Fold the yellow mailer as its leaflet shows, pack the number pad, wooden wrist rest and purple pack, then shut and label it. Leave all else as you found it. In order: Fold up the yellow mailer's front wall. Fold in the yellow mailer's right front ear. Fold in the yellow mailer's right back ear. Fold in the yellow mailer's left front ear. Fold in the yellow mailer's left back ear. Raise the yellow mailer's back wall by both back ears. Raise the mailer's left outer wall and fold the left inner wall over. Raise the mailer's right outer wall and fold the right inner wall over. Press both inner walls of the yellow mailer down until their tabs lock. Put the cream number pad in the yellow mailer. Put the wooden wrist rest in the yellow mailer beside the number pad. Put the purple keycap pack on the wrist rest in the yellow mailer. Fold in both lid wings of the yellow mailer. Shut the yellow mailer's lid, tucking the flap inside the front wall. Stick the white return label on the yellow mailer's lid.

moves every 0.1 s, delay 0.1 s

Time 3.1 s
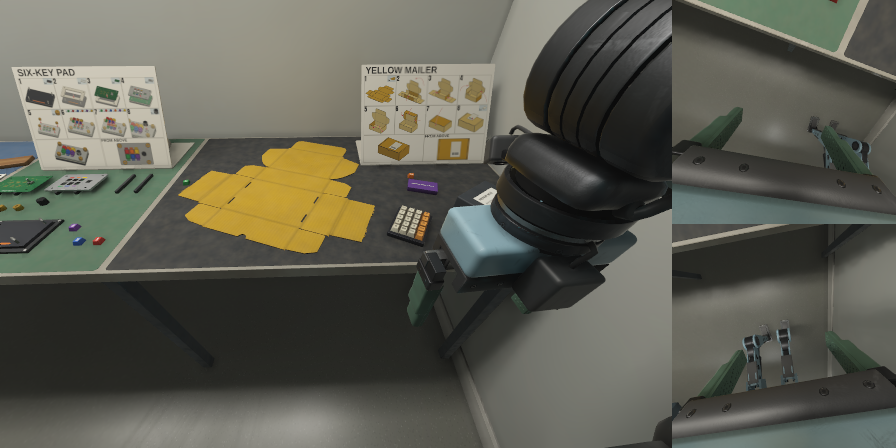C543 R535563281501600500599499511110e610523288 L355572294500600500599500511110e359520217

hold
R500498500e499503502 L500498500
R500493500e497507505 L500493500e501492499
R500488500e495506507 L500487500e502484499
R500482500e494501506 L500481500501500500500e502478499
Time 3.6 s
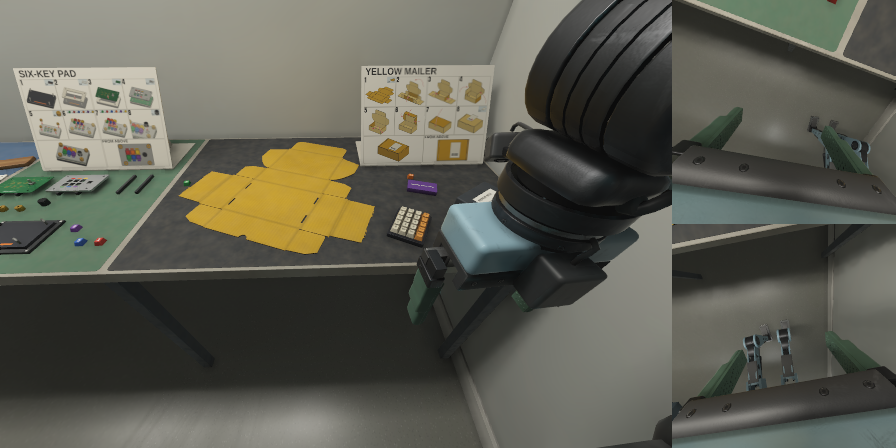C543 R535563281501600500599499511110e609526289 L355572294500600501599500511110e359520217

R500477500501500500500e494496505 L500476500e503474499
R500474499e493493504 L500474500e503474500
R500477499e495490502 L500476500e503475500
R500479500e496489500 L500478500e502476499
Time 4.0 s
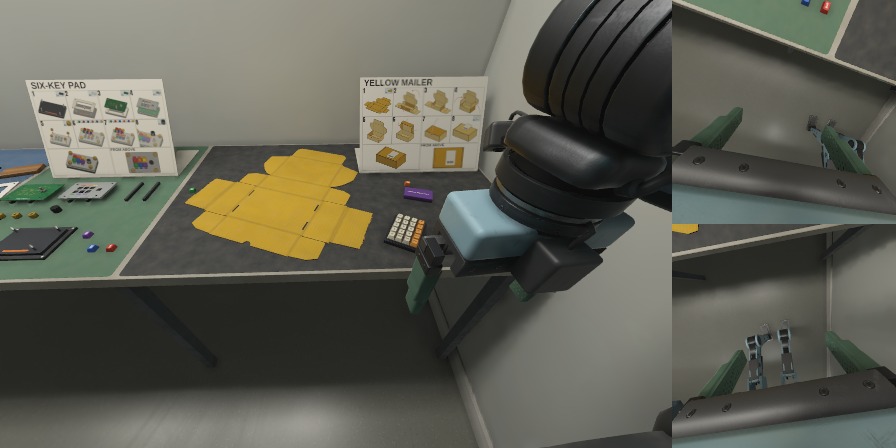C543 R535561284500600501599500511110e606534294 L354570297500600502599500512110e360518219

R500480500e497487499 L500479500e502475499
R500477500e497484498 L500476500501500500500e503472499
R500478500e498485497 L500478500e503473498
R500479499501500500500e499484496 L500479499e503474499
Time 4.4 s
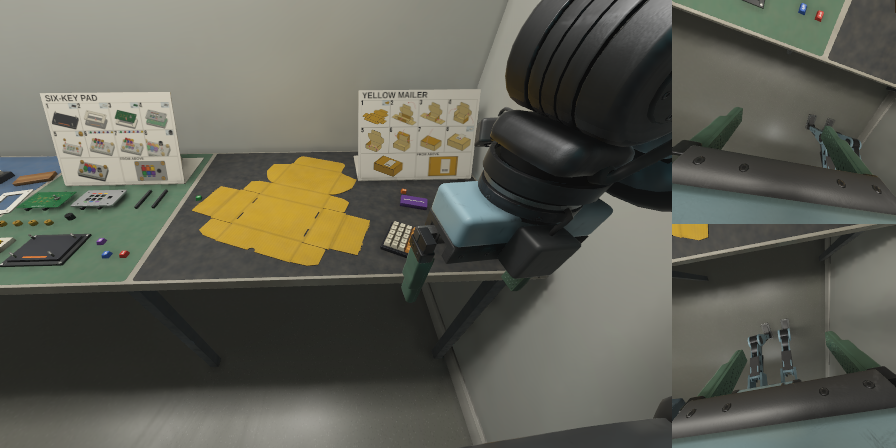C543 R534562288500600501599499511110e604538297 L354570301500600502599500511110e361517223

R500479500e499483495 L500478499e503473499
R500479500e499483494 L500478500e504472499
R500477499e499482493 L500477500e505471500
R501479499e499483492 L500479500e505472500
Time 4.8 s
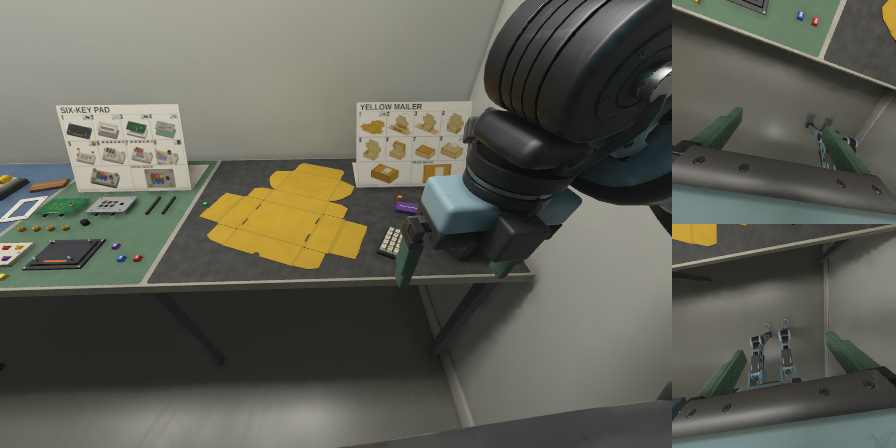C543 R534563293500600502599499511110e603542301 L353571306500600502599500511110e362517228

R500480500e500484491 L500480500e505473500
R500480500e499483489 L500479500e506472500
R500480500e499484487 L500480500e508472500
R500484500e500486485 L500485500e509475503
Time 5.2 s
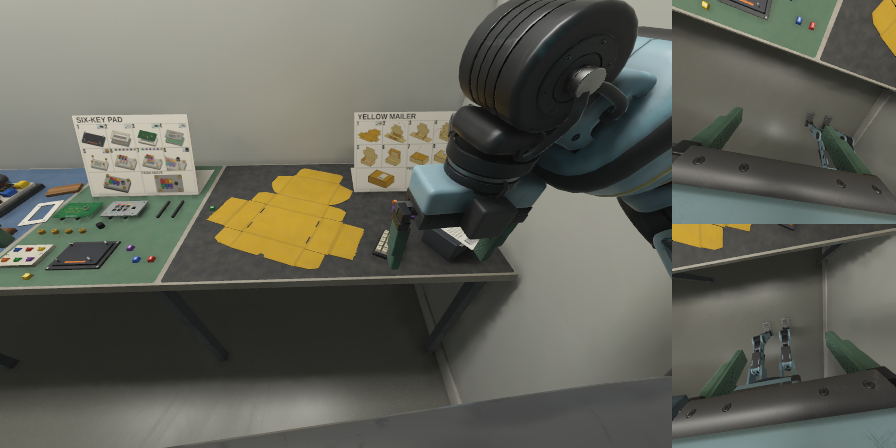C543 R533565302500600502599499512110e601546306 L352573315500600502599500511110e363516237

R500491501499500500500e501489484 L500493501499500500500e509480505
R500498502498500500500e501495489 L500500501
R500502502 L500504501499500500500
R500502501
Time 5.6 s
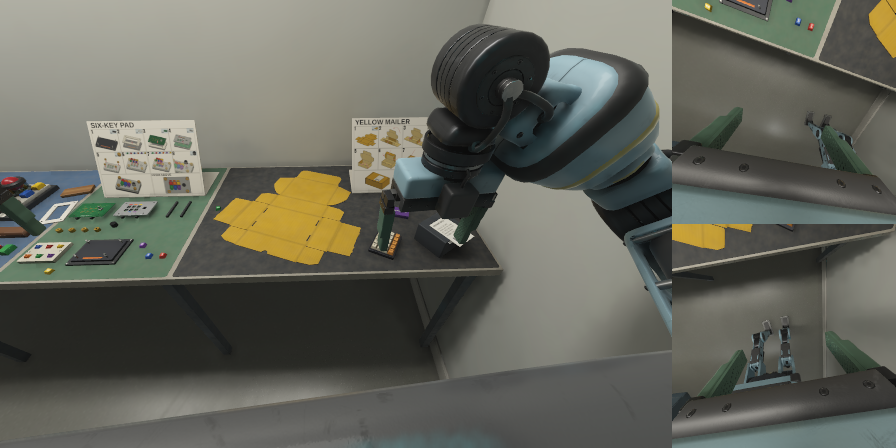C543 R531570312500600500599500512110e600548310 L351579325500600501599500511110e365515249

hold
hold
R500498499500500500500 L500498499
B502501499
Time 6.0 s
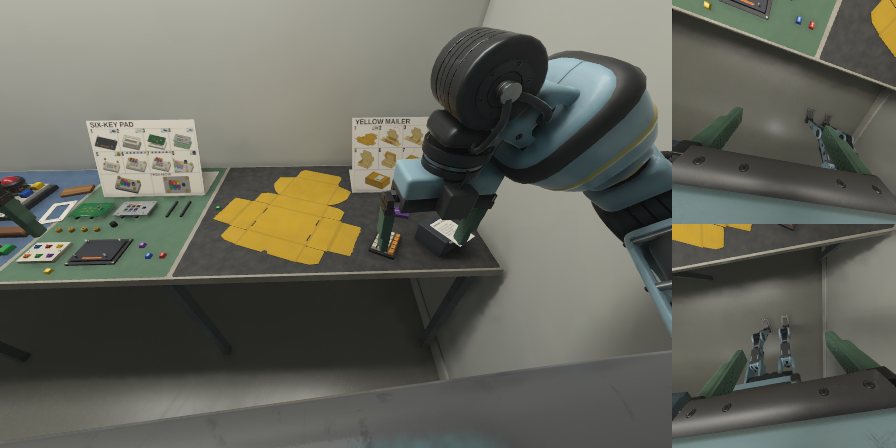C543 R532570311500600500599500512110e600549309 L351579325500600501599500511110e366515249

B508504497
B518508493
B529512488
L498501504499500500500 B539516484
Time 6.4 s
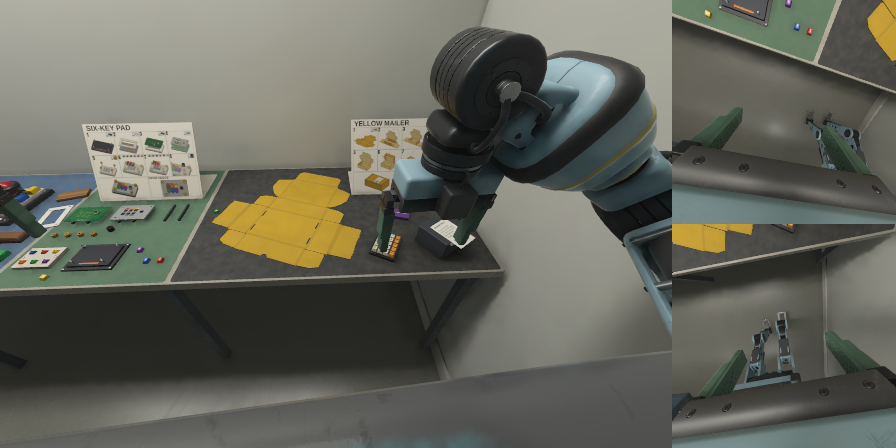C543 R531570312500600500599500512110e600549309 L351578325500600501599500511110e366515248

L499501504 B547520482
B553522479
B557523477
B560524476
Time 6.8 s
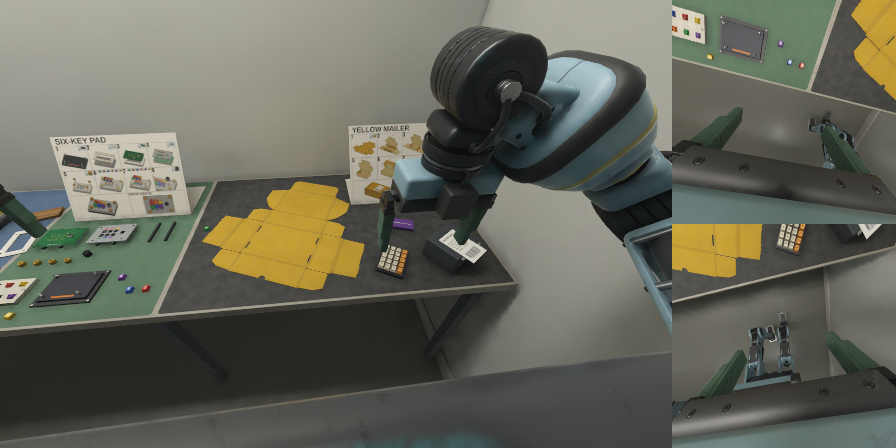C543 R532570311500600500599500512110e601549307 L351579325500600500599500511110e367515245

B561525476
B560525476
B557524477
R501499499 B552522479
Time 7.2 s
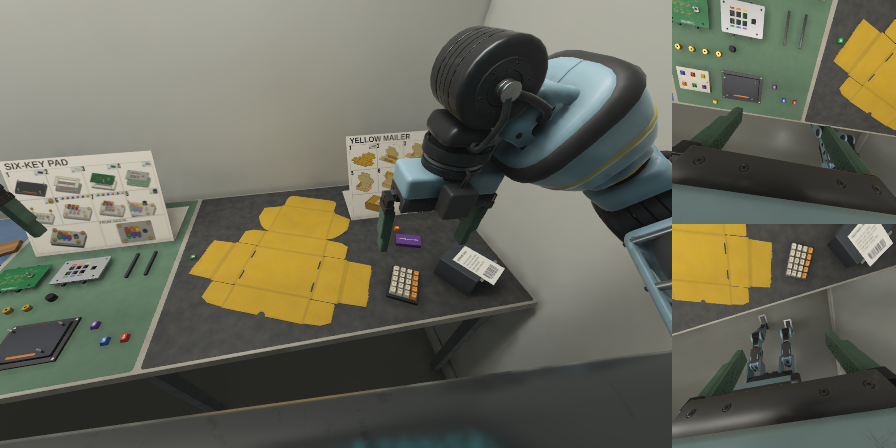C543 R532570311500600500599500511110e602549307 L351579324500600500599500511110e368515245

B546519482
B538516485
B529512488
B520508492
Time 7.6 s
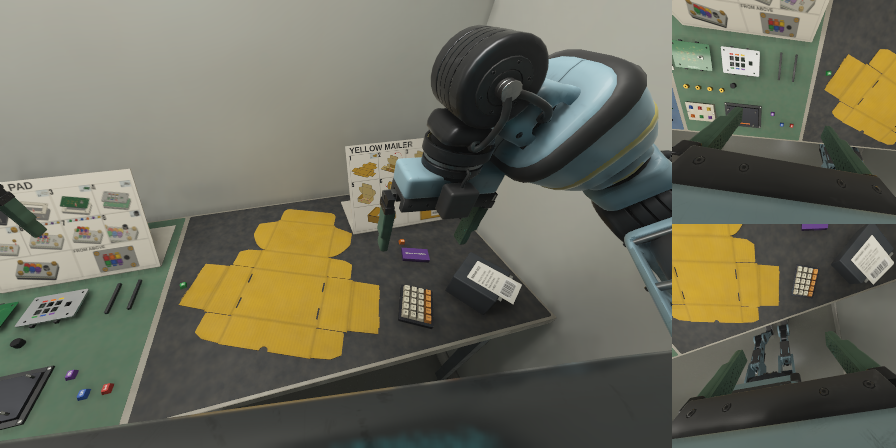C543 R532570311501600500599499511110e601549307 L351579324500600500599500511110e367515246

B510504496
hold
hold
hold
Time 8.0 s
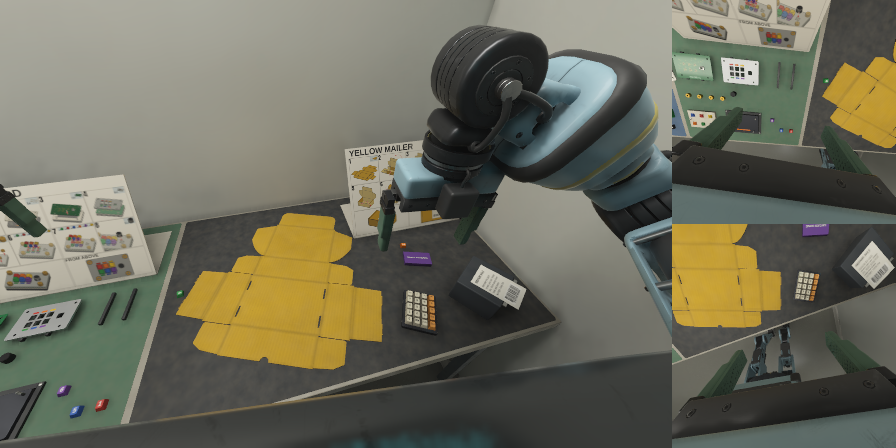C543 R532570311501600500599500511110e600549309 L351578324500600500599500511110e366515249

hold
hold
hold
R498500498499500501500
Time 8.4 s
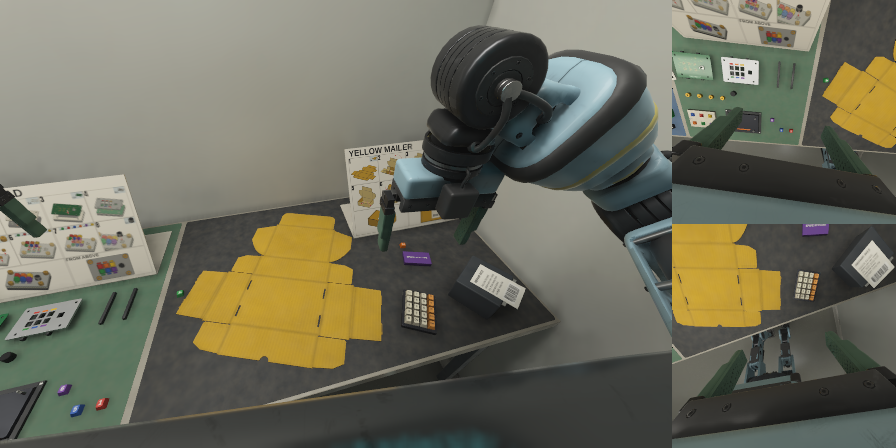C543 R532570311500600500599500511110e601549309 L351579324500600500599500511110e366515249

R494502494497501501500
R489505491494502502500e496501502
R484508486492503504500e496501502
R479509481489504505500e494503503
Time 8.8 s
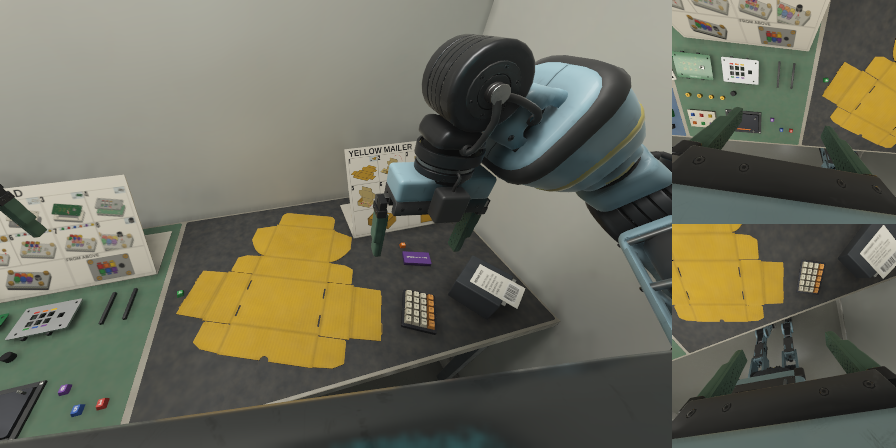C543 R528571309498600494600503509110e599549310 L351578325500600500599500511110e366515249

R475509475485505505500e490505505
R472508470482507505500e489505505
R469507466479509504500e488506505
R467504462475512503500e486507505
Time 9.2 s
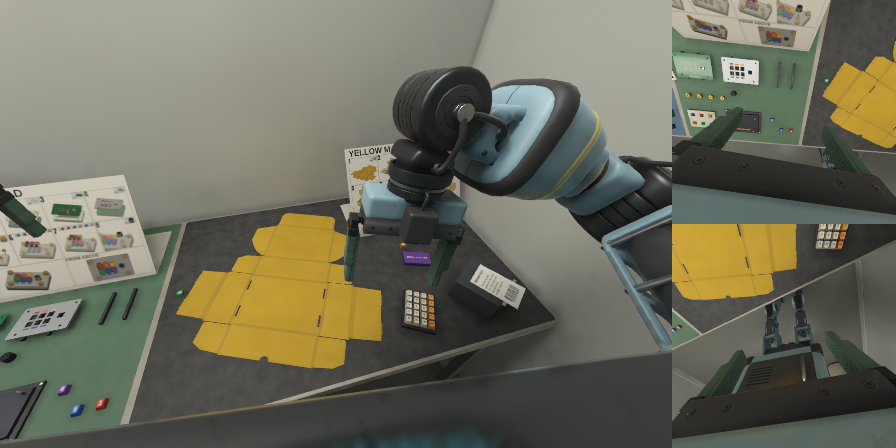C543 R517575297489595471599511498110e595551312 L351578324500600500599500511110e366515249

R464501458472514502500e484508505
R463498456469516499500e483509506
R462492455466517495500e481509506
R461488457463519492500e480511505
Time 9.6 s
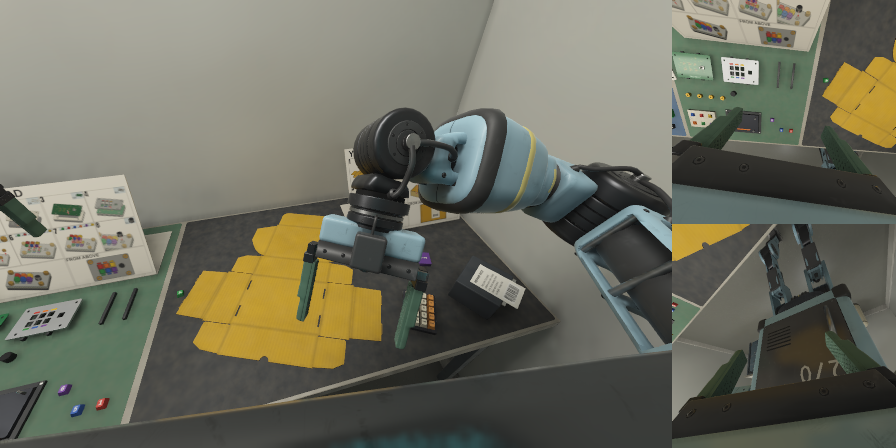C543 R502575278479575437596504473110e588554314 L351578325500600500599500511110e366515249

R459484460461521488500e480511504
R457483465460522483500e479512504
R455483472459522478500e477512503
R453486480458522474500e477512502
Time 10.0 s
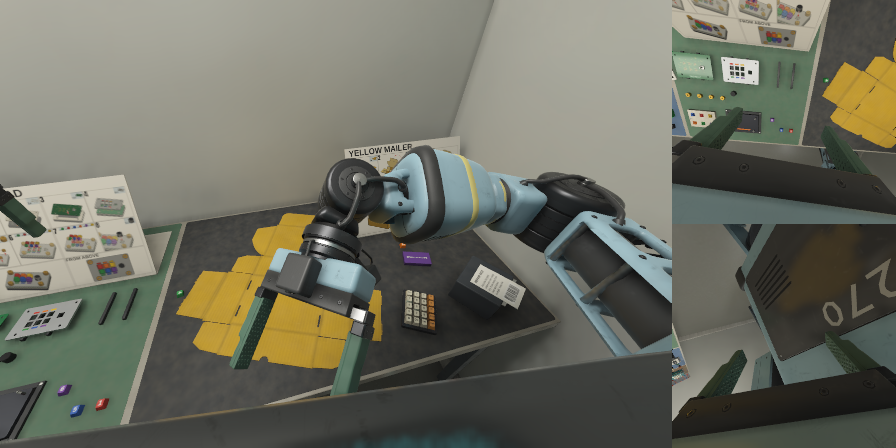C543 R484568262467536413580461454110e579558316 L351578324500600500599500511110e366515249

R450491487458522470500e477512501
R449498493458522466500e477513500
R449507499459521464500e478513499
R450518503460521462500e478512499
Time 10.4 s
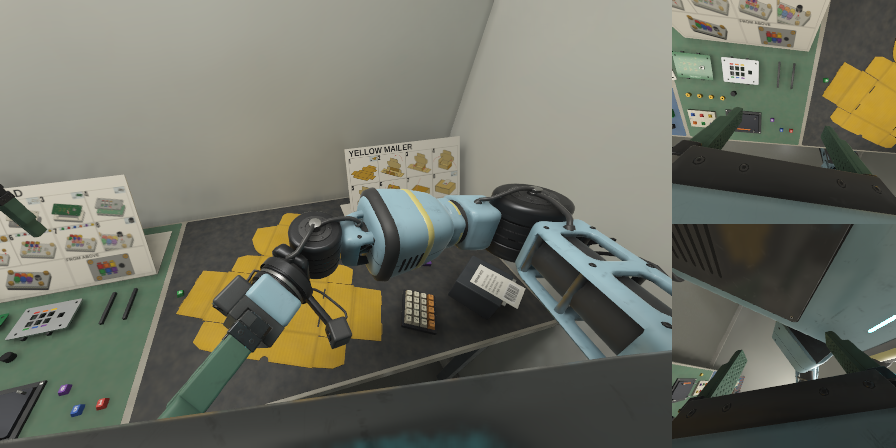C543 R462566257447502415534409476110e568563317 L351578325500600500599500511110e366515249

R453529505462520461500e478512498
R457540506464519460500e479511497
R463548505466519460500e479510496
R471555504468518461500
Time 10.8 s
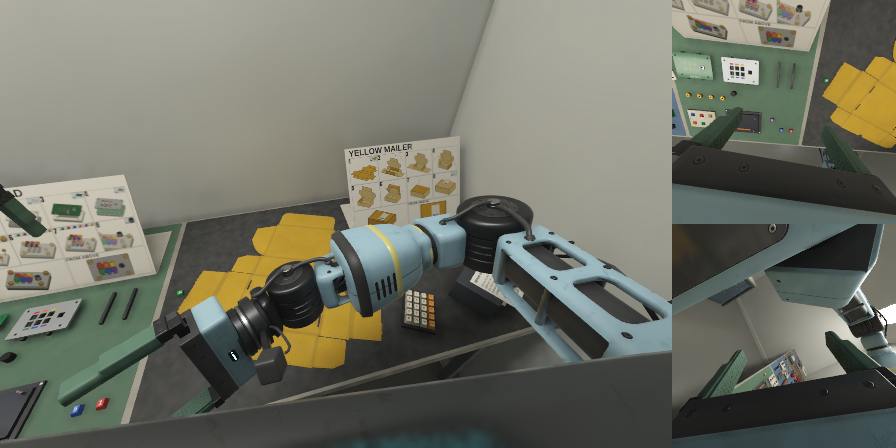C543 R443580259424499435477407529110e559568316 L351578325500600500599500511110e366515249

R478559502471517462500
R486560500475517463500
R493560498479516465500
R499557496482515468500
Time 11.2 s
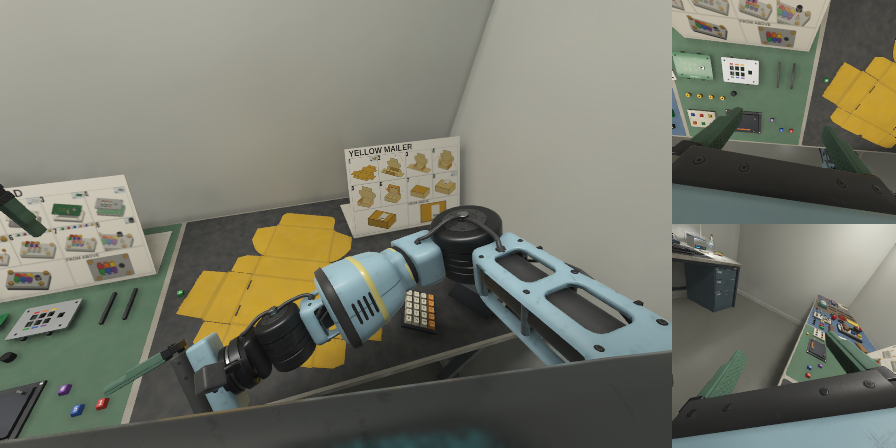C543 R434605259415522453448451570110e550572314 L351578325500600500599500511110e366515249

R504552496485514472500
R508547495487513475500
R509540495490511478500
R509533496492509481500
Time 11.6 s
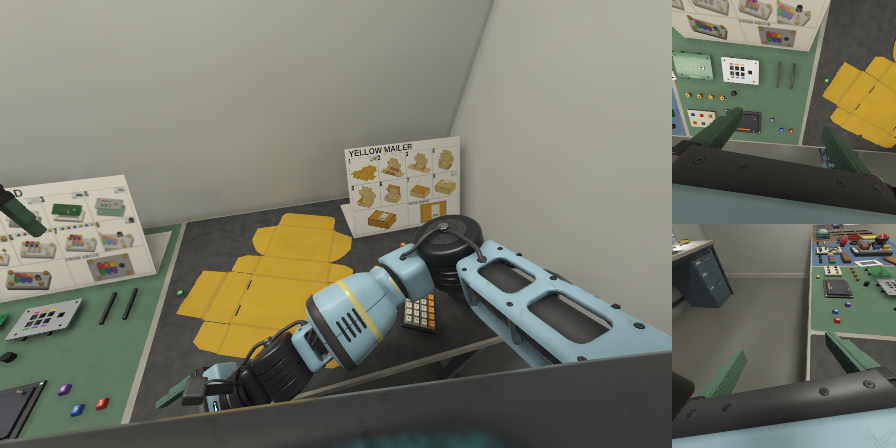C543 R436627257421547462452490587110e545575312 L351578325500600500599500511110e366515249

R509526497494507485500
R508519497496505489500
R505511498498503494500
R502505499499501497500
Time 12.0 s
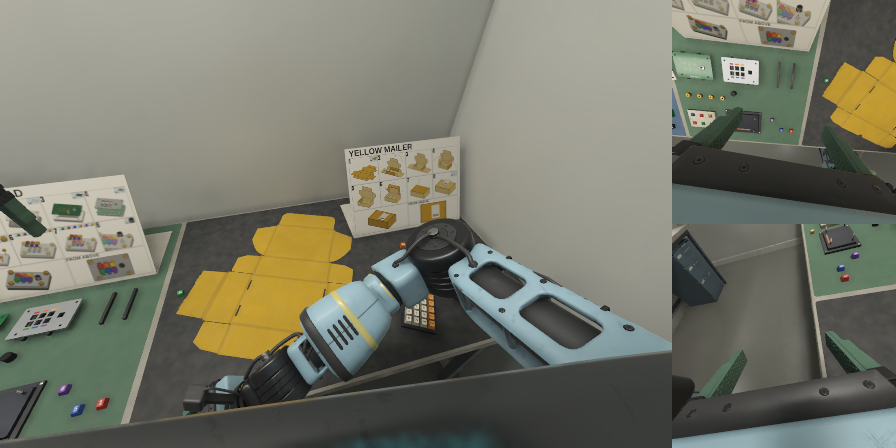C543 R440637256428560465461506592110e542576311 L351578325500600500599500511110e366515249

hold
hold
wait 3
R500499499
hold
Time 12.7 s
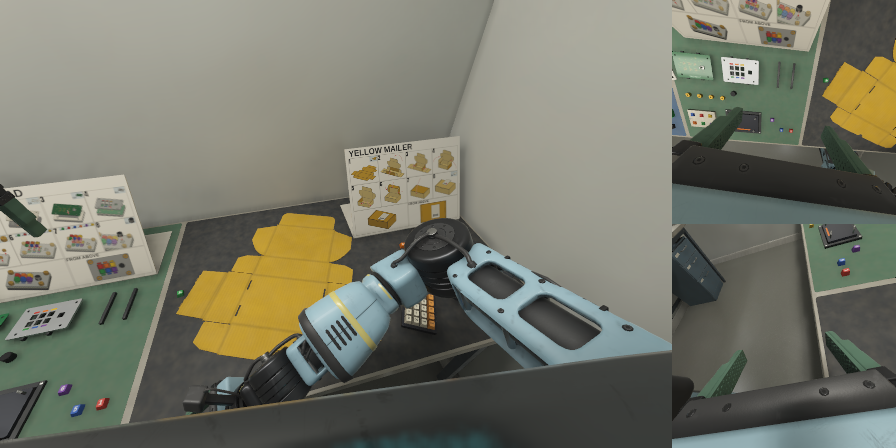C543 R440638256429561465461507592110e541576311 L351578325500600500599500511110e366515249

hold
R502501503501501499500e500496501 L501502499501500500500
R511503515503505493500 L505512491508500501500
R520504528505508486500 L510523483516501503500
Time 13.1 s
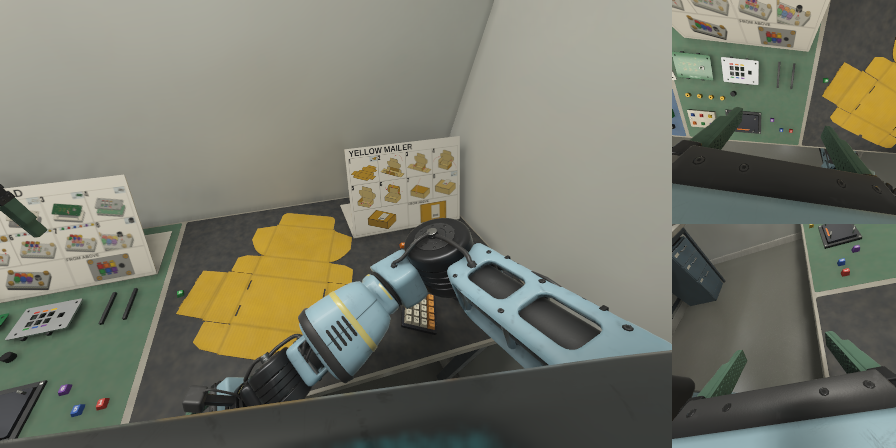C543 R441638256429561466462507592110e541576311 L351579325500600501599500511110e365515249

R523504532505509483500 L514528481519502503500
R523504529505509484500 L515526486516502502500
R522504527504509485500 L515524491513502501500
R522503526504508486500 L515524492512502502500
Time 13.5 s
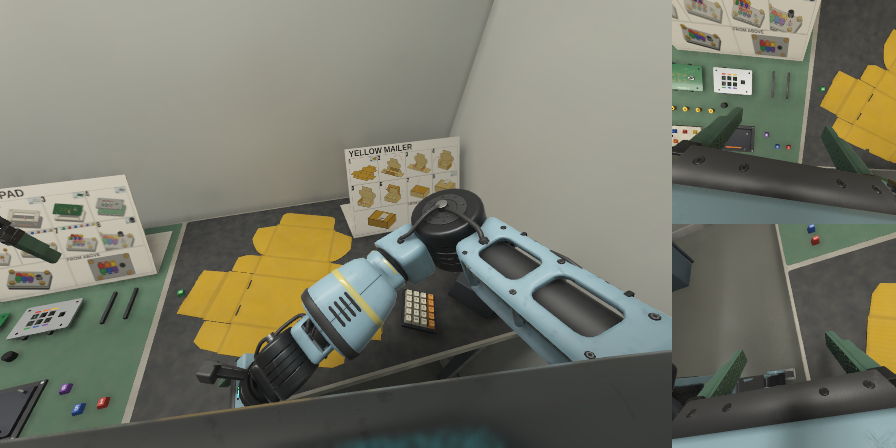C543 R450640269441578480476507597110e542564315 L356589318496597525600502510110e356527228

R527503531505509482500e495466503 L522529494512503502500
R534504537506512478500e492462501 L531535497512504503500
R532505538505512479500 L532531501509503503500
R526506532504509483500 L527523504504502502500e498470508
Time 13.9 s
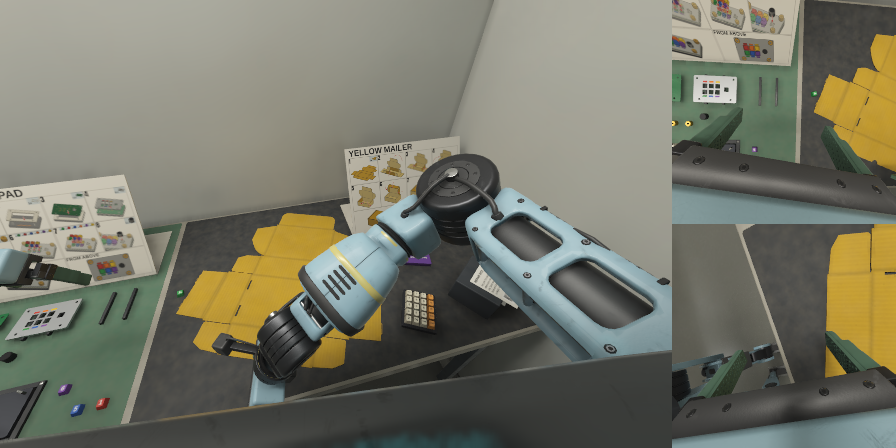C543 R462641282462592494492504600110e541550316 L366602315495591542600503505110e354555217

R522507528503507485500 L524518506501502501500e500432521
R520507529503507486500 L525519506500502501500e506434534
R520510533504508485500e497498500 L531521509499503500500e512445550
R521512536504508484500e492501497 L537523511497503500500e517460558
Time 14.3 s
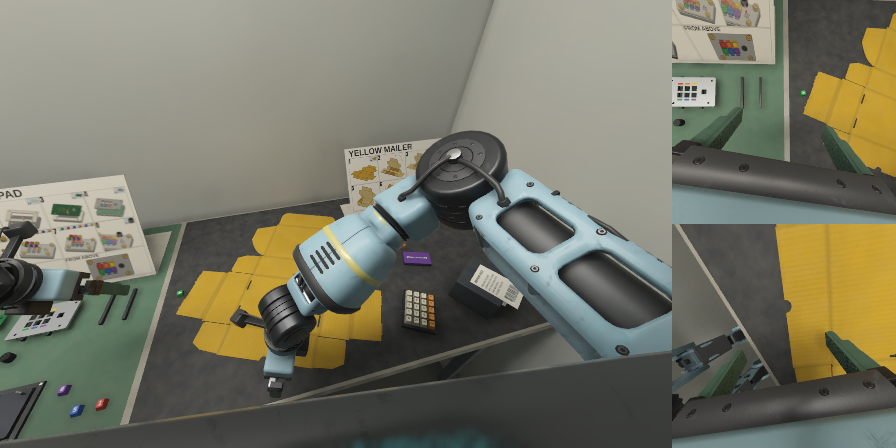C543 R472644295484599502505499600110e539544315 L378611317493588546600506503110e354536225

R514508526502506489500e493500496 L543522515496503500500e520476561
R506504510 L546525515495503499500e523490561
L547524516494503499500
L547523516493503499500
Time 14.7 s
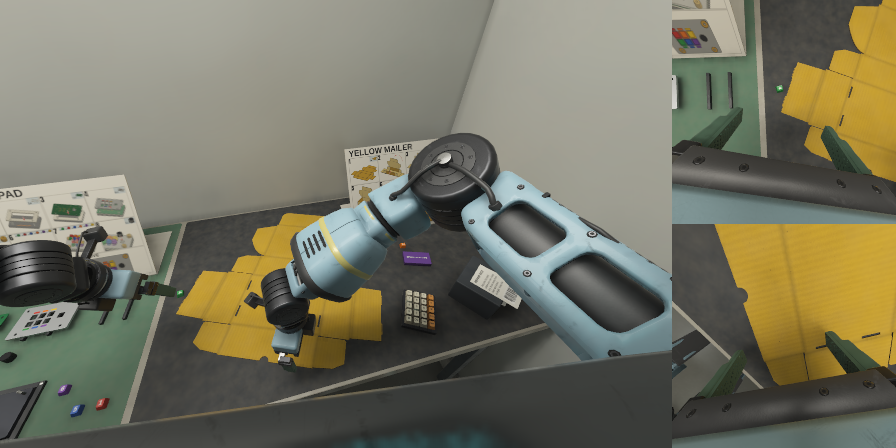C543 R478647306500600506513494599110e537545315 L396621323495591541600506498110e363524251

L547522517493503499500
L548522517493503499500
L548520517493502499500e537513544
L548520517493502499500e532521537
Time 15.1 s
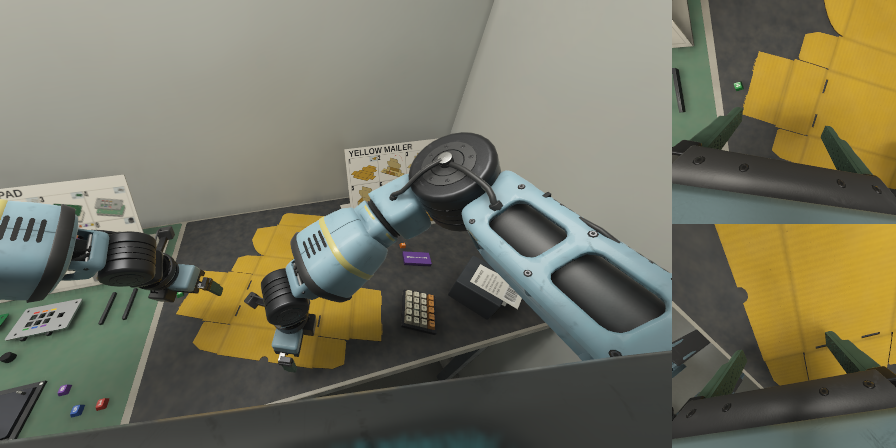C543 R478647306500600506513494599110e537545315 L417631331498595531600504493110e378525275

R500500500500500499500 L540516513494502499500e520526524
L520508506496501499500e507518510
hold
L499500499
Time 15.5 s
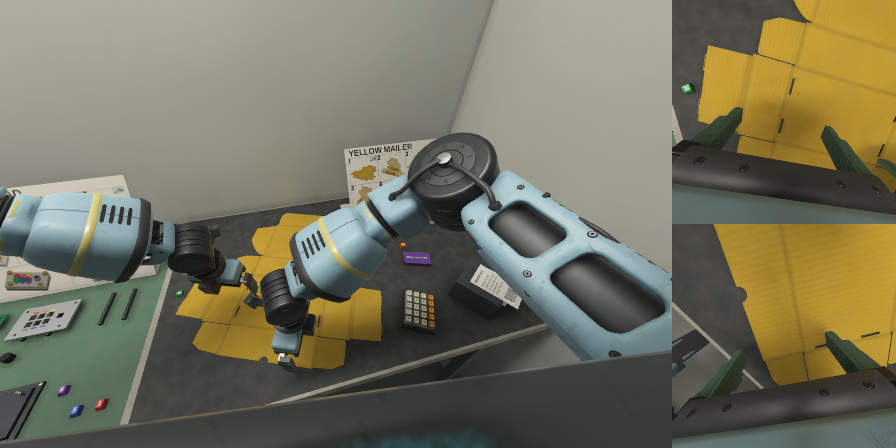C543 R478647306501600506513494599110e537544314 L433638336500597523600503491110e387534286

hold
hold
hold
hold
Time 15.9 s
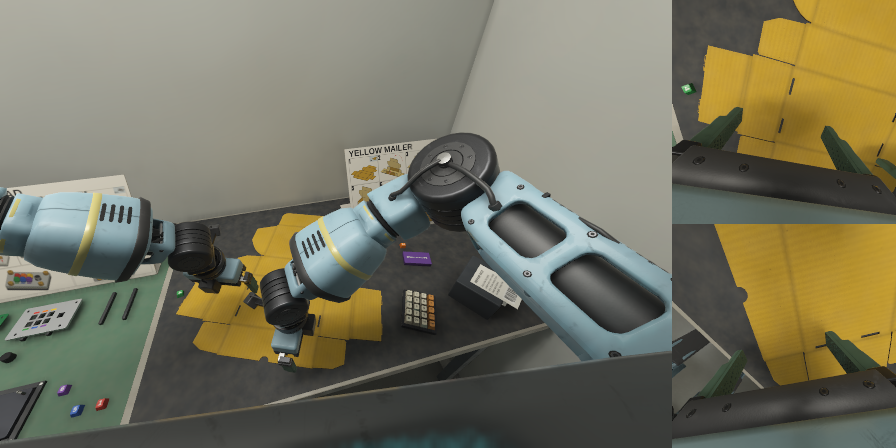C543 R478647306501600506513494599110e537545314 L433638336500597523600502491110e387534286

L500500499
L500500499
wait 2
L499500500
L496498500500500501500
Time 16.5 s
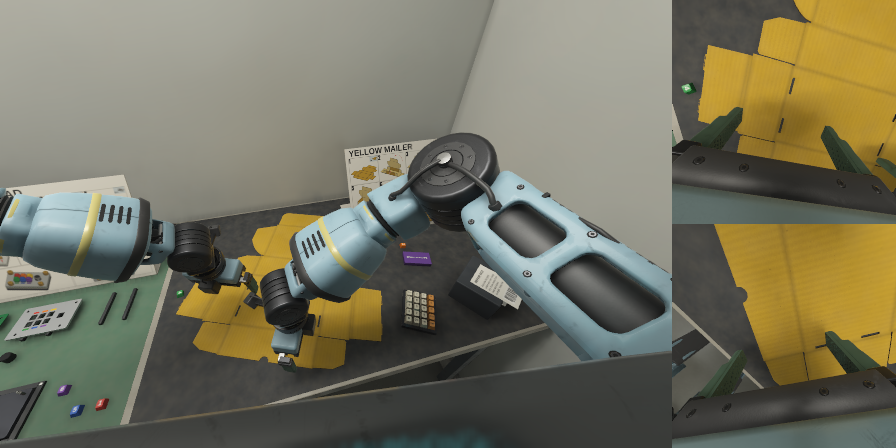C543 R478647306501600506513494599110e537545314 L432638336500597523600502491110e387534286

L490495500501499502500
L481492500501498503500
L472488500501496505500
L465483499501495507500
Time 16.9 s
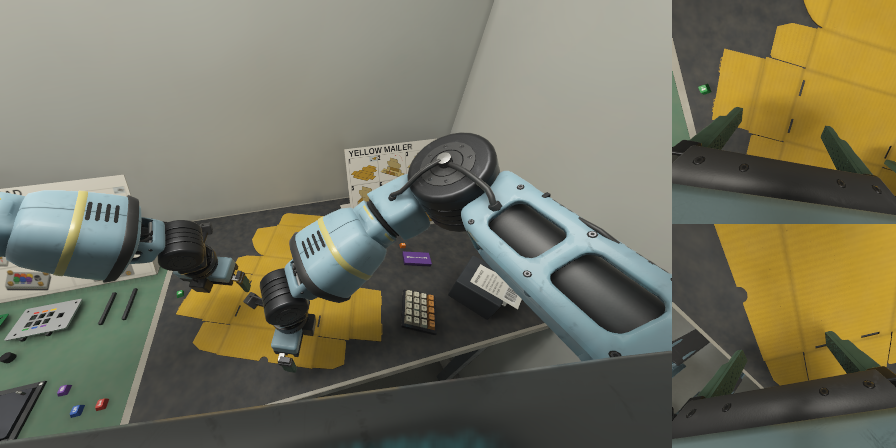C543 R478647306501600506513494599110e537545314 L426635336496597524600506493110e385532284

L459479496502494508500
L453476493502493509500e480487476
L449474490501491509500
L446473486501490509500
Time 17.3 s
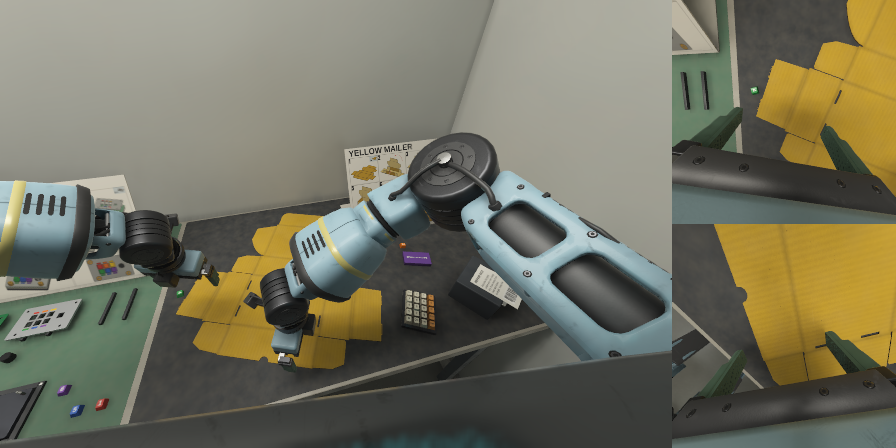C543 R478647306501600506513494599110e537545315 L408625333482595525598518503110e378526276

L446472481502490509500
L447473476501490509500
L449475471500489508500e477497458
L453480467500490506500e477503455
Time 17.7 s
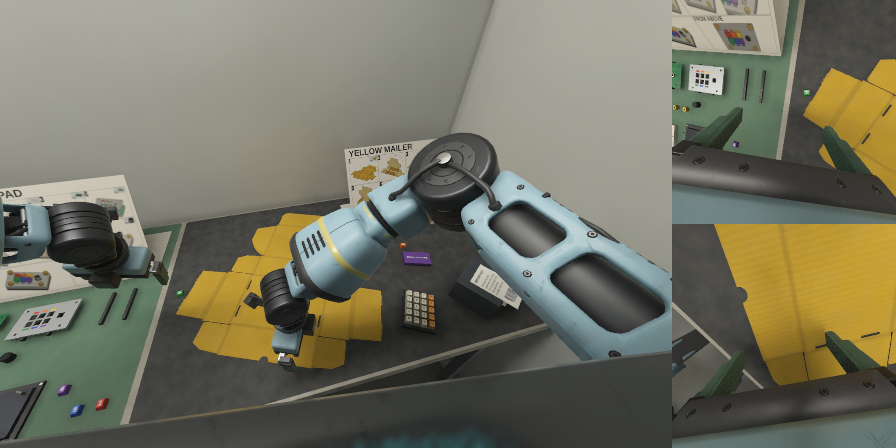C543 R478647306501600506513494599110e537545315 L384613324466591523594530518110e369521261

L458488463499491504500
L466496461499492502500
L476504462498494499500
R500500500 L486512465498497496500e485528458
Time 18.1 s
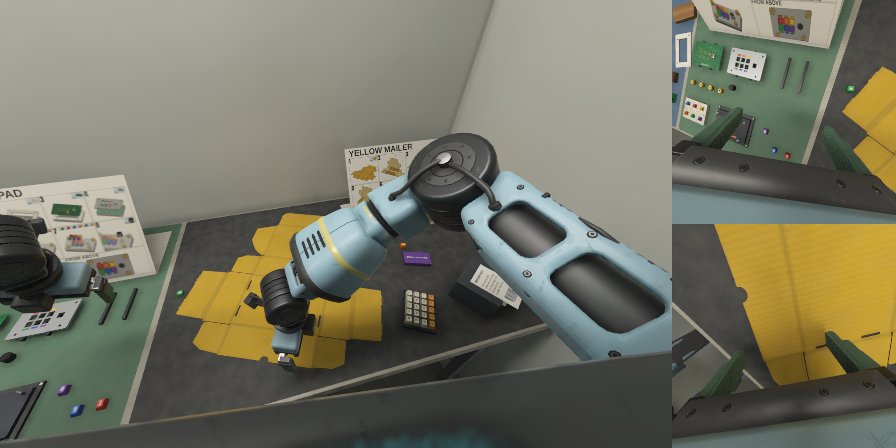C543 R478647306501600506513494599110e537545315 L368609308460590518589534530110e359524240

L496519469498500495500e488532462
L507524474498502493500e491536469
L516526480498504492500e495539474
L524526486499506491500e498542480
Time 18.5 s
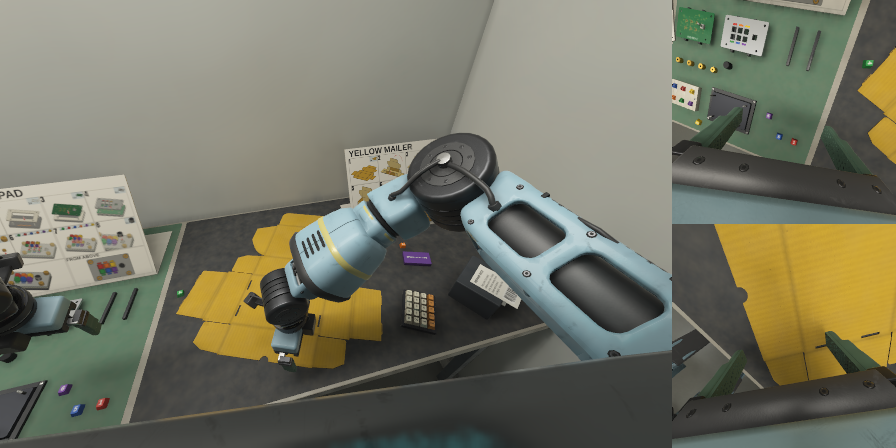C543 R478647306501600506513494599110e537545315 L368618296469594515592526528110e354539223

L531524491500508491500e502542483
L536523496501509491500e504543492
L540518502502510491500e506542498
L541513504502510492500e507538501
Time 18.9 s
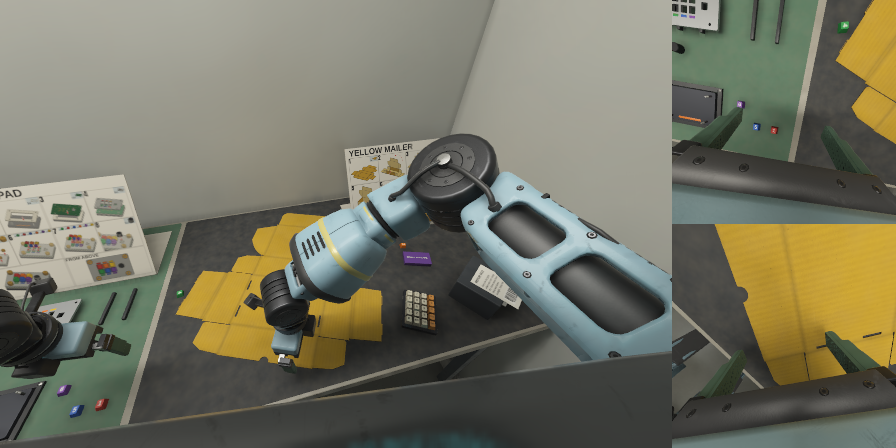C543 R478647306501600506513494599110e537545315 L382628293484597519598513516110e354557216

L540512505502510492500e508535503
L538509507503510493500e508530506
L534505506503509494500e507524506
L530503505502508495500e507520507
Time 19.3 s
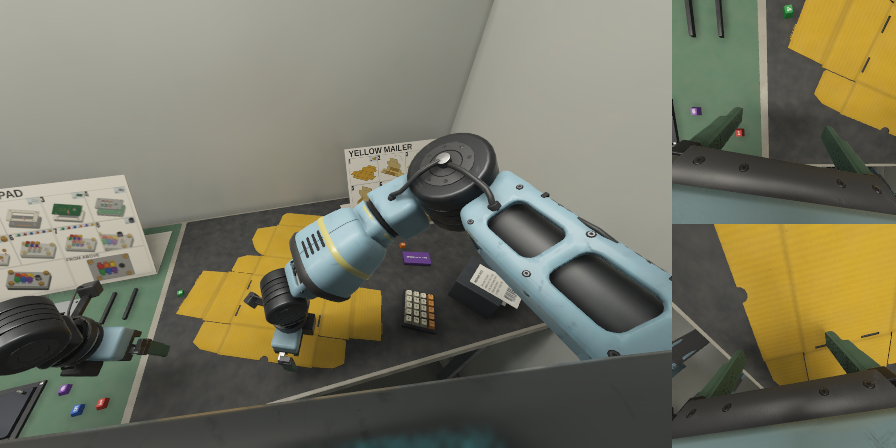C543 R478647306501600506513494599110e537545314 L399633295498597524600502501110e357573218

L525501505502507496500e506515507
L519501504502505497500
L512501502
L505499502501501499500
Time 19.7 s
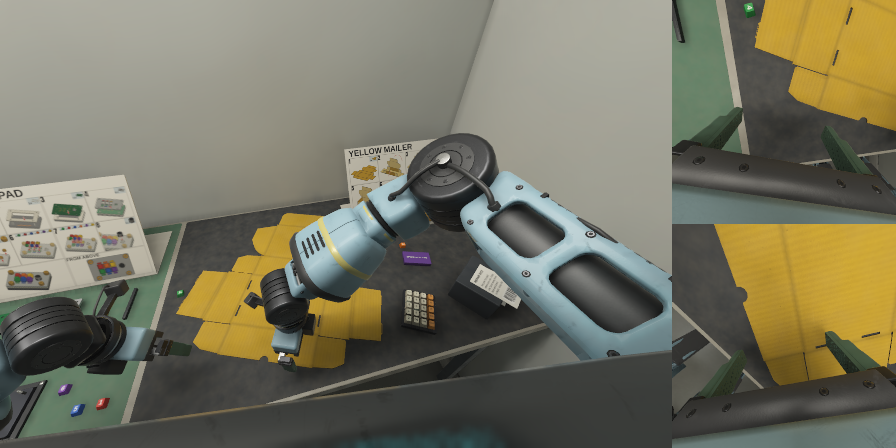C543 R478647306501600506513494599110e537545315 L409634297505596526600497492110e360580221

hold
hold
hold
L513505514499500501500
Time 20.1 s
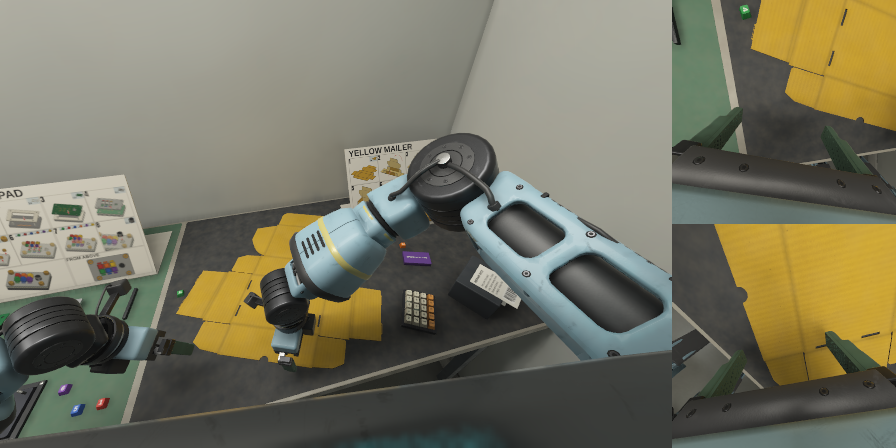C543 R478647306501600506513494599110e537545315 L409633298506596527600496492110e360581221

L527509529497501501500
L534510536497501501500
L533509535497501502500
L533510534497501502500
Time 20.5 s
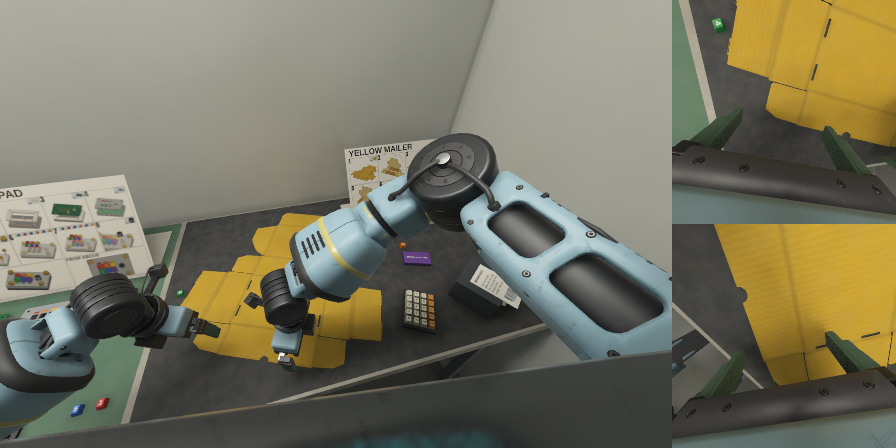C543 R478647306501600506513494599110e537545314 L420637309505597523600497491110e370596234

L532510534497501501500
L532510534497501501500
L532509534497501501500
L532509534497501501500
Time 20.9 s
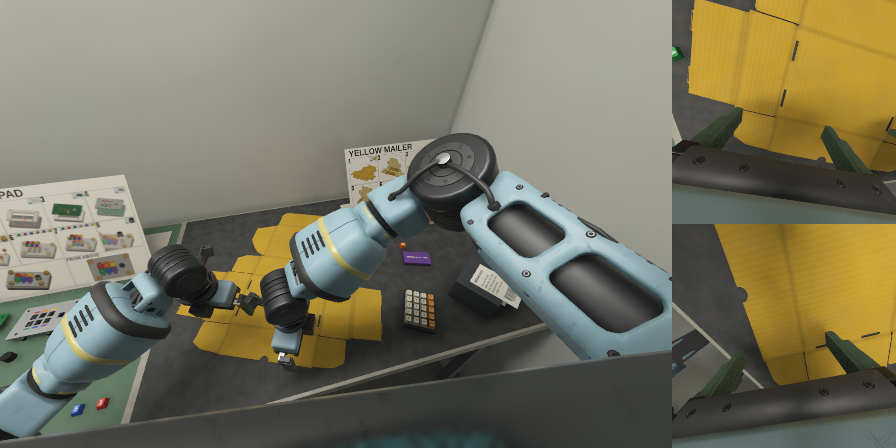C543 R478647306501600506513494599110e537545315 L434641324503598518599499489110e385605253

L532510534497501501500
L532510534497501501500
L531509532498501501500
L519505520
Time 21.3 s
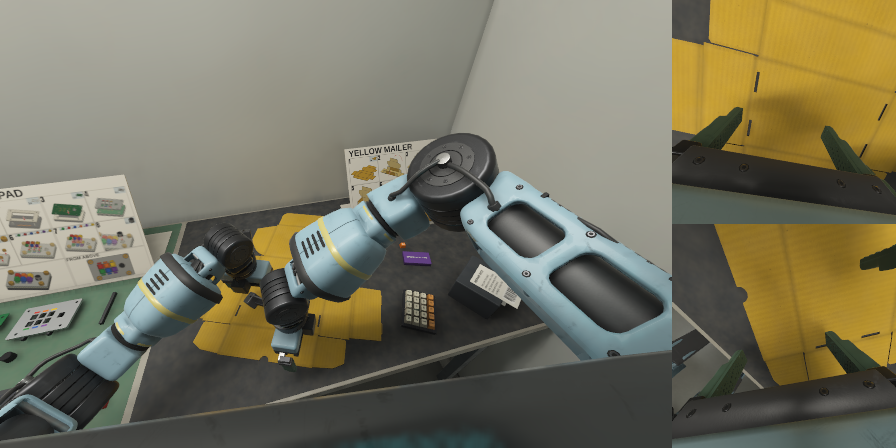C543 R478647306501600506513494599110e537545315 L448646339501599512599500488110e401606269

L506502506500500500500
L499500500
hold
R500502500 L500503500
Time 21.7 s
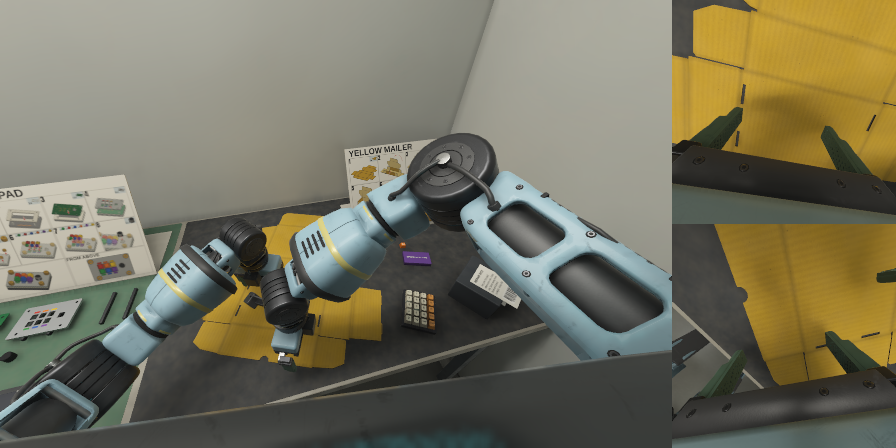C543 R478647306501600506513494599110e537545315 L452646343501599512599500487110e407605274

R501514502e505519502 L499516500
R501526503e506531502 L499528500
R501524503e504527501 L499526499500500502500
R500514505501500501500e504517500 L500516500501500503500
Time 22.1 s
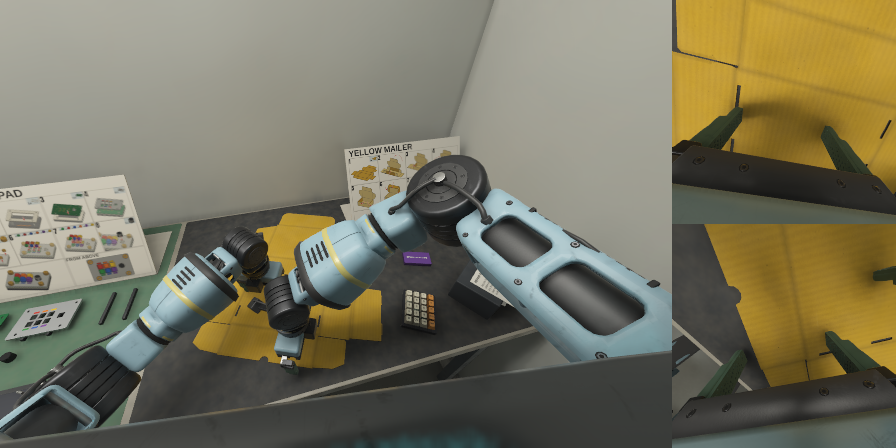C543 R479655306501600506513494599110e538552315 L451654342501599512599501487110e408607272

R500506510e507513500 L500512500501500504500
R500503515e507510501 L499517500500499504500
R500503515 L499518499500499504500
R500501511 L498518499
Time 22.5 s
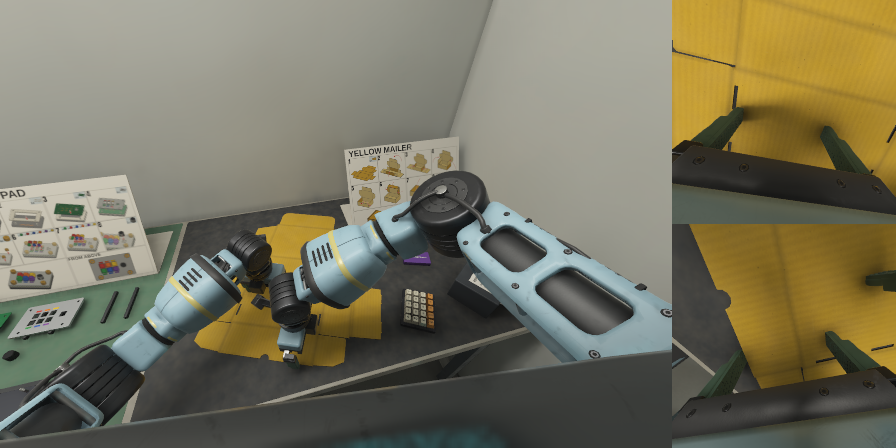C543 R478657310500600504512496599110e540558316 L451656344499599513599502487108e409607274

R500493511 L498518499
R500484513
R501476517
R501473520
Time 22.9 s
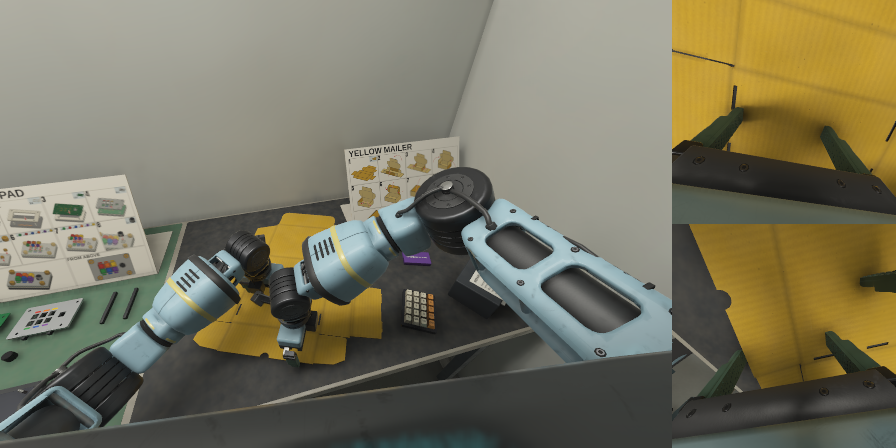C543 R479653311500600504512496599110e542557317 L452655344501599514599501488109e408607273

R500481518
L498517497499500507500
R500499502
hold
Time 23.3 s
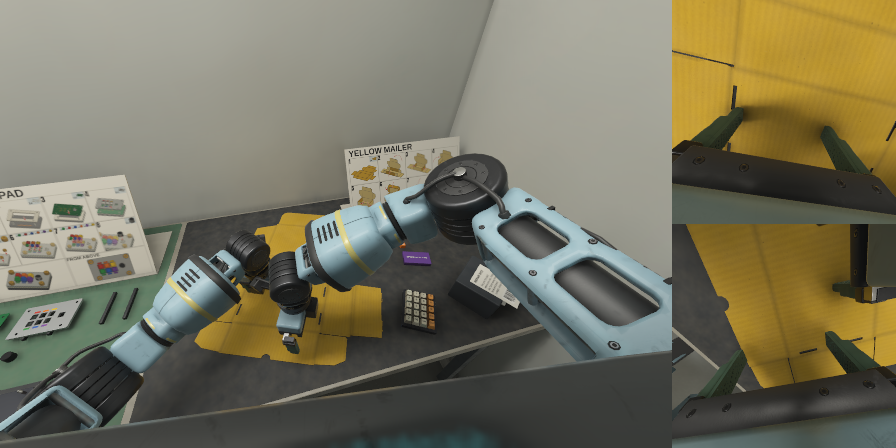C543 R479647315500600506513494599110e544552317 L452656344501599513599501488109e409607272

hold
hold
R500499503
R500499504
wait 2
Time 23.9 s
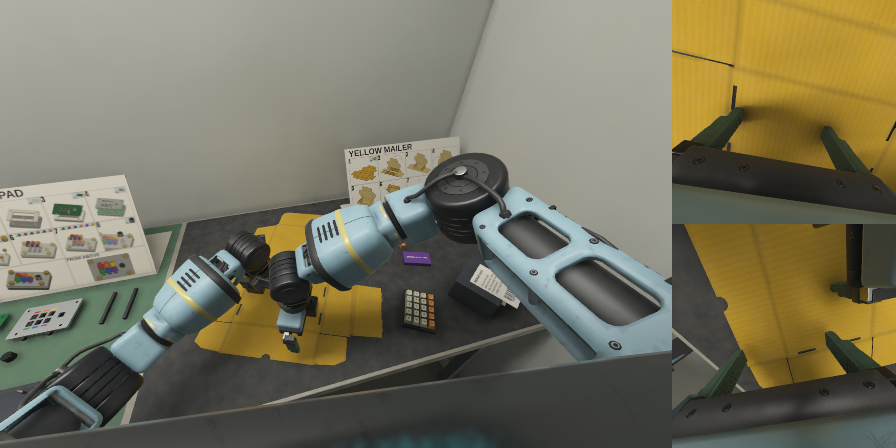C543 R479647316500600506513494599110e544552317 L452655344501599513599501488109e409607272

hold
R501515488500499500500 L497519497
R502529476e490515496 L497520497500499508500
R501528481e490514496
R500515499
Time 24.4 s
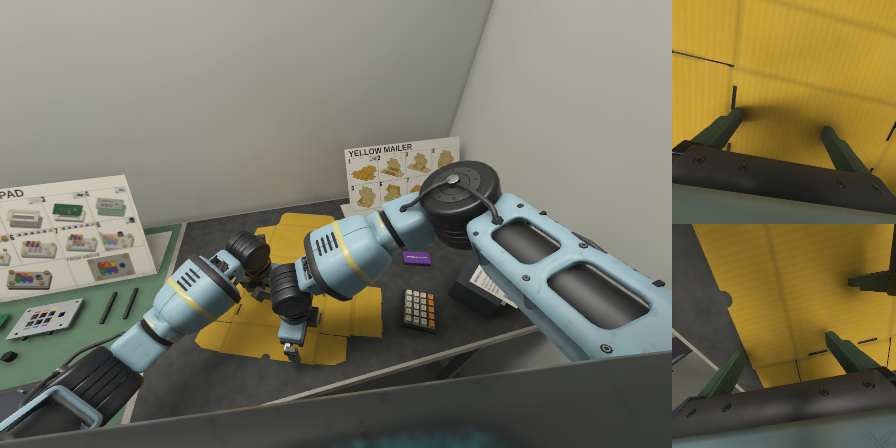C543 R479653310500600506512494599110e542556317 L452656344501599514599501488109e409607273

R500507513
R500503521
R500503521
R500501516
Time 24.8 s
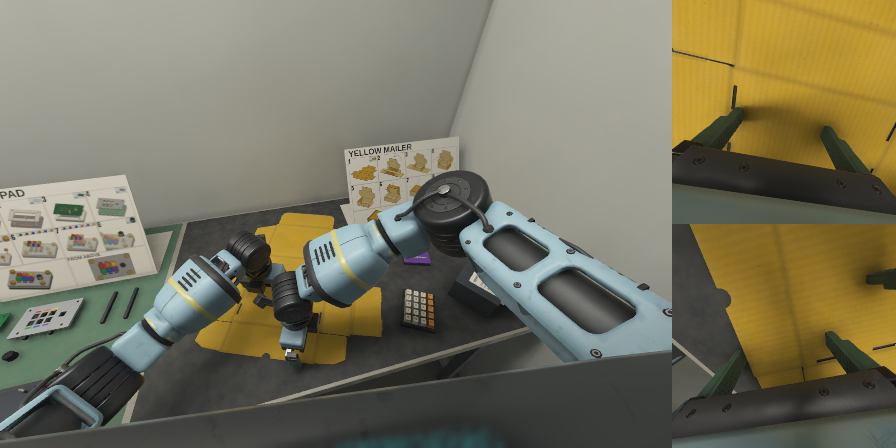C543 R479657311500600504511496599110e542558317 L452656344500599514599501488109e409607273

R500493517
R500485518
R500477520
R501475521503501500500 L497521494
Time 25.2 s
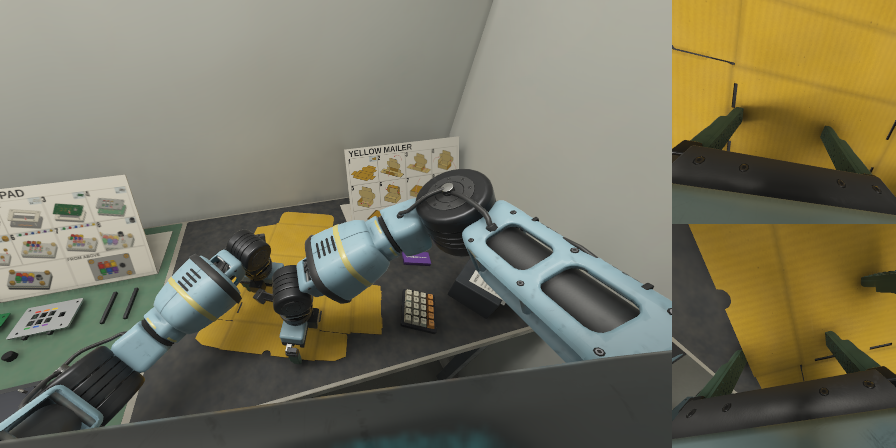C543 R479654313500600504511496599110e543557317 L452655345500599515599501489109e409607273

R501483519
hold
R500500502
hold
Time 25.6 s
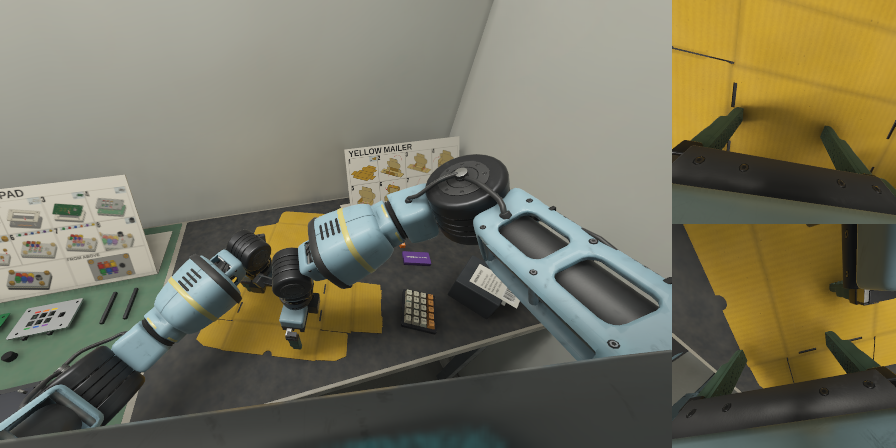C543 R480648318500600506512494599110e545553317 L452656345500599515599501489109e409607273

R500502499
R500514488500499500500e494504499 L497522494498501508500
R500525478 L497523494498501509500
R499524484500499500500
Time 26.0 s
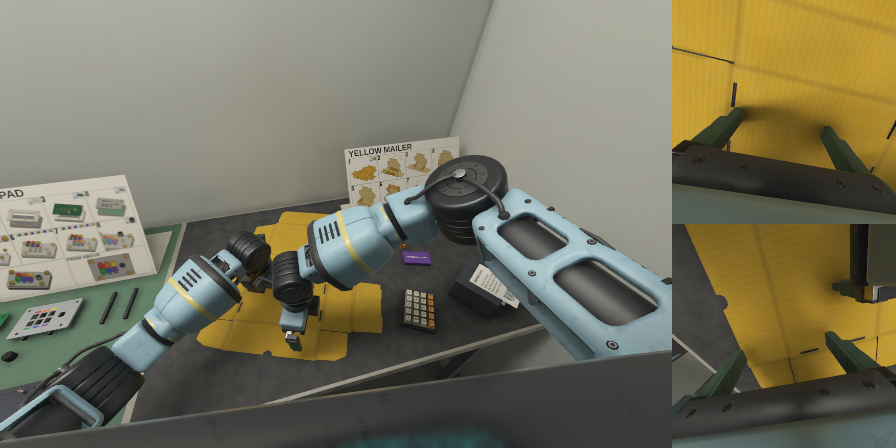C543 R480650315500600506511494599110e544553317 L452656345500599515599501489109e409607273

R500515498
R500507514
R500503523
R500502521
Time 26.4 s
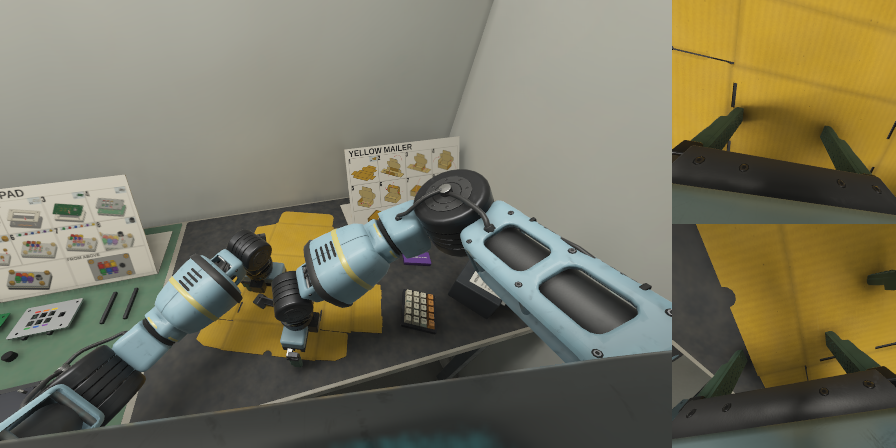C543 R479656312500600505510495599110e542558316 L452655345500599515599502489108e409607273

R501500519
R501493519
R500485520
R500478522e504481503
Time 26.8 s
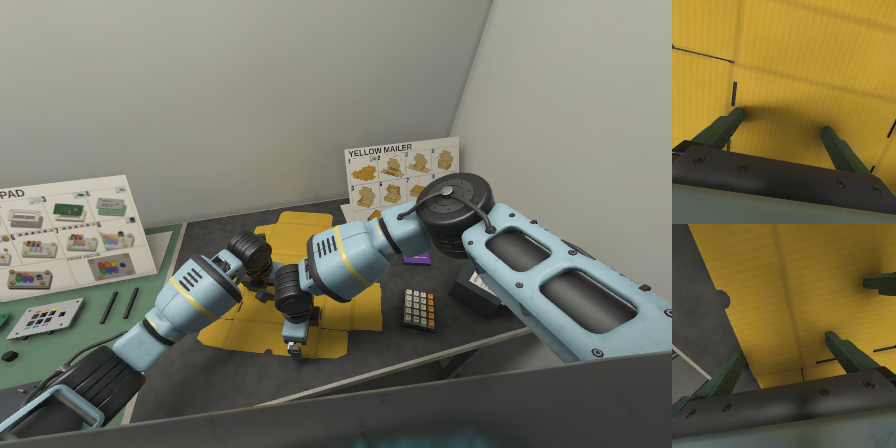C543 R480656314501600503509497600110e543558317 L452655345500599516599502489108e409607273

R500476523e505480503
R500484522e504486502 L496524492
hold
R500501515
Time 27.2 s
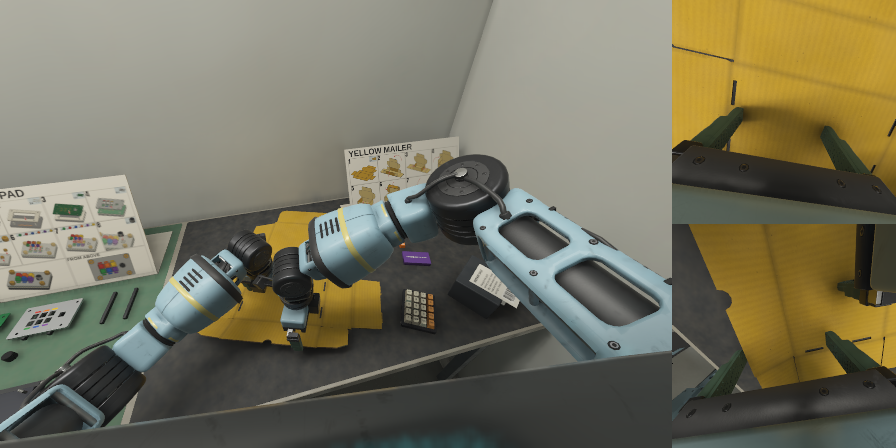C543 R480647317500600503509497600110e545552318 L452655346500599516599502490109e409607273

hold
R500503512
R500511500505501500500 L496521492496502507500
R500520489504500500500 L496518492496502506500
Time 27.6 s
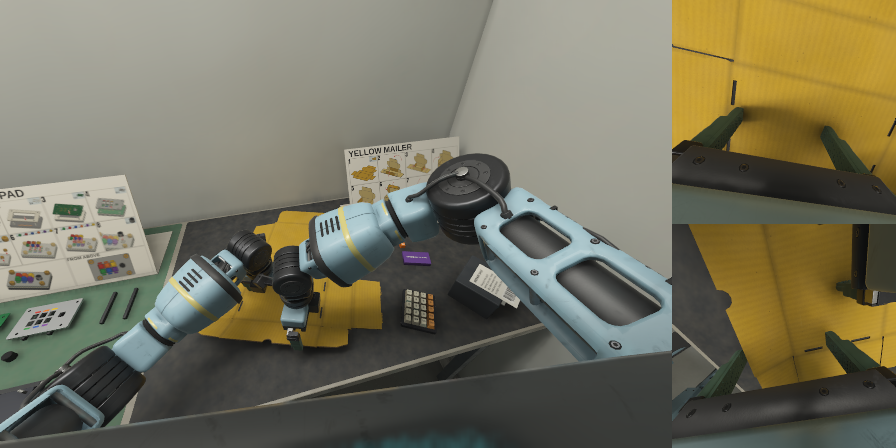C543 R480648317500600503509497600110e545552318 L452655345500599516599502490109e409607273

R500522489 L497517492497502506500
R500518495 L497517492
R500511504
R501505510
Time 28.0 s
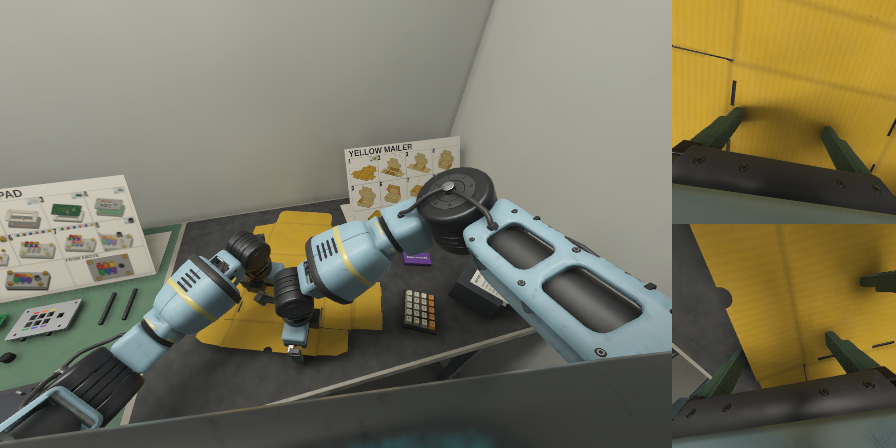C543 R480656313500600506509494599110e543557316 L452655344501599515599501490109e409607272

R501501511
R501499508502500500500
R501490510508500500500e496485500
R501481512514500499500
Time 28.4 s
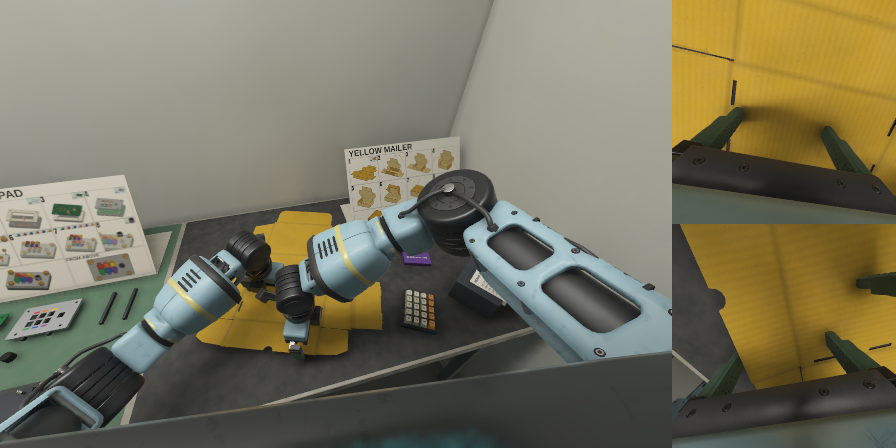C543 R480656314500600507509493599110e543558316 L452655345501599516599501490109e409607272

R501475515516501499500
R502474518515501499500
R502474522512501499500
R503477526509501499500
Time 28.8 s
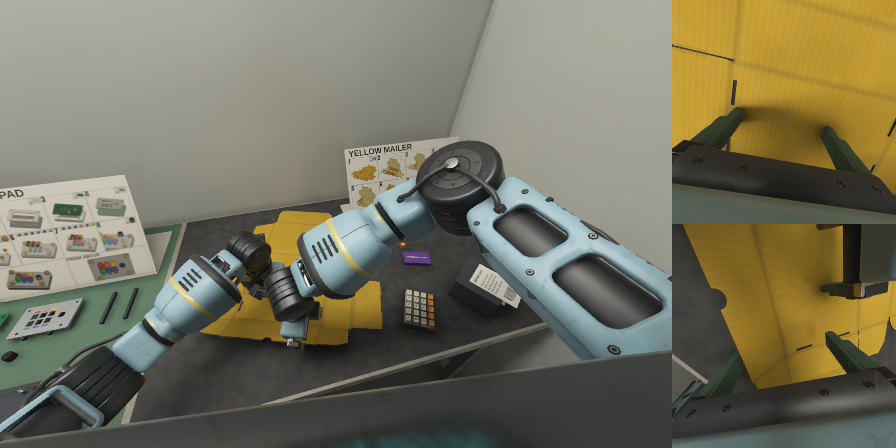C543 R480645319501596526508474596110e540548316 L452655345500599516599501490109e409607273

R503482529506500499500
R503488530503500500500e506490501
R503496531501499505500e515496503
R503502532500497510500
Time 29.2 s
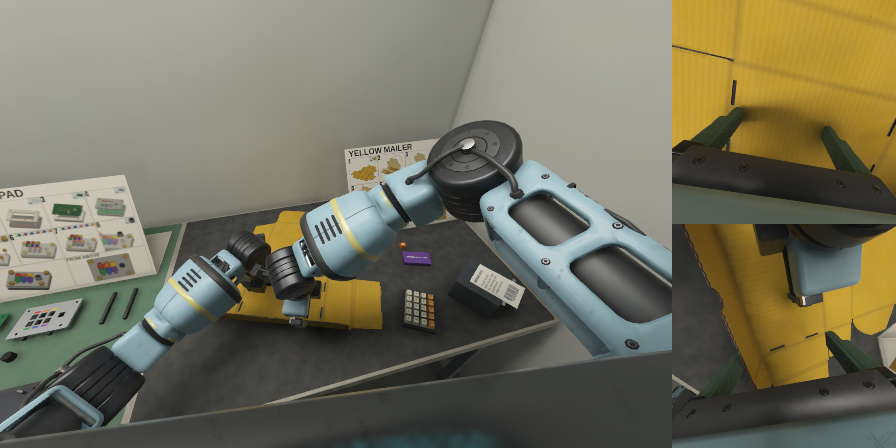C543 R481638329501595532508468594110e542542316 L452655345501599515599501490109e409607272

R504509531500496511500
R504513529500497510500
R503517524499498508500
R503516518499498507500
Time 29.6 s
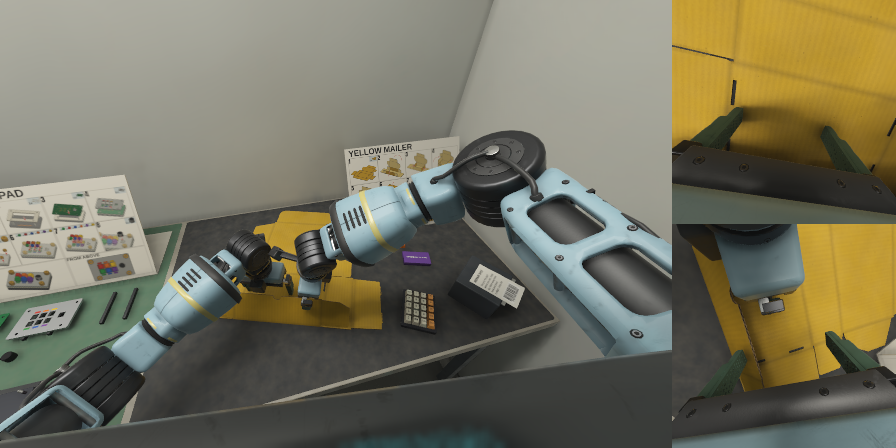C543 R482642340485594529509472595110e553545318 L452656345501599515599501490109e409607272

R508500500502499503500
R516487484507500499500
R522485471508500497500e514480500
R524490465505500498500e515486500
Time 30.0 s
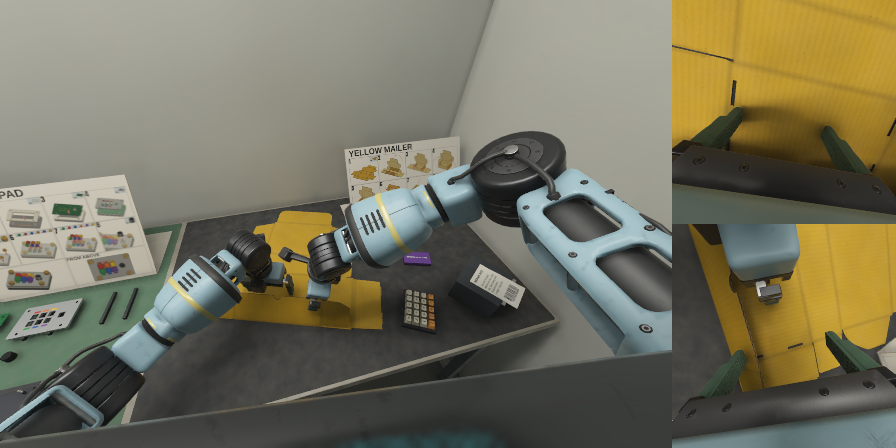C543 R487640337481593532509469595110e559546319 L452656345501599515599501490109e409607272

R521502464e513499500
R516510467e508509501
R508508479500500500500e503507500
hold
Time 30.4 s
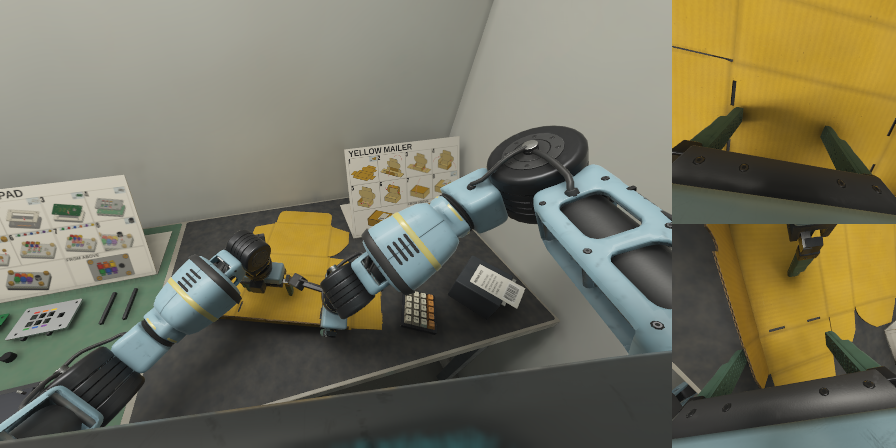C543 R495641322482592535509466594110e564544319 L452655344501599515599501490109e409607272

hold
R500502500
R503503501
R515508507502499500500e518508500 L497514492497502503500
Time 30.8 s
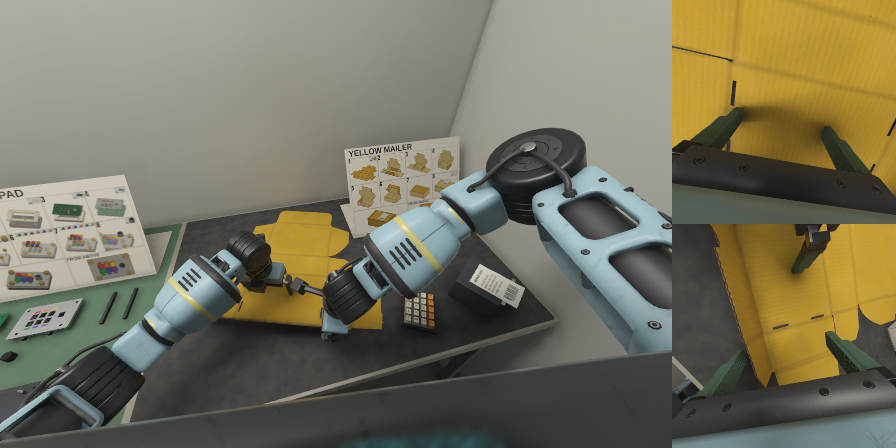C543 R495641322482592535509466594110e564545319 L452656345501599515599501490109e409607272

R527512514503499501500e535517497 L497511492497503501500
R521506524500499503500e537513496 L497510494497502501500
R506496533498499505500e528506495
R493494535497499505500e512502498
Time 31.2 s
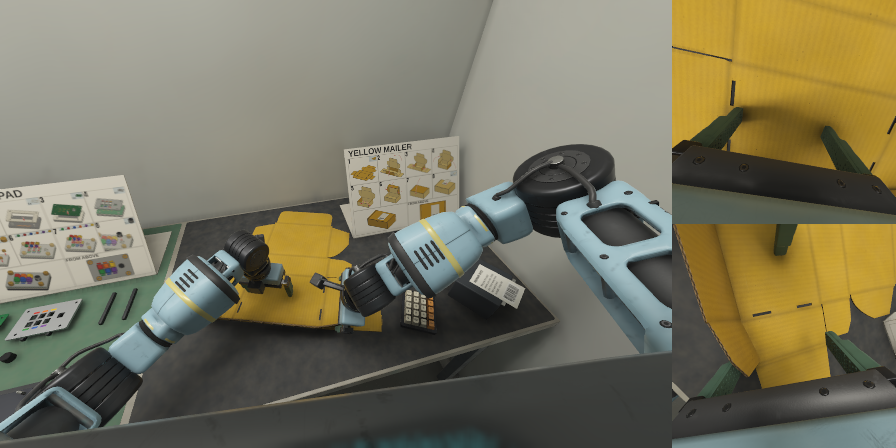C543 R503643329478591536508465593110e575549317 L451655344502599514599500488110e408607272

R484496533497498505500
R475499525497498505500
R469500517497498506500
R465503505496498507500
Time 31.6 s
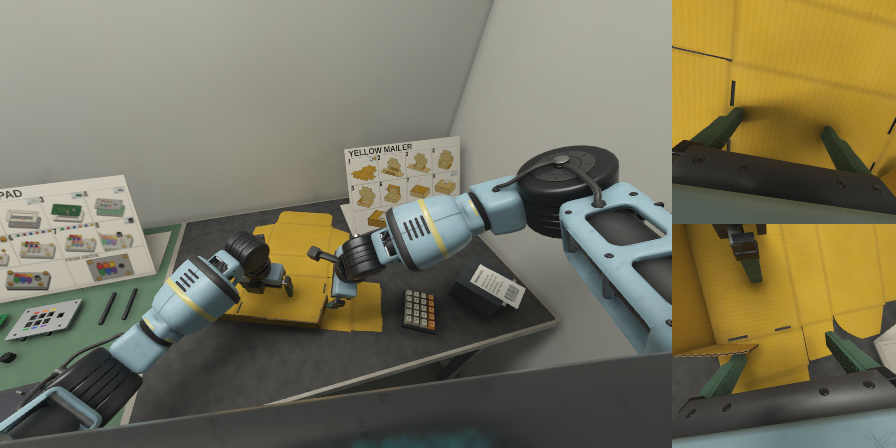C543 R495642341470590531508470595110e576550317 L452655343502599514599500488110e408607272

R464505495496498507500
R467509485497499506500e482514500
R474511481497500505500e485514500
R493503496499501499500
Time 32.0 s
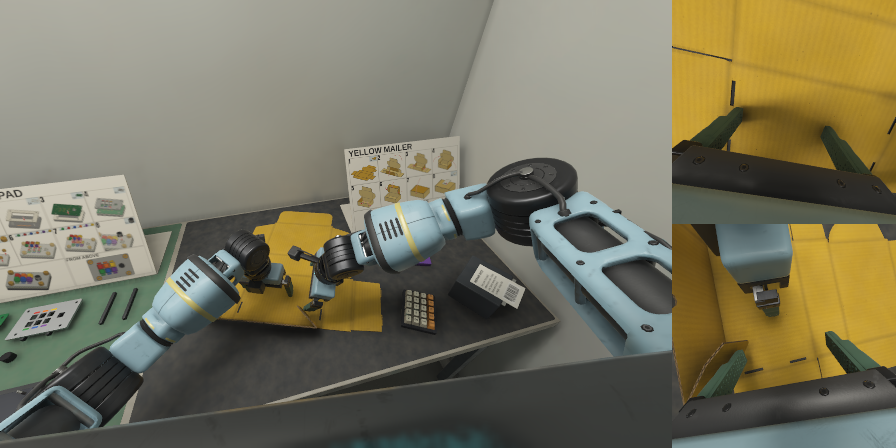C543 R481644338461589526508476597110e568554318 L452656344502599514599500488110e408607272

R512494514501502492500
R526487522502503488500
R533489518502506488500
R533494511500516494500e513489499
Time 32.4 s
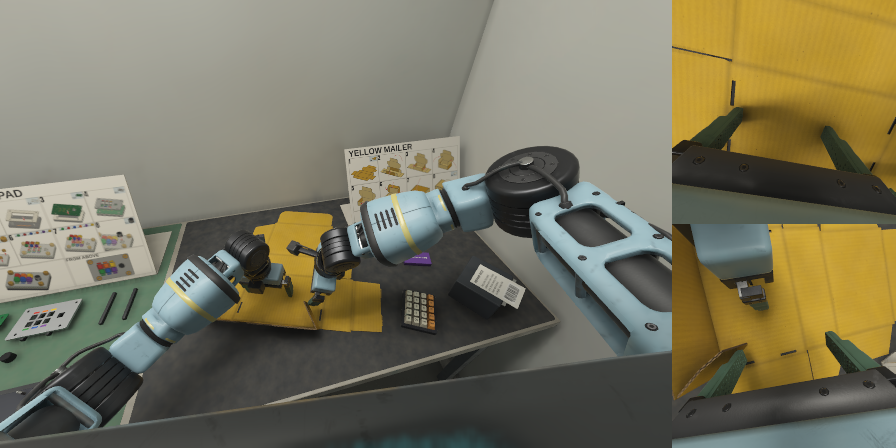C543 R487641343473592528509473596110e566550319 L452655344502599514599500488110e408607272

R531500503497527502500e519500498
R530503500496533506500e524507497
R530504499496534506500e524509496
R528503502497534506500e521509496
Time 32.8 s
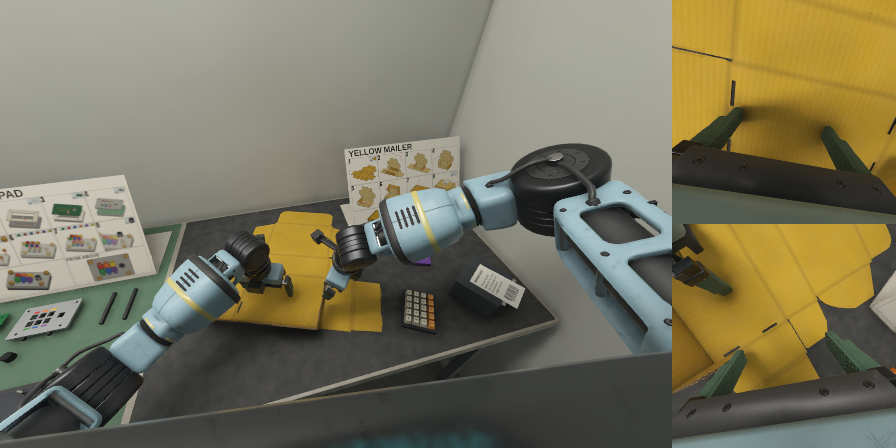C543 R501640345483593534547477585110e574549318 L452656344502599514599500488110e408607272

R525502505497534507460e518509496
R520502511496534507460e512509497
R516502517496534507460e506509498
R513502523496534506460
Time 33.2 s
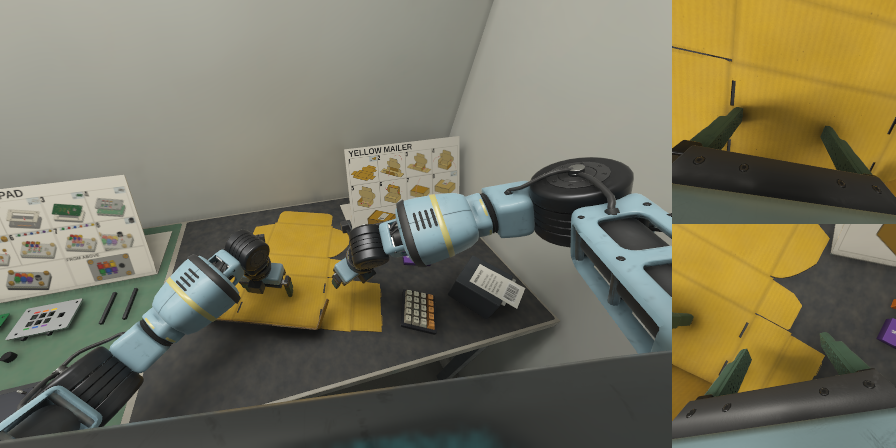C543 R511641348492593535585488551089e581553316 L452656344502599514599500488110e408607272

R510502527496533506460
R507503527497533506460
R506507523497531506460e490510501
R504520516498520504461e489514501
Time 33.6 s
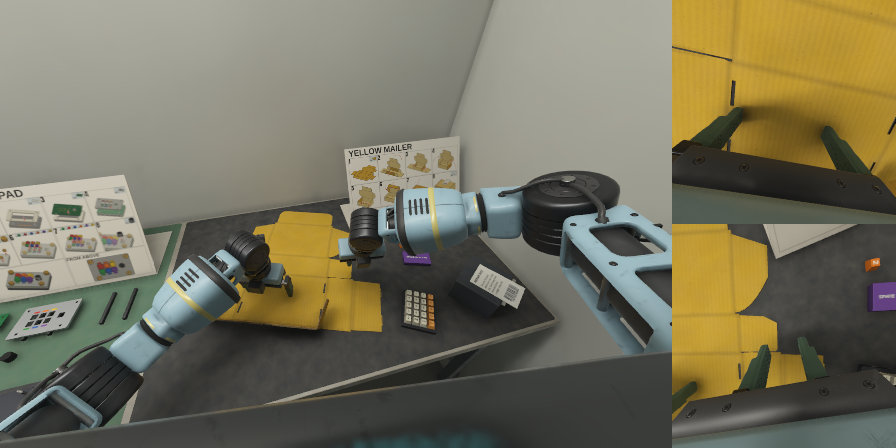C543 R515642359501595532600498504032e580557316 L452656344502599513599500488110e408607272

R502530510499508502500e490519499
R501524504
R500508502501500500500
hold
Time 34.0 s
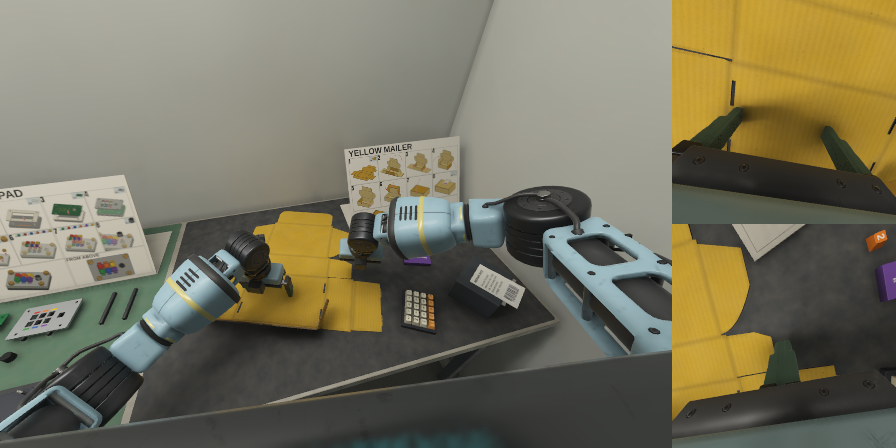C543 R516651363502595531600501491000e577564316 L452656344502599513599500488110e408607272

hold
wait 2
R499501499
hold
hold
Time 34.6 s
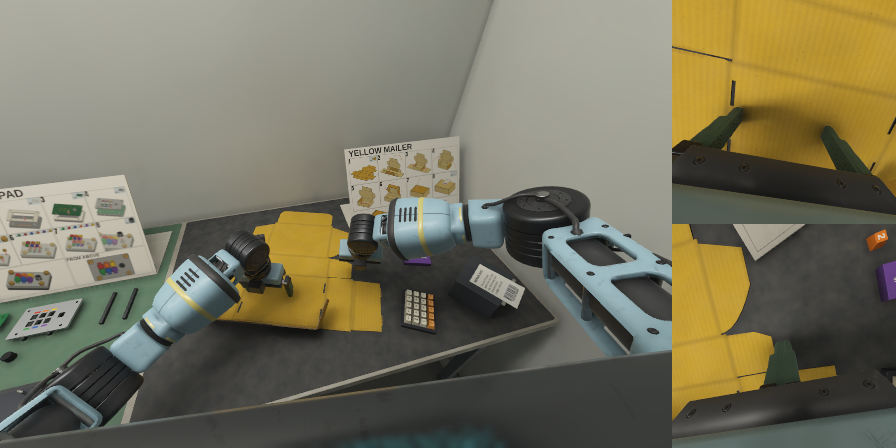C543 R516651363502595531600501491000e576564316 L452656344502599513599500488110e408607272

hold
R498508498
R497515497
R498516498
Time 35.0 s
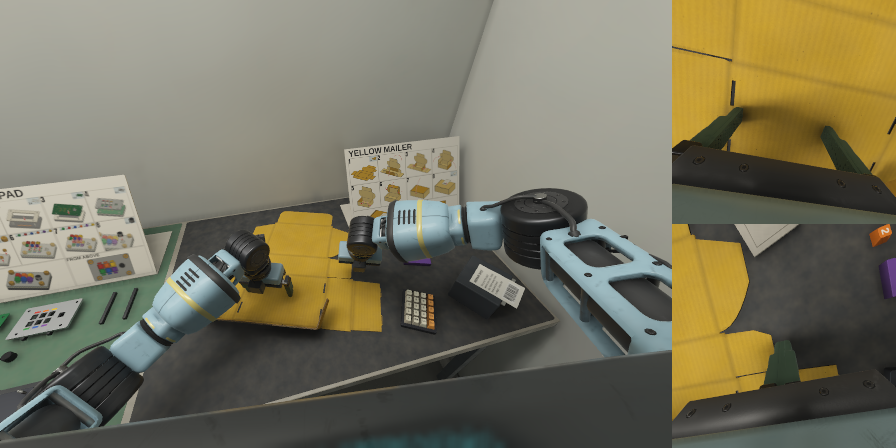C543 R516653362502595531600501491000e576565316 L452656344502599514599500488110e408607272

R499511500
R495507501
R491504501
R490504501
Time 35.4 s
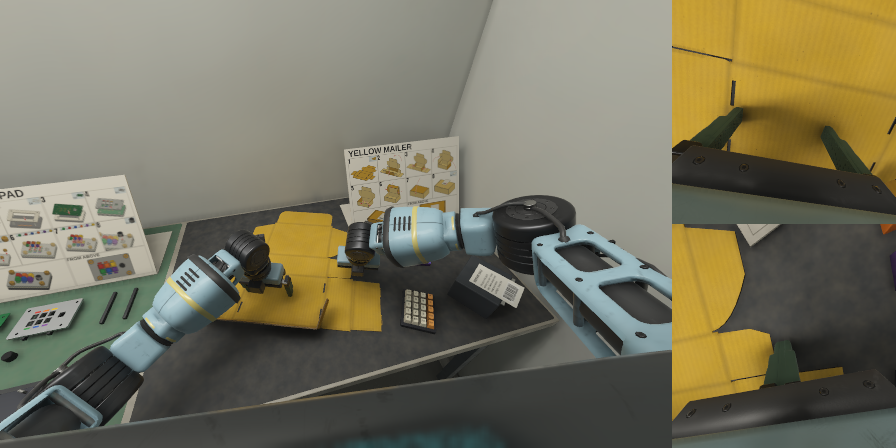C543 R515656362503595531600500491000e574568316 L451656344501599514599500488110e408607273

R492503501
R494498501500500501500
R494492501
R491481502e498487503
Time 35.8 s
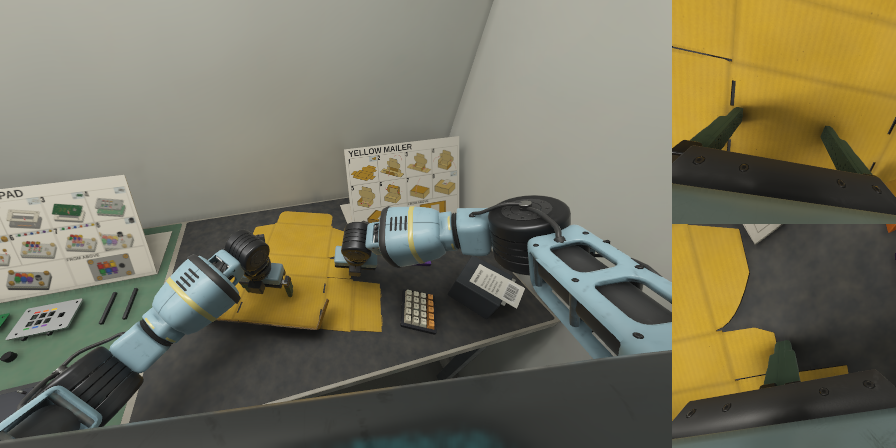C543 R513656361504595531600499491000e573568316 L451656344501599513599500488110e408607272

R489477502e499485504
R498491500500499505500e511494500 L498510497
R509510499500497508500
R511518500501497509500
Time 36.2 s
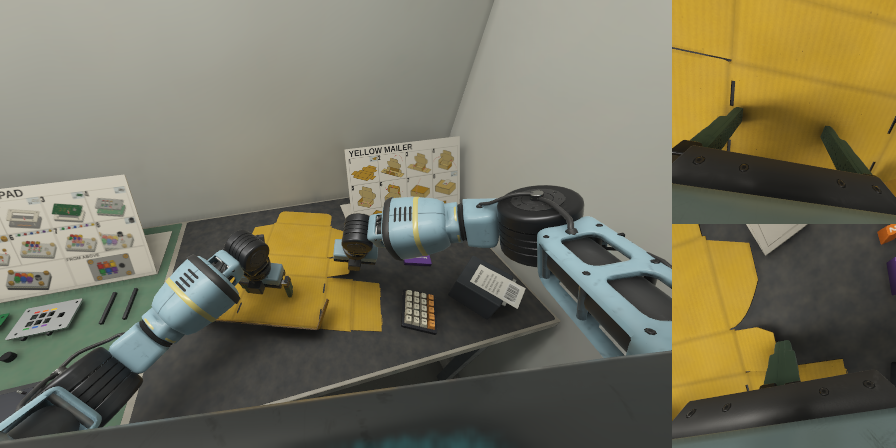C543 R513651361499595531600504491000e575564316 L452655343502599513599500488110e408607272

R506518501501497509500
R496511501
R489503502500499502500
R488493502500499504500
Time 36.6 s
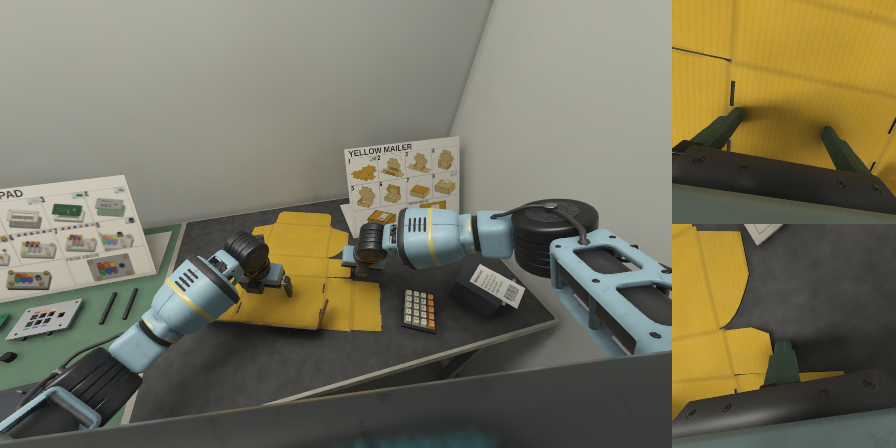C543 R514656362489594532599513495000e581568314 L451655344501599513599500488110e408607272

R490483502501498507500
R483474502501498508500
R475474503501498506500e494488504
R465480504
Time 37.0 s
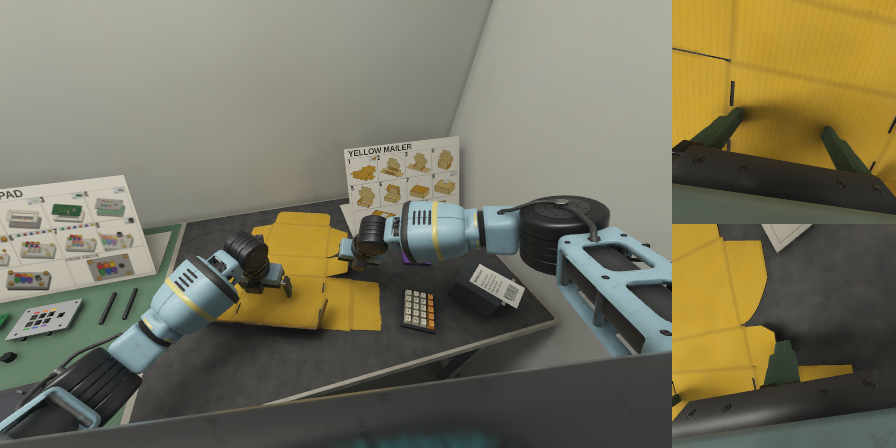C543 R509648362481593533598521497000e582566314 L451655343501599513599500488109e408607272

R459490503499499502500
R460498503497499504500
R465502504496498506500
R470511504496497509500
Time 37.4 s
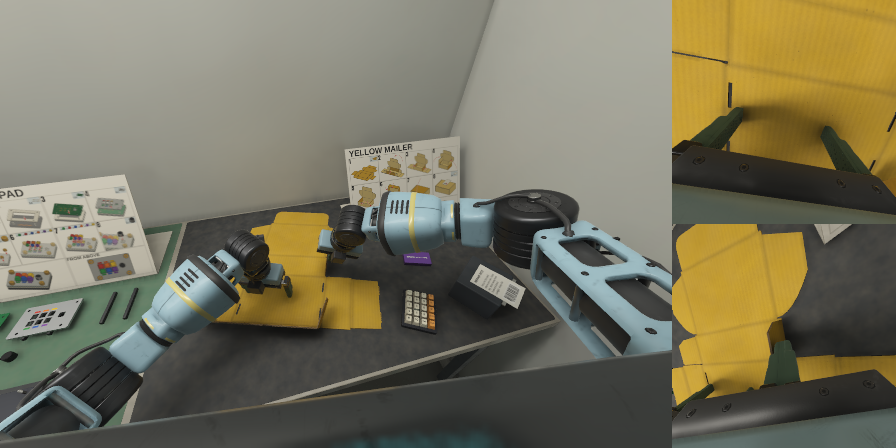C543 R494644364475592530596526498000e573565316 L451656343501599513599500488109e408607272

R473519503497497511500e485518497
R480522503497498510500
R488518502497499507500 L500506499
R499499501500500499500 L499489500500500500500
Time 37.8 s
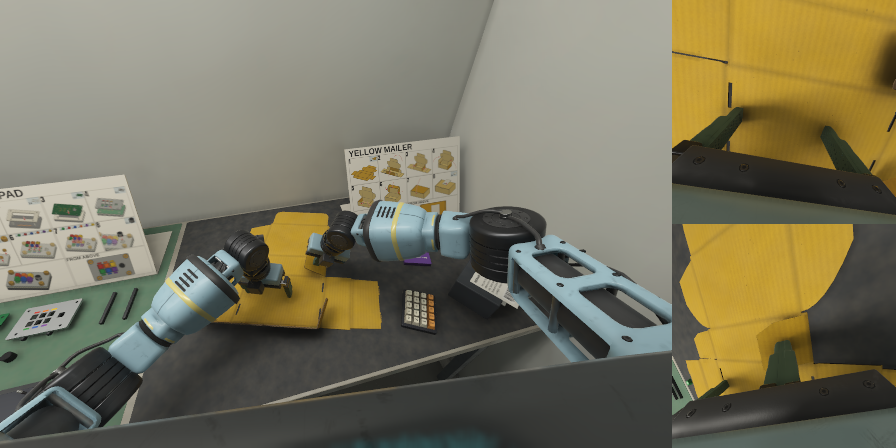C543 R483651364462589524592540500000e566572315 L451655343501599513599500488109e408607272

R510479500503502492500 L499467503502500500500
R521469499504503488500 L498451505504499500500
R527473495503503487500 L497452500503498500460
R514479488500502489500e502476504 L488462490503499498460
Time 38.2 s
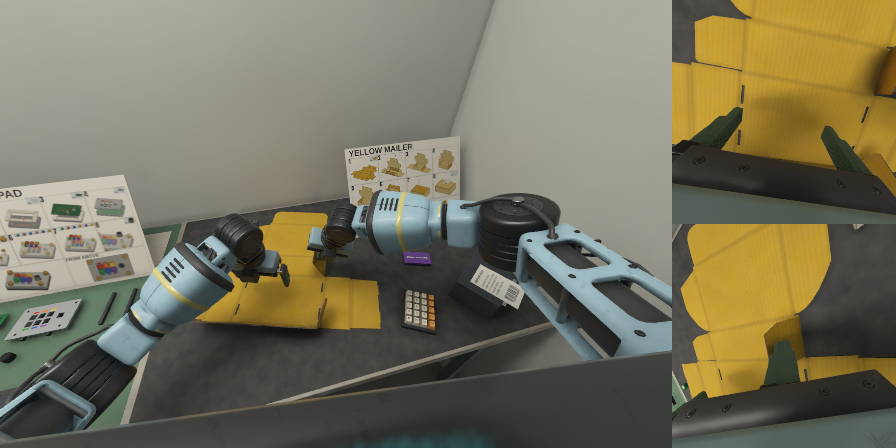C543 R489643364473592529596528499000e568567316 L451640344501599516599500489110e406605274

R496483481496502492500 L477472481504500497460
R485487477494502493500 L469486471503501496460e462500470
R482491476494501493540 L466496466503501495460
R481498477494501493540 L466500465504501495460
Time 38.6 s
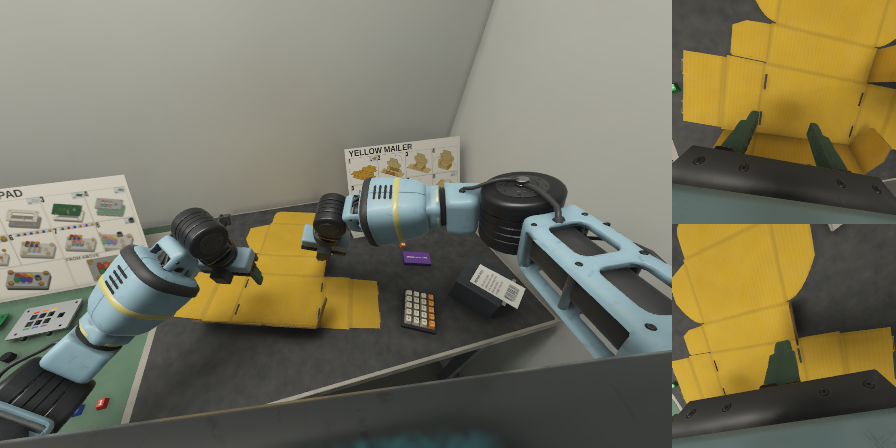C543 R488635356485596525599516495000e566559318 L440630335506597522599496489061e395603267

R480506478494502493540 L467501465504501496460
R478512480494502494540 L467501465503501496461
R478515482494501494540 L466501465503501495500
R482519485495501495540 L465501465504502495500
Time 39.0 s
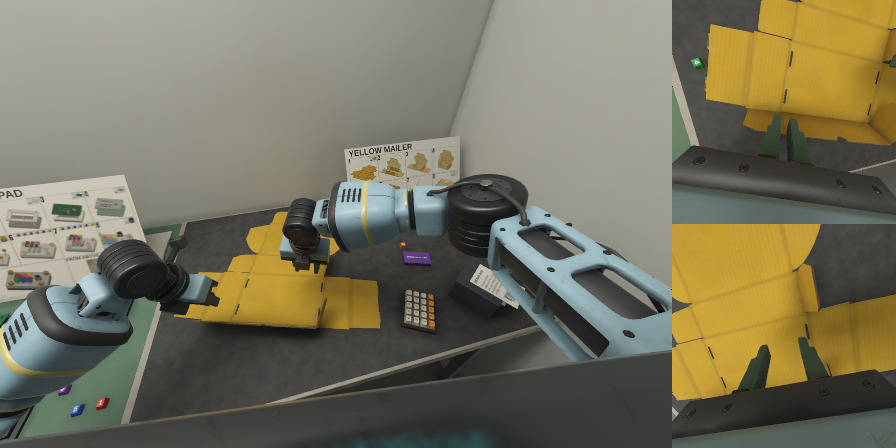C543 R479638347495598517599506492047e553560317 L426630319513595528599490487003e378601247

R486523487496501496540 L468504467504502496500
R493528493498500498540e482514493 L480517480504501495500
R498529497500500499527e489514494 L493532496504501494500
R500519500 L504542509504501495500
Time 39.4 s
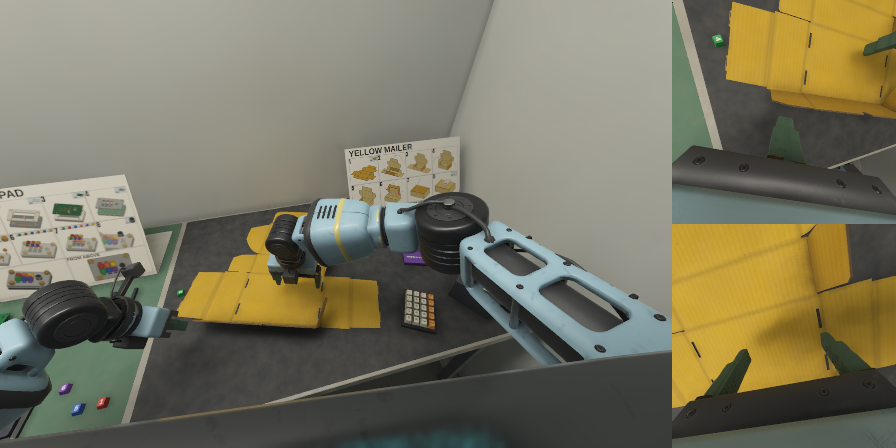C543 R474648344501599513600500491105e542566315 L415635309521592534597484484000e366592225

L510542515504501496500
R500500501 L508527511503501498500
hold
hold
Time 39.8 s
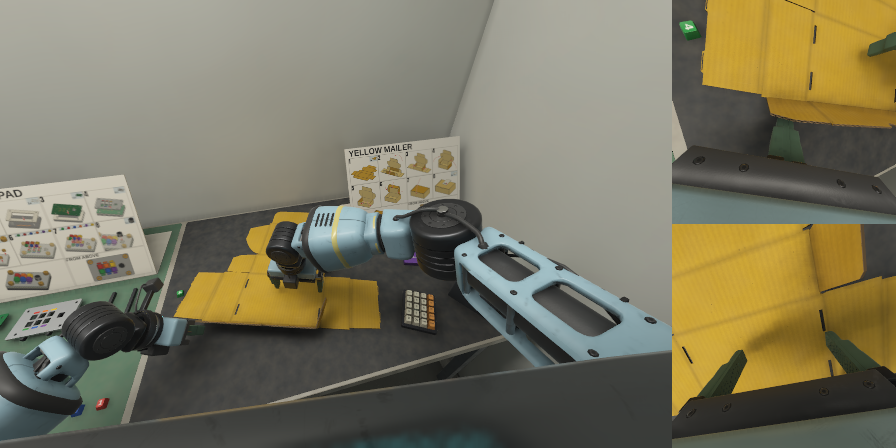C543 R474651343501599513600500491110e541568313 L417648313526589538596480482000e371599222

hold
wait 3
R501501499
hold
hold
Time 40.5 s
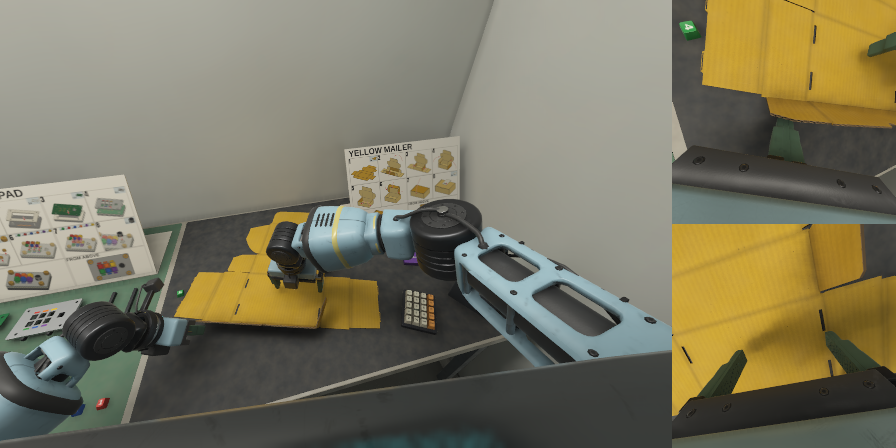C543 R474651343501599513600500491110e541568313 L417648313526589538596480482000e371599222

R500500500
hold
R498504500499499500500 L500502500
R495511501500497500500 L499504500500498500500
R494517501500496500500 L499505500
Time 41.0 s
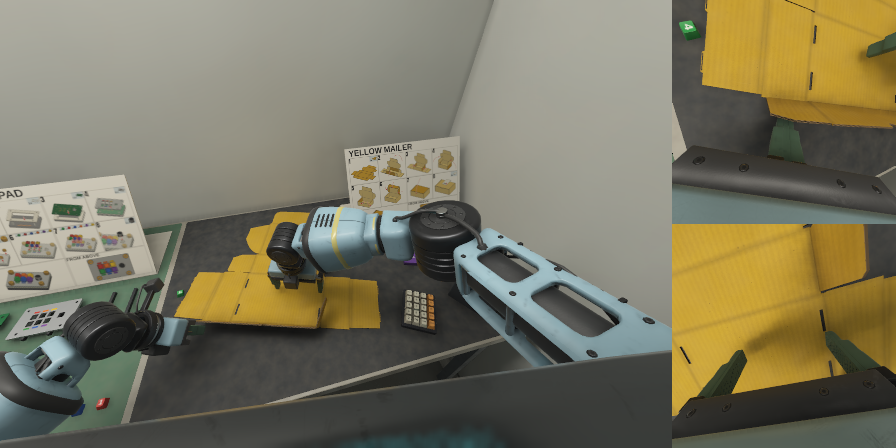C543 R473652343501599512600500492110e541569313 L417649313525589538596480482000e371599222

R496518500 L498505501500497500500
R499513500 L499504502
R500510499 L500503504
L501498515499500499500
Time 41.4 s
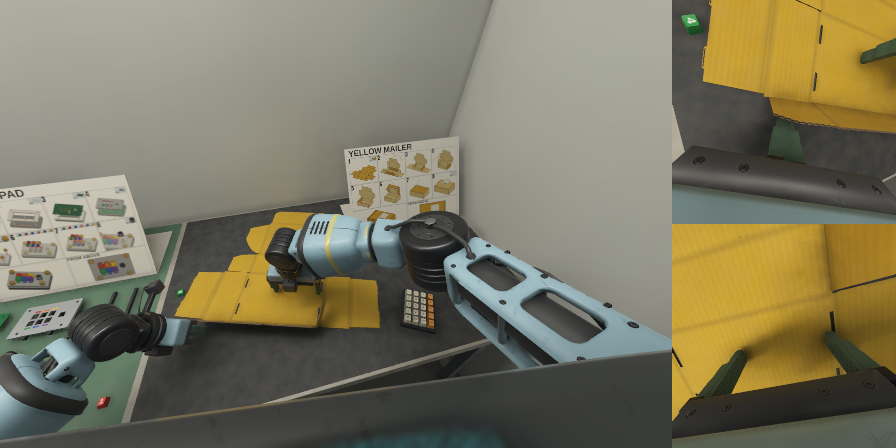C543 R472656344501599513600500494110e537572312 L417650314524589539597480485000e371600223

L502491529498501497500
L508489536496502496500
L516490535496502496500
L524492528496502495500
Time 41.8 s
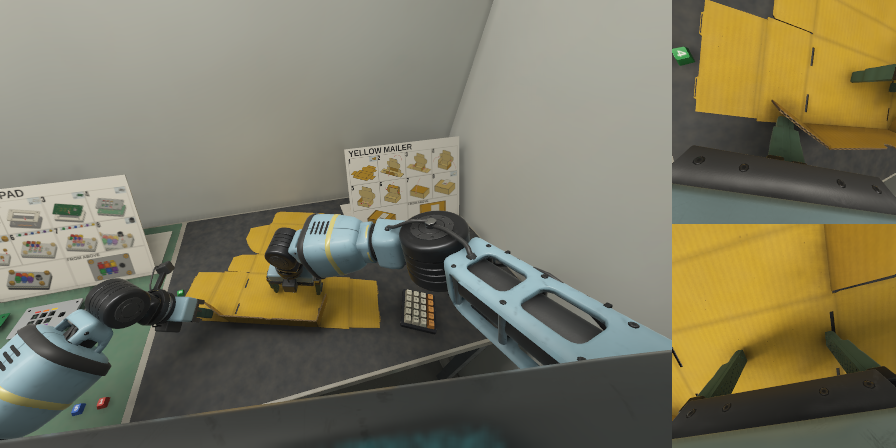C543 R472656344501599513600500494110e537572311 L420648325529590534596475484000e375603232

L530494518496502494500
L533498507496502494500
L534501497496502494500
L532504487496502494500
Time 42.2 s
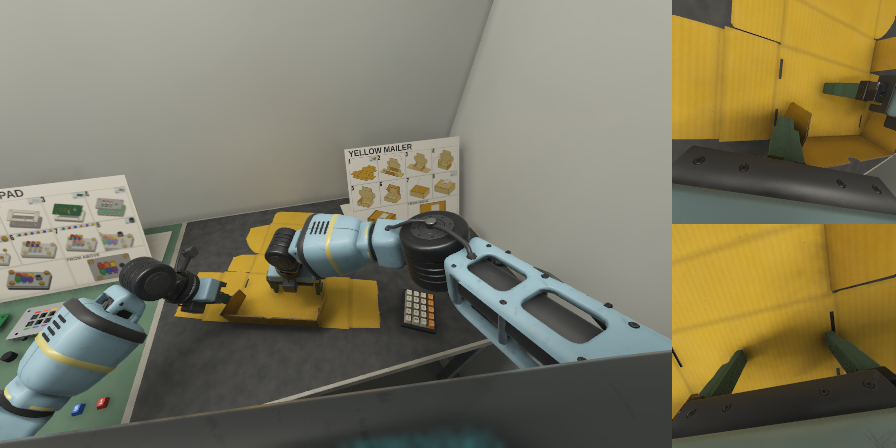C543 R472656344501599513600500494110e537572311 L433646331537589527593466483000e383607244

L528508479496501495500
L515505487498500499500
L498496507501499505500
L483489522504497509500
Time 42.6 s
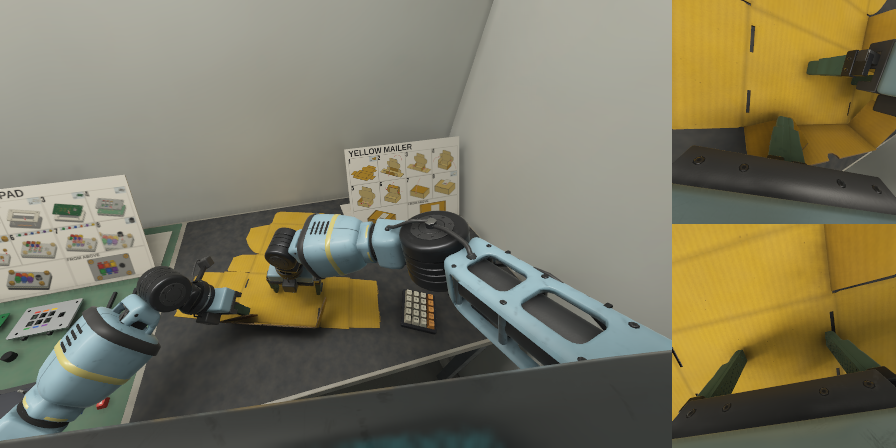C543 R472656344501599513600500494110e537572312 L442648325540588524591463484000e386610243

L472489525505496512500
L468492530503496512500
L469496539501497510500
L471499546500497509500
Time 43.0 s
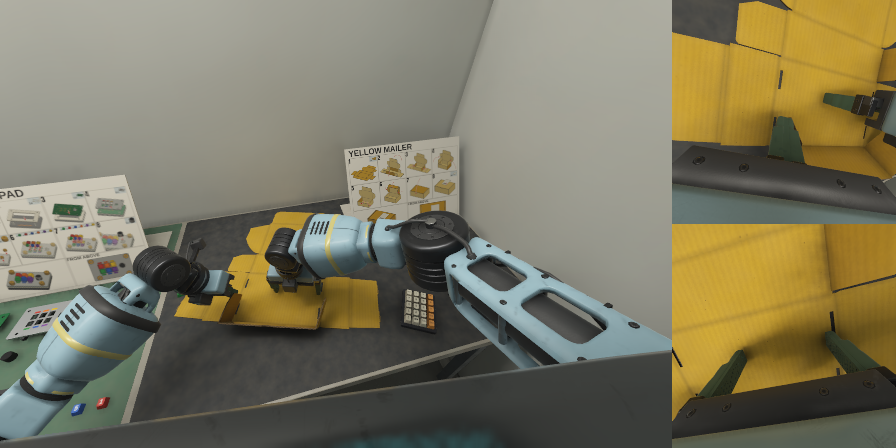C543 R472656344501599513600500494110e537572312 L430643337524592530597479487000e385607250

L471500548500497509500
L471501548500497509500
L470501548501497509500
L474508543501497508500
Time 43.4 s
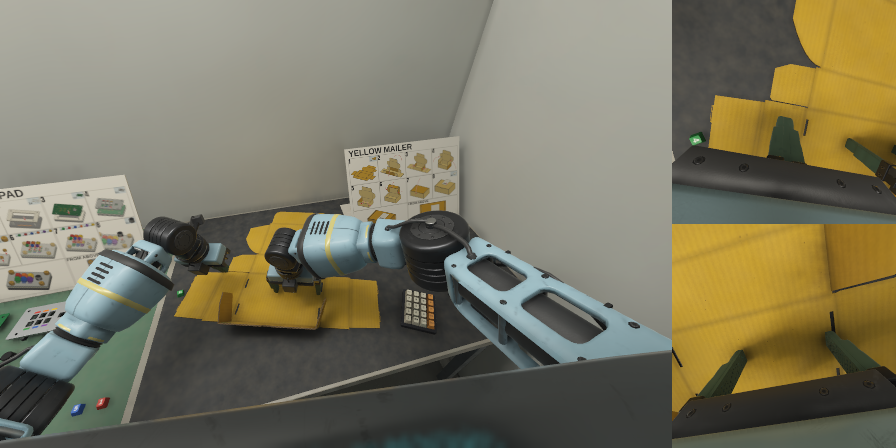C543 R472656344501599513600500494110e537572311 L418644357510595530599492492000e390602265

L480520534500498507500
L487523521500499505500
L494513509
hold
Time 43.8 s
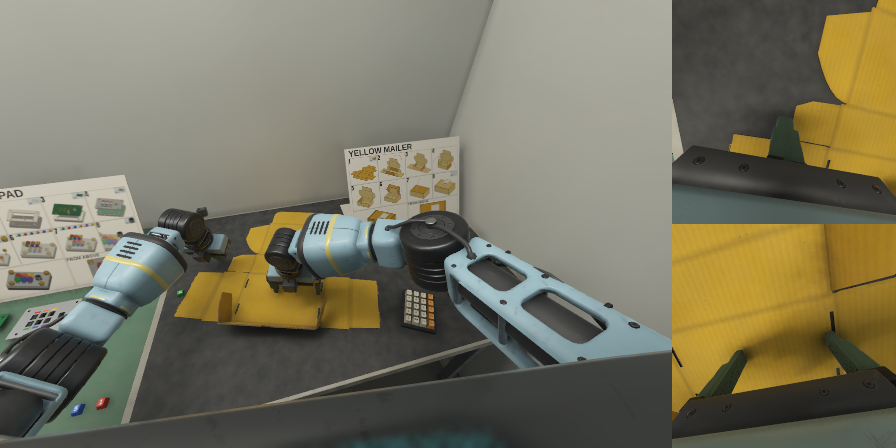C543 R472656344501599513600500494110e537572311 L410650369502595530600500494000e398597276

hold
hold
hold
L499502502
L500502503
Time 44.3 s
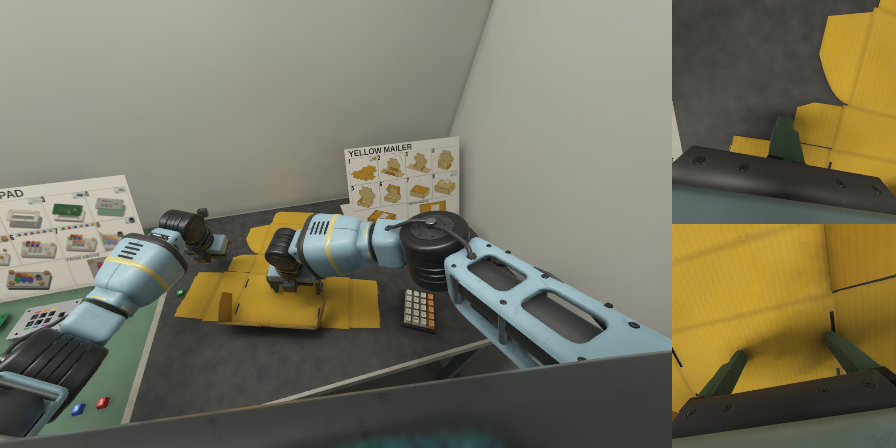C543 R472656344501599513600500494110e537572311 L410650369502595531600500494000e398597276

hold
hold
hold
hold
R502510499 L500501499500499500500 B500503498
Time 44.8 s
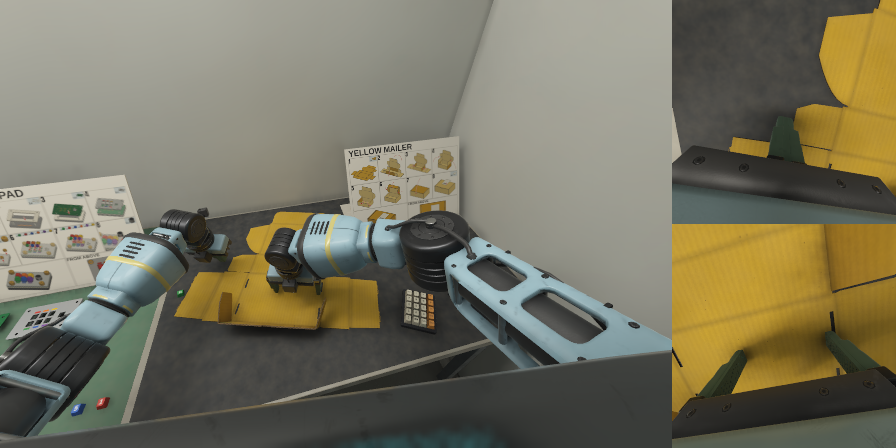C543 R472656344501599513600500494110e537572311 L410651370501595531600500494000e398597276

R503510498500499501500 L502501498 B500506496
R505510498 L502501496500499500500 B501509493
R506510497500498501500 L503501495500498500500 B502511492
R507510497 L504501495 B502513491
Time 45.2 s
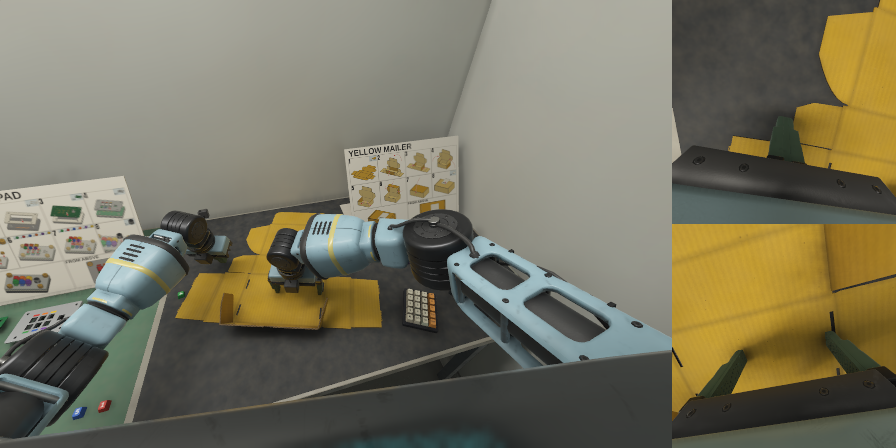C543 R473656344501599513600500496110e539572312 L411651368501595531600501496000e399598275

R508510497499498501500 L505501495499498500500 B502514491
R508510497499498501500 L505501495499498500500 B502514490
R507510497500498501500 L504501495500498500500 B502513491
R507510498 L504501496 B502511492
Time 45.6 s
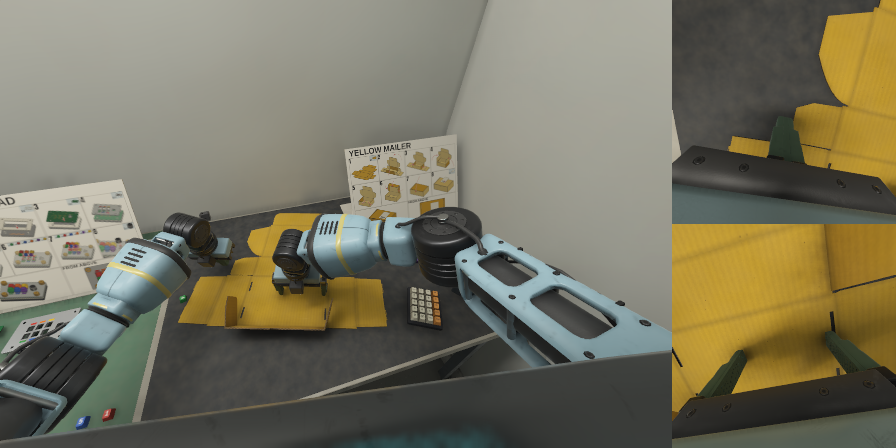C543 R476656343501599512600500499110e543572313 L414651366500595531600501499000e398599273

R506510498500499501500 L503501497500499500500 B502509494
R505510499 L503501498 B501506495
hold
R502510500500500501500
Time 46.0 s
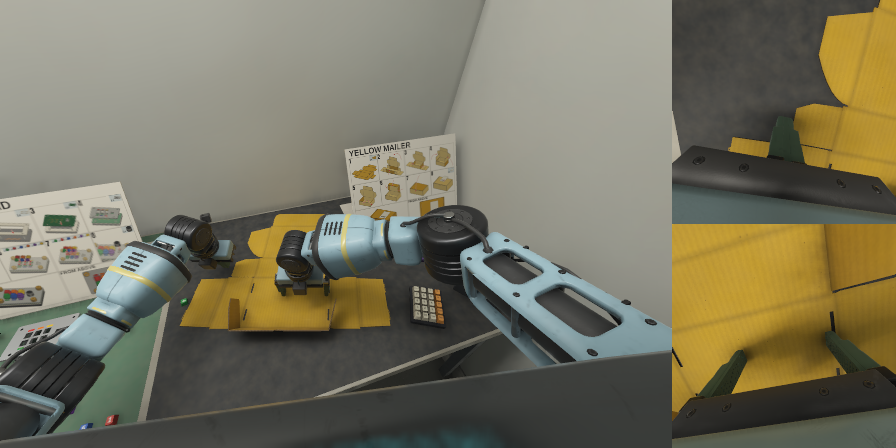C543 R478656342500599513600500501110e545571314 L415651364499595531600501500000e398601272

hold
hold
hold
R500498500499500500500 L499507501
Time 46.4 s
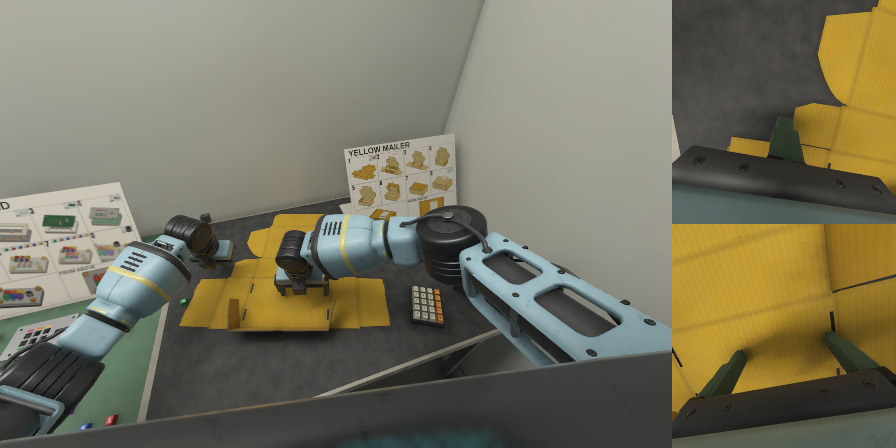C543 R477656342500599513600500500110e544571314 L415651364499595531600501500000e397601272

R501497499 L499513502499499499500
R500504500 L499514501
R501511500 L500510500
R500510499 L505508499
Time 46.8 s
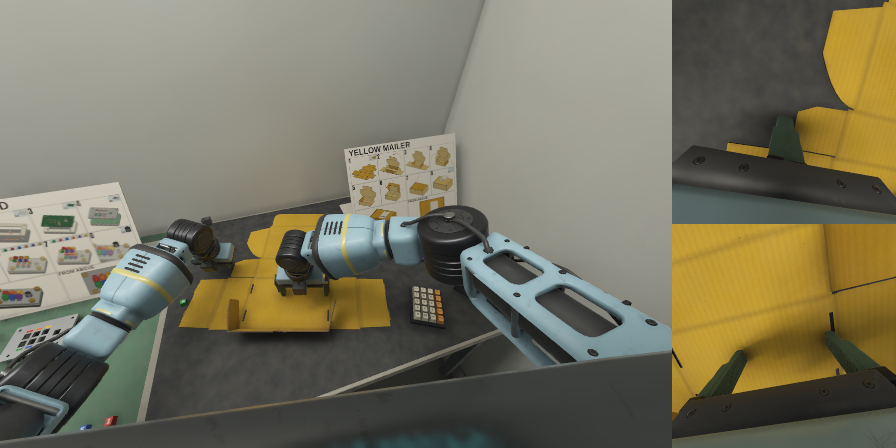C543 R477656342500599512600500500110e544571313 L414655364500595531600500501000e398601272

L509505500
L508503501500500500500
L505502501
L504497501
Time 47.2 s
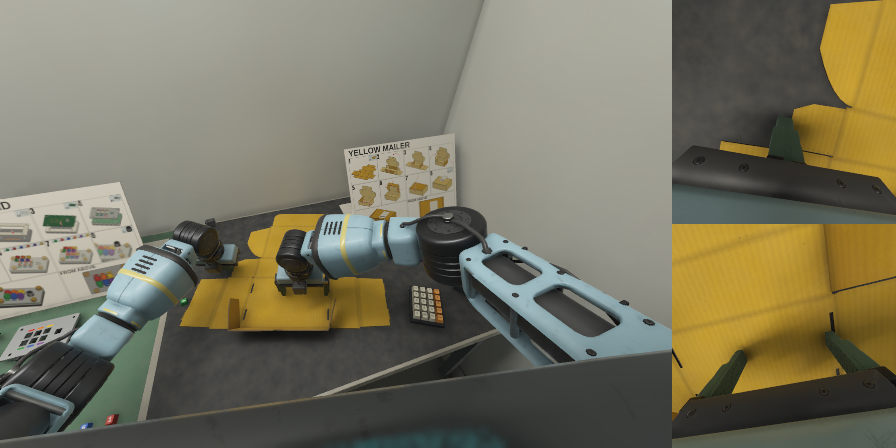C543 R477656342500599512600499500110e544572314 L416656365499595531600501501000e400602273

L505491501
L508482501
L510478501
L502492501500502495500
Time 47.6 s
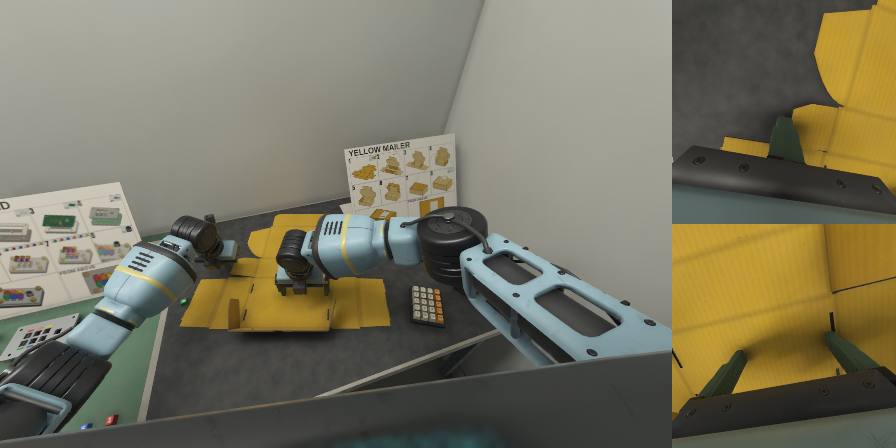C543 R478656342500599512600499500110e544572314 L417650365499595531600501501000e399601273

L491510501500503491500
L488519501500503490500
L493517501500502491500
L503511501
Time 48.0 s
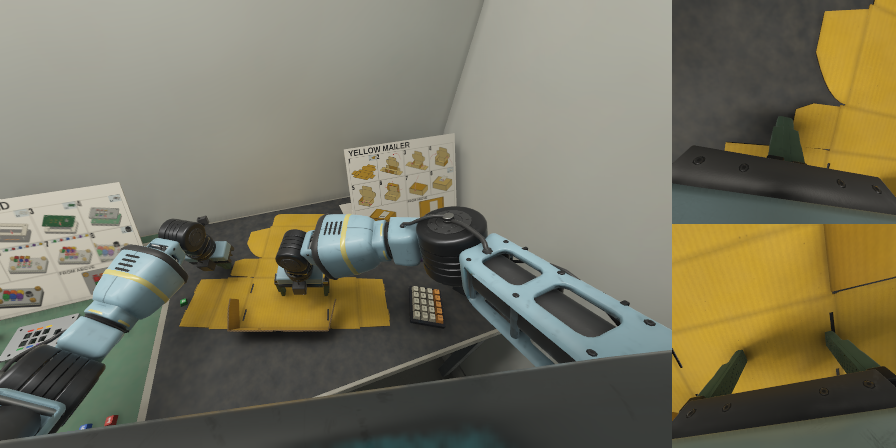C543 R477656342500599512600499500110e544572313 L415654365511595531599490497000e397601272

L510503501500501498500
L512492501500502496500
L510482501500502493500
L518476501500503492500
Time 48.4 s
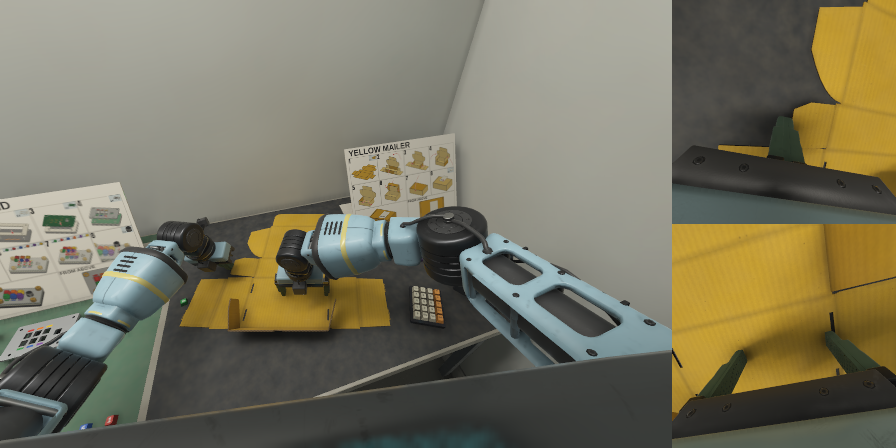C543 R478656342501599512600499500110e544572314 L417653365516594530599484496000e398602271

L526476501500503494500
L536482501
L542492501499501498500
L538496503497501496500
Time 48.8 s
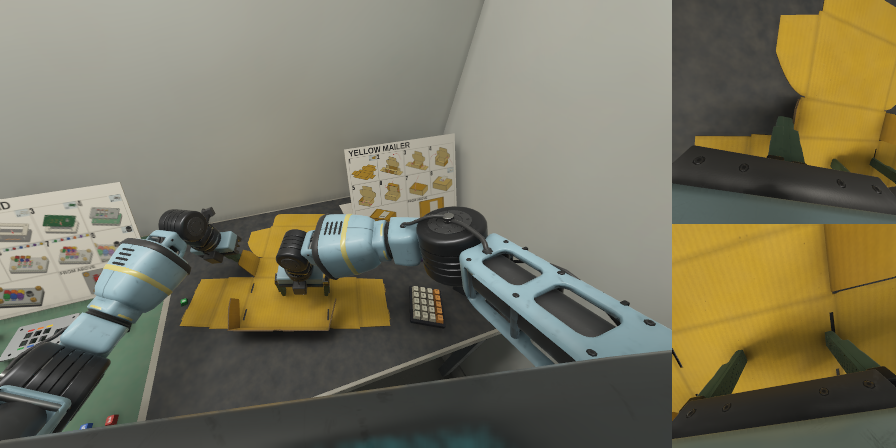C543 R477656342500599512600500500110e544572314 L429644365523592530597478493000e399601273

L533502502496502494500
L529511501495502492500
L527519501495503490500
L520522501496502490500
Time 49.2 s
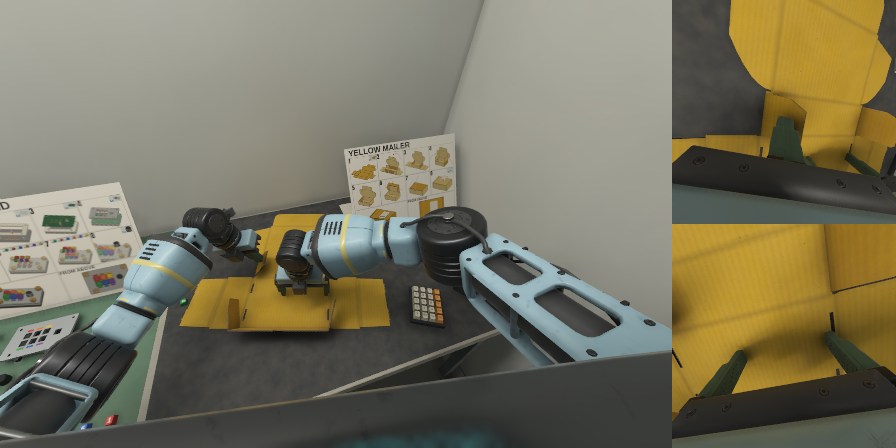C543 R477656342500599512600499500110e544572314 L443646365533591524594468492000e406602277

L512518500497501493500
L500499500500500501500
L490480501503498508500
L478471501505497512500
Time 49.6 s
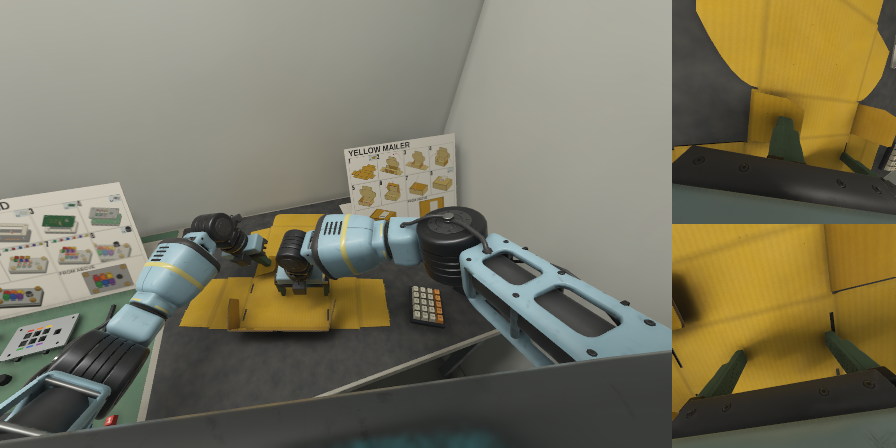C543 R477656342500599512600500500110e544572313 L446649365537590522593463492000e410603278

L471474501504497513540
L474481505496498512540
L482487509488499511540
L487490510484499511528
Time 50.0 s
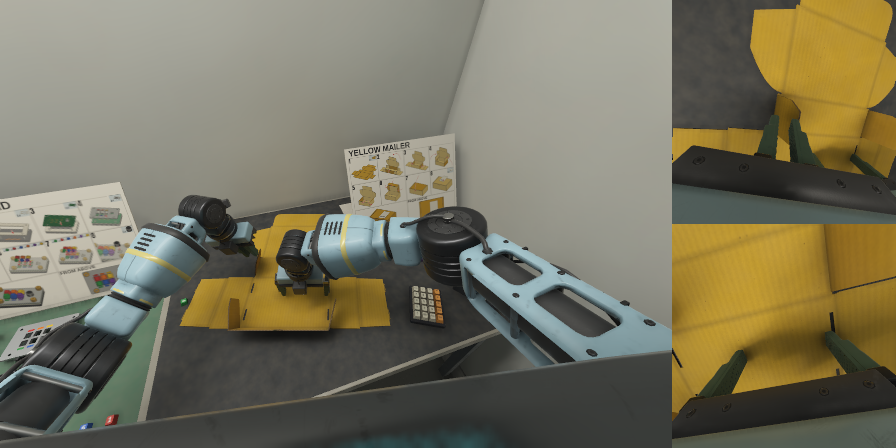C543 R477656342500599512600499500110e544572314 L436638366520596522598481496023e405599279

L489492509484499511500
L496496507485499510500
L504500504486499510500
L506501502490499507500
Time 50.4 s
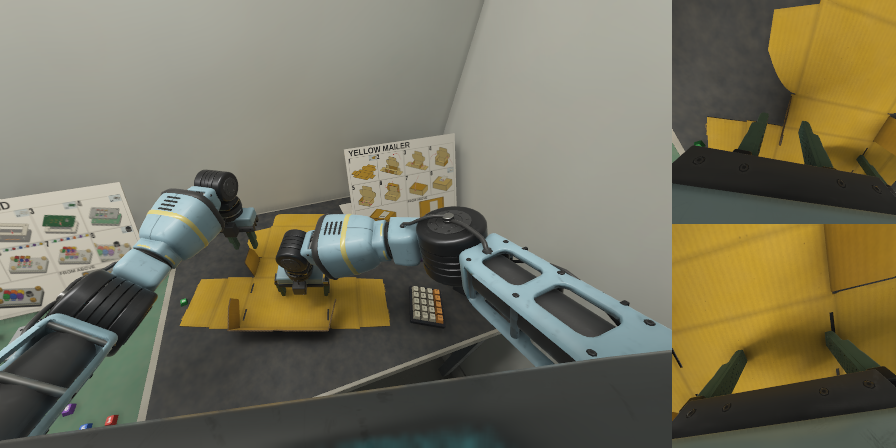C543 R477656342501599512600499500110e544572314 L433636369504600499600496500044e415585293

hold
hold
hold
L500518499
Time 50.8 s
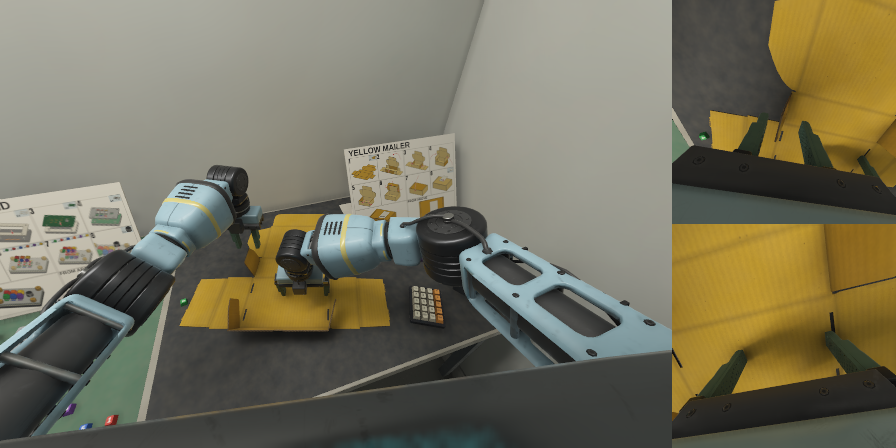C543 R477656342500599512600499500110e544572314 L434635369500600493600500501044e423579297

L501532497500500500460
L504526497500500500460
L507508501500500500461
hold
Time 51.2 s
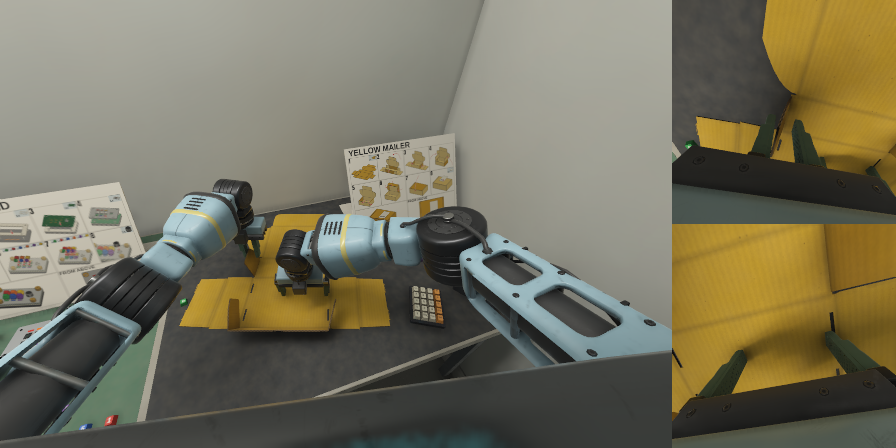C543 R477656342500599512600499500110e544572313 L436644368500600493600500501017e424582296

L502500501501500500500
L499500499505500500500
L499498497509500500500
L499497496512500500500e468524479
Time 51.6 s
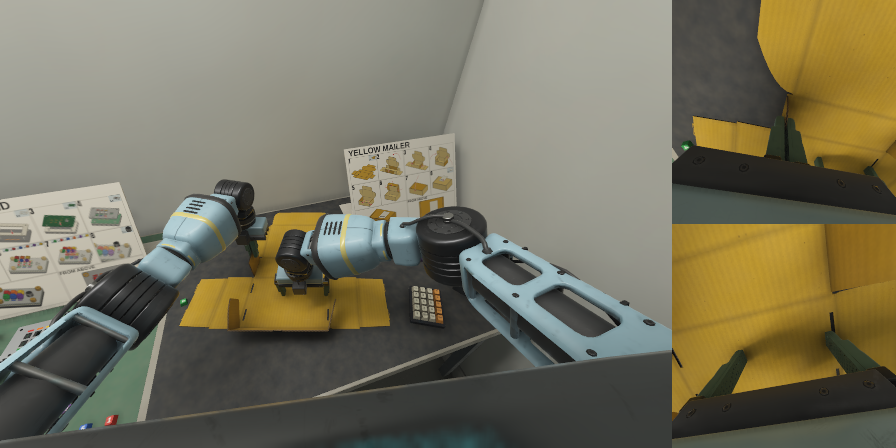C543 R477656342500599512600500500110e544572313 L437644368500600497600500500002e423584295

R500508498 L499497495513500500500
R500492499 L499496493516500500500
R500473499 L499495491520500500500
R503456503499500501500e512472508 L499495488523500500500
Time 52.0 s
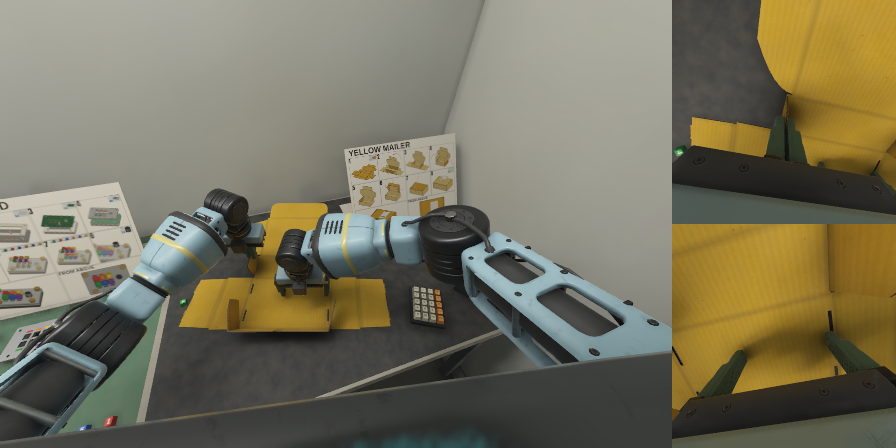C543 R478653341501599512600499500110e545571313 L437641364500598519600500501002e410594284

R508453506495500501460e514471508 L500496485525500500500
R519463514488500500460 L500498484525500500500
R529478522480500499460 L500501485525500500500
R531486525478500500460 L501500491518501500500
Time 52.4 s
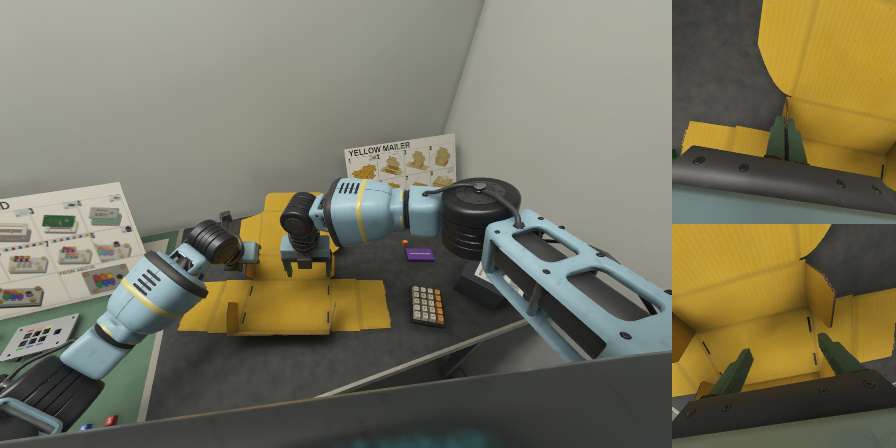C543 R483636346500600500600500500083e551561317 L437639358499586552600500501002e397604268

R527492520481500500468 L501501496508501500500
R524494518484500500500
R519506510487500500500 L500501500
R513526499490500500460
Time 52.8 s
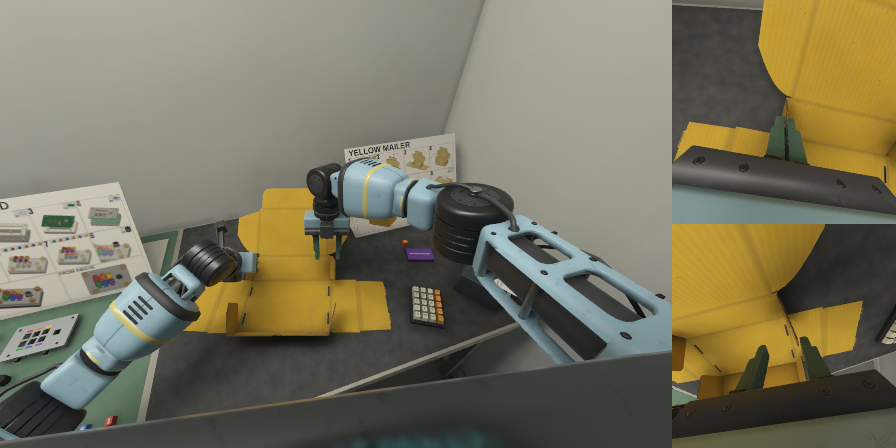C543 R495631355500596473600500500044e548562316 L437639356499580561600500501002e394607260

R505529495494500500460
R497515497498500500469
R494503499
L500501500501500500532
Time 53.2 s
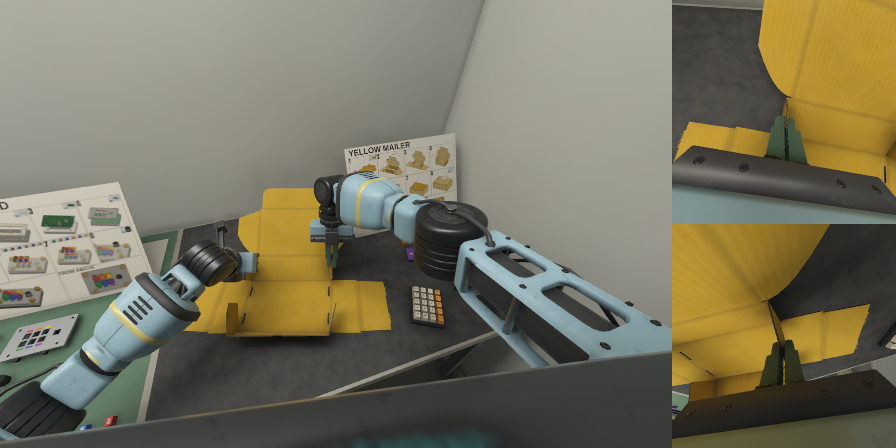C543 R495639354499594465600501500003e541569313 L437639356500579561600500500002e394607260

R500502501500500499500
hold
hold
R500501500
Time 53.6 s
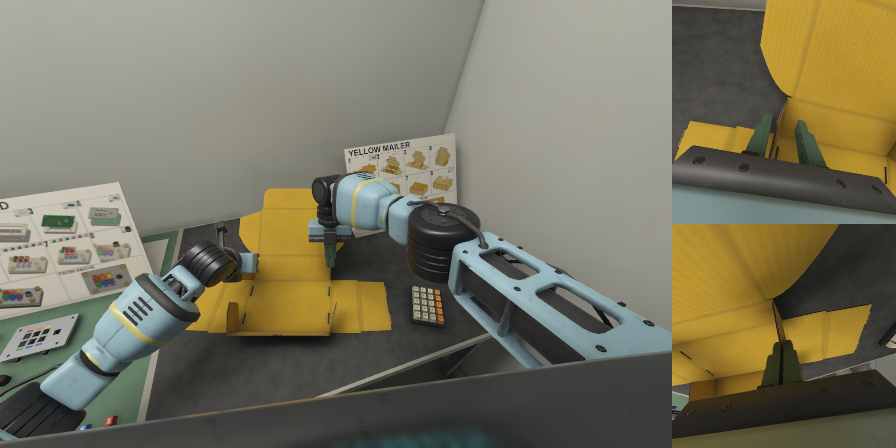C543 R495639354500594465600500501002e538569312 L437639357500579561600500500034e394607260

R500501499504500500500 L499496496
R500502497509500500500 L497489490
R500502496512500500500e536492509 L496485486
R500502494512500500500e530491507 L496484484
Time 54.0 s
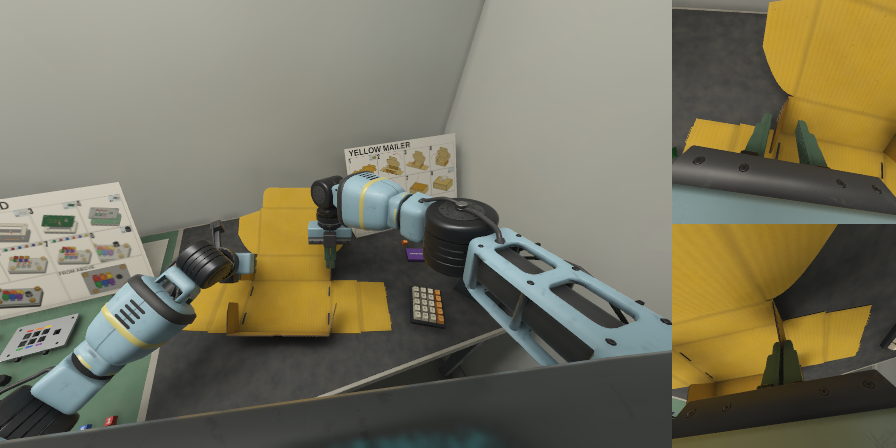C543 R495640353500596472600500500002e545568314 L436636354499579562600500500034e392607259

R500503493513500500500e528491505 L496486485499503501540
R500504491517500500500 L497491487495512504540
R500506489521500500500 L499495489491521506540
R500508487523500500500 L500497489489526507540
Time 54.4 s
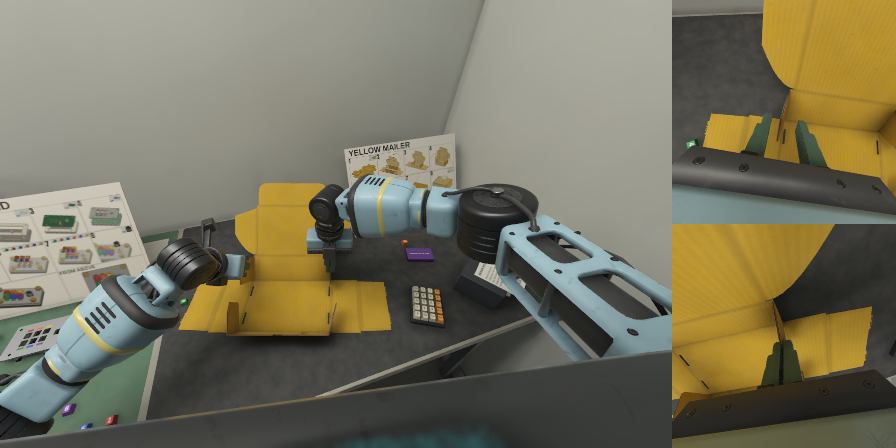C543 R495640350500600495600500500002e558563317 L435630348504582558599504488034e387604257

R500511487523500499500 L500499487489528508540
R500513487523500499500 L500499487489528508540
R500514488521499500500 L499499487489528508540
R500512493512499500500 L499499488489528508540
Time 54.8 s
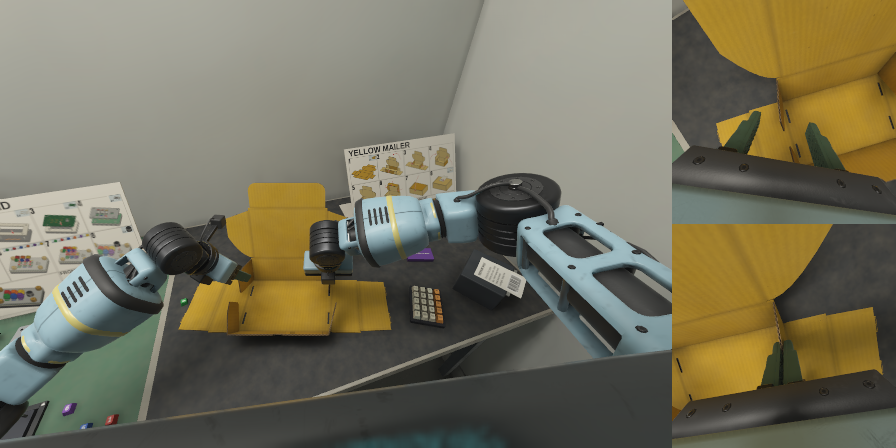C543 R495642344500595532600500500002e565560318 L435630342513591540585510448071e381596260

L500499487488528509530
L500499487488528509500
L500499488489528508500
L500499488489528508500
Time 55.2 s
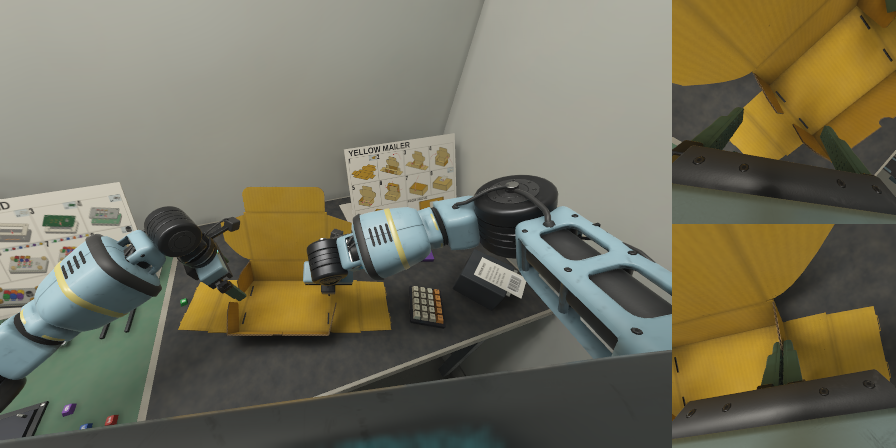C543 R495643343500592539600500500002e565561318 L435629336513598517554507416108e381590266

L500499487489528508500
L500499487489528508500
L499499488490526508500
L499499493493516505500
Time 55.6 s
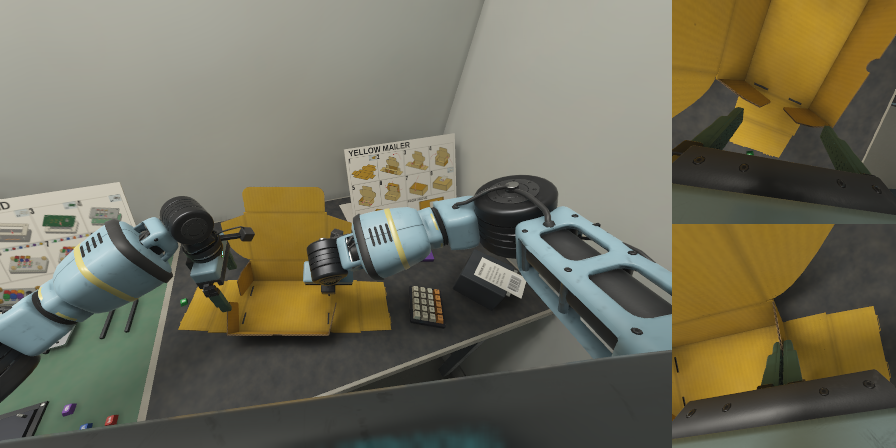C543 R495643343500592539600500500002e565561318 L435629330504600497515497401108e383586272

L500500499497506502500
hold
hold
hold
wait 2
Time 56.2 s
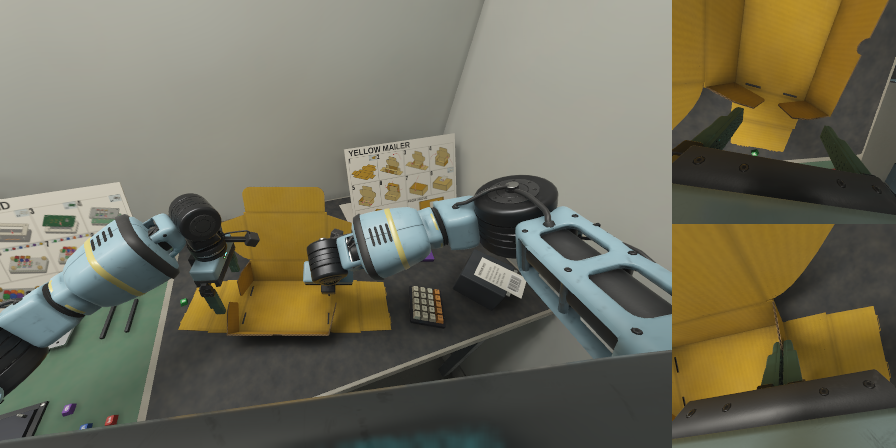C543 R495643343500592539600500500002e565561318 L435629329500600493505493400108e385585275

L499500501
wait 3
R501507497 L501517501
R501508493 L502532502501501500484
R501507493498500500500 L502525505501503500500
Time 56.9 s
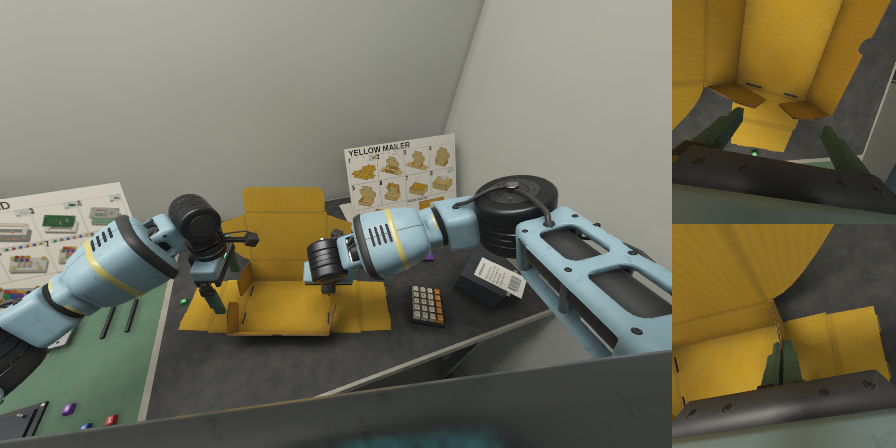C543 R495643342500592540600500500002e565561318 L435631329500600493505493400108e385586274

L501508510502503500480
L501505510502502500500
L501505508502501500500
L500506508503500500500
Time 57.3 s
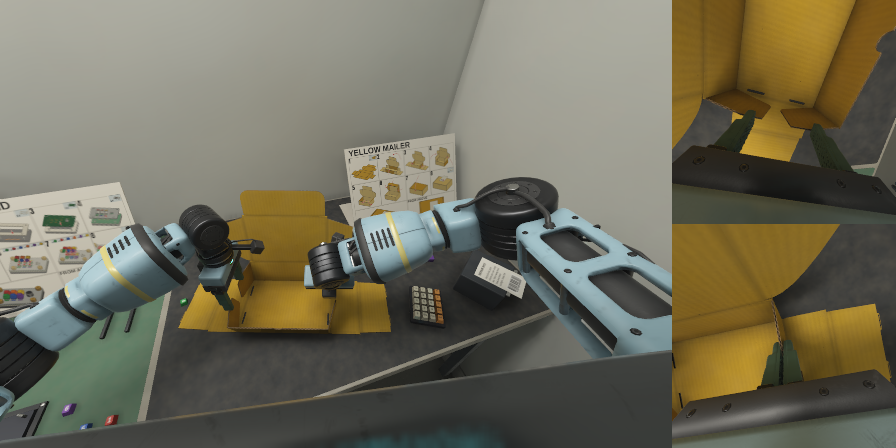C543 R496644341500592539600500500002e565561318 L435637332500600495502495400078e387588275

L500507507504500500500
L499508505503500500500
R499504501500500500540
R499504501500500500540 L500507502
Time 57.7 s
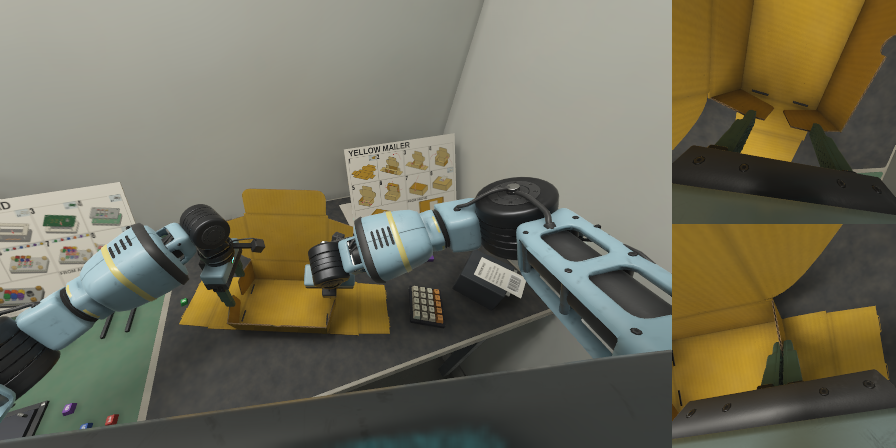C543 R496644341500592538600500500002e565561318 L435637334500600499502499400076e387588275

R499503501500500499540 L501507500501500499497
R499499502500500499528e497496501
L500506498499500500500
hold
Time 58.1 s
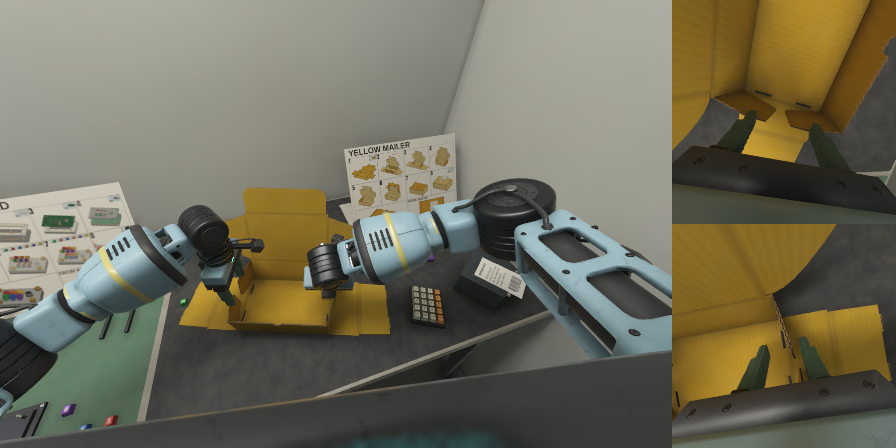C543 R496645340500592538600500500048e565561317 L435637335500600501502501400074e387588274

R500503500501500500500
R500514492507500500500
R500523485513500500460
R499518488510499500460
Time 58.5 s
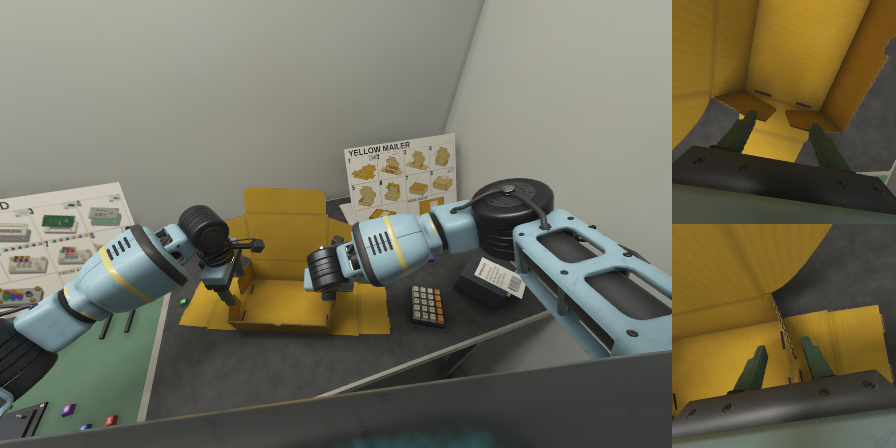C543 R496647339500591542600500500048e564563317 L435637335500600501502501400074e387588274

R499506496504500500460
R500500500500500500470
hold
hold
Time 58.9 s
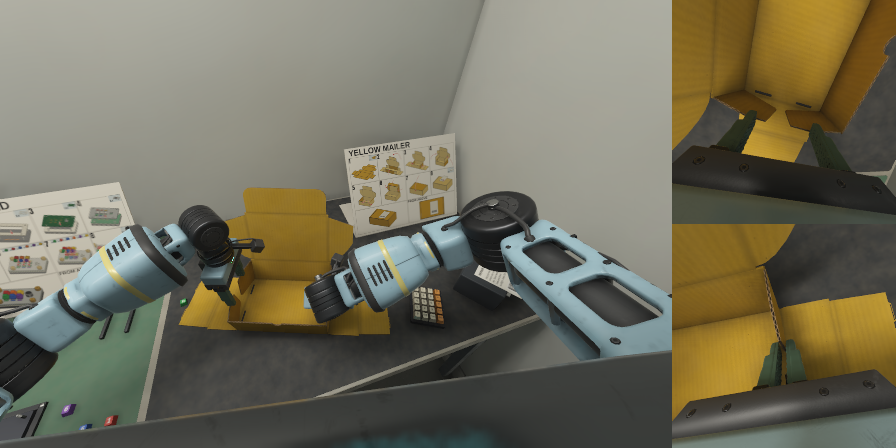C543 R496652336500587550600500500005e562567316 L435637335500600501502501400074e387588274

hold
hold
L500503497
L497490491499496500500
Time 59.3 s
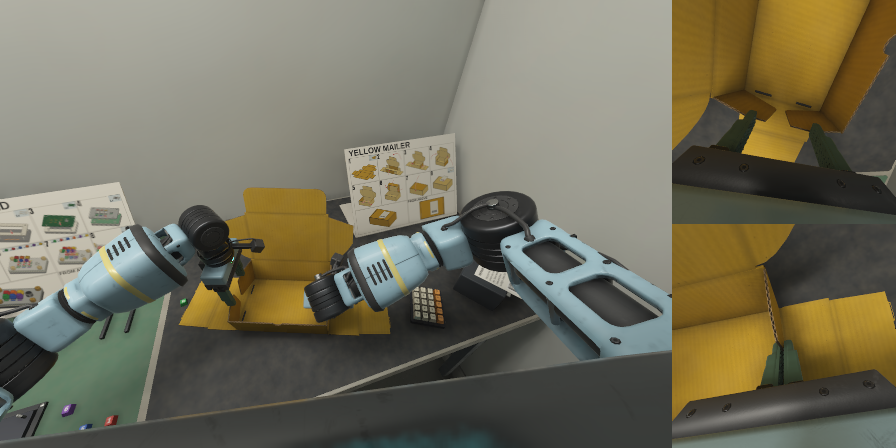C543 R496652336501587550600499500003e562567316 L435637335500600501502501400074e387588274

R501501497 L492476484500490499460
R507501480e504500499 L483479474502478497460
R513501461e507502499 L475494464503467496460
R516501451500500500500e507506498 L471503460503463496460
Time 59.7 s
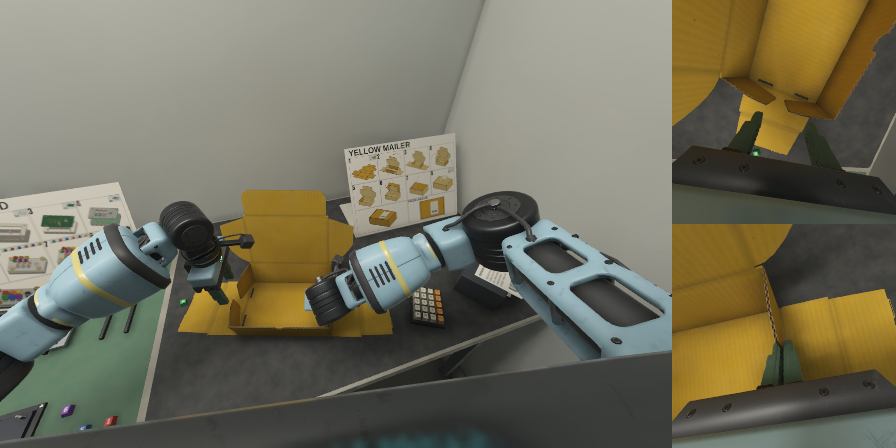C543 R497652332500587550600500500002e563567316 L431630328502600503519502402051e380586268

R515501454e505509498 L470504462503463496463
R509501473e502506498 L469509469503461496500e472489453
R503501491 L469517478503460496500e478488458
L469525493504460496500
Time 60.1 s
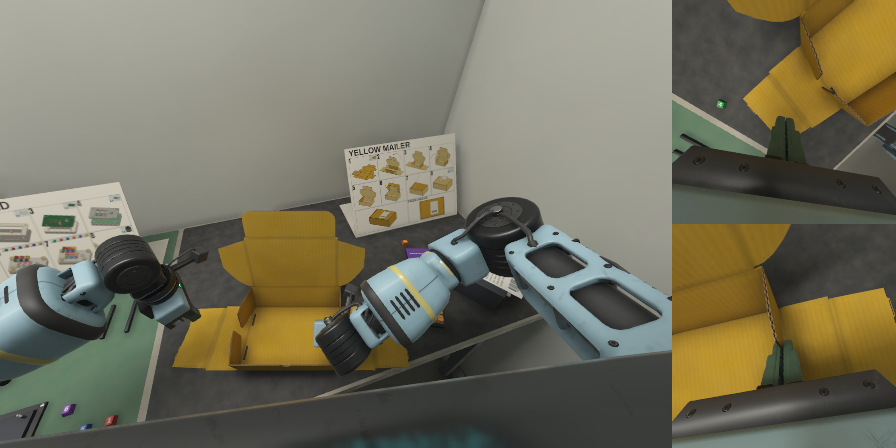C543 R503651315500587550600500500002e565570316 L418632312504599510569504428000e367584248

R500501500 L468533505504460496500
L469536512504460496500
L471535513504463496500
L482522508502478498500
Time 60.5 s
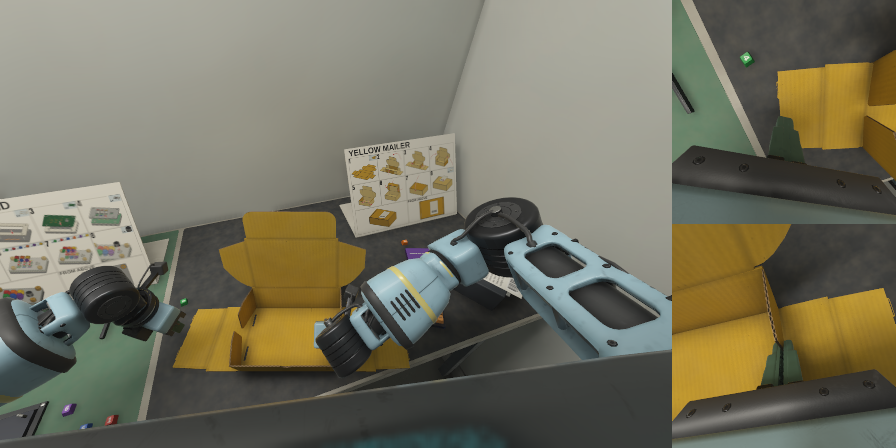C543 R503652315500587550600500500002e565570316 L405645313502598518598502480000e364585237

R500501500 L494508503501492500500
hold
hold
hold
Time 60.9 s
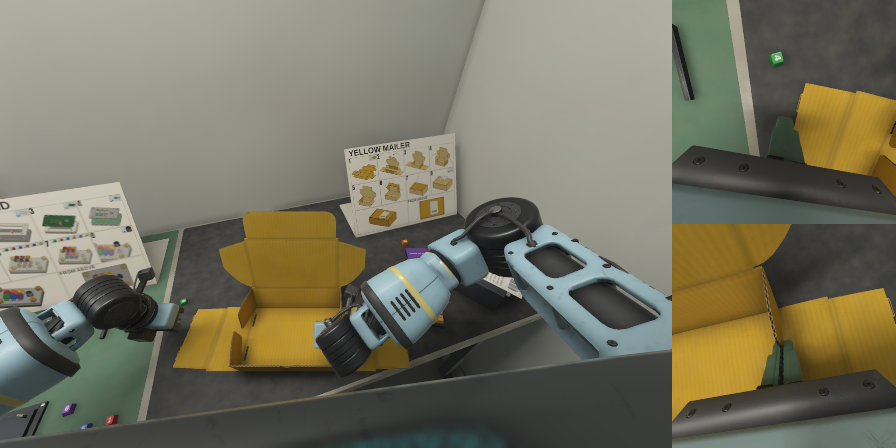C543 R503652315500587550600500500002e565570316 L400651315500598521600500501000e365587236

hold
L500500499
hold
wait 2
L502508499
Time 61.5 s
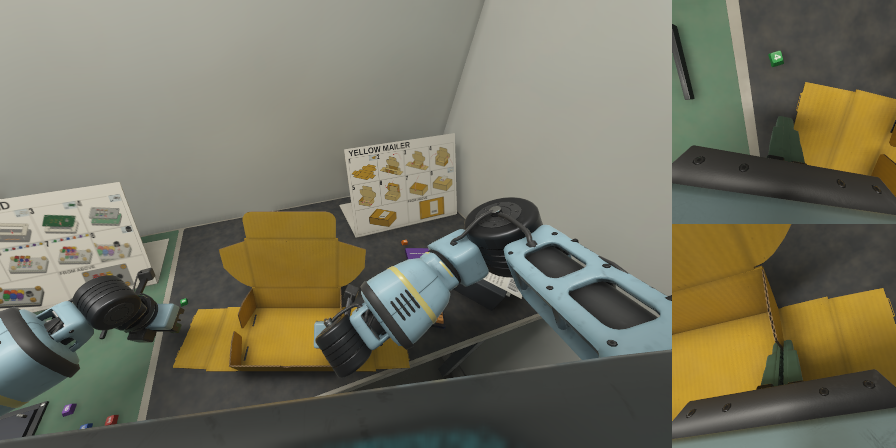C543 R503652315500587550600500500002e565570316 L400651315500598521600500500000e364587236

L503514497
L502515498
L501511499
L506506500
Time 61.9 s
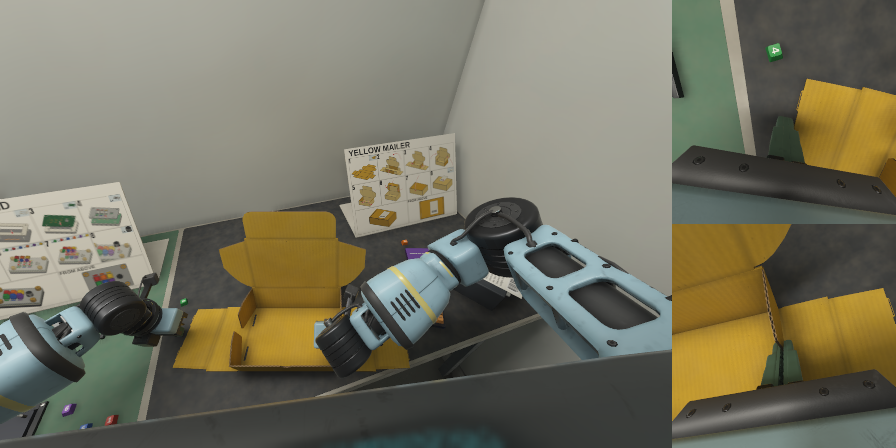C543 R503652315500586550600500500002e565570316 L401655314499598521600500500000e365589235

L509502500
L509501500
L506500500
L504495500
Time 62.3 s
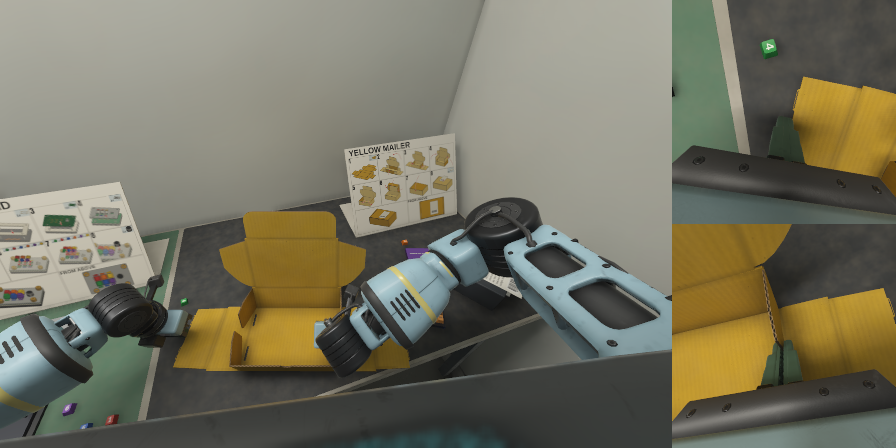C543 R503652315500586550600500500002e565570316 L403656314499598521600501500000e367590236

L505488500
L507478501
L510471501
L517464501
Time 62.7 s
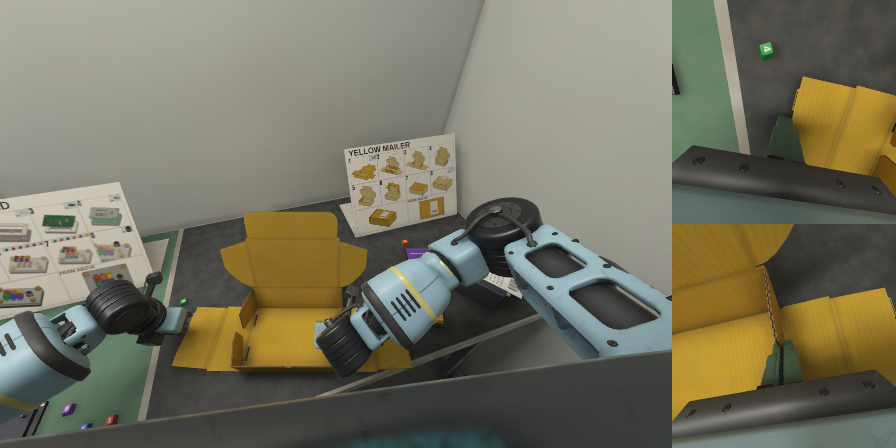C543 R503652315500587550600500500002e566570316 L404651314499598521600501501000e366589236

L520464500500500498500
L502490500500500495500
L481521500499500492500
L475535500500500491500
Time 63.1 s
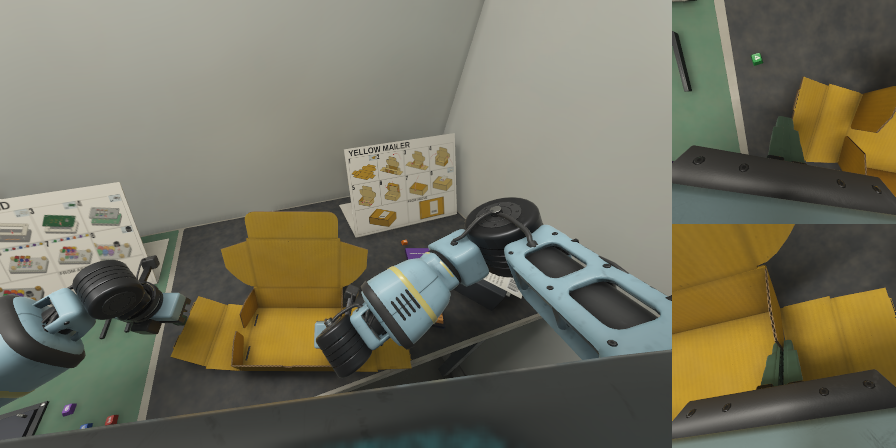C543 R503652315500587550600500500002e565570316 L408640314501598521600499500000e364586238

L481534500501500493500
L493526500500500498500
L502517500500500503500
L509508500500500504500
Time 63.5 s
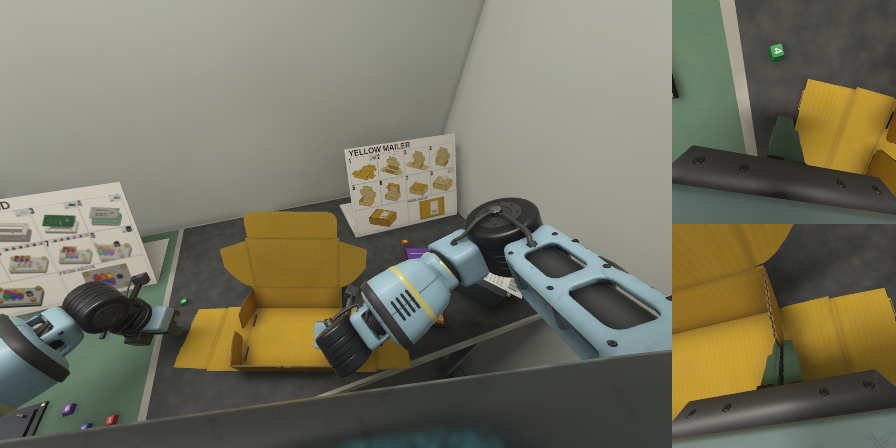C543 R503652315500587550600500500002e566570316 L400654314510597521599489500000e364587233

L512502500
L511494500500500496500
L509487500500500490500
L511479500501500485500
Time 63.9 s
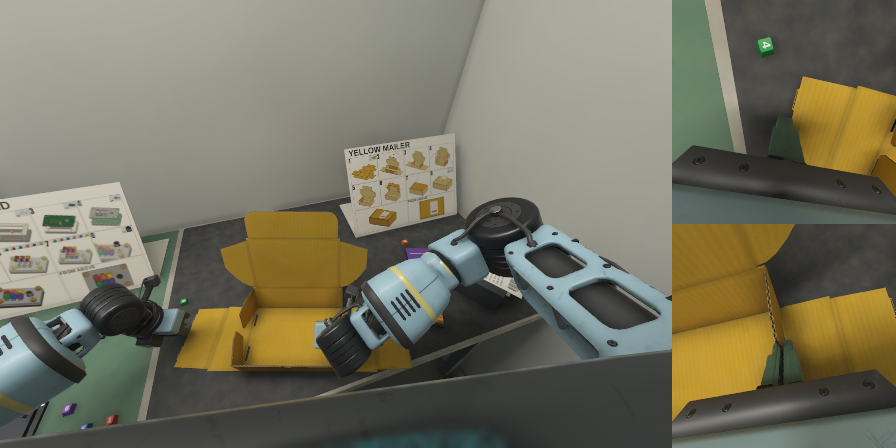C543 R503652315500587550600500500002e566570316 L404655314508597521600491501000e366589234

L515474500503500481500
L521472500504499478500
L525475500505498476500e492487487
L528488500506497474500e496496486
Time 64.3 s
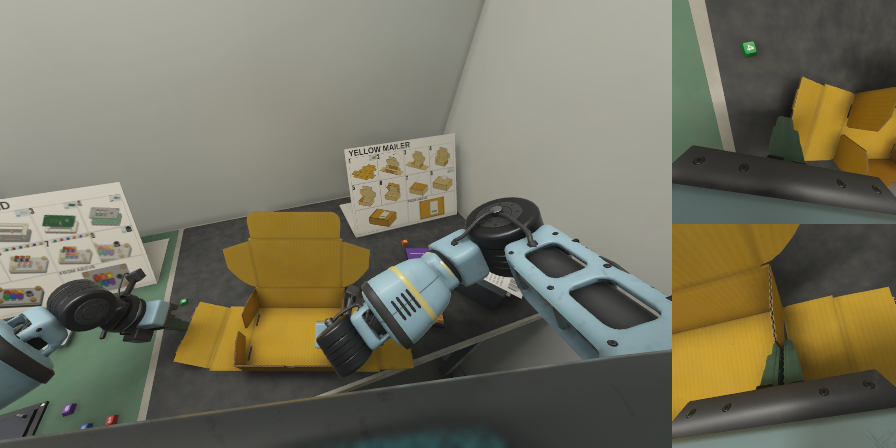C543 R503652315500587550600500500003e566570316 L409645314532592524594467501000e362584230

L527502499506497474530
L524513498505496475500
L522519498504496477540
L521510502503498480540
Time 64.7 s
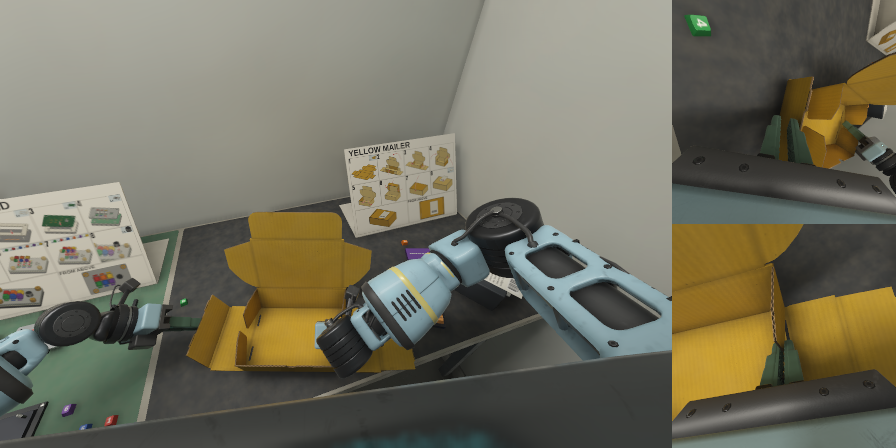C543 R503652315500587550600500500004e566570316 L419644313561572533576435501018e362585224

L524506501500500482527
L524502500500499488500
L522498500502497495500
L520491500503496499500
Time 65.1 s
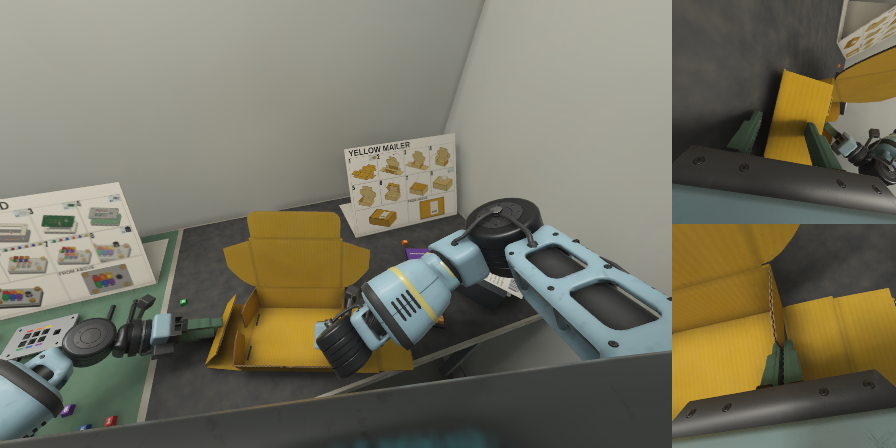C543 R503651315501587550600500500003e566570316 L429647314576553537557418501060e368595222

L517485500503496502500
L517483500502497506500
L519485499501499510500
L521489499501500513500
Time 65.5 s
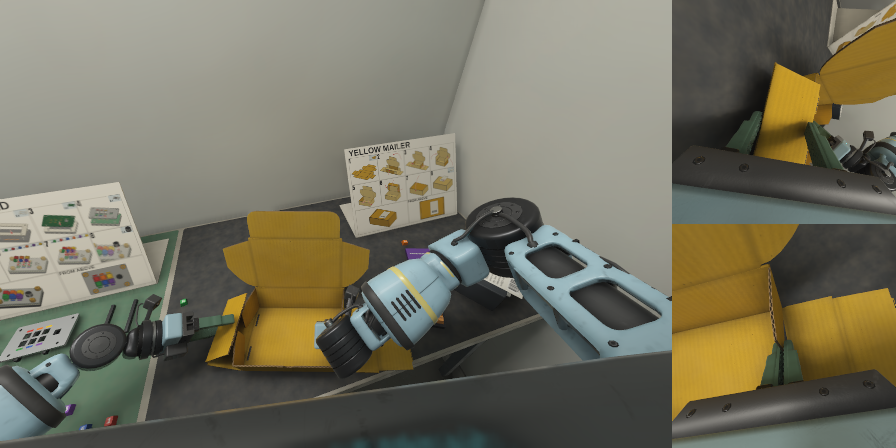C543 R503651315500587550600500500003e566570316 L436641314572554543560420500060e367593221

L522494500500500516500
L523499500500500519500
L521502501500500522500
L515506501500500524500
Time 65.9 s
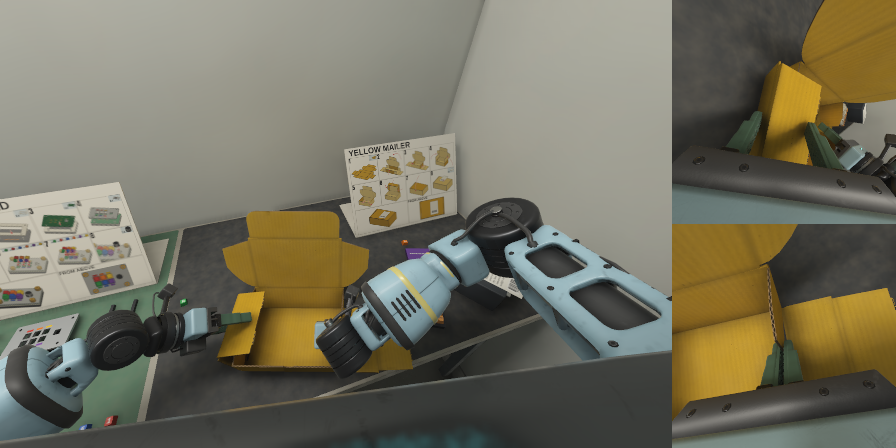C543 R503651315500587550600500500003e566570316 L445638313558569543577436500060e368594228

L507510501500500525491
L500516501500499525500
L494524500499499527481
L489532500499499529500
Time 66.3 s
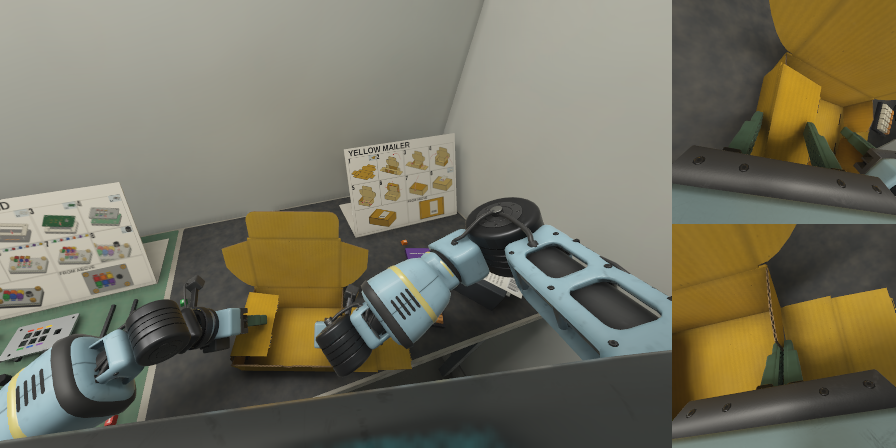C543 R503652315500587549600500500003e565570316 L451639314531583545594465499057e376603238

L484540500498498529500
R498501502500500500500 L498502502500500500500
L497503503498500494500
L499504503499500501504
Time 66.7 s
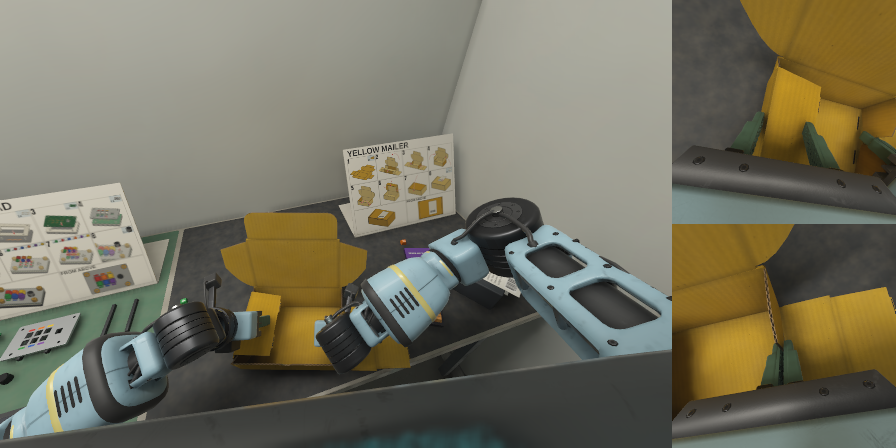C543 R502652315500587549600500500003e565570316 L451638314518586549598481498052e379606242

L500505501499500505500
hold
L499504501
hold
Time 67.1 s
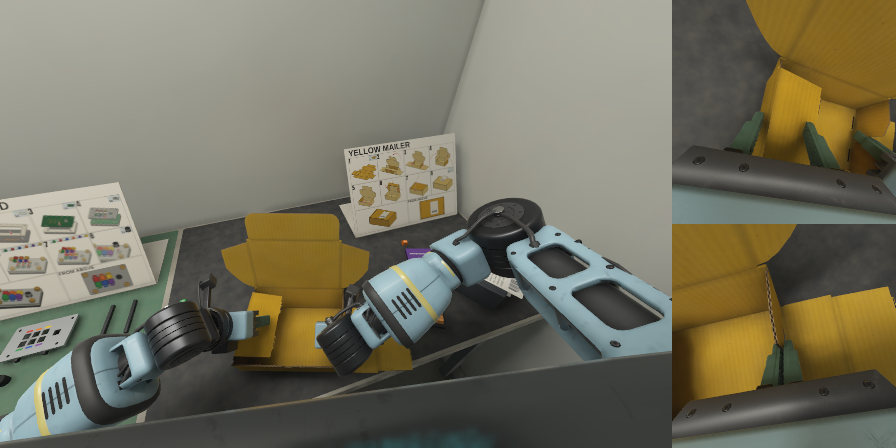C543 R503652314500588548600500500003e566570316 L451638314519585549598480498056e380606242

hold
hold
hold
hold
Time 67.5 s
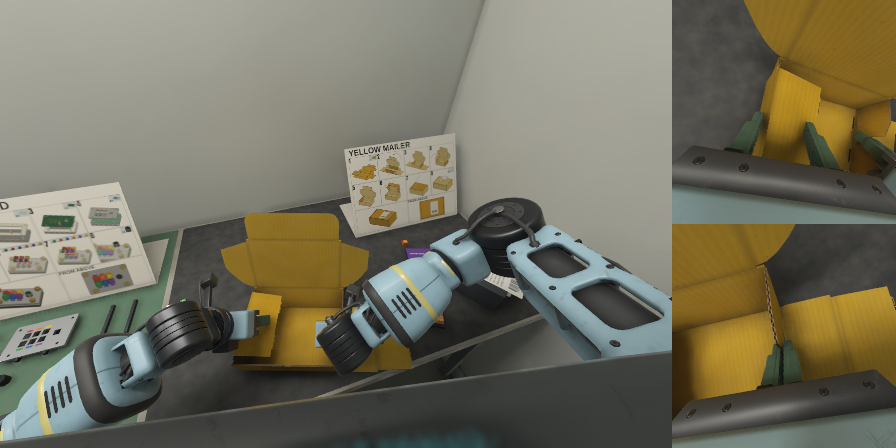C543 R503652315500588548600500500002e566570316 L452638314518585549598480498056e381606242

hold
R499500501500500500510 L499507500498500501500
L498510500497500502500
L498512500497500503500
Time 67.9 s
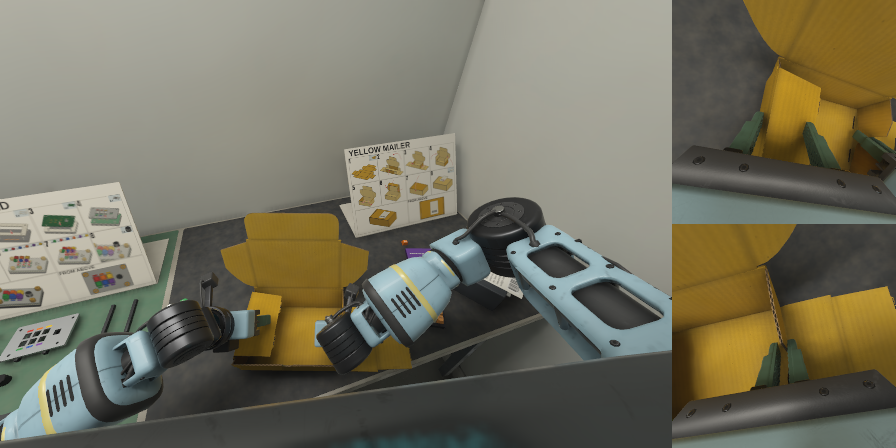C543 R503652315500588548600500500012e566569316 L452638314518586548598480498056e381606242

R500501500 L497514501496500503500
L496517501495500504500
L496519501
L496519501496499504500
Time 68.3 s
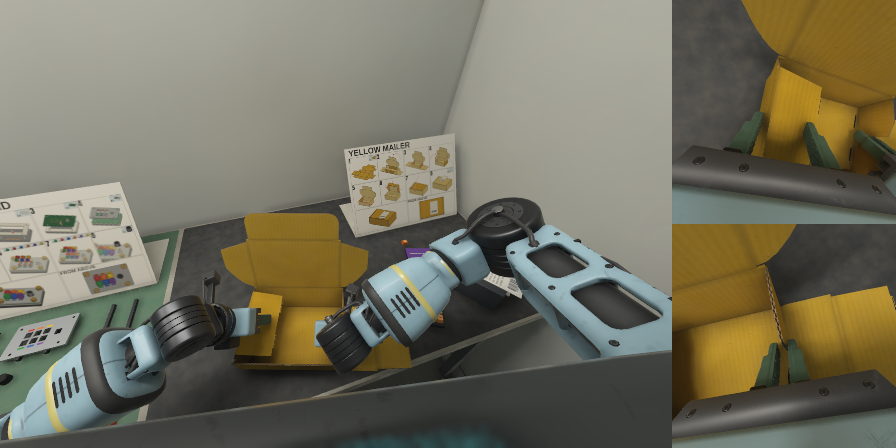C543 R503652316500587548600500500012e566570316 L452639315518587546598481498057e382606244

hold
L496519501497499505500
hold
hold
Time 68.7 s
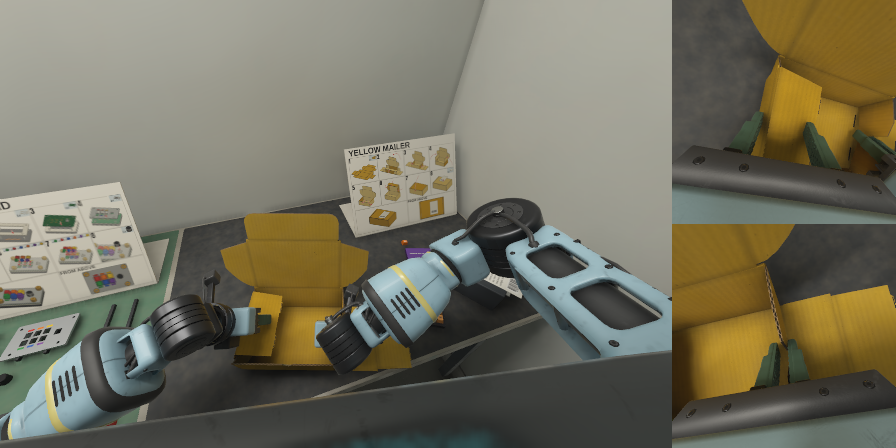C543 R503652315500588548600500500012e566570316 L452639315519587545598480498057e382606244

hold
hold
R499499504
hold
hold
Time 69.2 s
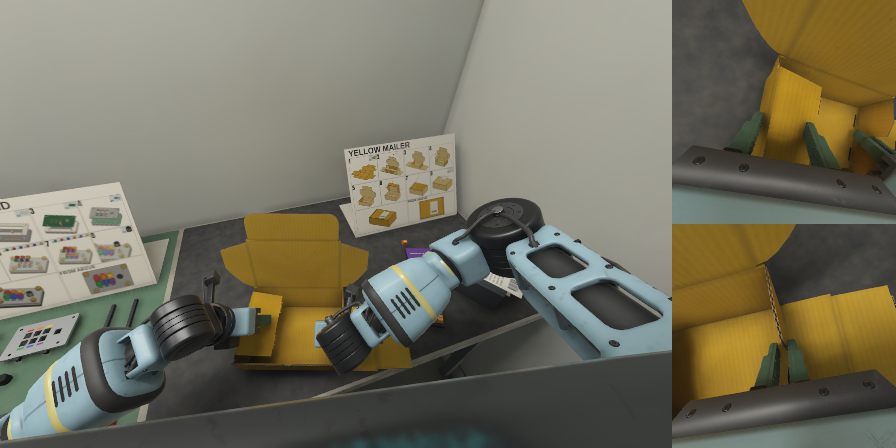C543 R503652316500588548600500500012e566570316 L452639315519587545598480498057e382606244

R500499502
R501494502501500500500
R501489501502500500497
R501491501 L496518501
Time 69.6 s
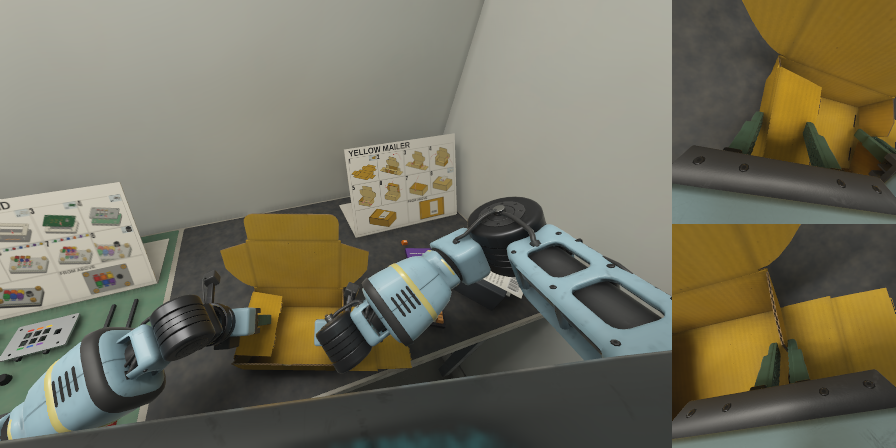C543 R503651316500587549600500500012e566569316 L452639315519587545598480498057e382606244

R500497501501500500497
hold
R500501501500500500497
hold
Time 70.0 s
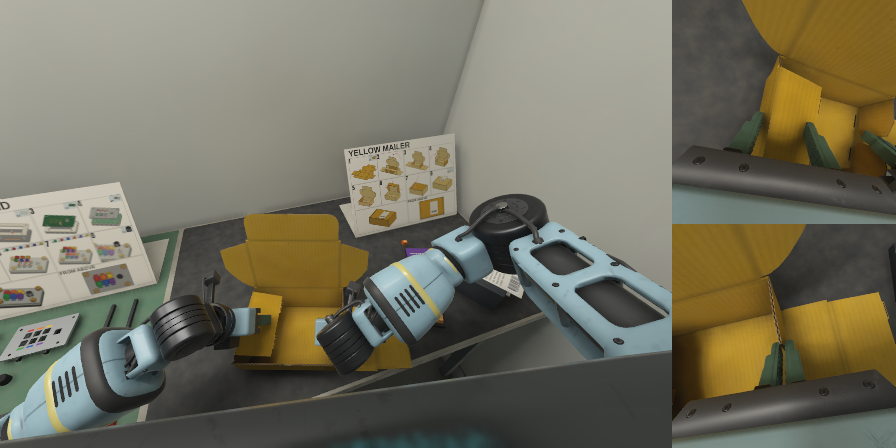C543 R503648316500586551600500500006e566568317 L452639315519587545598480498057e382606244

L496517501497499504503
L495514501497499497500e495496494
L495510501498499490500
R499501501500500500506 L494505501498499486500
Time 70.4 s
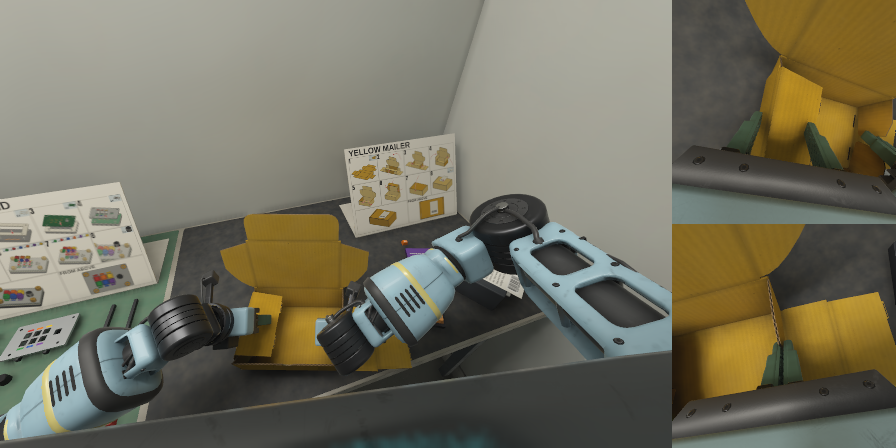C543 R504648315500586551600500499002e567568316 L451640315522587544597476498061e380605243

L493500500498499485500
L493497500499500483500
L493498500499500481500
R500504500499500500500 L493499500499500480500
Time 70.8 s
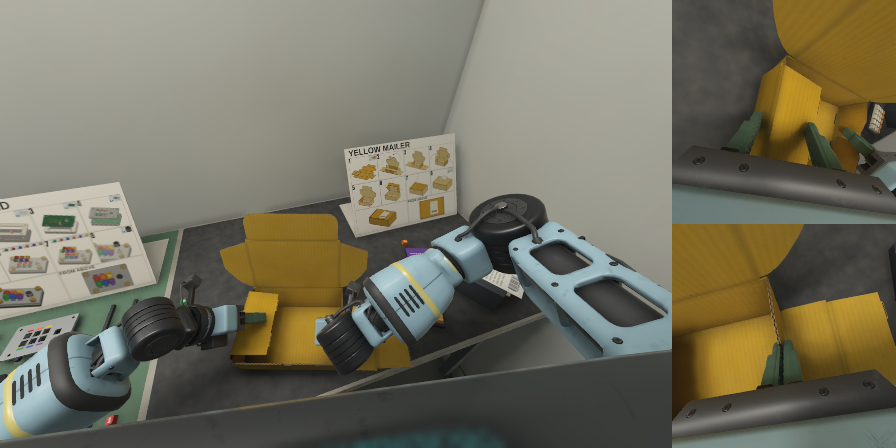C543 R503648316500586551600500499002e567568316 L450639315543580543588453499060e374600235

R501508500 L494499500500499481500
R501511500 L496499500500499488500
R501513500
R501510500
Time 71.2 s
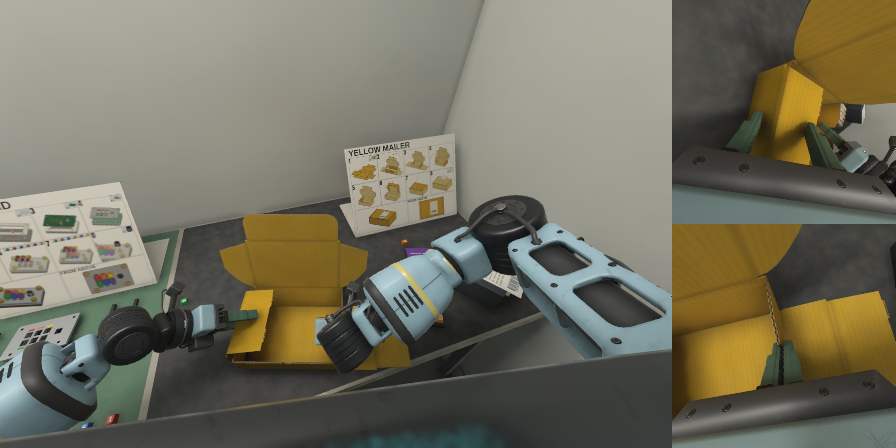C543 R503650316500586551600500499003e567569316 L447638315561566543573432500060e369596229

hold
hold
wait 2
L500502501
hold
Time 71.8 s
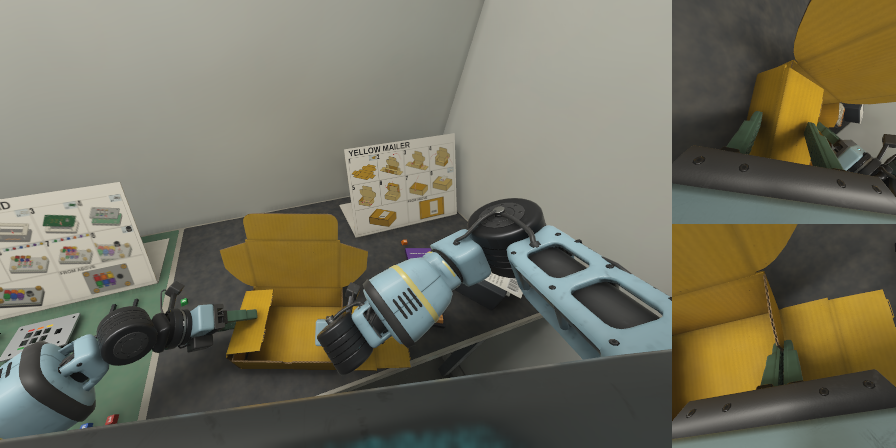C543 R503651316500586550600500499003e567570316 L447638315561566543573432500060e369596229

hold
L501501500
hold
hold
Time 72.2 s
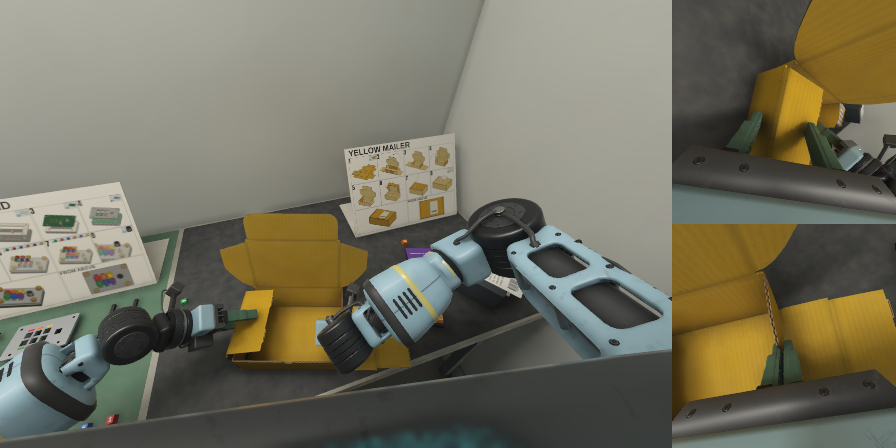C543 R503651316500586550600500499003e567570316 L447638315561566543573432500060e369596229

L500501500
R501504499500500500490 L502503500500500504500
L505505501500500511500
R501504499500500500522 L505504502500500512500
L502502501500500507500
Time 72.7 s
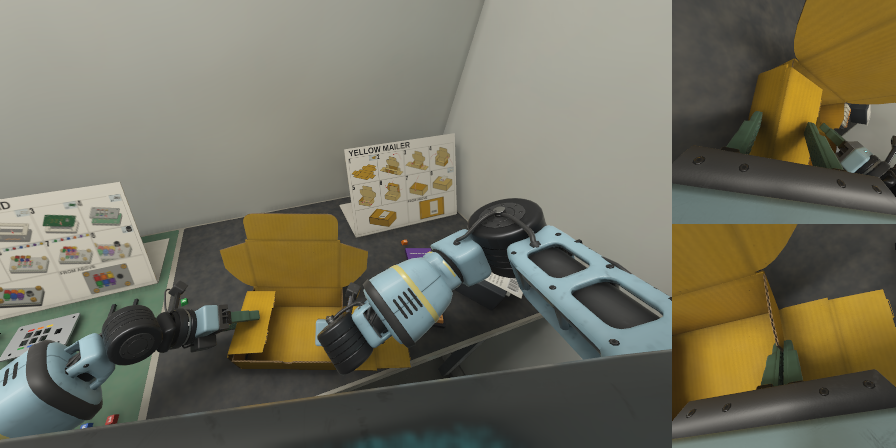C543 R504651316500586550600500499002e567570316 L448639315556570543578438500060e370598230

hold
L500502500500500501500
L500502500
hold
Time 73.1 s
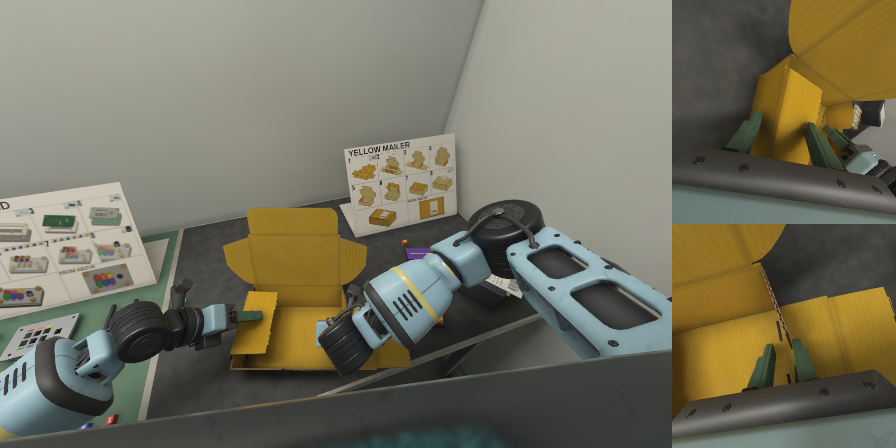C543 R504652316500586550600500499025e567570315 L449639316552574543582443500060e372599232

R500489498e498491502
R499468494e500479505
R499454492500499500500e503472506
R501452492499498499500e505471505
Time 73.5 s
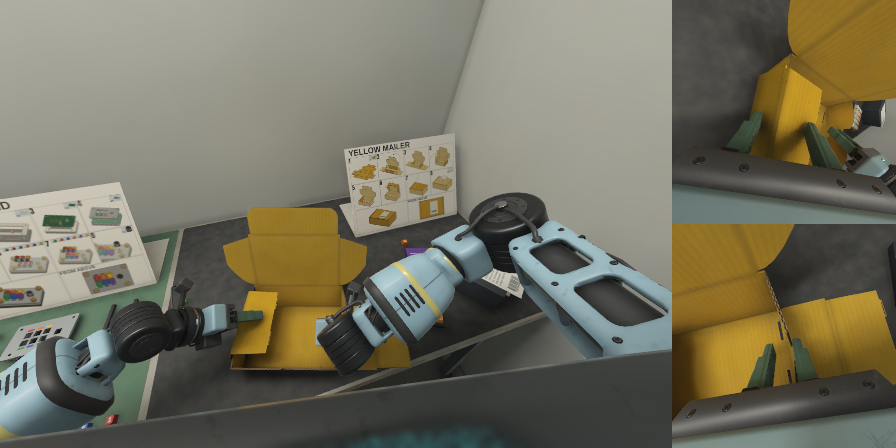C543 R503646315500586550600500499024e567566317 L449639316552574543582443499060e372599232

R501464494497489496540e509471503
R501483498493474492540e515471501
R501495500490463490540e518471500
R501499501489460489540e516473500
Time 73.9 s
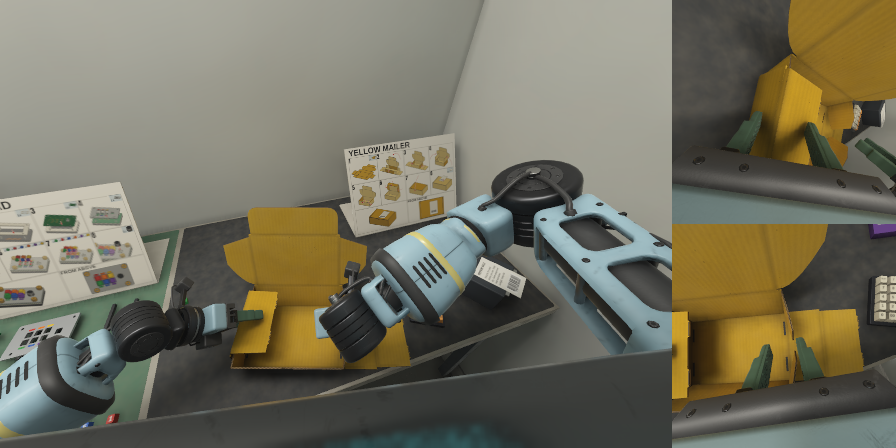C543 R504631313496589546598495519041e571554318 L449640316552574543582443499060e372599232

R501499501489460489540
R501499501489460489530
R501499501489460490500e501477498
R501499501490461490500
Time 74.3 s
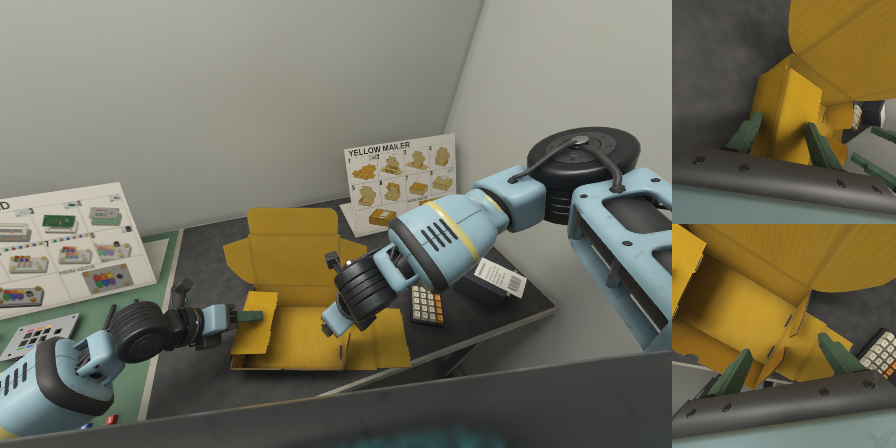C543 R504630312490596525568489572098e576542317 L449639316552574543582443500060e372599232

R501499501490461490500
R501499500490461489500
R501499500491467491500
R501499500495482495500
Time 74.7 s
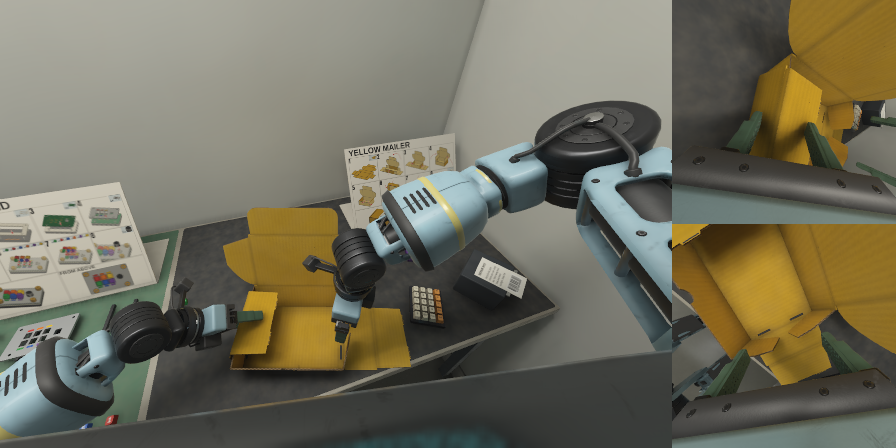C543 R505630312496600505515496599100e573536317 L449639315552574543582443500060e372599232

hold
hold
R500501500
hold
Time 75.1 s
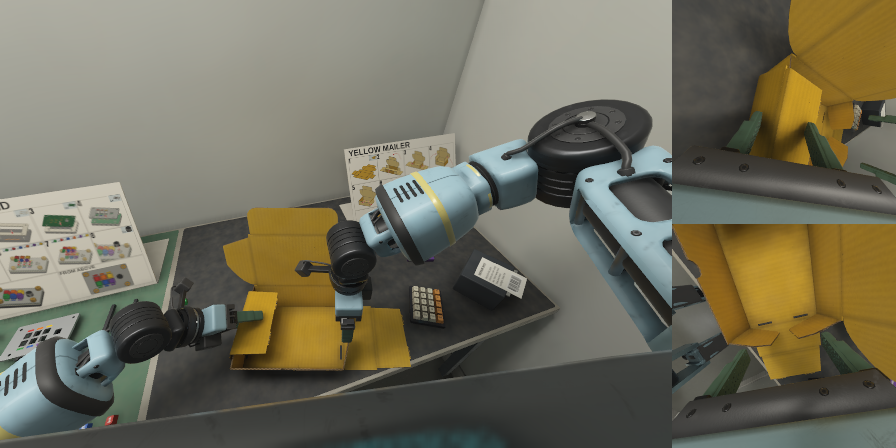C543 R505629312500600500500500600100e572536317 L449639315552574543582443500060e372599232

R500501499
R500501498
hold
hold
R500503500500500500492
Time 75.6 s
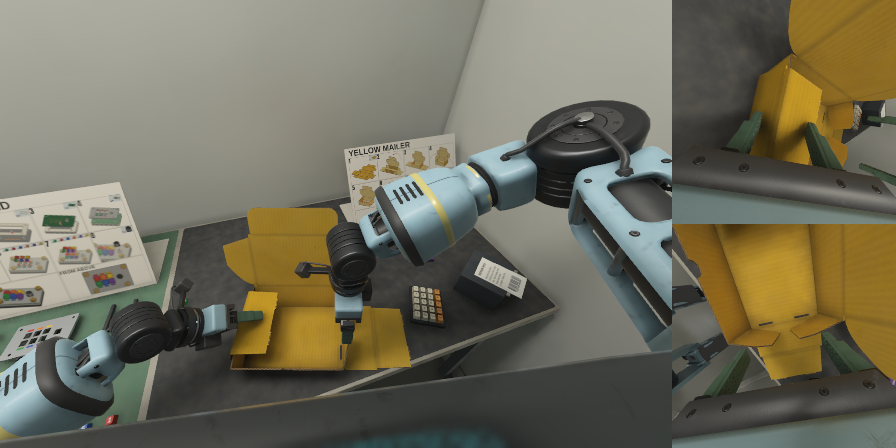C543 R505630312500600500500500600100e571536317 L449639315552574543582443500060e372599232

R501517502
R501529503500500500486e494516502
R501523502
R501510502501500500486
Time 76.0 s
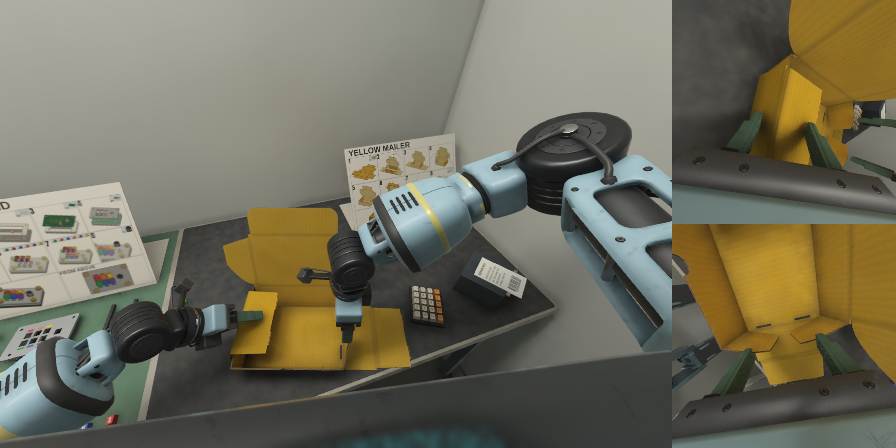C543 R505636313500600500500500600078e570541318 L449639316552574543582443500060e372599232

R500507501500499500500
R500506500
R500507500
R501508500
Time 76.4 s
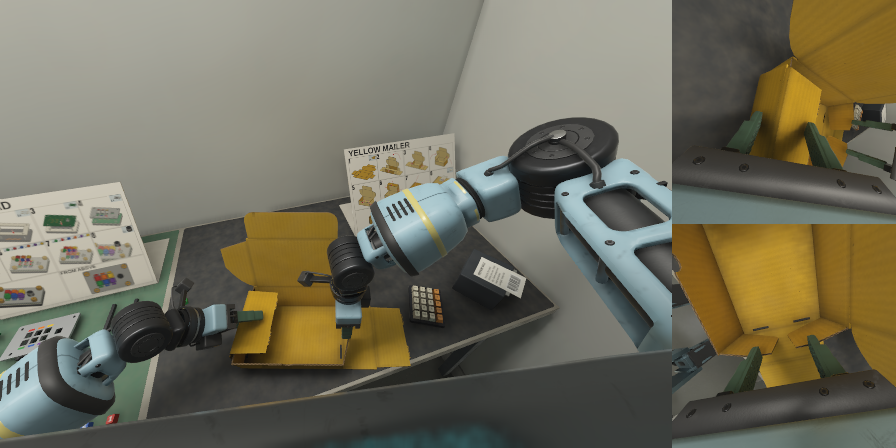C543 R505638314500600501499499600064e569541318 L449640316552574543582443500060e372599232

R501508499
hold
hold
R501508499498500500490
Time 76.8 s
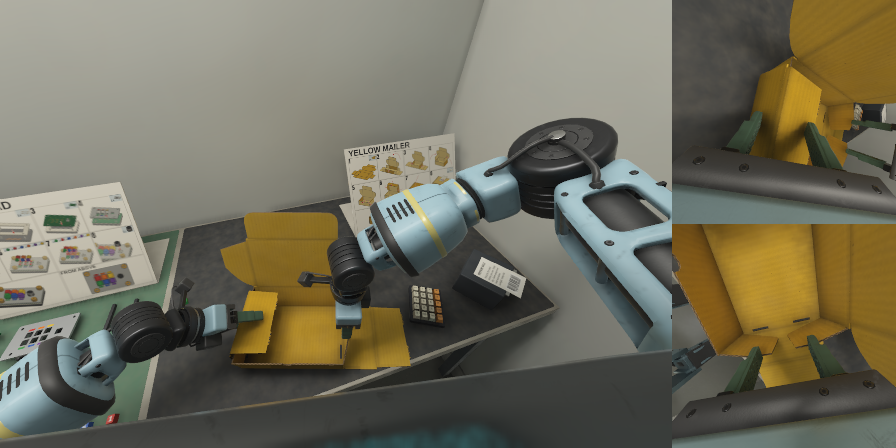C543 R506638314500600502499498600063e569542319 L449640316552574543582443500060e372599232

R501509499498500500480
R501509499
hold
R500505500
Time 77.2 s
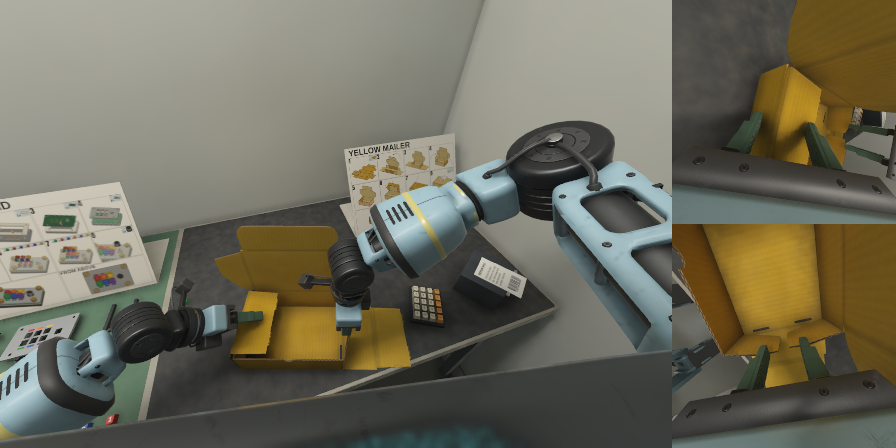C543 R506639313500600501499499600042e569542318 L449640316552574543582443500060e372599232

hold
hold
R501505500 L501503500500500506500
L503505500500500512500
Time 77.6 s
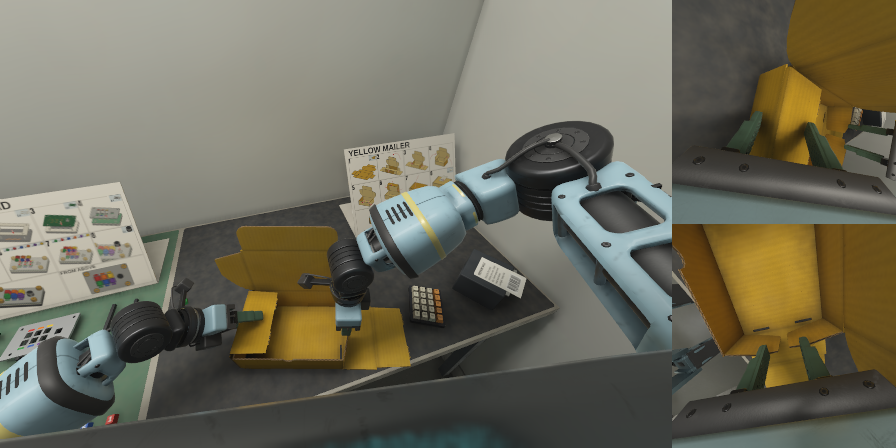C543 R505640313500600501499499600042e569542319 L449640316552574543582443500060e372599232

L504506501500500514500
L503506501500500514491
L501508500500500514500
L500510501500500515500
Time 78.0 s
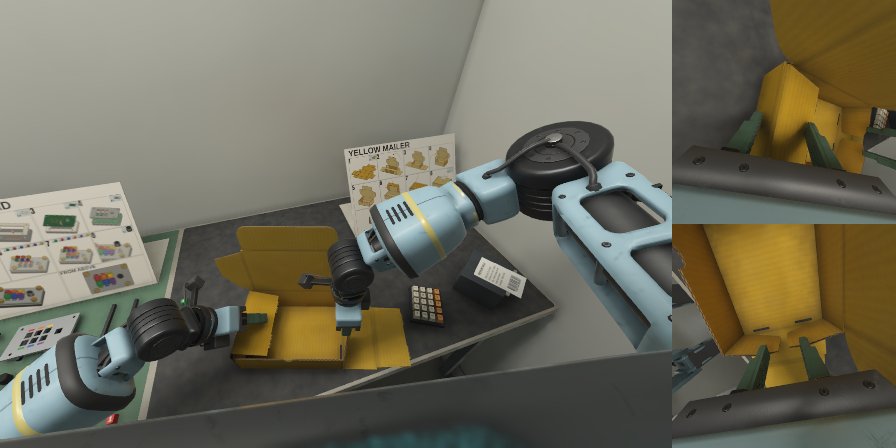C543 R505640313500600501499499600042e569542319 L450642316537582543591459500056e376603237

L500512501500500515500
L499512501500500516490
L497516500500500519488
L498519500501500521500
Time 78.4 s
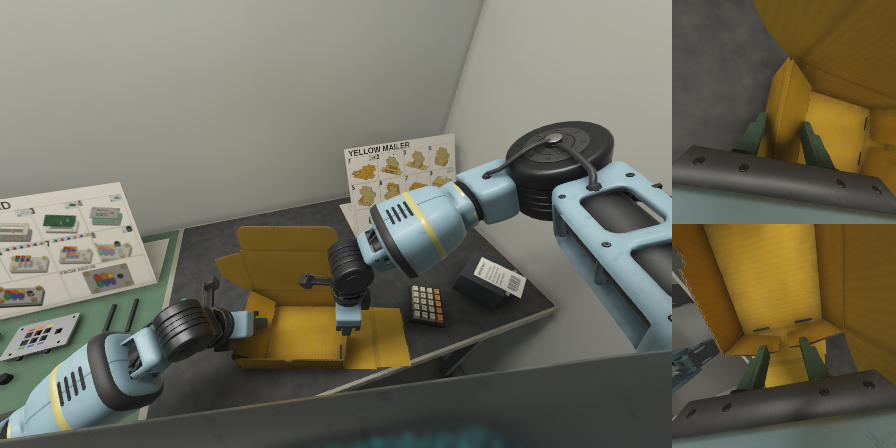C543 R506640313500600501499499600042e569542319 L449646316516588544598482500042e381607242

L498517500502500514500
L496511501503500505461
L494506500
L494503500502500500500
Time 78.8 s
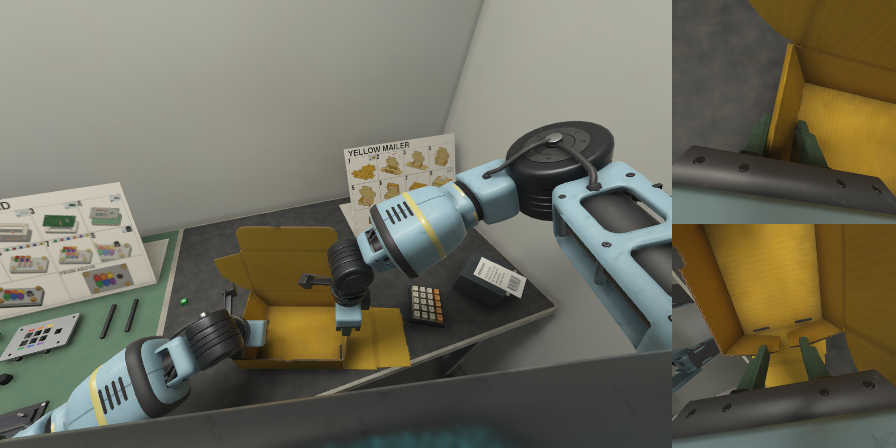C543 R505639313500600501499499600042e569542318 L448652316498589546600502500031e386610245

L496502500503500501500
L499501500
L499501500502500501500
hold
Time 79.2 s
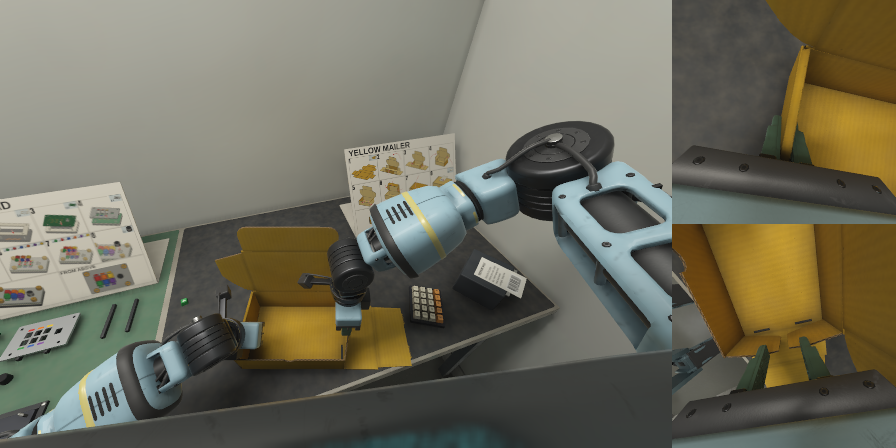C543 R505640313500600501499499600043e569542318 L446652315499588548600501500009e385609243

hold
hold
hold
hold
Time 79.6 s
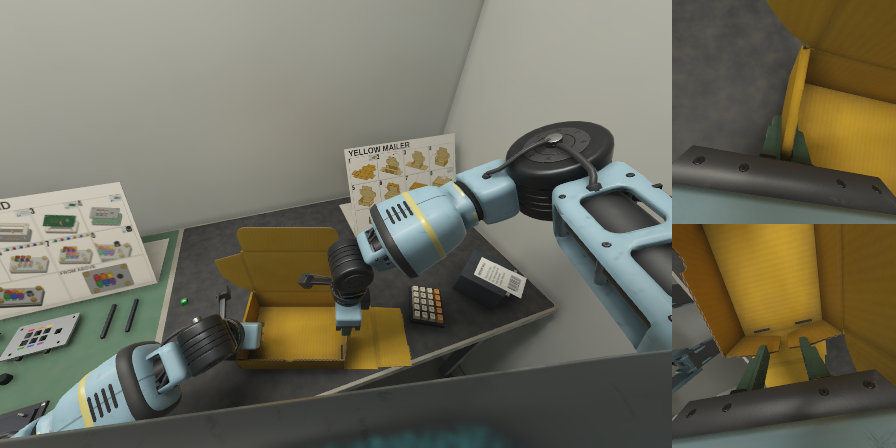C543 R505640313500600501499499600043e569542318 L446652315499587549600501500009e384609243

R502502499
R506489496500504500500
R512475493501510501460
R526478493502522503460
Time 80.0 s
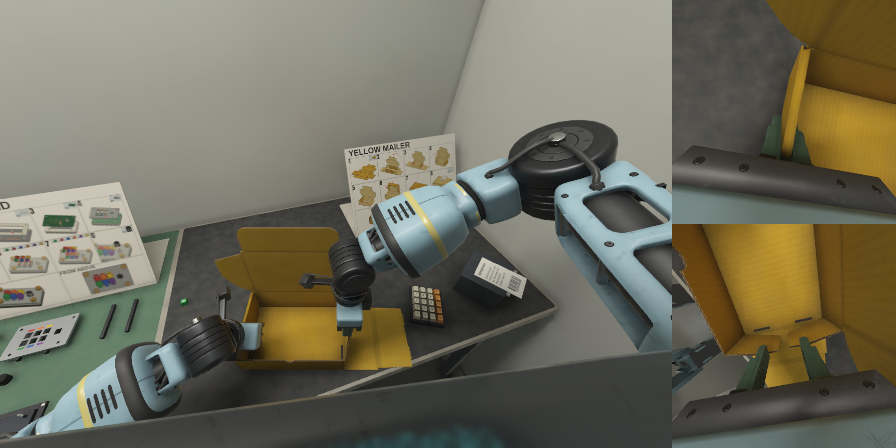C543 R507638312500600500501500600043e571541318 L446652315499587549600501499009e384609242

R539492492503533504460e543492490
R546502493504539504472e547500487
R545505494504540504500e550509484
R542510498503540504500e552525480
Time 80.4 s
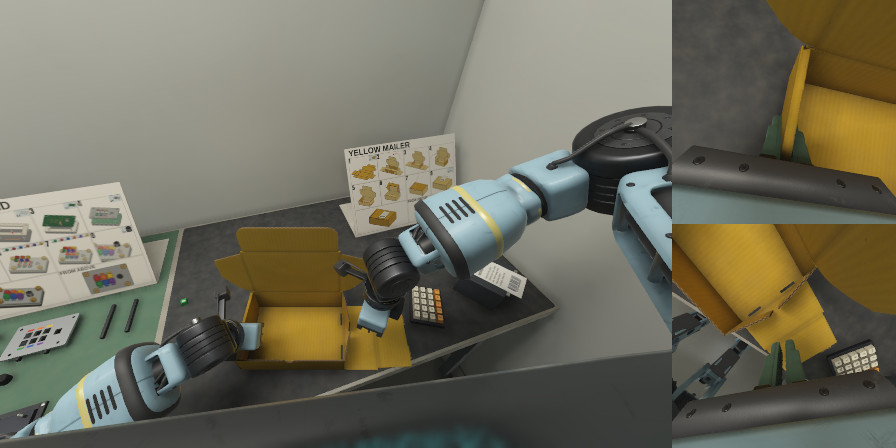C543 R521632309497600507544496590000e588537314 L446652315499587549600501499009e384609242

R538518502503540504500e546532479
R535525508504540504500e535530480
R531530512505540504500e526527483
R529534513504540504500e520528484
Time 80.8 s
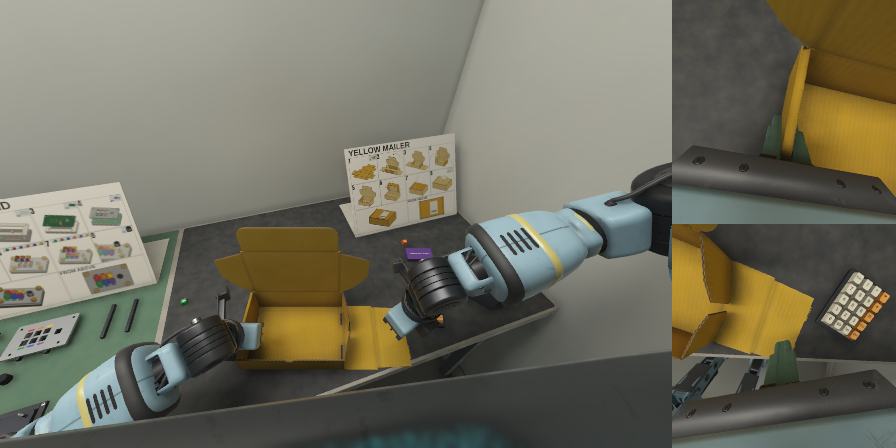C543 R538639310496599515587496549000e607549305 L446652315499587549600501499009e384609242

R527532512504537504500e516526485
R517520508503523503500e509515491
Re503505497
R500500500500501500500
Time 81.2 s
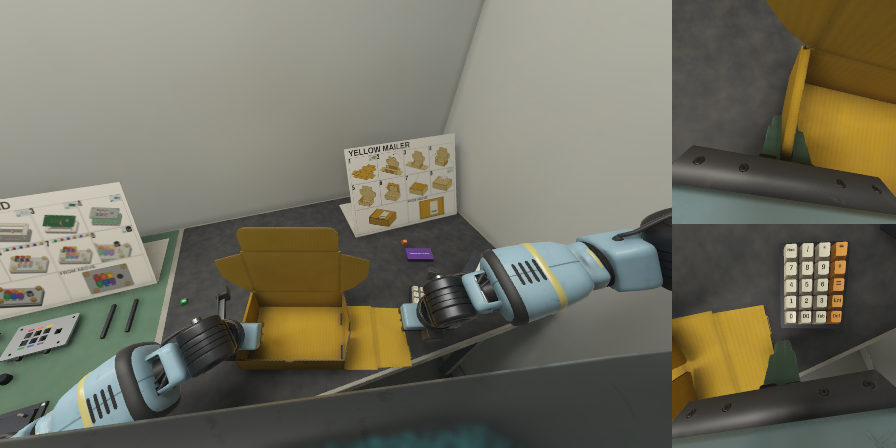C543 R548651314500598521600500501000e614559299 L446652315499587549600501499009e384609242

hold
R499502500 L500501501501500501506
R497507500
R495512500
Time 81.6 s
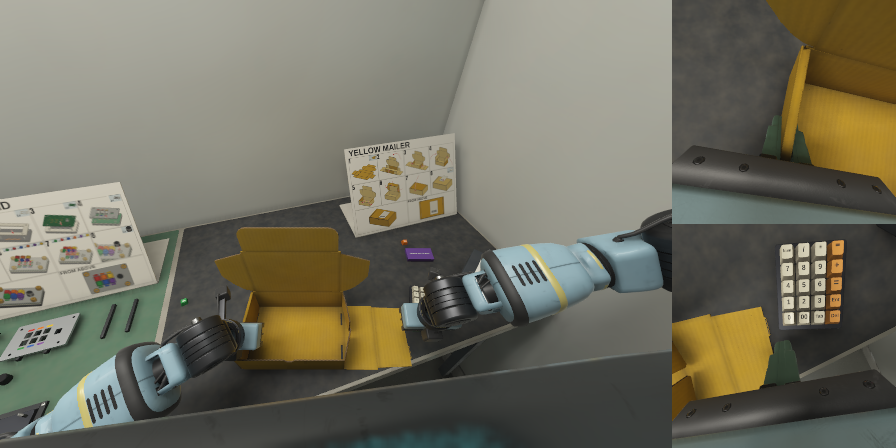C543 R548652315500598521600500500000e614559299 L446652315499587549600501499009e384609242

R496509500
hold
hold
hold
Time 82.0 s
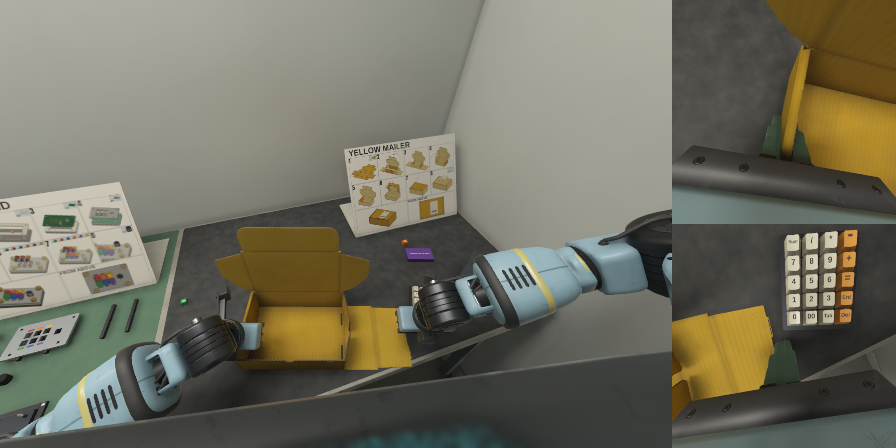C543 R547655315500598521600500500000e612561300 L446652315499587549600501499009e384609242

hold
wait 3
R501504500 L499501500501500501490
R500508499
R495507499
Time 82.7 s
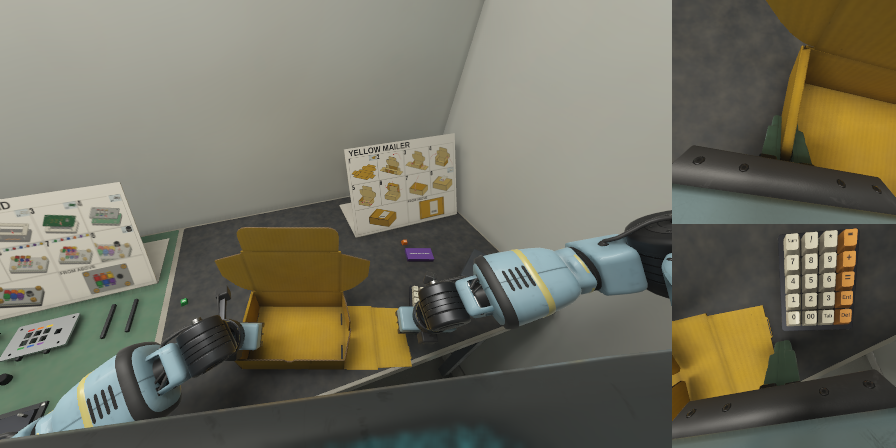C543 R547656315500598521600500500000e612561300 L446652315499587549600501499009e384609242

R490503500
R491501501
R494500501
R495495501
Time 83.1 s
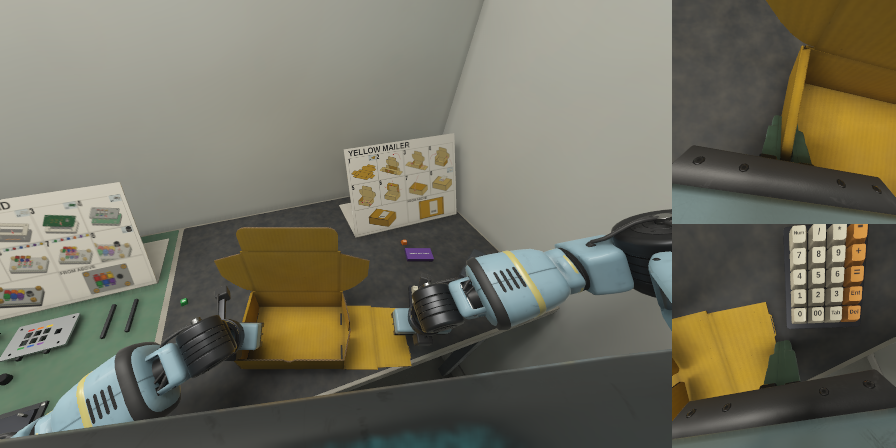C543 R545657314501598521600499500000e610563302 L445652315499587549600501500009e384609242

R495488501
R493478501e501487502 L501501501501500501500
R489470500e499483504 Le500499503
R481463500e494481507
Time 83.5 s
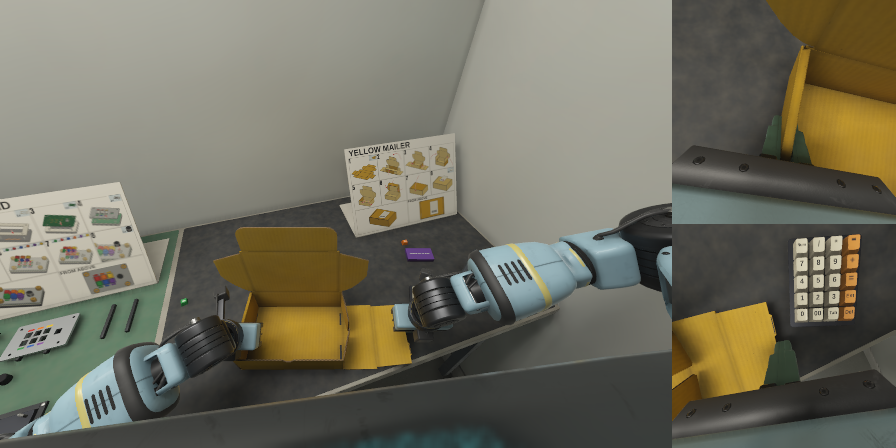C543 R544650314501598521600499500000e610560302 L445652315499587549600501500009e384609242

R479464500500500502500e492482507
R498490500500500505500
R521521500500500508500
R527536500500500509500
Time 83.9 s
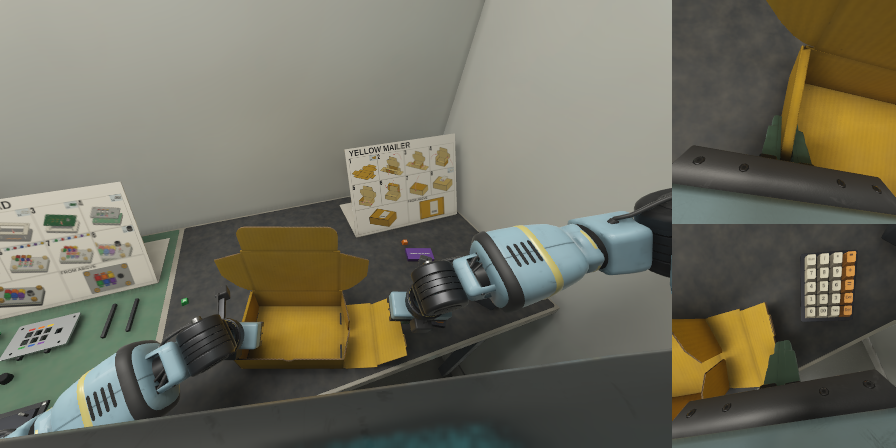C543 R542642315497598521600503500000e611554303 L446653316499587549600501500009e384608243

R519534500501500507500
R507526500500500501500
R497518500500500496500e488508510
R490509501
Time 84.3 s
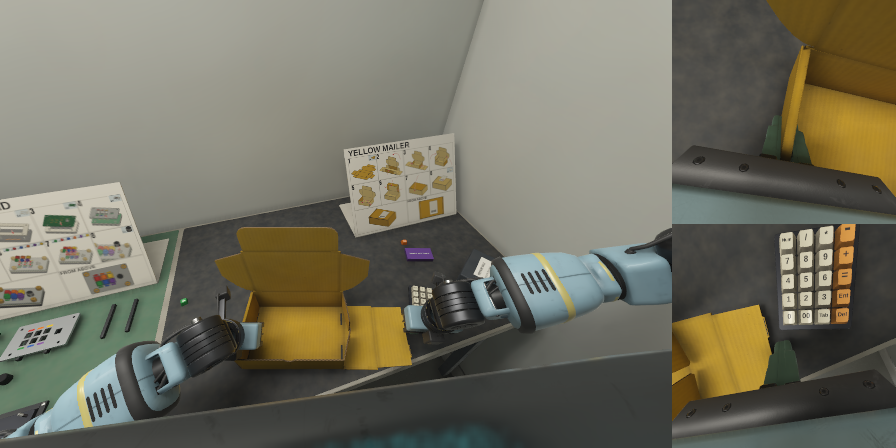C543 R547655314491597521600509500000e618561295 L446653316499587549600501499009e384608243

R488502500
R489494500500500505500
R491487500500500511500
R489478500501500515500
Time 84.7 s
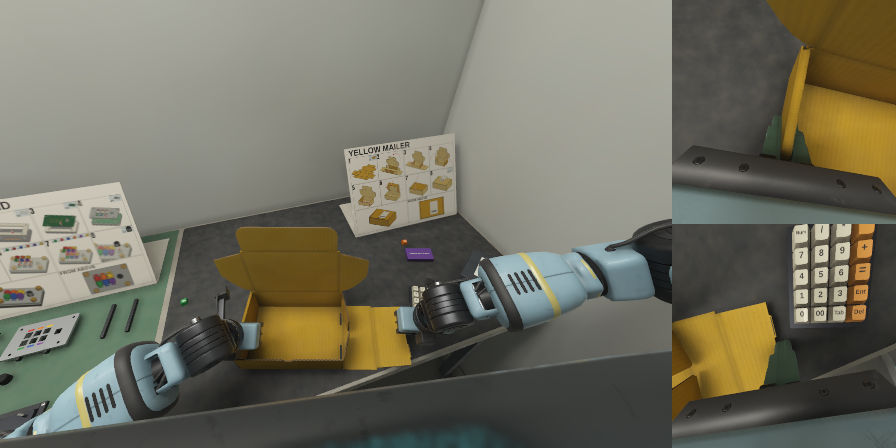C543 R544655314490597521599511499000e615563298 L445652315499587549600501499009e384608243

R485473500503500518500
R479471500504500522500
R476475500505501524500
R474487500506503525500e514512480
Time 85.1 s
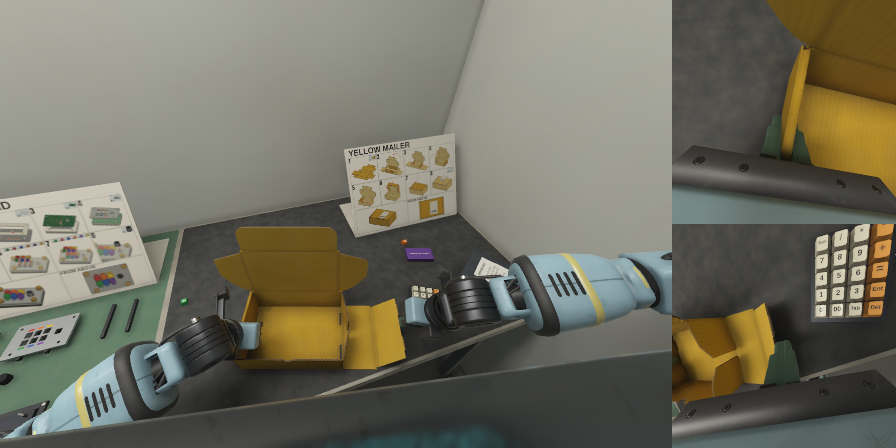C543 R538644315464590525593537500000e624560290 L445653316499587549600501500009e383608243

R474502500507504526530e509524481
R479510500506504524500e507533478 L502501500
R484511499505503521500e505533477
R491508499504502513500e503522484
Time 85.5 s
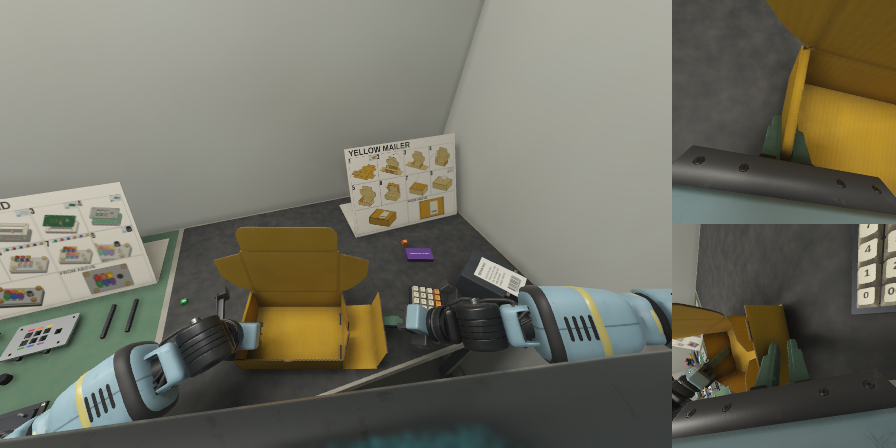C543 R528645314437569535574567499020e628569281 L445652315499587549600501499009e383608242

hold
hold
hold
R500501500
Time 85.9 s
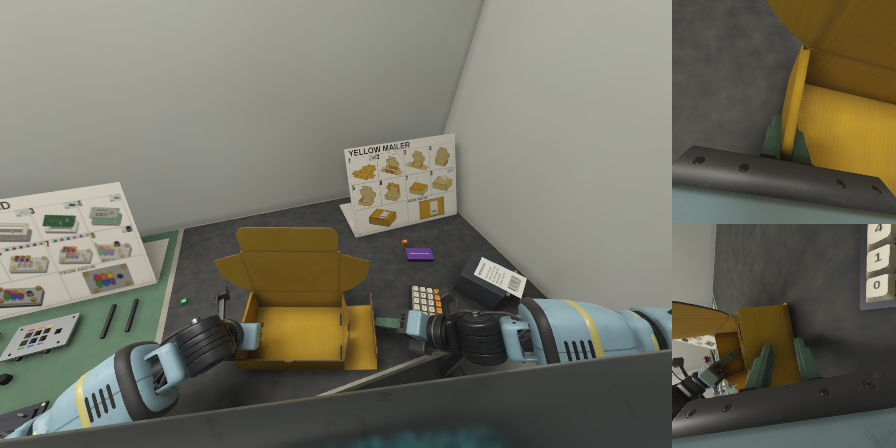C543 R526646314432563538568573501030e629575277 L445652315500587549600501499009e383608243

hold
hold
hold
R508493498496497496515
R517485496493495492500e508467506
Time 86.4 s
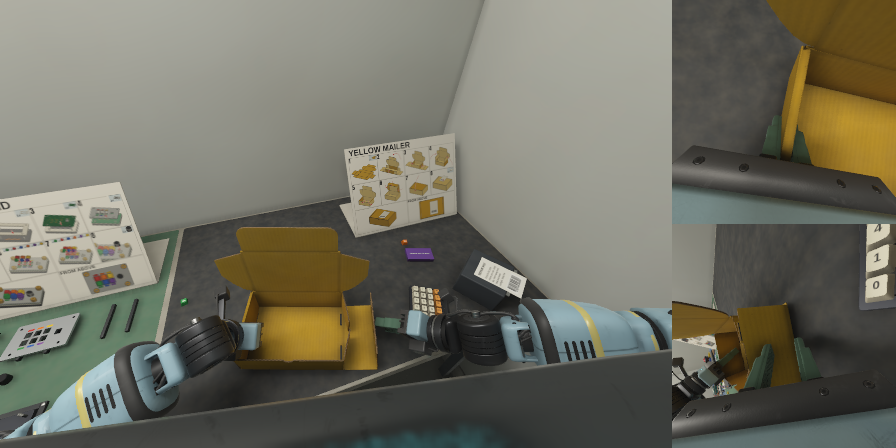C543 R527646314432563538568573501030e629575277 L445652315500587549600501499009e383608243

R520480495493494491500e509465502
R520481494492493491500e507468500
R515485496494494493500e505476499
hold
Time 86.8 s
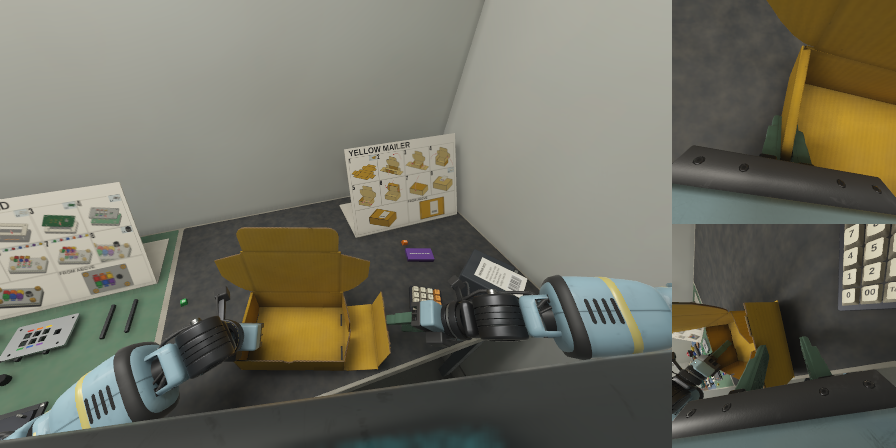C543 R535639312438575525577564499045e633561278 L446652315499587549600501499009e384608242

R501499499499499499500
hold
hold
R504509500500500508491
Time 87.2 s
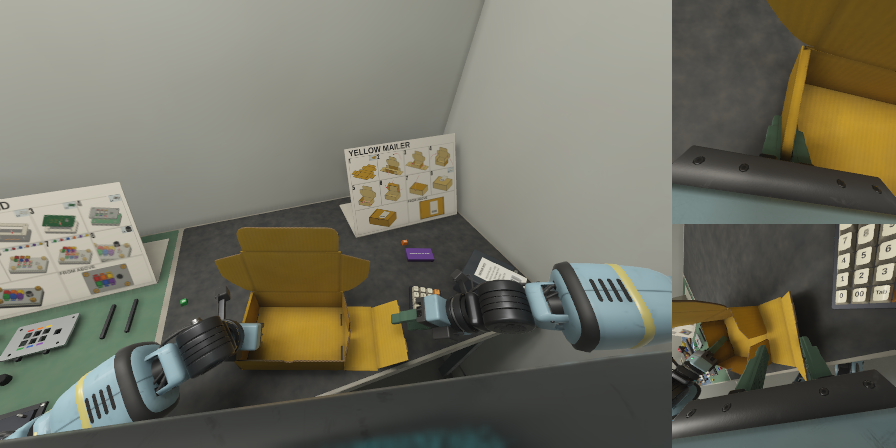C543 R536637311440577522579562500045e633558278 L446652315499587549600501499009e384608242

R505518500500500515500
R496523500500500511500
R481523501500500502500
R479519500500500498464
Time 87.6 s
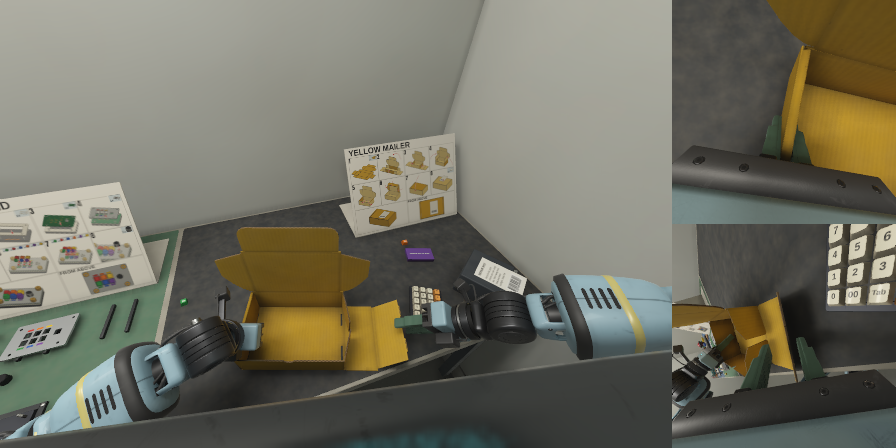C543 R536644311430568521569572500036e633561277 L446652315499587549600501499009e383608243

R489509500
hold
hold
hold
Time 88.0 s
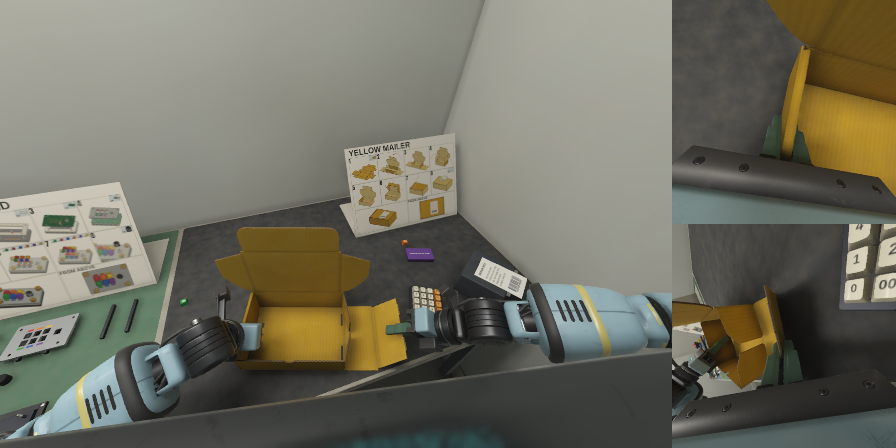C543 R531648311431569521571571500002e630569279 L446652315500587549600501499009e384608243

hold
R498496500500500496500
R495489500500500489500e494494511
R491482500500500483500
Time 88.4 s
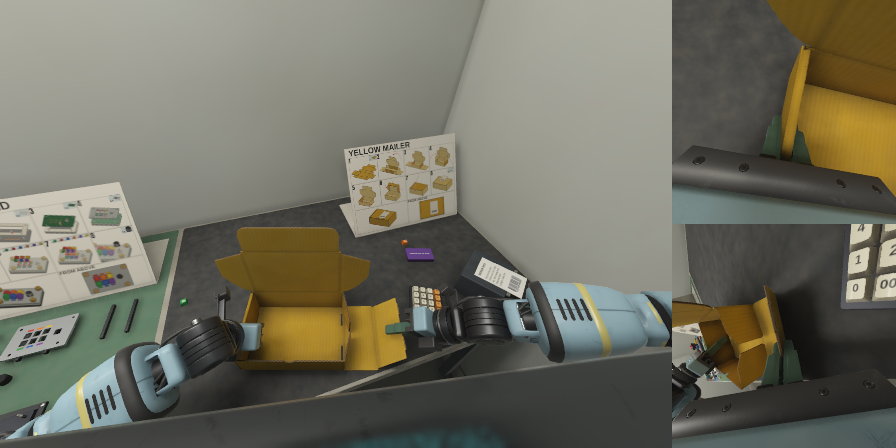C543 R530647311434572521574567499002e630569279 L446652315500587549600501499009e384608242

R490480500500500481500
R488480500500500481500
R486482500500500482500
R483481500500499483500
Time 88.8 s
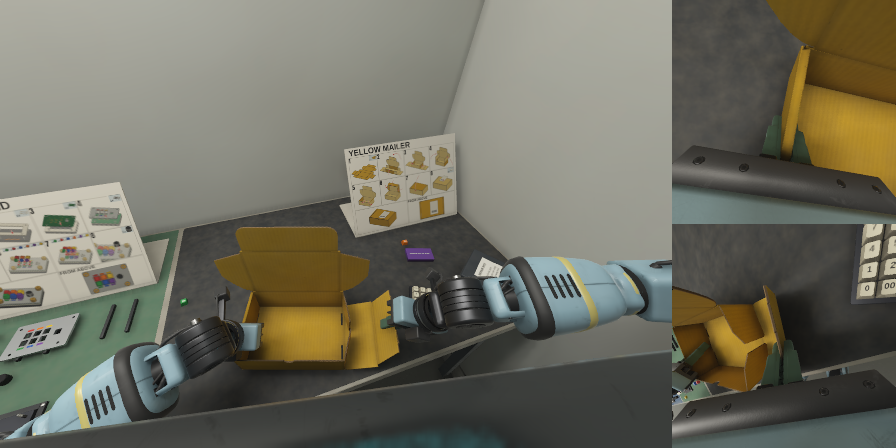C543 R527640311459589522591542499002e623566289 L446652315501587550600500499009e383608242

R481481499499499484500e459488537
R479482499499500485500
R477484499499500488500
R479487499500500488500
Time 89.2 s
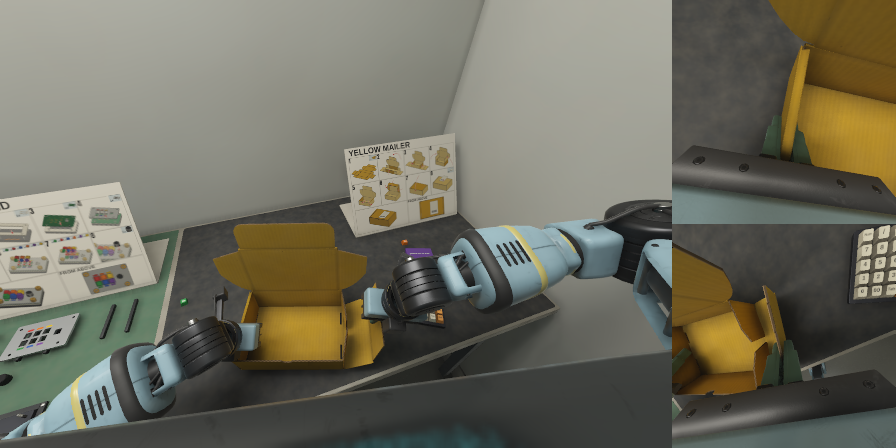C543 R520633311484596521599517499002e606561305 L445652315500587549600500499009e383608242

R481489499500499487500
R481489499500499488500
R482492499500500490500
R483494499500500492500
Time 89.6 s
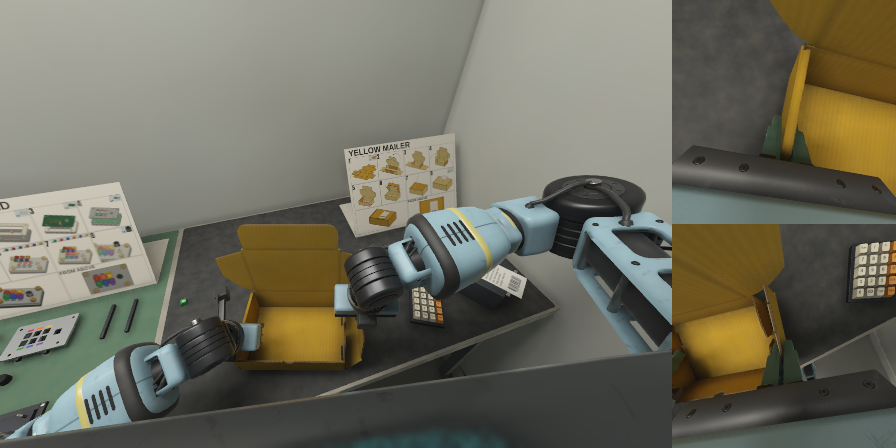C543 R512628311502598521600498499002e586558314 L446652315500587550600500499009e384608242

R483495499499500493500
R486496500500499494500e473494505
R492497500500499497500
hold
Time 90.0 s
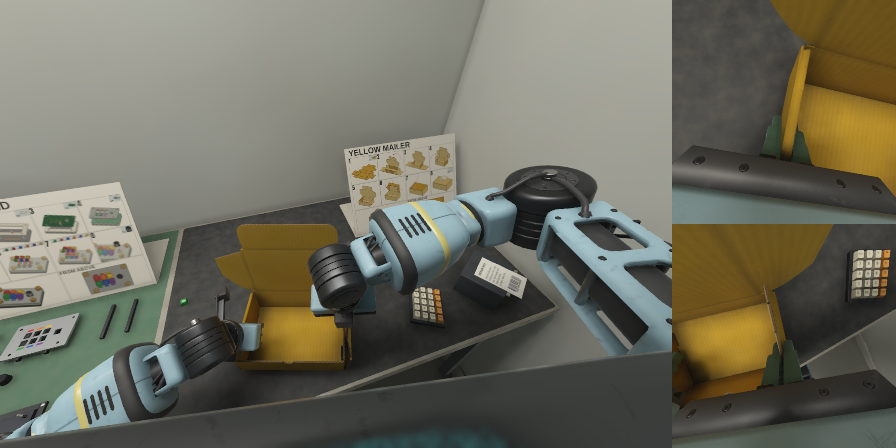C543 R506627311513597521599487499002e573556318 L446652315501587550600500499009e383608242

hold
R518504502500500508538
R536506504500499515500
R543497507500499519500
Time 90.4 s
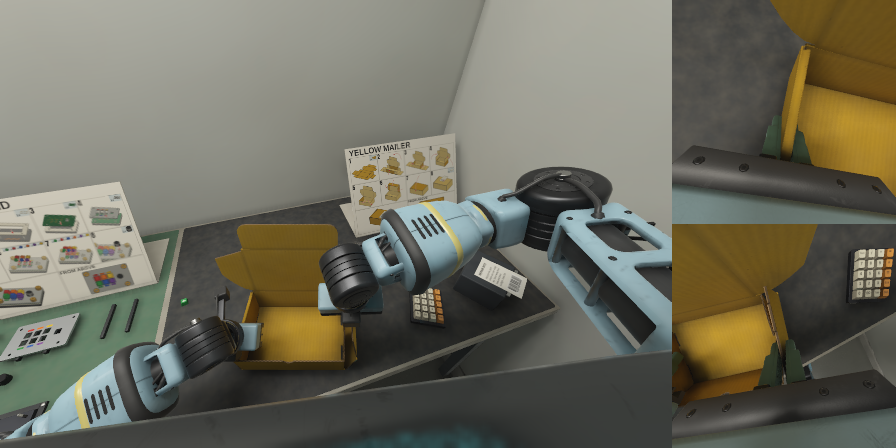C543 R511628312506598521600494499014e577556317 L446652315499587549600501500009e384608242

R540486510501500521500e583493462
R537491510503501522500
R536502508506502521500
R534513506508503520500
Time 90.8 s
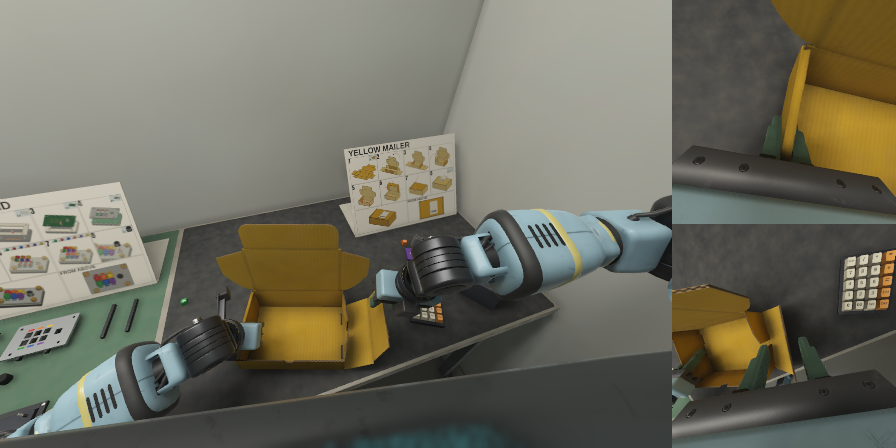C543 R527625316475594524596526500040e612556301 L446653316500587549600501499009e384608243

R528518505509503520520
R511522501507503521500
R493524497504502522500
R482524496502501523500
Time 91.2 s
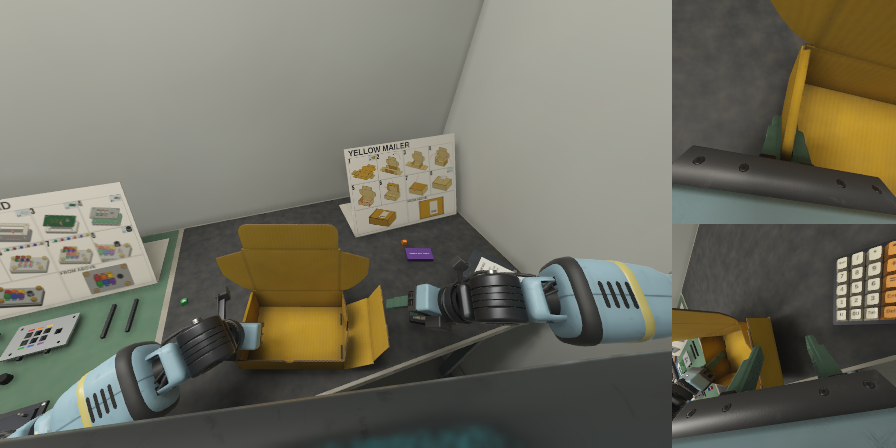C543 R535633317449578535584555500060e632562279 L446653316499587549600501500009e383608243

R477524495502501523500e497530491
R469525495501501520500e489540496
R462524496500500517500e482548497
R463510499501502511500
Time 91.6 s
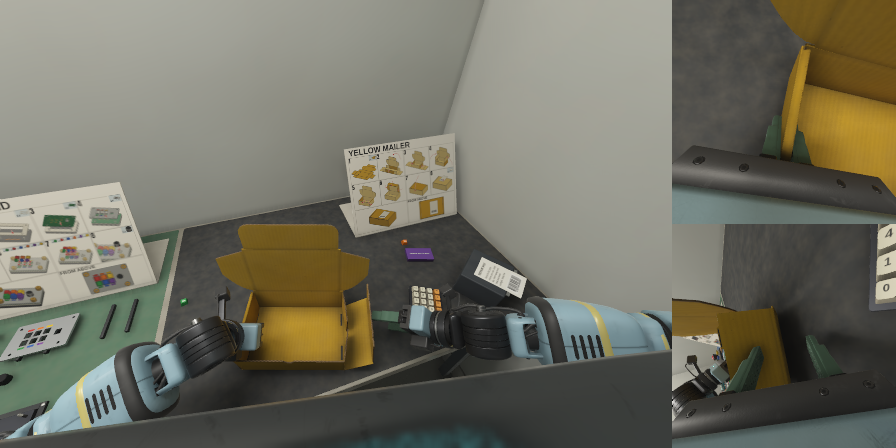C543 R524643314428558537563578500060e631575274 L446652315500587549600501499009e383608243

R468494500503505503500
R473485501504505496500
R477484501503503491500
R479488501501501487500
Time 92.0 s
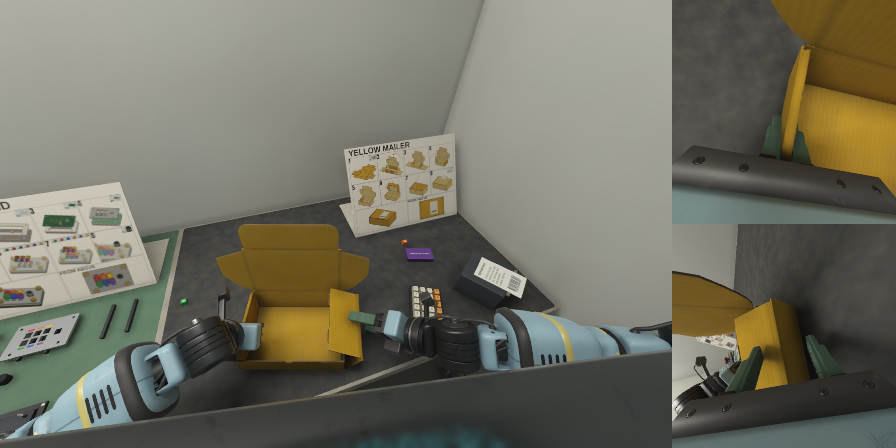C543 R511641314428555543561579500060e624588275 L446652315500587549600501499009e384608243

R478493501500500484500
R477498500500500481500e461500540
R478501500499500478500
R484505500499500476500
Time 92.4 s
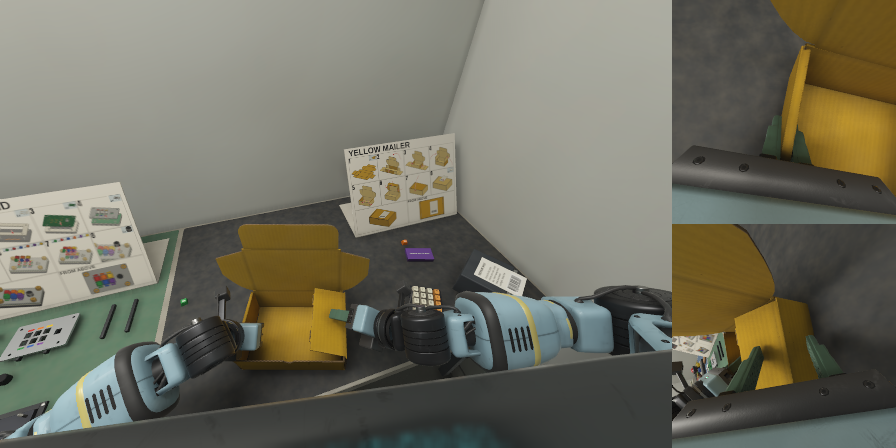C543 R502638314444570544579562500060e611588289 L446652315500587549600501499009e384608243

R491510499500500475491
R498514499500500474500
R502518499499500474486e456499519
R504521500500501474500e456500515
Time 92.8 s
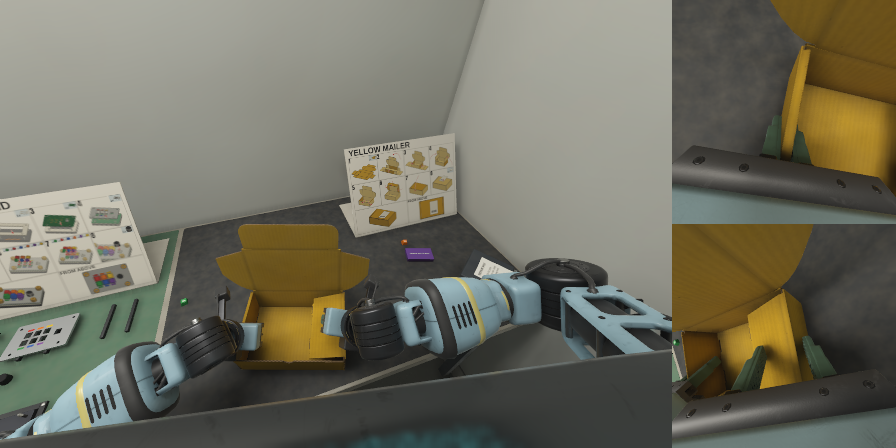C543 R499643314475586544596528501047e591588302 L446652315499587549600501499009e384608243

R503522500501501476500e457504510
R504519500502500484500e474506503
R504513500502500494460e492505499
R506507500502500499500e502502498
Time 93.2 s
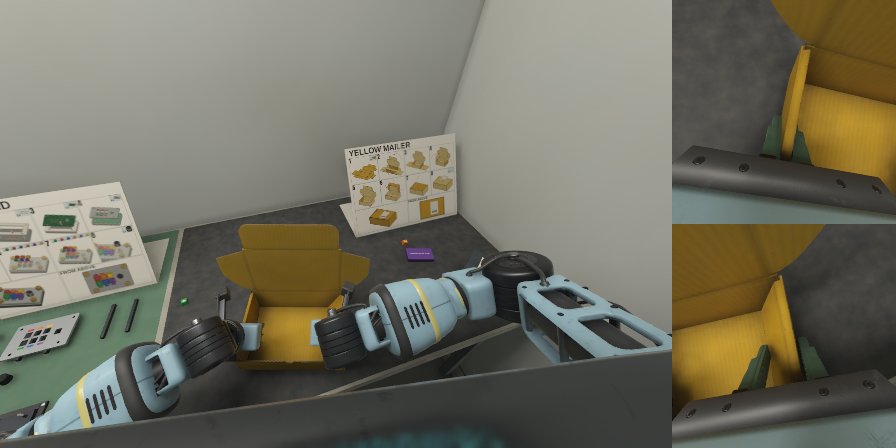C543 R501650314500588547600500501033e575589307 L446652315500587549600501499009e384608243

R506502500502500501500
R507502500502500500500
R506502501502500498500
R505503501
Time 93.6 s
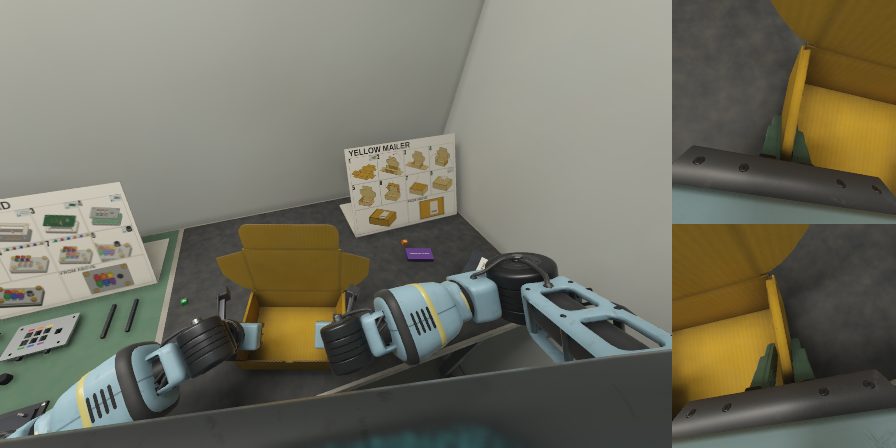C543 R503650314498587549600502500018e577590306 L446652315500587549600501499009e384608243

R504503501501500498500
hold
hold
R504505500500500491511 L496501501500500510511
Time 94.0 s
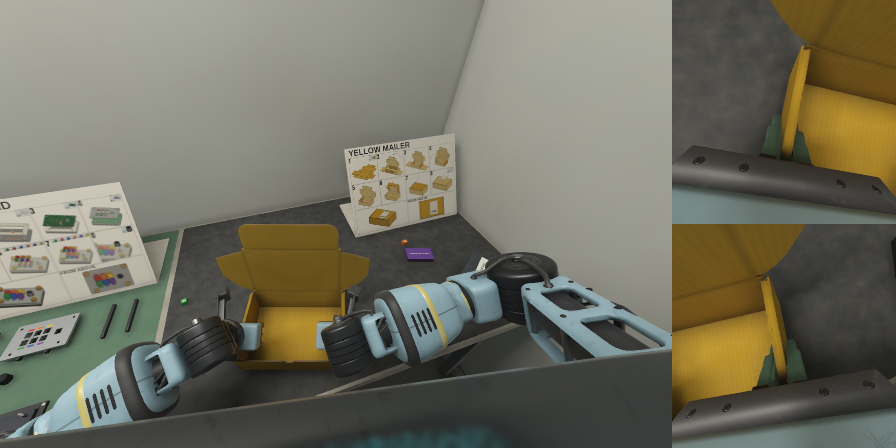C543 R504650314500587550600500500009e577590306 L446652315499587549600501499009e384608243

R507506500500500484500 L492501500500500517500
R507506500500501487500 L492501501501499514500
R503502501 L496502501501499507500
R503505501 L496506501
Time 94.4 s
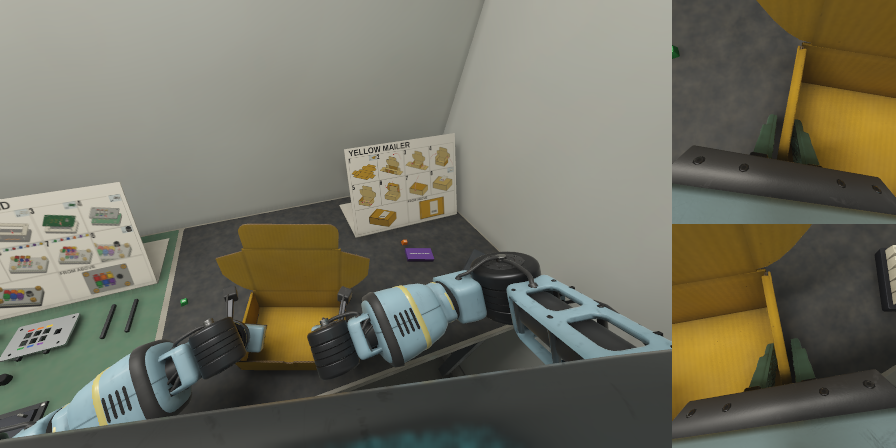C543 R505652314513586550599485500021e571590307 L444652315488586549599515499021e387610245

R504509501500500499500 L495510501
R505510501 L495512500
R505511501 L494513500
L494512500
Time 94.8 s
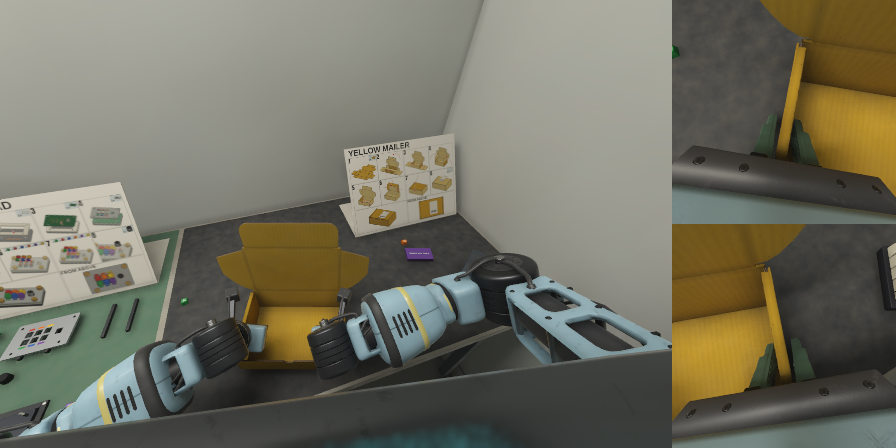C543 R505653315512586550599485500021e571591307 L444653316487586550599516499021e387610246

hold
hold
hold
L494510501
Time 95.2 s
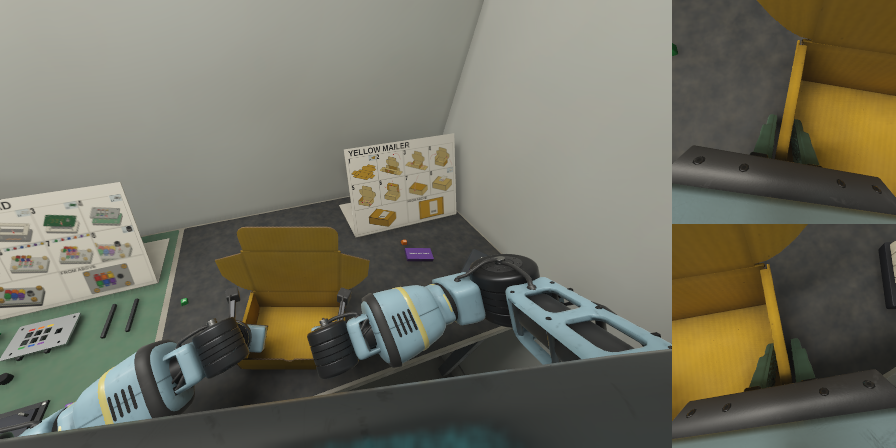C543 R505654314513586549599485500021e571591306 L444654315487586549599516499021e387610246

L494511501
L494514501
R505506502 L494518501
L494518501
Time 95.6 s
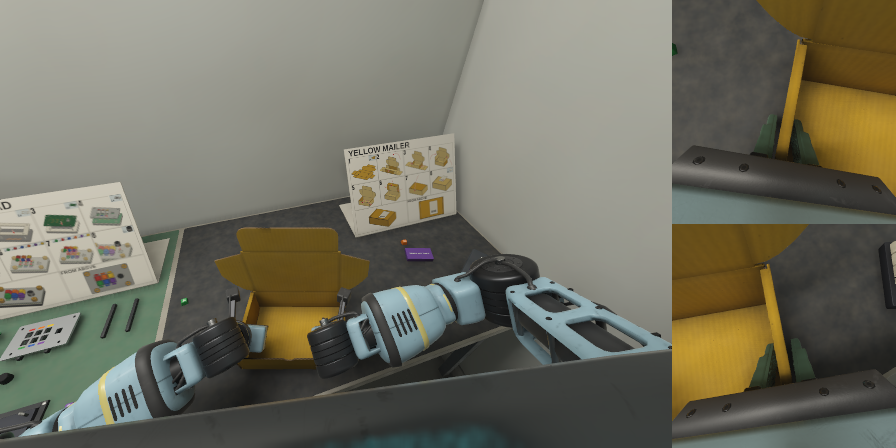C543 R505654314513586549599485500021e571591307 L444654316487586548599516499021e387610246

Re500500501
R505511502 L494512502
R505516502 L494507502
R505516502 L494506502
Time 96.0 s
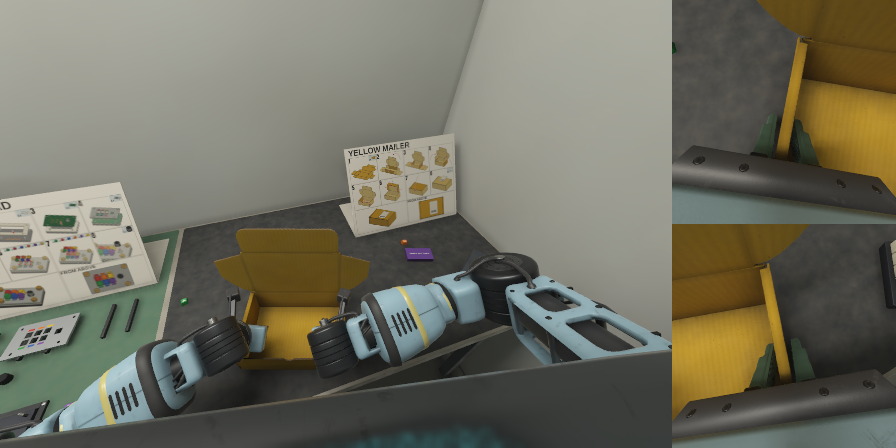C543 R505654314513586549599486500021e570591307 L444654315487587547599516499021e387611246

hold
R505513503 L494509502
R505511503 L494512502
R505510503 L494513502
hold
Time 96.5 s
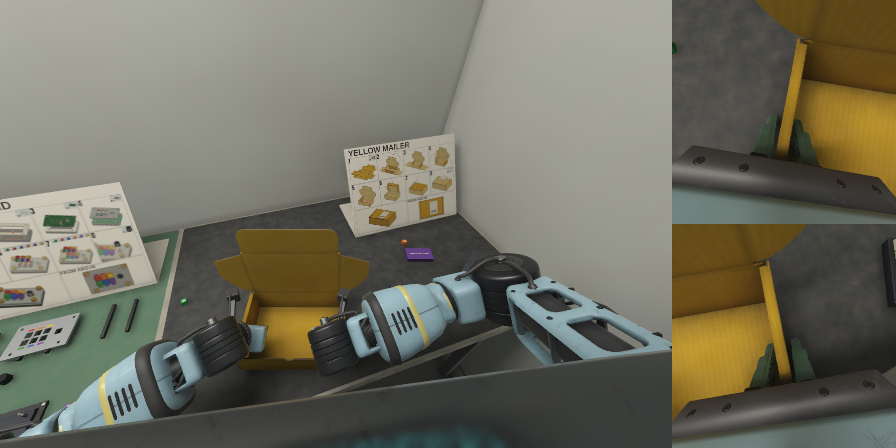C543 R505654314513587547599485501021e571591307 L444654315487587547599516499021e387611246

hold
R503501503504500499507 L495504502503499502507
R502493502 L497497501
R501492503505500499500 L498495502
R500492502504500501500 L499493501503500500500
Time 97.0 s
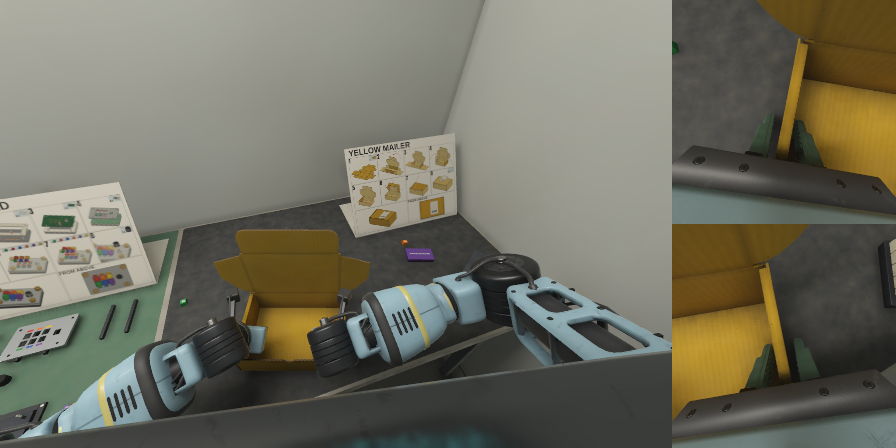C543 R506653313514587547599484500028e571591306 L444653314485587547599517499028e388611245

R498478499499500505500e507488504 L502480499500500496500e494492503
R497461498495500509500e515481507 L504464498496500492500e492488508
R498454498494500510500e520478506 L505456498495499490500e493488511
R504456499494500510540e524480504 L505459497494499490500
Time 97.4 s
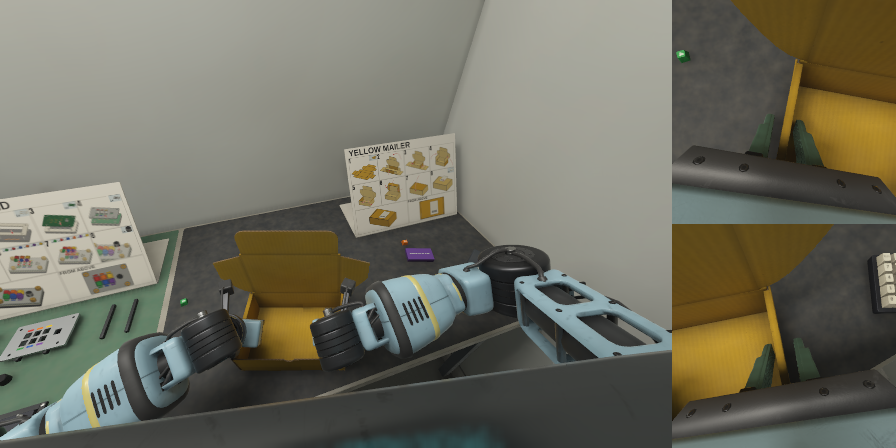C543 R505643314508588547600491500028e574586308 L445644314490588547599511499028e386608248

R518464505494498506540e535479501 L503475498496500494500
R534476509495496502540e547479495 L501493499
R545489509495497501540e554482487
R549498507495498500540e555485479
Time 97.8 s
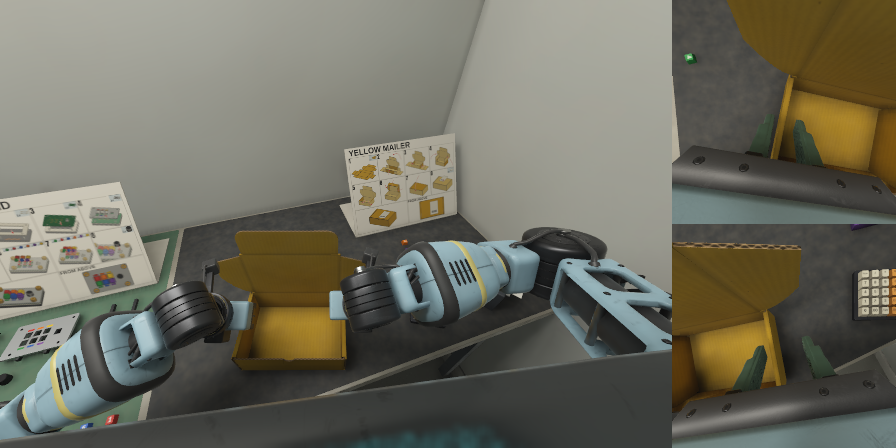C543 R513627315498592540600500504057e589577309 L446632314498591542600502500028e384605251

R550505505495500500538e552488474
R549509505496502500500e548488470
R549514506495504500500e543490469
R548515509495505500500
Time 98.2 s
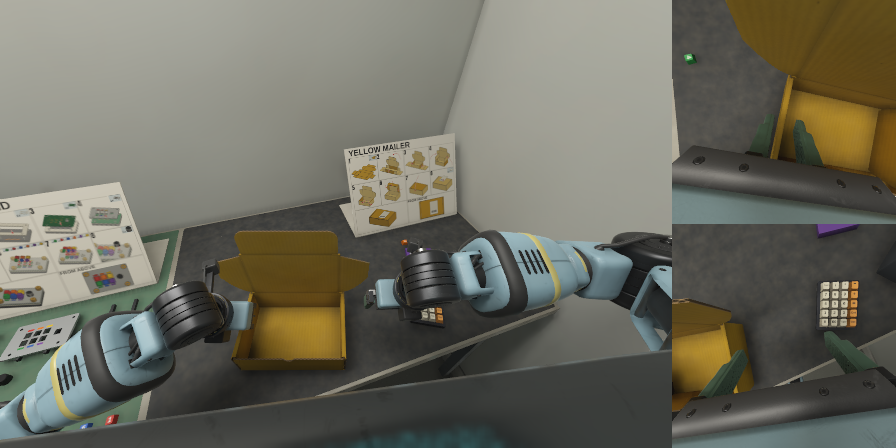C543 R534627318498594533600501504110e612571298 L446632314498591542600502500028e384605251

R547519513494506499500
R543518519493508499500
R534519526492511500500
R525518532492513500500 L500501500
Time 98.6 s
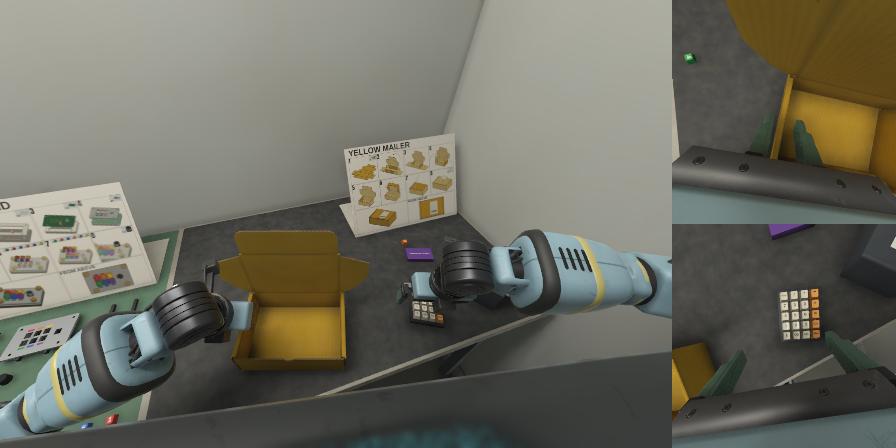C543 R554634324501597525600501494110e625567287 L446632314498591542600502500028e384605251

R513511522495509500500
hold
R500500500
hold
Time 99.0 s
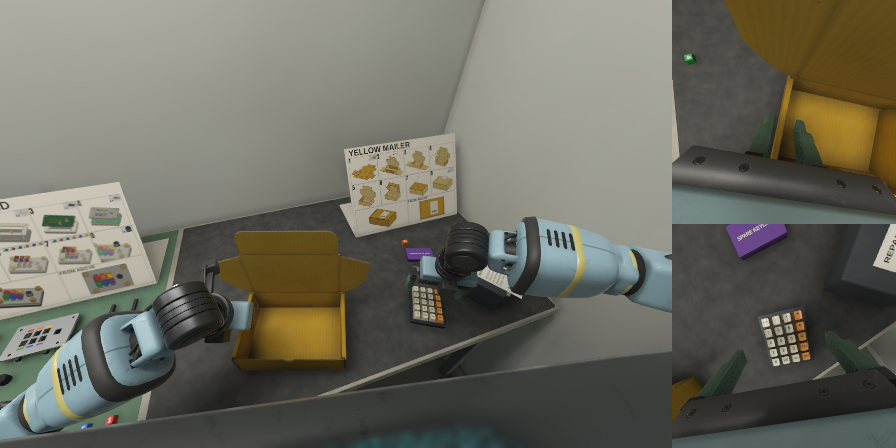C543 R561639332503598517598500482110e625568287 L446632314498591542600502500028e384605251

R500504499
R500522498
R501540496e494513501
R501540496
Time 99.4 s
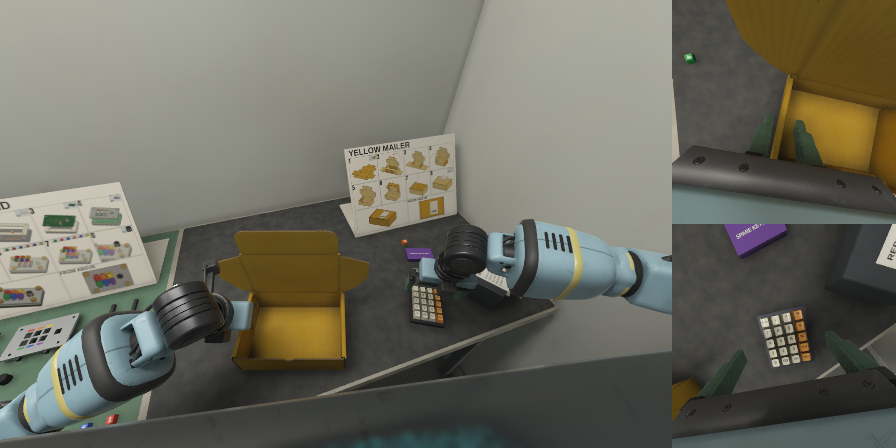C543 R561642332503598518598500482110e624569287 L446632314498591542600502500028e385605251

R501528499500500500473
R500515500
hold
hold
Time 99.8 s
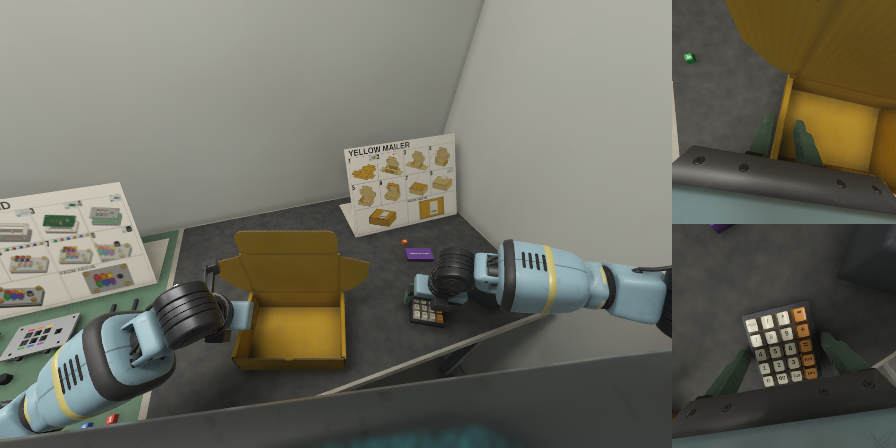C543 R561655332503598517598500482090e622574287 L446633314498591542600502500028e384605251

R500496499
R499478499
R497459496
R486460483498500499500
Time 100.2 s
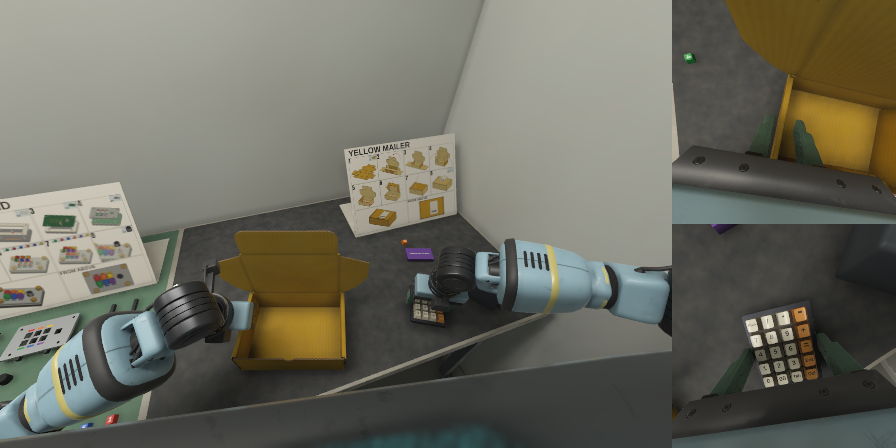C543 R561652331503598517598500482088e623572287 L446633314498591542600502500028e384605251

R476472470496499498500
R469479463495499498500e488499515
R468480462495499498500e484500517
R467479464496498499500e481502519
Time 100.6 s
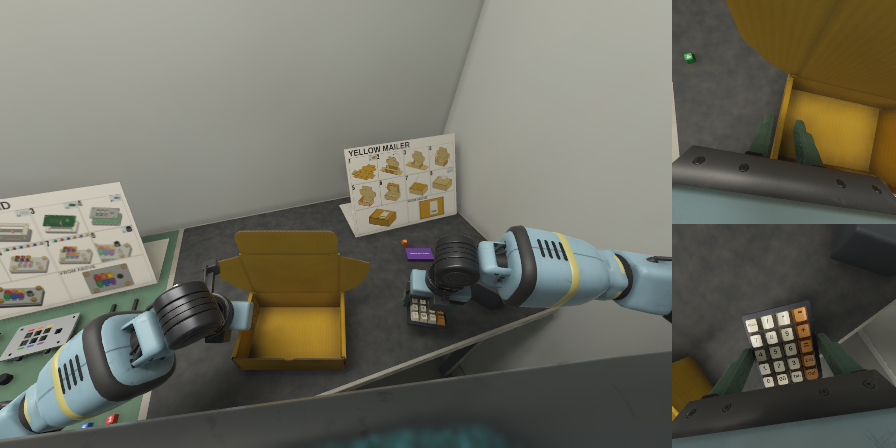C543 R552638320505599513598497483088e621569290 L446633314498591542600502500028e384605251

R465476468497497500500e476502521
R460478473498496500500e468504526
R455479482500496500500e459504528
R451486490501496501500e453505528
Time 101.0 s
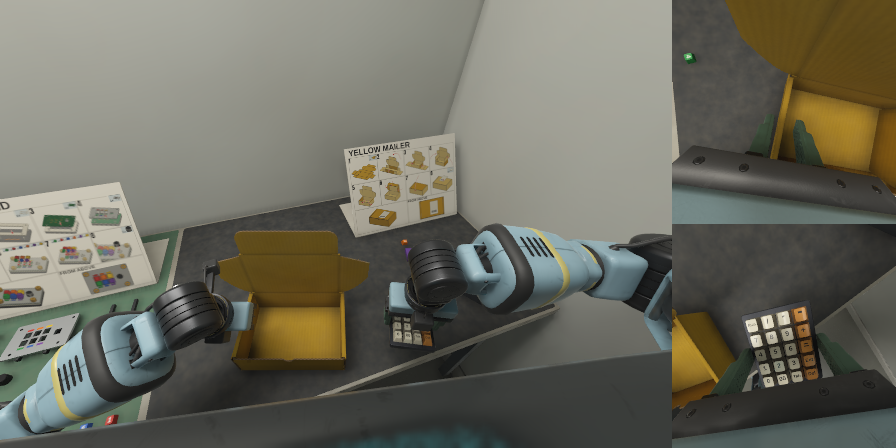C543 R537628307506599509599495487088e610570299 L446632314498591542600502500028e384605251

R448491498502496501500
R448498504502496501500
R448501508502496502500
R449505512503496502500
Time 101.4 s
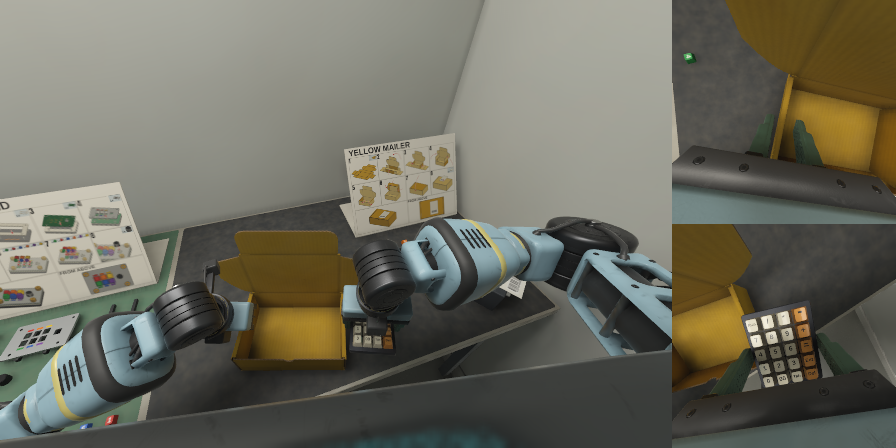C543 R515624305505599512600496493088e588573310 L446632314498591542600502500028e385605251

R449508514503496502500
R450511515503496502500e456503505
R454511514503497502500e460501502
R472506509
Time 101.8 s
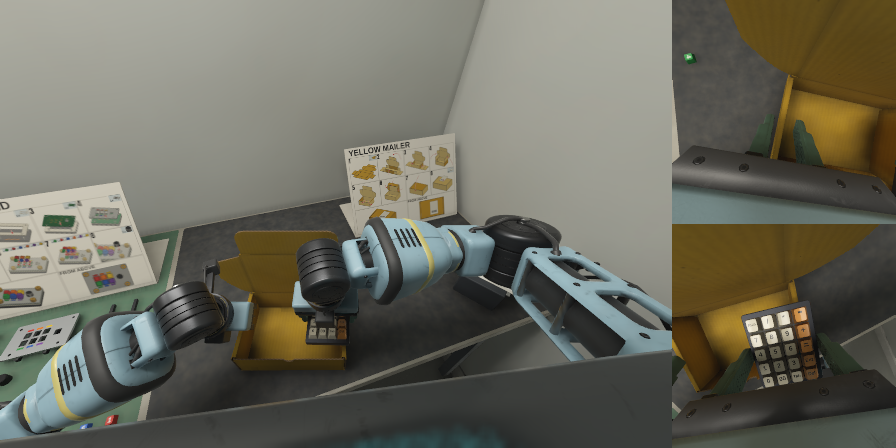C543 R493628310502599516600499498088e568575314 L446632314498591542600502500028e385605251

R491502503
R501501501
hold
hold
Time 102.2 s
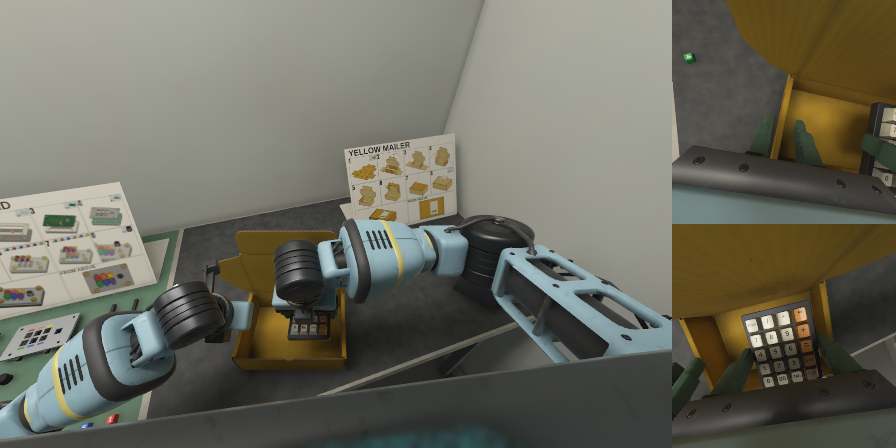C543 R486630313500598518600500500088e561576314 L446633314498591542600502500028e384605251

hold
R500520501
R500540501500499500500
R501549501
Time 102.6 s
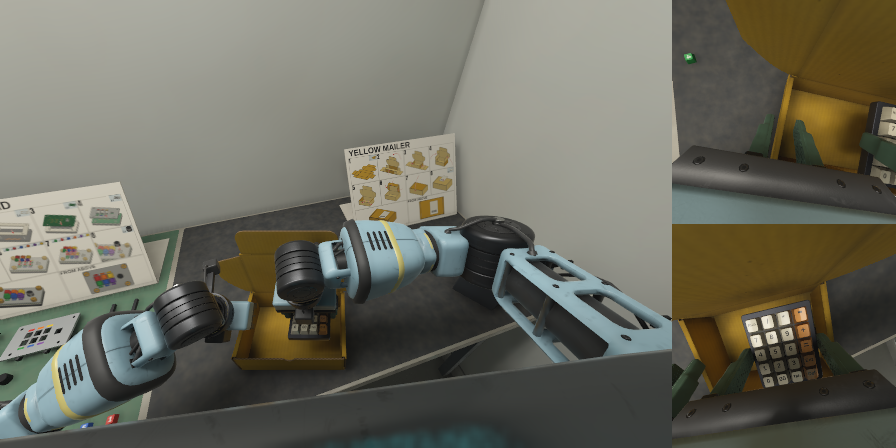C543 R486633313500598518600500500088e562577314 L446632314498591542600502500028e385605251

R500546501e499519492
R500537500e498514493
R500525500500500500511e499510495
R500512500
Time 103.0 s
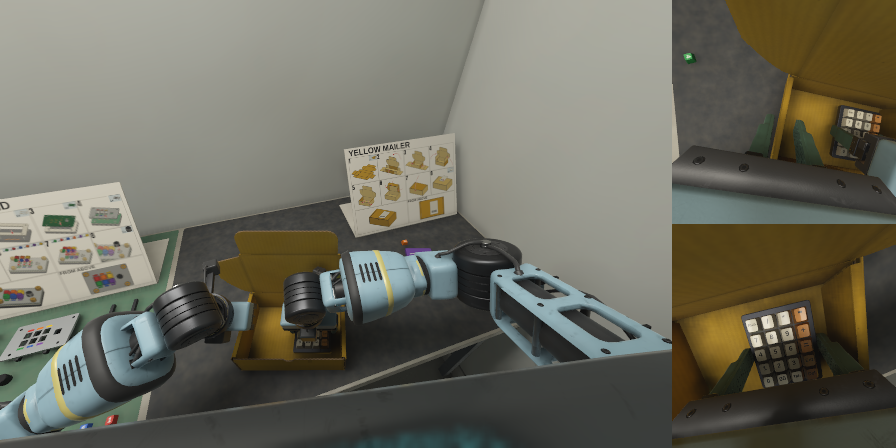C543 R486652313500598517600500501088e561586309 L446633314498591542600502500028e384605251

R501505499
hold
hold
hold
R500481500 L478494497497503500540
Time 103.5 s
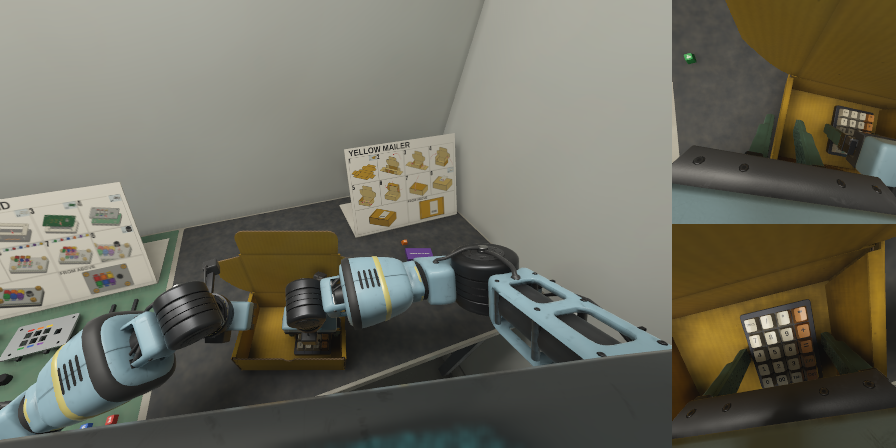C543 R486655314500598517600500501099e561587309 L446632314498591542600502500028e384605251

R500462500 L456488495495505501540
R499454499 L446486494495506502540
R499456498e501479509 L446488494494507502530
R500456500e500477509 L447487495493508502500
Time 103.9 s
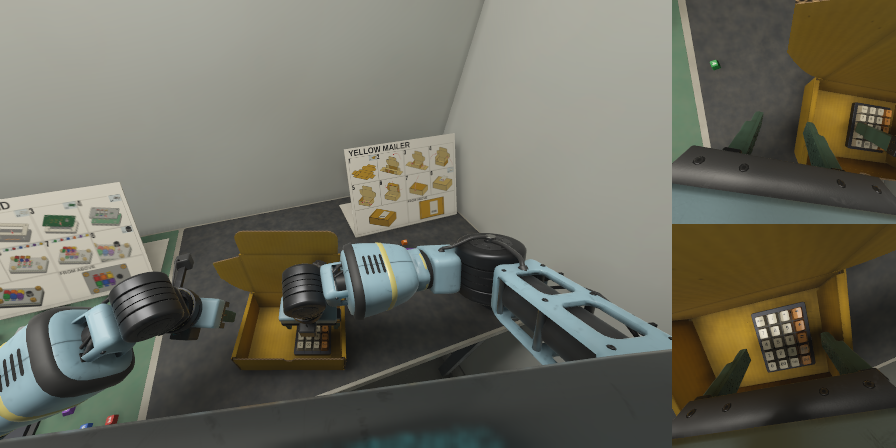C543 R486642313500598517600500501099e562582311 L431629312499593537600503493065e373596244

R500456500e499477508 L447488495493508502500
R500456500e499478508 L446490496493507502500
R500458499 L446492497494507502500
R500475499 L446493497494508502500
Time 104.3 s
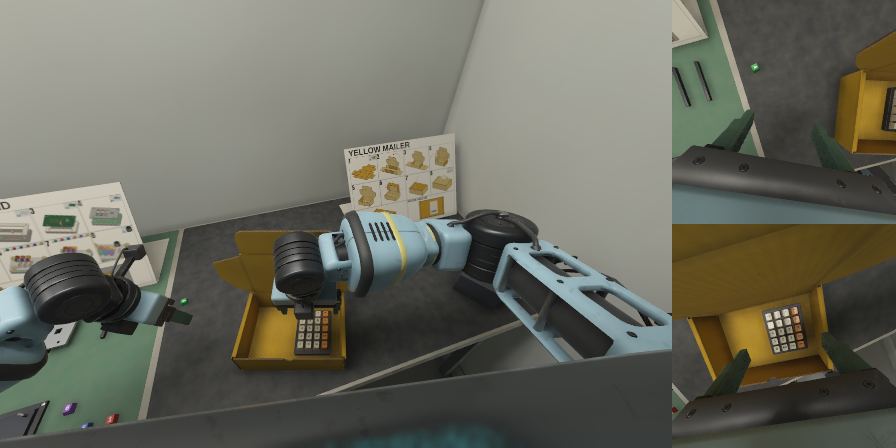C543 R486623313500598518600500500099e562572315 L407624310500596527598505481080e360579234

R500492500 L445495498493508502500
L445498498493508502500
L446501498493509502500
L446504498494509502500
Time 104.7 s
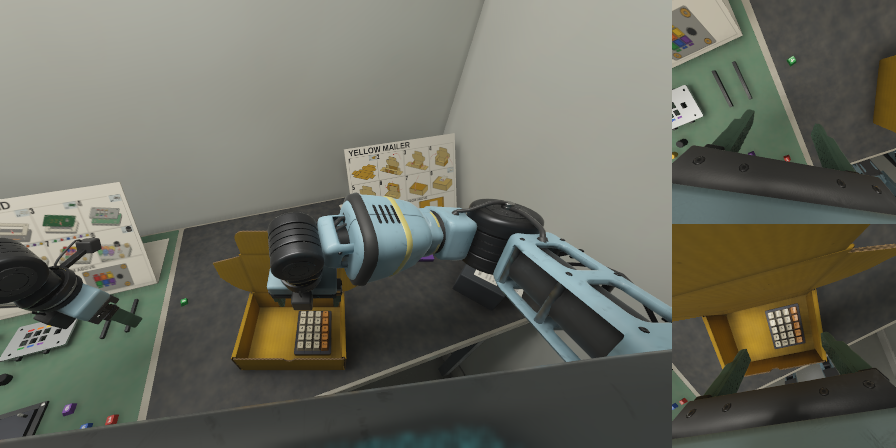C543 R486616313500598517600500500099e561569316 L384621309501598518595505469080e356566227

L446507499494508502500
L446509498494507502500
L447512497495507502500
L447514496496507502500
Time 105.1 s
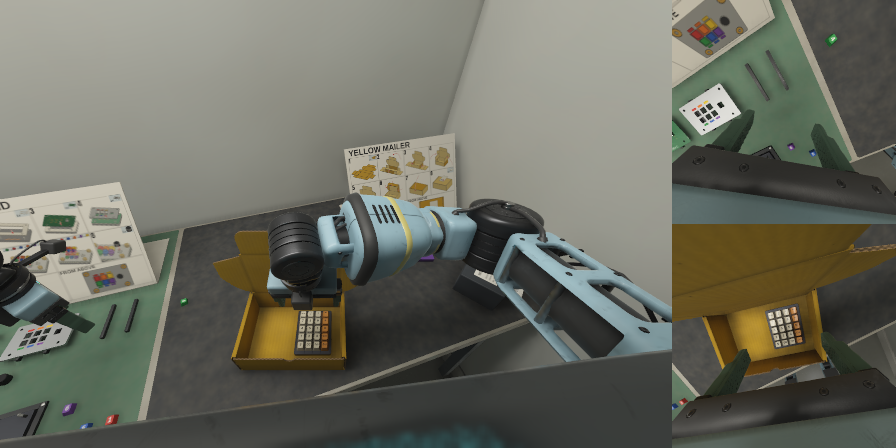C543 R486616313500598518600500500099e561569316 L360624308500600508590503458080e355564226

L448516494496506502500
L448517493497505501500
L448517493497505501500
L448517492497504502500
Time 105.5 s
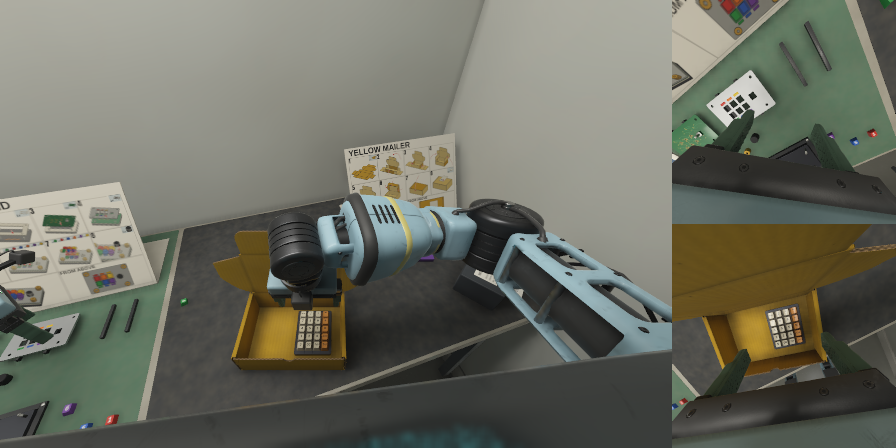C543 R486616313500598518600500500099e561569316 L337630305500600503586502449080e356568229

L453517493498504501500
L471511496
L490504499
hold
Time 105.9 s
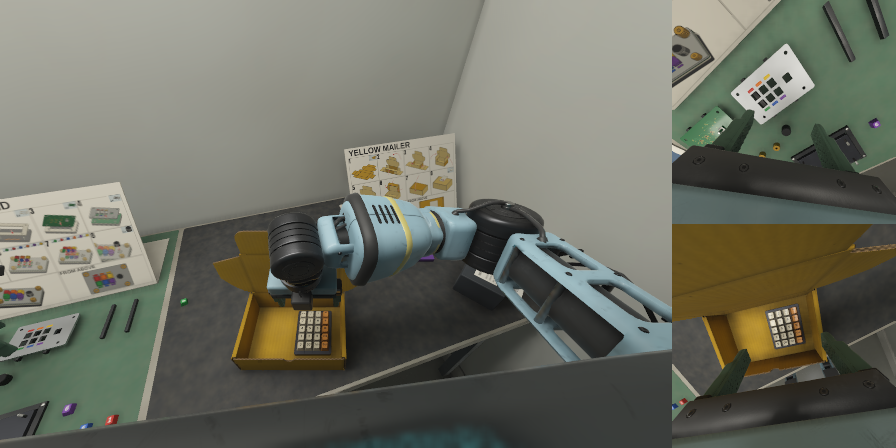C543 R486617313500598518600500500099e561569316 L319637302500600500583500445080e359572237

hold
L500500500499500501500
hold
hold
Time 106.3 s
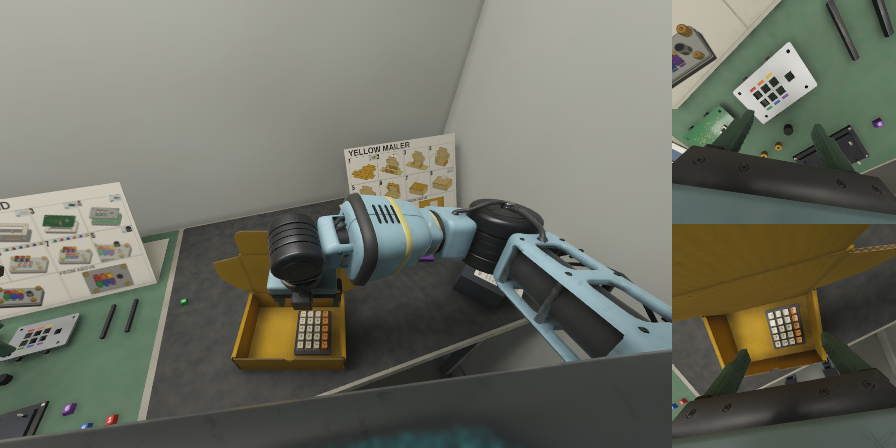C543 R486617313500598518600500500099e561569316 L318637302498600499583501445080e359572237

B499502499
B498505498
L500501500 B497508497
B496511496
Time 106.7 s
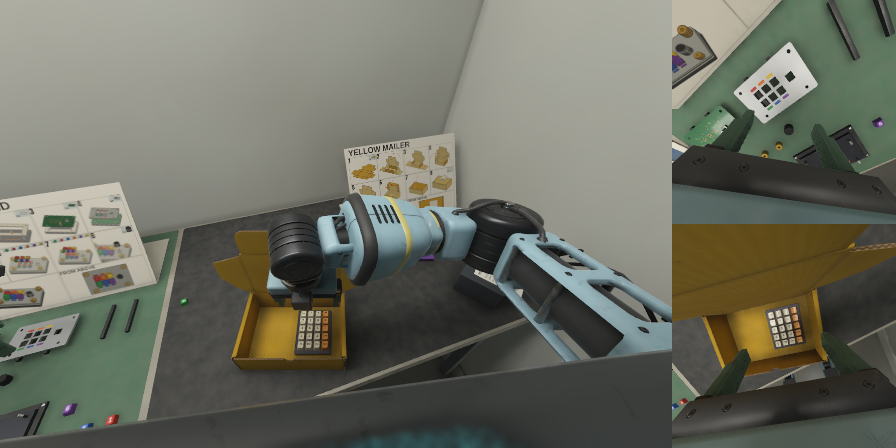C543 R486617313500598517600500500099e561569316 L318637302498600499583501445080e358572237

B494514494
B493516493
B493518493
B492520492
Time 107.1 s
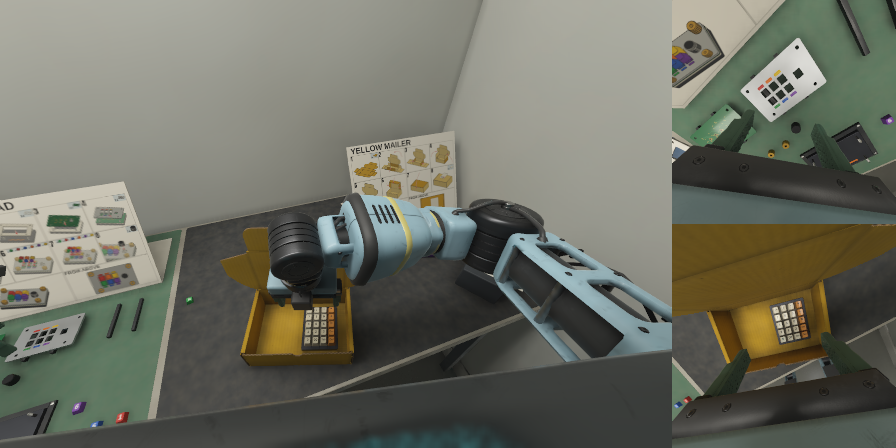C543 R486617313500598517600500500099e561569316 L318637302498600499583501445080e359572237

B491523491
B490525490
B489528490
B489530489
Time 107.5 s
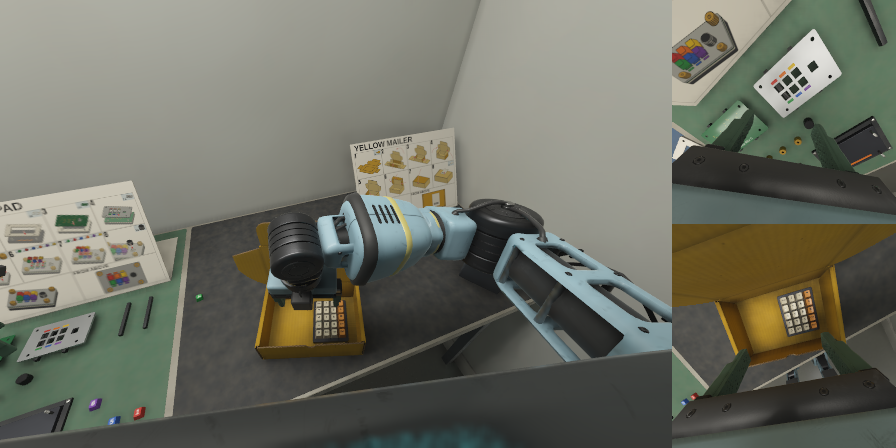C543 R486617313500598517600500500099e561569316 L318637302498600499583501445080e359572237

B488531488
B487532487
B487534486
B486536486
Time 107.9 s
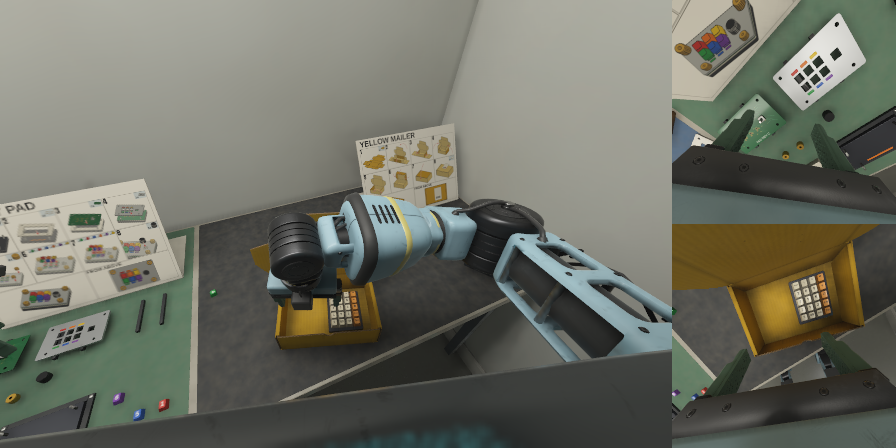C543 R486617313500598517600500500099e561569316 L318637302498600499583501445080e359572237

B486537486
B485538485
B485538485
B485539484
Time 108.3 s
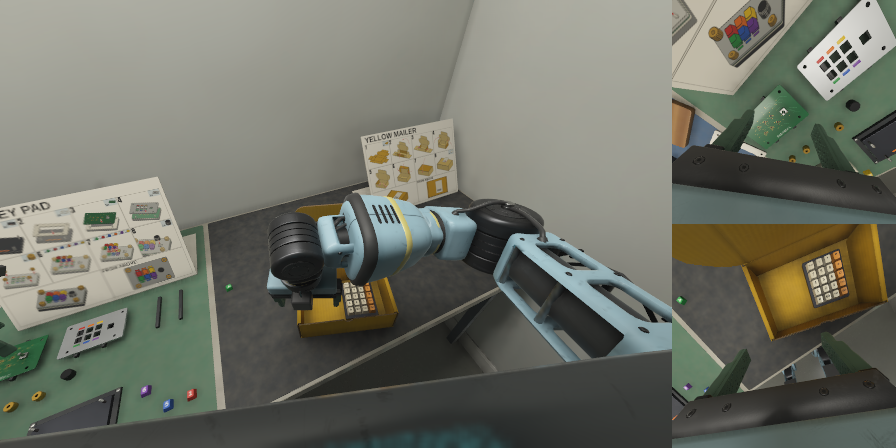C543 R486617313500598518600500500099e561569316 L318637302498600499583501445080e359572237

B485540484
B484540484
B484540485
B485540485
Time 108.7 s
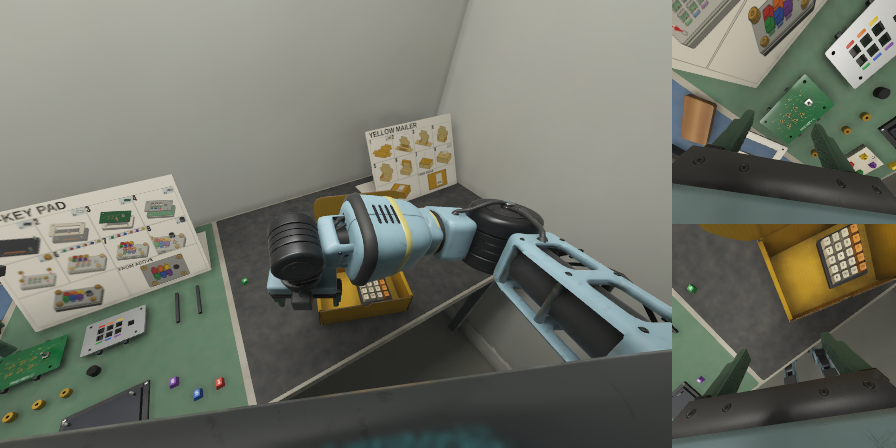C543 R486617313500598518600500500099e561569316 L318637302498600499583501445080e359572237

B485540484
B485540484
B485539485
B485538485
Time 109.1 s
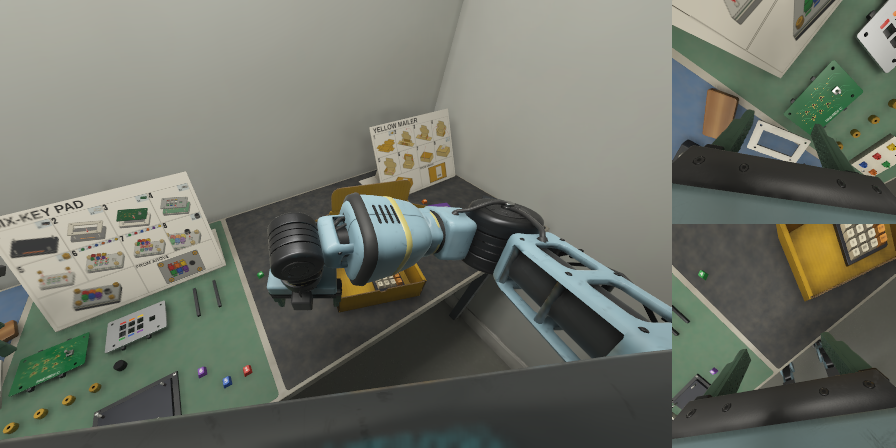C543 R486617313500598518600500500099e561569316 L318637302498600499583501445080e359572237

B486536486
B486535486
B487534487
B487533487
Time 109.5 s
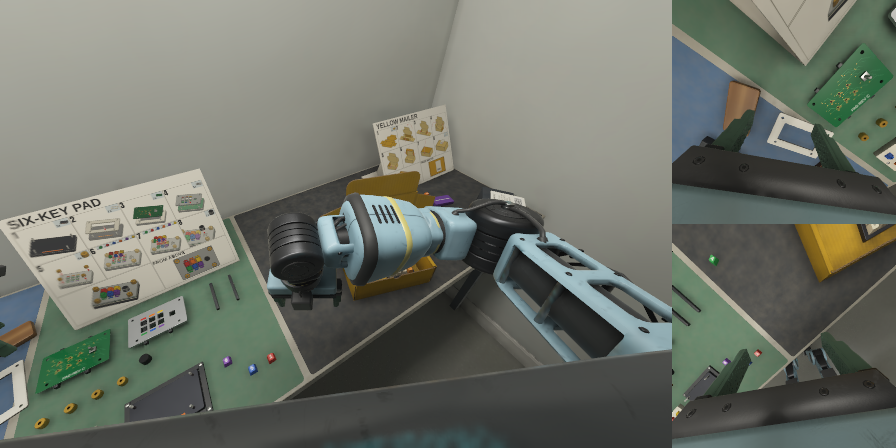C543 R486617313500598518600500500099e561569316 L318637302498600499583501445080e359572237

B488531488
B489529488
B489527489
B490525490
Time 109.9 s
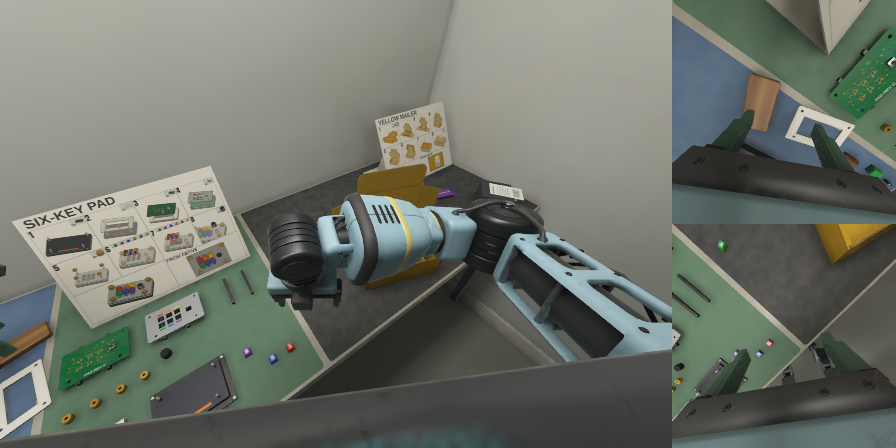C543 R486616313500598518600500500099e561569316 L318637303498600499583501445080e359572237

B491523491
B492521492
B493518493
B494515494
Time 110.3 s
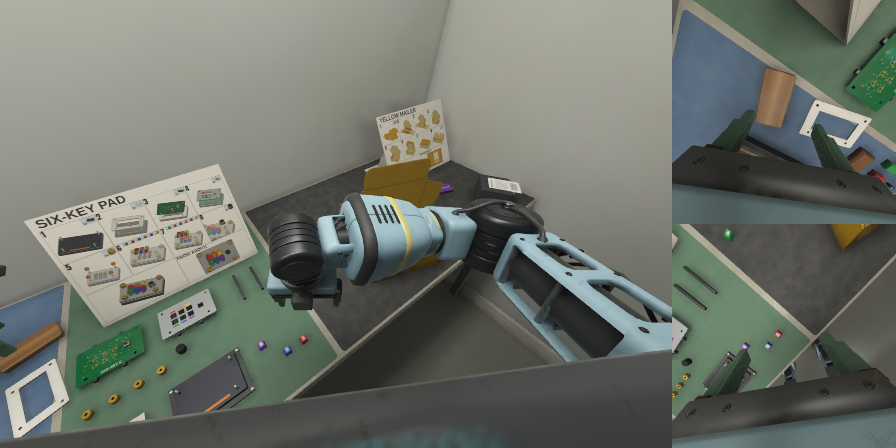C543 R486616313500598518600500500099e561569316 L318637302498600499583501445080e359572237

B495513495
B496511496
B497508497
B498505498
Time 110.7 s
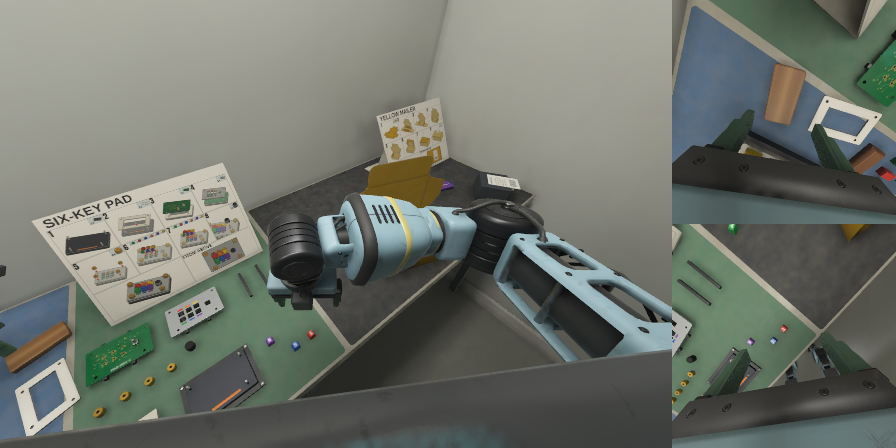C543 R486616313500598518600500500099e561569316 L318637302498600499583501445080e359572237

B499502499
hold
hold
hold
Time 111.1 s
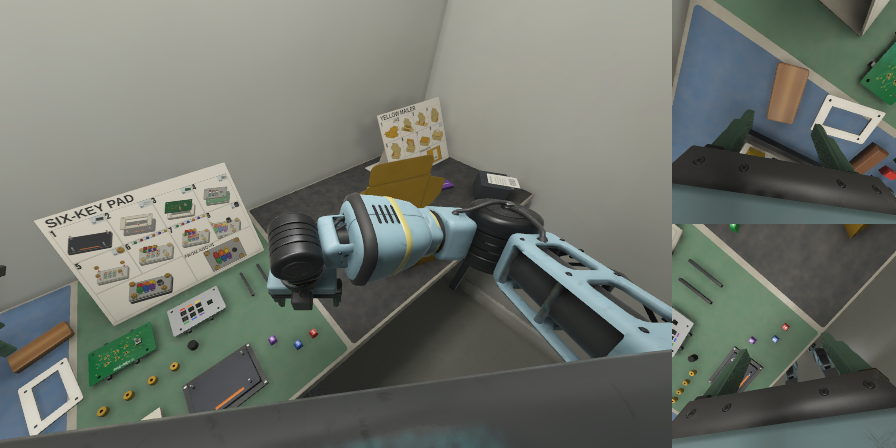C543 R486617313500598518600500500099e561569316 L318637302498600499583501445080e359572237

hold
R522502507501509502465 L500513501500501499500
R545504514503517504500 L501526502
R555505517503520505500 L502531503500501499500
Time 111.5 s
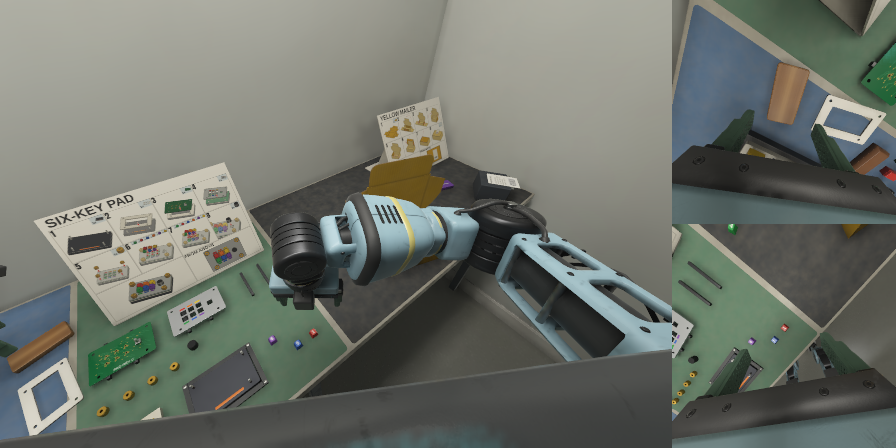C543 R489617314500598518600501495089e565570316 L318639303499600499583501444080e360573238

R554505516503521505500 L501529503501502499500
R553505516504521505500e554500484 L501528501
R552505515504521504500e553498480 L500525499500500500471
R553504516503521504500e551498476 L500515500
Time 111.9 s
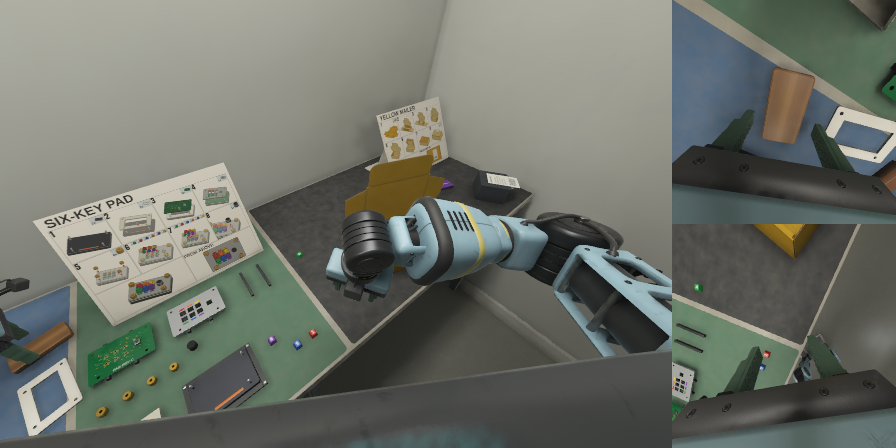C543 R512619321499597523593510465064e590572310 L319652303500600500582500443080e363579243

R553504516503521505500e549497473 L500504501
R554506516503520505500e546496470
R554505516503520505500e543495468
R553504516504521505500e539492467
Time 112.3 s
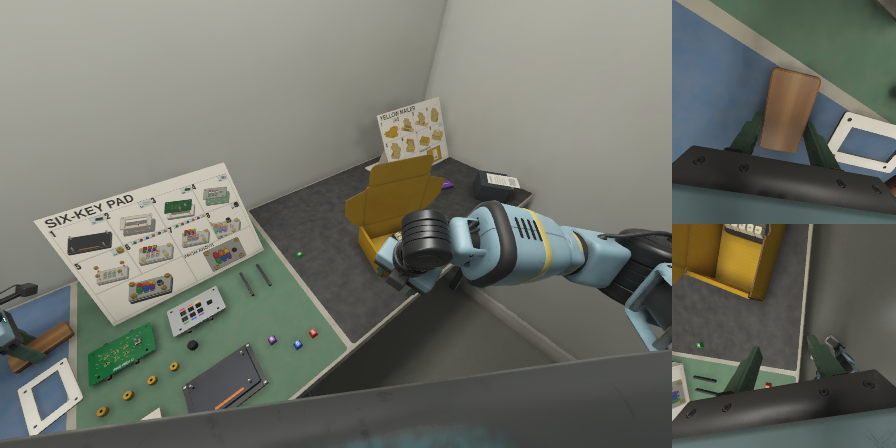C543 R536621328500596528577518439064e611570299 L318656304500600500582500443056e364581245

R553505516504521504500
R553504516503520504500
R554505516503521505500 L500498500
R554504516504521505500 L500483500
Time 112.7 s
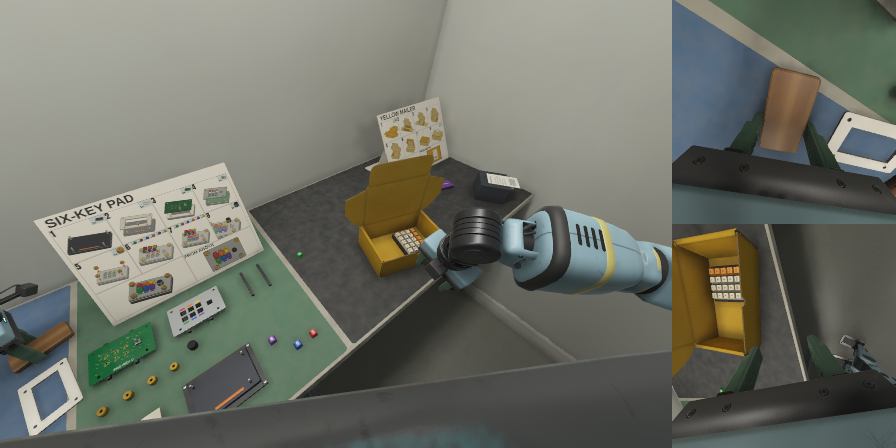C543 R559623335502595533553527420064e627567284 L319656304500600500582500443056e364581244

R554504516504521505500 L499467500
R553504515503520505500 L499459499
R553505515503520505500 L500460500
R553505516504521505500 L500459500
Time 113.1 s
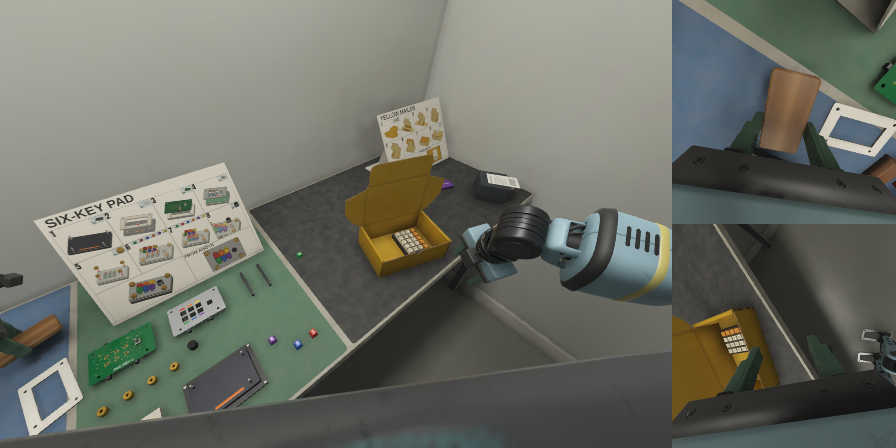C543 R582625342506593536523534409064e636562272 L318644304500600500582500443056e361576240

R553505516503521505500 L500462500
R554504516503521505500 L500476500
R550504514503519504500
R530502508503512502500
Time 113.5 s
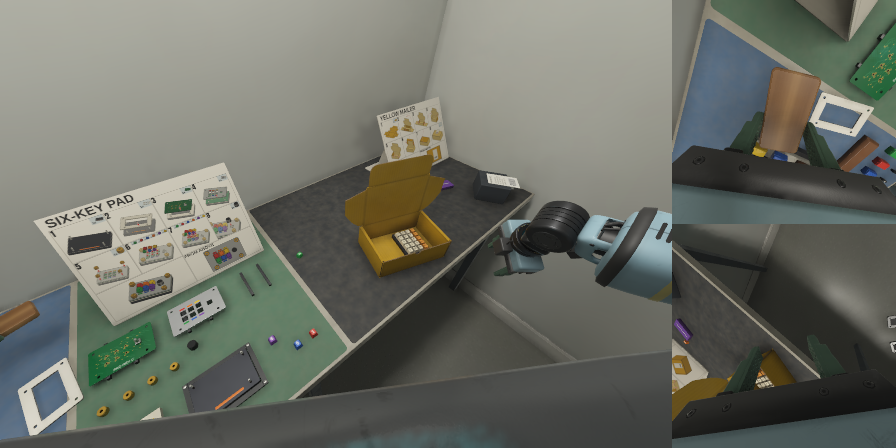C543 R605627349510592538491539408064e639559265 L318629303500600500582500443056e358570238

R509500503
hold
L500500500
hold
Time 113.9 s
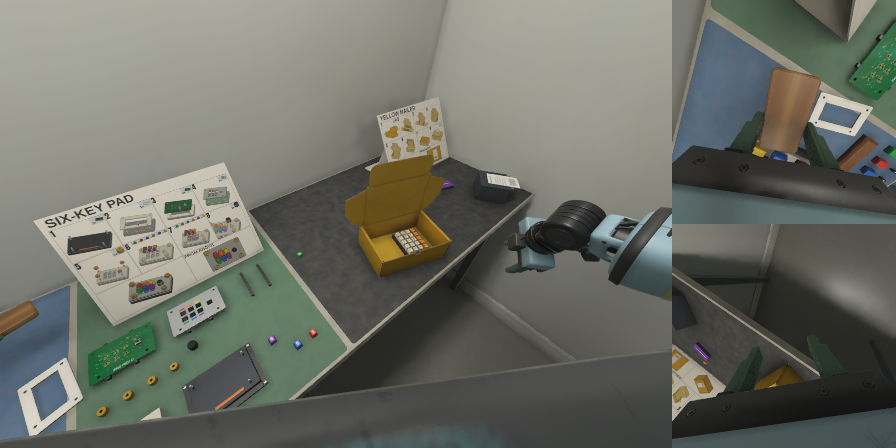C543 R613627351512591539480541411064e640559263 L319629303500600500582500443056e358570238

hold
L500499500
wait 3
B500499501
B501497502
B502494504
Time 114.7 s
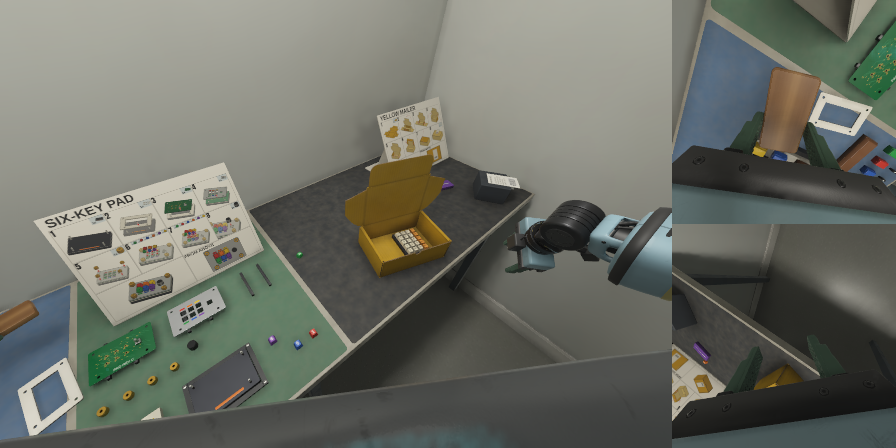C543 R613627351513591539481541411064e640559263 L319629303500600500582500443056e358570238

R501501500 B503491507
B503488509
B504484511
B505481514
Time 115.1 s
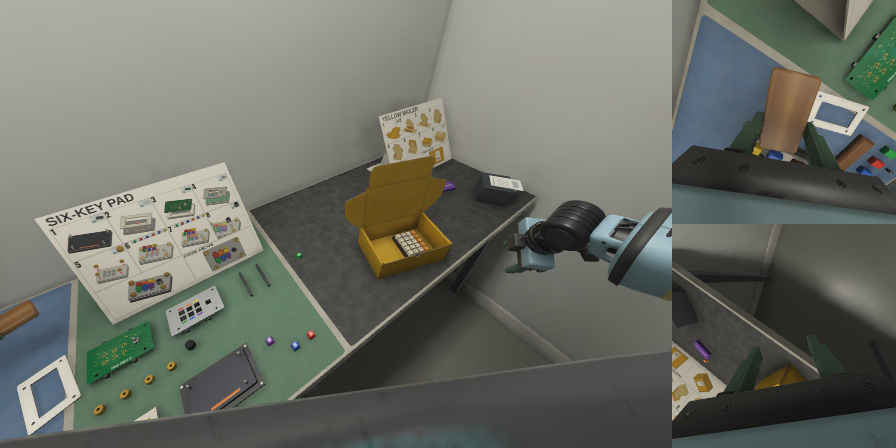C543 R613627351513591539481541411064e640559263 L319629303500600500582500443056e358570237

B507479516
B507477518
L500500501 B508474519
B508472521
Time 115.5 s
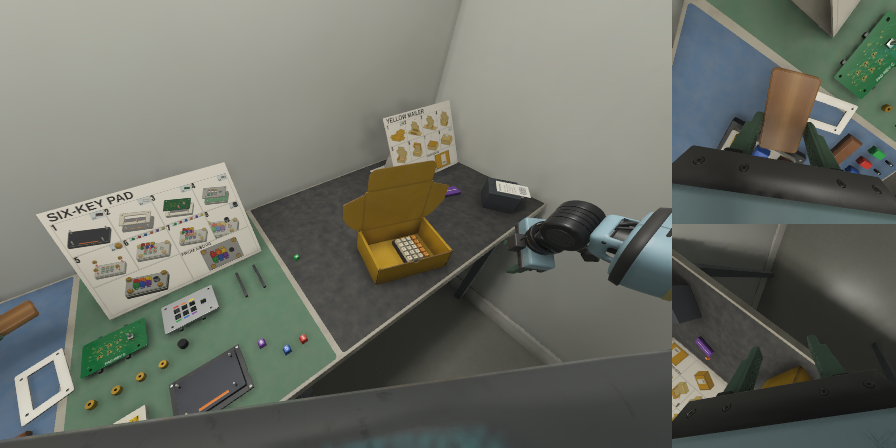C543 R613627351513591539481541411064e640559263 L319629303500600500582500443056e358570237

B509470523
B510468524
B511466525
B511464527
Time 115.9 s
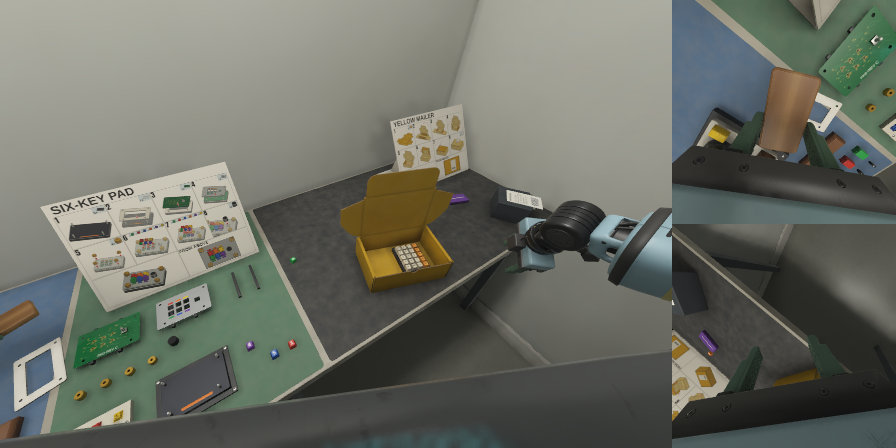C543 R613627351513591539481541411064e640559263 L319629304500600500582500443056e358570238

B511463528
B511462528
B512462528
B512462529
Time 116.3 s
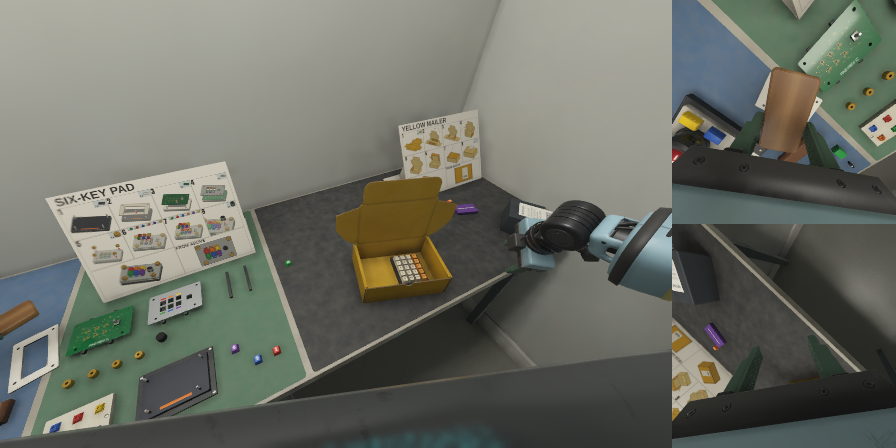C543 R613627351513591539481541411064e640559263 L319629304500600500582500443056e358570238

B512461530
B512461530
B512461529
B512462528
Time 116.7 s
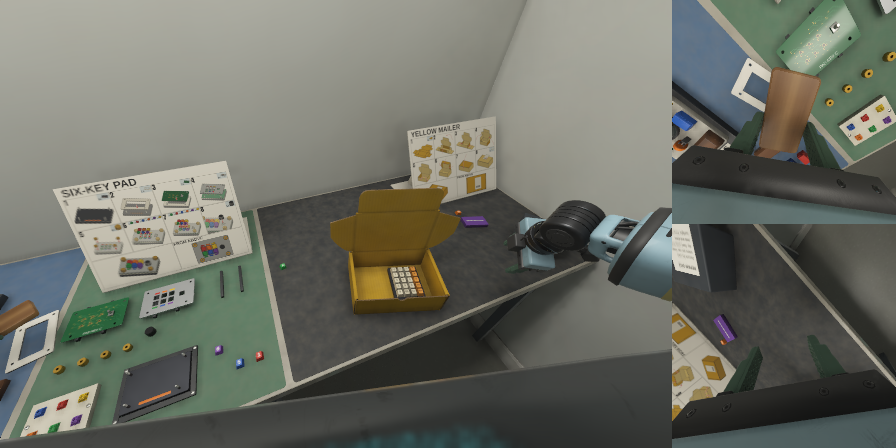C543 R613627351513591539481541411064e640559263 L319629304500600500582500443056e358570238

B512463528
B511464527
B510465526
B510466525
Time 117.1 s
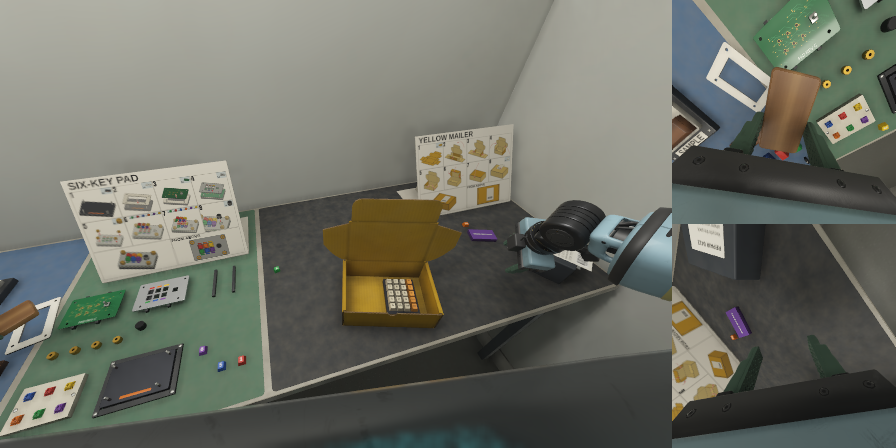C543 R613627351513591539481541411064e640559263 L319629304500600500582500443056e358570237

B510468524
B509470523
B508472521
B508475519
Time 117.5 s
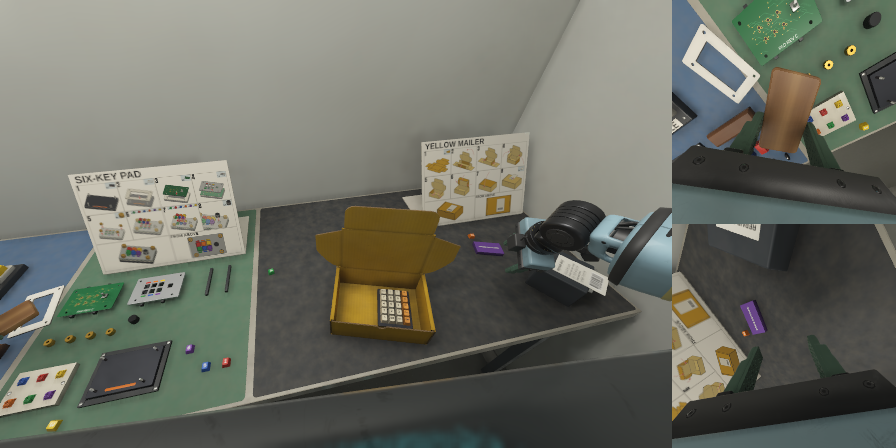C543 R613628351513591539481541411064e640559263 L318629304500600500582500443056e358570237

B507477517
B506480515
B505483513
B504485511
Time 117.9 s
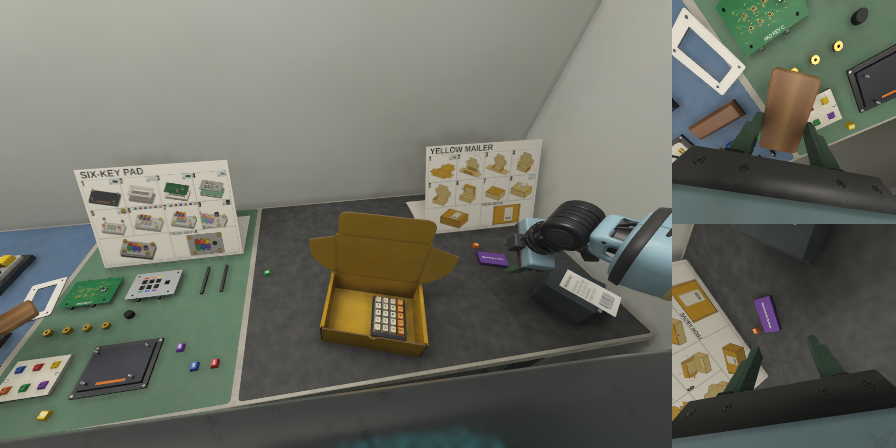C543 R613628351513591539481541411064e640559263 L318629303500600500582500443056e358570237

B503488509
B502492507
B502495504
hold
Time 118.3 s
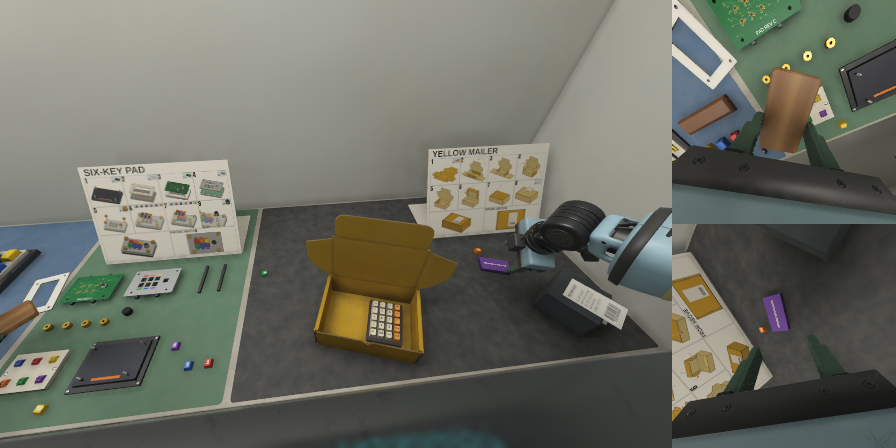C543 R613628351512591539481541411064e639559263 L318629303500600500582500443056e358570237

hold
hold
hold
hold
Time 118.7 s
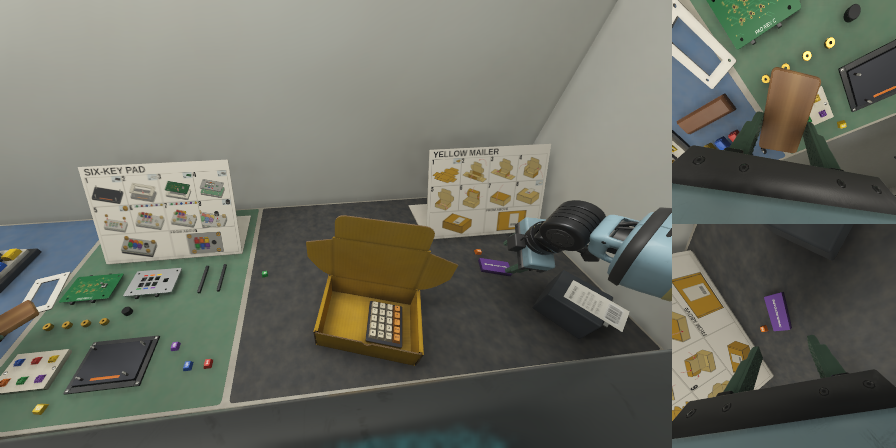C543 R613627351513591539481541411064e640559263 L319629304500600500582500443056e358570238

hold
R508515510490501499500 L523500501500499499507
R515529519481501498500 L545500501500498498500
R514533522479501499500 L551500500499497498500
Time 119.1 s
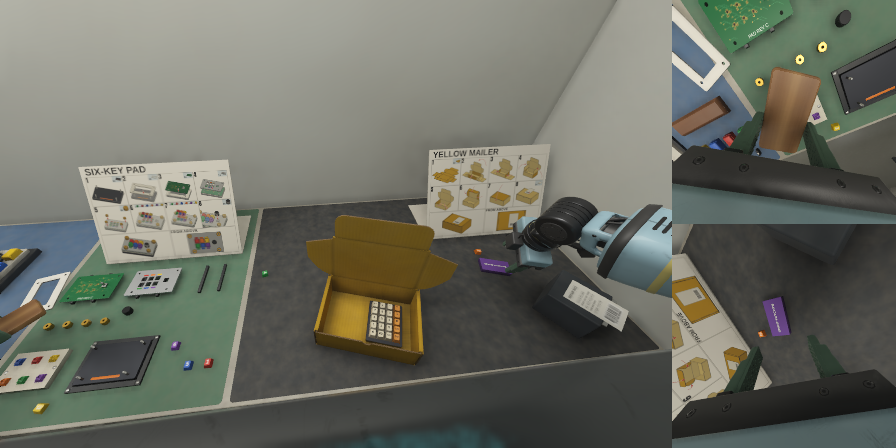C543 R616632354514594530480532407064e639561267 L325629304501600500583499444056e358570236

R514529520481501499500 L548499500
R511529516483501498500 L546498500500498498500
R509533513486501498500 L547498501500497498500
R507534510490500499500 L550498502500497497500
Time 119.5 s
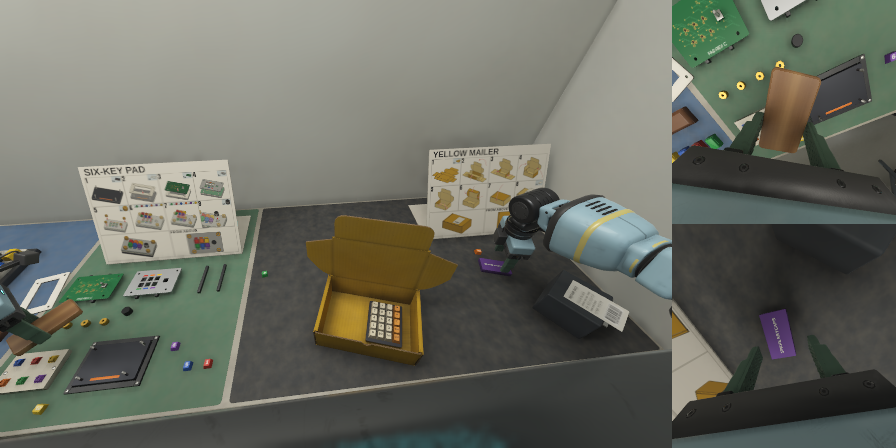C543 R621645362516599503479506402064e625571285 L346629304502600499585498447056e356568229

R504530505 L553497503499497498500
R501522501499500499497 L554496502499497498500
R501511499 L554496503500497498500
R500503500500500500497 L554495504500497498500
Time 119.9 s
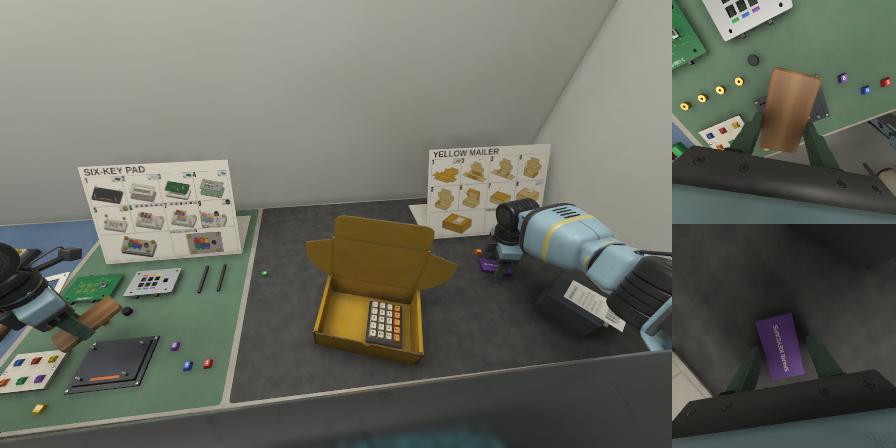C543 R622656364517599496479500402061e615577293 L369627305505600499587495451056e357570229

L554495505499497499500
R500500501500500500497 L554495505499497499500
R500500500 L554495505500496499500
R500500500501500500497 L554495505500496499500
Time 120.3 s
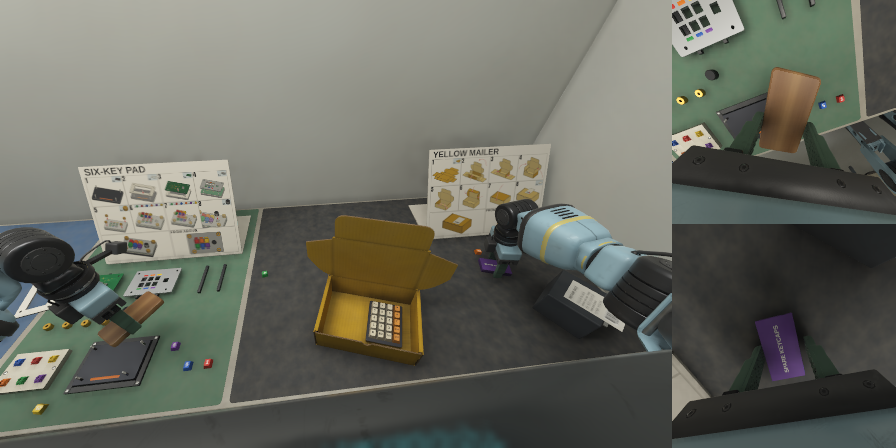C543 R623656364517599496479500402055e614578293 L392625307506600498589493455056e360577235

L553495506500497499500e517518528
R500500500500500500497 L553495507500497499500e516511532
L553495507500496500500e516505534
R500501500500500500497 L554496506499496500500e517500537
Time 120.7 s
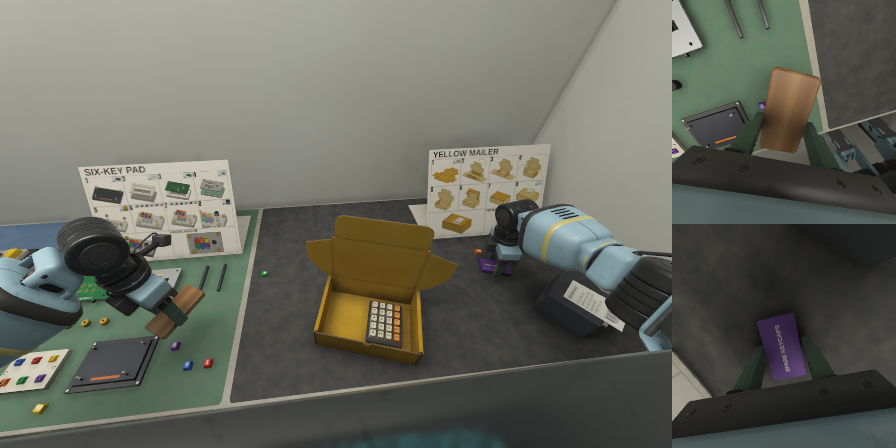C543 R623656364517599496479500402049e614578293 L415623310507600499591493460056e367585247

R500499500 L554495507500497500500e520498538
R500501499500500500497 L553498507500497500500e522497538
L553499507500496500500e525497538
L553499507500496500500e529496538
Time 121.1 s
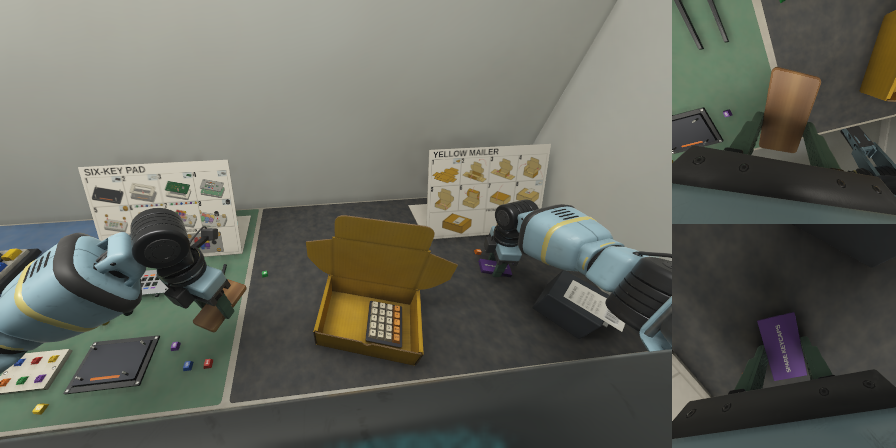C543 R622656364517599497479500402045e615578293 L439622313506600499593494465056e376585264

L553500507500496500500e533497536
L554501506500497501500e536496535
L553503506500497501500e541499531
R500495500 L553505507500496501500e545504526
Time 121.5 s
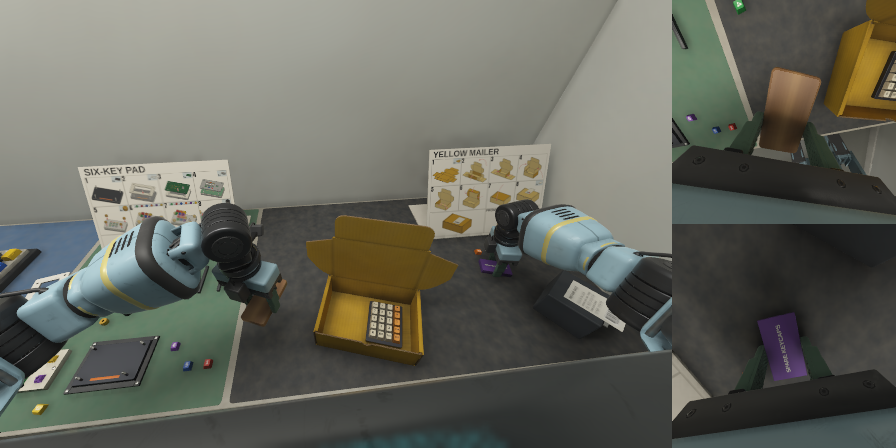C543 R623656364517599497479500402045e615578293 L462622316505600499595495470056e390583280

R500482500 L553506507501496501500e546501524
R500472500 L552507505501497501500e544494524
R500468500 L552508505501497502500e546495520
R500474500 L552510505500496502500e550500514
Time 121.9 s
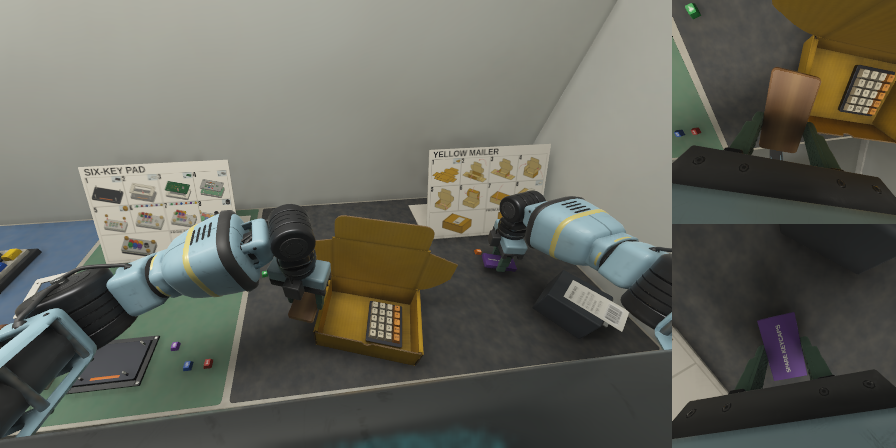C543 R623648364517599497479500402045e617575292 L485625319503600499597497476056e410582291

R500486501 L552511505500496501500
L543510504501497501500
L523505502
hold
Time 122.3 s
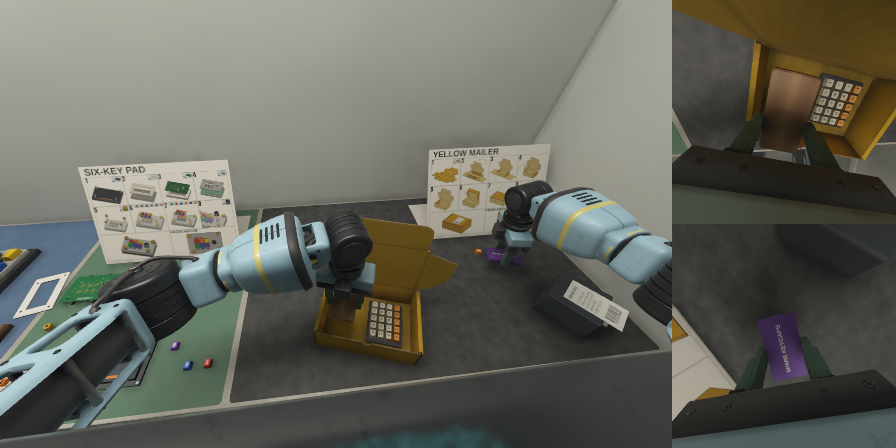C543 R622643364517599497479500402045e619572291 L505630320500600500598500481056e431583296

hold
L499500500
hold
L501501501500500500505
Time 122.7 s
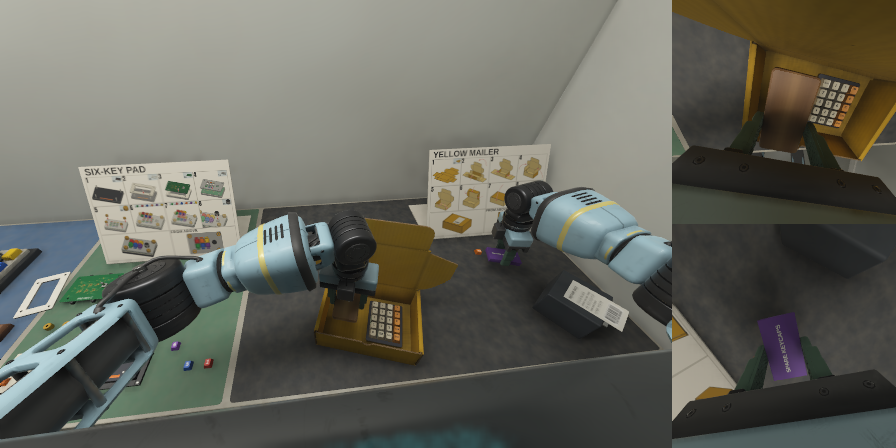C543 R622643364517599497479500402045e619572291 L505630321500600500598500481056e433583296

L500516501
L500536502
L500547502
L501547503
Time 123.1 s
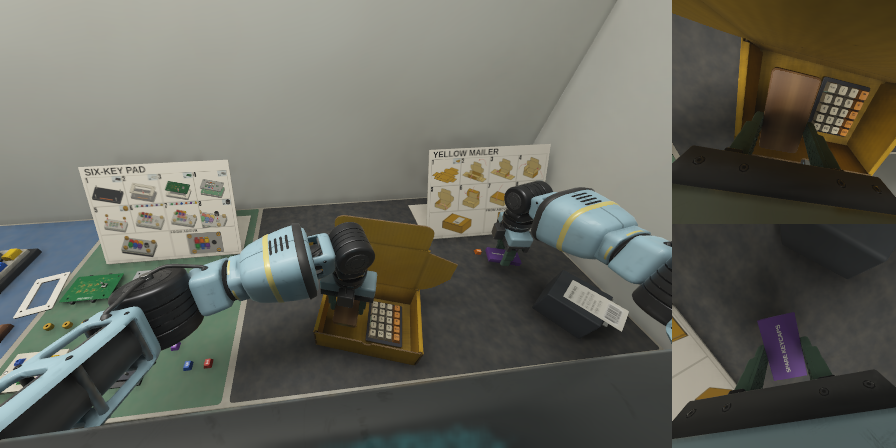C543 R622643364517599497479500402045e619572291 L506640321500600500598500481055e433586295

L501538502
L500528500500500500512
L500515500
L500506500
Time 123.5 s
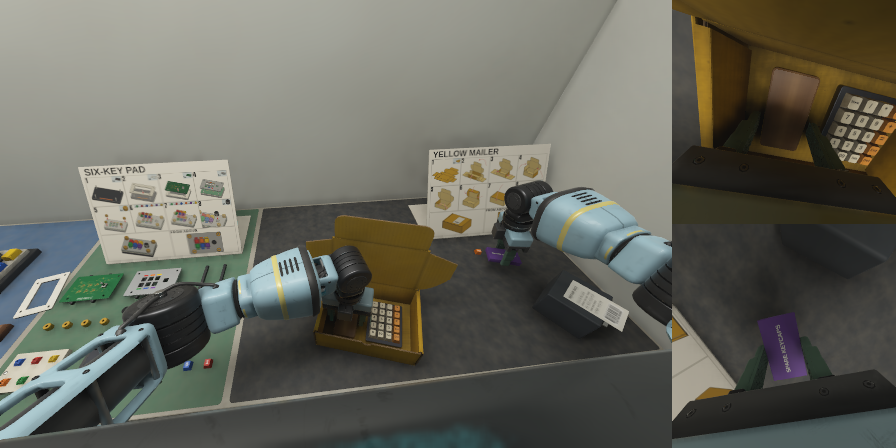C543 R622643364517599497479500402045e619572291 L506655322500600500598500481068e435593291

hold
hold
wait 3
L499499500
hold
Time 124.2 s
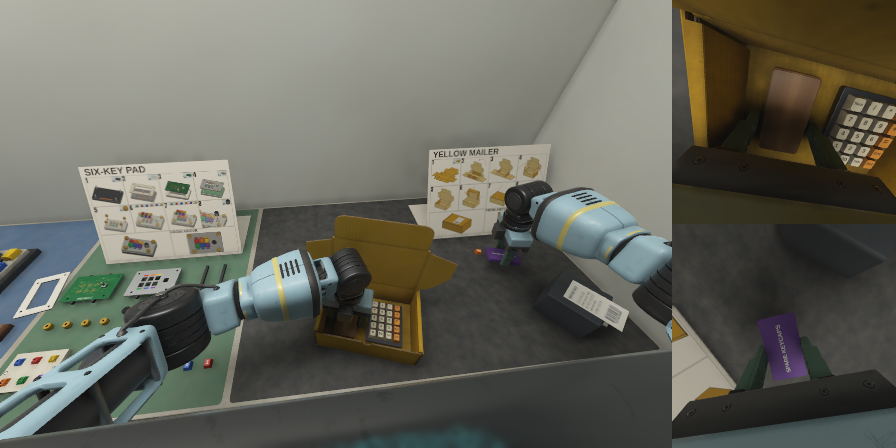C543 R622643364517599497479500402045e619572291 L506655322500600500598500481067e436593291

hold
hold
R507483484492491500500 L500479500e496489507
R514467468485483501500 L500457500e494481512
R515461460486480502500 L500447501e495478512
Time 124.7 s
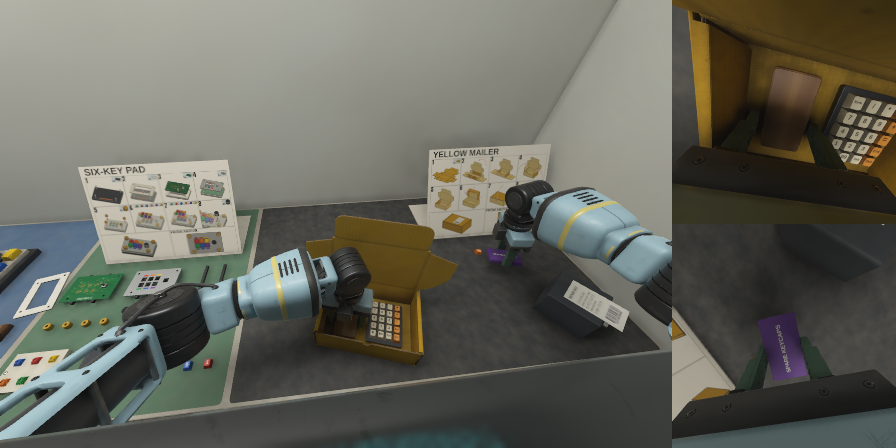C543 R623640361517598493484496401045e620571290 L506652321500600500598500481067e435592291

R511466457487480503500 L498452498501500500500e494481509
R507469455489481504500 L487461494508500499500
R502472453491481505500 L473472490515499498500
R494475451493481506500 L460485488521498498500
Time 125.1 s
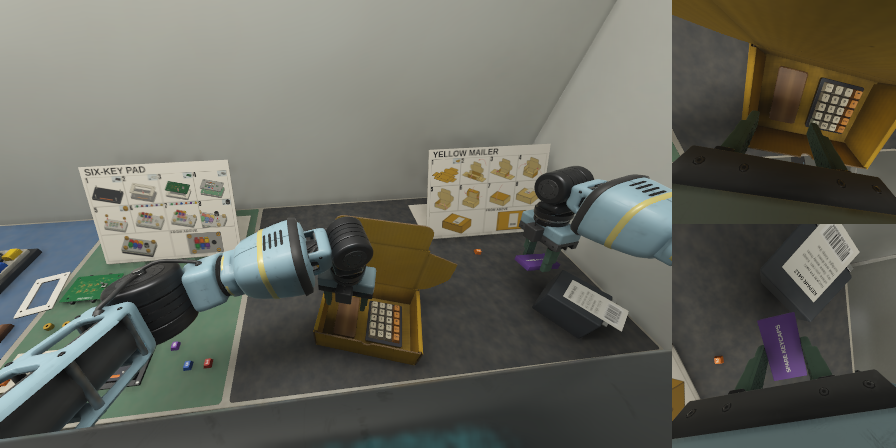C543 R628625344517596480514477404045e631563280 L503631321501600505598500480067e429584296

R487477452495481506500 L455491490526497498500
R479482454497480506500 L452495495529496498500
R471486458498480507500 L451496501529495499500
R462490465500481507500 L451503505527494500500e455502475
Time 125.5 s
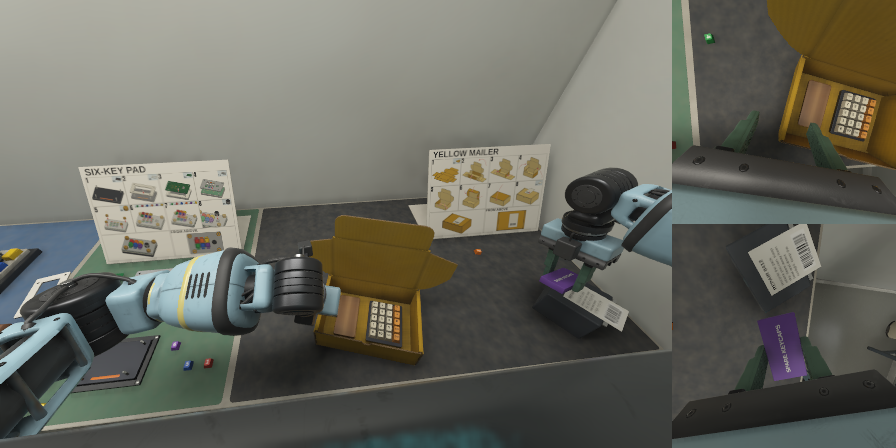C543 R623616323516596478543473414045e640555264 L485626317503591542599504486067e406584289

R456494472501481506500 L452511506525493502500e463505474
R451498479502483505500 L458523501520493504500e473511474
R448501485503485505500 L467529496515494505500e484514477
R446504491504486504500 L481520496508497503500
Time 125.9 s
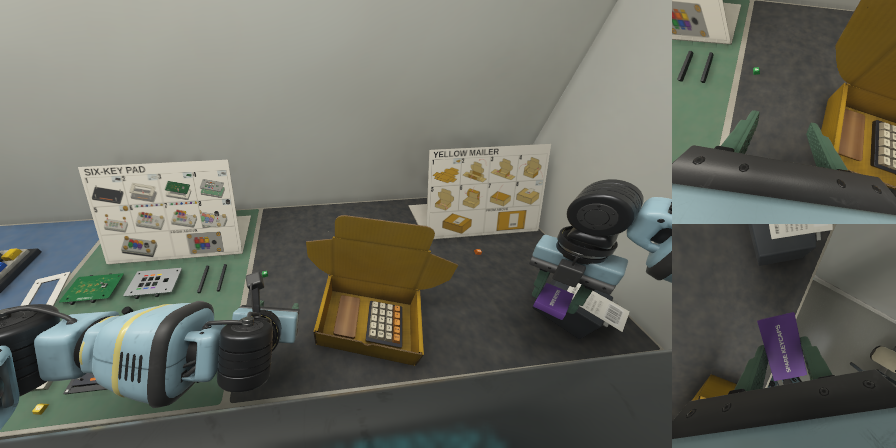C543 R605613310514598483567478429045e643552258 L464631318495570571600509498067e390587278

R446505495504486504500e491512524 L494507499503499501500
R446506499504488504500e487514531
R446508502504489503500e482517537
R446509504504490502500
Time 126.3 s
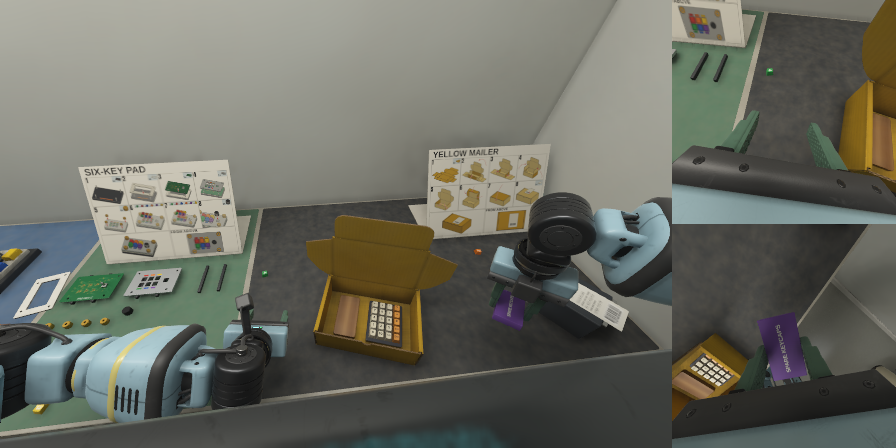C543 R582615308511599492581487443045e639557267 L459636317491564576599512501067e388589274

R446508506505491502500
R446510507504490502500
R447510509504490502500
R448510511505492502500
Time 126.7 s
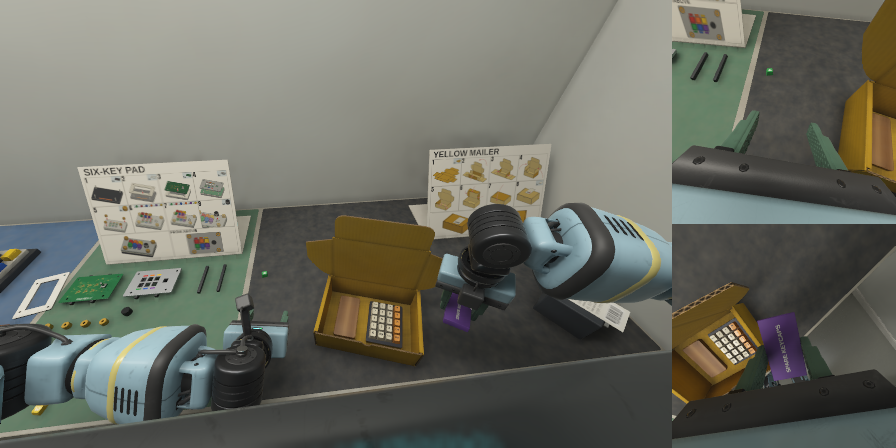C543 R559619310509600500589492455045e626566285 L460636317491564576599512501067e388590274

R449510513505493501500e458516532
R449510514504493501500e456513530
R449511515504492501500e455512526
R449512515504492501500e454513523
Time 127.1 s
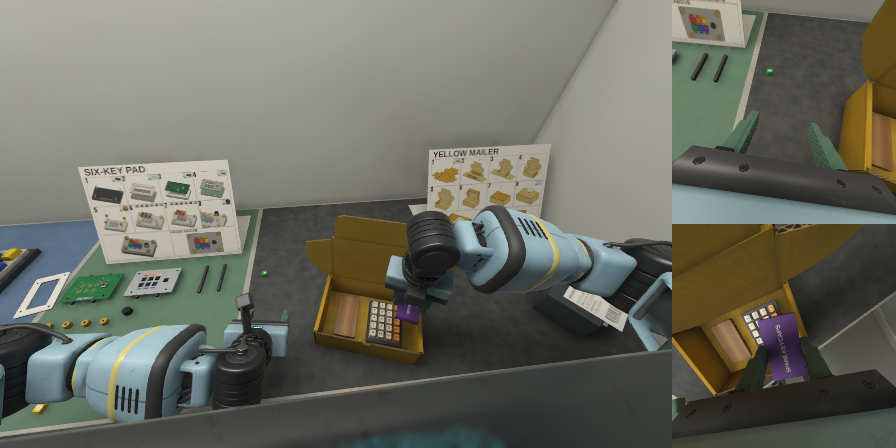C543 R536623316507600507594496466045e608574300 L459636318491564576599512502067e388589274

R449510515505493501500e454510520
R449511514505493501500e454508516
R452510514505493501500e457506512
R470506509
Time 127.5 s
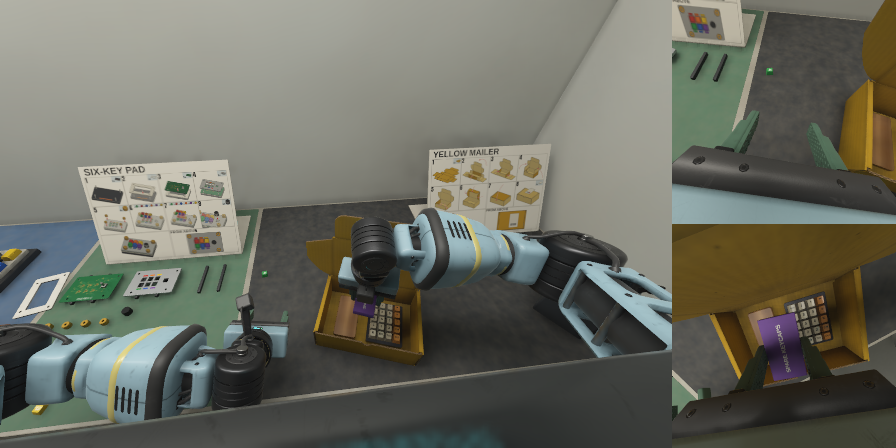C543 R514629322505599514597499476045e588579308 L459636317491564576599512501067e388589274

hold
hold
hold
R501516500
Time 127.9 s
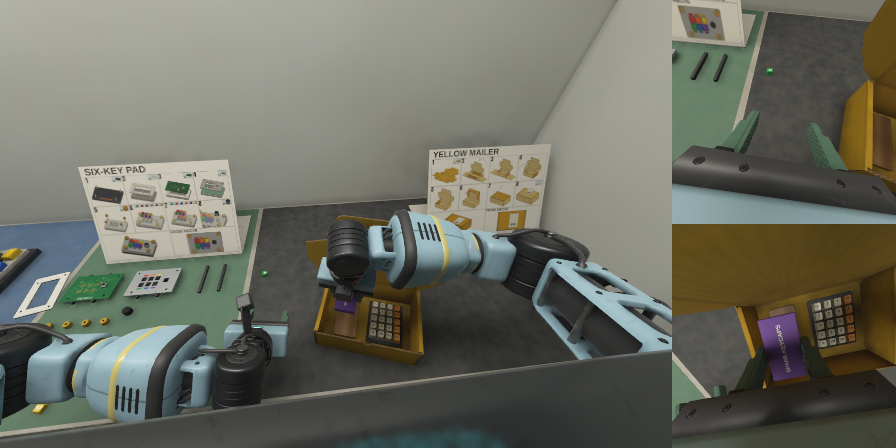C543 R506630324504599517598500480045e581580310 L459636317491564576599512501067e388589274

R501533500500499500500 L499500500
R502540499500499500500
R503537499
R502532499
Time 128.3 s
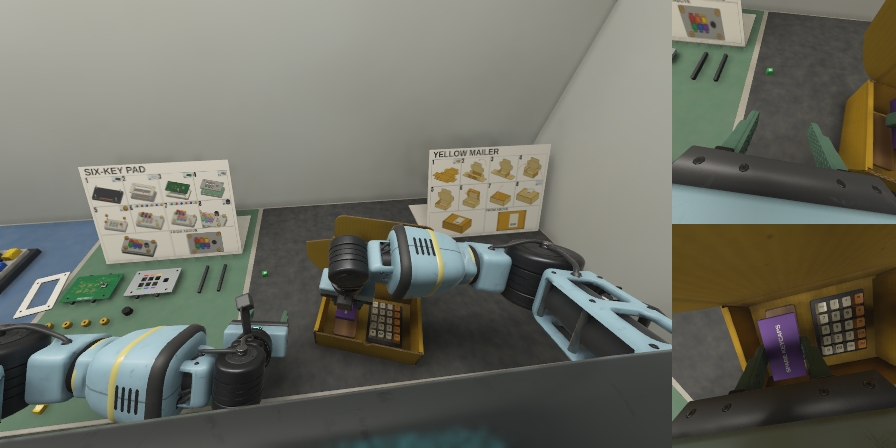C543 R507641324504599517598500480045e581585308 L459636317491564576599512501067e388589274

R501524499500500500512e499507496
R500513500
hold
hold
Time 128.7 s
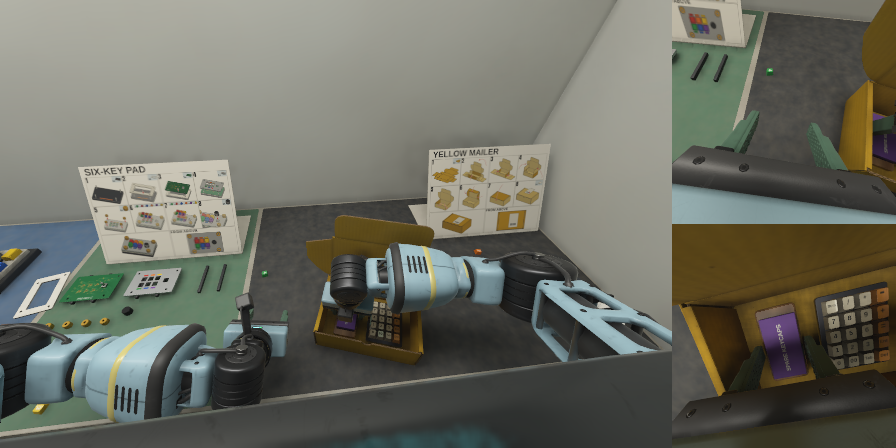C543 R507652324503598517598500480057e581589306 L459636318491564576599512501067e388589274

R500500499
hold
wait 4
R499499501
hold
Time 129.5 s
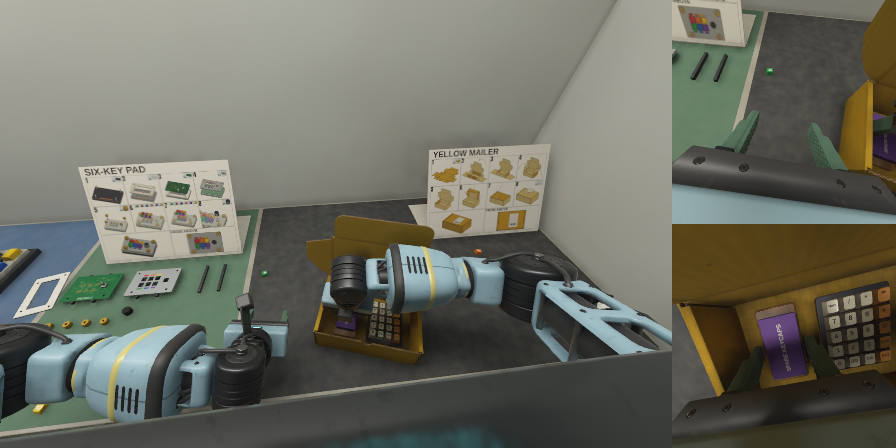C543 R507652324503599517598500480057e581589306 L459636318491564576599512501067e388589274

hold
hold
R500480500 L488491509498510500473
R500459500 L476481518497521501500
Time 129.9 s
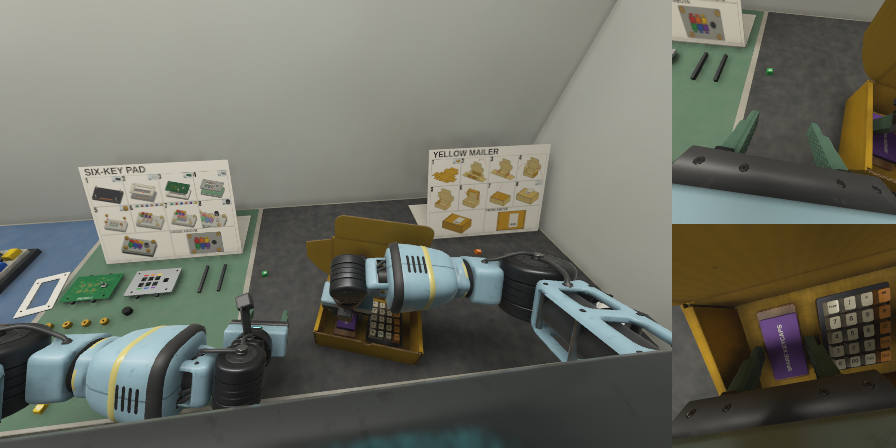C543 R507651324504599517598500480057e581589306 L459636318493565576599512499067e388589274

R499450500 L470476521496525500500
R499453498500499500483e502478510 L471478519495525500500
R500452498503490502500 L472477519496524500500
R501452497506481504500 L473477519496524500500
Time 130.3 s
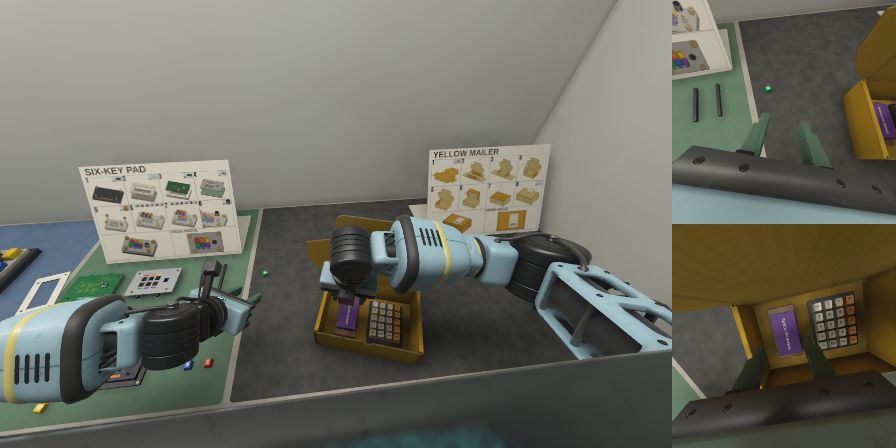C543 R507630324502598518599501483044e582581309 L447626327519569570592512464040e369570264

R498459495506478504500 L477480517497521500500e484461482
R494465496505479503500 L480483515497518499500
R491468497504480502500 L483486513497516499500
R487463497504475502500 L490490508499510500500e499479499
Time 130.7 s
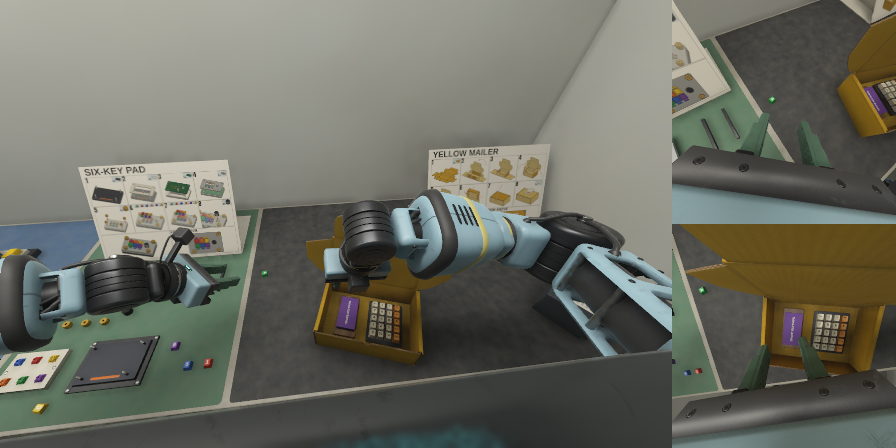C543 R505613322490596525599506515040e587572311 L436618334538572558578509438040e361553255

R483458497503470502500 L496496502
R482462500502467501500
R483471503500468500500
R490484503499479500500
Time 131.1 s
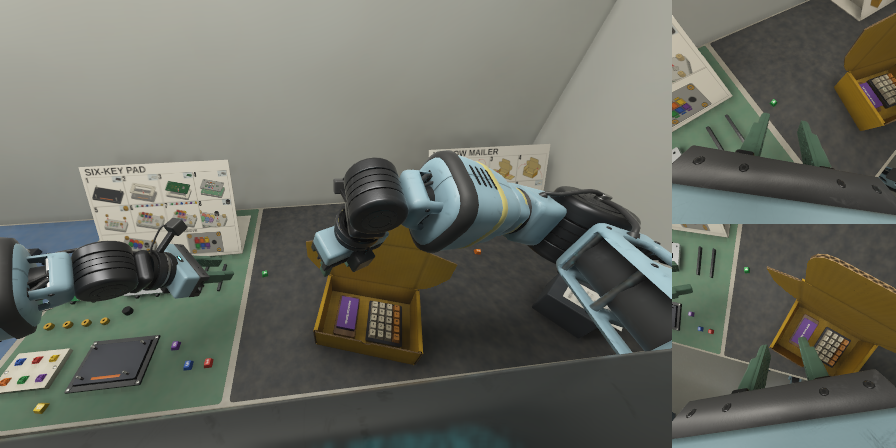C543 R498597322478595521582507557040e586563314 L434616335541573555574509433040e361547255

R497495501
R500500500500499500500 L501500500
hold
B499500499
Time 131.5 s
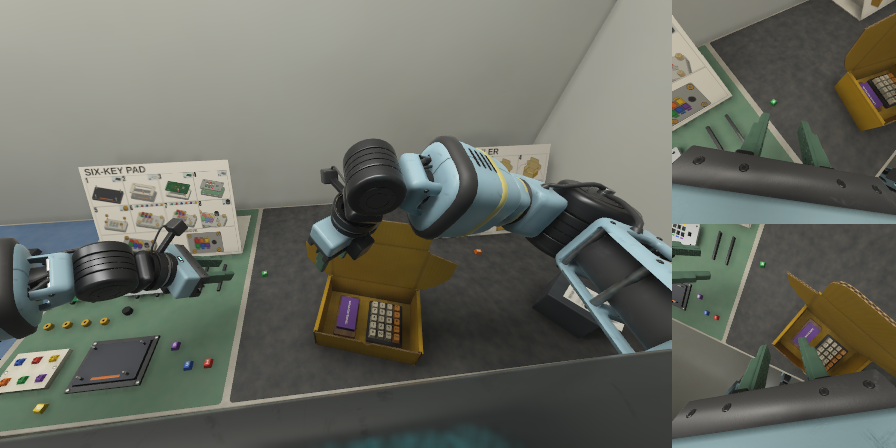C543 R497594322475595517574507567040e585560315 L435616335541573555574509433040e361547255

B495496492
B488489479
B479481464
B472475453
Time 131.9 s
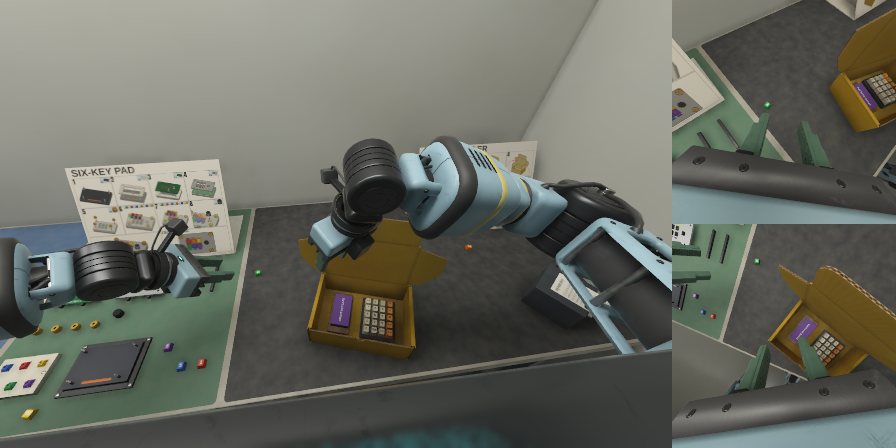C543 R497594322476595517574507567040e584560316 L435617335542573555574508433040e360547253

B467471446
B466470445
B468472447
B472476454
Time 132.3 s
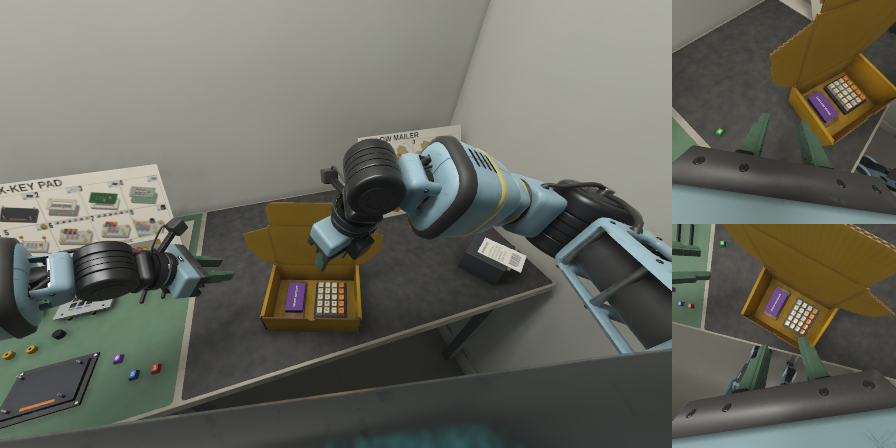C543 R497594322475595518574507567040e581560318 L434616335541573555574509433040e358547254

B479482465
R498500501500500500500 B488490479
hold
hold
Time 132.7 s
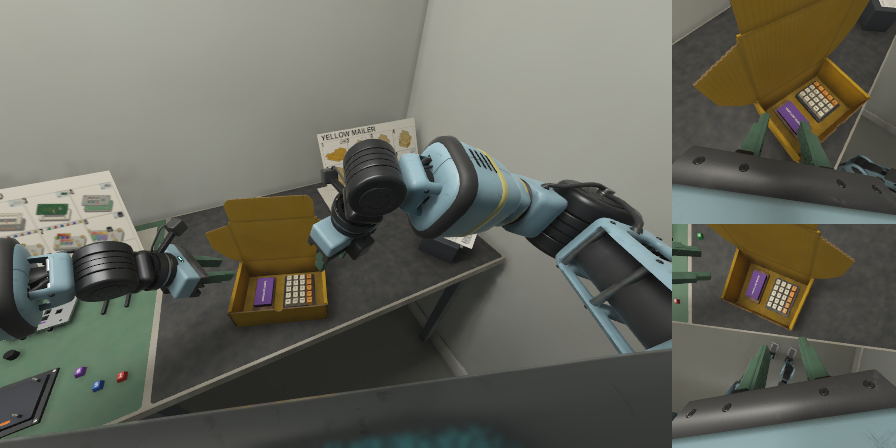C543 R496594322474595518574507567040e584561316 L434616335541573555574509433040e359547256

hold
hold
hold
hold
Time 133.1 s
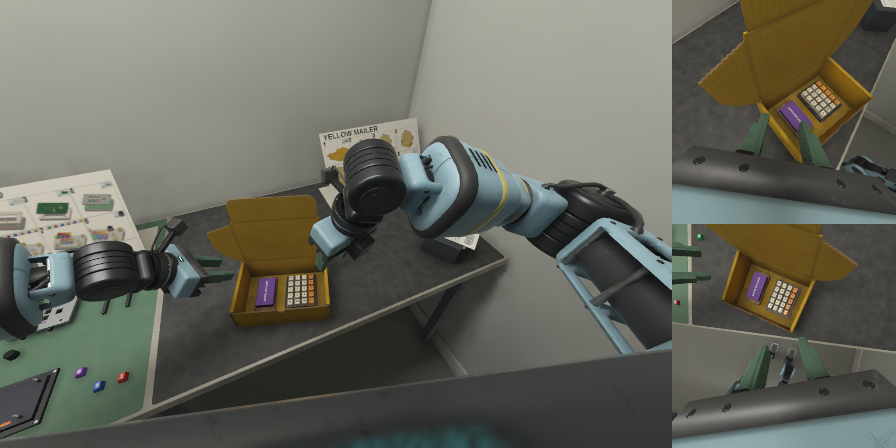C543 R497594322475595518574507567040e585560315 L435616335541573555574509433040e361547255

hold
hold
R503501508501494501500 L490499499499505501500
R507502515502488501500 L481497498498510501500
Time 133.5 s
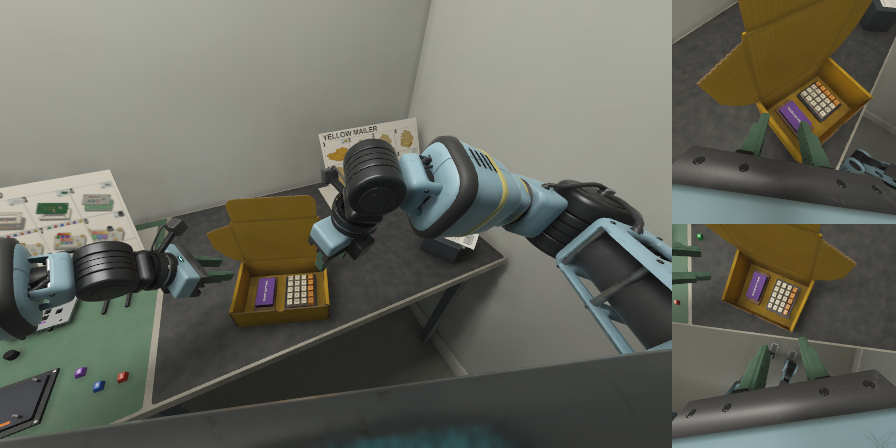C543 R497594322475595517573507568040e585560314 L434617335542573554573509432040e361547255

R509503517502487501500 L476494500498511501500
R508503517502487501500 L476495500498511501500e495499488
R509503518502486502500 L476496502498512501500e495509489
R510502520502485502500 L475496505497515500500e498513495
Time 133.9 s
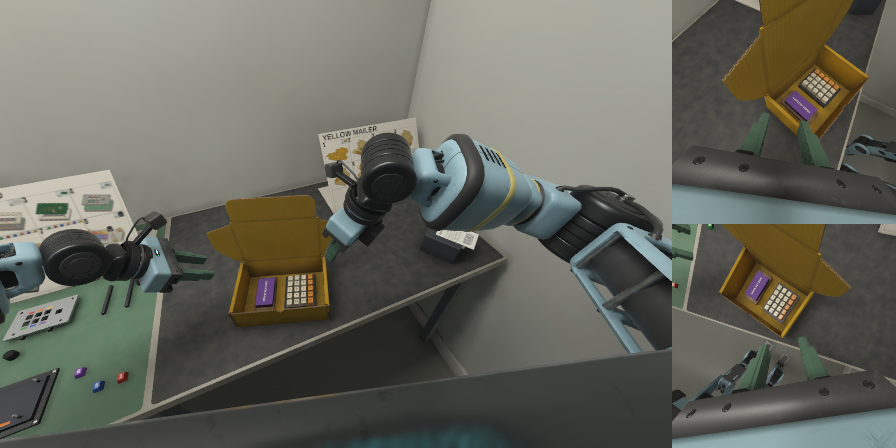C543 R500595330470594515558506581040e590561313 L424615334548575545561508421040e359543250

R511501521502484502500 L475494509497517500500e501512502
R511501522502484502500 L476494511497517500500e504511510
R511503525502482502500 L482492517496519500500
R511502529503480502500 L489486526497522499500
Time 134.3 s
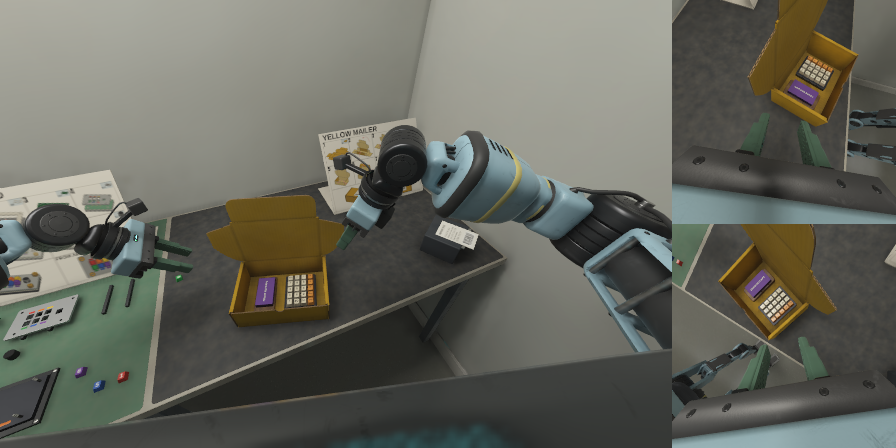C543 R505596339464593509537506593040e595562311 L413612339557577528540503408040e359549251

R509502532503478502500 L496486533497522499500
R504505536503476503500 L506497537497517499500
R498509539503476503500 L512505536498511499500
R492518536502482502500 L509506521499505500500
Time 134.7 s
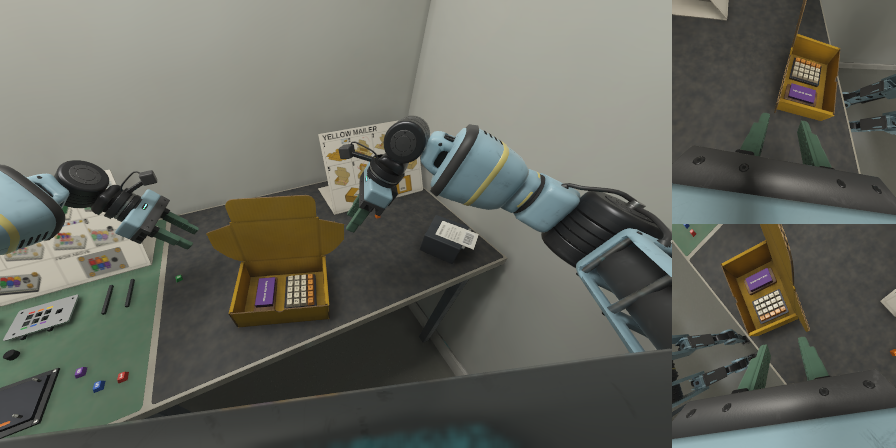C543 R507597354459591499504503600040e593563311 L413608353564576507512499401040e370551271

R490520529502490501500 L502502507
R493513514
L499500499501500500500
hold
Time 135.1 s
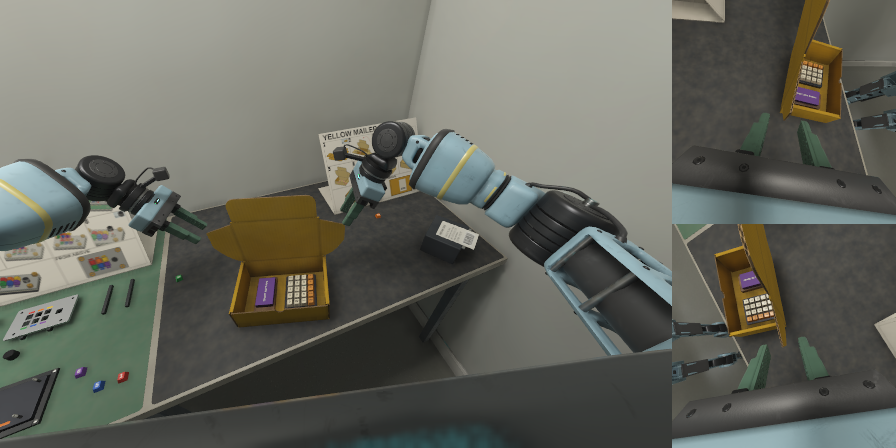C543 R505603364458590495490501600040e583565314 L415609357564576505510498400040e377553278

hold
hold
hold
R500500500 L499500500
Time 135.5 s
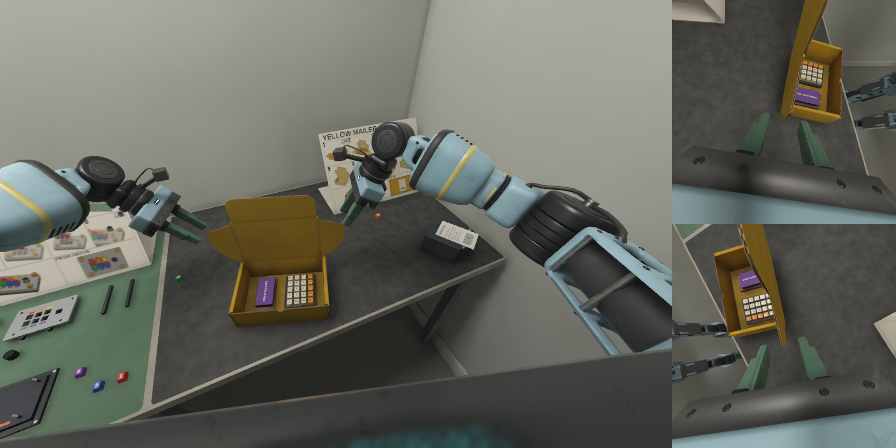C543 R504604364458591495491501600040e583565314 L415610356564576505509499400040e376553278

hold
hold
hold
hold
Le500506499
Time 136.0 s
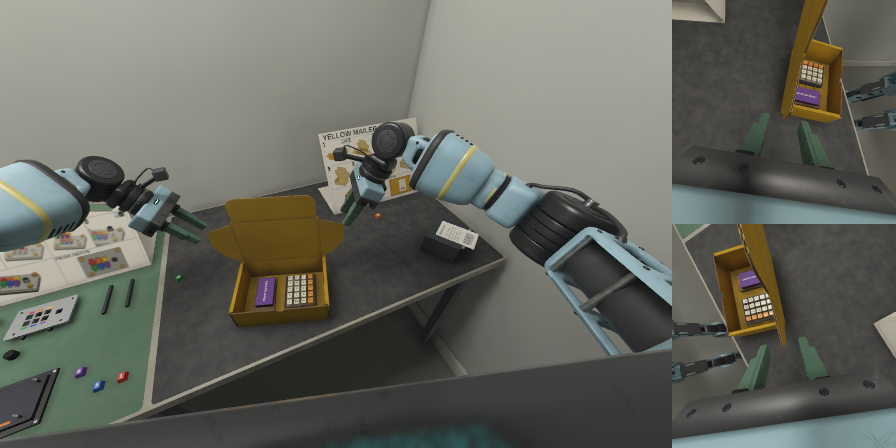C543 R504604364458591495491501600040e583565314 L414609356564576505509499400040e376553278

Le500512498
Le500513498
Le500513499
Le501513499
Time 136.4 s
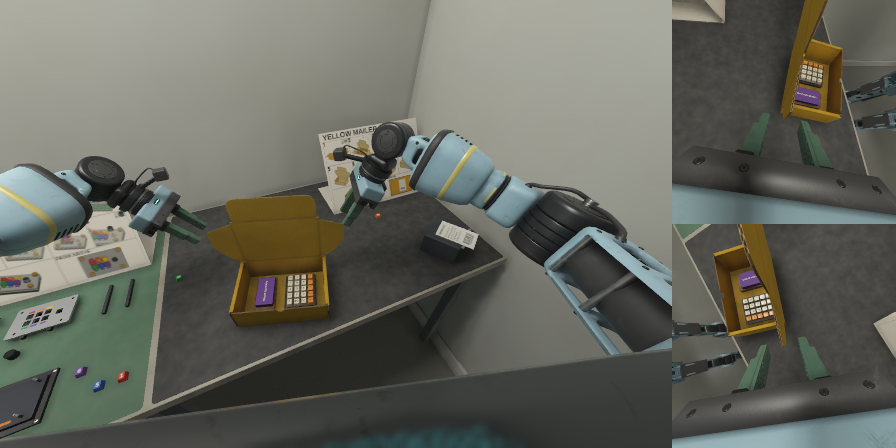C543 R504604364458591495491501600040e583565314 L414610357564576505510499400040e376557277

Le501513499
Le502513499
hold
hold
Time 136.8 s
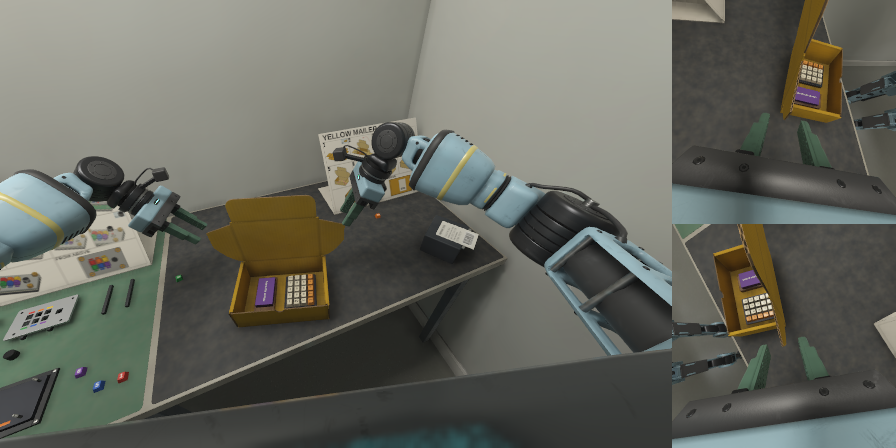C543 R504604364458591495491501600040e583565314 L414610356564576505509499400040e377563277

hold
hold
R494510499 L507508500
R489520498 L515515499
R486525497 L518519498
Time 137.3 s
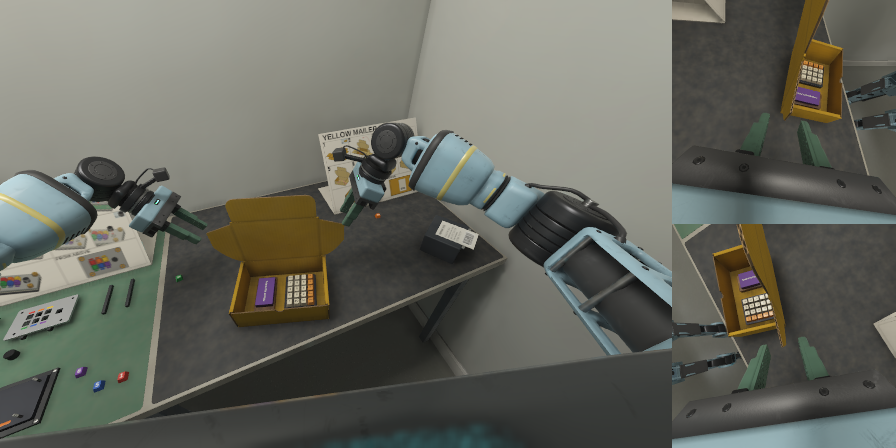C543 R504605364458591495491501600040e582566314 L415611357564576505510499400040e377564277

R487521497500499500460e492507501 L516516499500500500460
R492513498e495502501 L511511499
hold
hold
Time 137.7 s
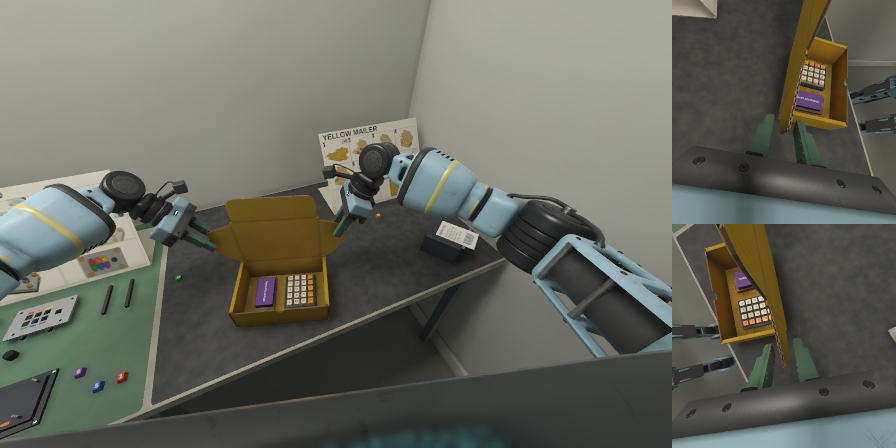C543 R499614362458591494490501599019e579569314 L422618356564576505509498400021e378568277

hold
hold
R500500499500502500500 L500500499500498500500
R500500495500513500500 L501501495500488501500
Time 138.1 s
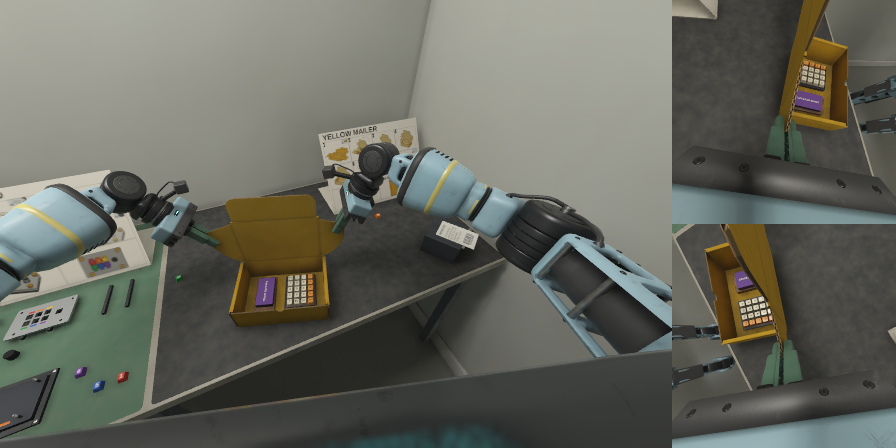C543 R499614363458591495490501599002e579569314 L422617356564576505509499400002e378568277

R500500491500524499500 L502501489500476501500
R499500489500529499500 L504501486499471501500
R497500489500530499500 L505501486499470500500
R496500491499529499500 L506501488499472500500
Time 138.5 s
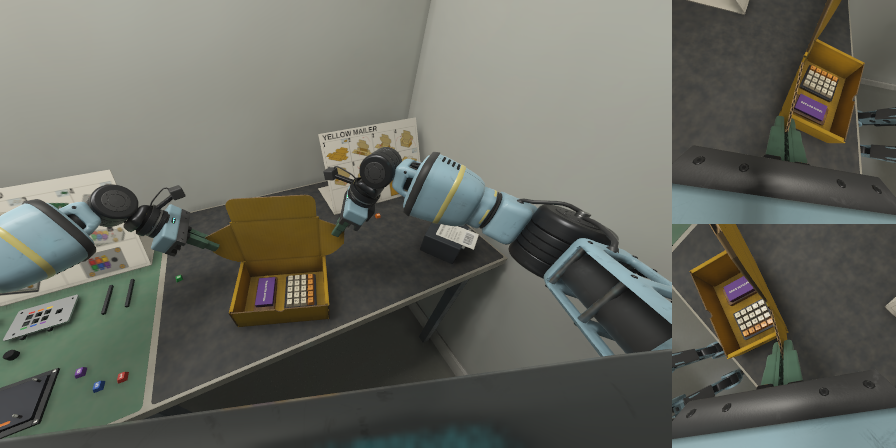C543 R498614359459591507519501598002e585570313 L423617353559577524538499408002e369567266

R496500492499527500500 L507501490499473500500
R495500493499526499500 L508501491499474500500
R494500493499526499500 L509501491498476500500e497502493
R493500493499526499500 L510501492498476500500e502513496
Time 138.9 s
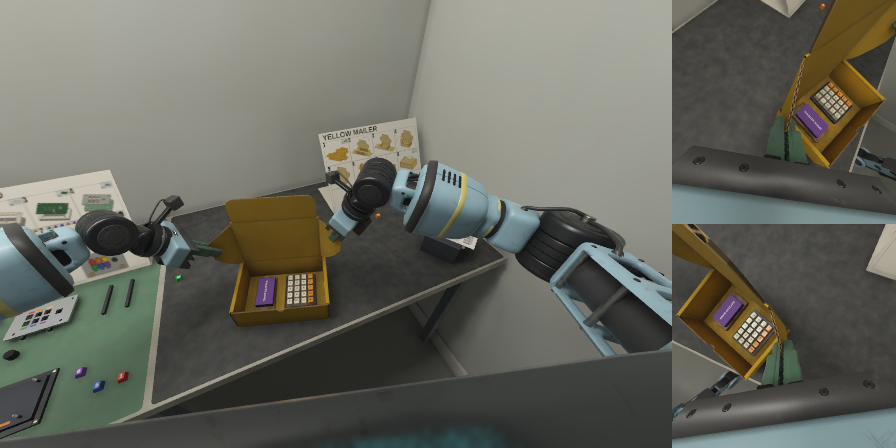C543 R497614356465591524557501582002e586571312 L426617348544577546573500431002e363564256

R492500494499527499500 L512501494499474500500e507524500
R491500494499528500500 L513501495499472500500e511526507
R490501494499529500500 L513501496499471500500
R489501494500529500500 L514501498500471500500
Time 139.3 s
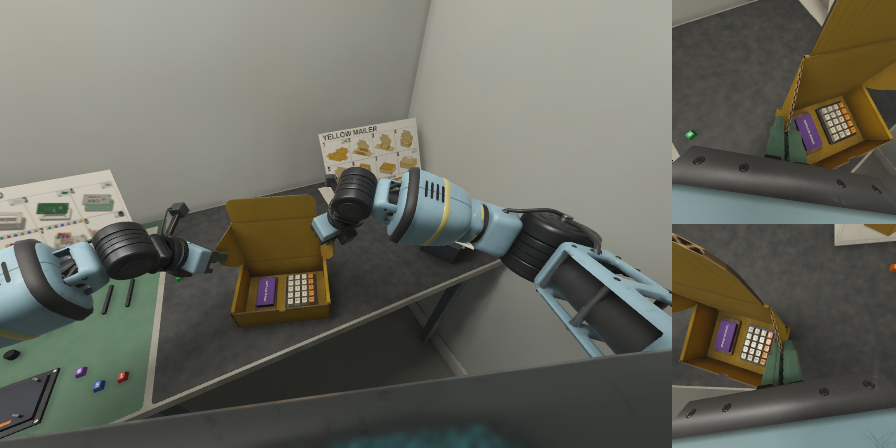C543 R494613353478591535585500552002e580573313 L430617345522577559594500465002e365572256

R490501495501528500500 L513502498502473500500
R491503493504524501500 L512504498504476500500
R492505490509520502500e482506499 L511506495509479500500
R494507488512515502500 L508508493513484500500
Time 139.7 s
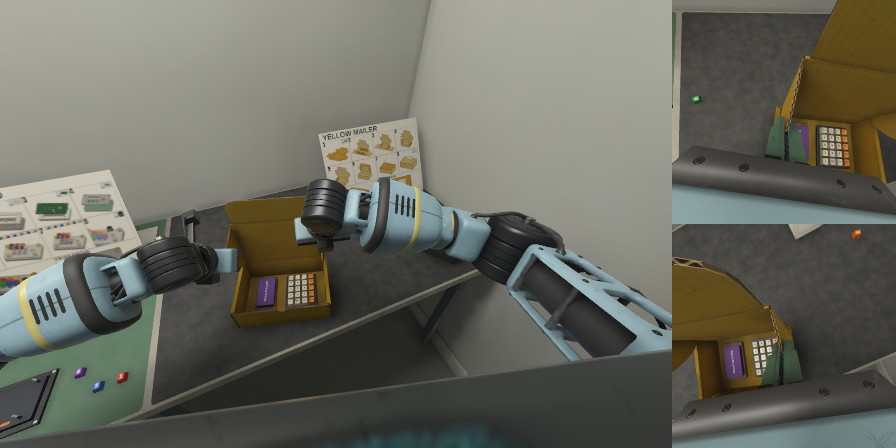C543 R490614350494589545599500513002e569575314 L436617343496575566600500505002e374581264

R497509488515508502500 L505510492515492500500
R499511487516503502500 L503512491516497500500
R500512487517501501500 L502513491517499501500e499515483
R500513487518500501500 L501514491518499501500e500515483
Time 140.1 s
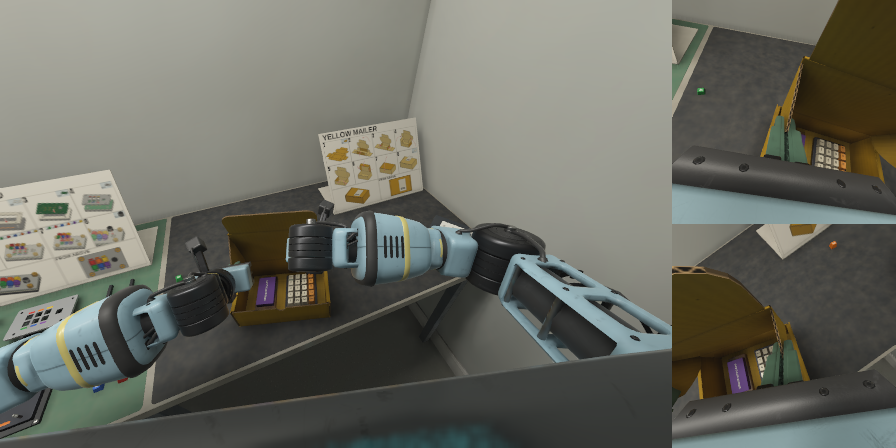C543 R489617345499577564600503498002e566580312 L438621340485558580598497521002e377590261

R501516487522499501500 L500517491521500502500e502519479
R501518486524498500500 L500519490523502504500e502519478
R503514490518494497500 L498514491516507506500
R504507495509491494500 L496508495508509507500
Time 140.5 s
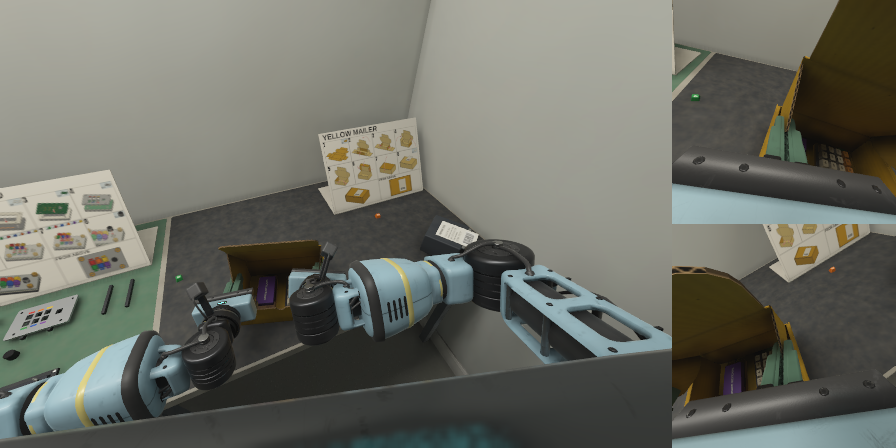C543 R489623339496552585600506501002e566586309 L438628336484529594598494519002e378598253

R503503500504494495500 L497504499502507505500
R501501501501498498500
hold
hold
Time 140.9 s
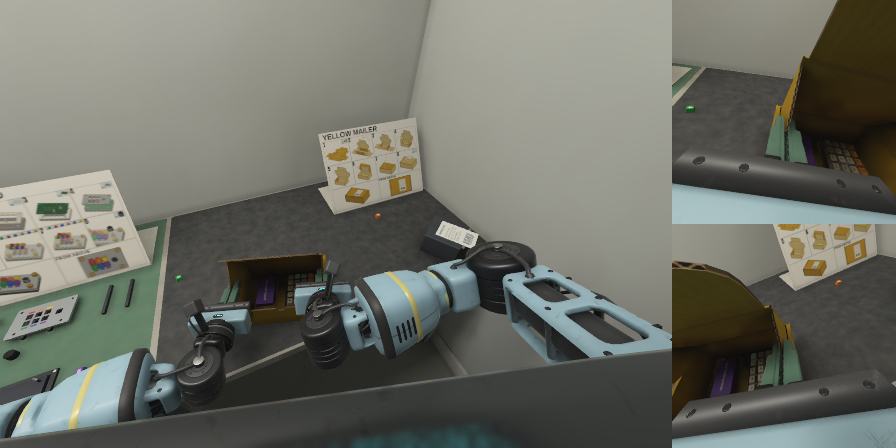C543 R491625338491545589600501510002e568586309 L437629334491521597600500510002e375596249

R499500501500500499522
hold
hold
hold
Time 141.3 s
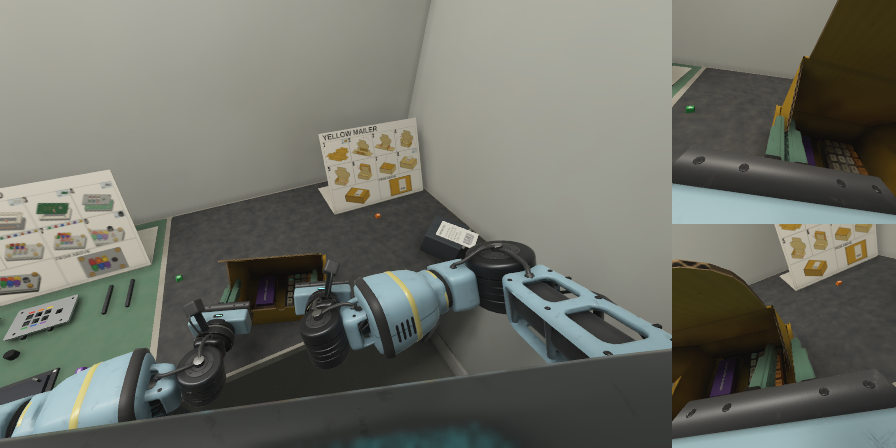C543 R490625338491546589600500510024e568586309 L437629334491521597600500510002e375596249

R501496495
R502490485500499500500e500496502
R503484477500495498500e503492504
R504478473499491495500e506488505
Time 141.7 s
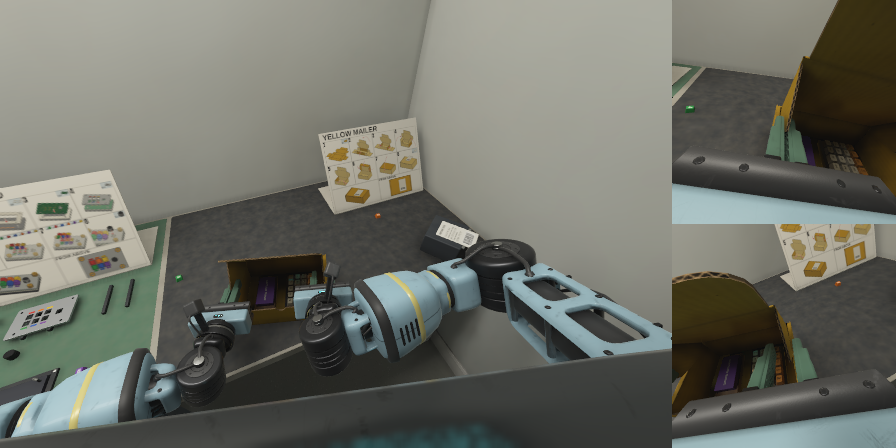C543 R491622334490546588599500512024e568586310 L437629334491521597600500510002e375596249

R505476481496484489536e515476509
R505475498494474481500e529456513
R505475510493467476500e538443511 L501501500
R505475513492465475500e539437506
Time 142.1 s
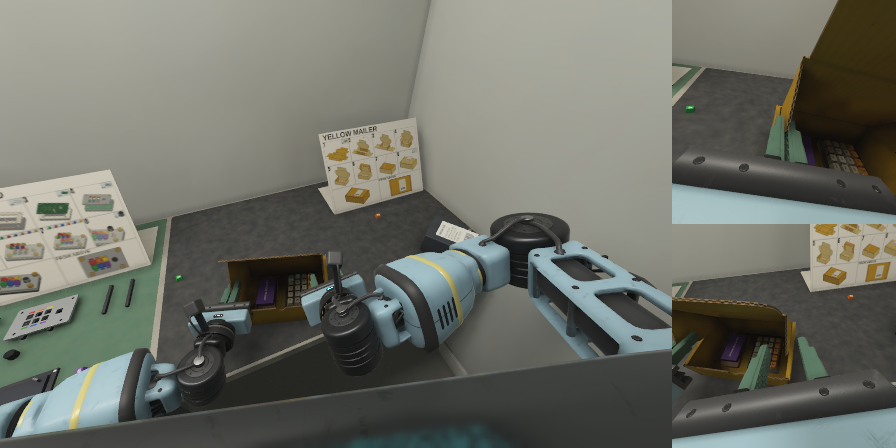C543 R493612329475555580589481541046e575574314 L437629334491521597600500510002e375596250

R505475512492465475500e534437501
R505475511492465476500e526440496
R505476510493467477500e517445494
R503478509493469479500e505447494
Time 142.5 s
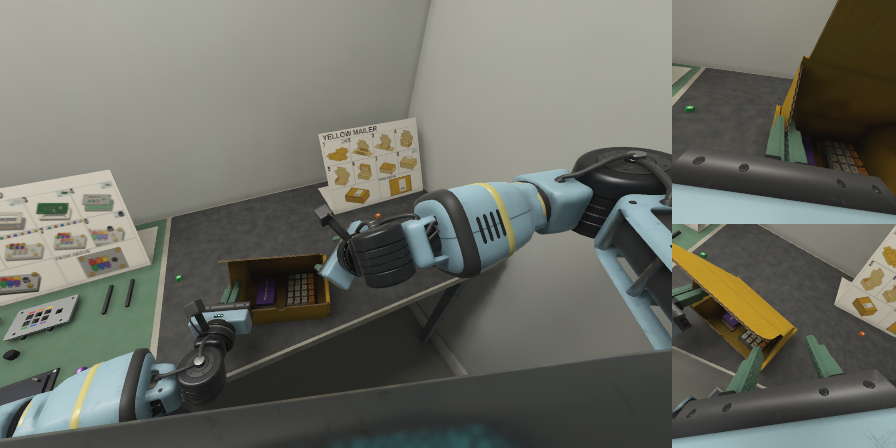C543 R495601334463574556545462581060e589548314 L437630334491521597600500510002e375597250

R501481510493472480500e495454495
R494482514494475482500e484467499
R485484517495478485500e474479503
R470491517497486491500e462492508
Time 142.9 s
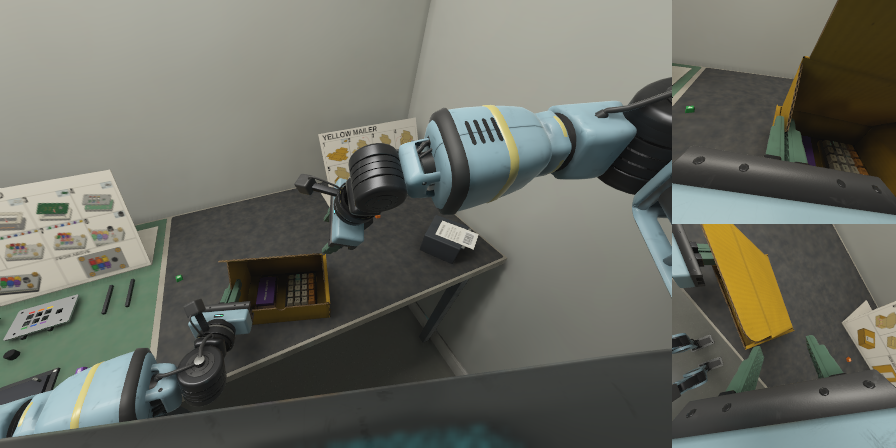C543 R494593340468588534499464593060e587528313 L437630335491521597600500510002e375597250

R457496515e454500510
R450502506e450504509
R449505496500500500500e450504505
R456510487
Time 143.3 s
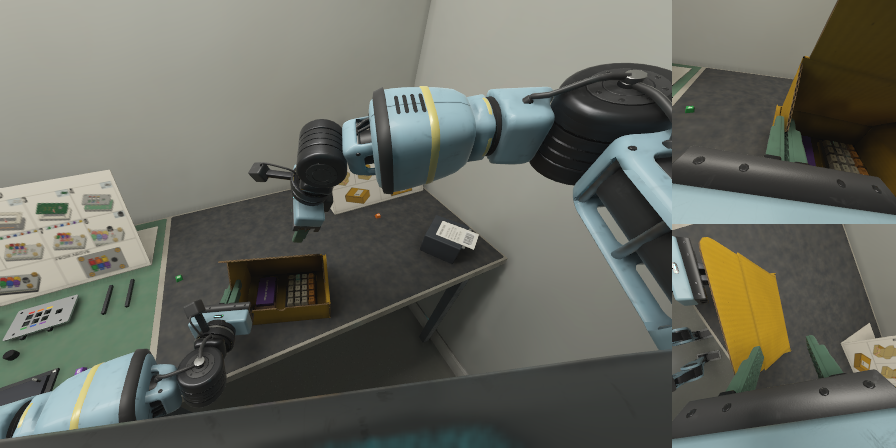C543 R476592344470591530489466593060e569527316 L437629334491520597600500510002e375597249

R466516480
R482518480
R495516484
R501518487
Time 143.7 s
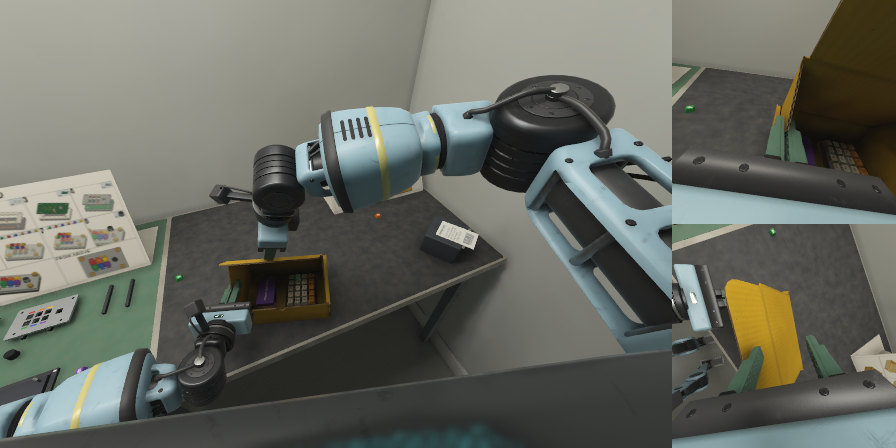C543 R464598337471591530489465593060e555530317 L437630334491520597600500509002e376597250

R501523490
R501525496e497510502
R500526501
R500524506
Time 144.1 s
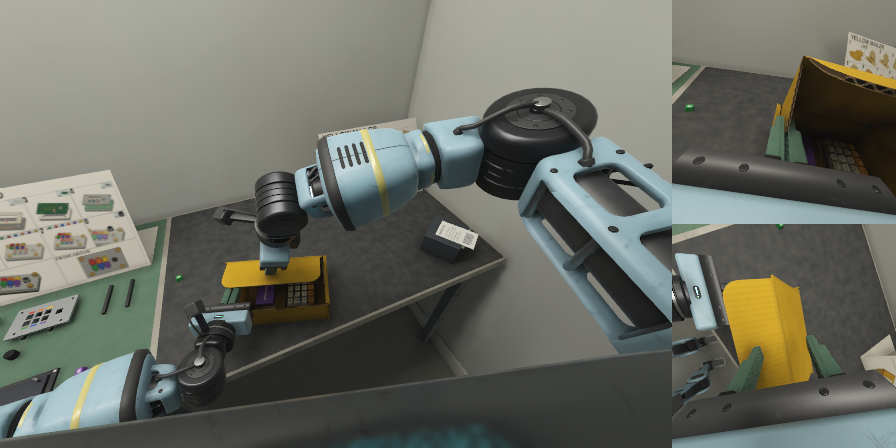C543 R464606333470591530489466593060e554533317 L437630334491521597600500509002e375597249

R500521510500500500482
R500518510496500500500
R500514509492500499500
R500512509490500499500
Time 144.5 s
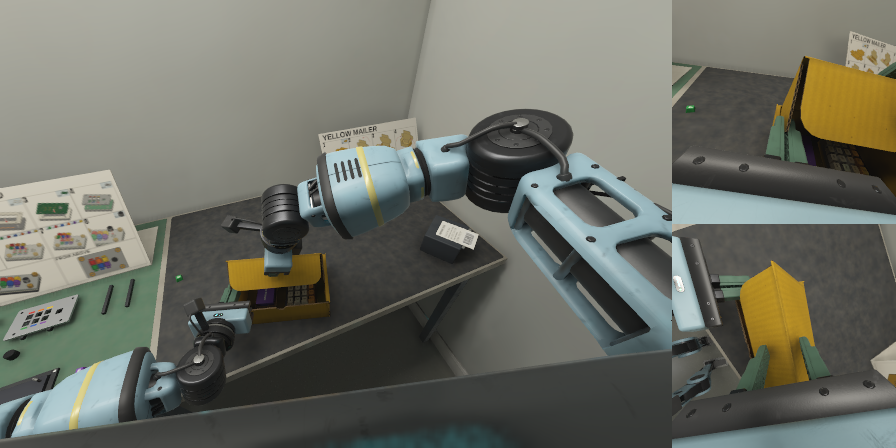C543 R463614336471592525489471595042e552539318 L437630335490522597600501510002e375596250

R500512507490500499500
R500509506493500499500
hold
R501502502
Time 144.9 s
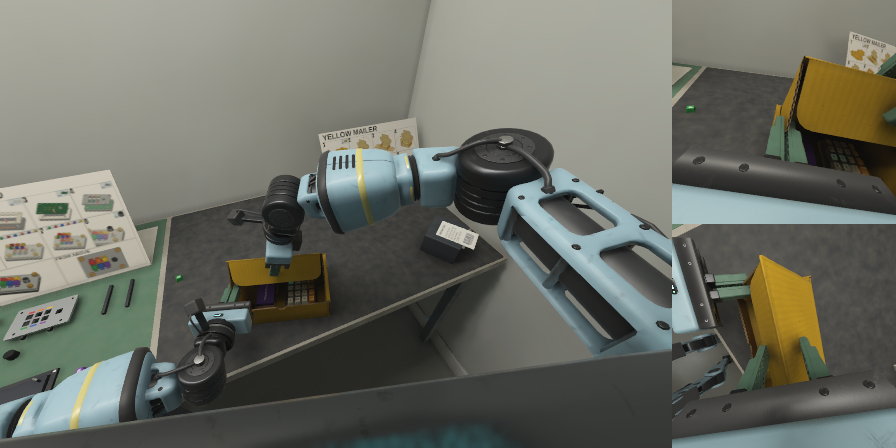C543 R463617338473595513488483598043e551544318 L437630335490522597600501510002e375596250

hold
L501501499501501499522
hold
L500501499
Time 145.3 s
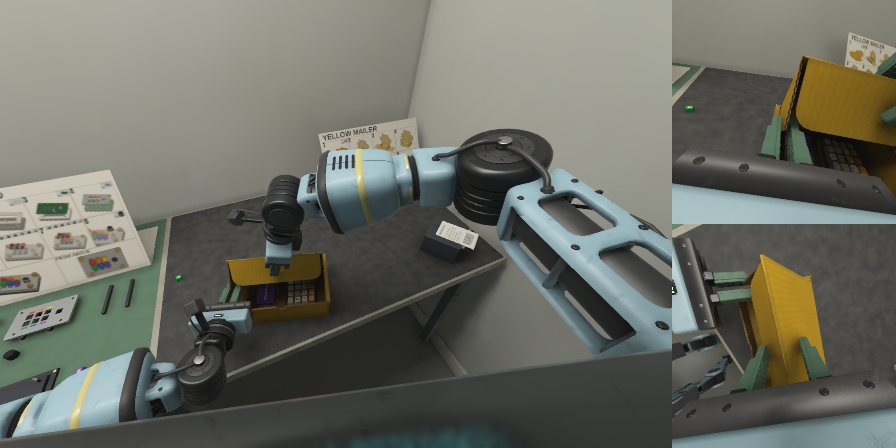C543 R463617338472595513488483598043e551544318 L437630335491521597600500509017e375597250

L499500500500500500500
L500500499
L502499489500499500500
L504497476500497500500
L499492466
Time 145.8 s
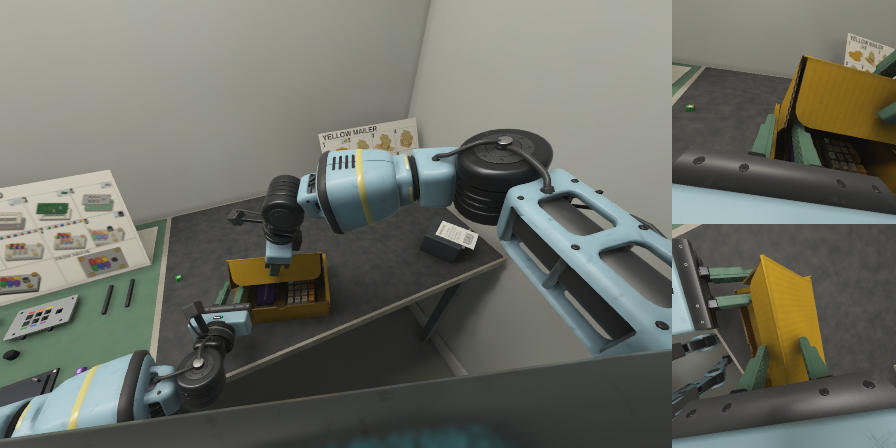C543 R463617338472595513488483598043e551544318 L438629332491521597600500510024e375597249

R502502501501501500500 L492486463e485490481
R503508498508501500500 L478480471e476476479
R504515493515500501500 L467477482e472467478
R505519491517500502500 L474485492
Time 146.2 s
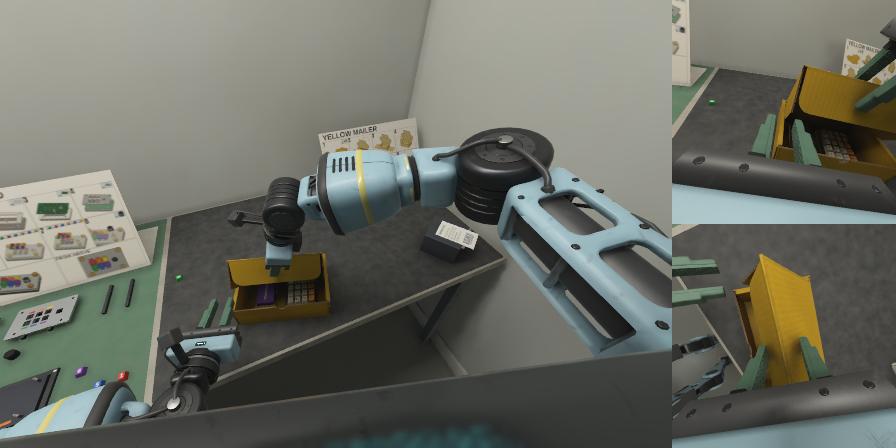C543 R463618337472594518489479597043e551544318 L434624318489521597599500512024e369593241

R505519491517500502500e495499500 L491495498
R504519493518500501500
R503519493518500501500
R502519494518500502500 L499500501
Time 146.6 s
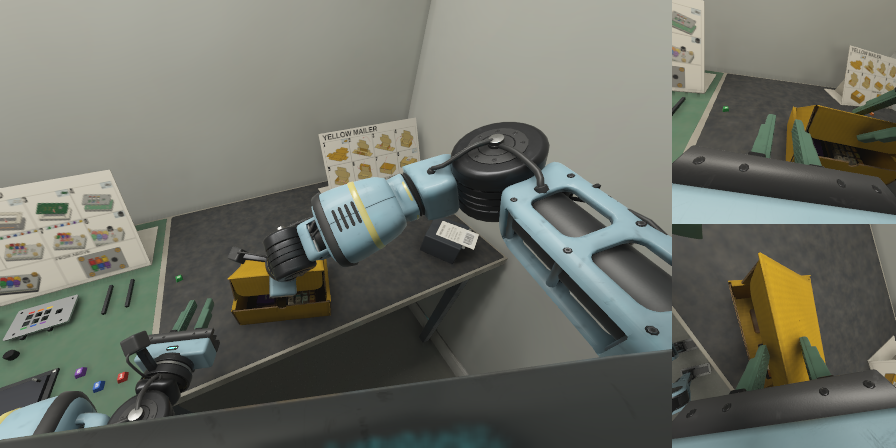C543 R464625333469586541489454588043e549543318 L428620316489521597599500512024e364586236

R502518495517500502500
R502512497511500501500
hold
R501501500
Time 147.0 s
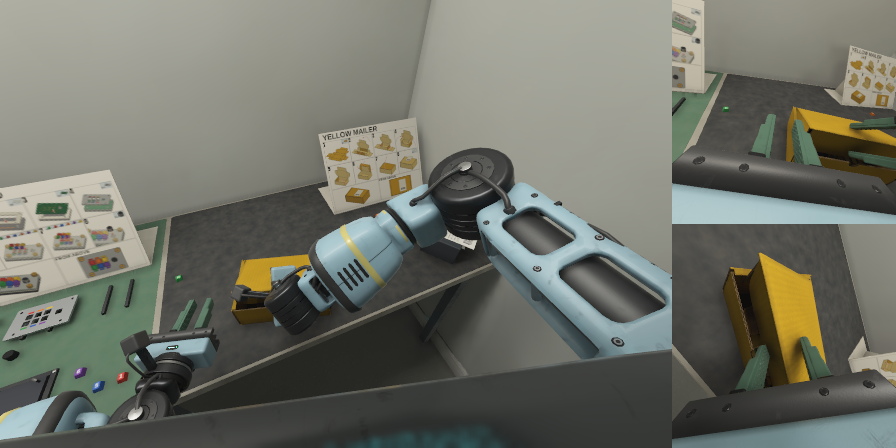C543 R465632330467573559491435575044e545551317 L427620316488521597599500512024e364586236

hold
R501501500499501500516
R502502499491500499500
R502502498482500497500e508487501
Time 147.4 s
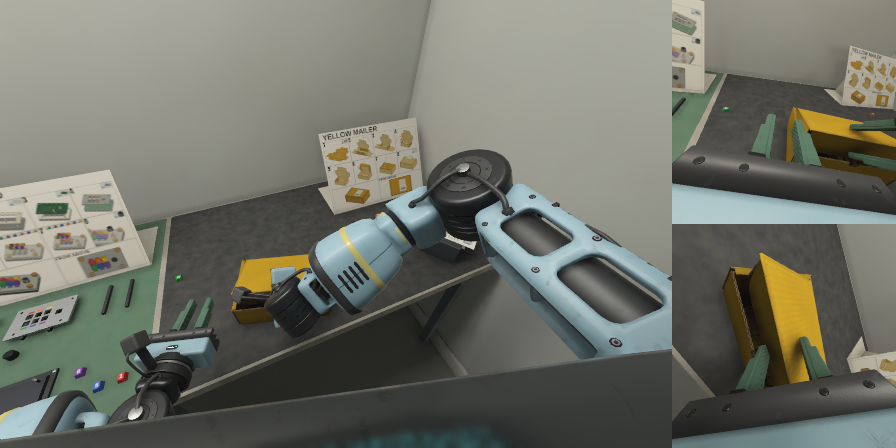C543 R465632330467573559491435575047e545551317 L427619316488521597599500512024e364586236

R501500499477500497500
R500501497476500498500
R500506496484499499500
R500510495
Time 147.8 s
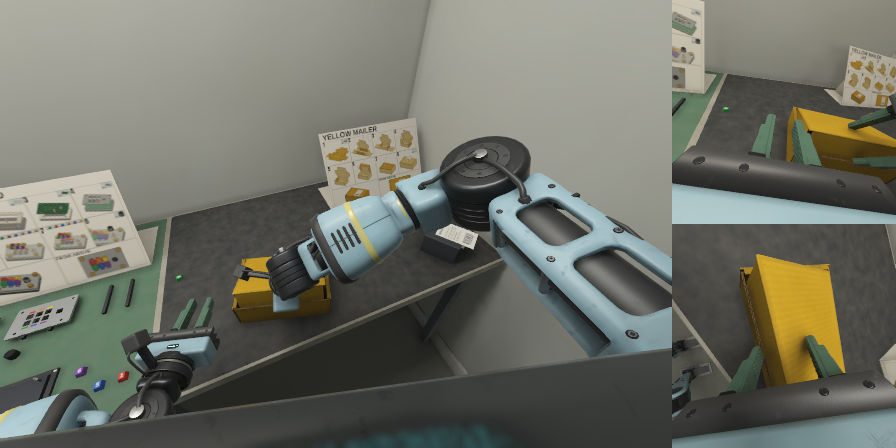C543 R465633330470589535489461591060e549547318 L427620316488521597599500512024e364586237

R500515496
R500518498
R500518499e495510499
R500514500 L500500500
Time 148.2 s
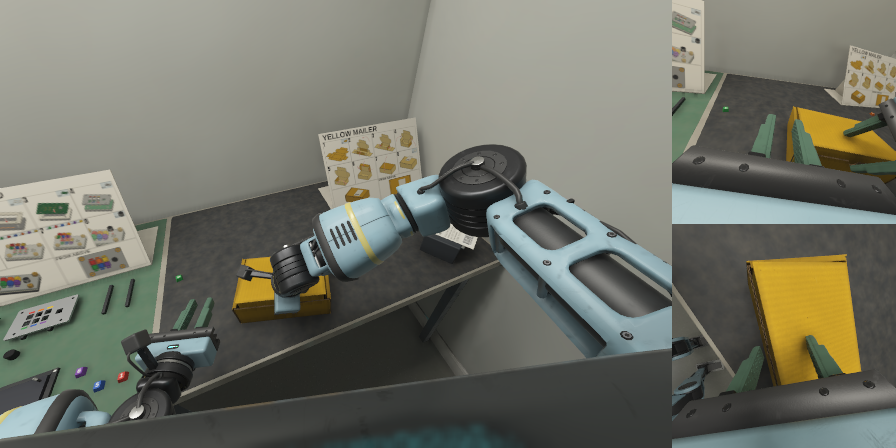C543 R465638328470591530488465593060e548550318 L427620316488521597599500512024e364586237

R500489500
R500464500
R499467500
R500488499
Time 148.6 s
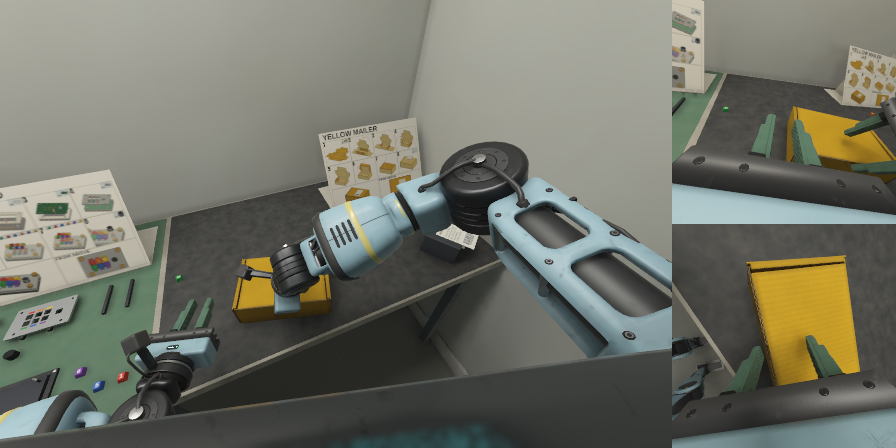C543 R465633328470591530488465593060e549547318 L427620316488521597599500512024e364586236

hold
hold
hold
hold
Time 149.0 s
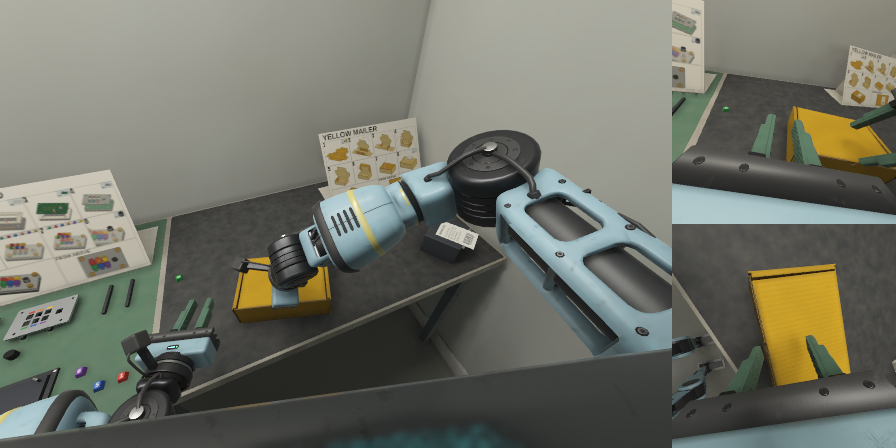C543 R465630328470591530488466593060e550545318 L427620316488521597599500512024e364586237

R519490509504501501470e518489502
R538480517509502503500e539481503
R548477520512502504500e549482500
R548480519512501503500
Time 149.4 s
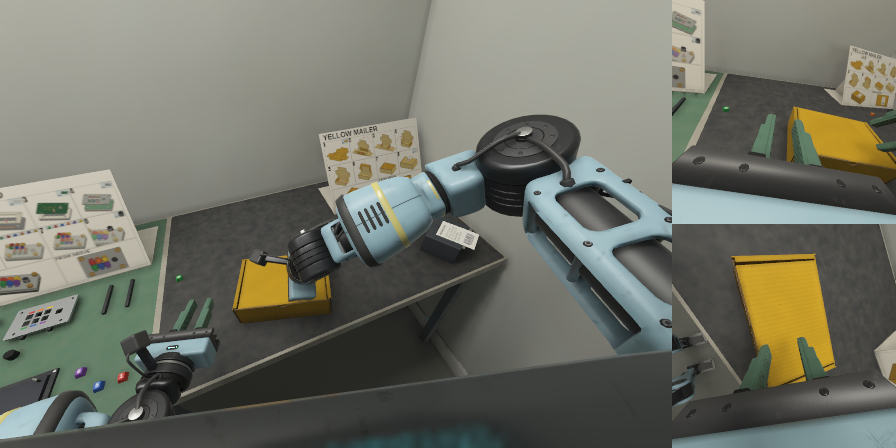C543 R476625332468587538491457590031e558541318 L427620316488521597599500512024e365586236

R549483518512501503500
R551489515512502503500
R553493514513502503500e553505488
R554497513514502502500e551508485
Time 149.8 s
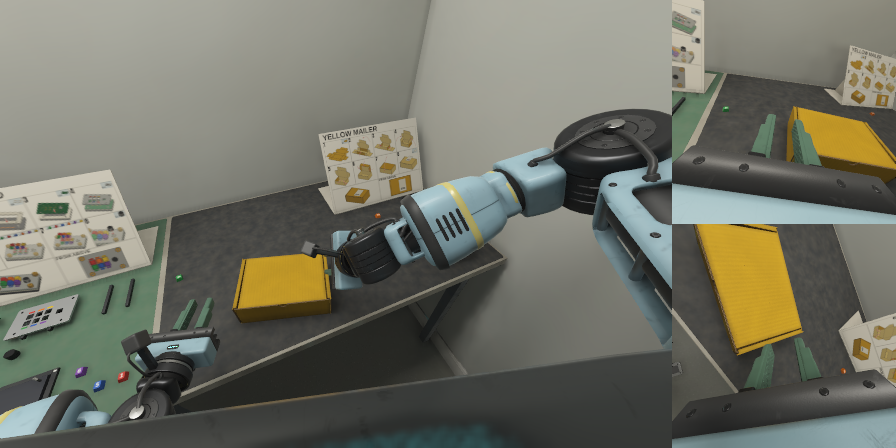C543 R498618340465577554495441581030e581538316 L427620316489521597599500512024e365586237

R553501510514502502500e552516481
R553504509514502502500e556528473
R554508508514501501500e558536465
R554510507514501501500e554534460
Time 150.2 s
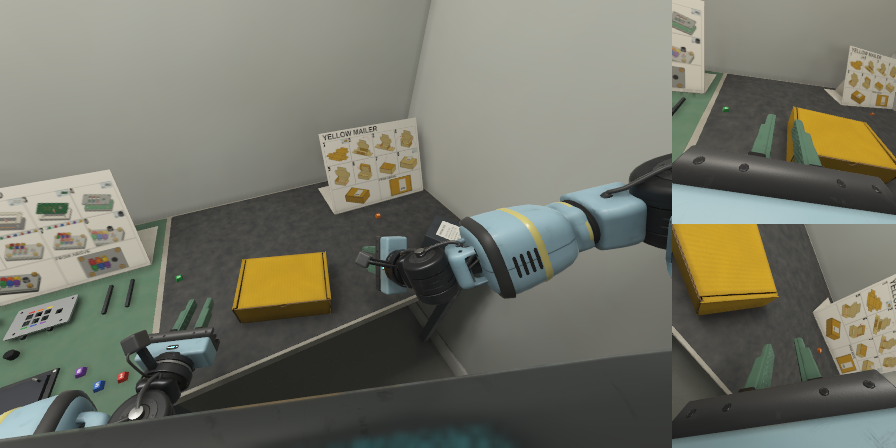C543 R521619344464562569500426567030e604545307 L427619316488521597599500512024e365586237

R553512506513501501500
R552511506513501501500
R552512506513501500500e534519455
R553513506513501500500e528515458
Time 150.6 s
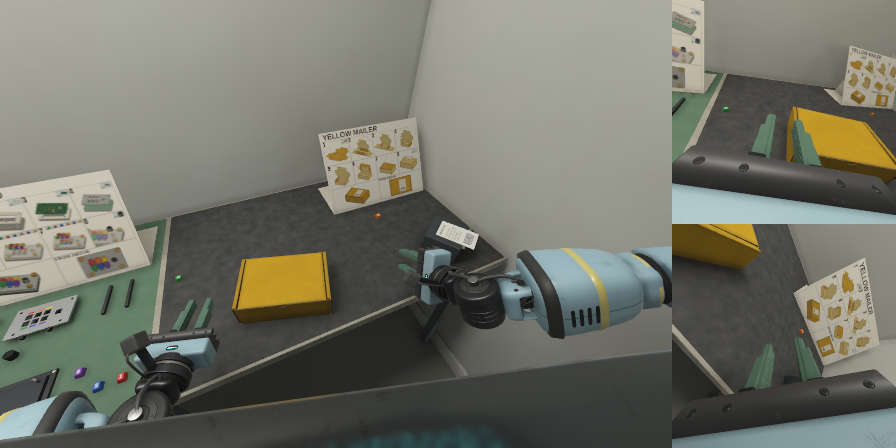C543 R543623347464547581502414551030e625557289 L427619316488521597599500512024e364586236

R553511507512501500500
R552510508512500499500
R552507509512500499500
R552506510511500499500
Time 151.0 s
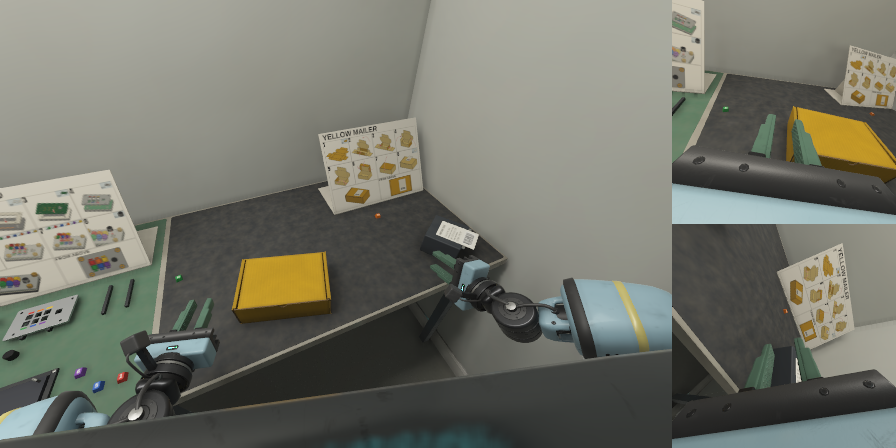C543 R566628350466532588502406535030e635561273 L427620316488521597599500512024e364586236

R552503512511500499500
R552500513511499499500e503498493
R552498514511499499500
R550494516510499499500
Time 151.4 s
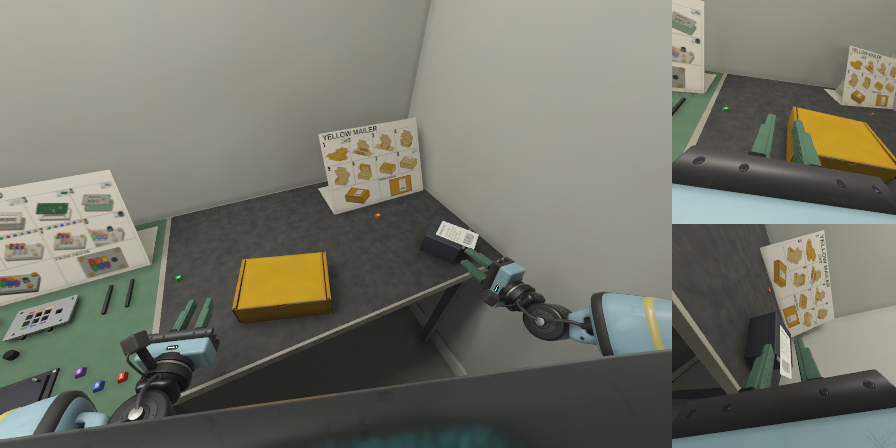C543 R589629355465518592500402519030e639561266 L427619316488521597599500512024e364586237

R550494517509499499500
R547492517509499499500
R528495510506500499500
R509498503
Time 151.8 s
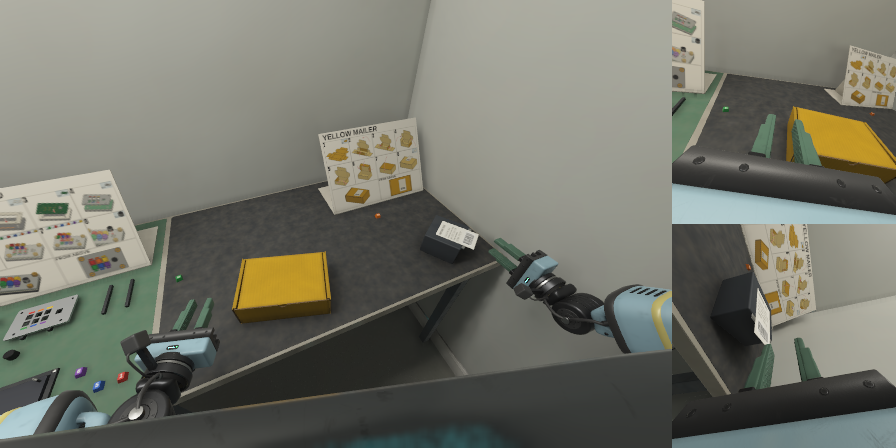C543 R610627362464506593498400505030e638562266 L427620316488521597599500512024e364586237

hold
hold
R495516506
R491530514500501500500
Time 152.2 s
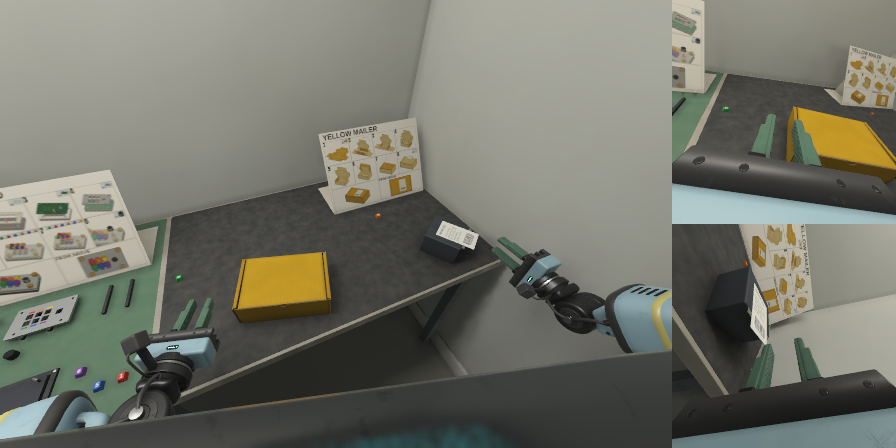C543 R611627363465505593498400504030e638562266 L427620316488521597599500512024e364586237

R487530521
R488521525500501500500e480518526
R490511521e484511520
R494503515
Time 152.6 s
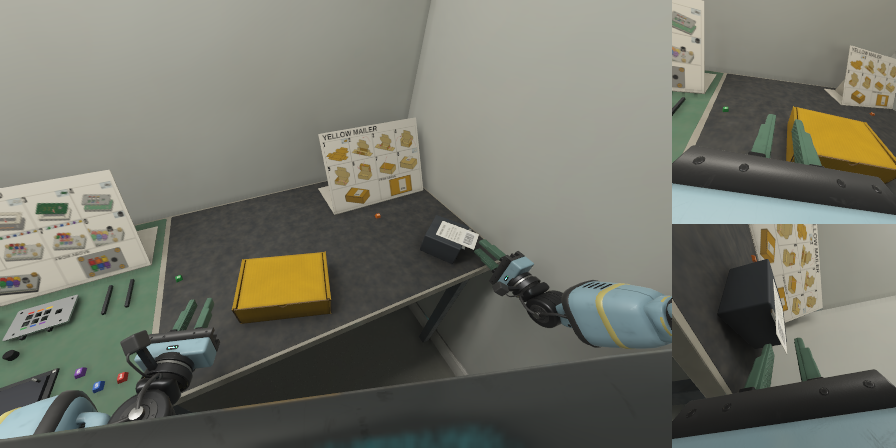C543 R605638372465505594498400504030e631571277 L427620316488521597599500512024e364586236

R496499512
R496501511499500500470
R497500507
hold
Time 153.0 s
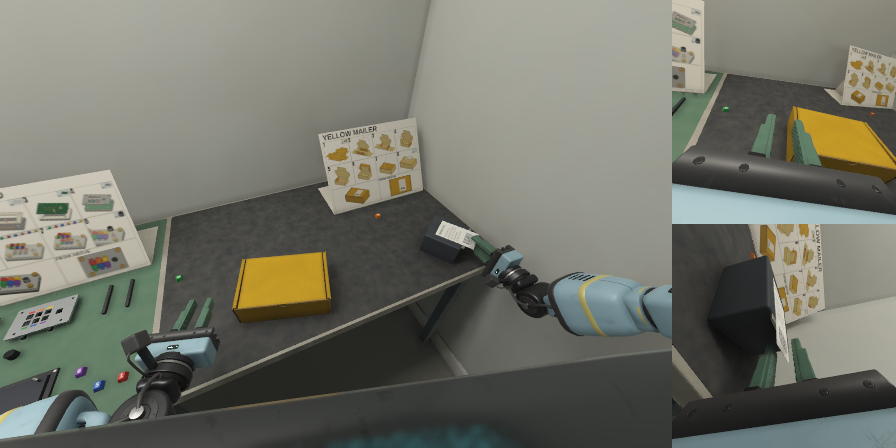C543 R604639377465505594498400505015e627573281 L427620316488521597599500512024e364586237

hold
R501499499
R501494497
R503485494
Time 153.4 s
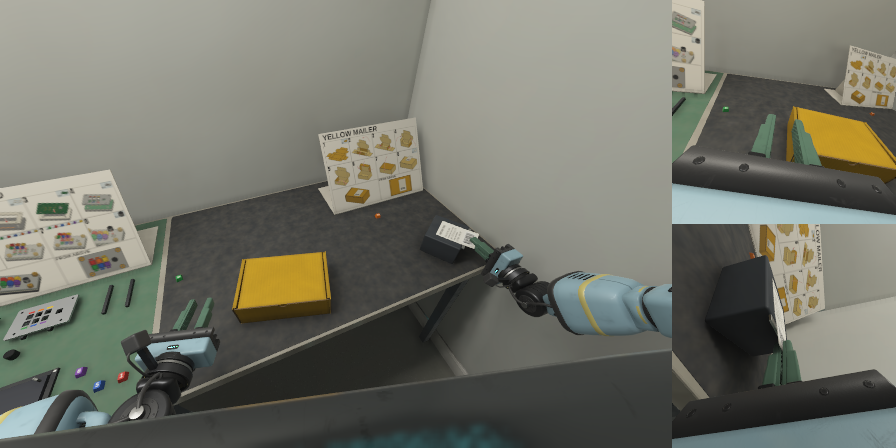C543 R604638377465506594498400505000e627573282 L427620316488521597599500512024e364586237

R505471488
R505461483501501500500
R494463484503503500500
R479471489505505501500
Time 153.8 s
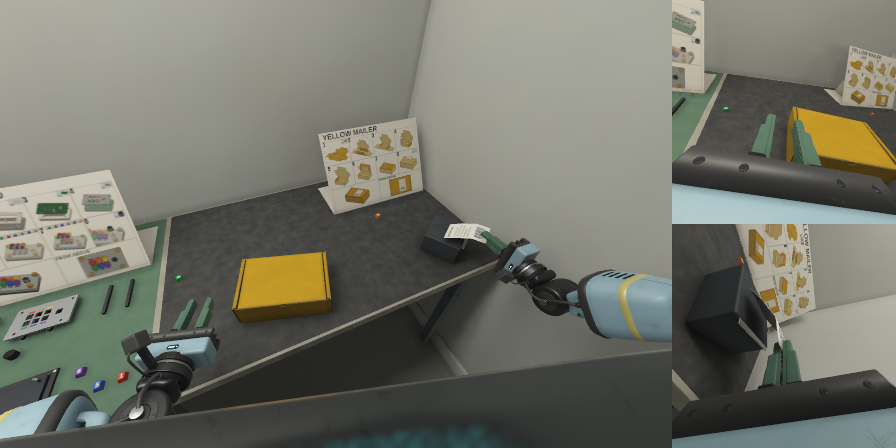C543 R605625372467504594498400504000e634565274 L427620316488521597599500512024e364586237

R463483496507507502500
R454493500508509503500e488511520
R451498501508510502500
R452497502509510502500
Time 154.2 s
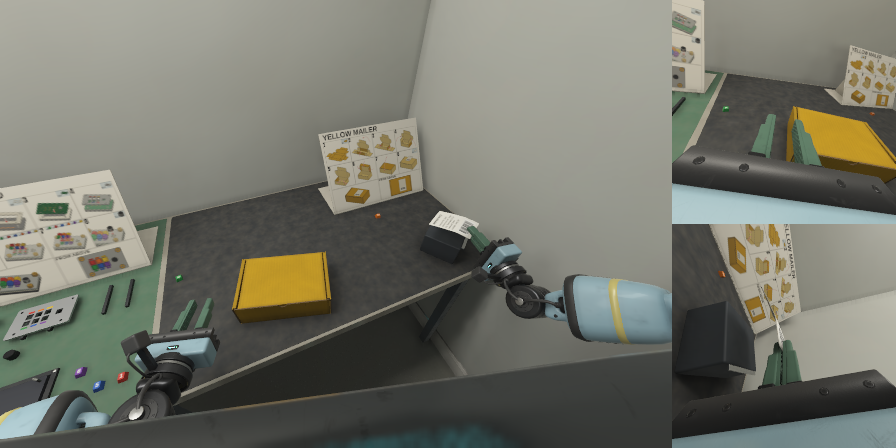C543 R589619369478494597501400494000e634565273 L427620316488521597599500512024e364586236

R452497501509510502500
R452497501509511502500e467526530
R452497501509511502500e462527529
R454498501508510502500e461527525
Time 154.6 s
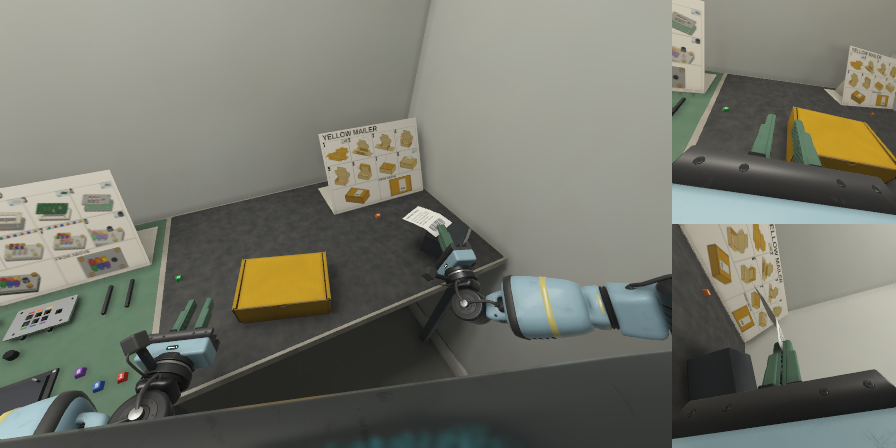C543 R568617370494481598502402481000e623575286 L427619316488521597599500512024e364586237

R472499500505506502500
R491499500
hold
hold
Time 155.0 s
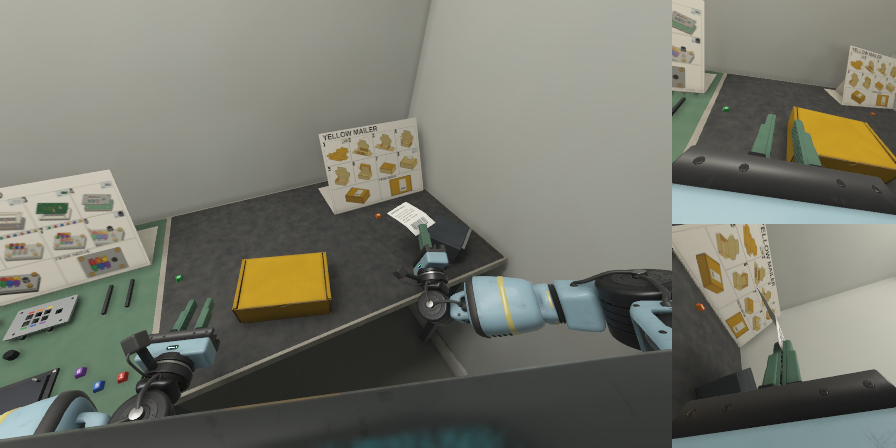C543 R558616370502475597502403475000e612583293 L427620316488521597599500512024e365586237

hold
B498503499
B495509496
B490516493
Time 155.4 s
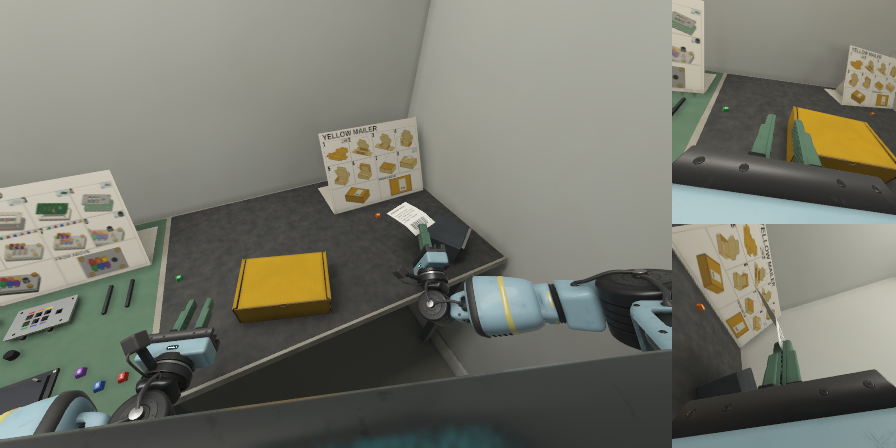C543 R558617370502475597502403475000e612582293 L427620316488521597599500512024e364586236

B486521490
B484526488
B481530486
B479533485
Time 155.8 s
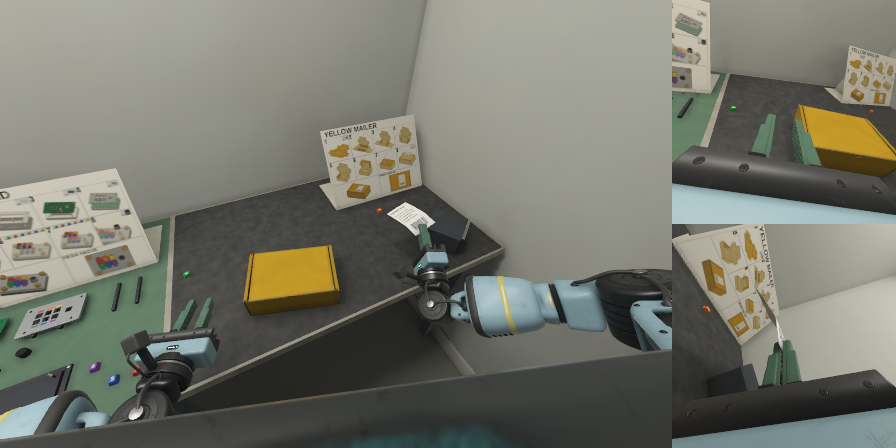C543 R558616370502475597502403475000e613582294 L427620316488521597599500512024e366586237

B478535484
B478536484
B479535484
B480533485
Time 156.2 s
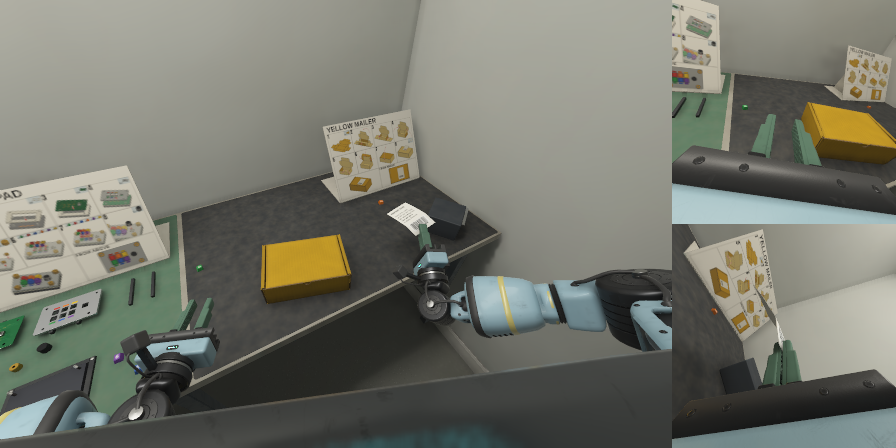C543 R558616370502475597502403475000e613582295 L427620316488521597599500512024e366586237

B481530486
B483526488
B487521490
B490515493
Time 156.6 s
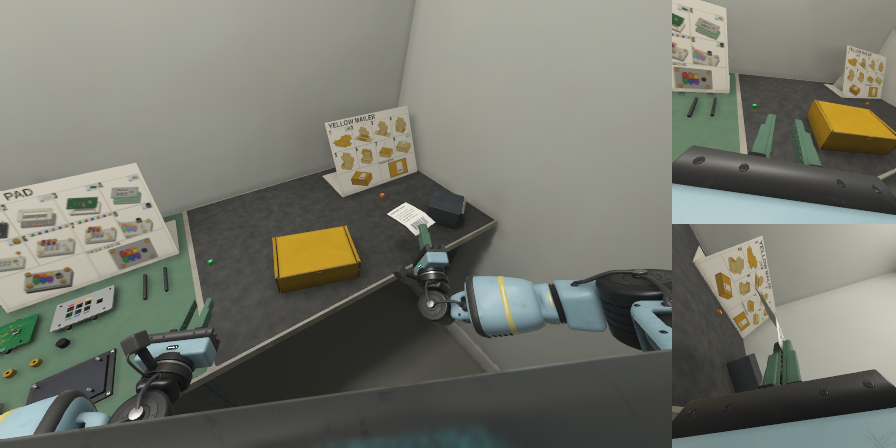C543 R558616370502475597502403475000e613582294 L428620316488521597599500512024e366586237

B494509495
hold
hold
hold
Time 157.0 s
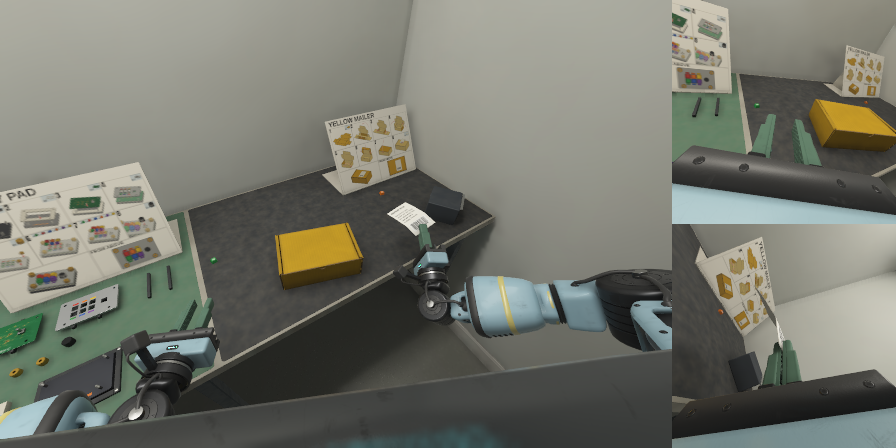C543 R558616370502475597502403475000e612582293 L427620316488521597599500512024e365586237

hold
hold
hold
hold
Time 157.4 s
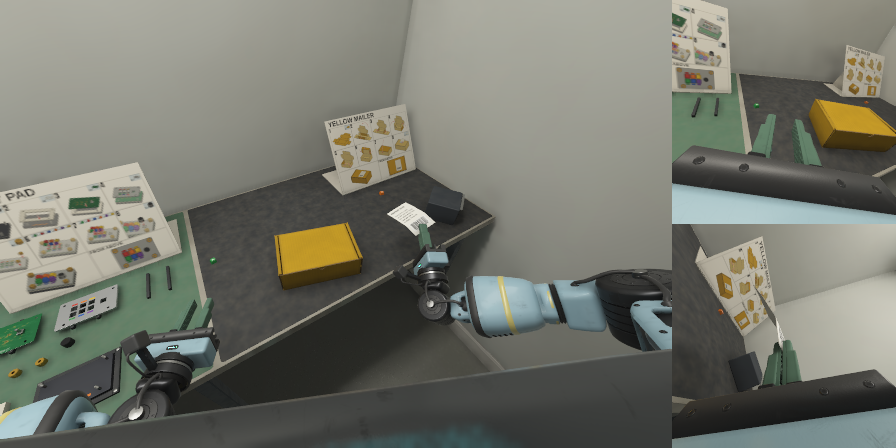C543 R558616370502475597502403475000e612582293 L427620316488521597599500512024e365586237

R497501499500501500500 L502501504498501500476
R481504495502505500500 L511505520490505497500
R464507490504508499500 L521509536482509494500
R458508488504510499500 L525509542478510493500
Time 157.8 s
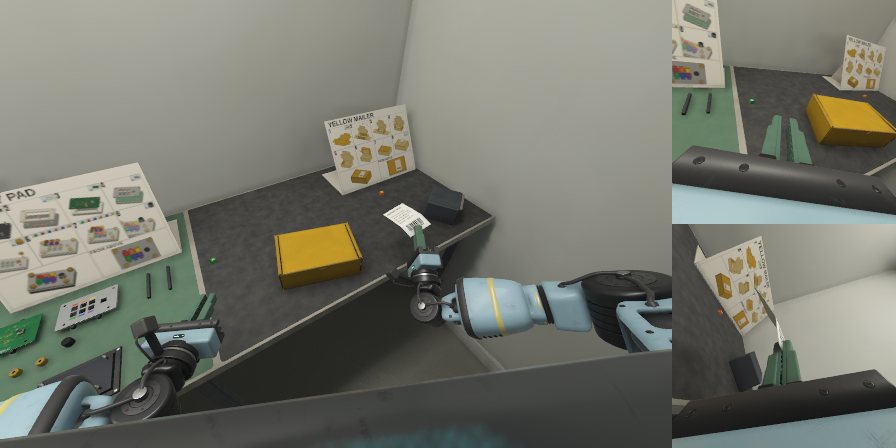C543 R552617369506473596501404473000e609585294 L430621322494531595600498507002e364586239

R461507487503510500500e457523510 L525507540478511493500e506486536
R463506486502508501500e459521506 L525504536478512492500e507481537
R464504485501507500500e465524497 L524503533477511492500
R465504485500507500500e467529489 L523501532477511493500
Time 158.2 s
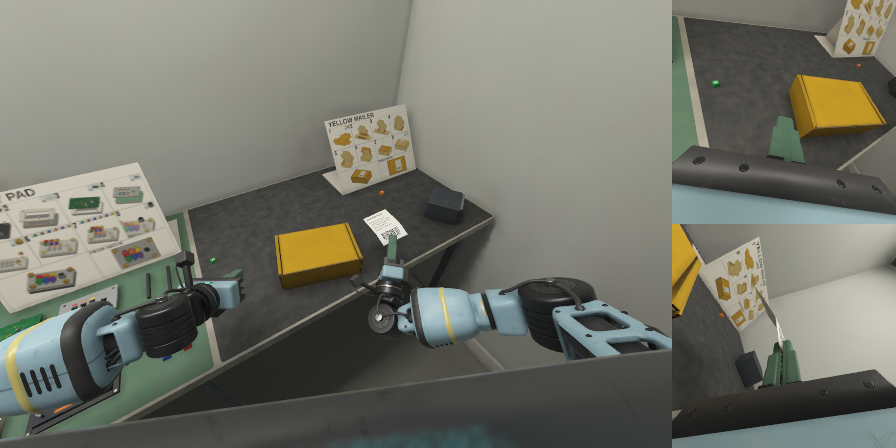C543 R536620363518469593497405469000e591595297 L441624339513559580599487493000e368581254

R466504486499507501500e468529486 L523500531478511493500
R466503486497506501500e468527484 L522499530479511493500
R465503486495505502500e467525482 L523498530479511494500e527494535
R464502488494505502500e464522480 L523496531480510494500e535506534
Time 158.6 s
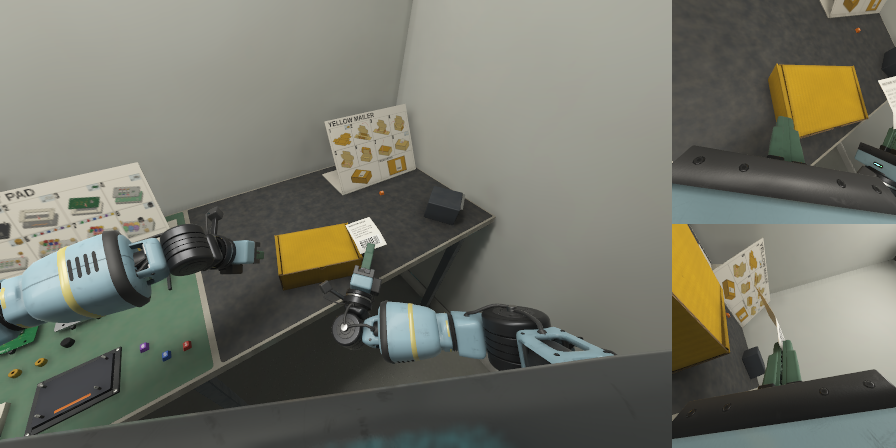C543 R520621357528472592495404472000e577608292 L451623353531578554595474483000e375572271

R463503491492505502500e461520480 L524498529480510493500e541507535
R466502497490504502500e464513485 L522498527482509494500
R470502502488502502500 L519497525485508495500
R471502506487502502500 L516497523487507496500
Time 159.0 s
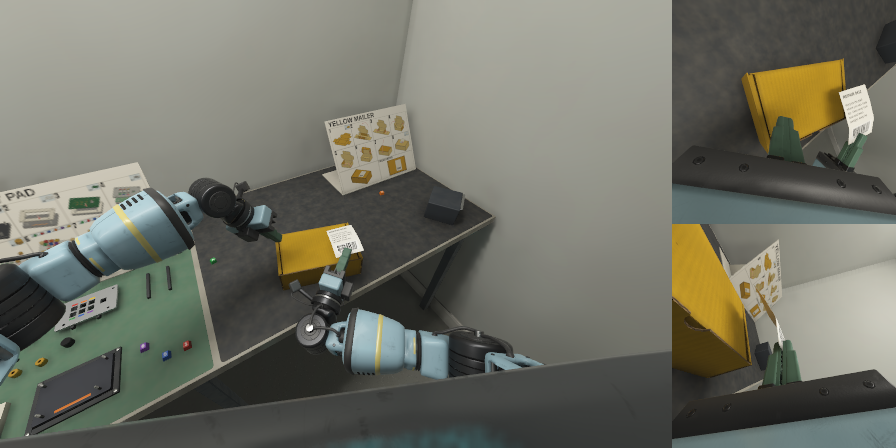C543 R505622354535485592497401485000e561616284 L461622365544586525589460479000e391573286

R470503517482501502500 L510499514492504498500
R470503527479500503500
R480502519486500502500
L498500500
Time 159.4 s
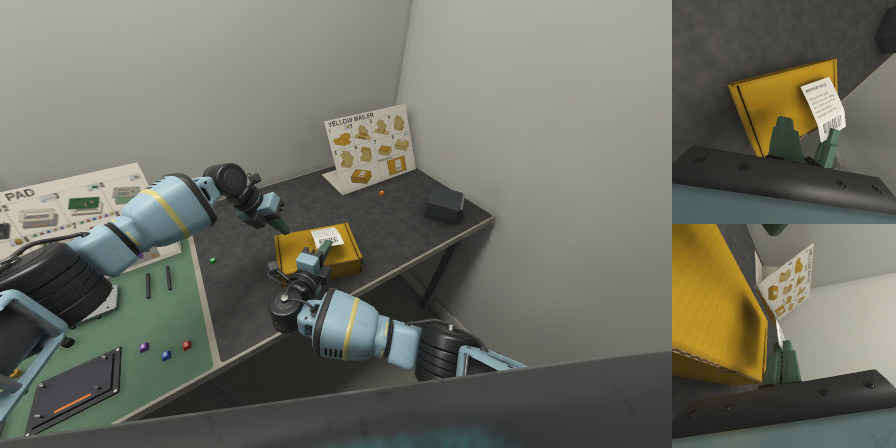C543 R493623362537510592500401511000e546613285 L465621370548587514587455479000e404572293

R500501500499500500500
hold
hold
hold
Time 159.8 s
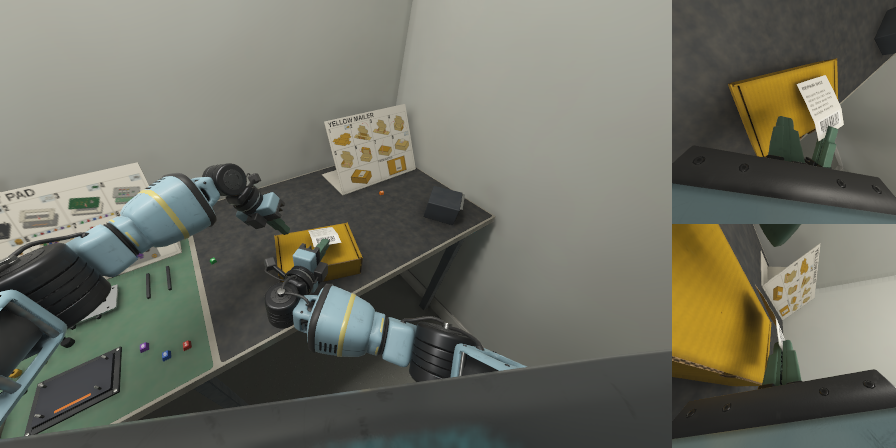C543 R492624363537512592500401513000e544612286 L464621370548587515587456479000e403572293

R499512502 L516507509503501504500
R499524503 L533515518506502508500
R501525500 L542518522507502510500
R502518497 L540518522508502510500
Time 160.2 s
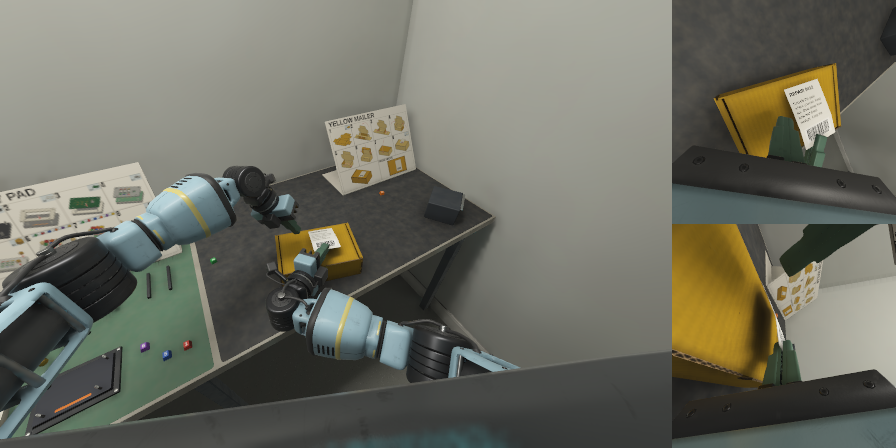C543 R492630363537512592500401513000e543612285 L473625375542589518590463475000e411572296

R500510496 L534522518507502508500
L526527514505501507500
L514522508503500504500
L505514503
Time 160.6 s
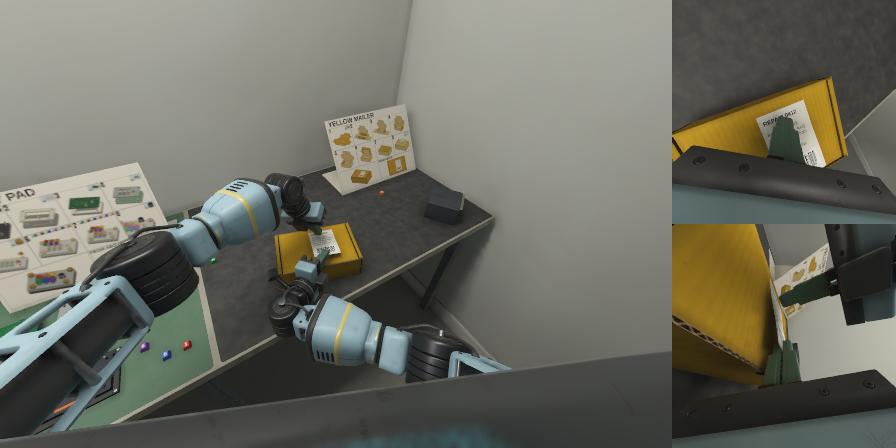C543 R492634362537512592500401513000e542613283 L487635382532591525592476470000e433572300

hold
hold
R500500500500500500513 L499505500
hold
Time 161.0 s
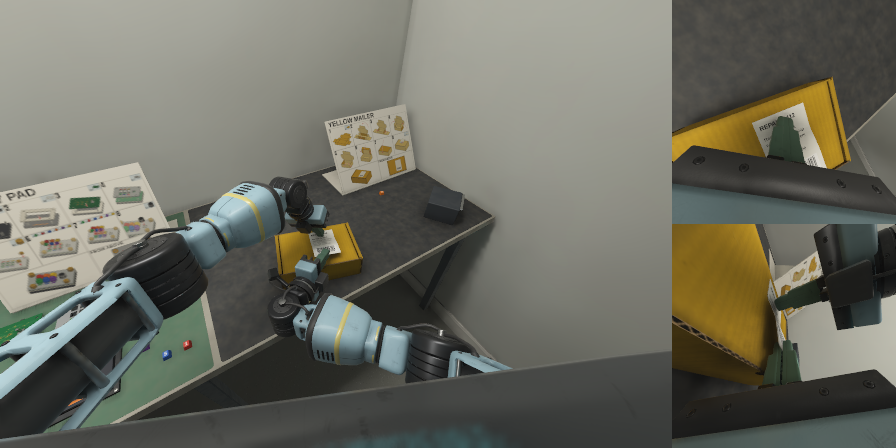C543 R492634363537512592499401513000e542613283 L487636383532591526592476470000e437573300

hold
hold
R500500499
R503500489
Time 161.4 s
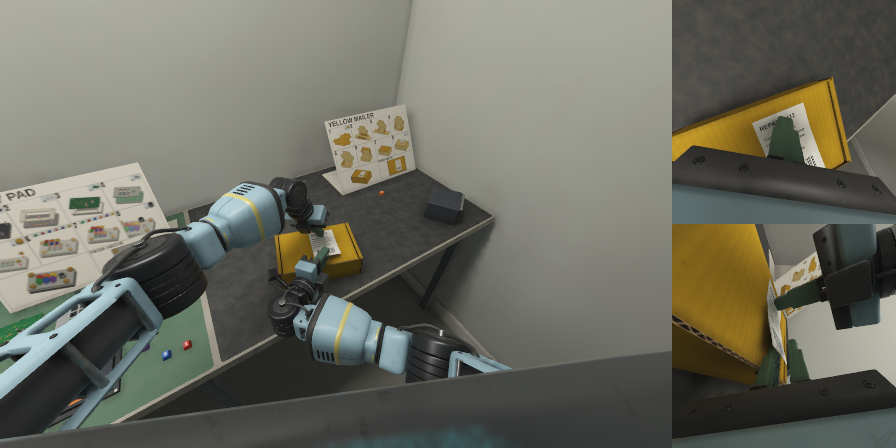C543 R492634362537512592499401513013e542613283 L487636383532591526593476470000e437573300

R506500478499500500500
R510501469496500499500e519511491
R509504467493500498500e518510490
R506517480490500497500
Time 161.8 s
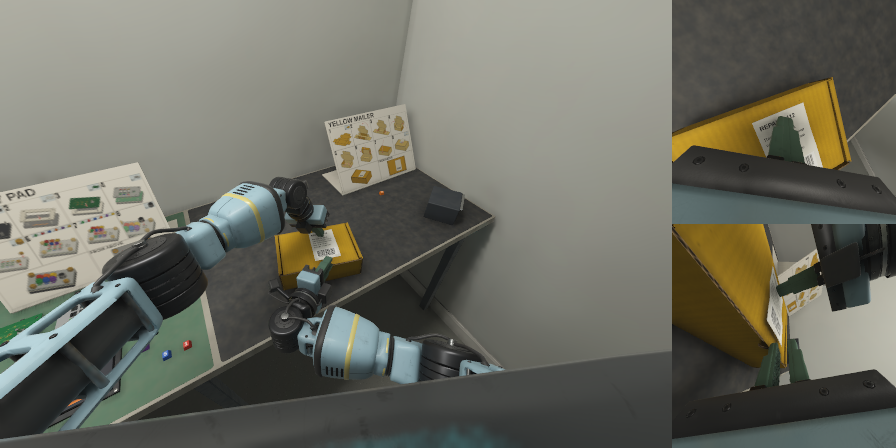C543 R494633352536515592499401516012e547617281 L487636383532591526593476470000e437573300

R502529495489500497500
R498520509
R496507513498501500500 L500504498
R497500509 L503504487497499497500
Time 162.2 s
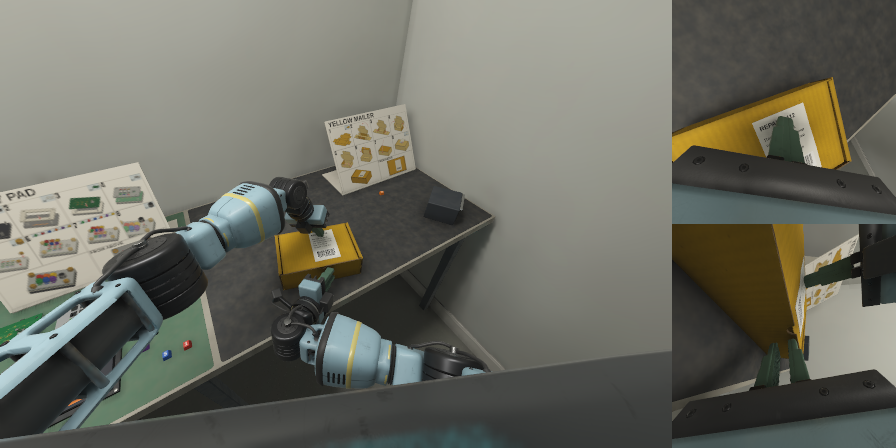C543 R495642351537524590496404527013e548618278 L487636383532591526593477470000e437573300

L507505472494499493500e469509495
L509505464492499491500
L509504462492499491500
L510504463491499491500
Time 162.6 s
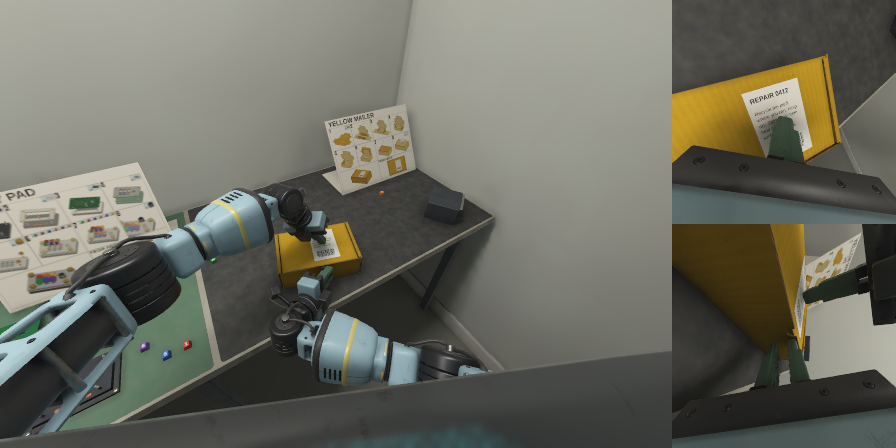C543 R494642352538525589496404528013e546618278 L490636373540589522590466474000e426576299

L508501466491499491500
L499487474
R502498499 L486472484498500498540
R508492486 L471472487499500499540e464486492
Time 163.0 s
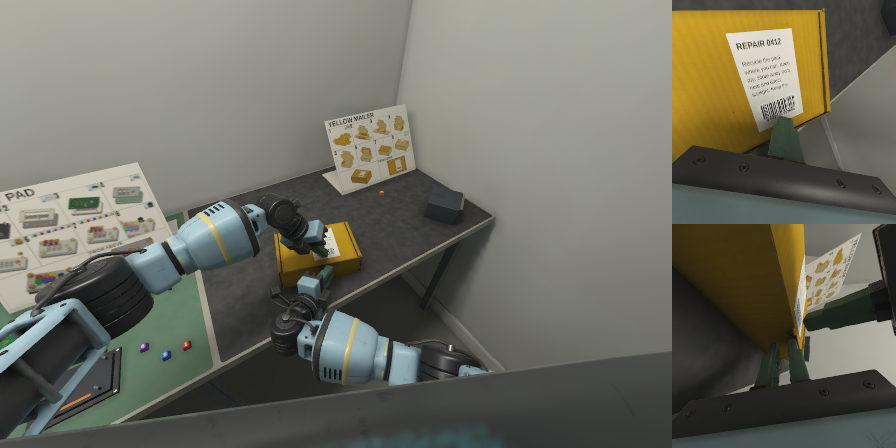C543 R494642352538525589496404528013e546617278 L490633360548587515587456478000e415580294

R515485474500500500540 L461485482499500500540
R520474479500499500540e527508493 L456490479499500500540
R522468491500500499540e523508490 L457490479
R516478498e512506491 L457490481
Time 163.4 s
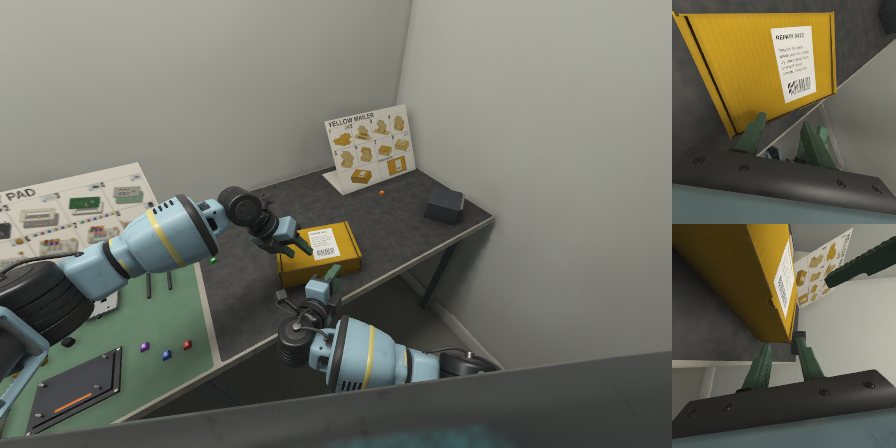C543 R501633345537525590496404528041e554620277 L474625353548587515587456479056e398576289

R506492500 L456490480
L456490480
L459491481
L476495489
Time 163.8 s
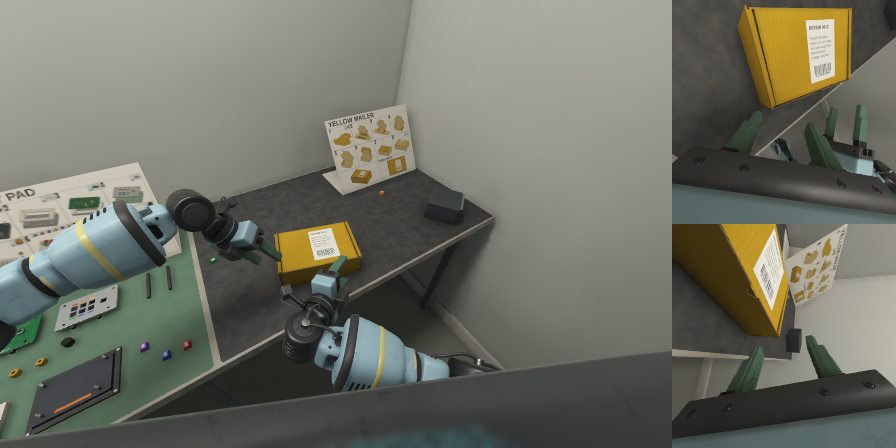C543 R504629344537525589496404528059e558622274 L455621344548587515587455479060e382573278

L492499496
hold
hold
hold
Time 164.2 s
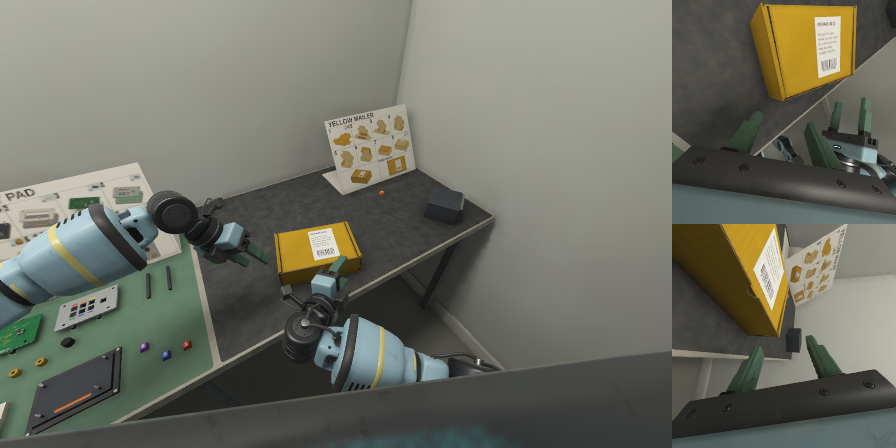C543 R504629344538524589496404528059e557622274 L451620342548587514587455479060e377572273

hold
hold
hold
hold
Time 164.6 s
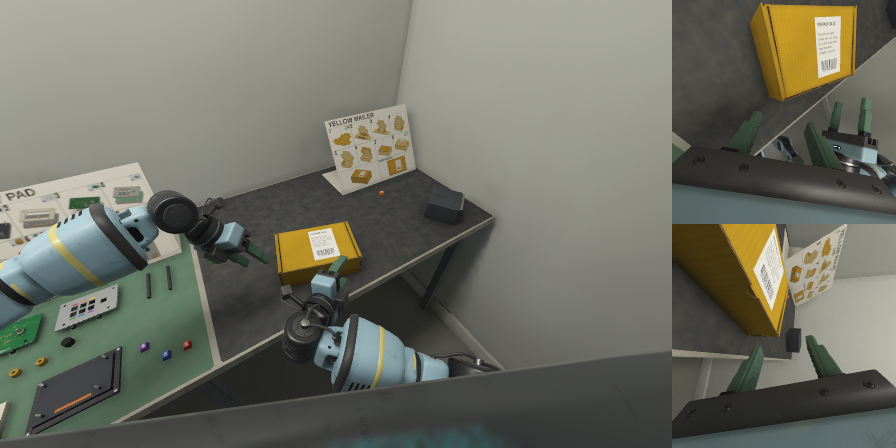C543 R504629344538524589496404528059e557622274 L451620342548587514587455479060e377572274

hold
hold
hold
hold
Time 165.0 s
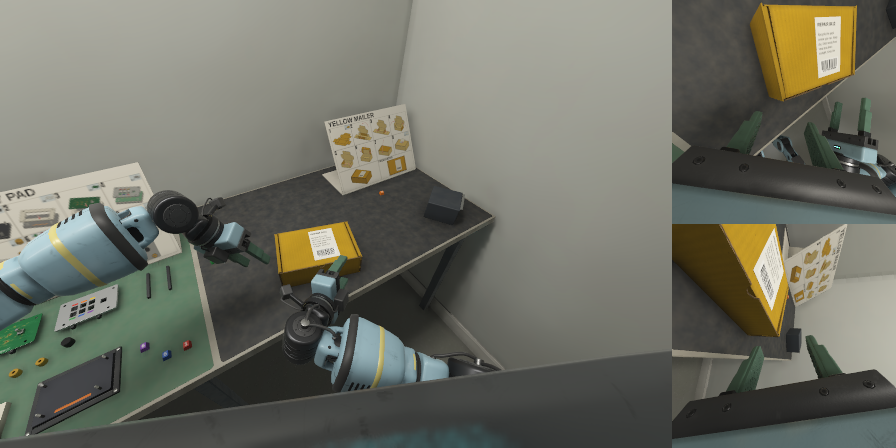C543 R504629344538524589496404528059e557622274 L451620342548587514587455479060e377572274

done
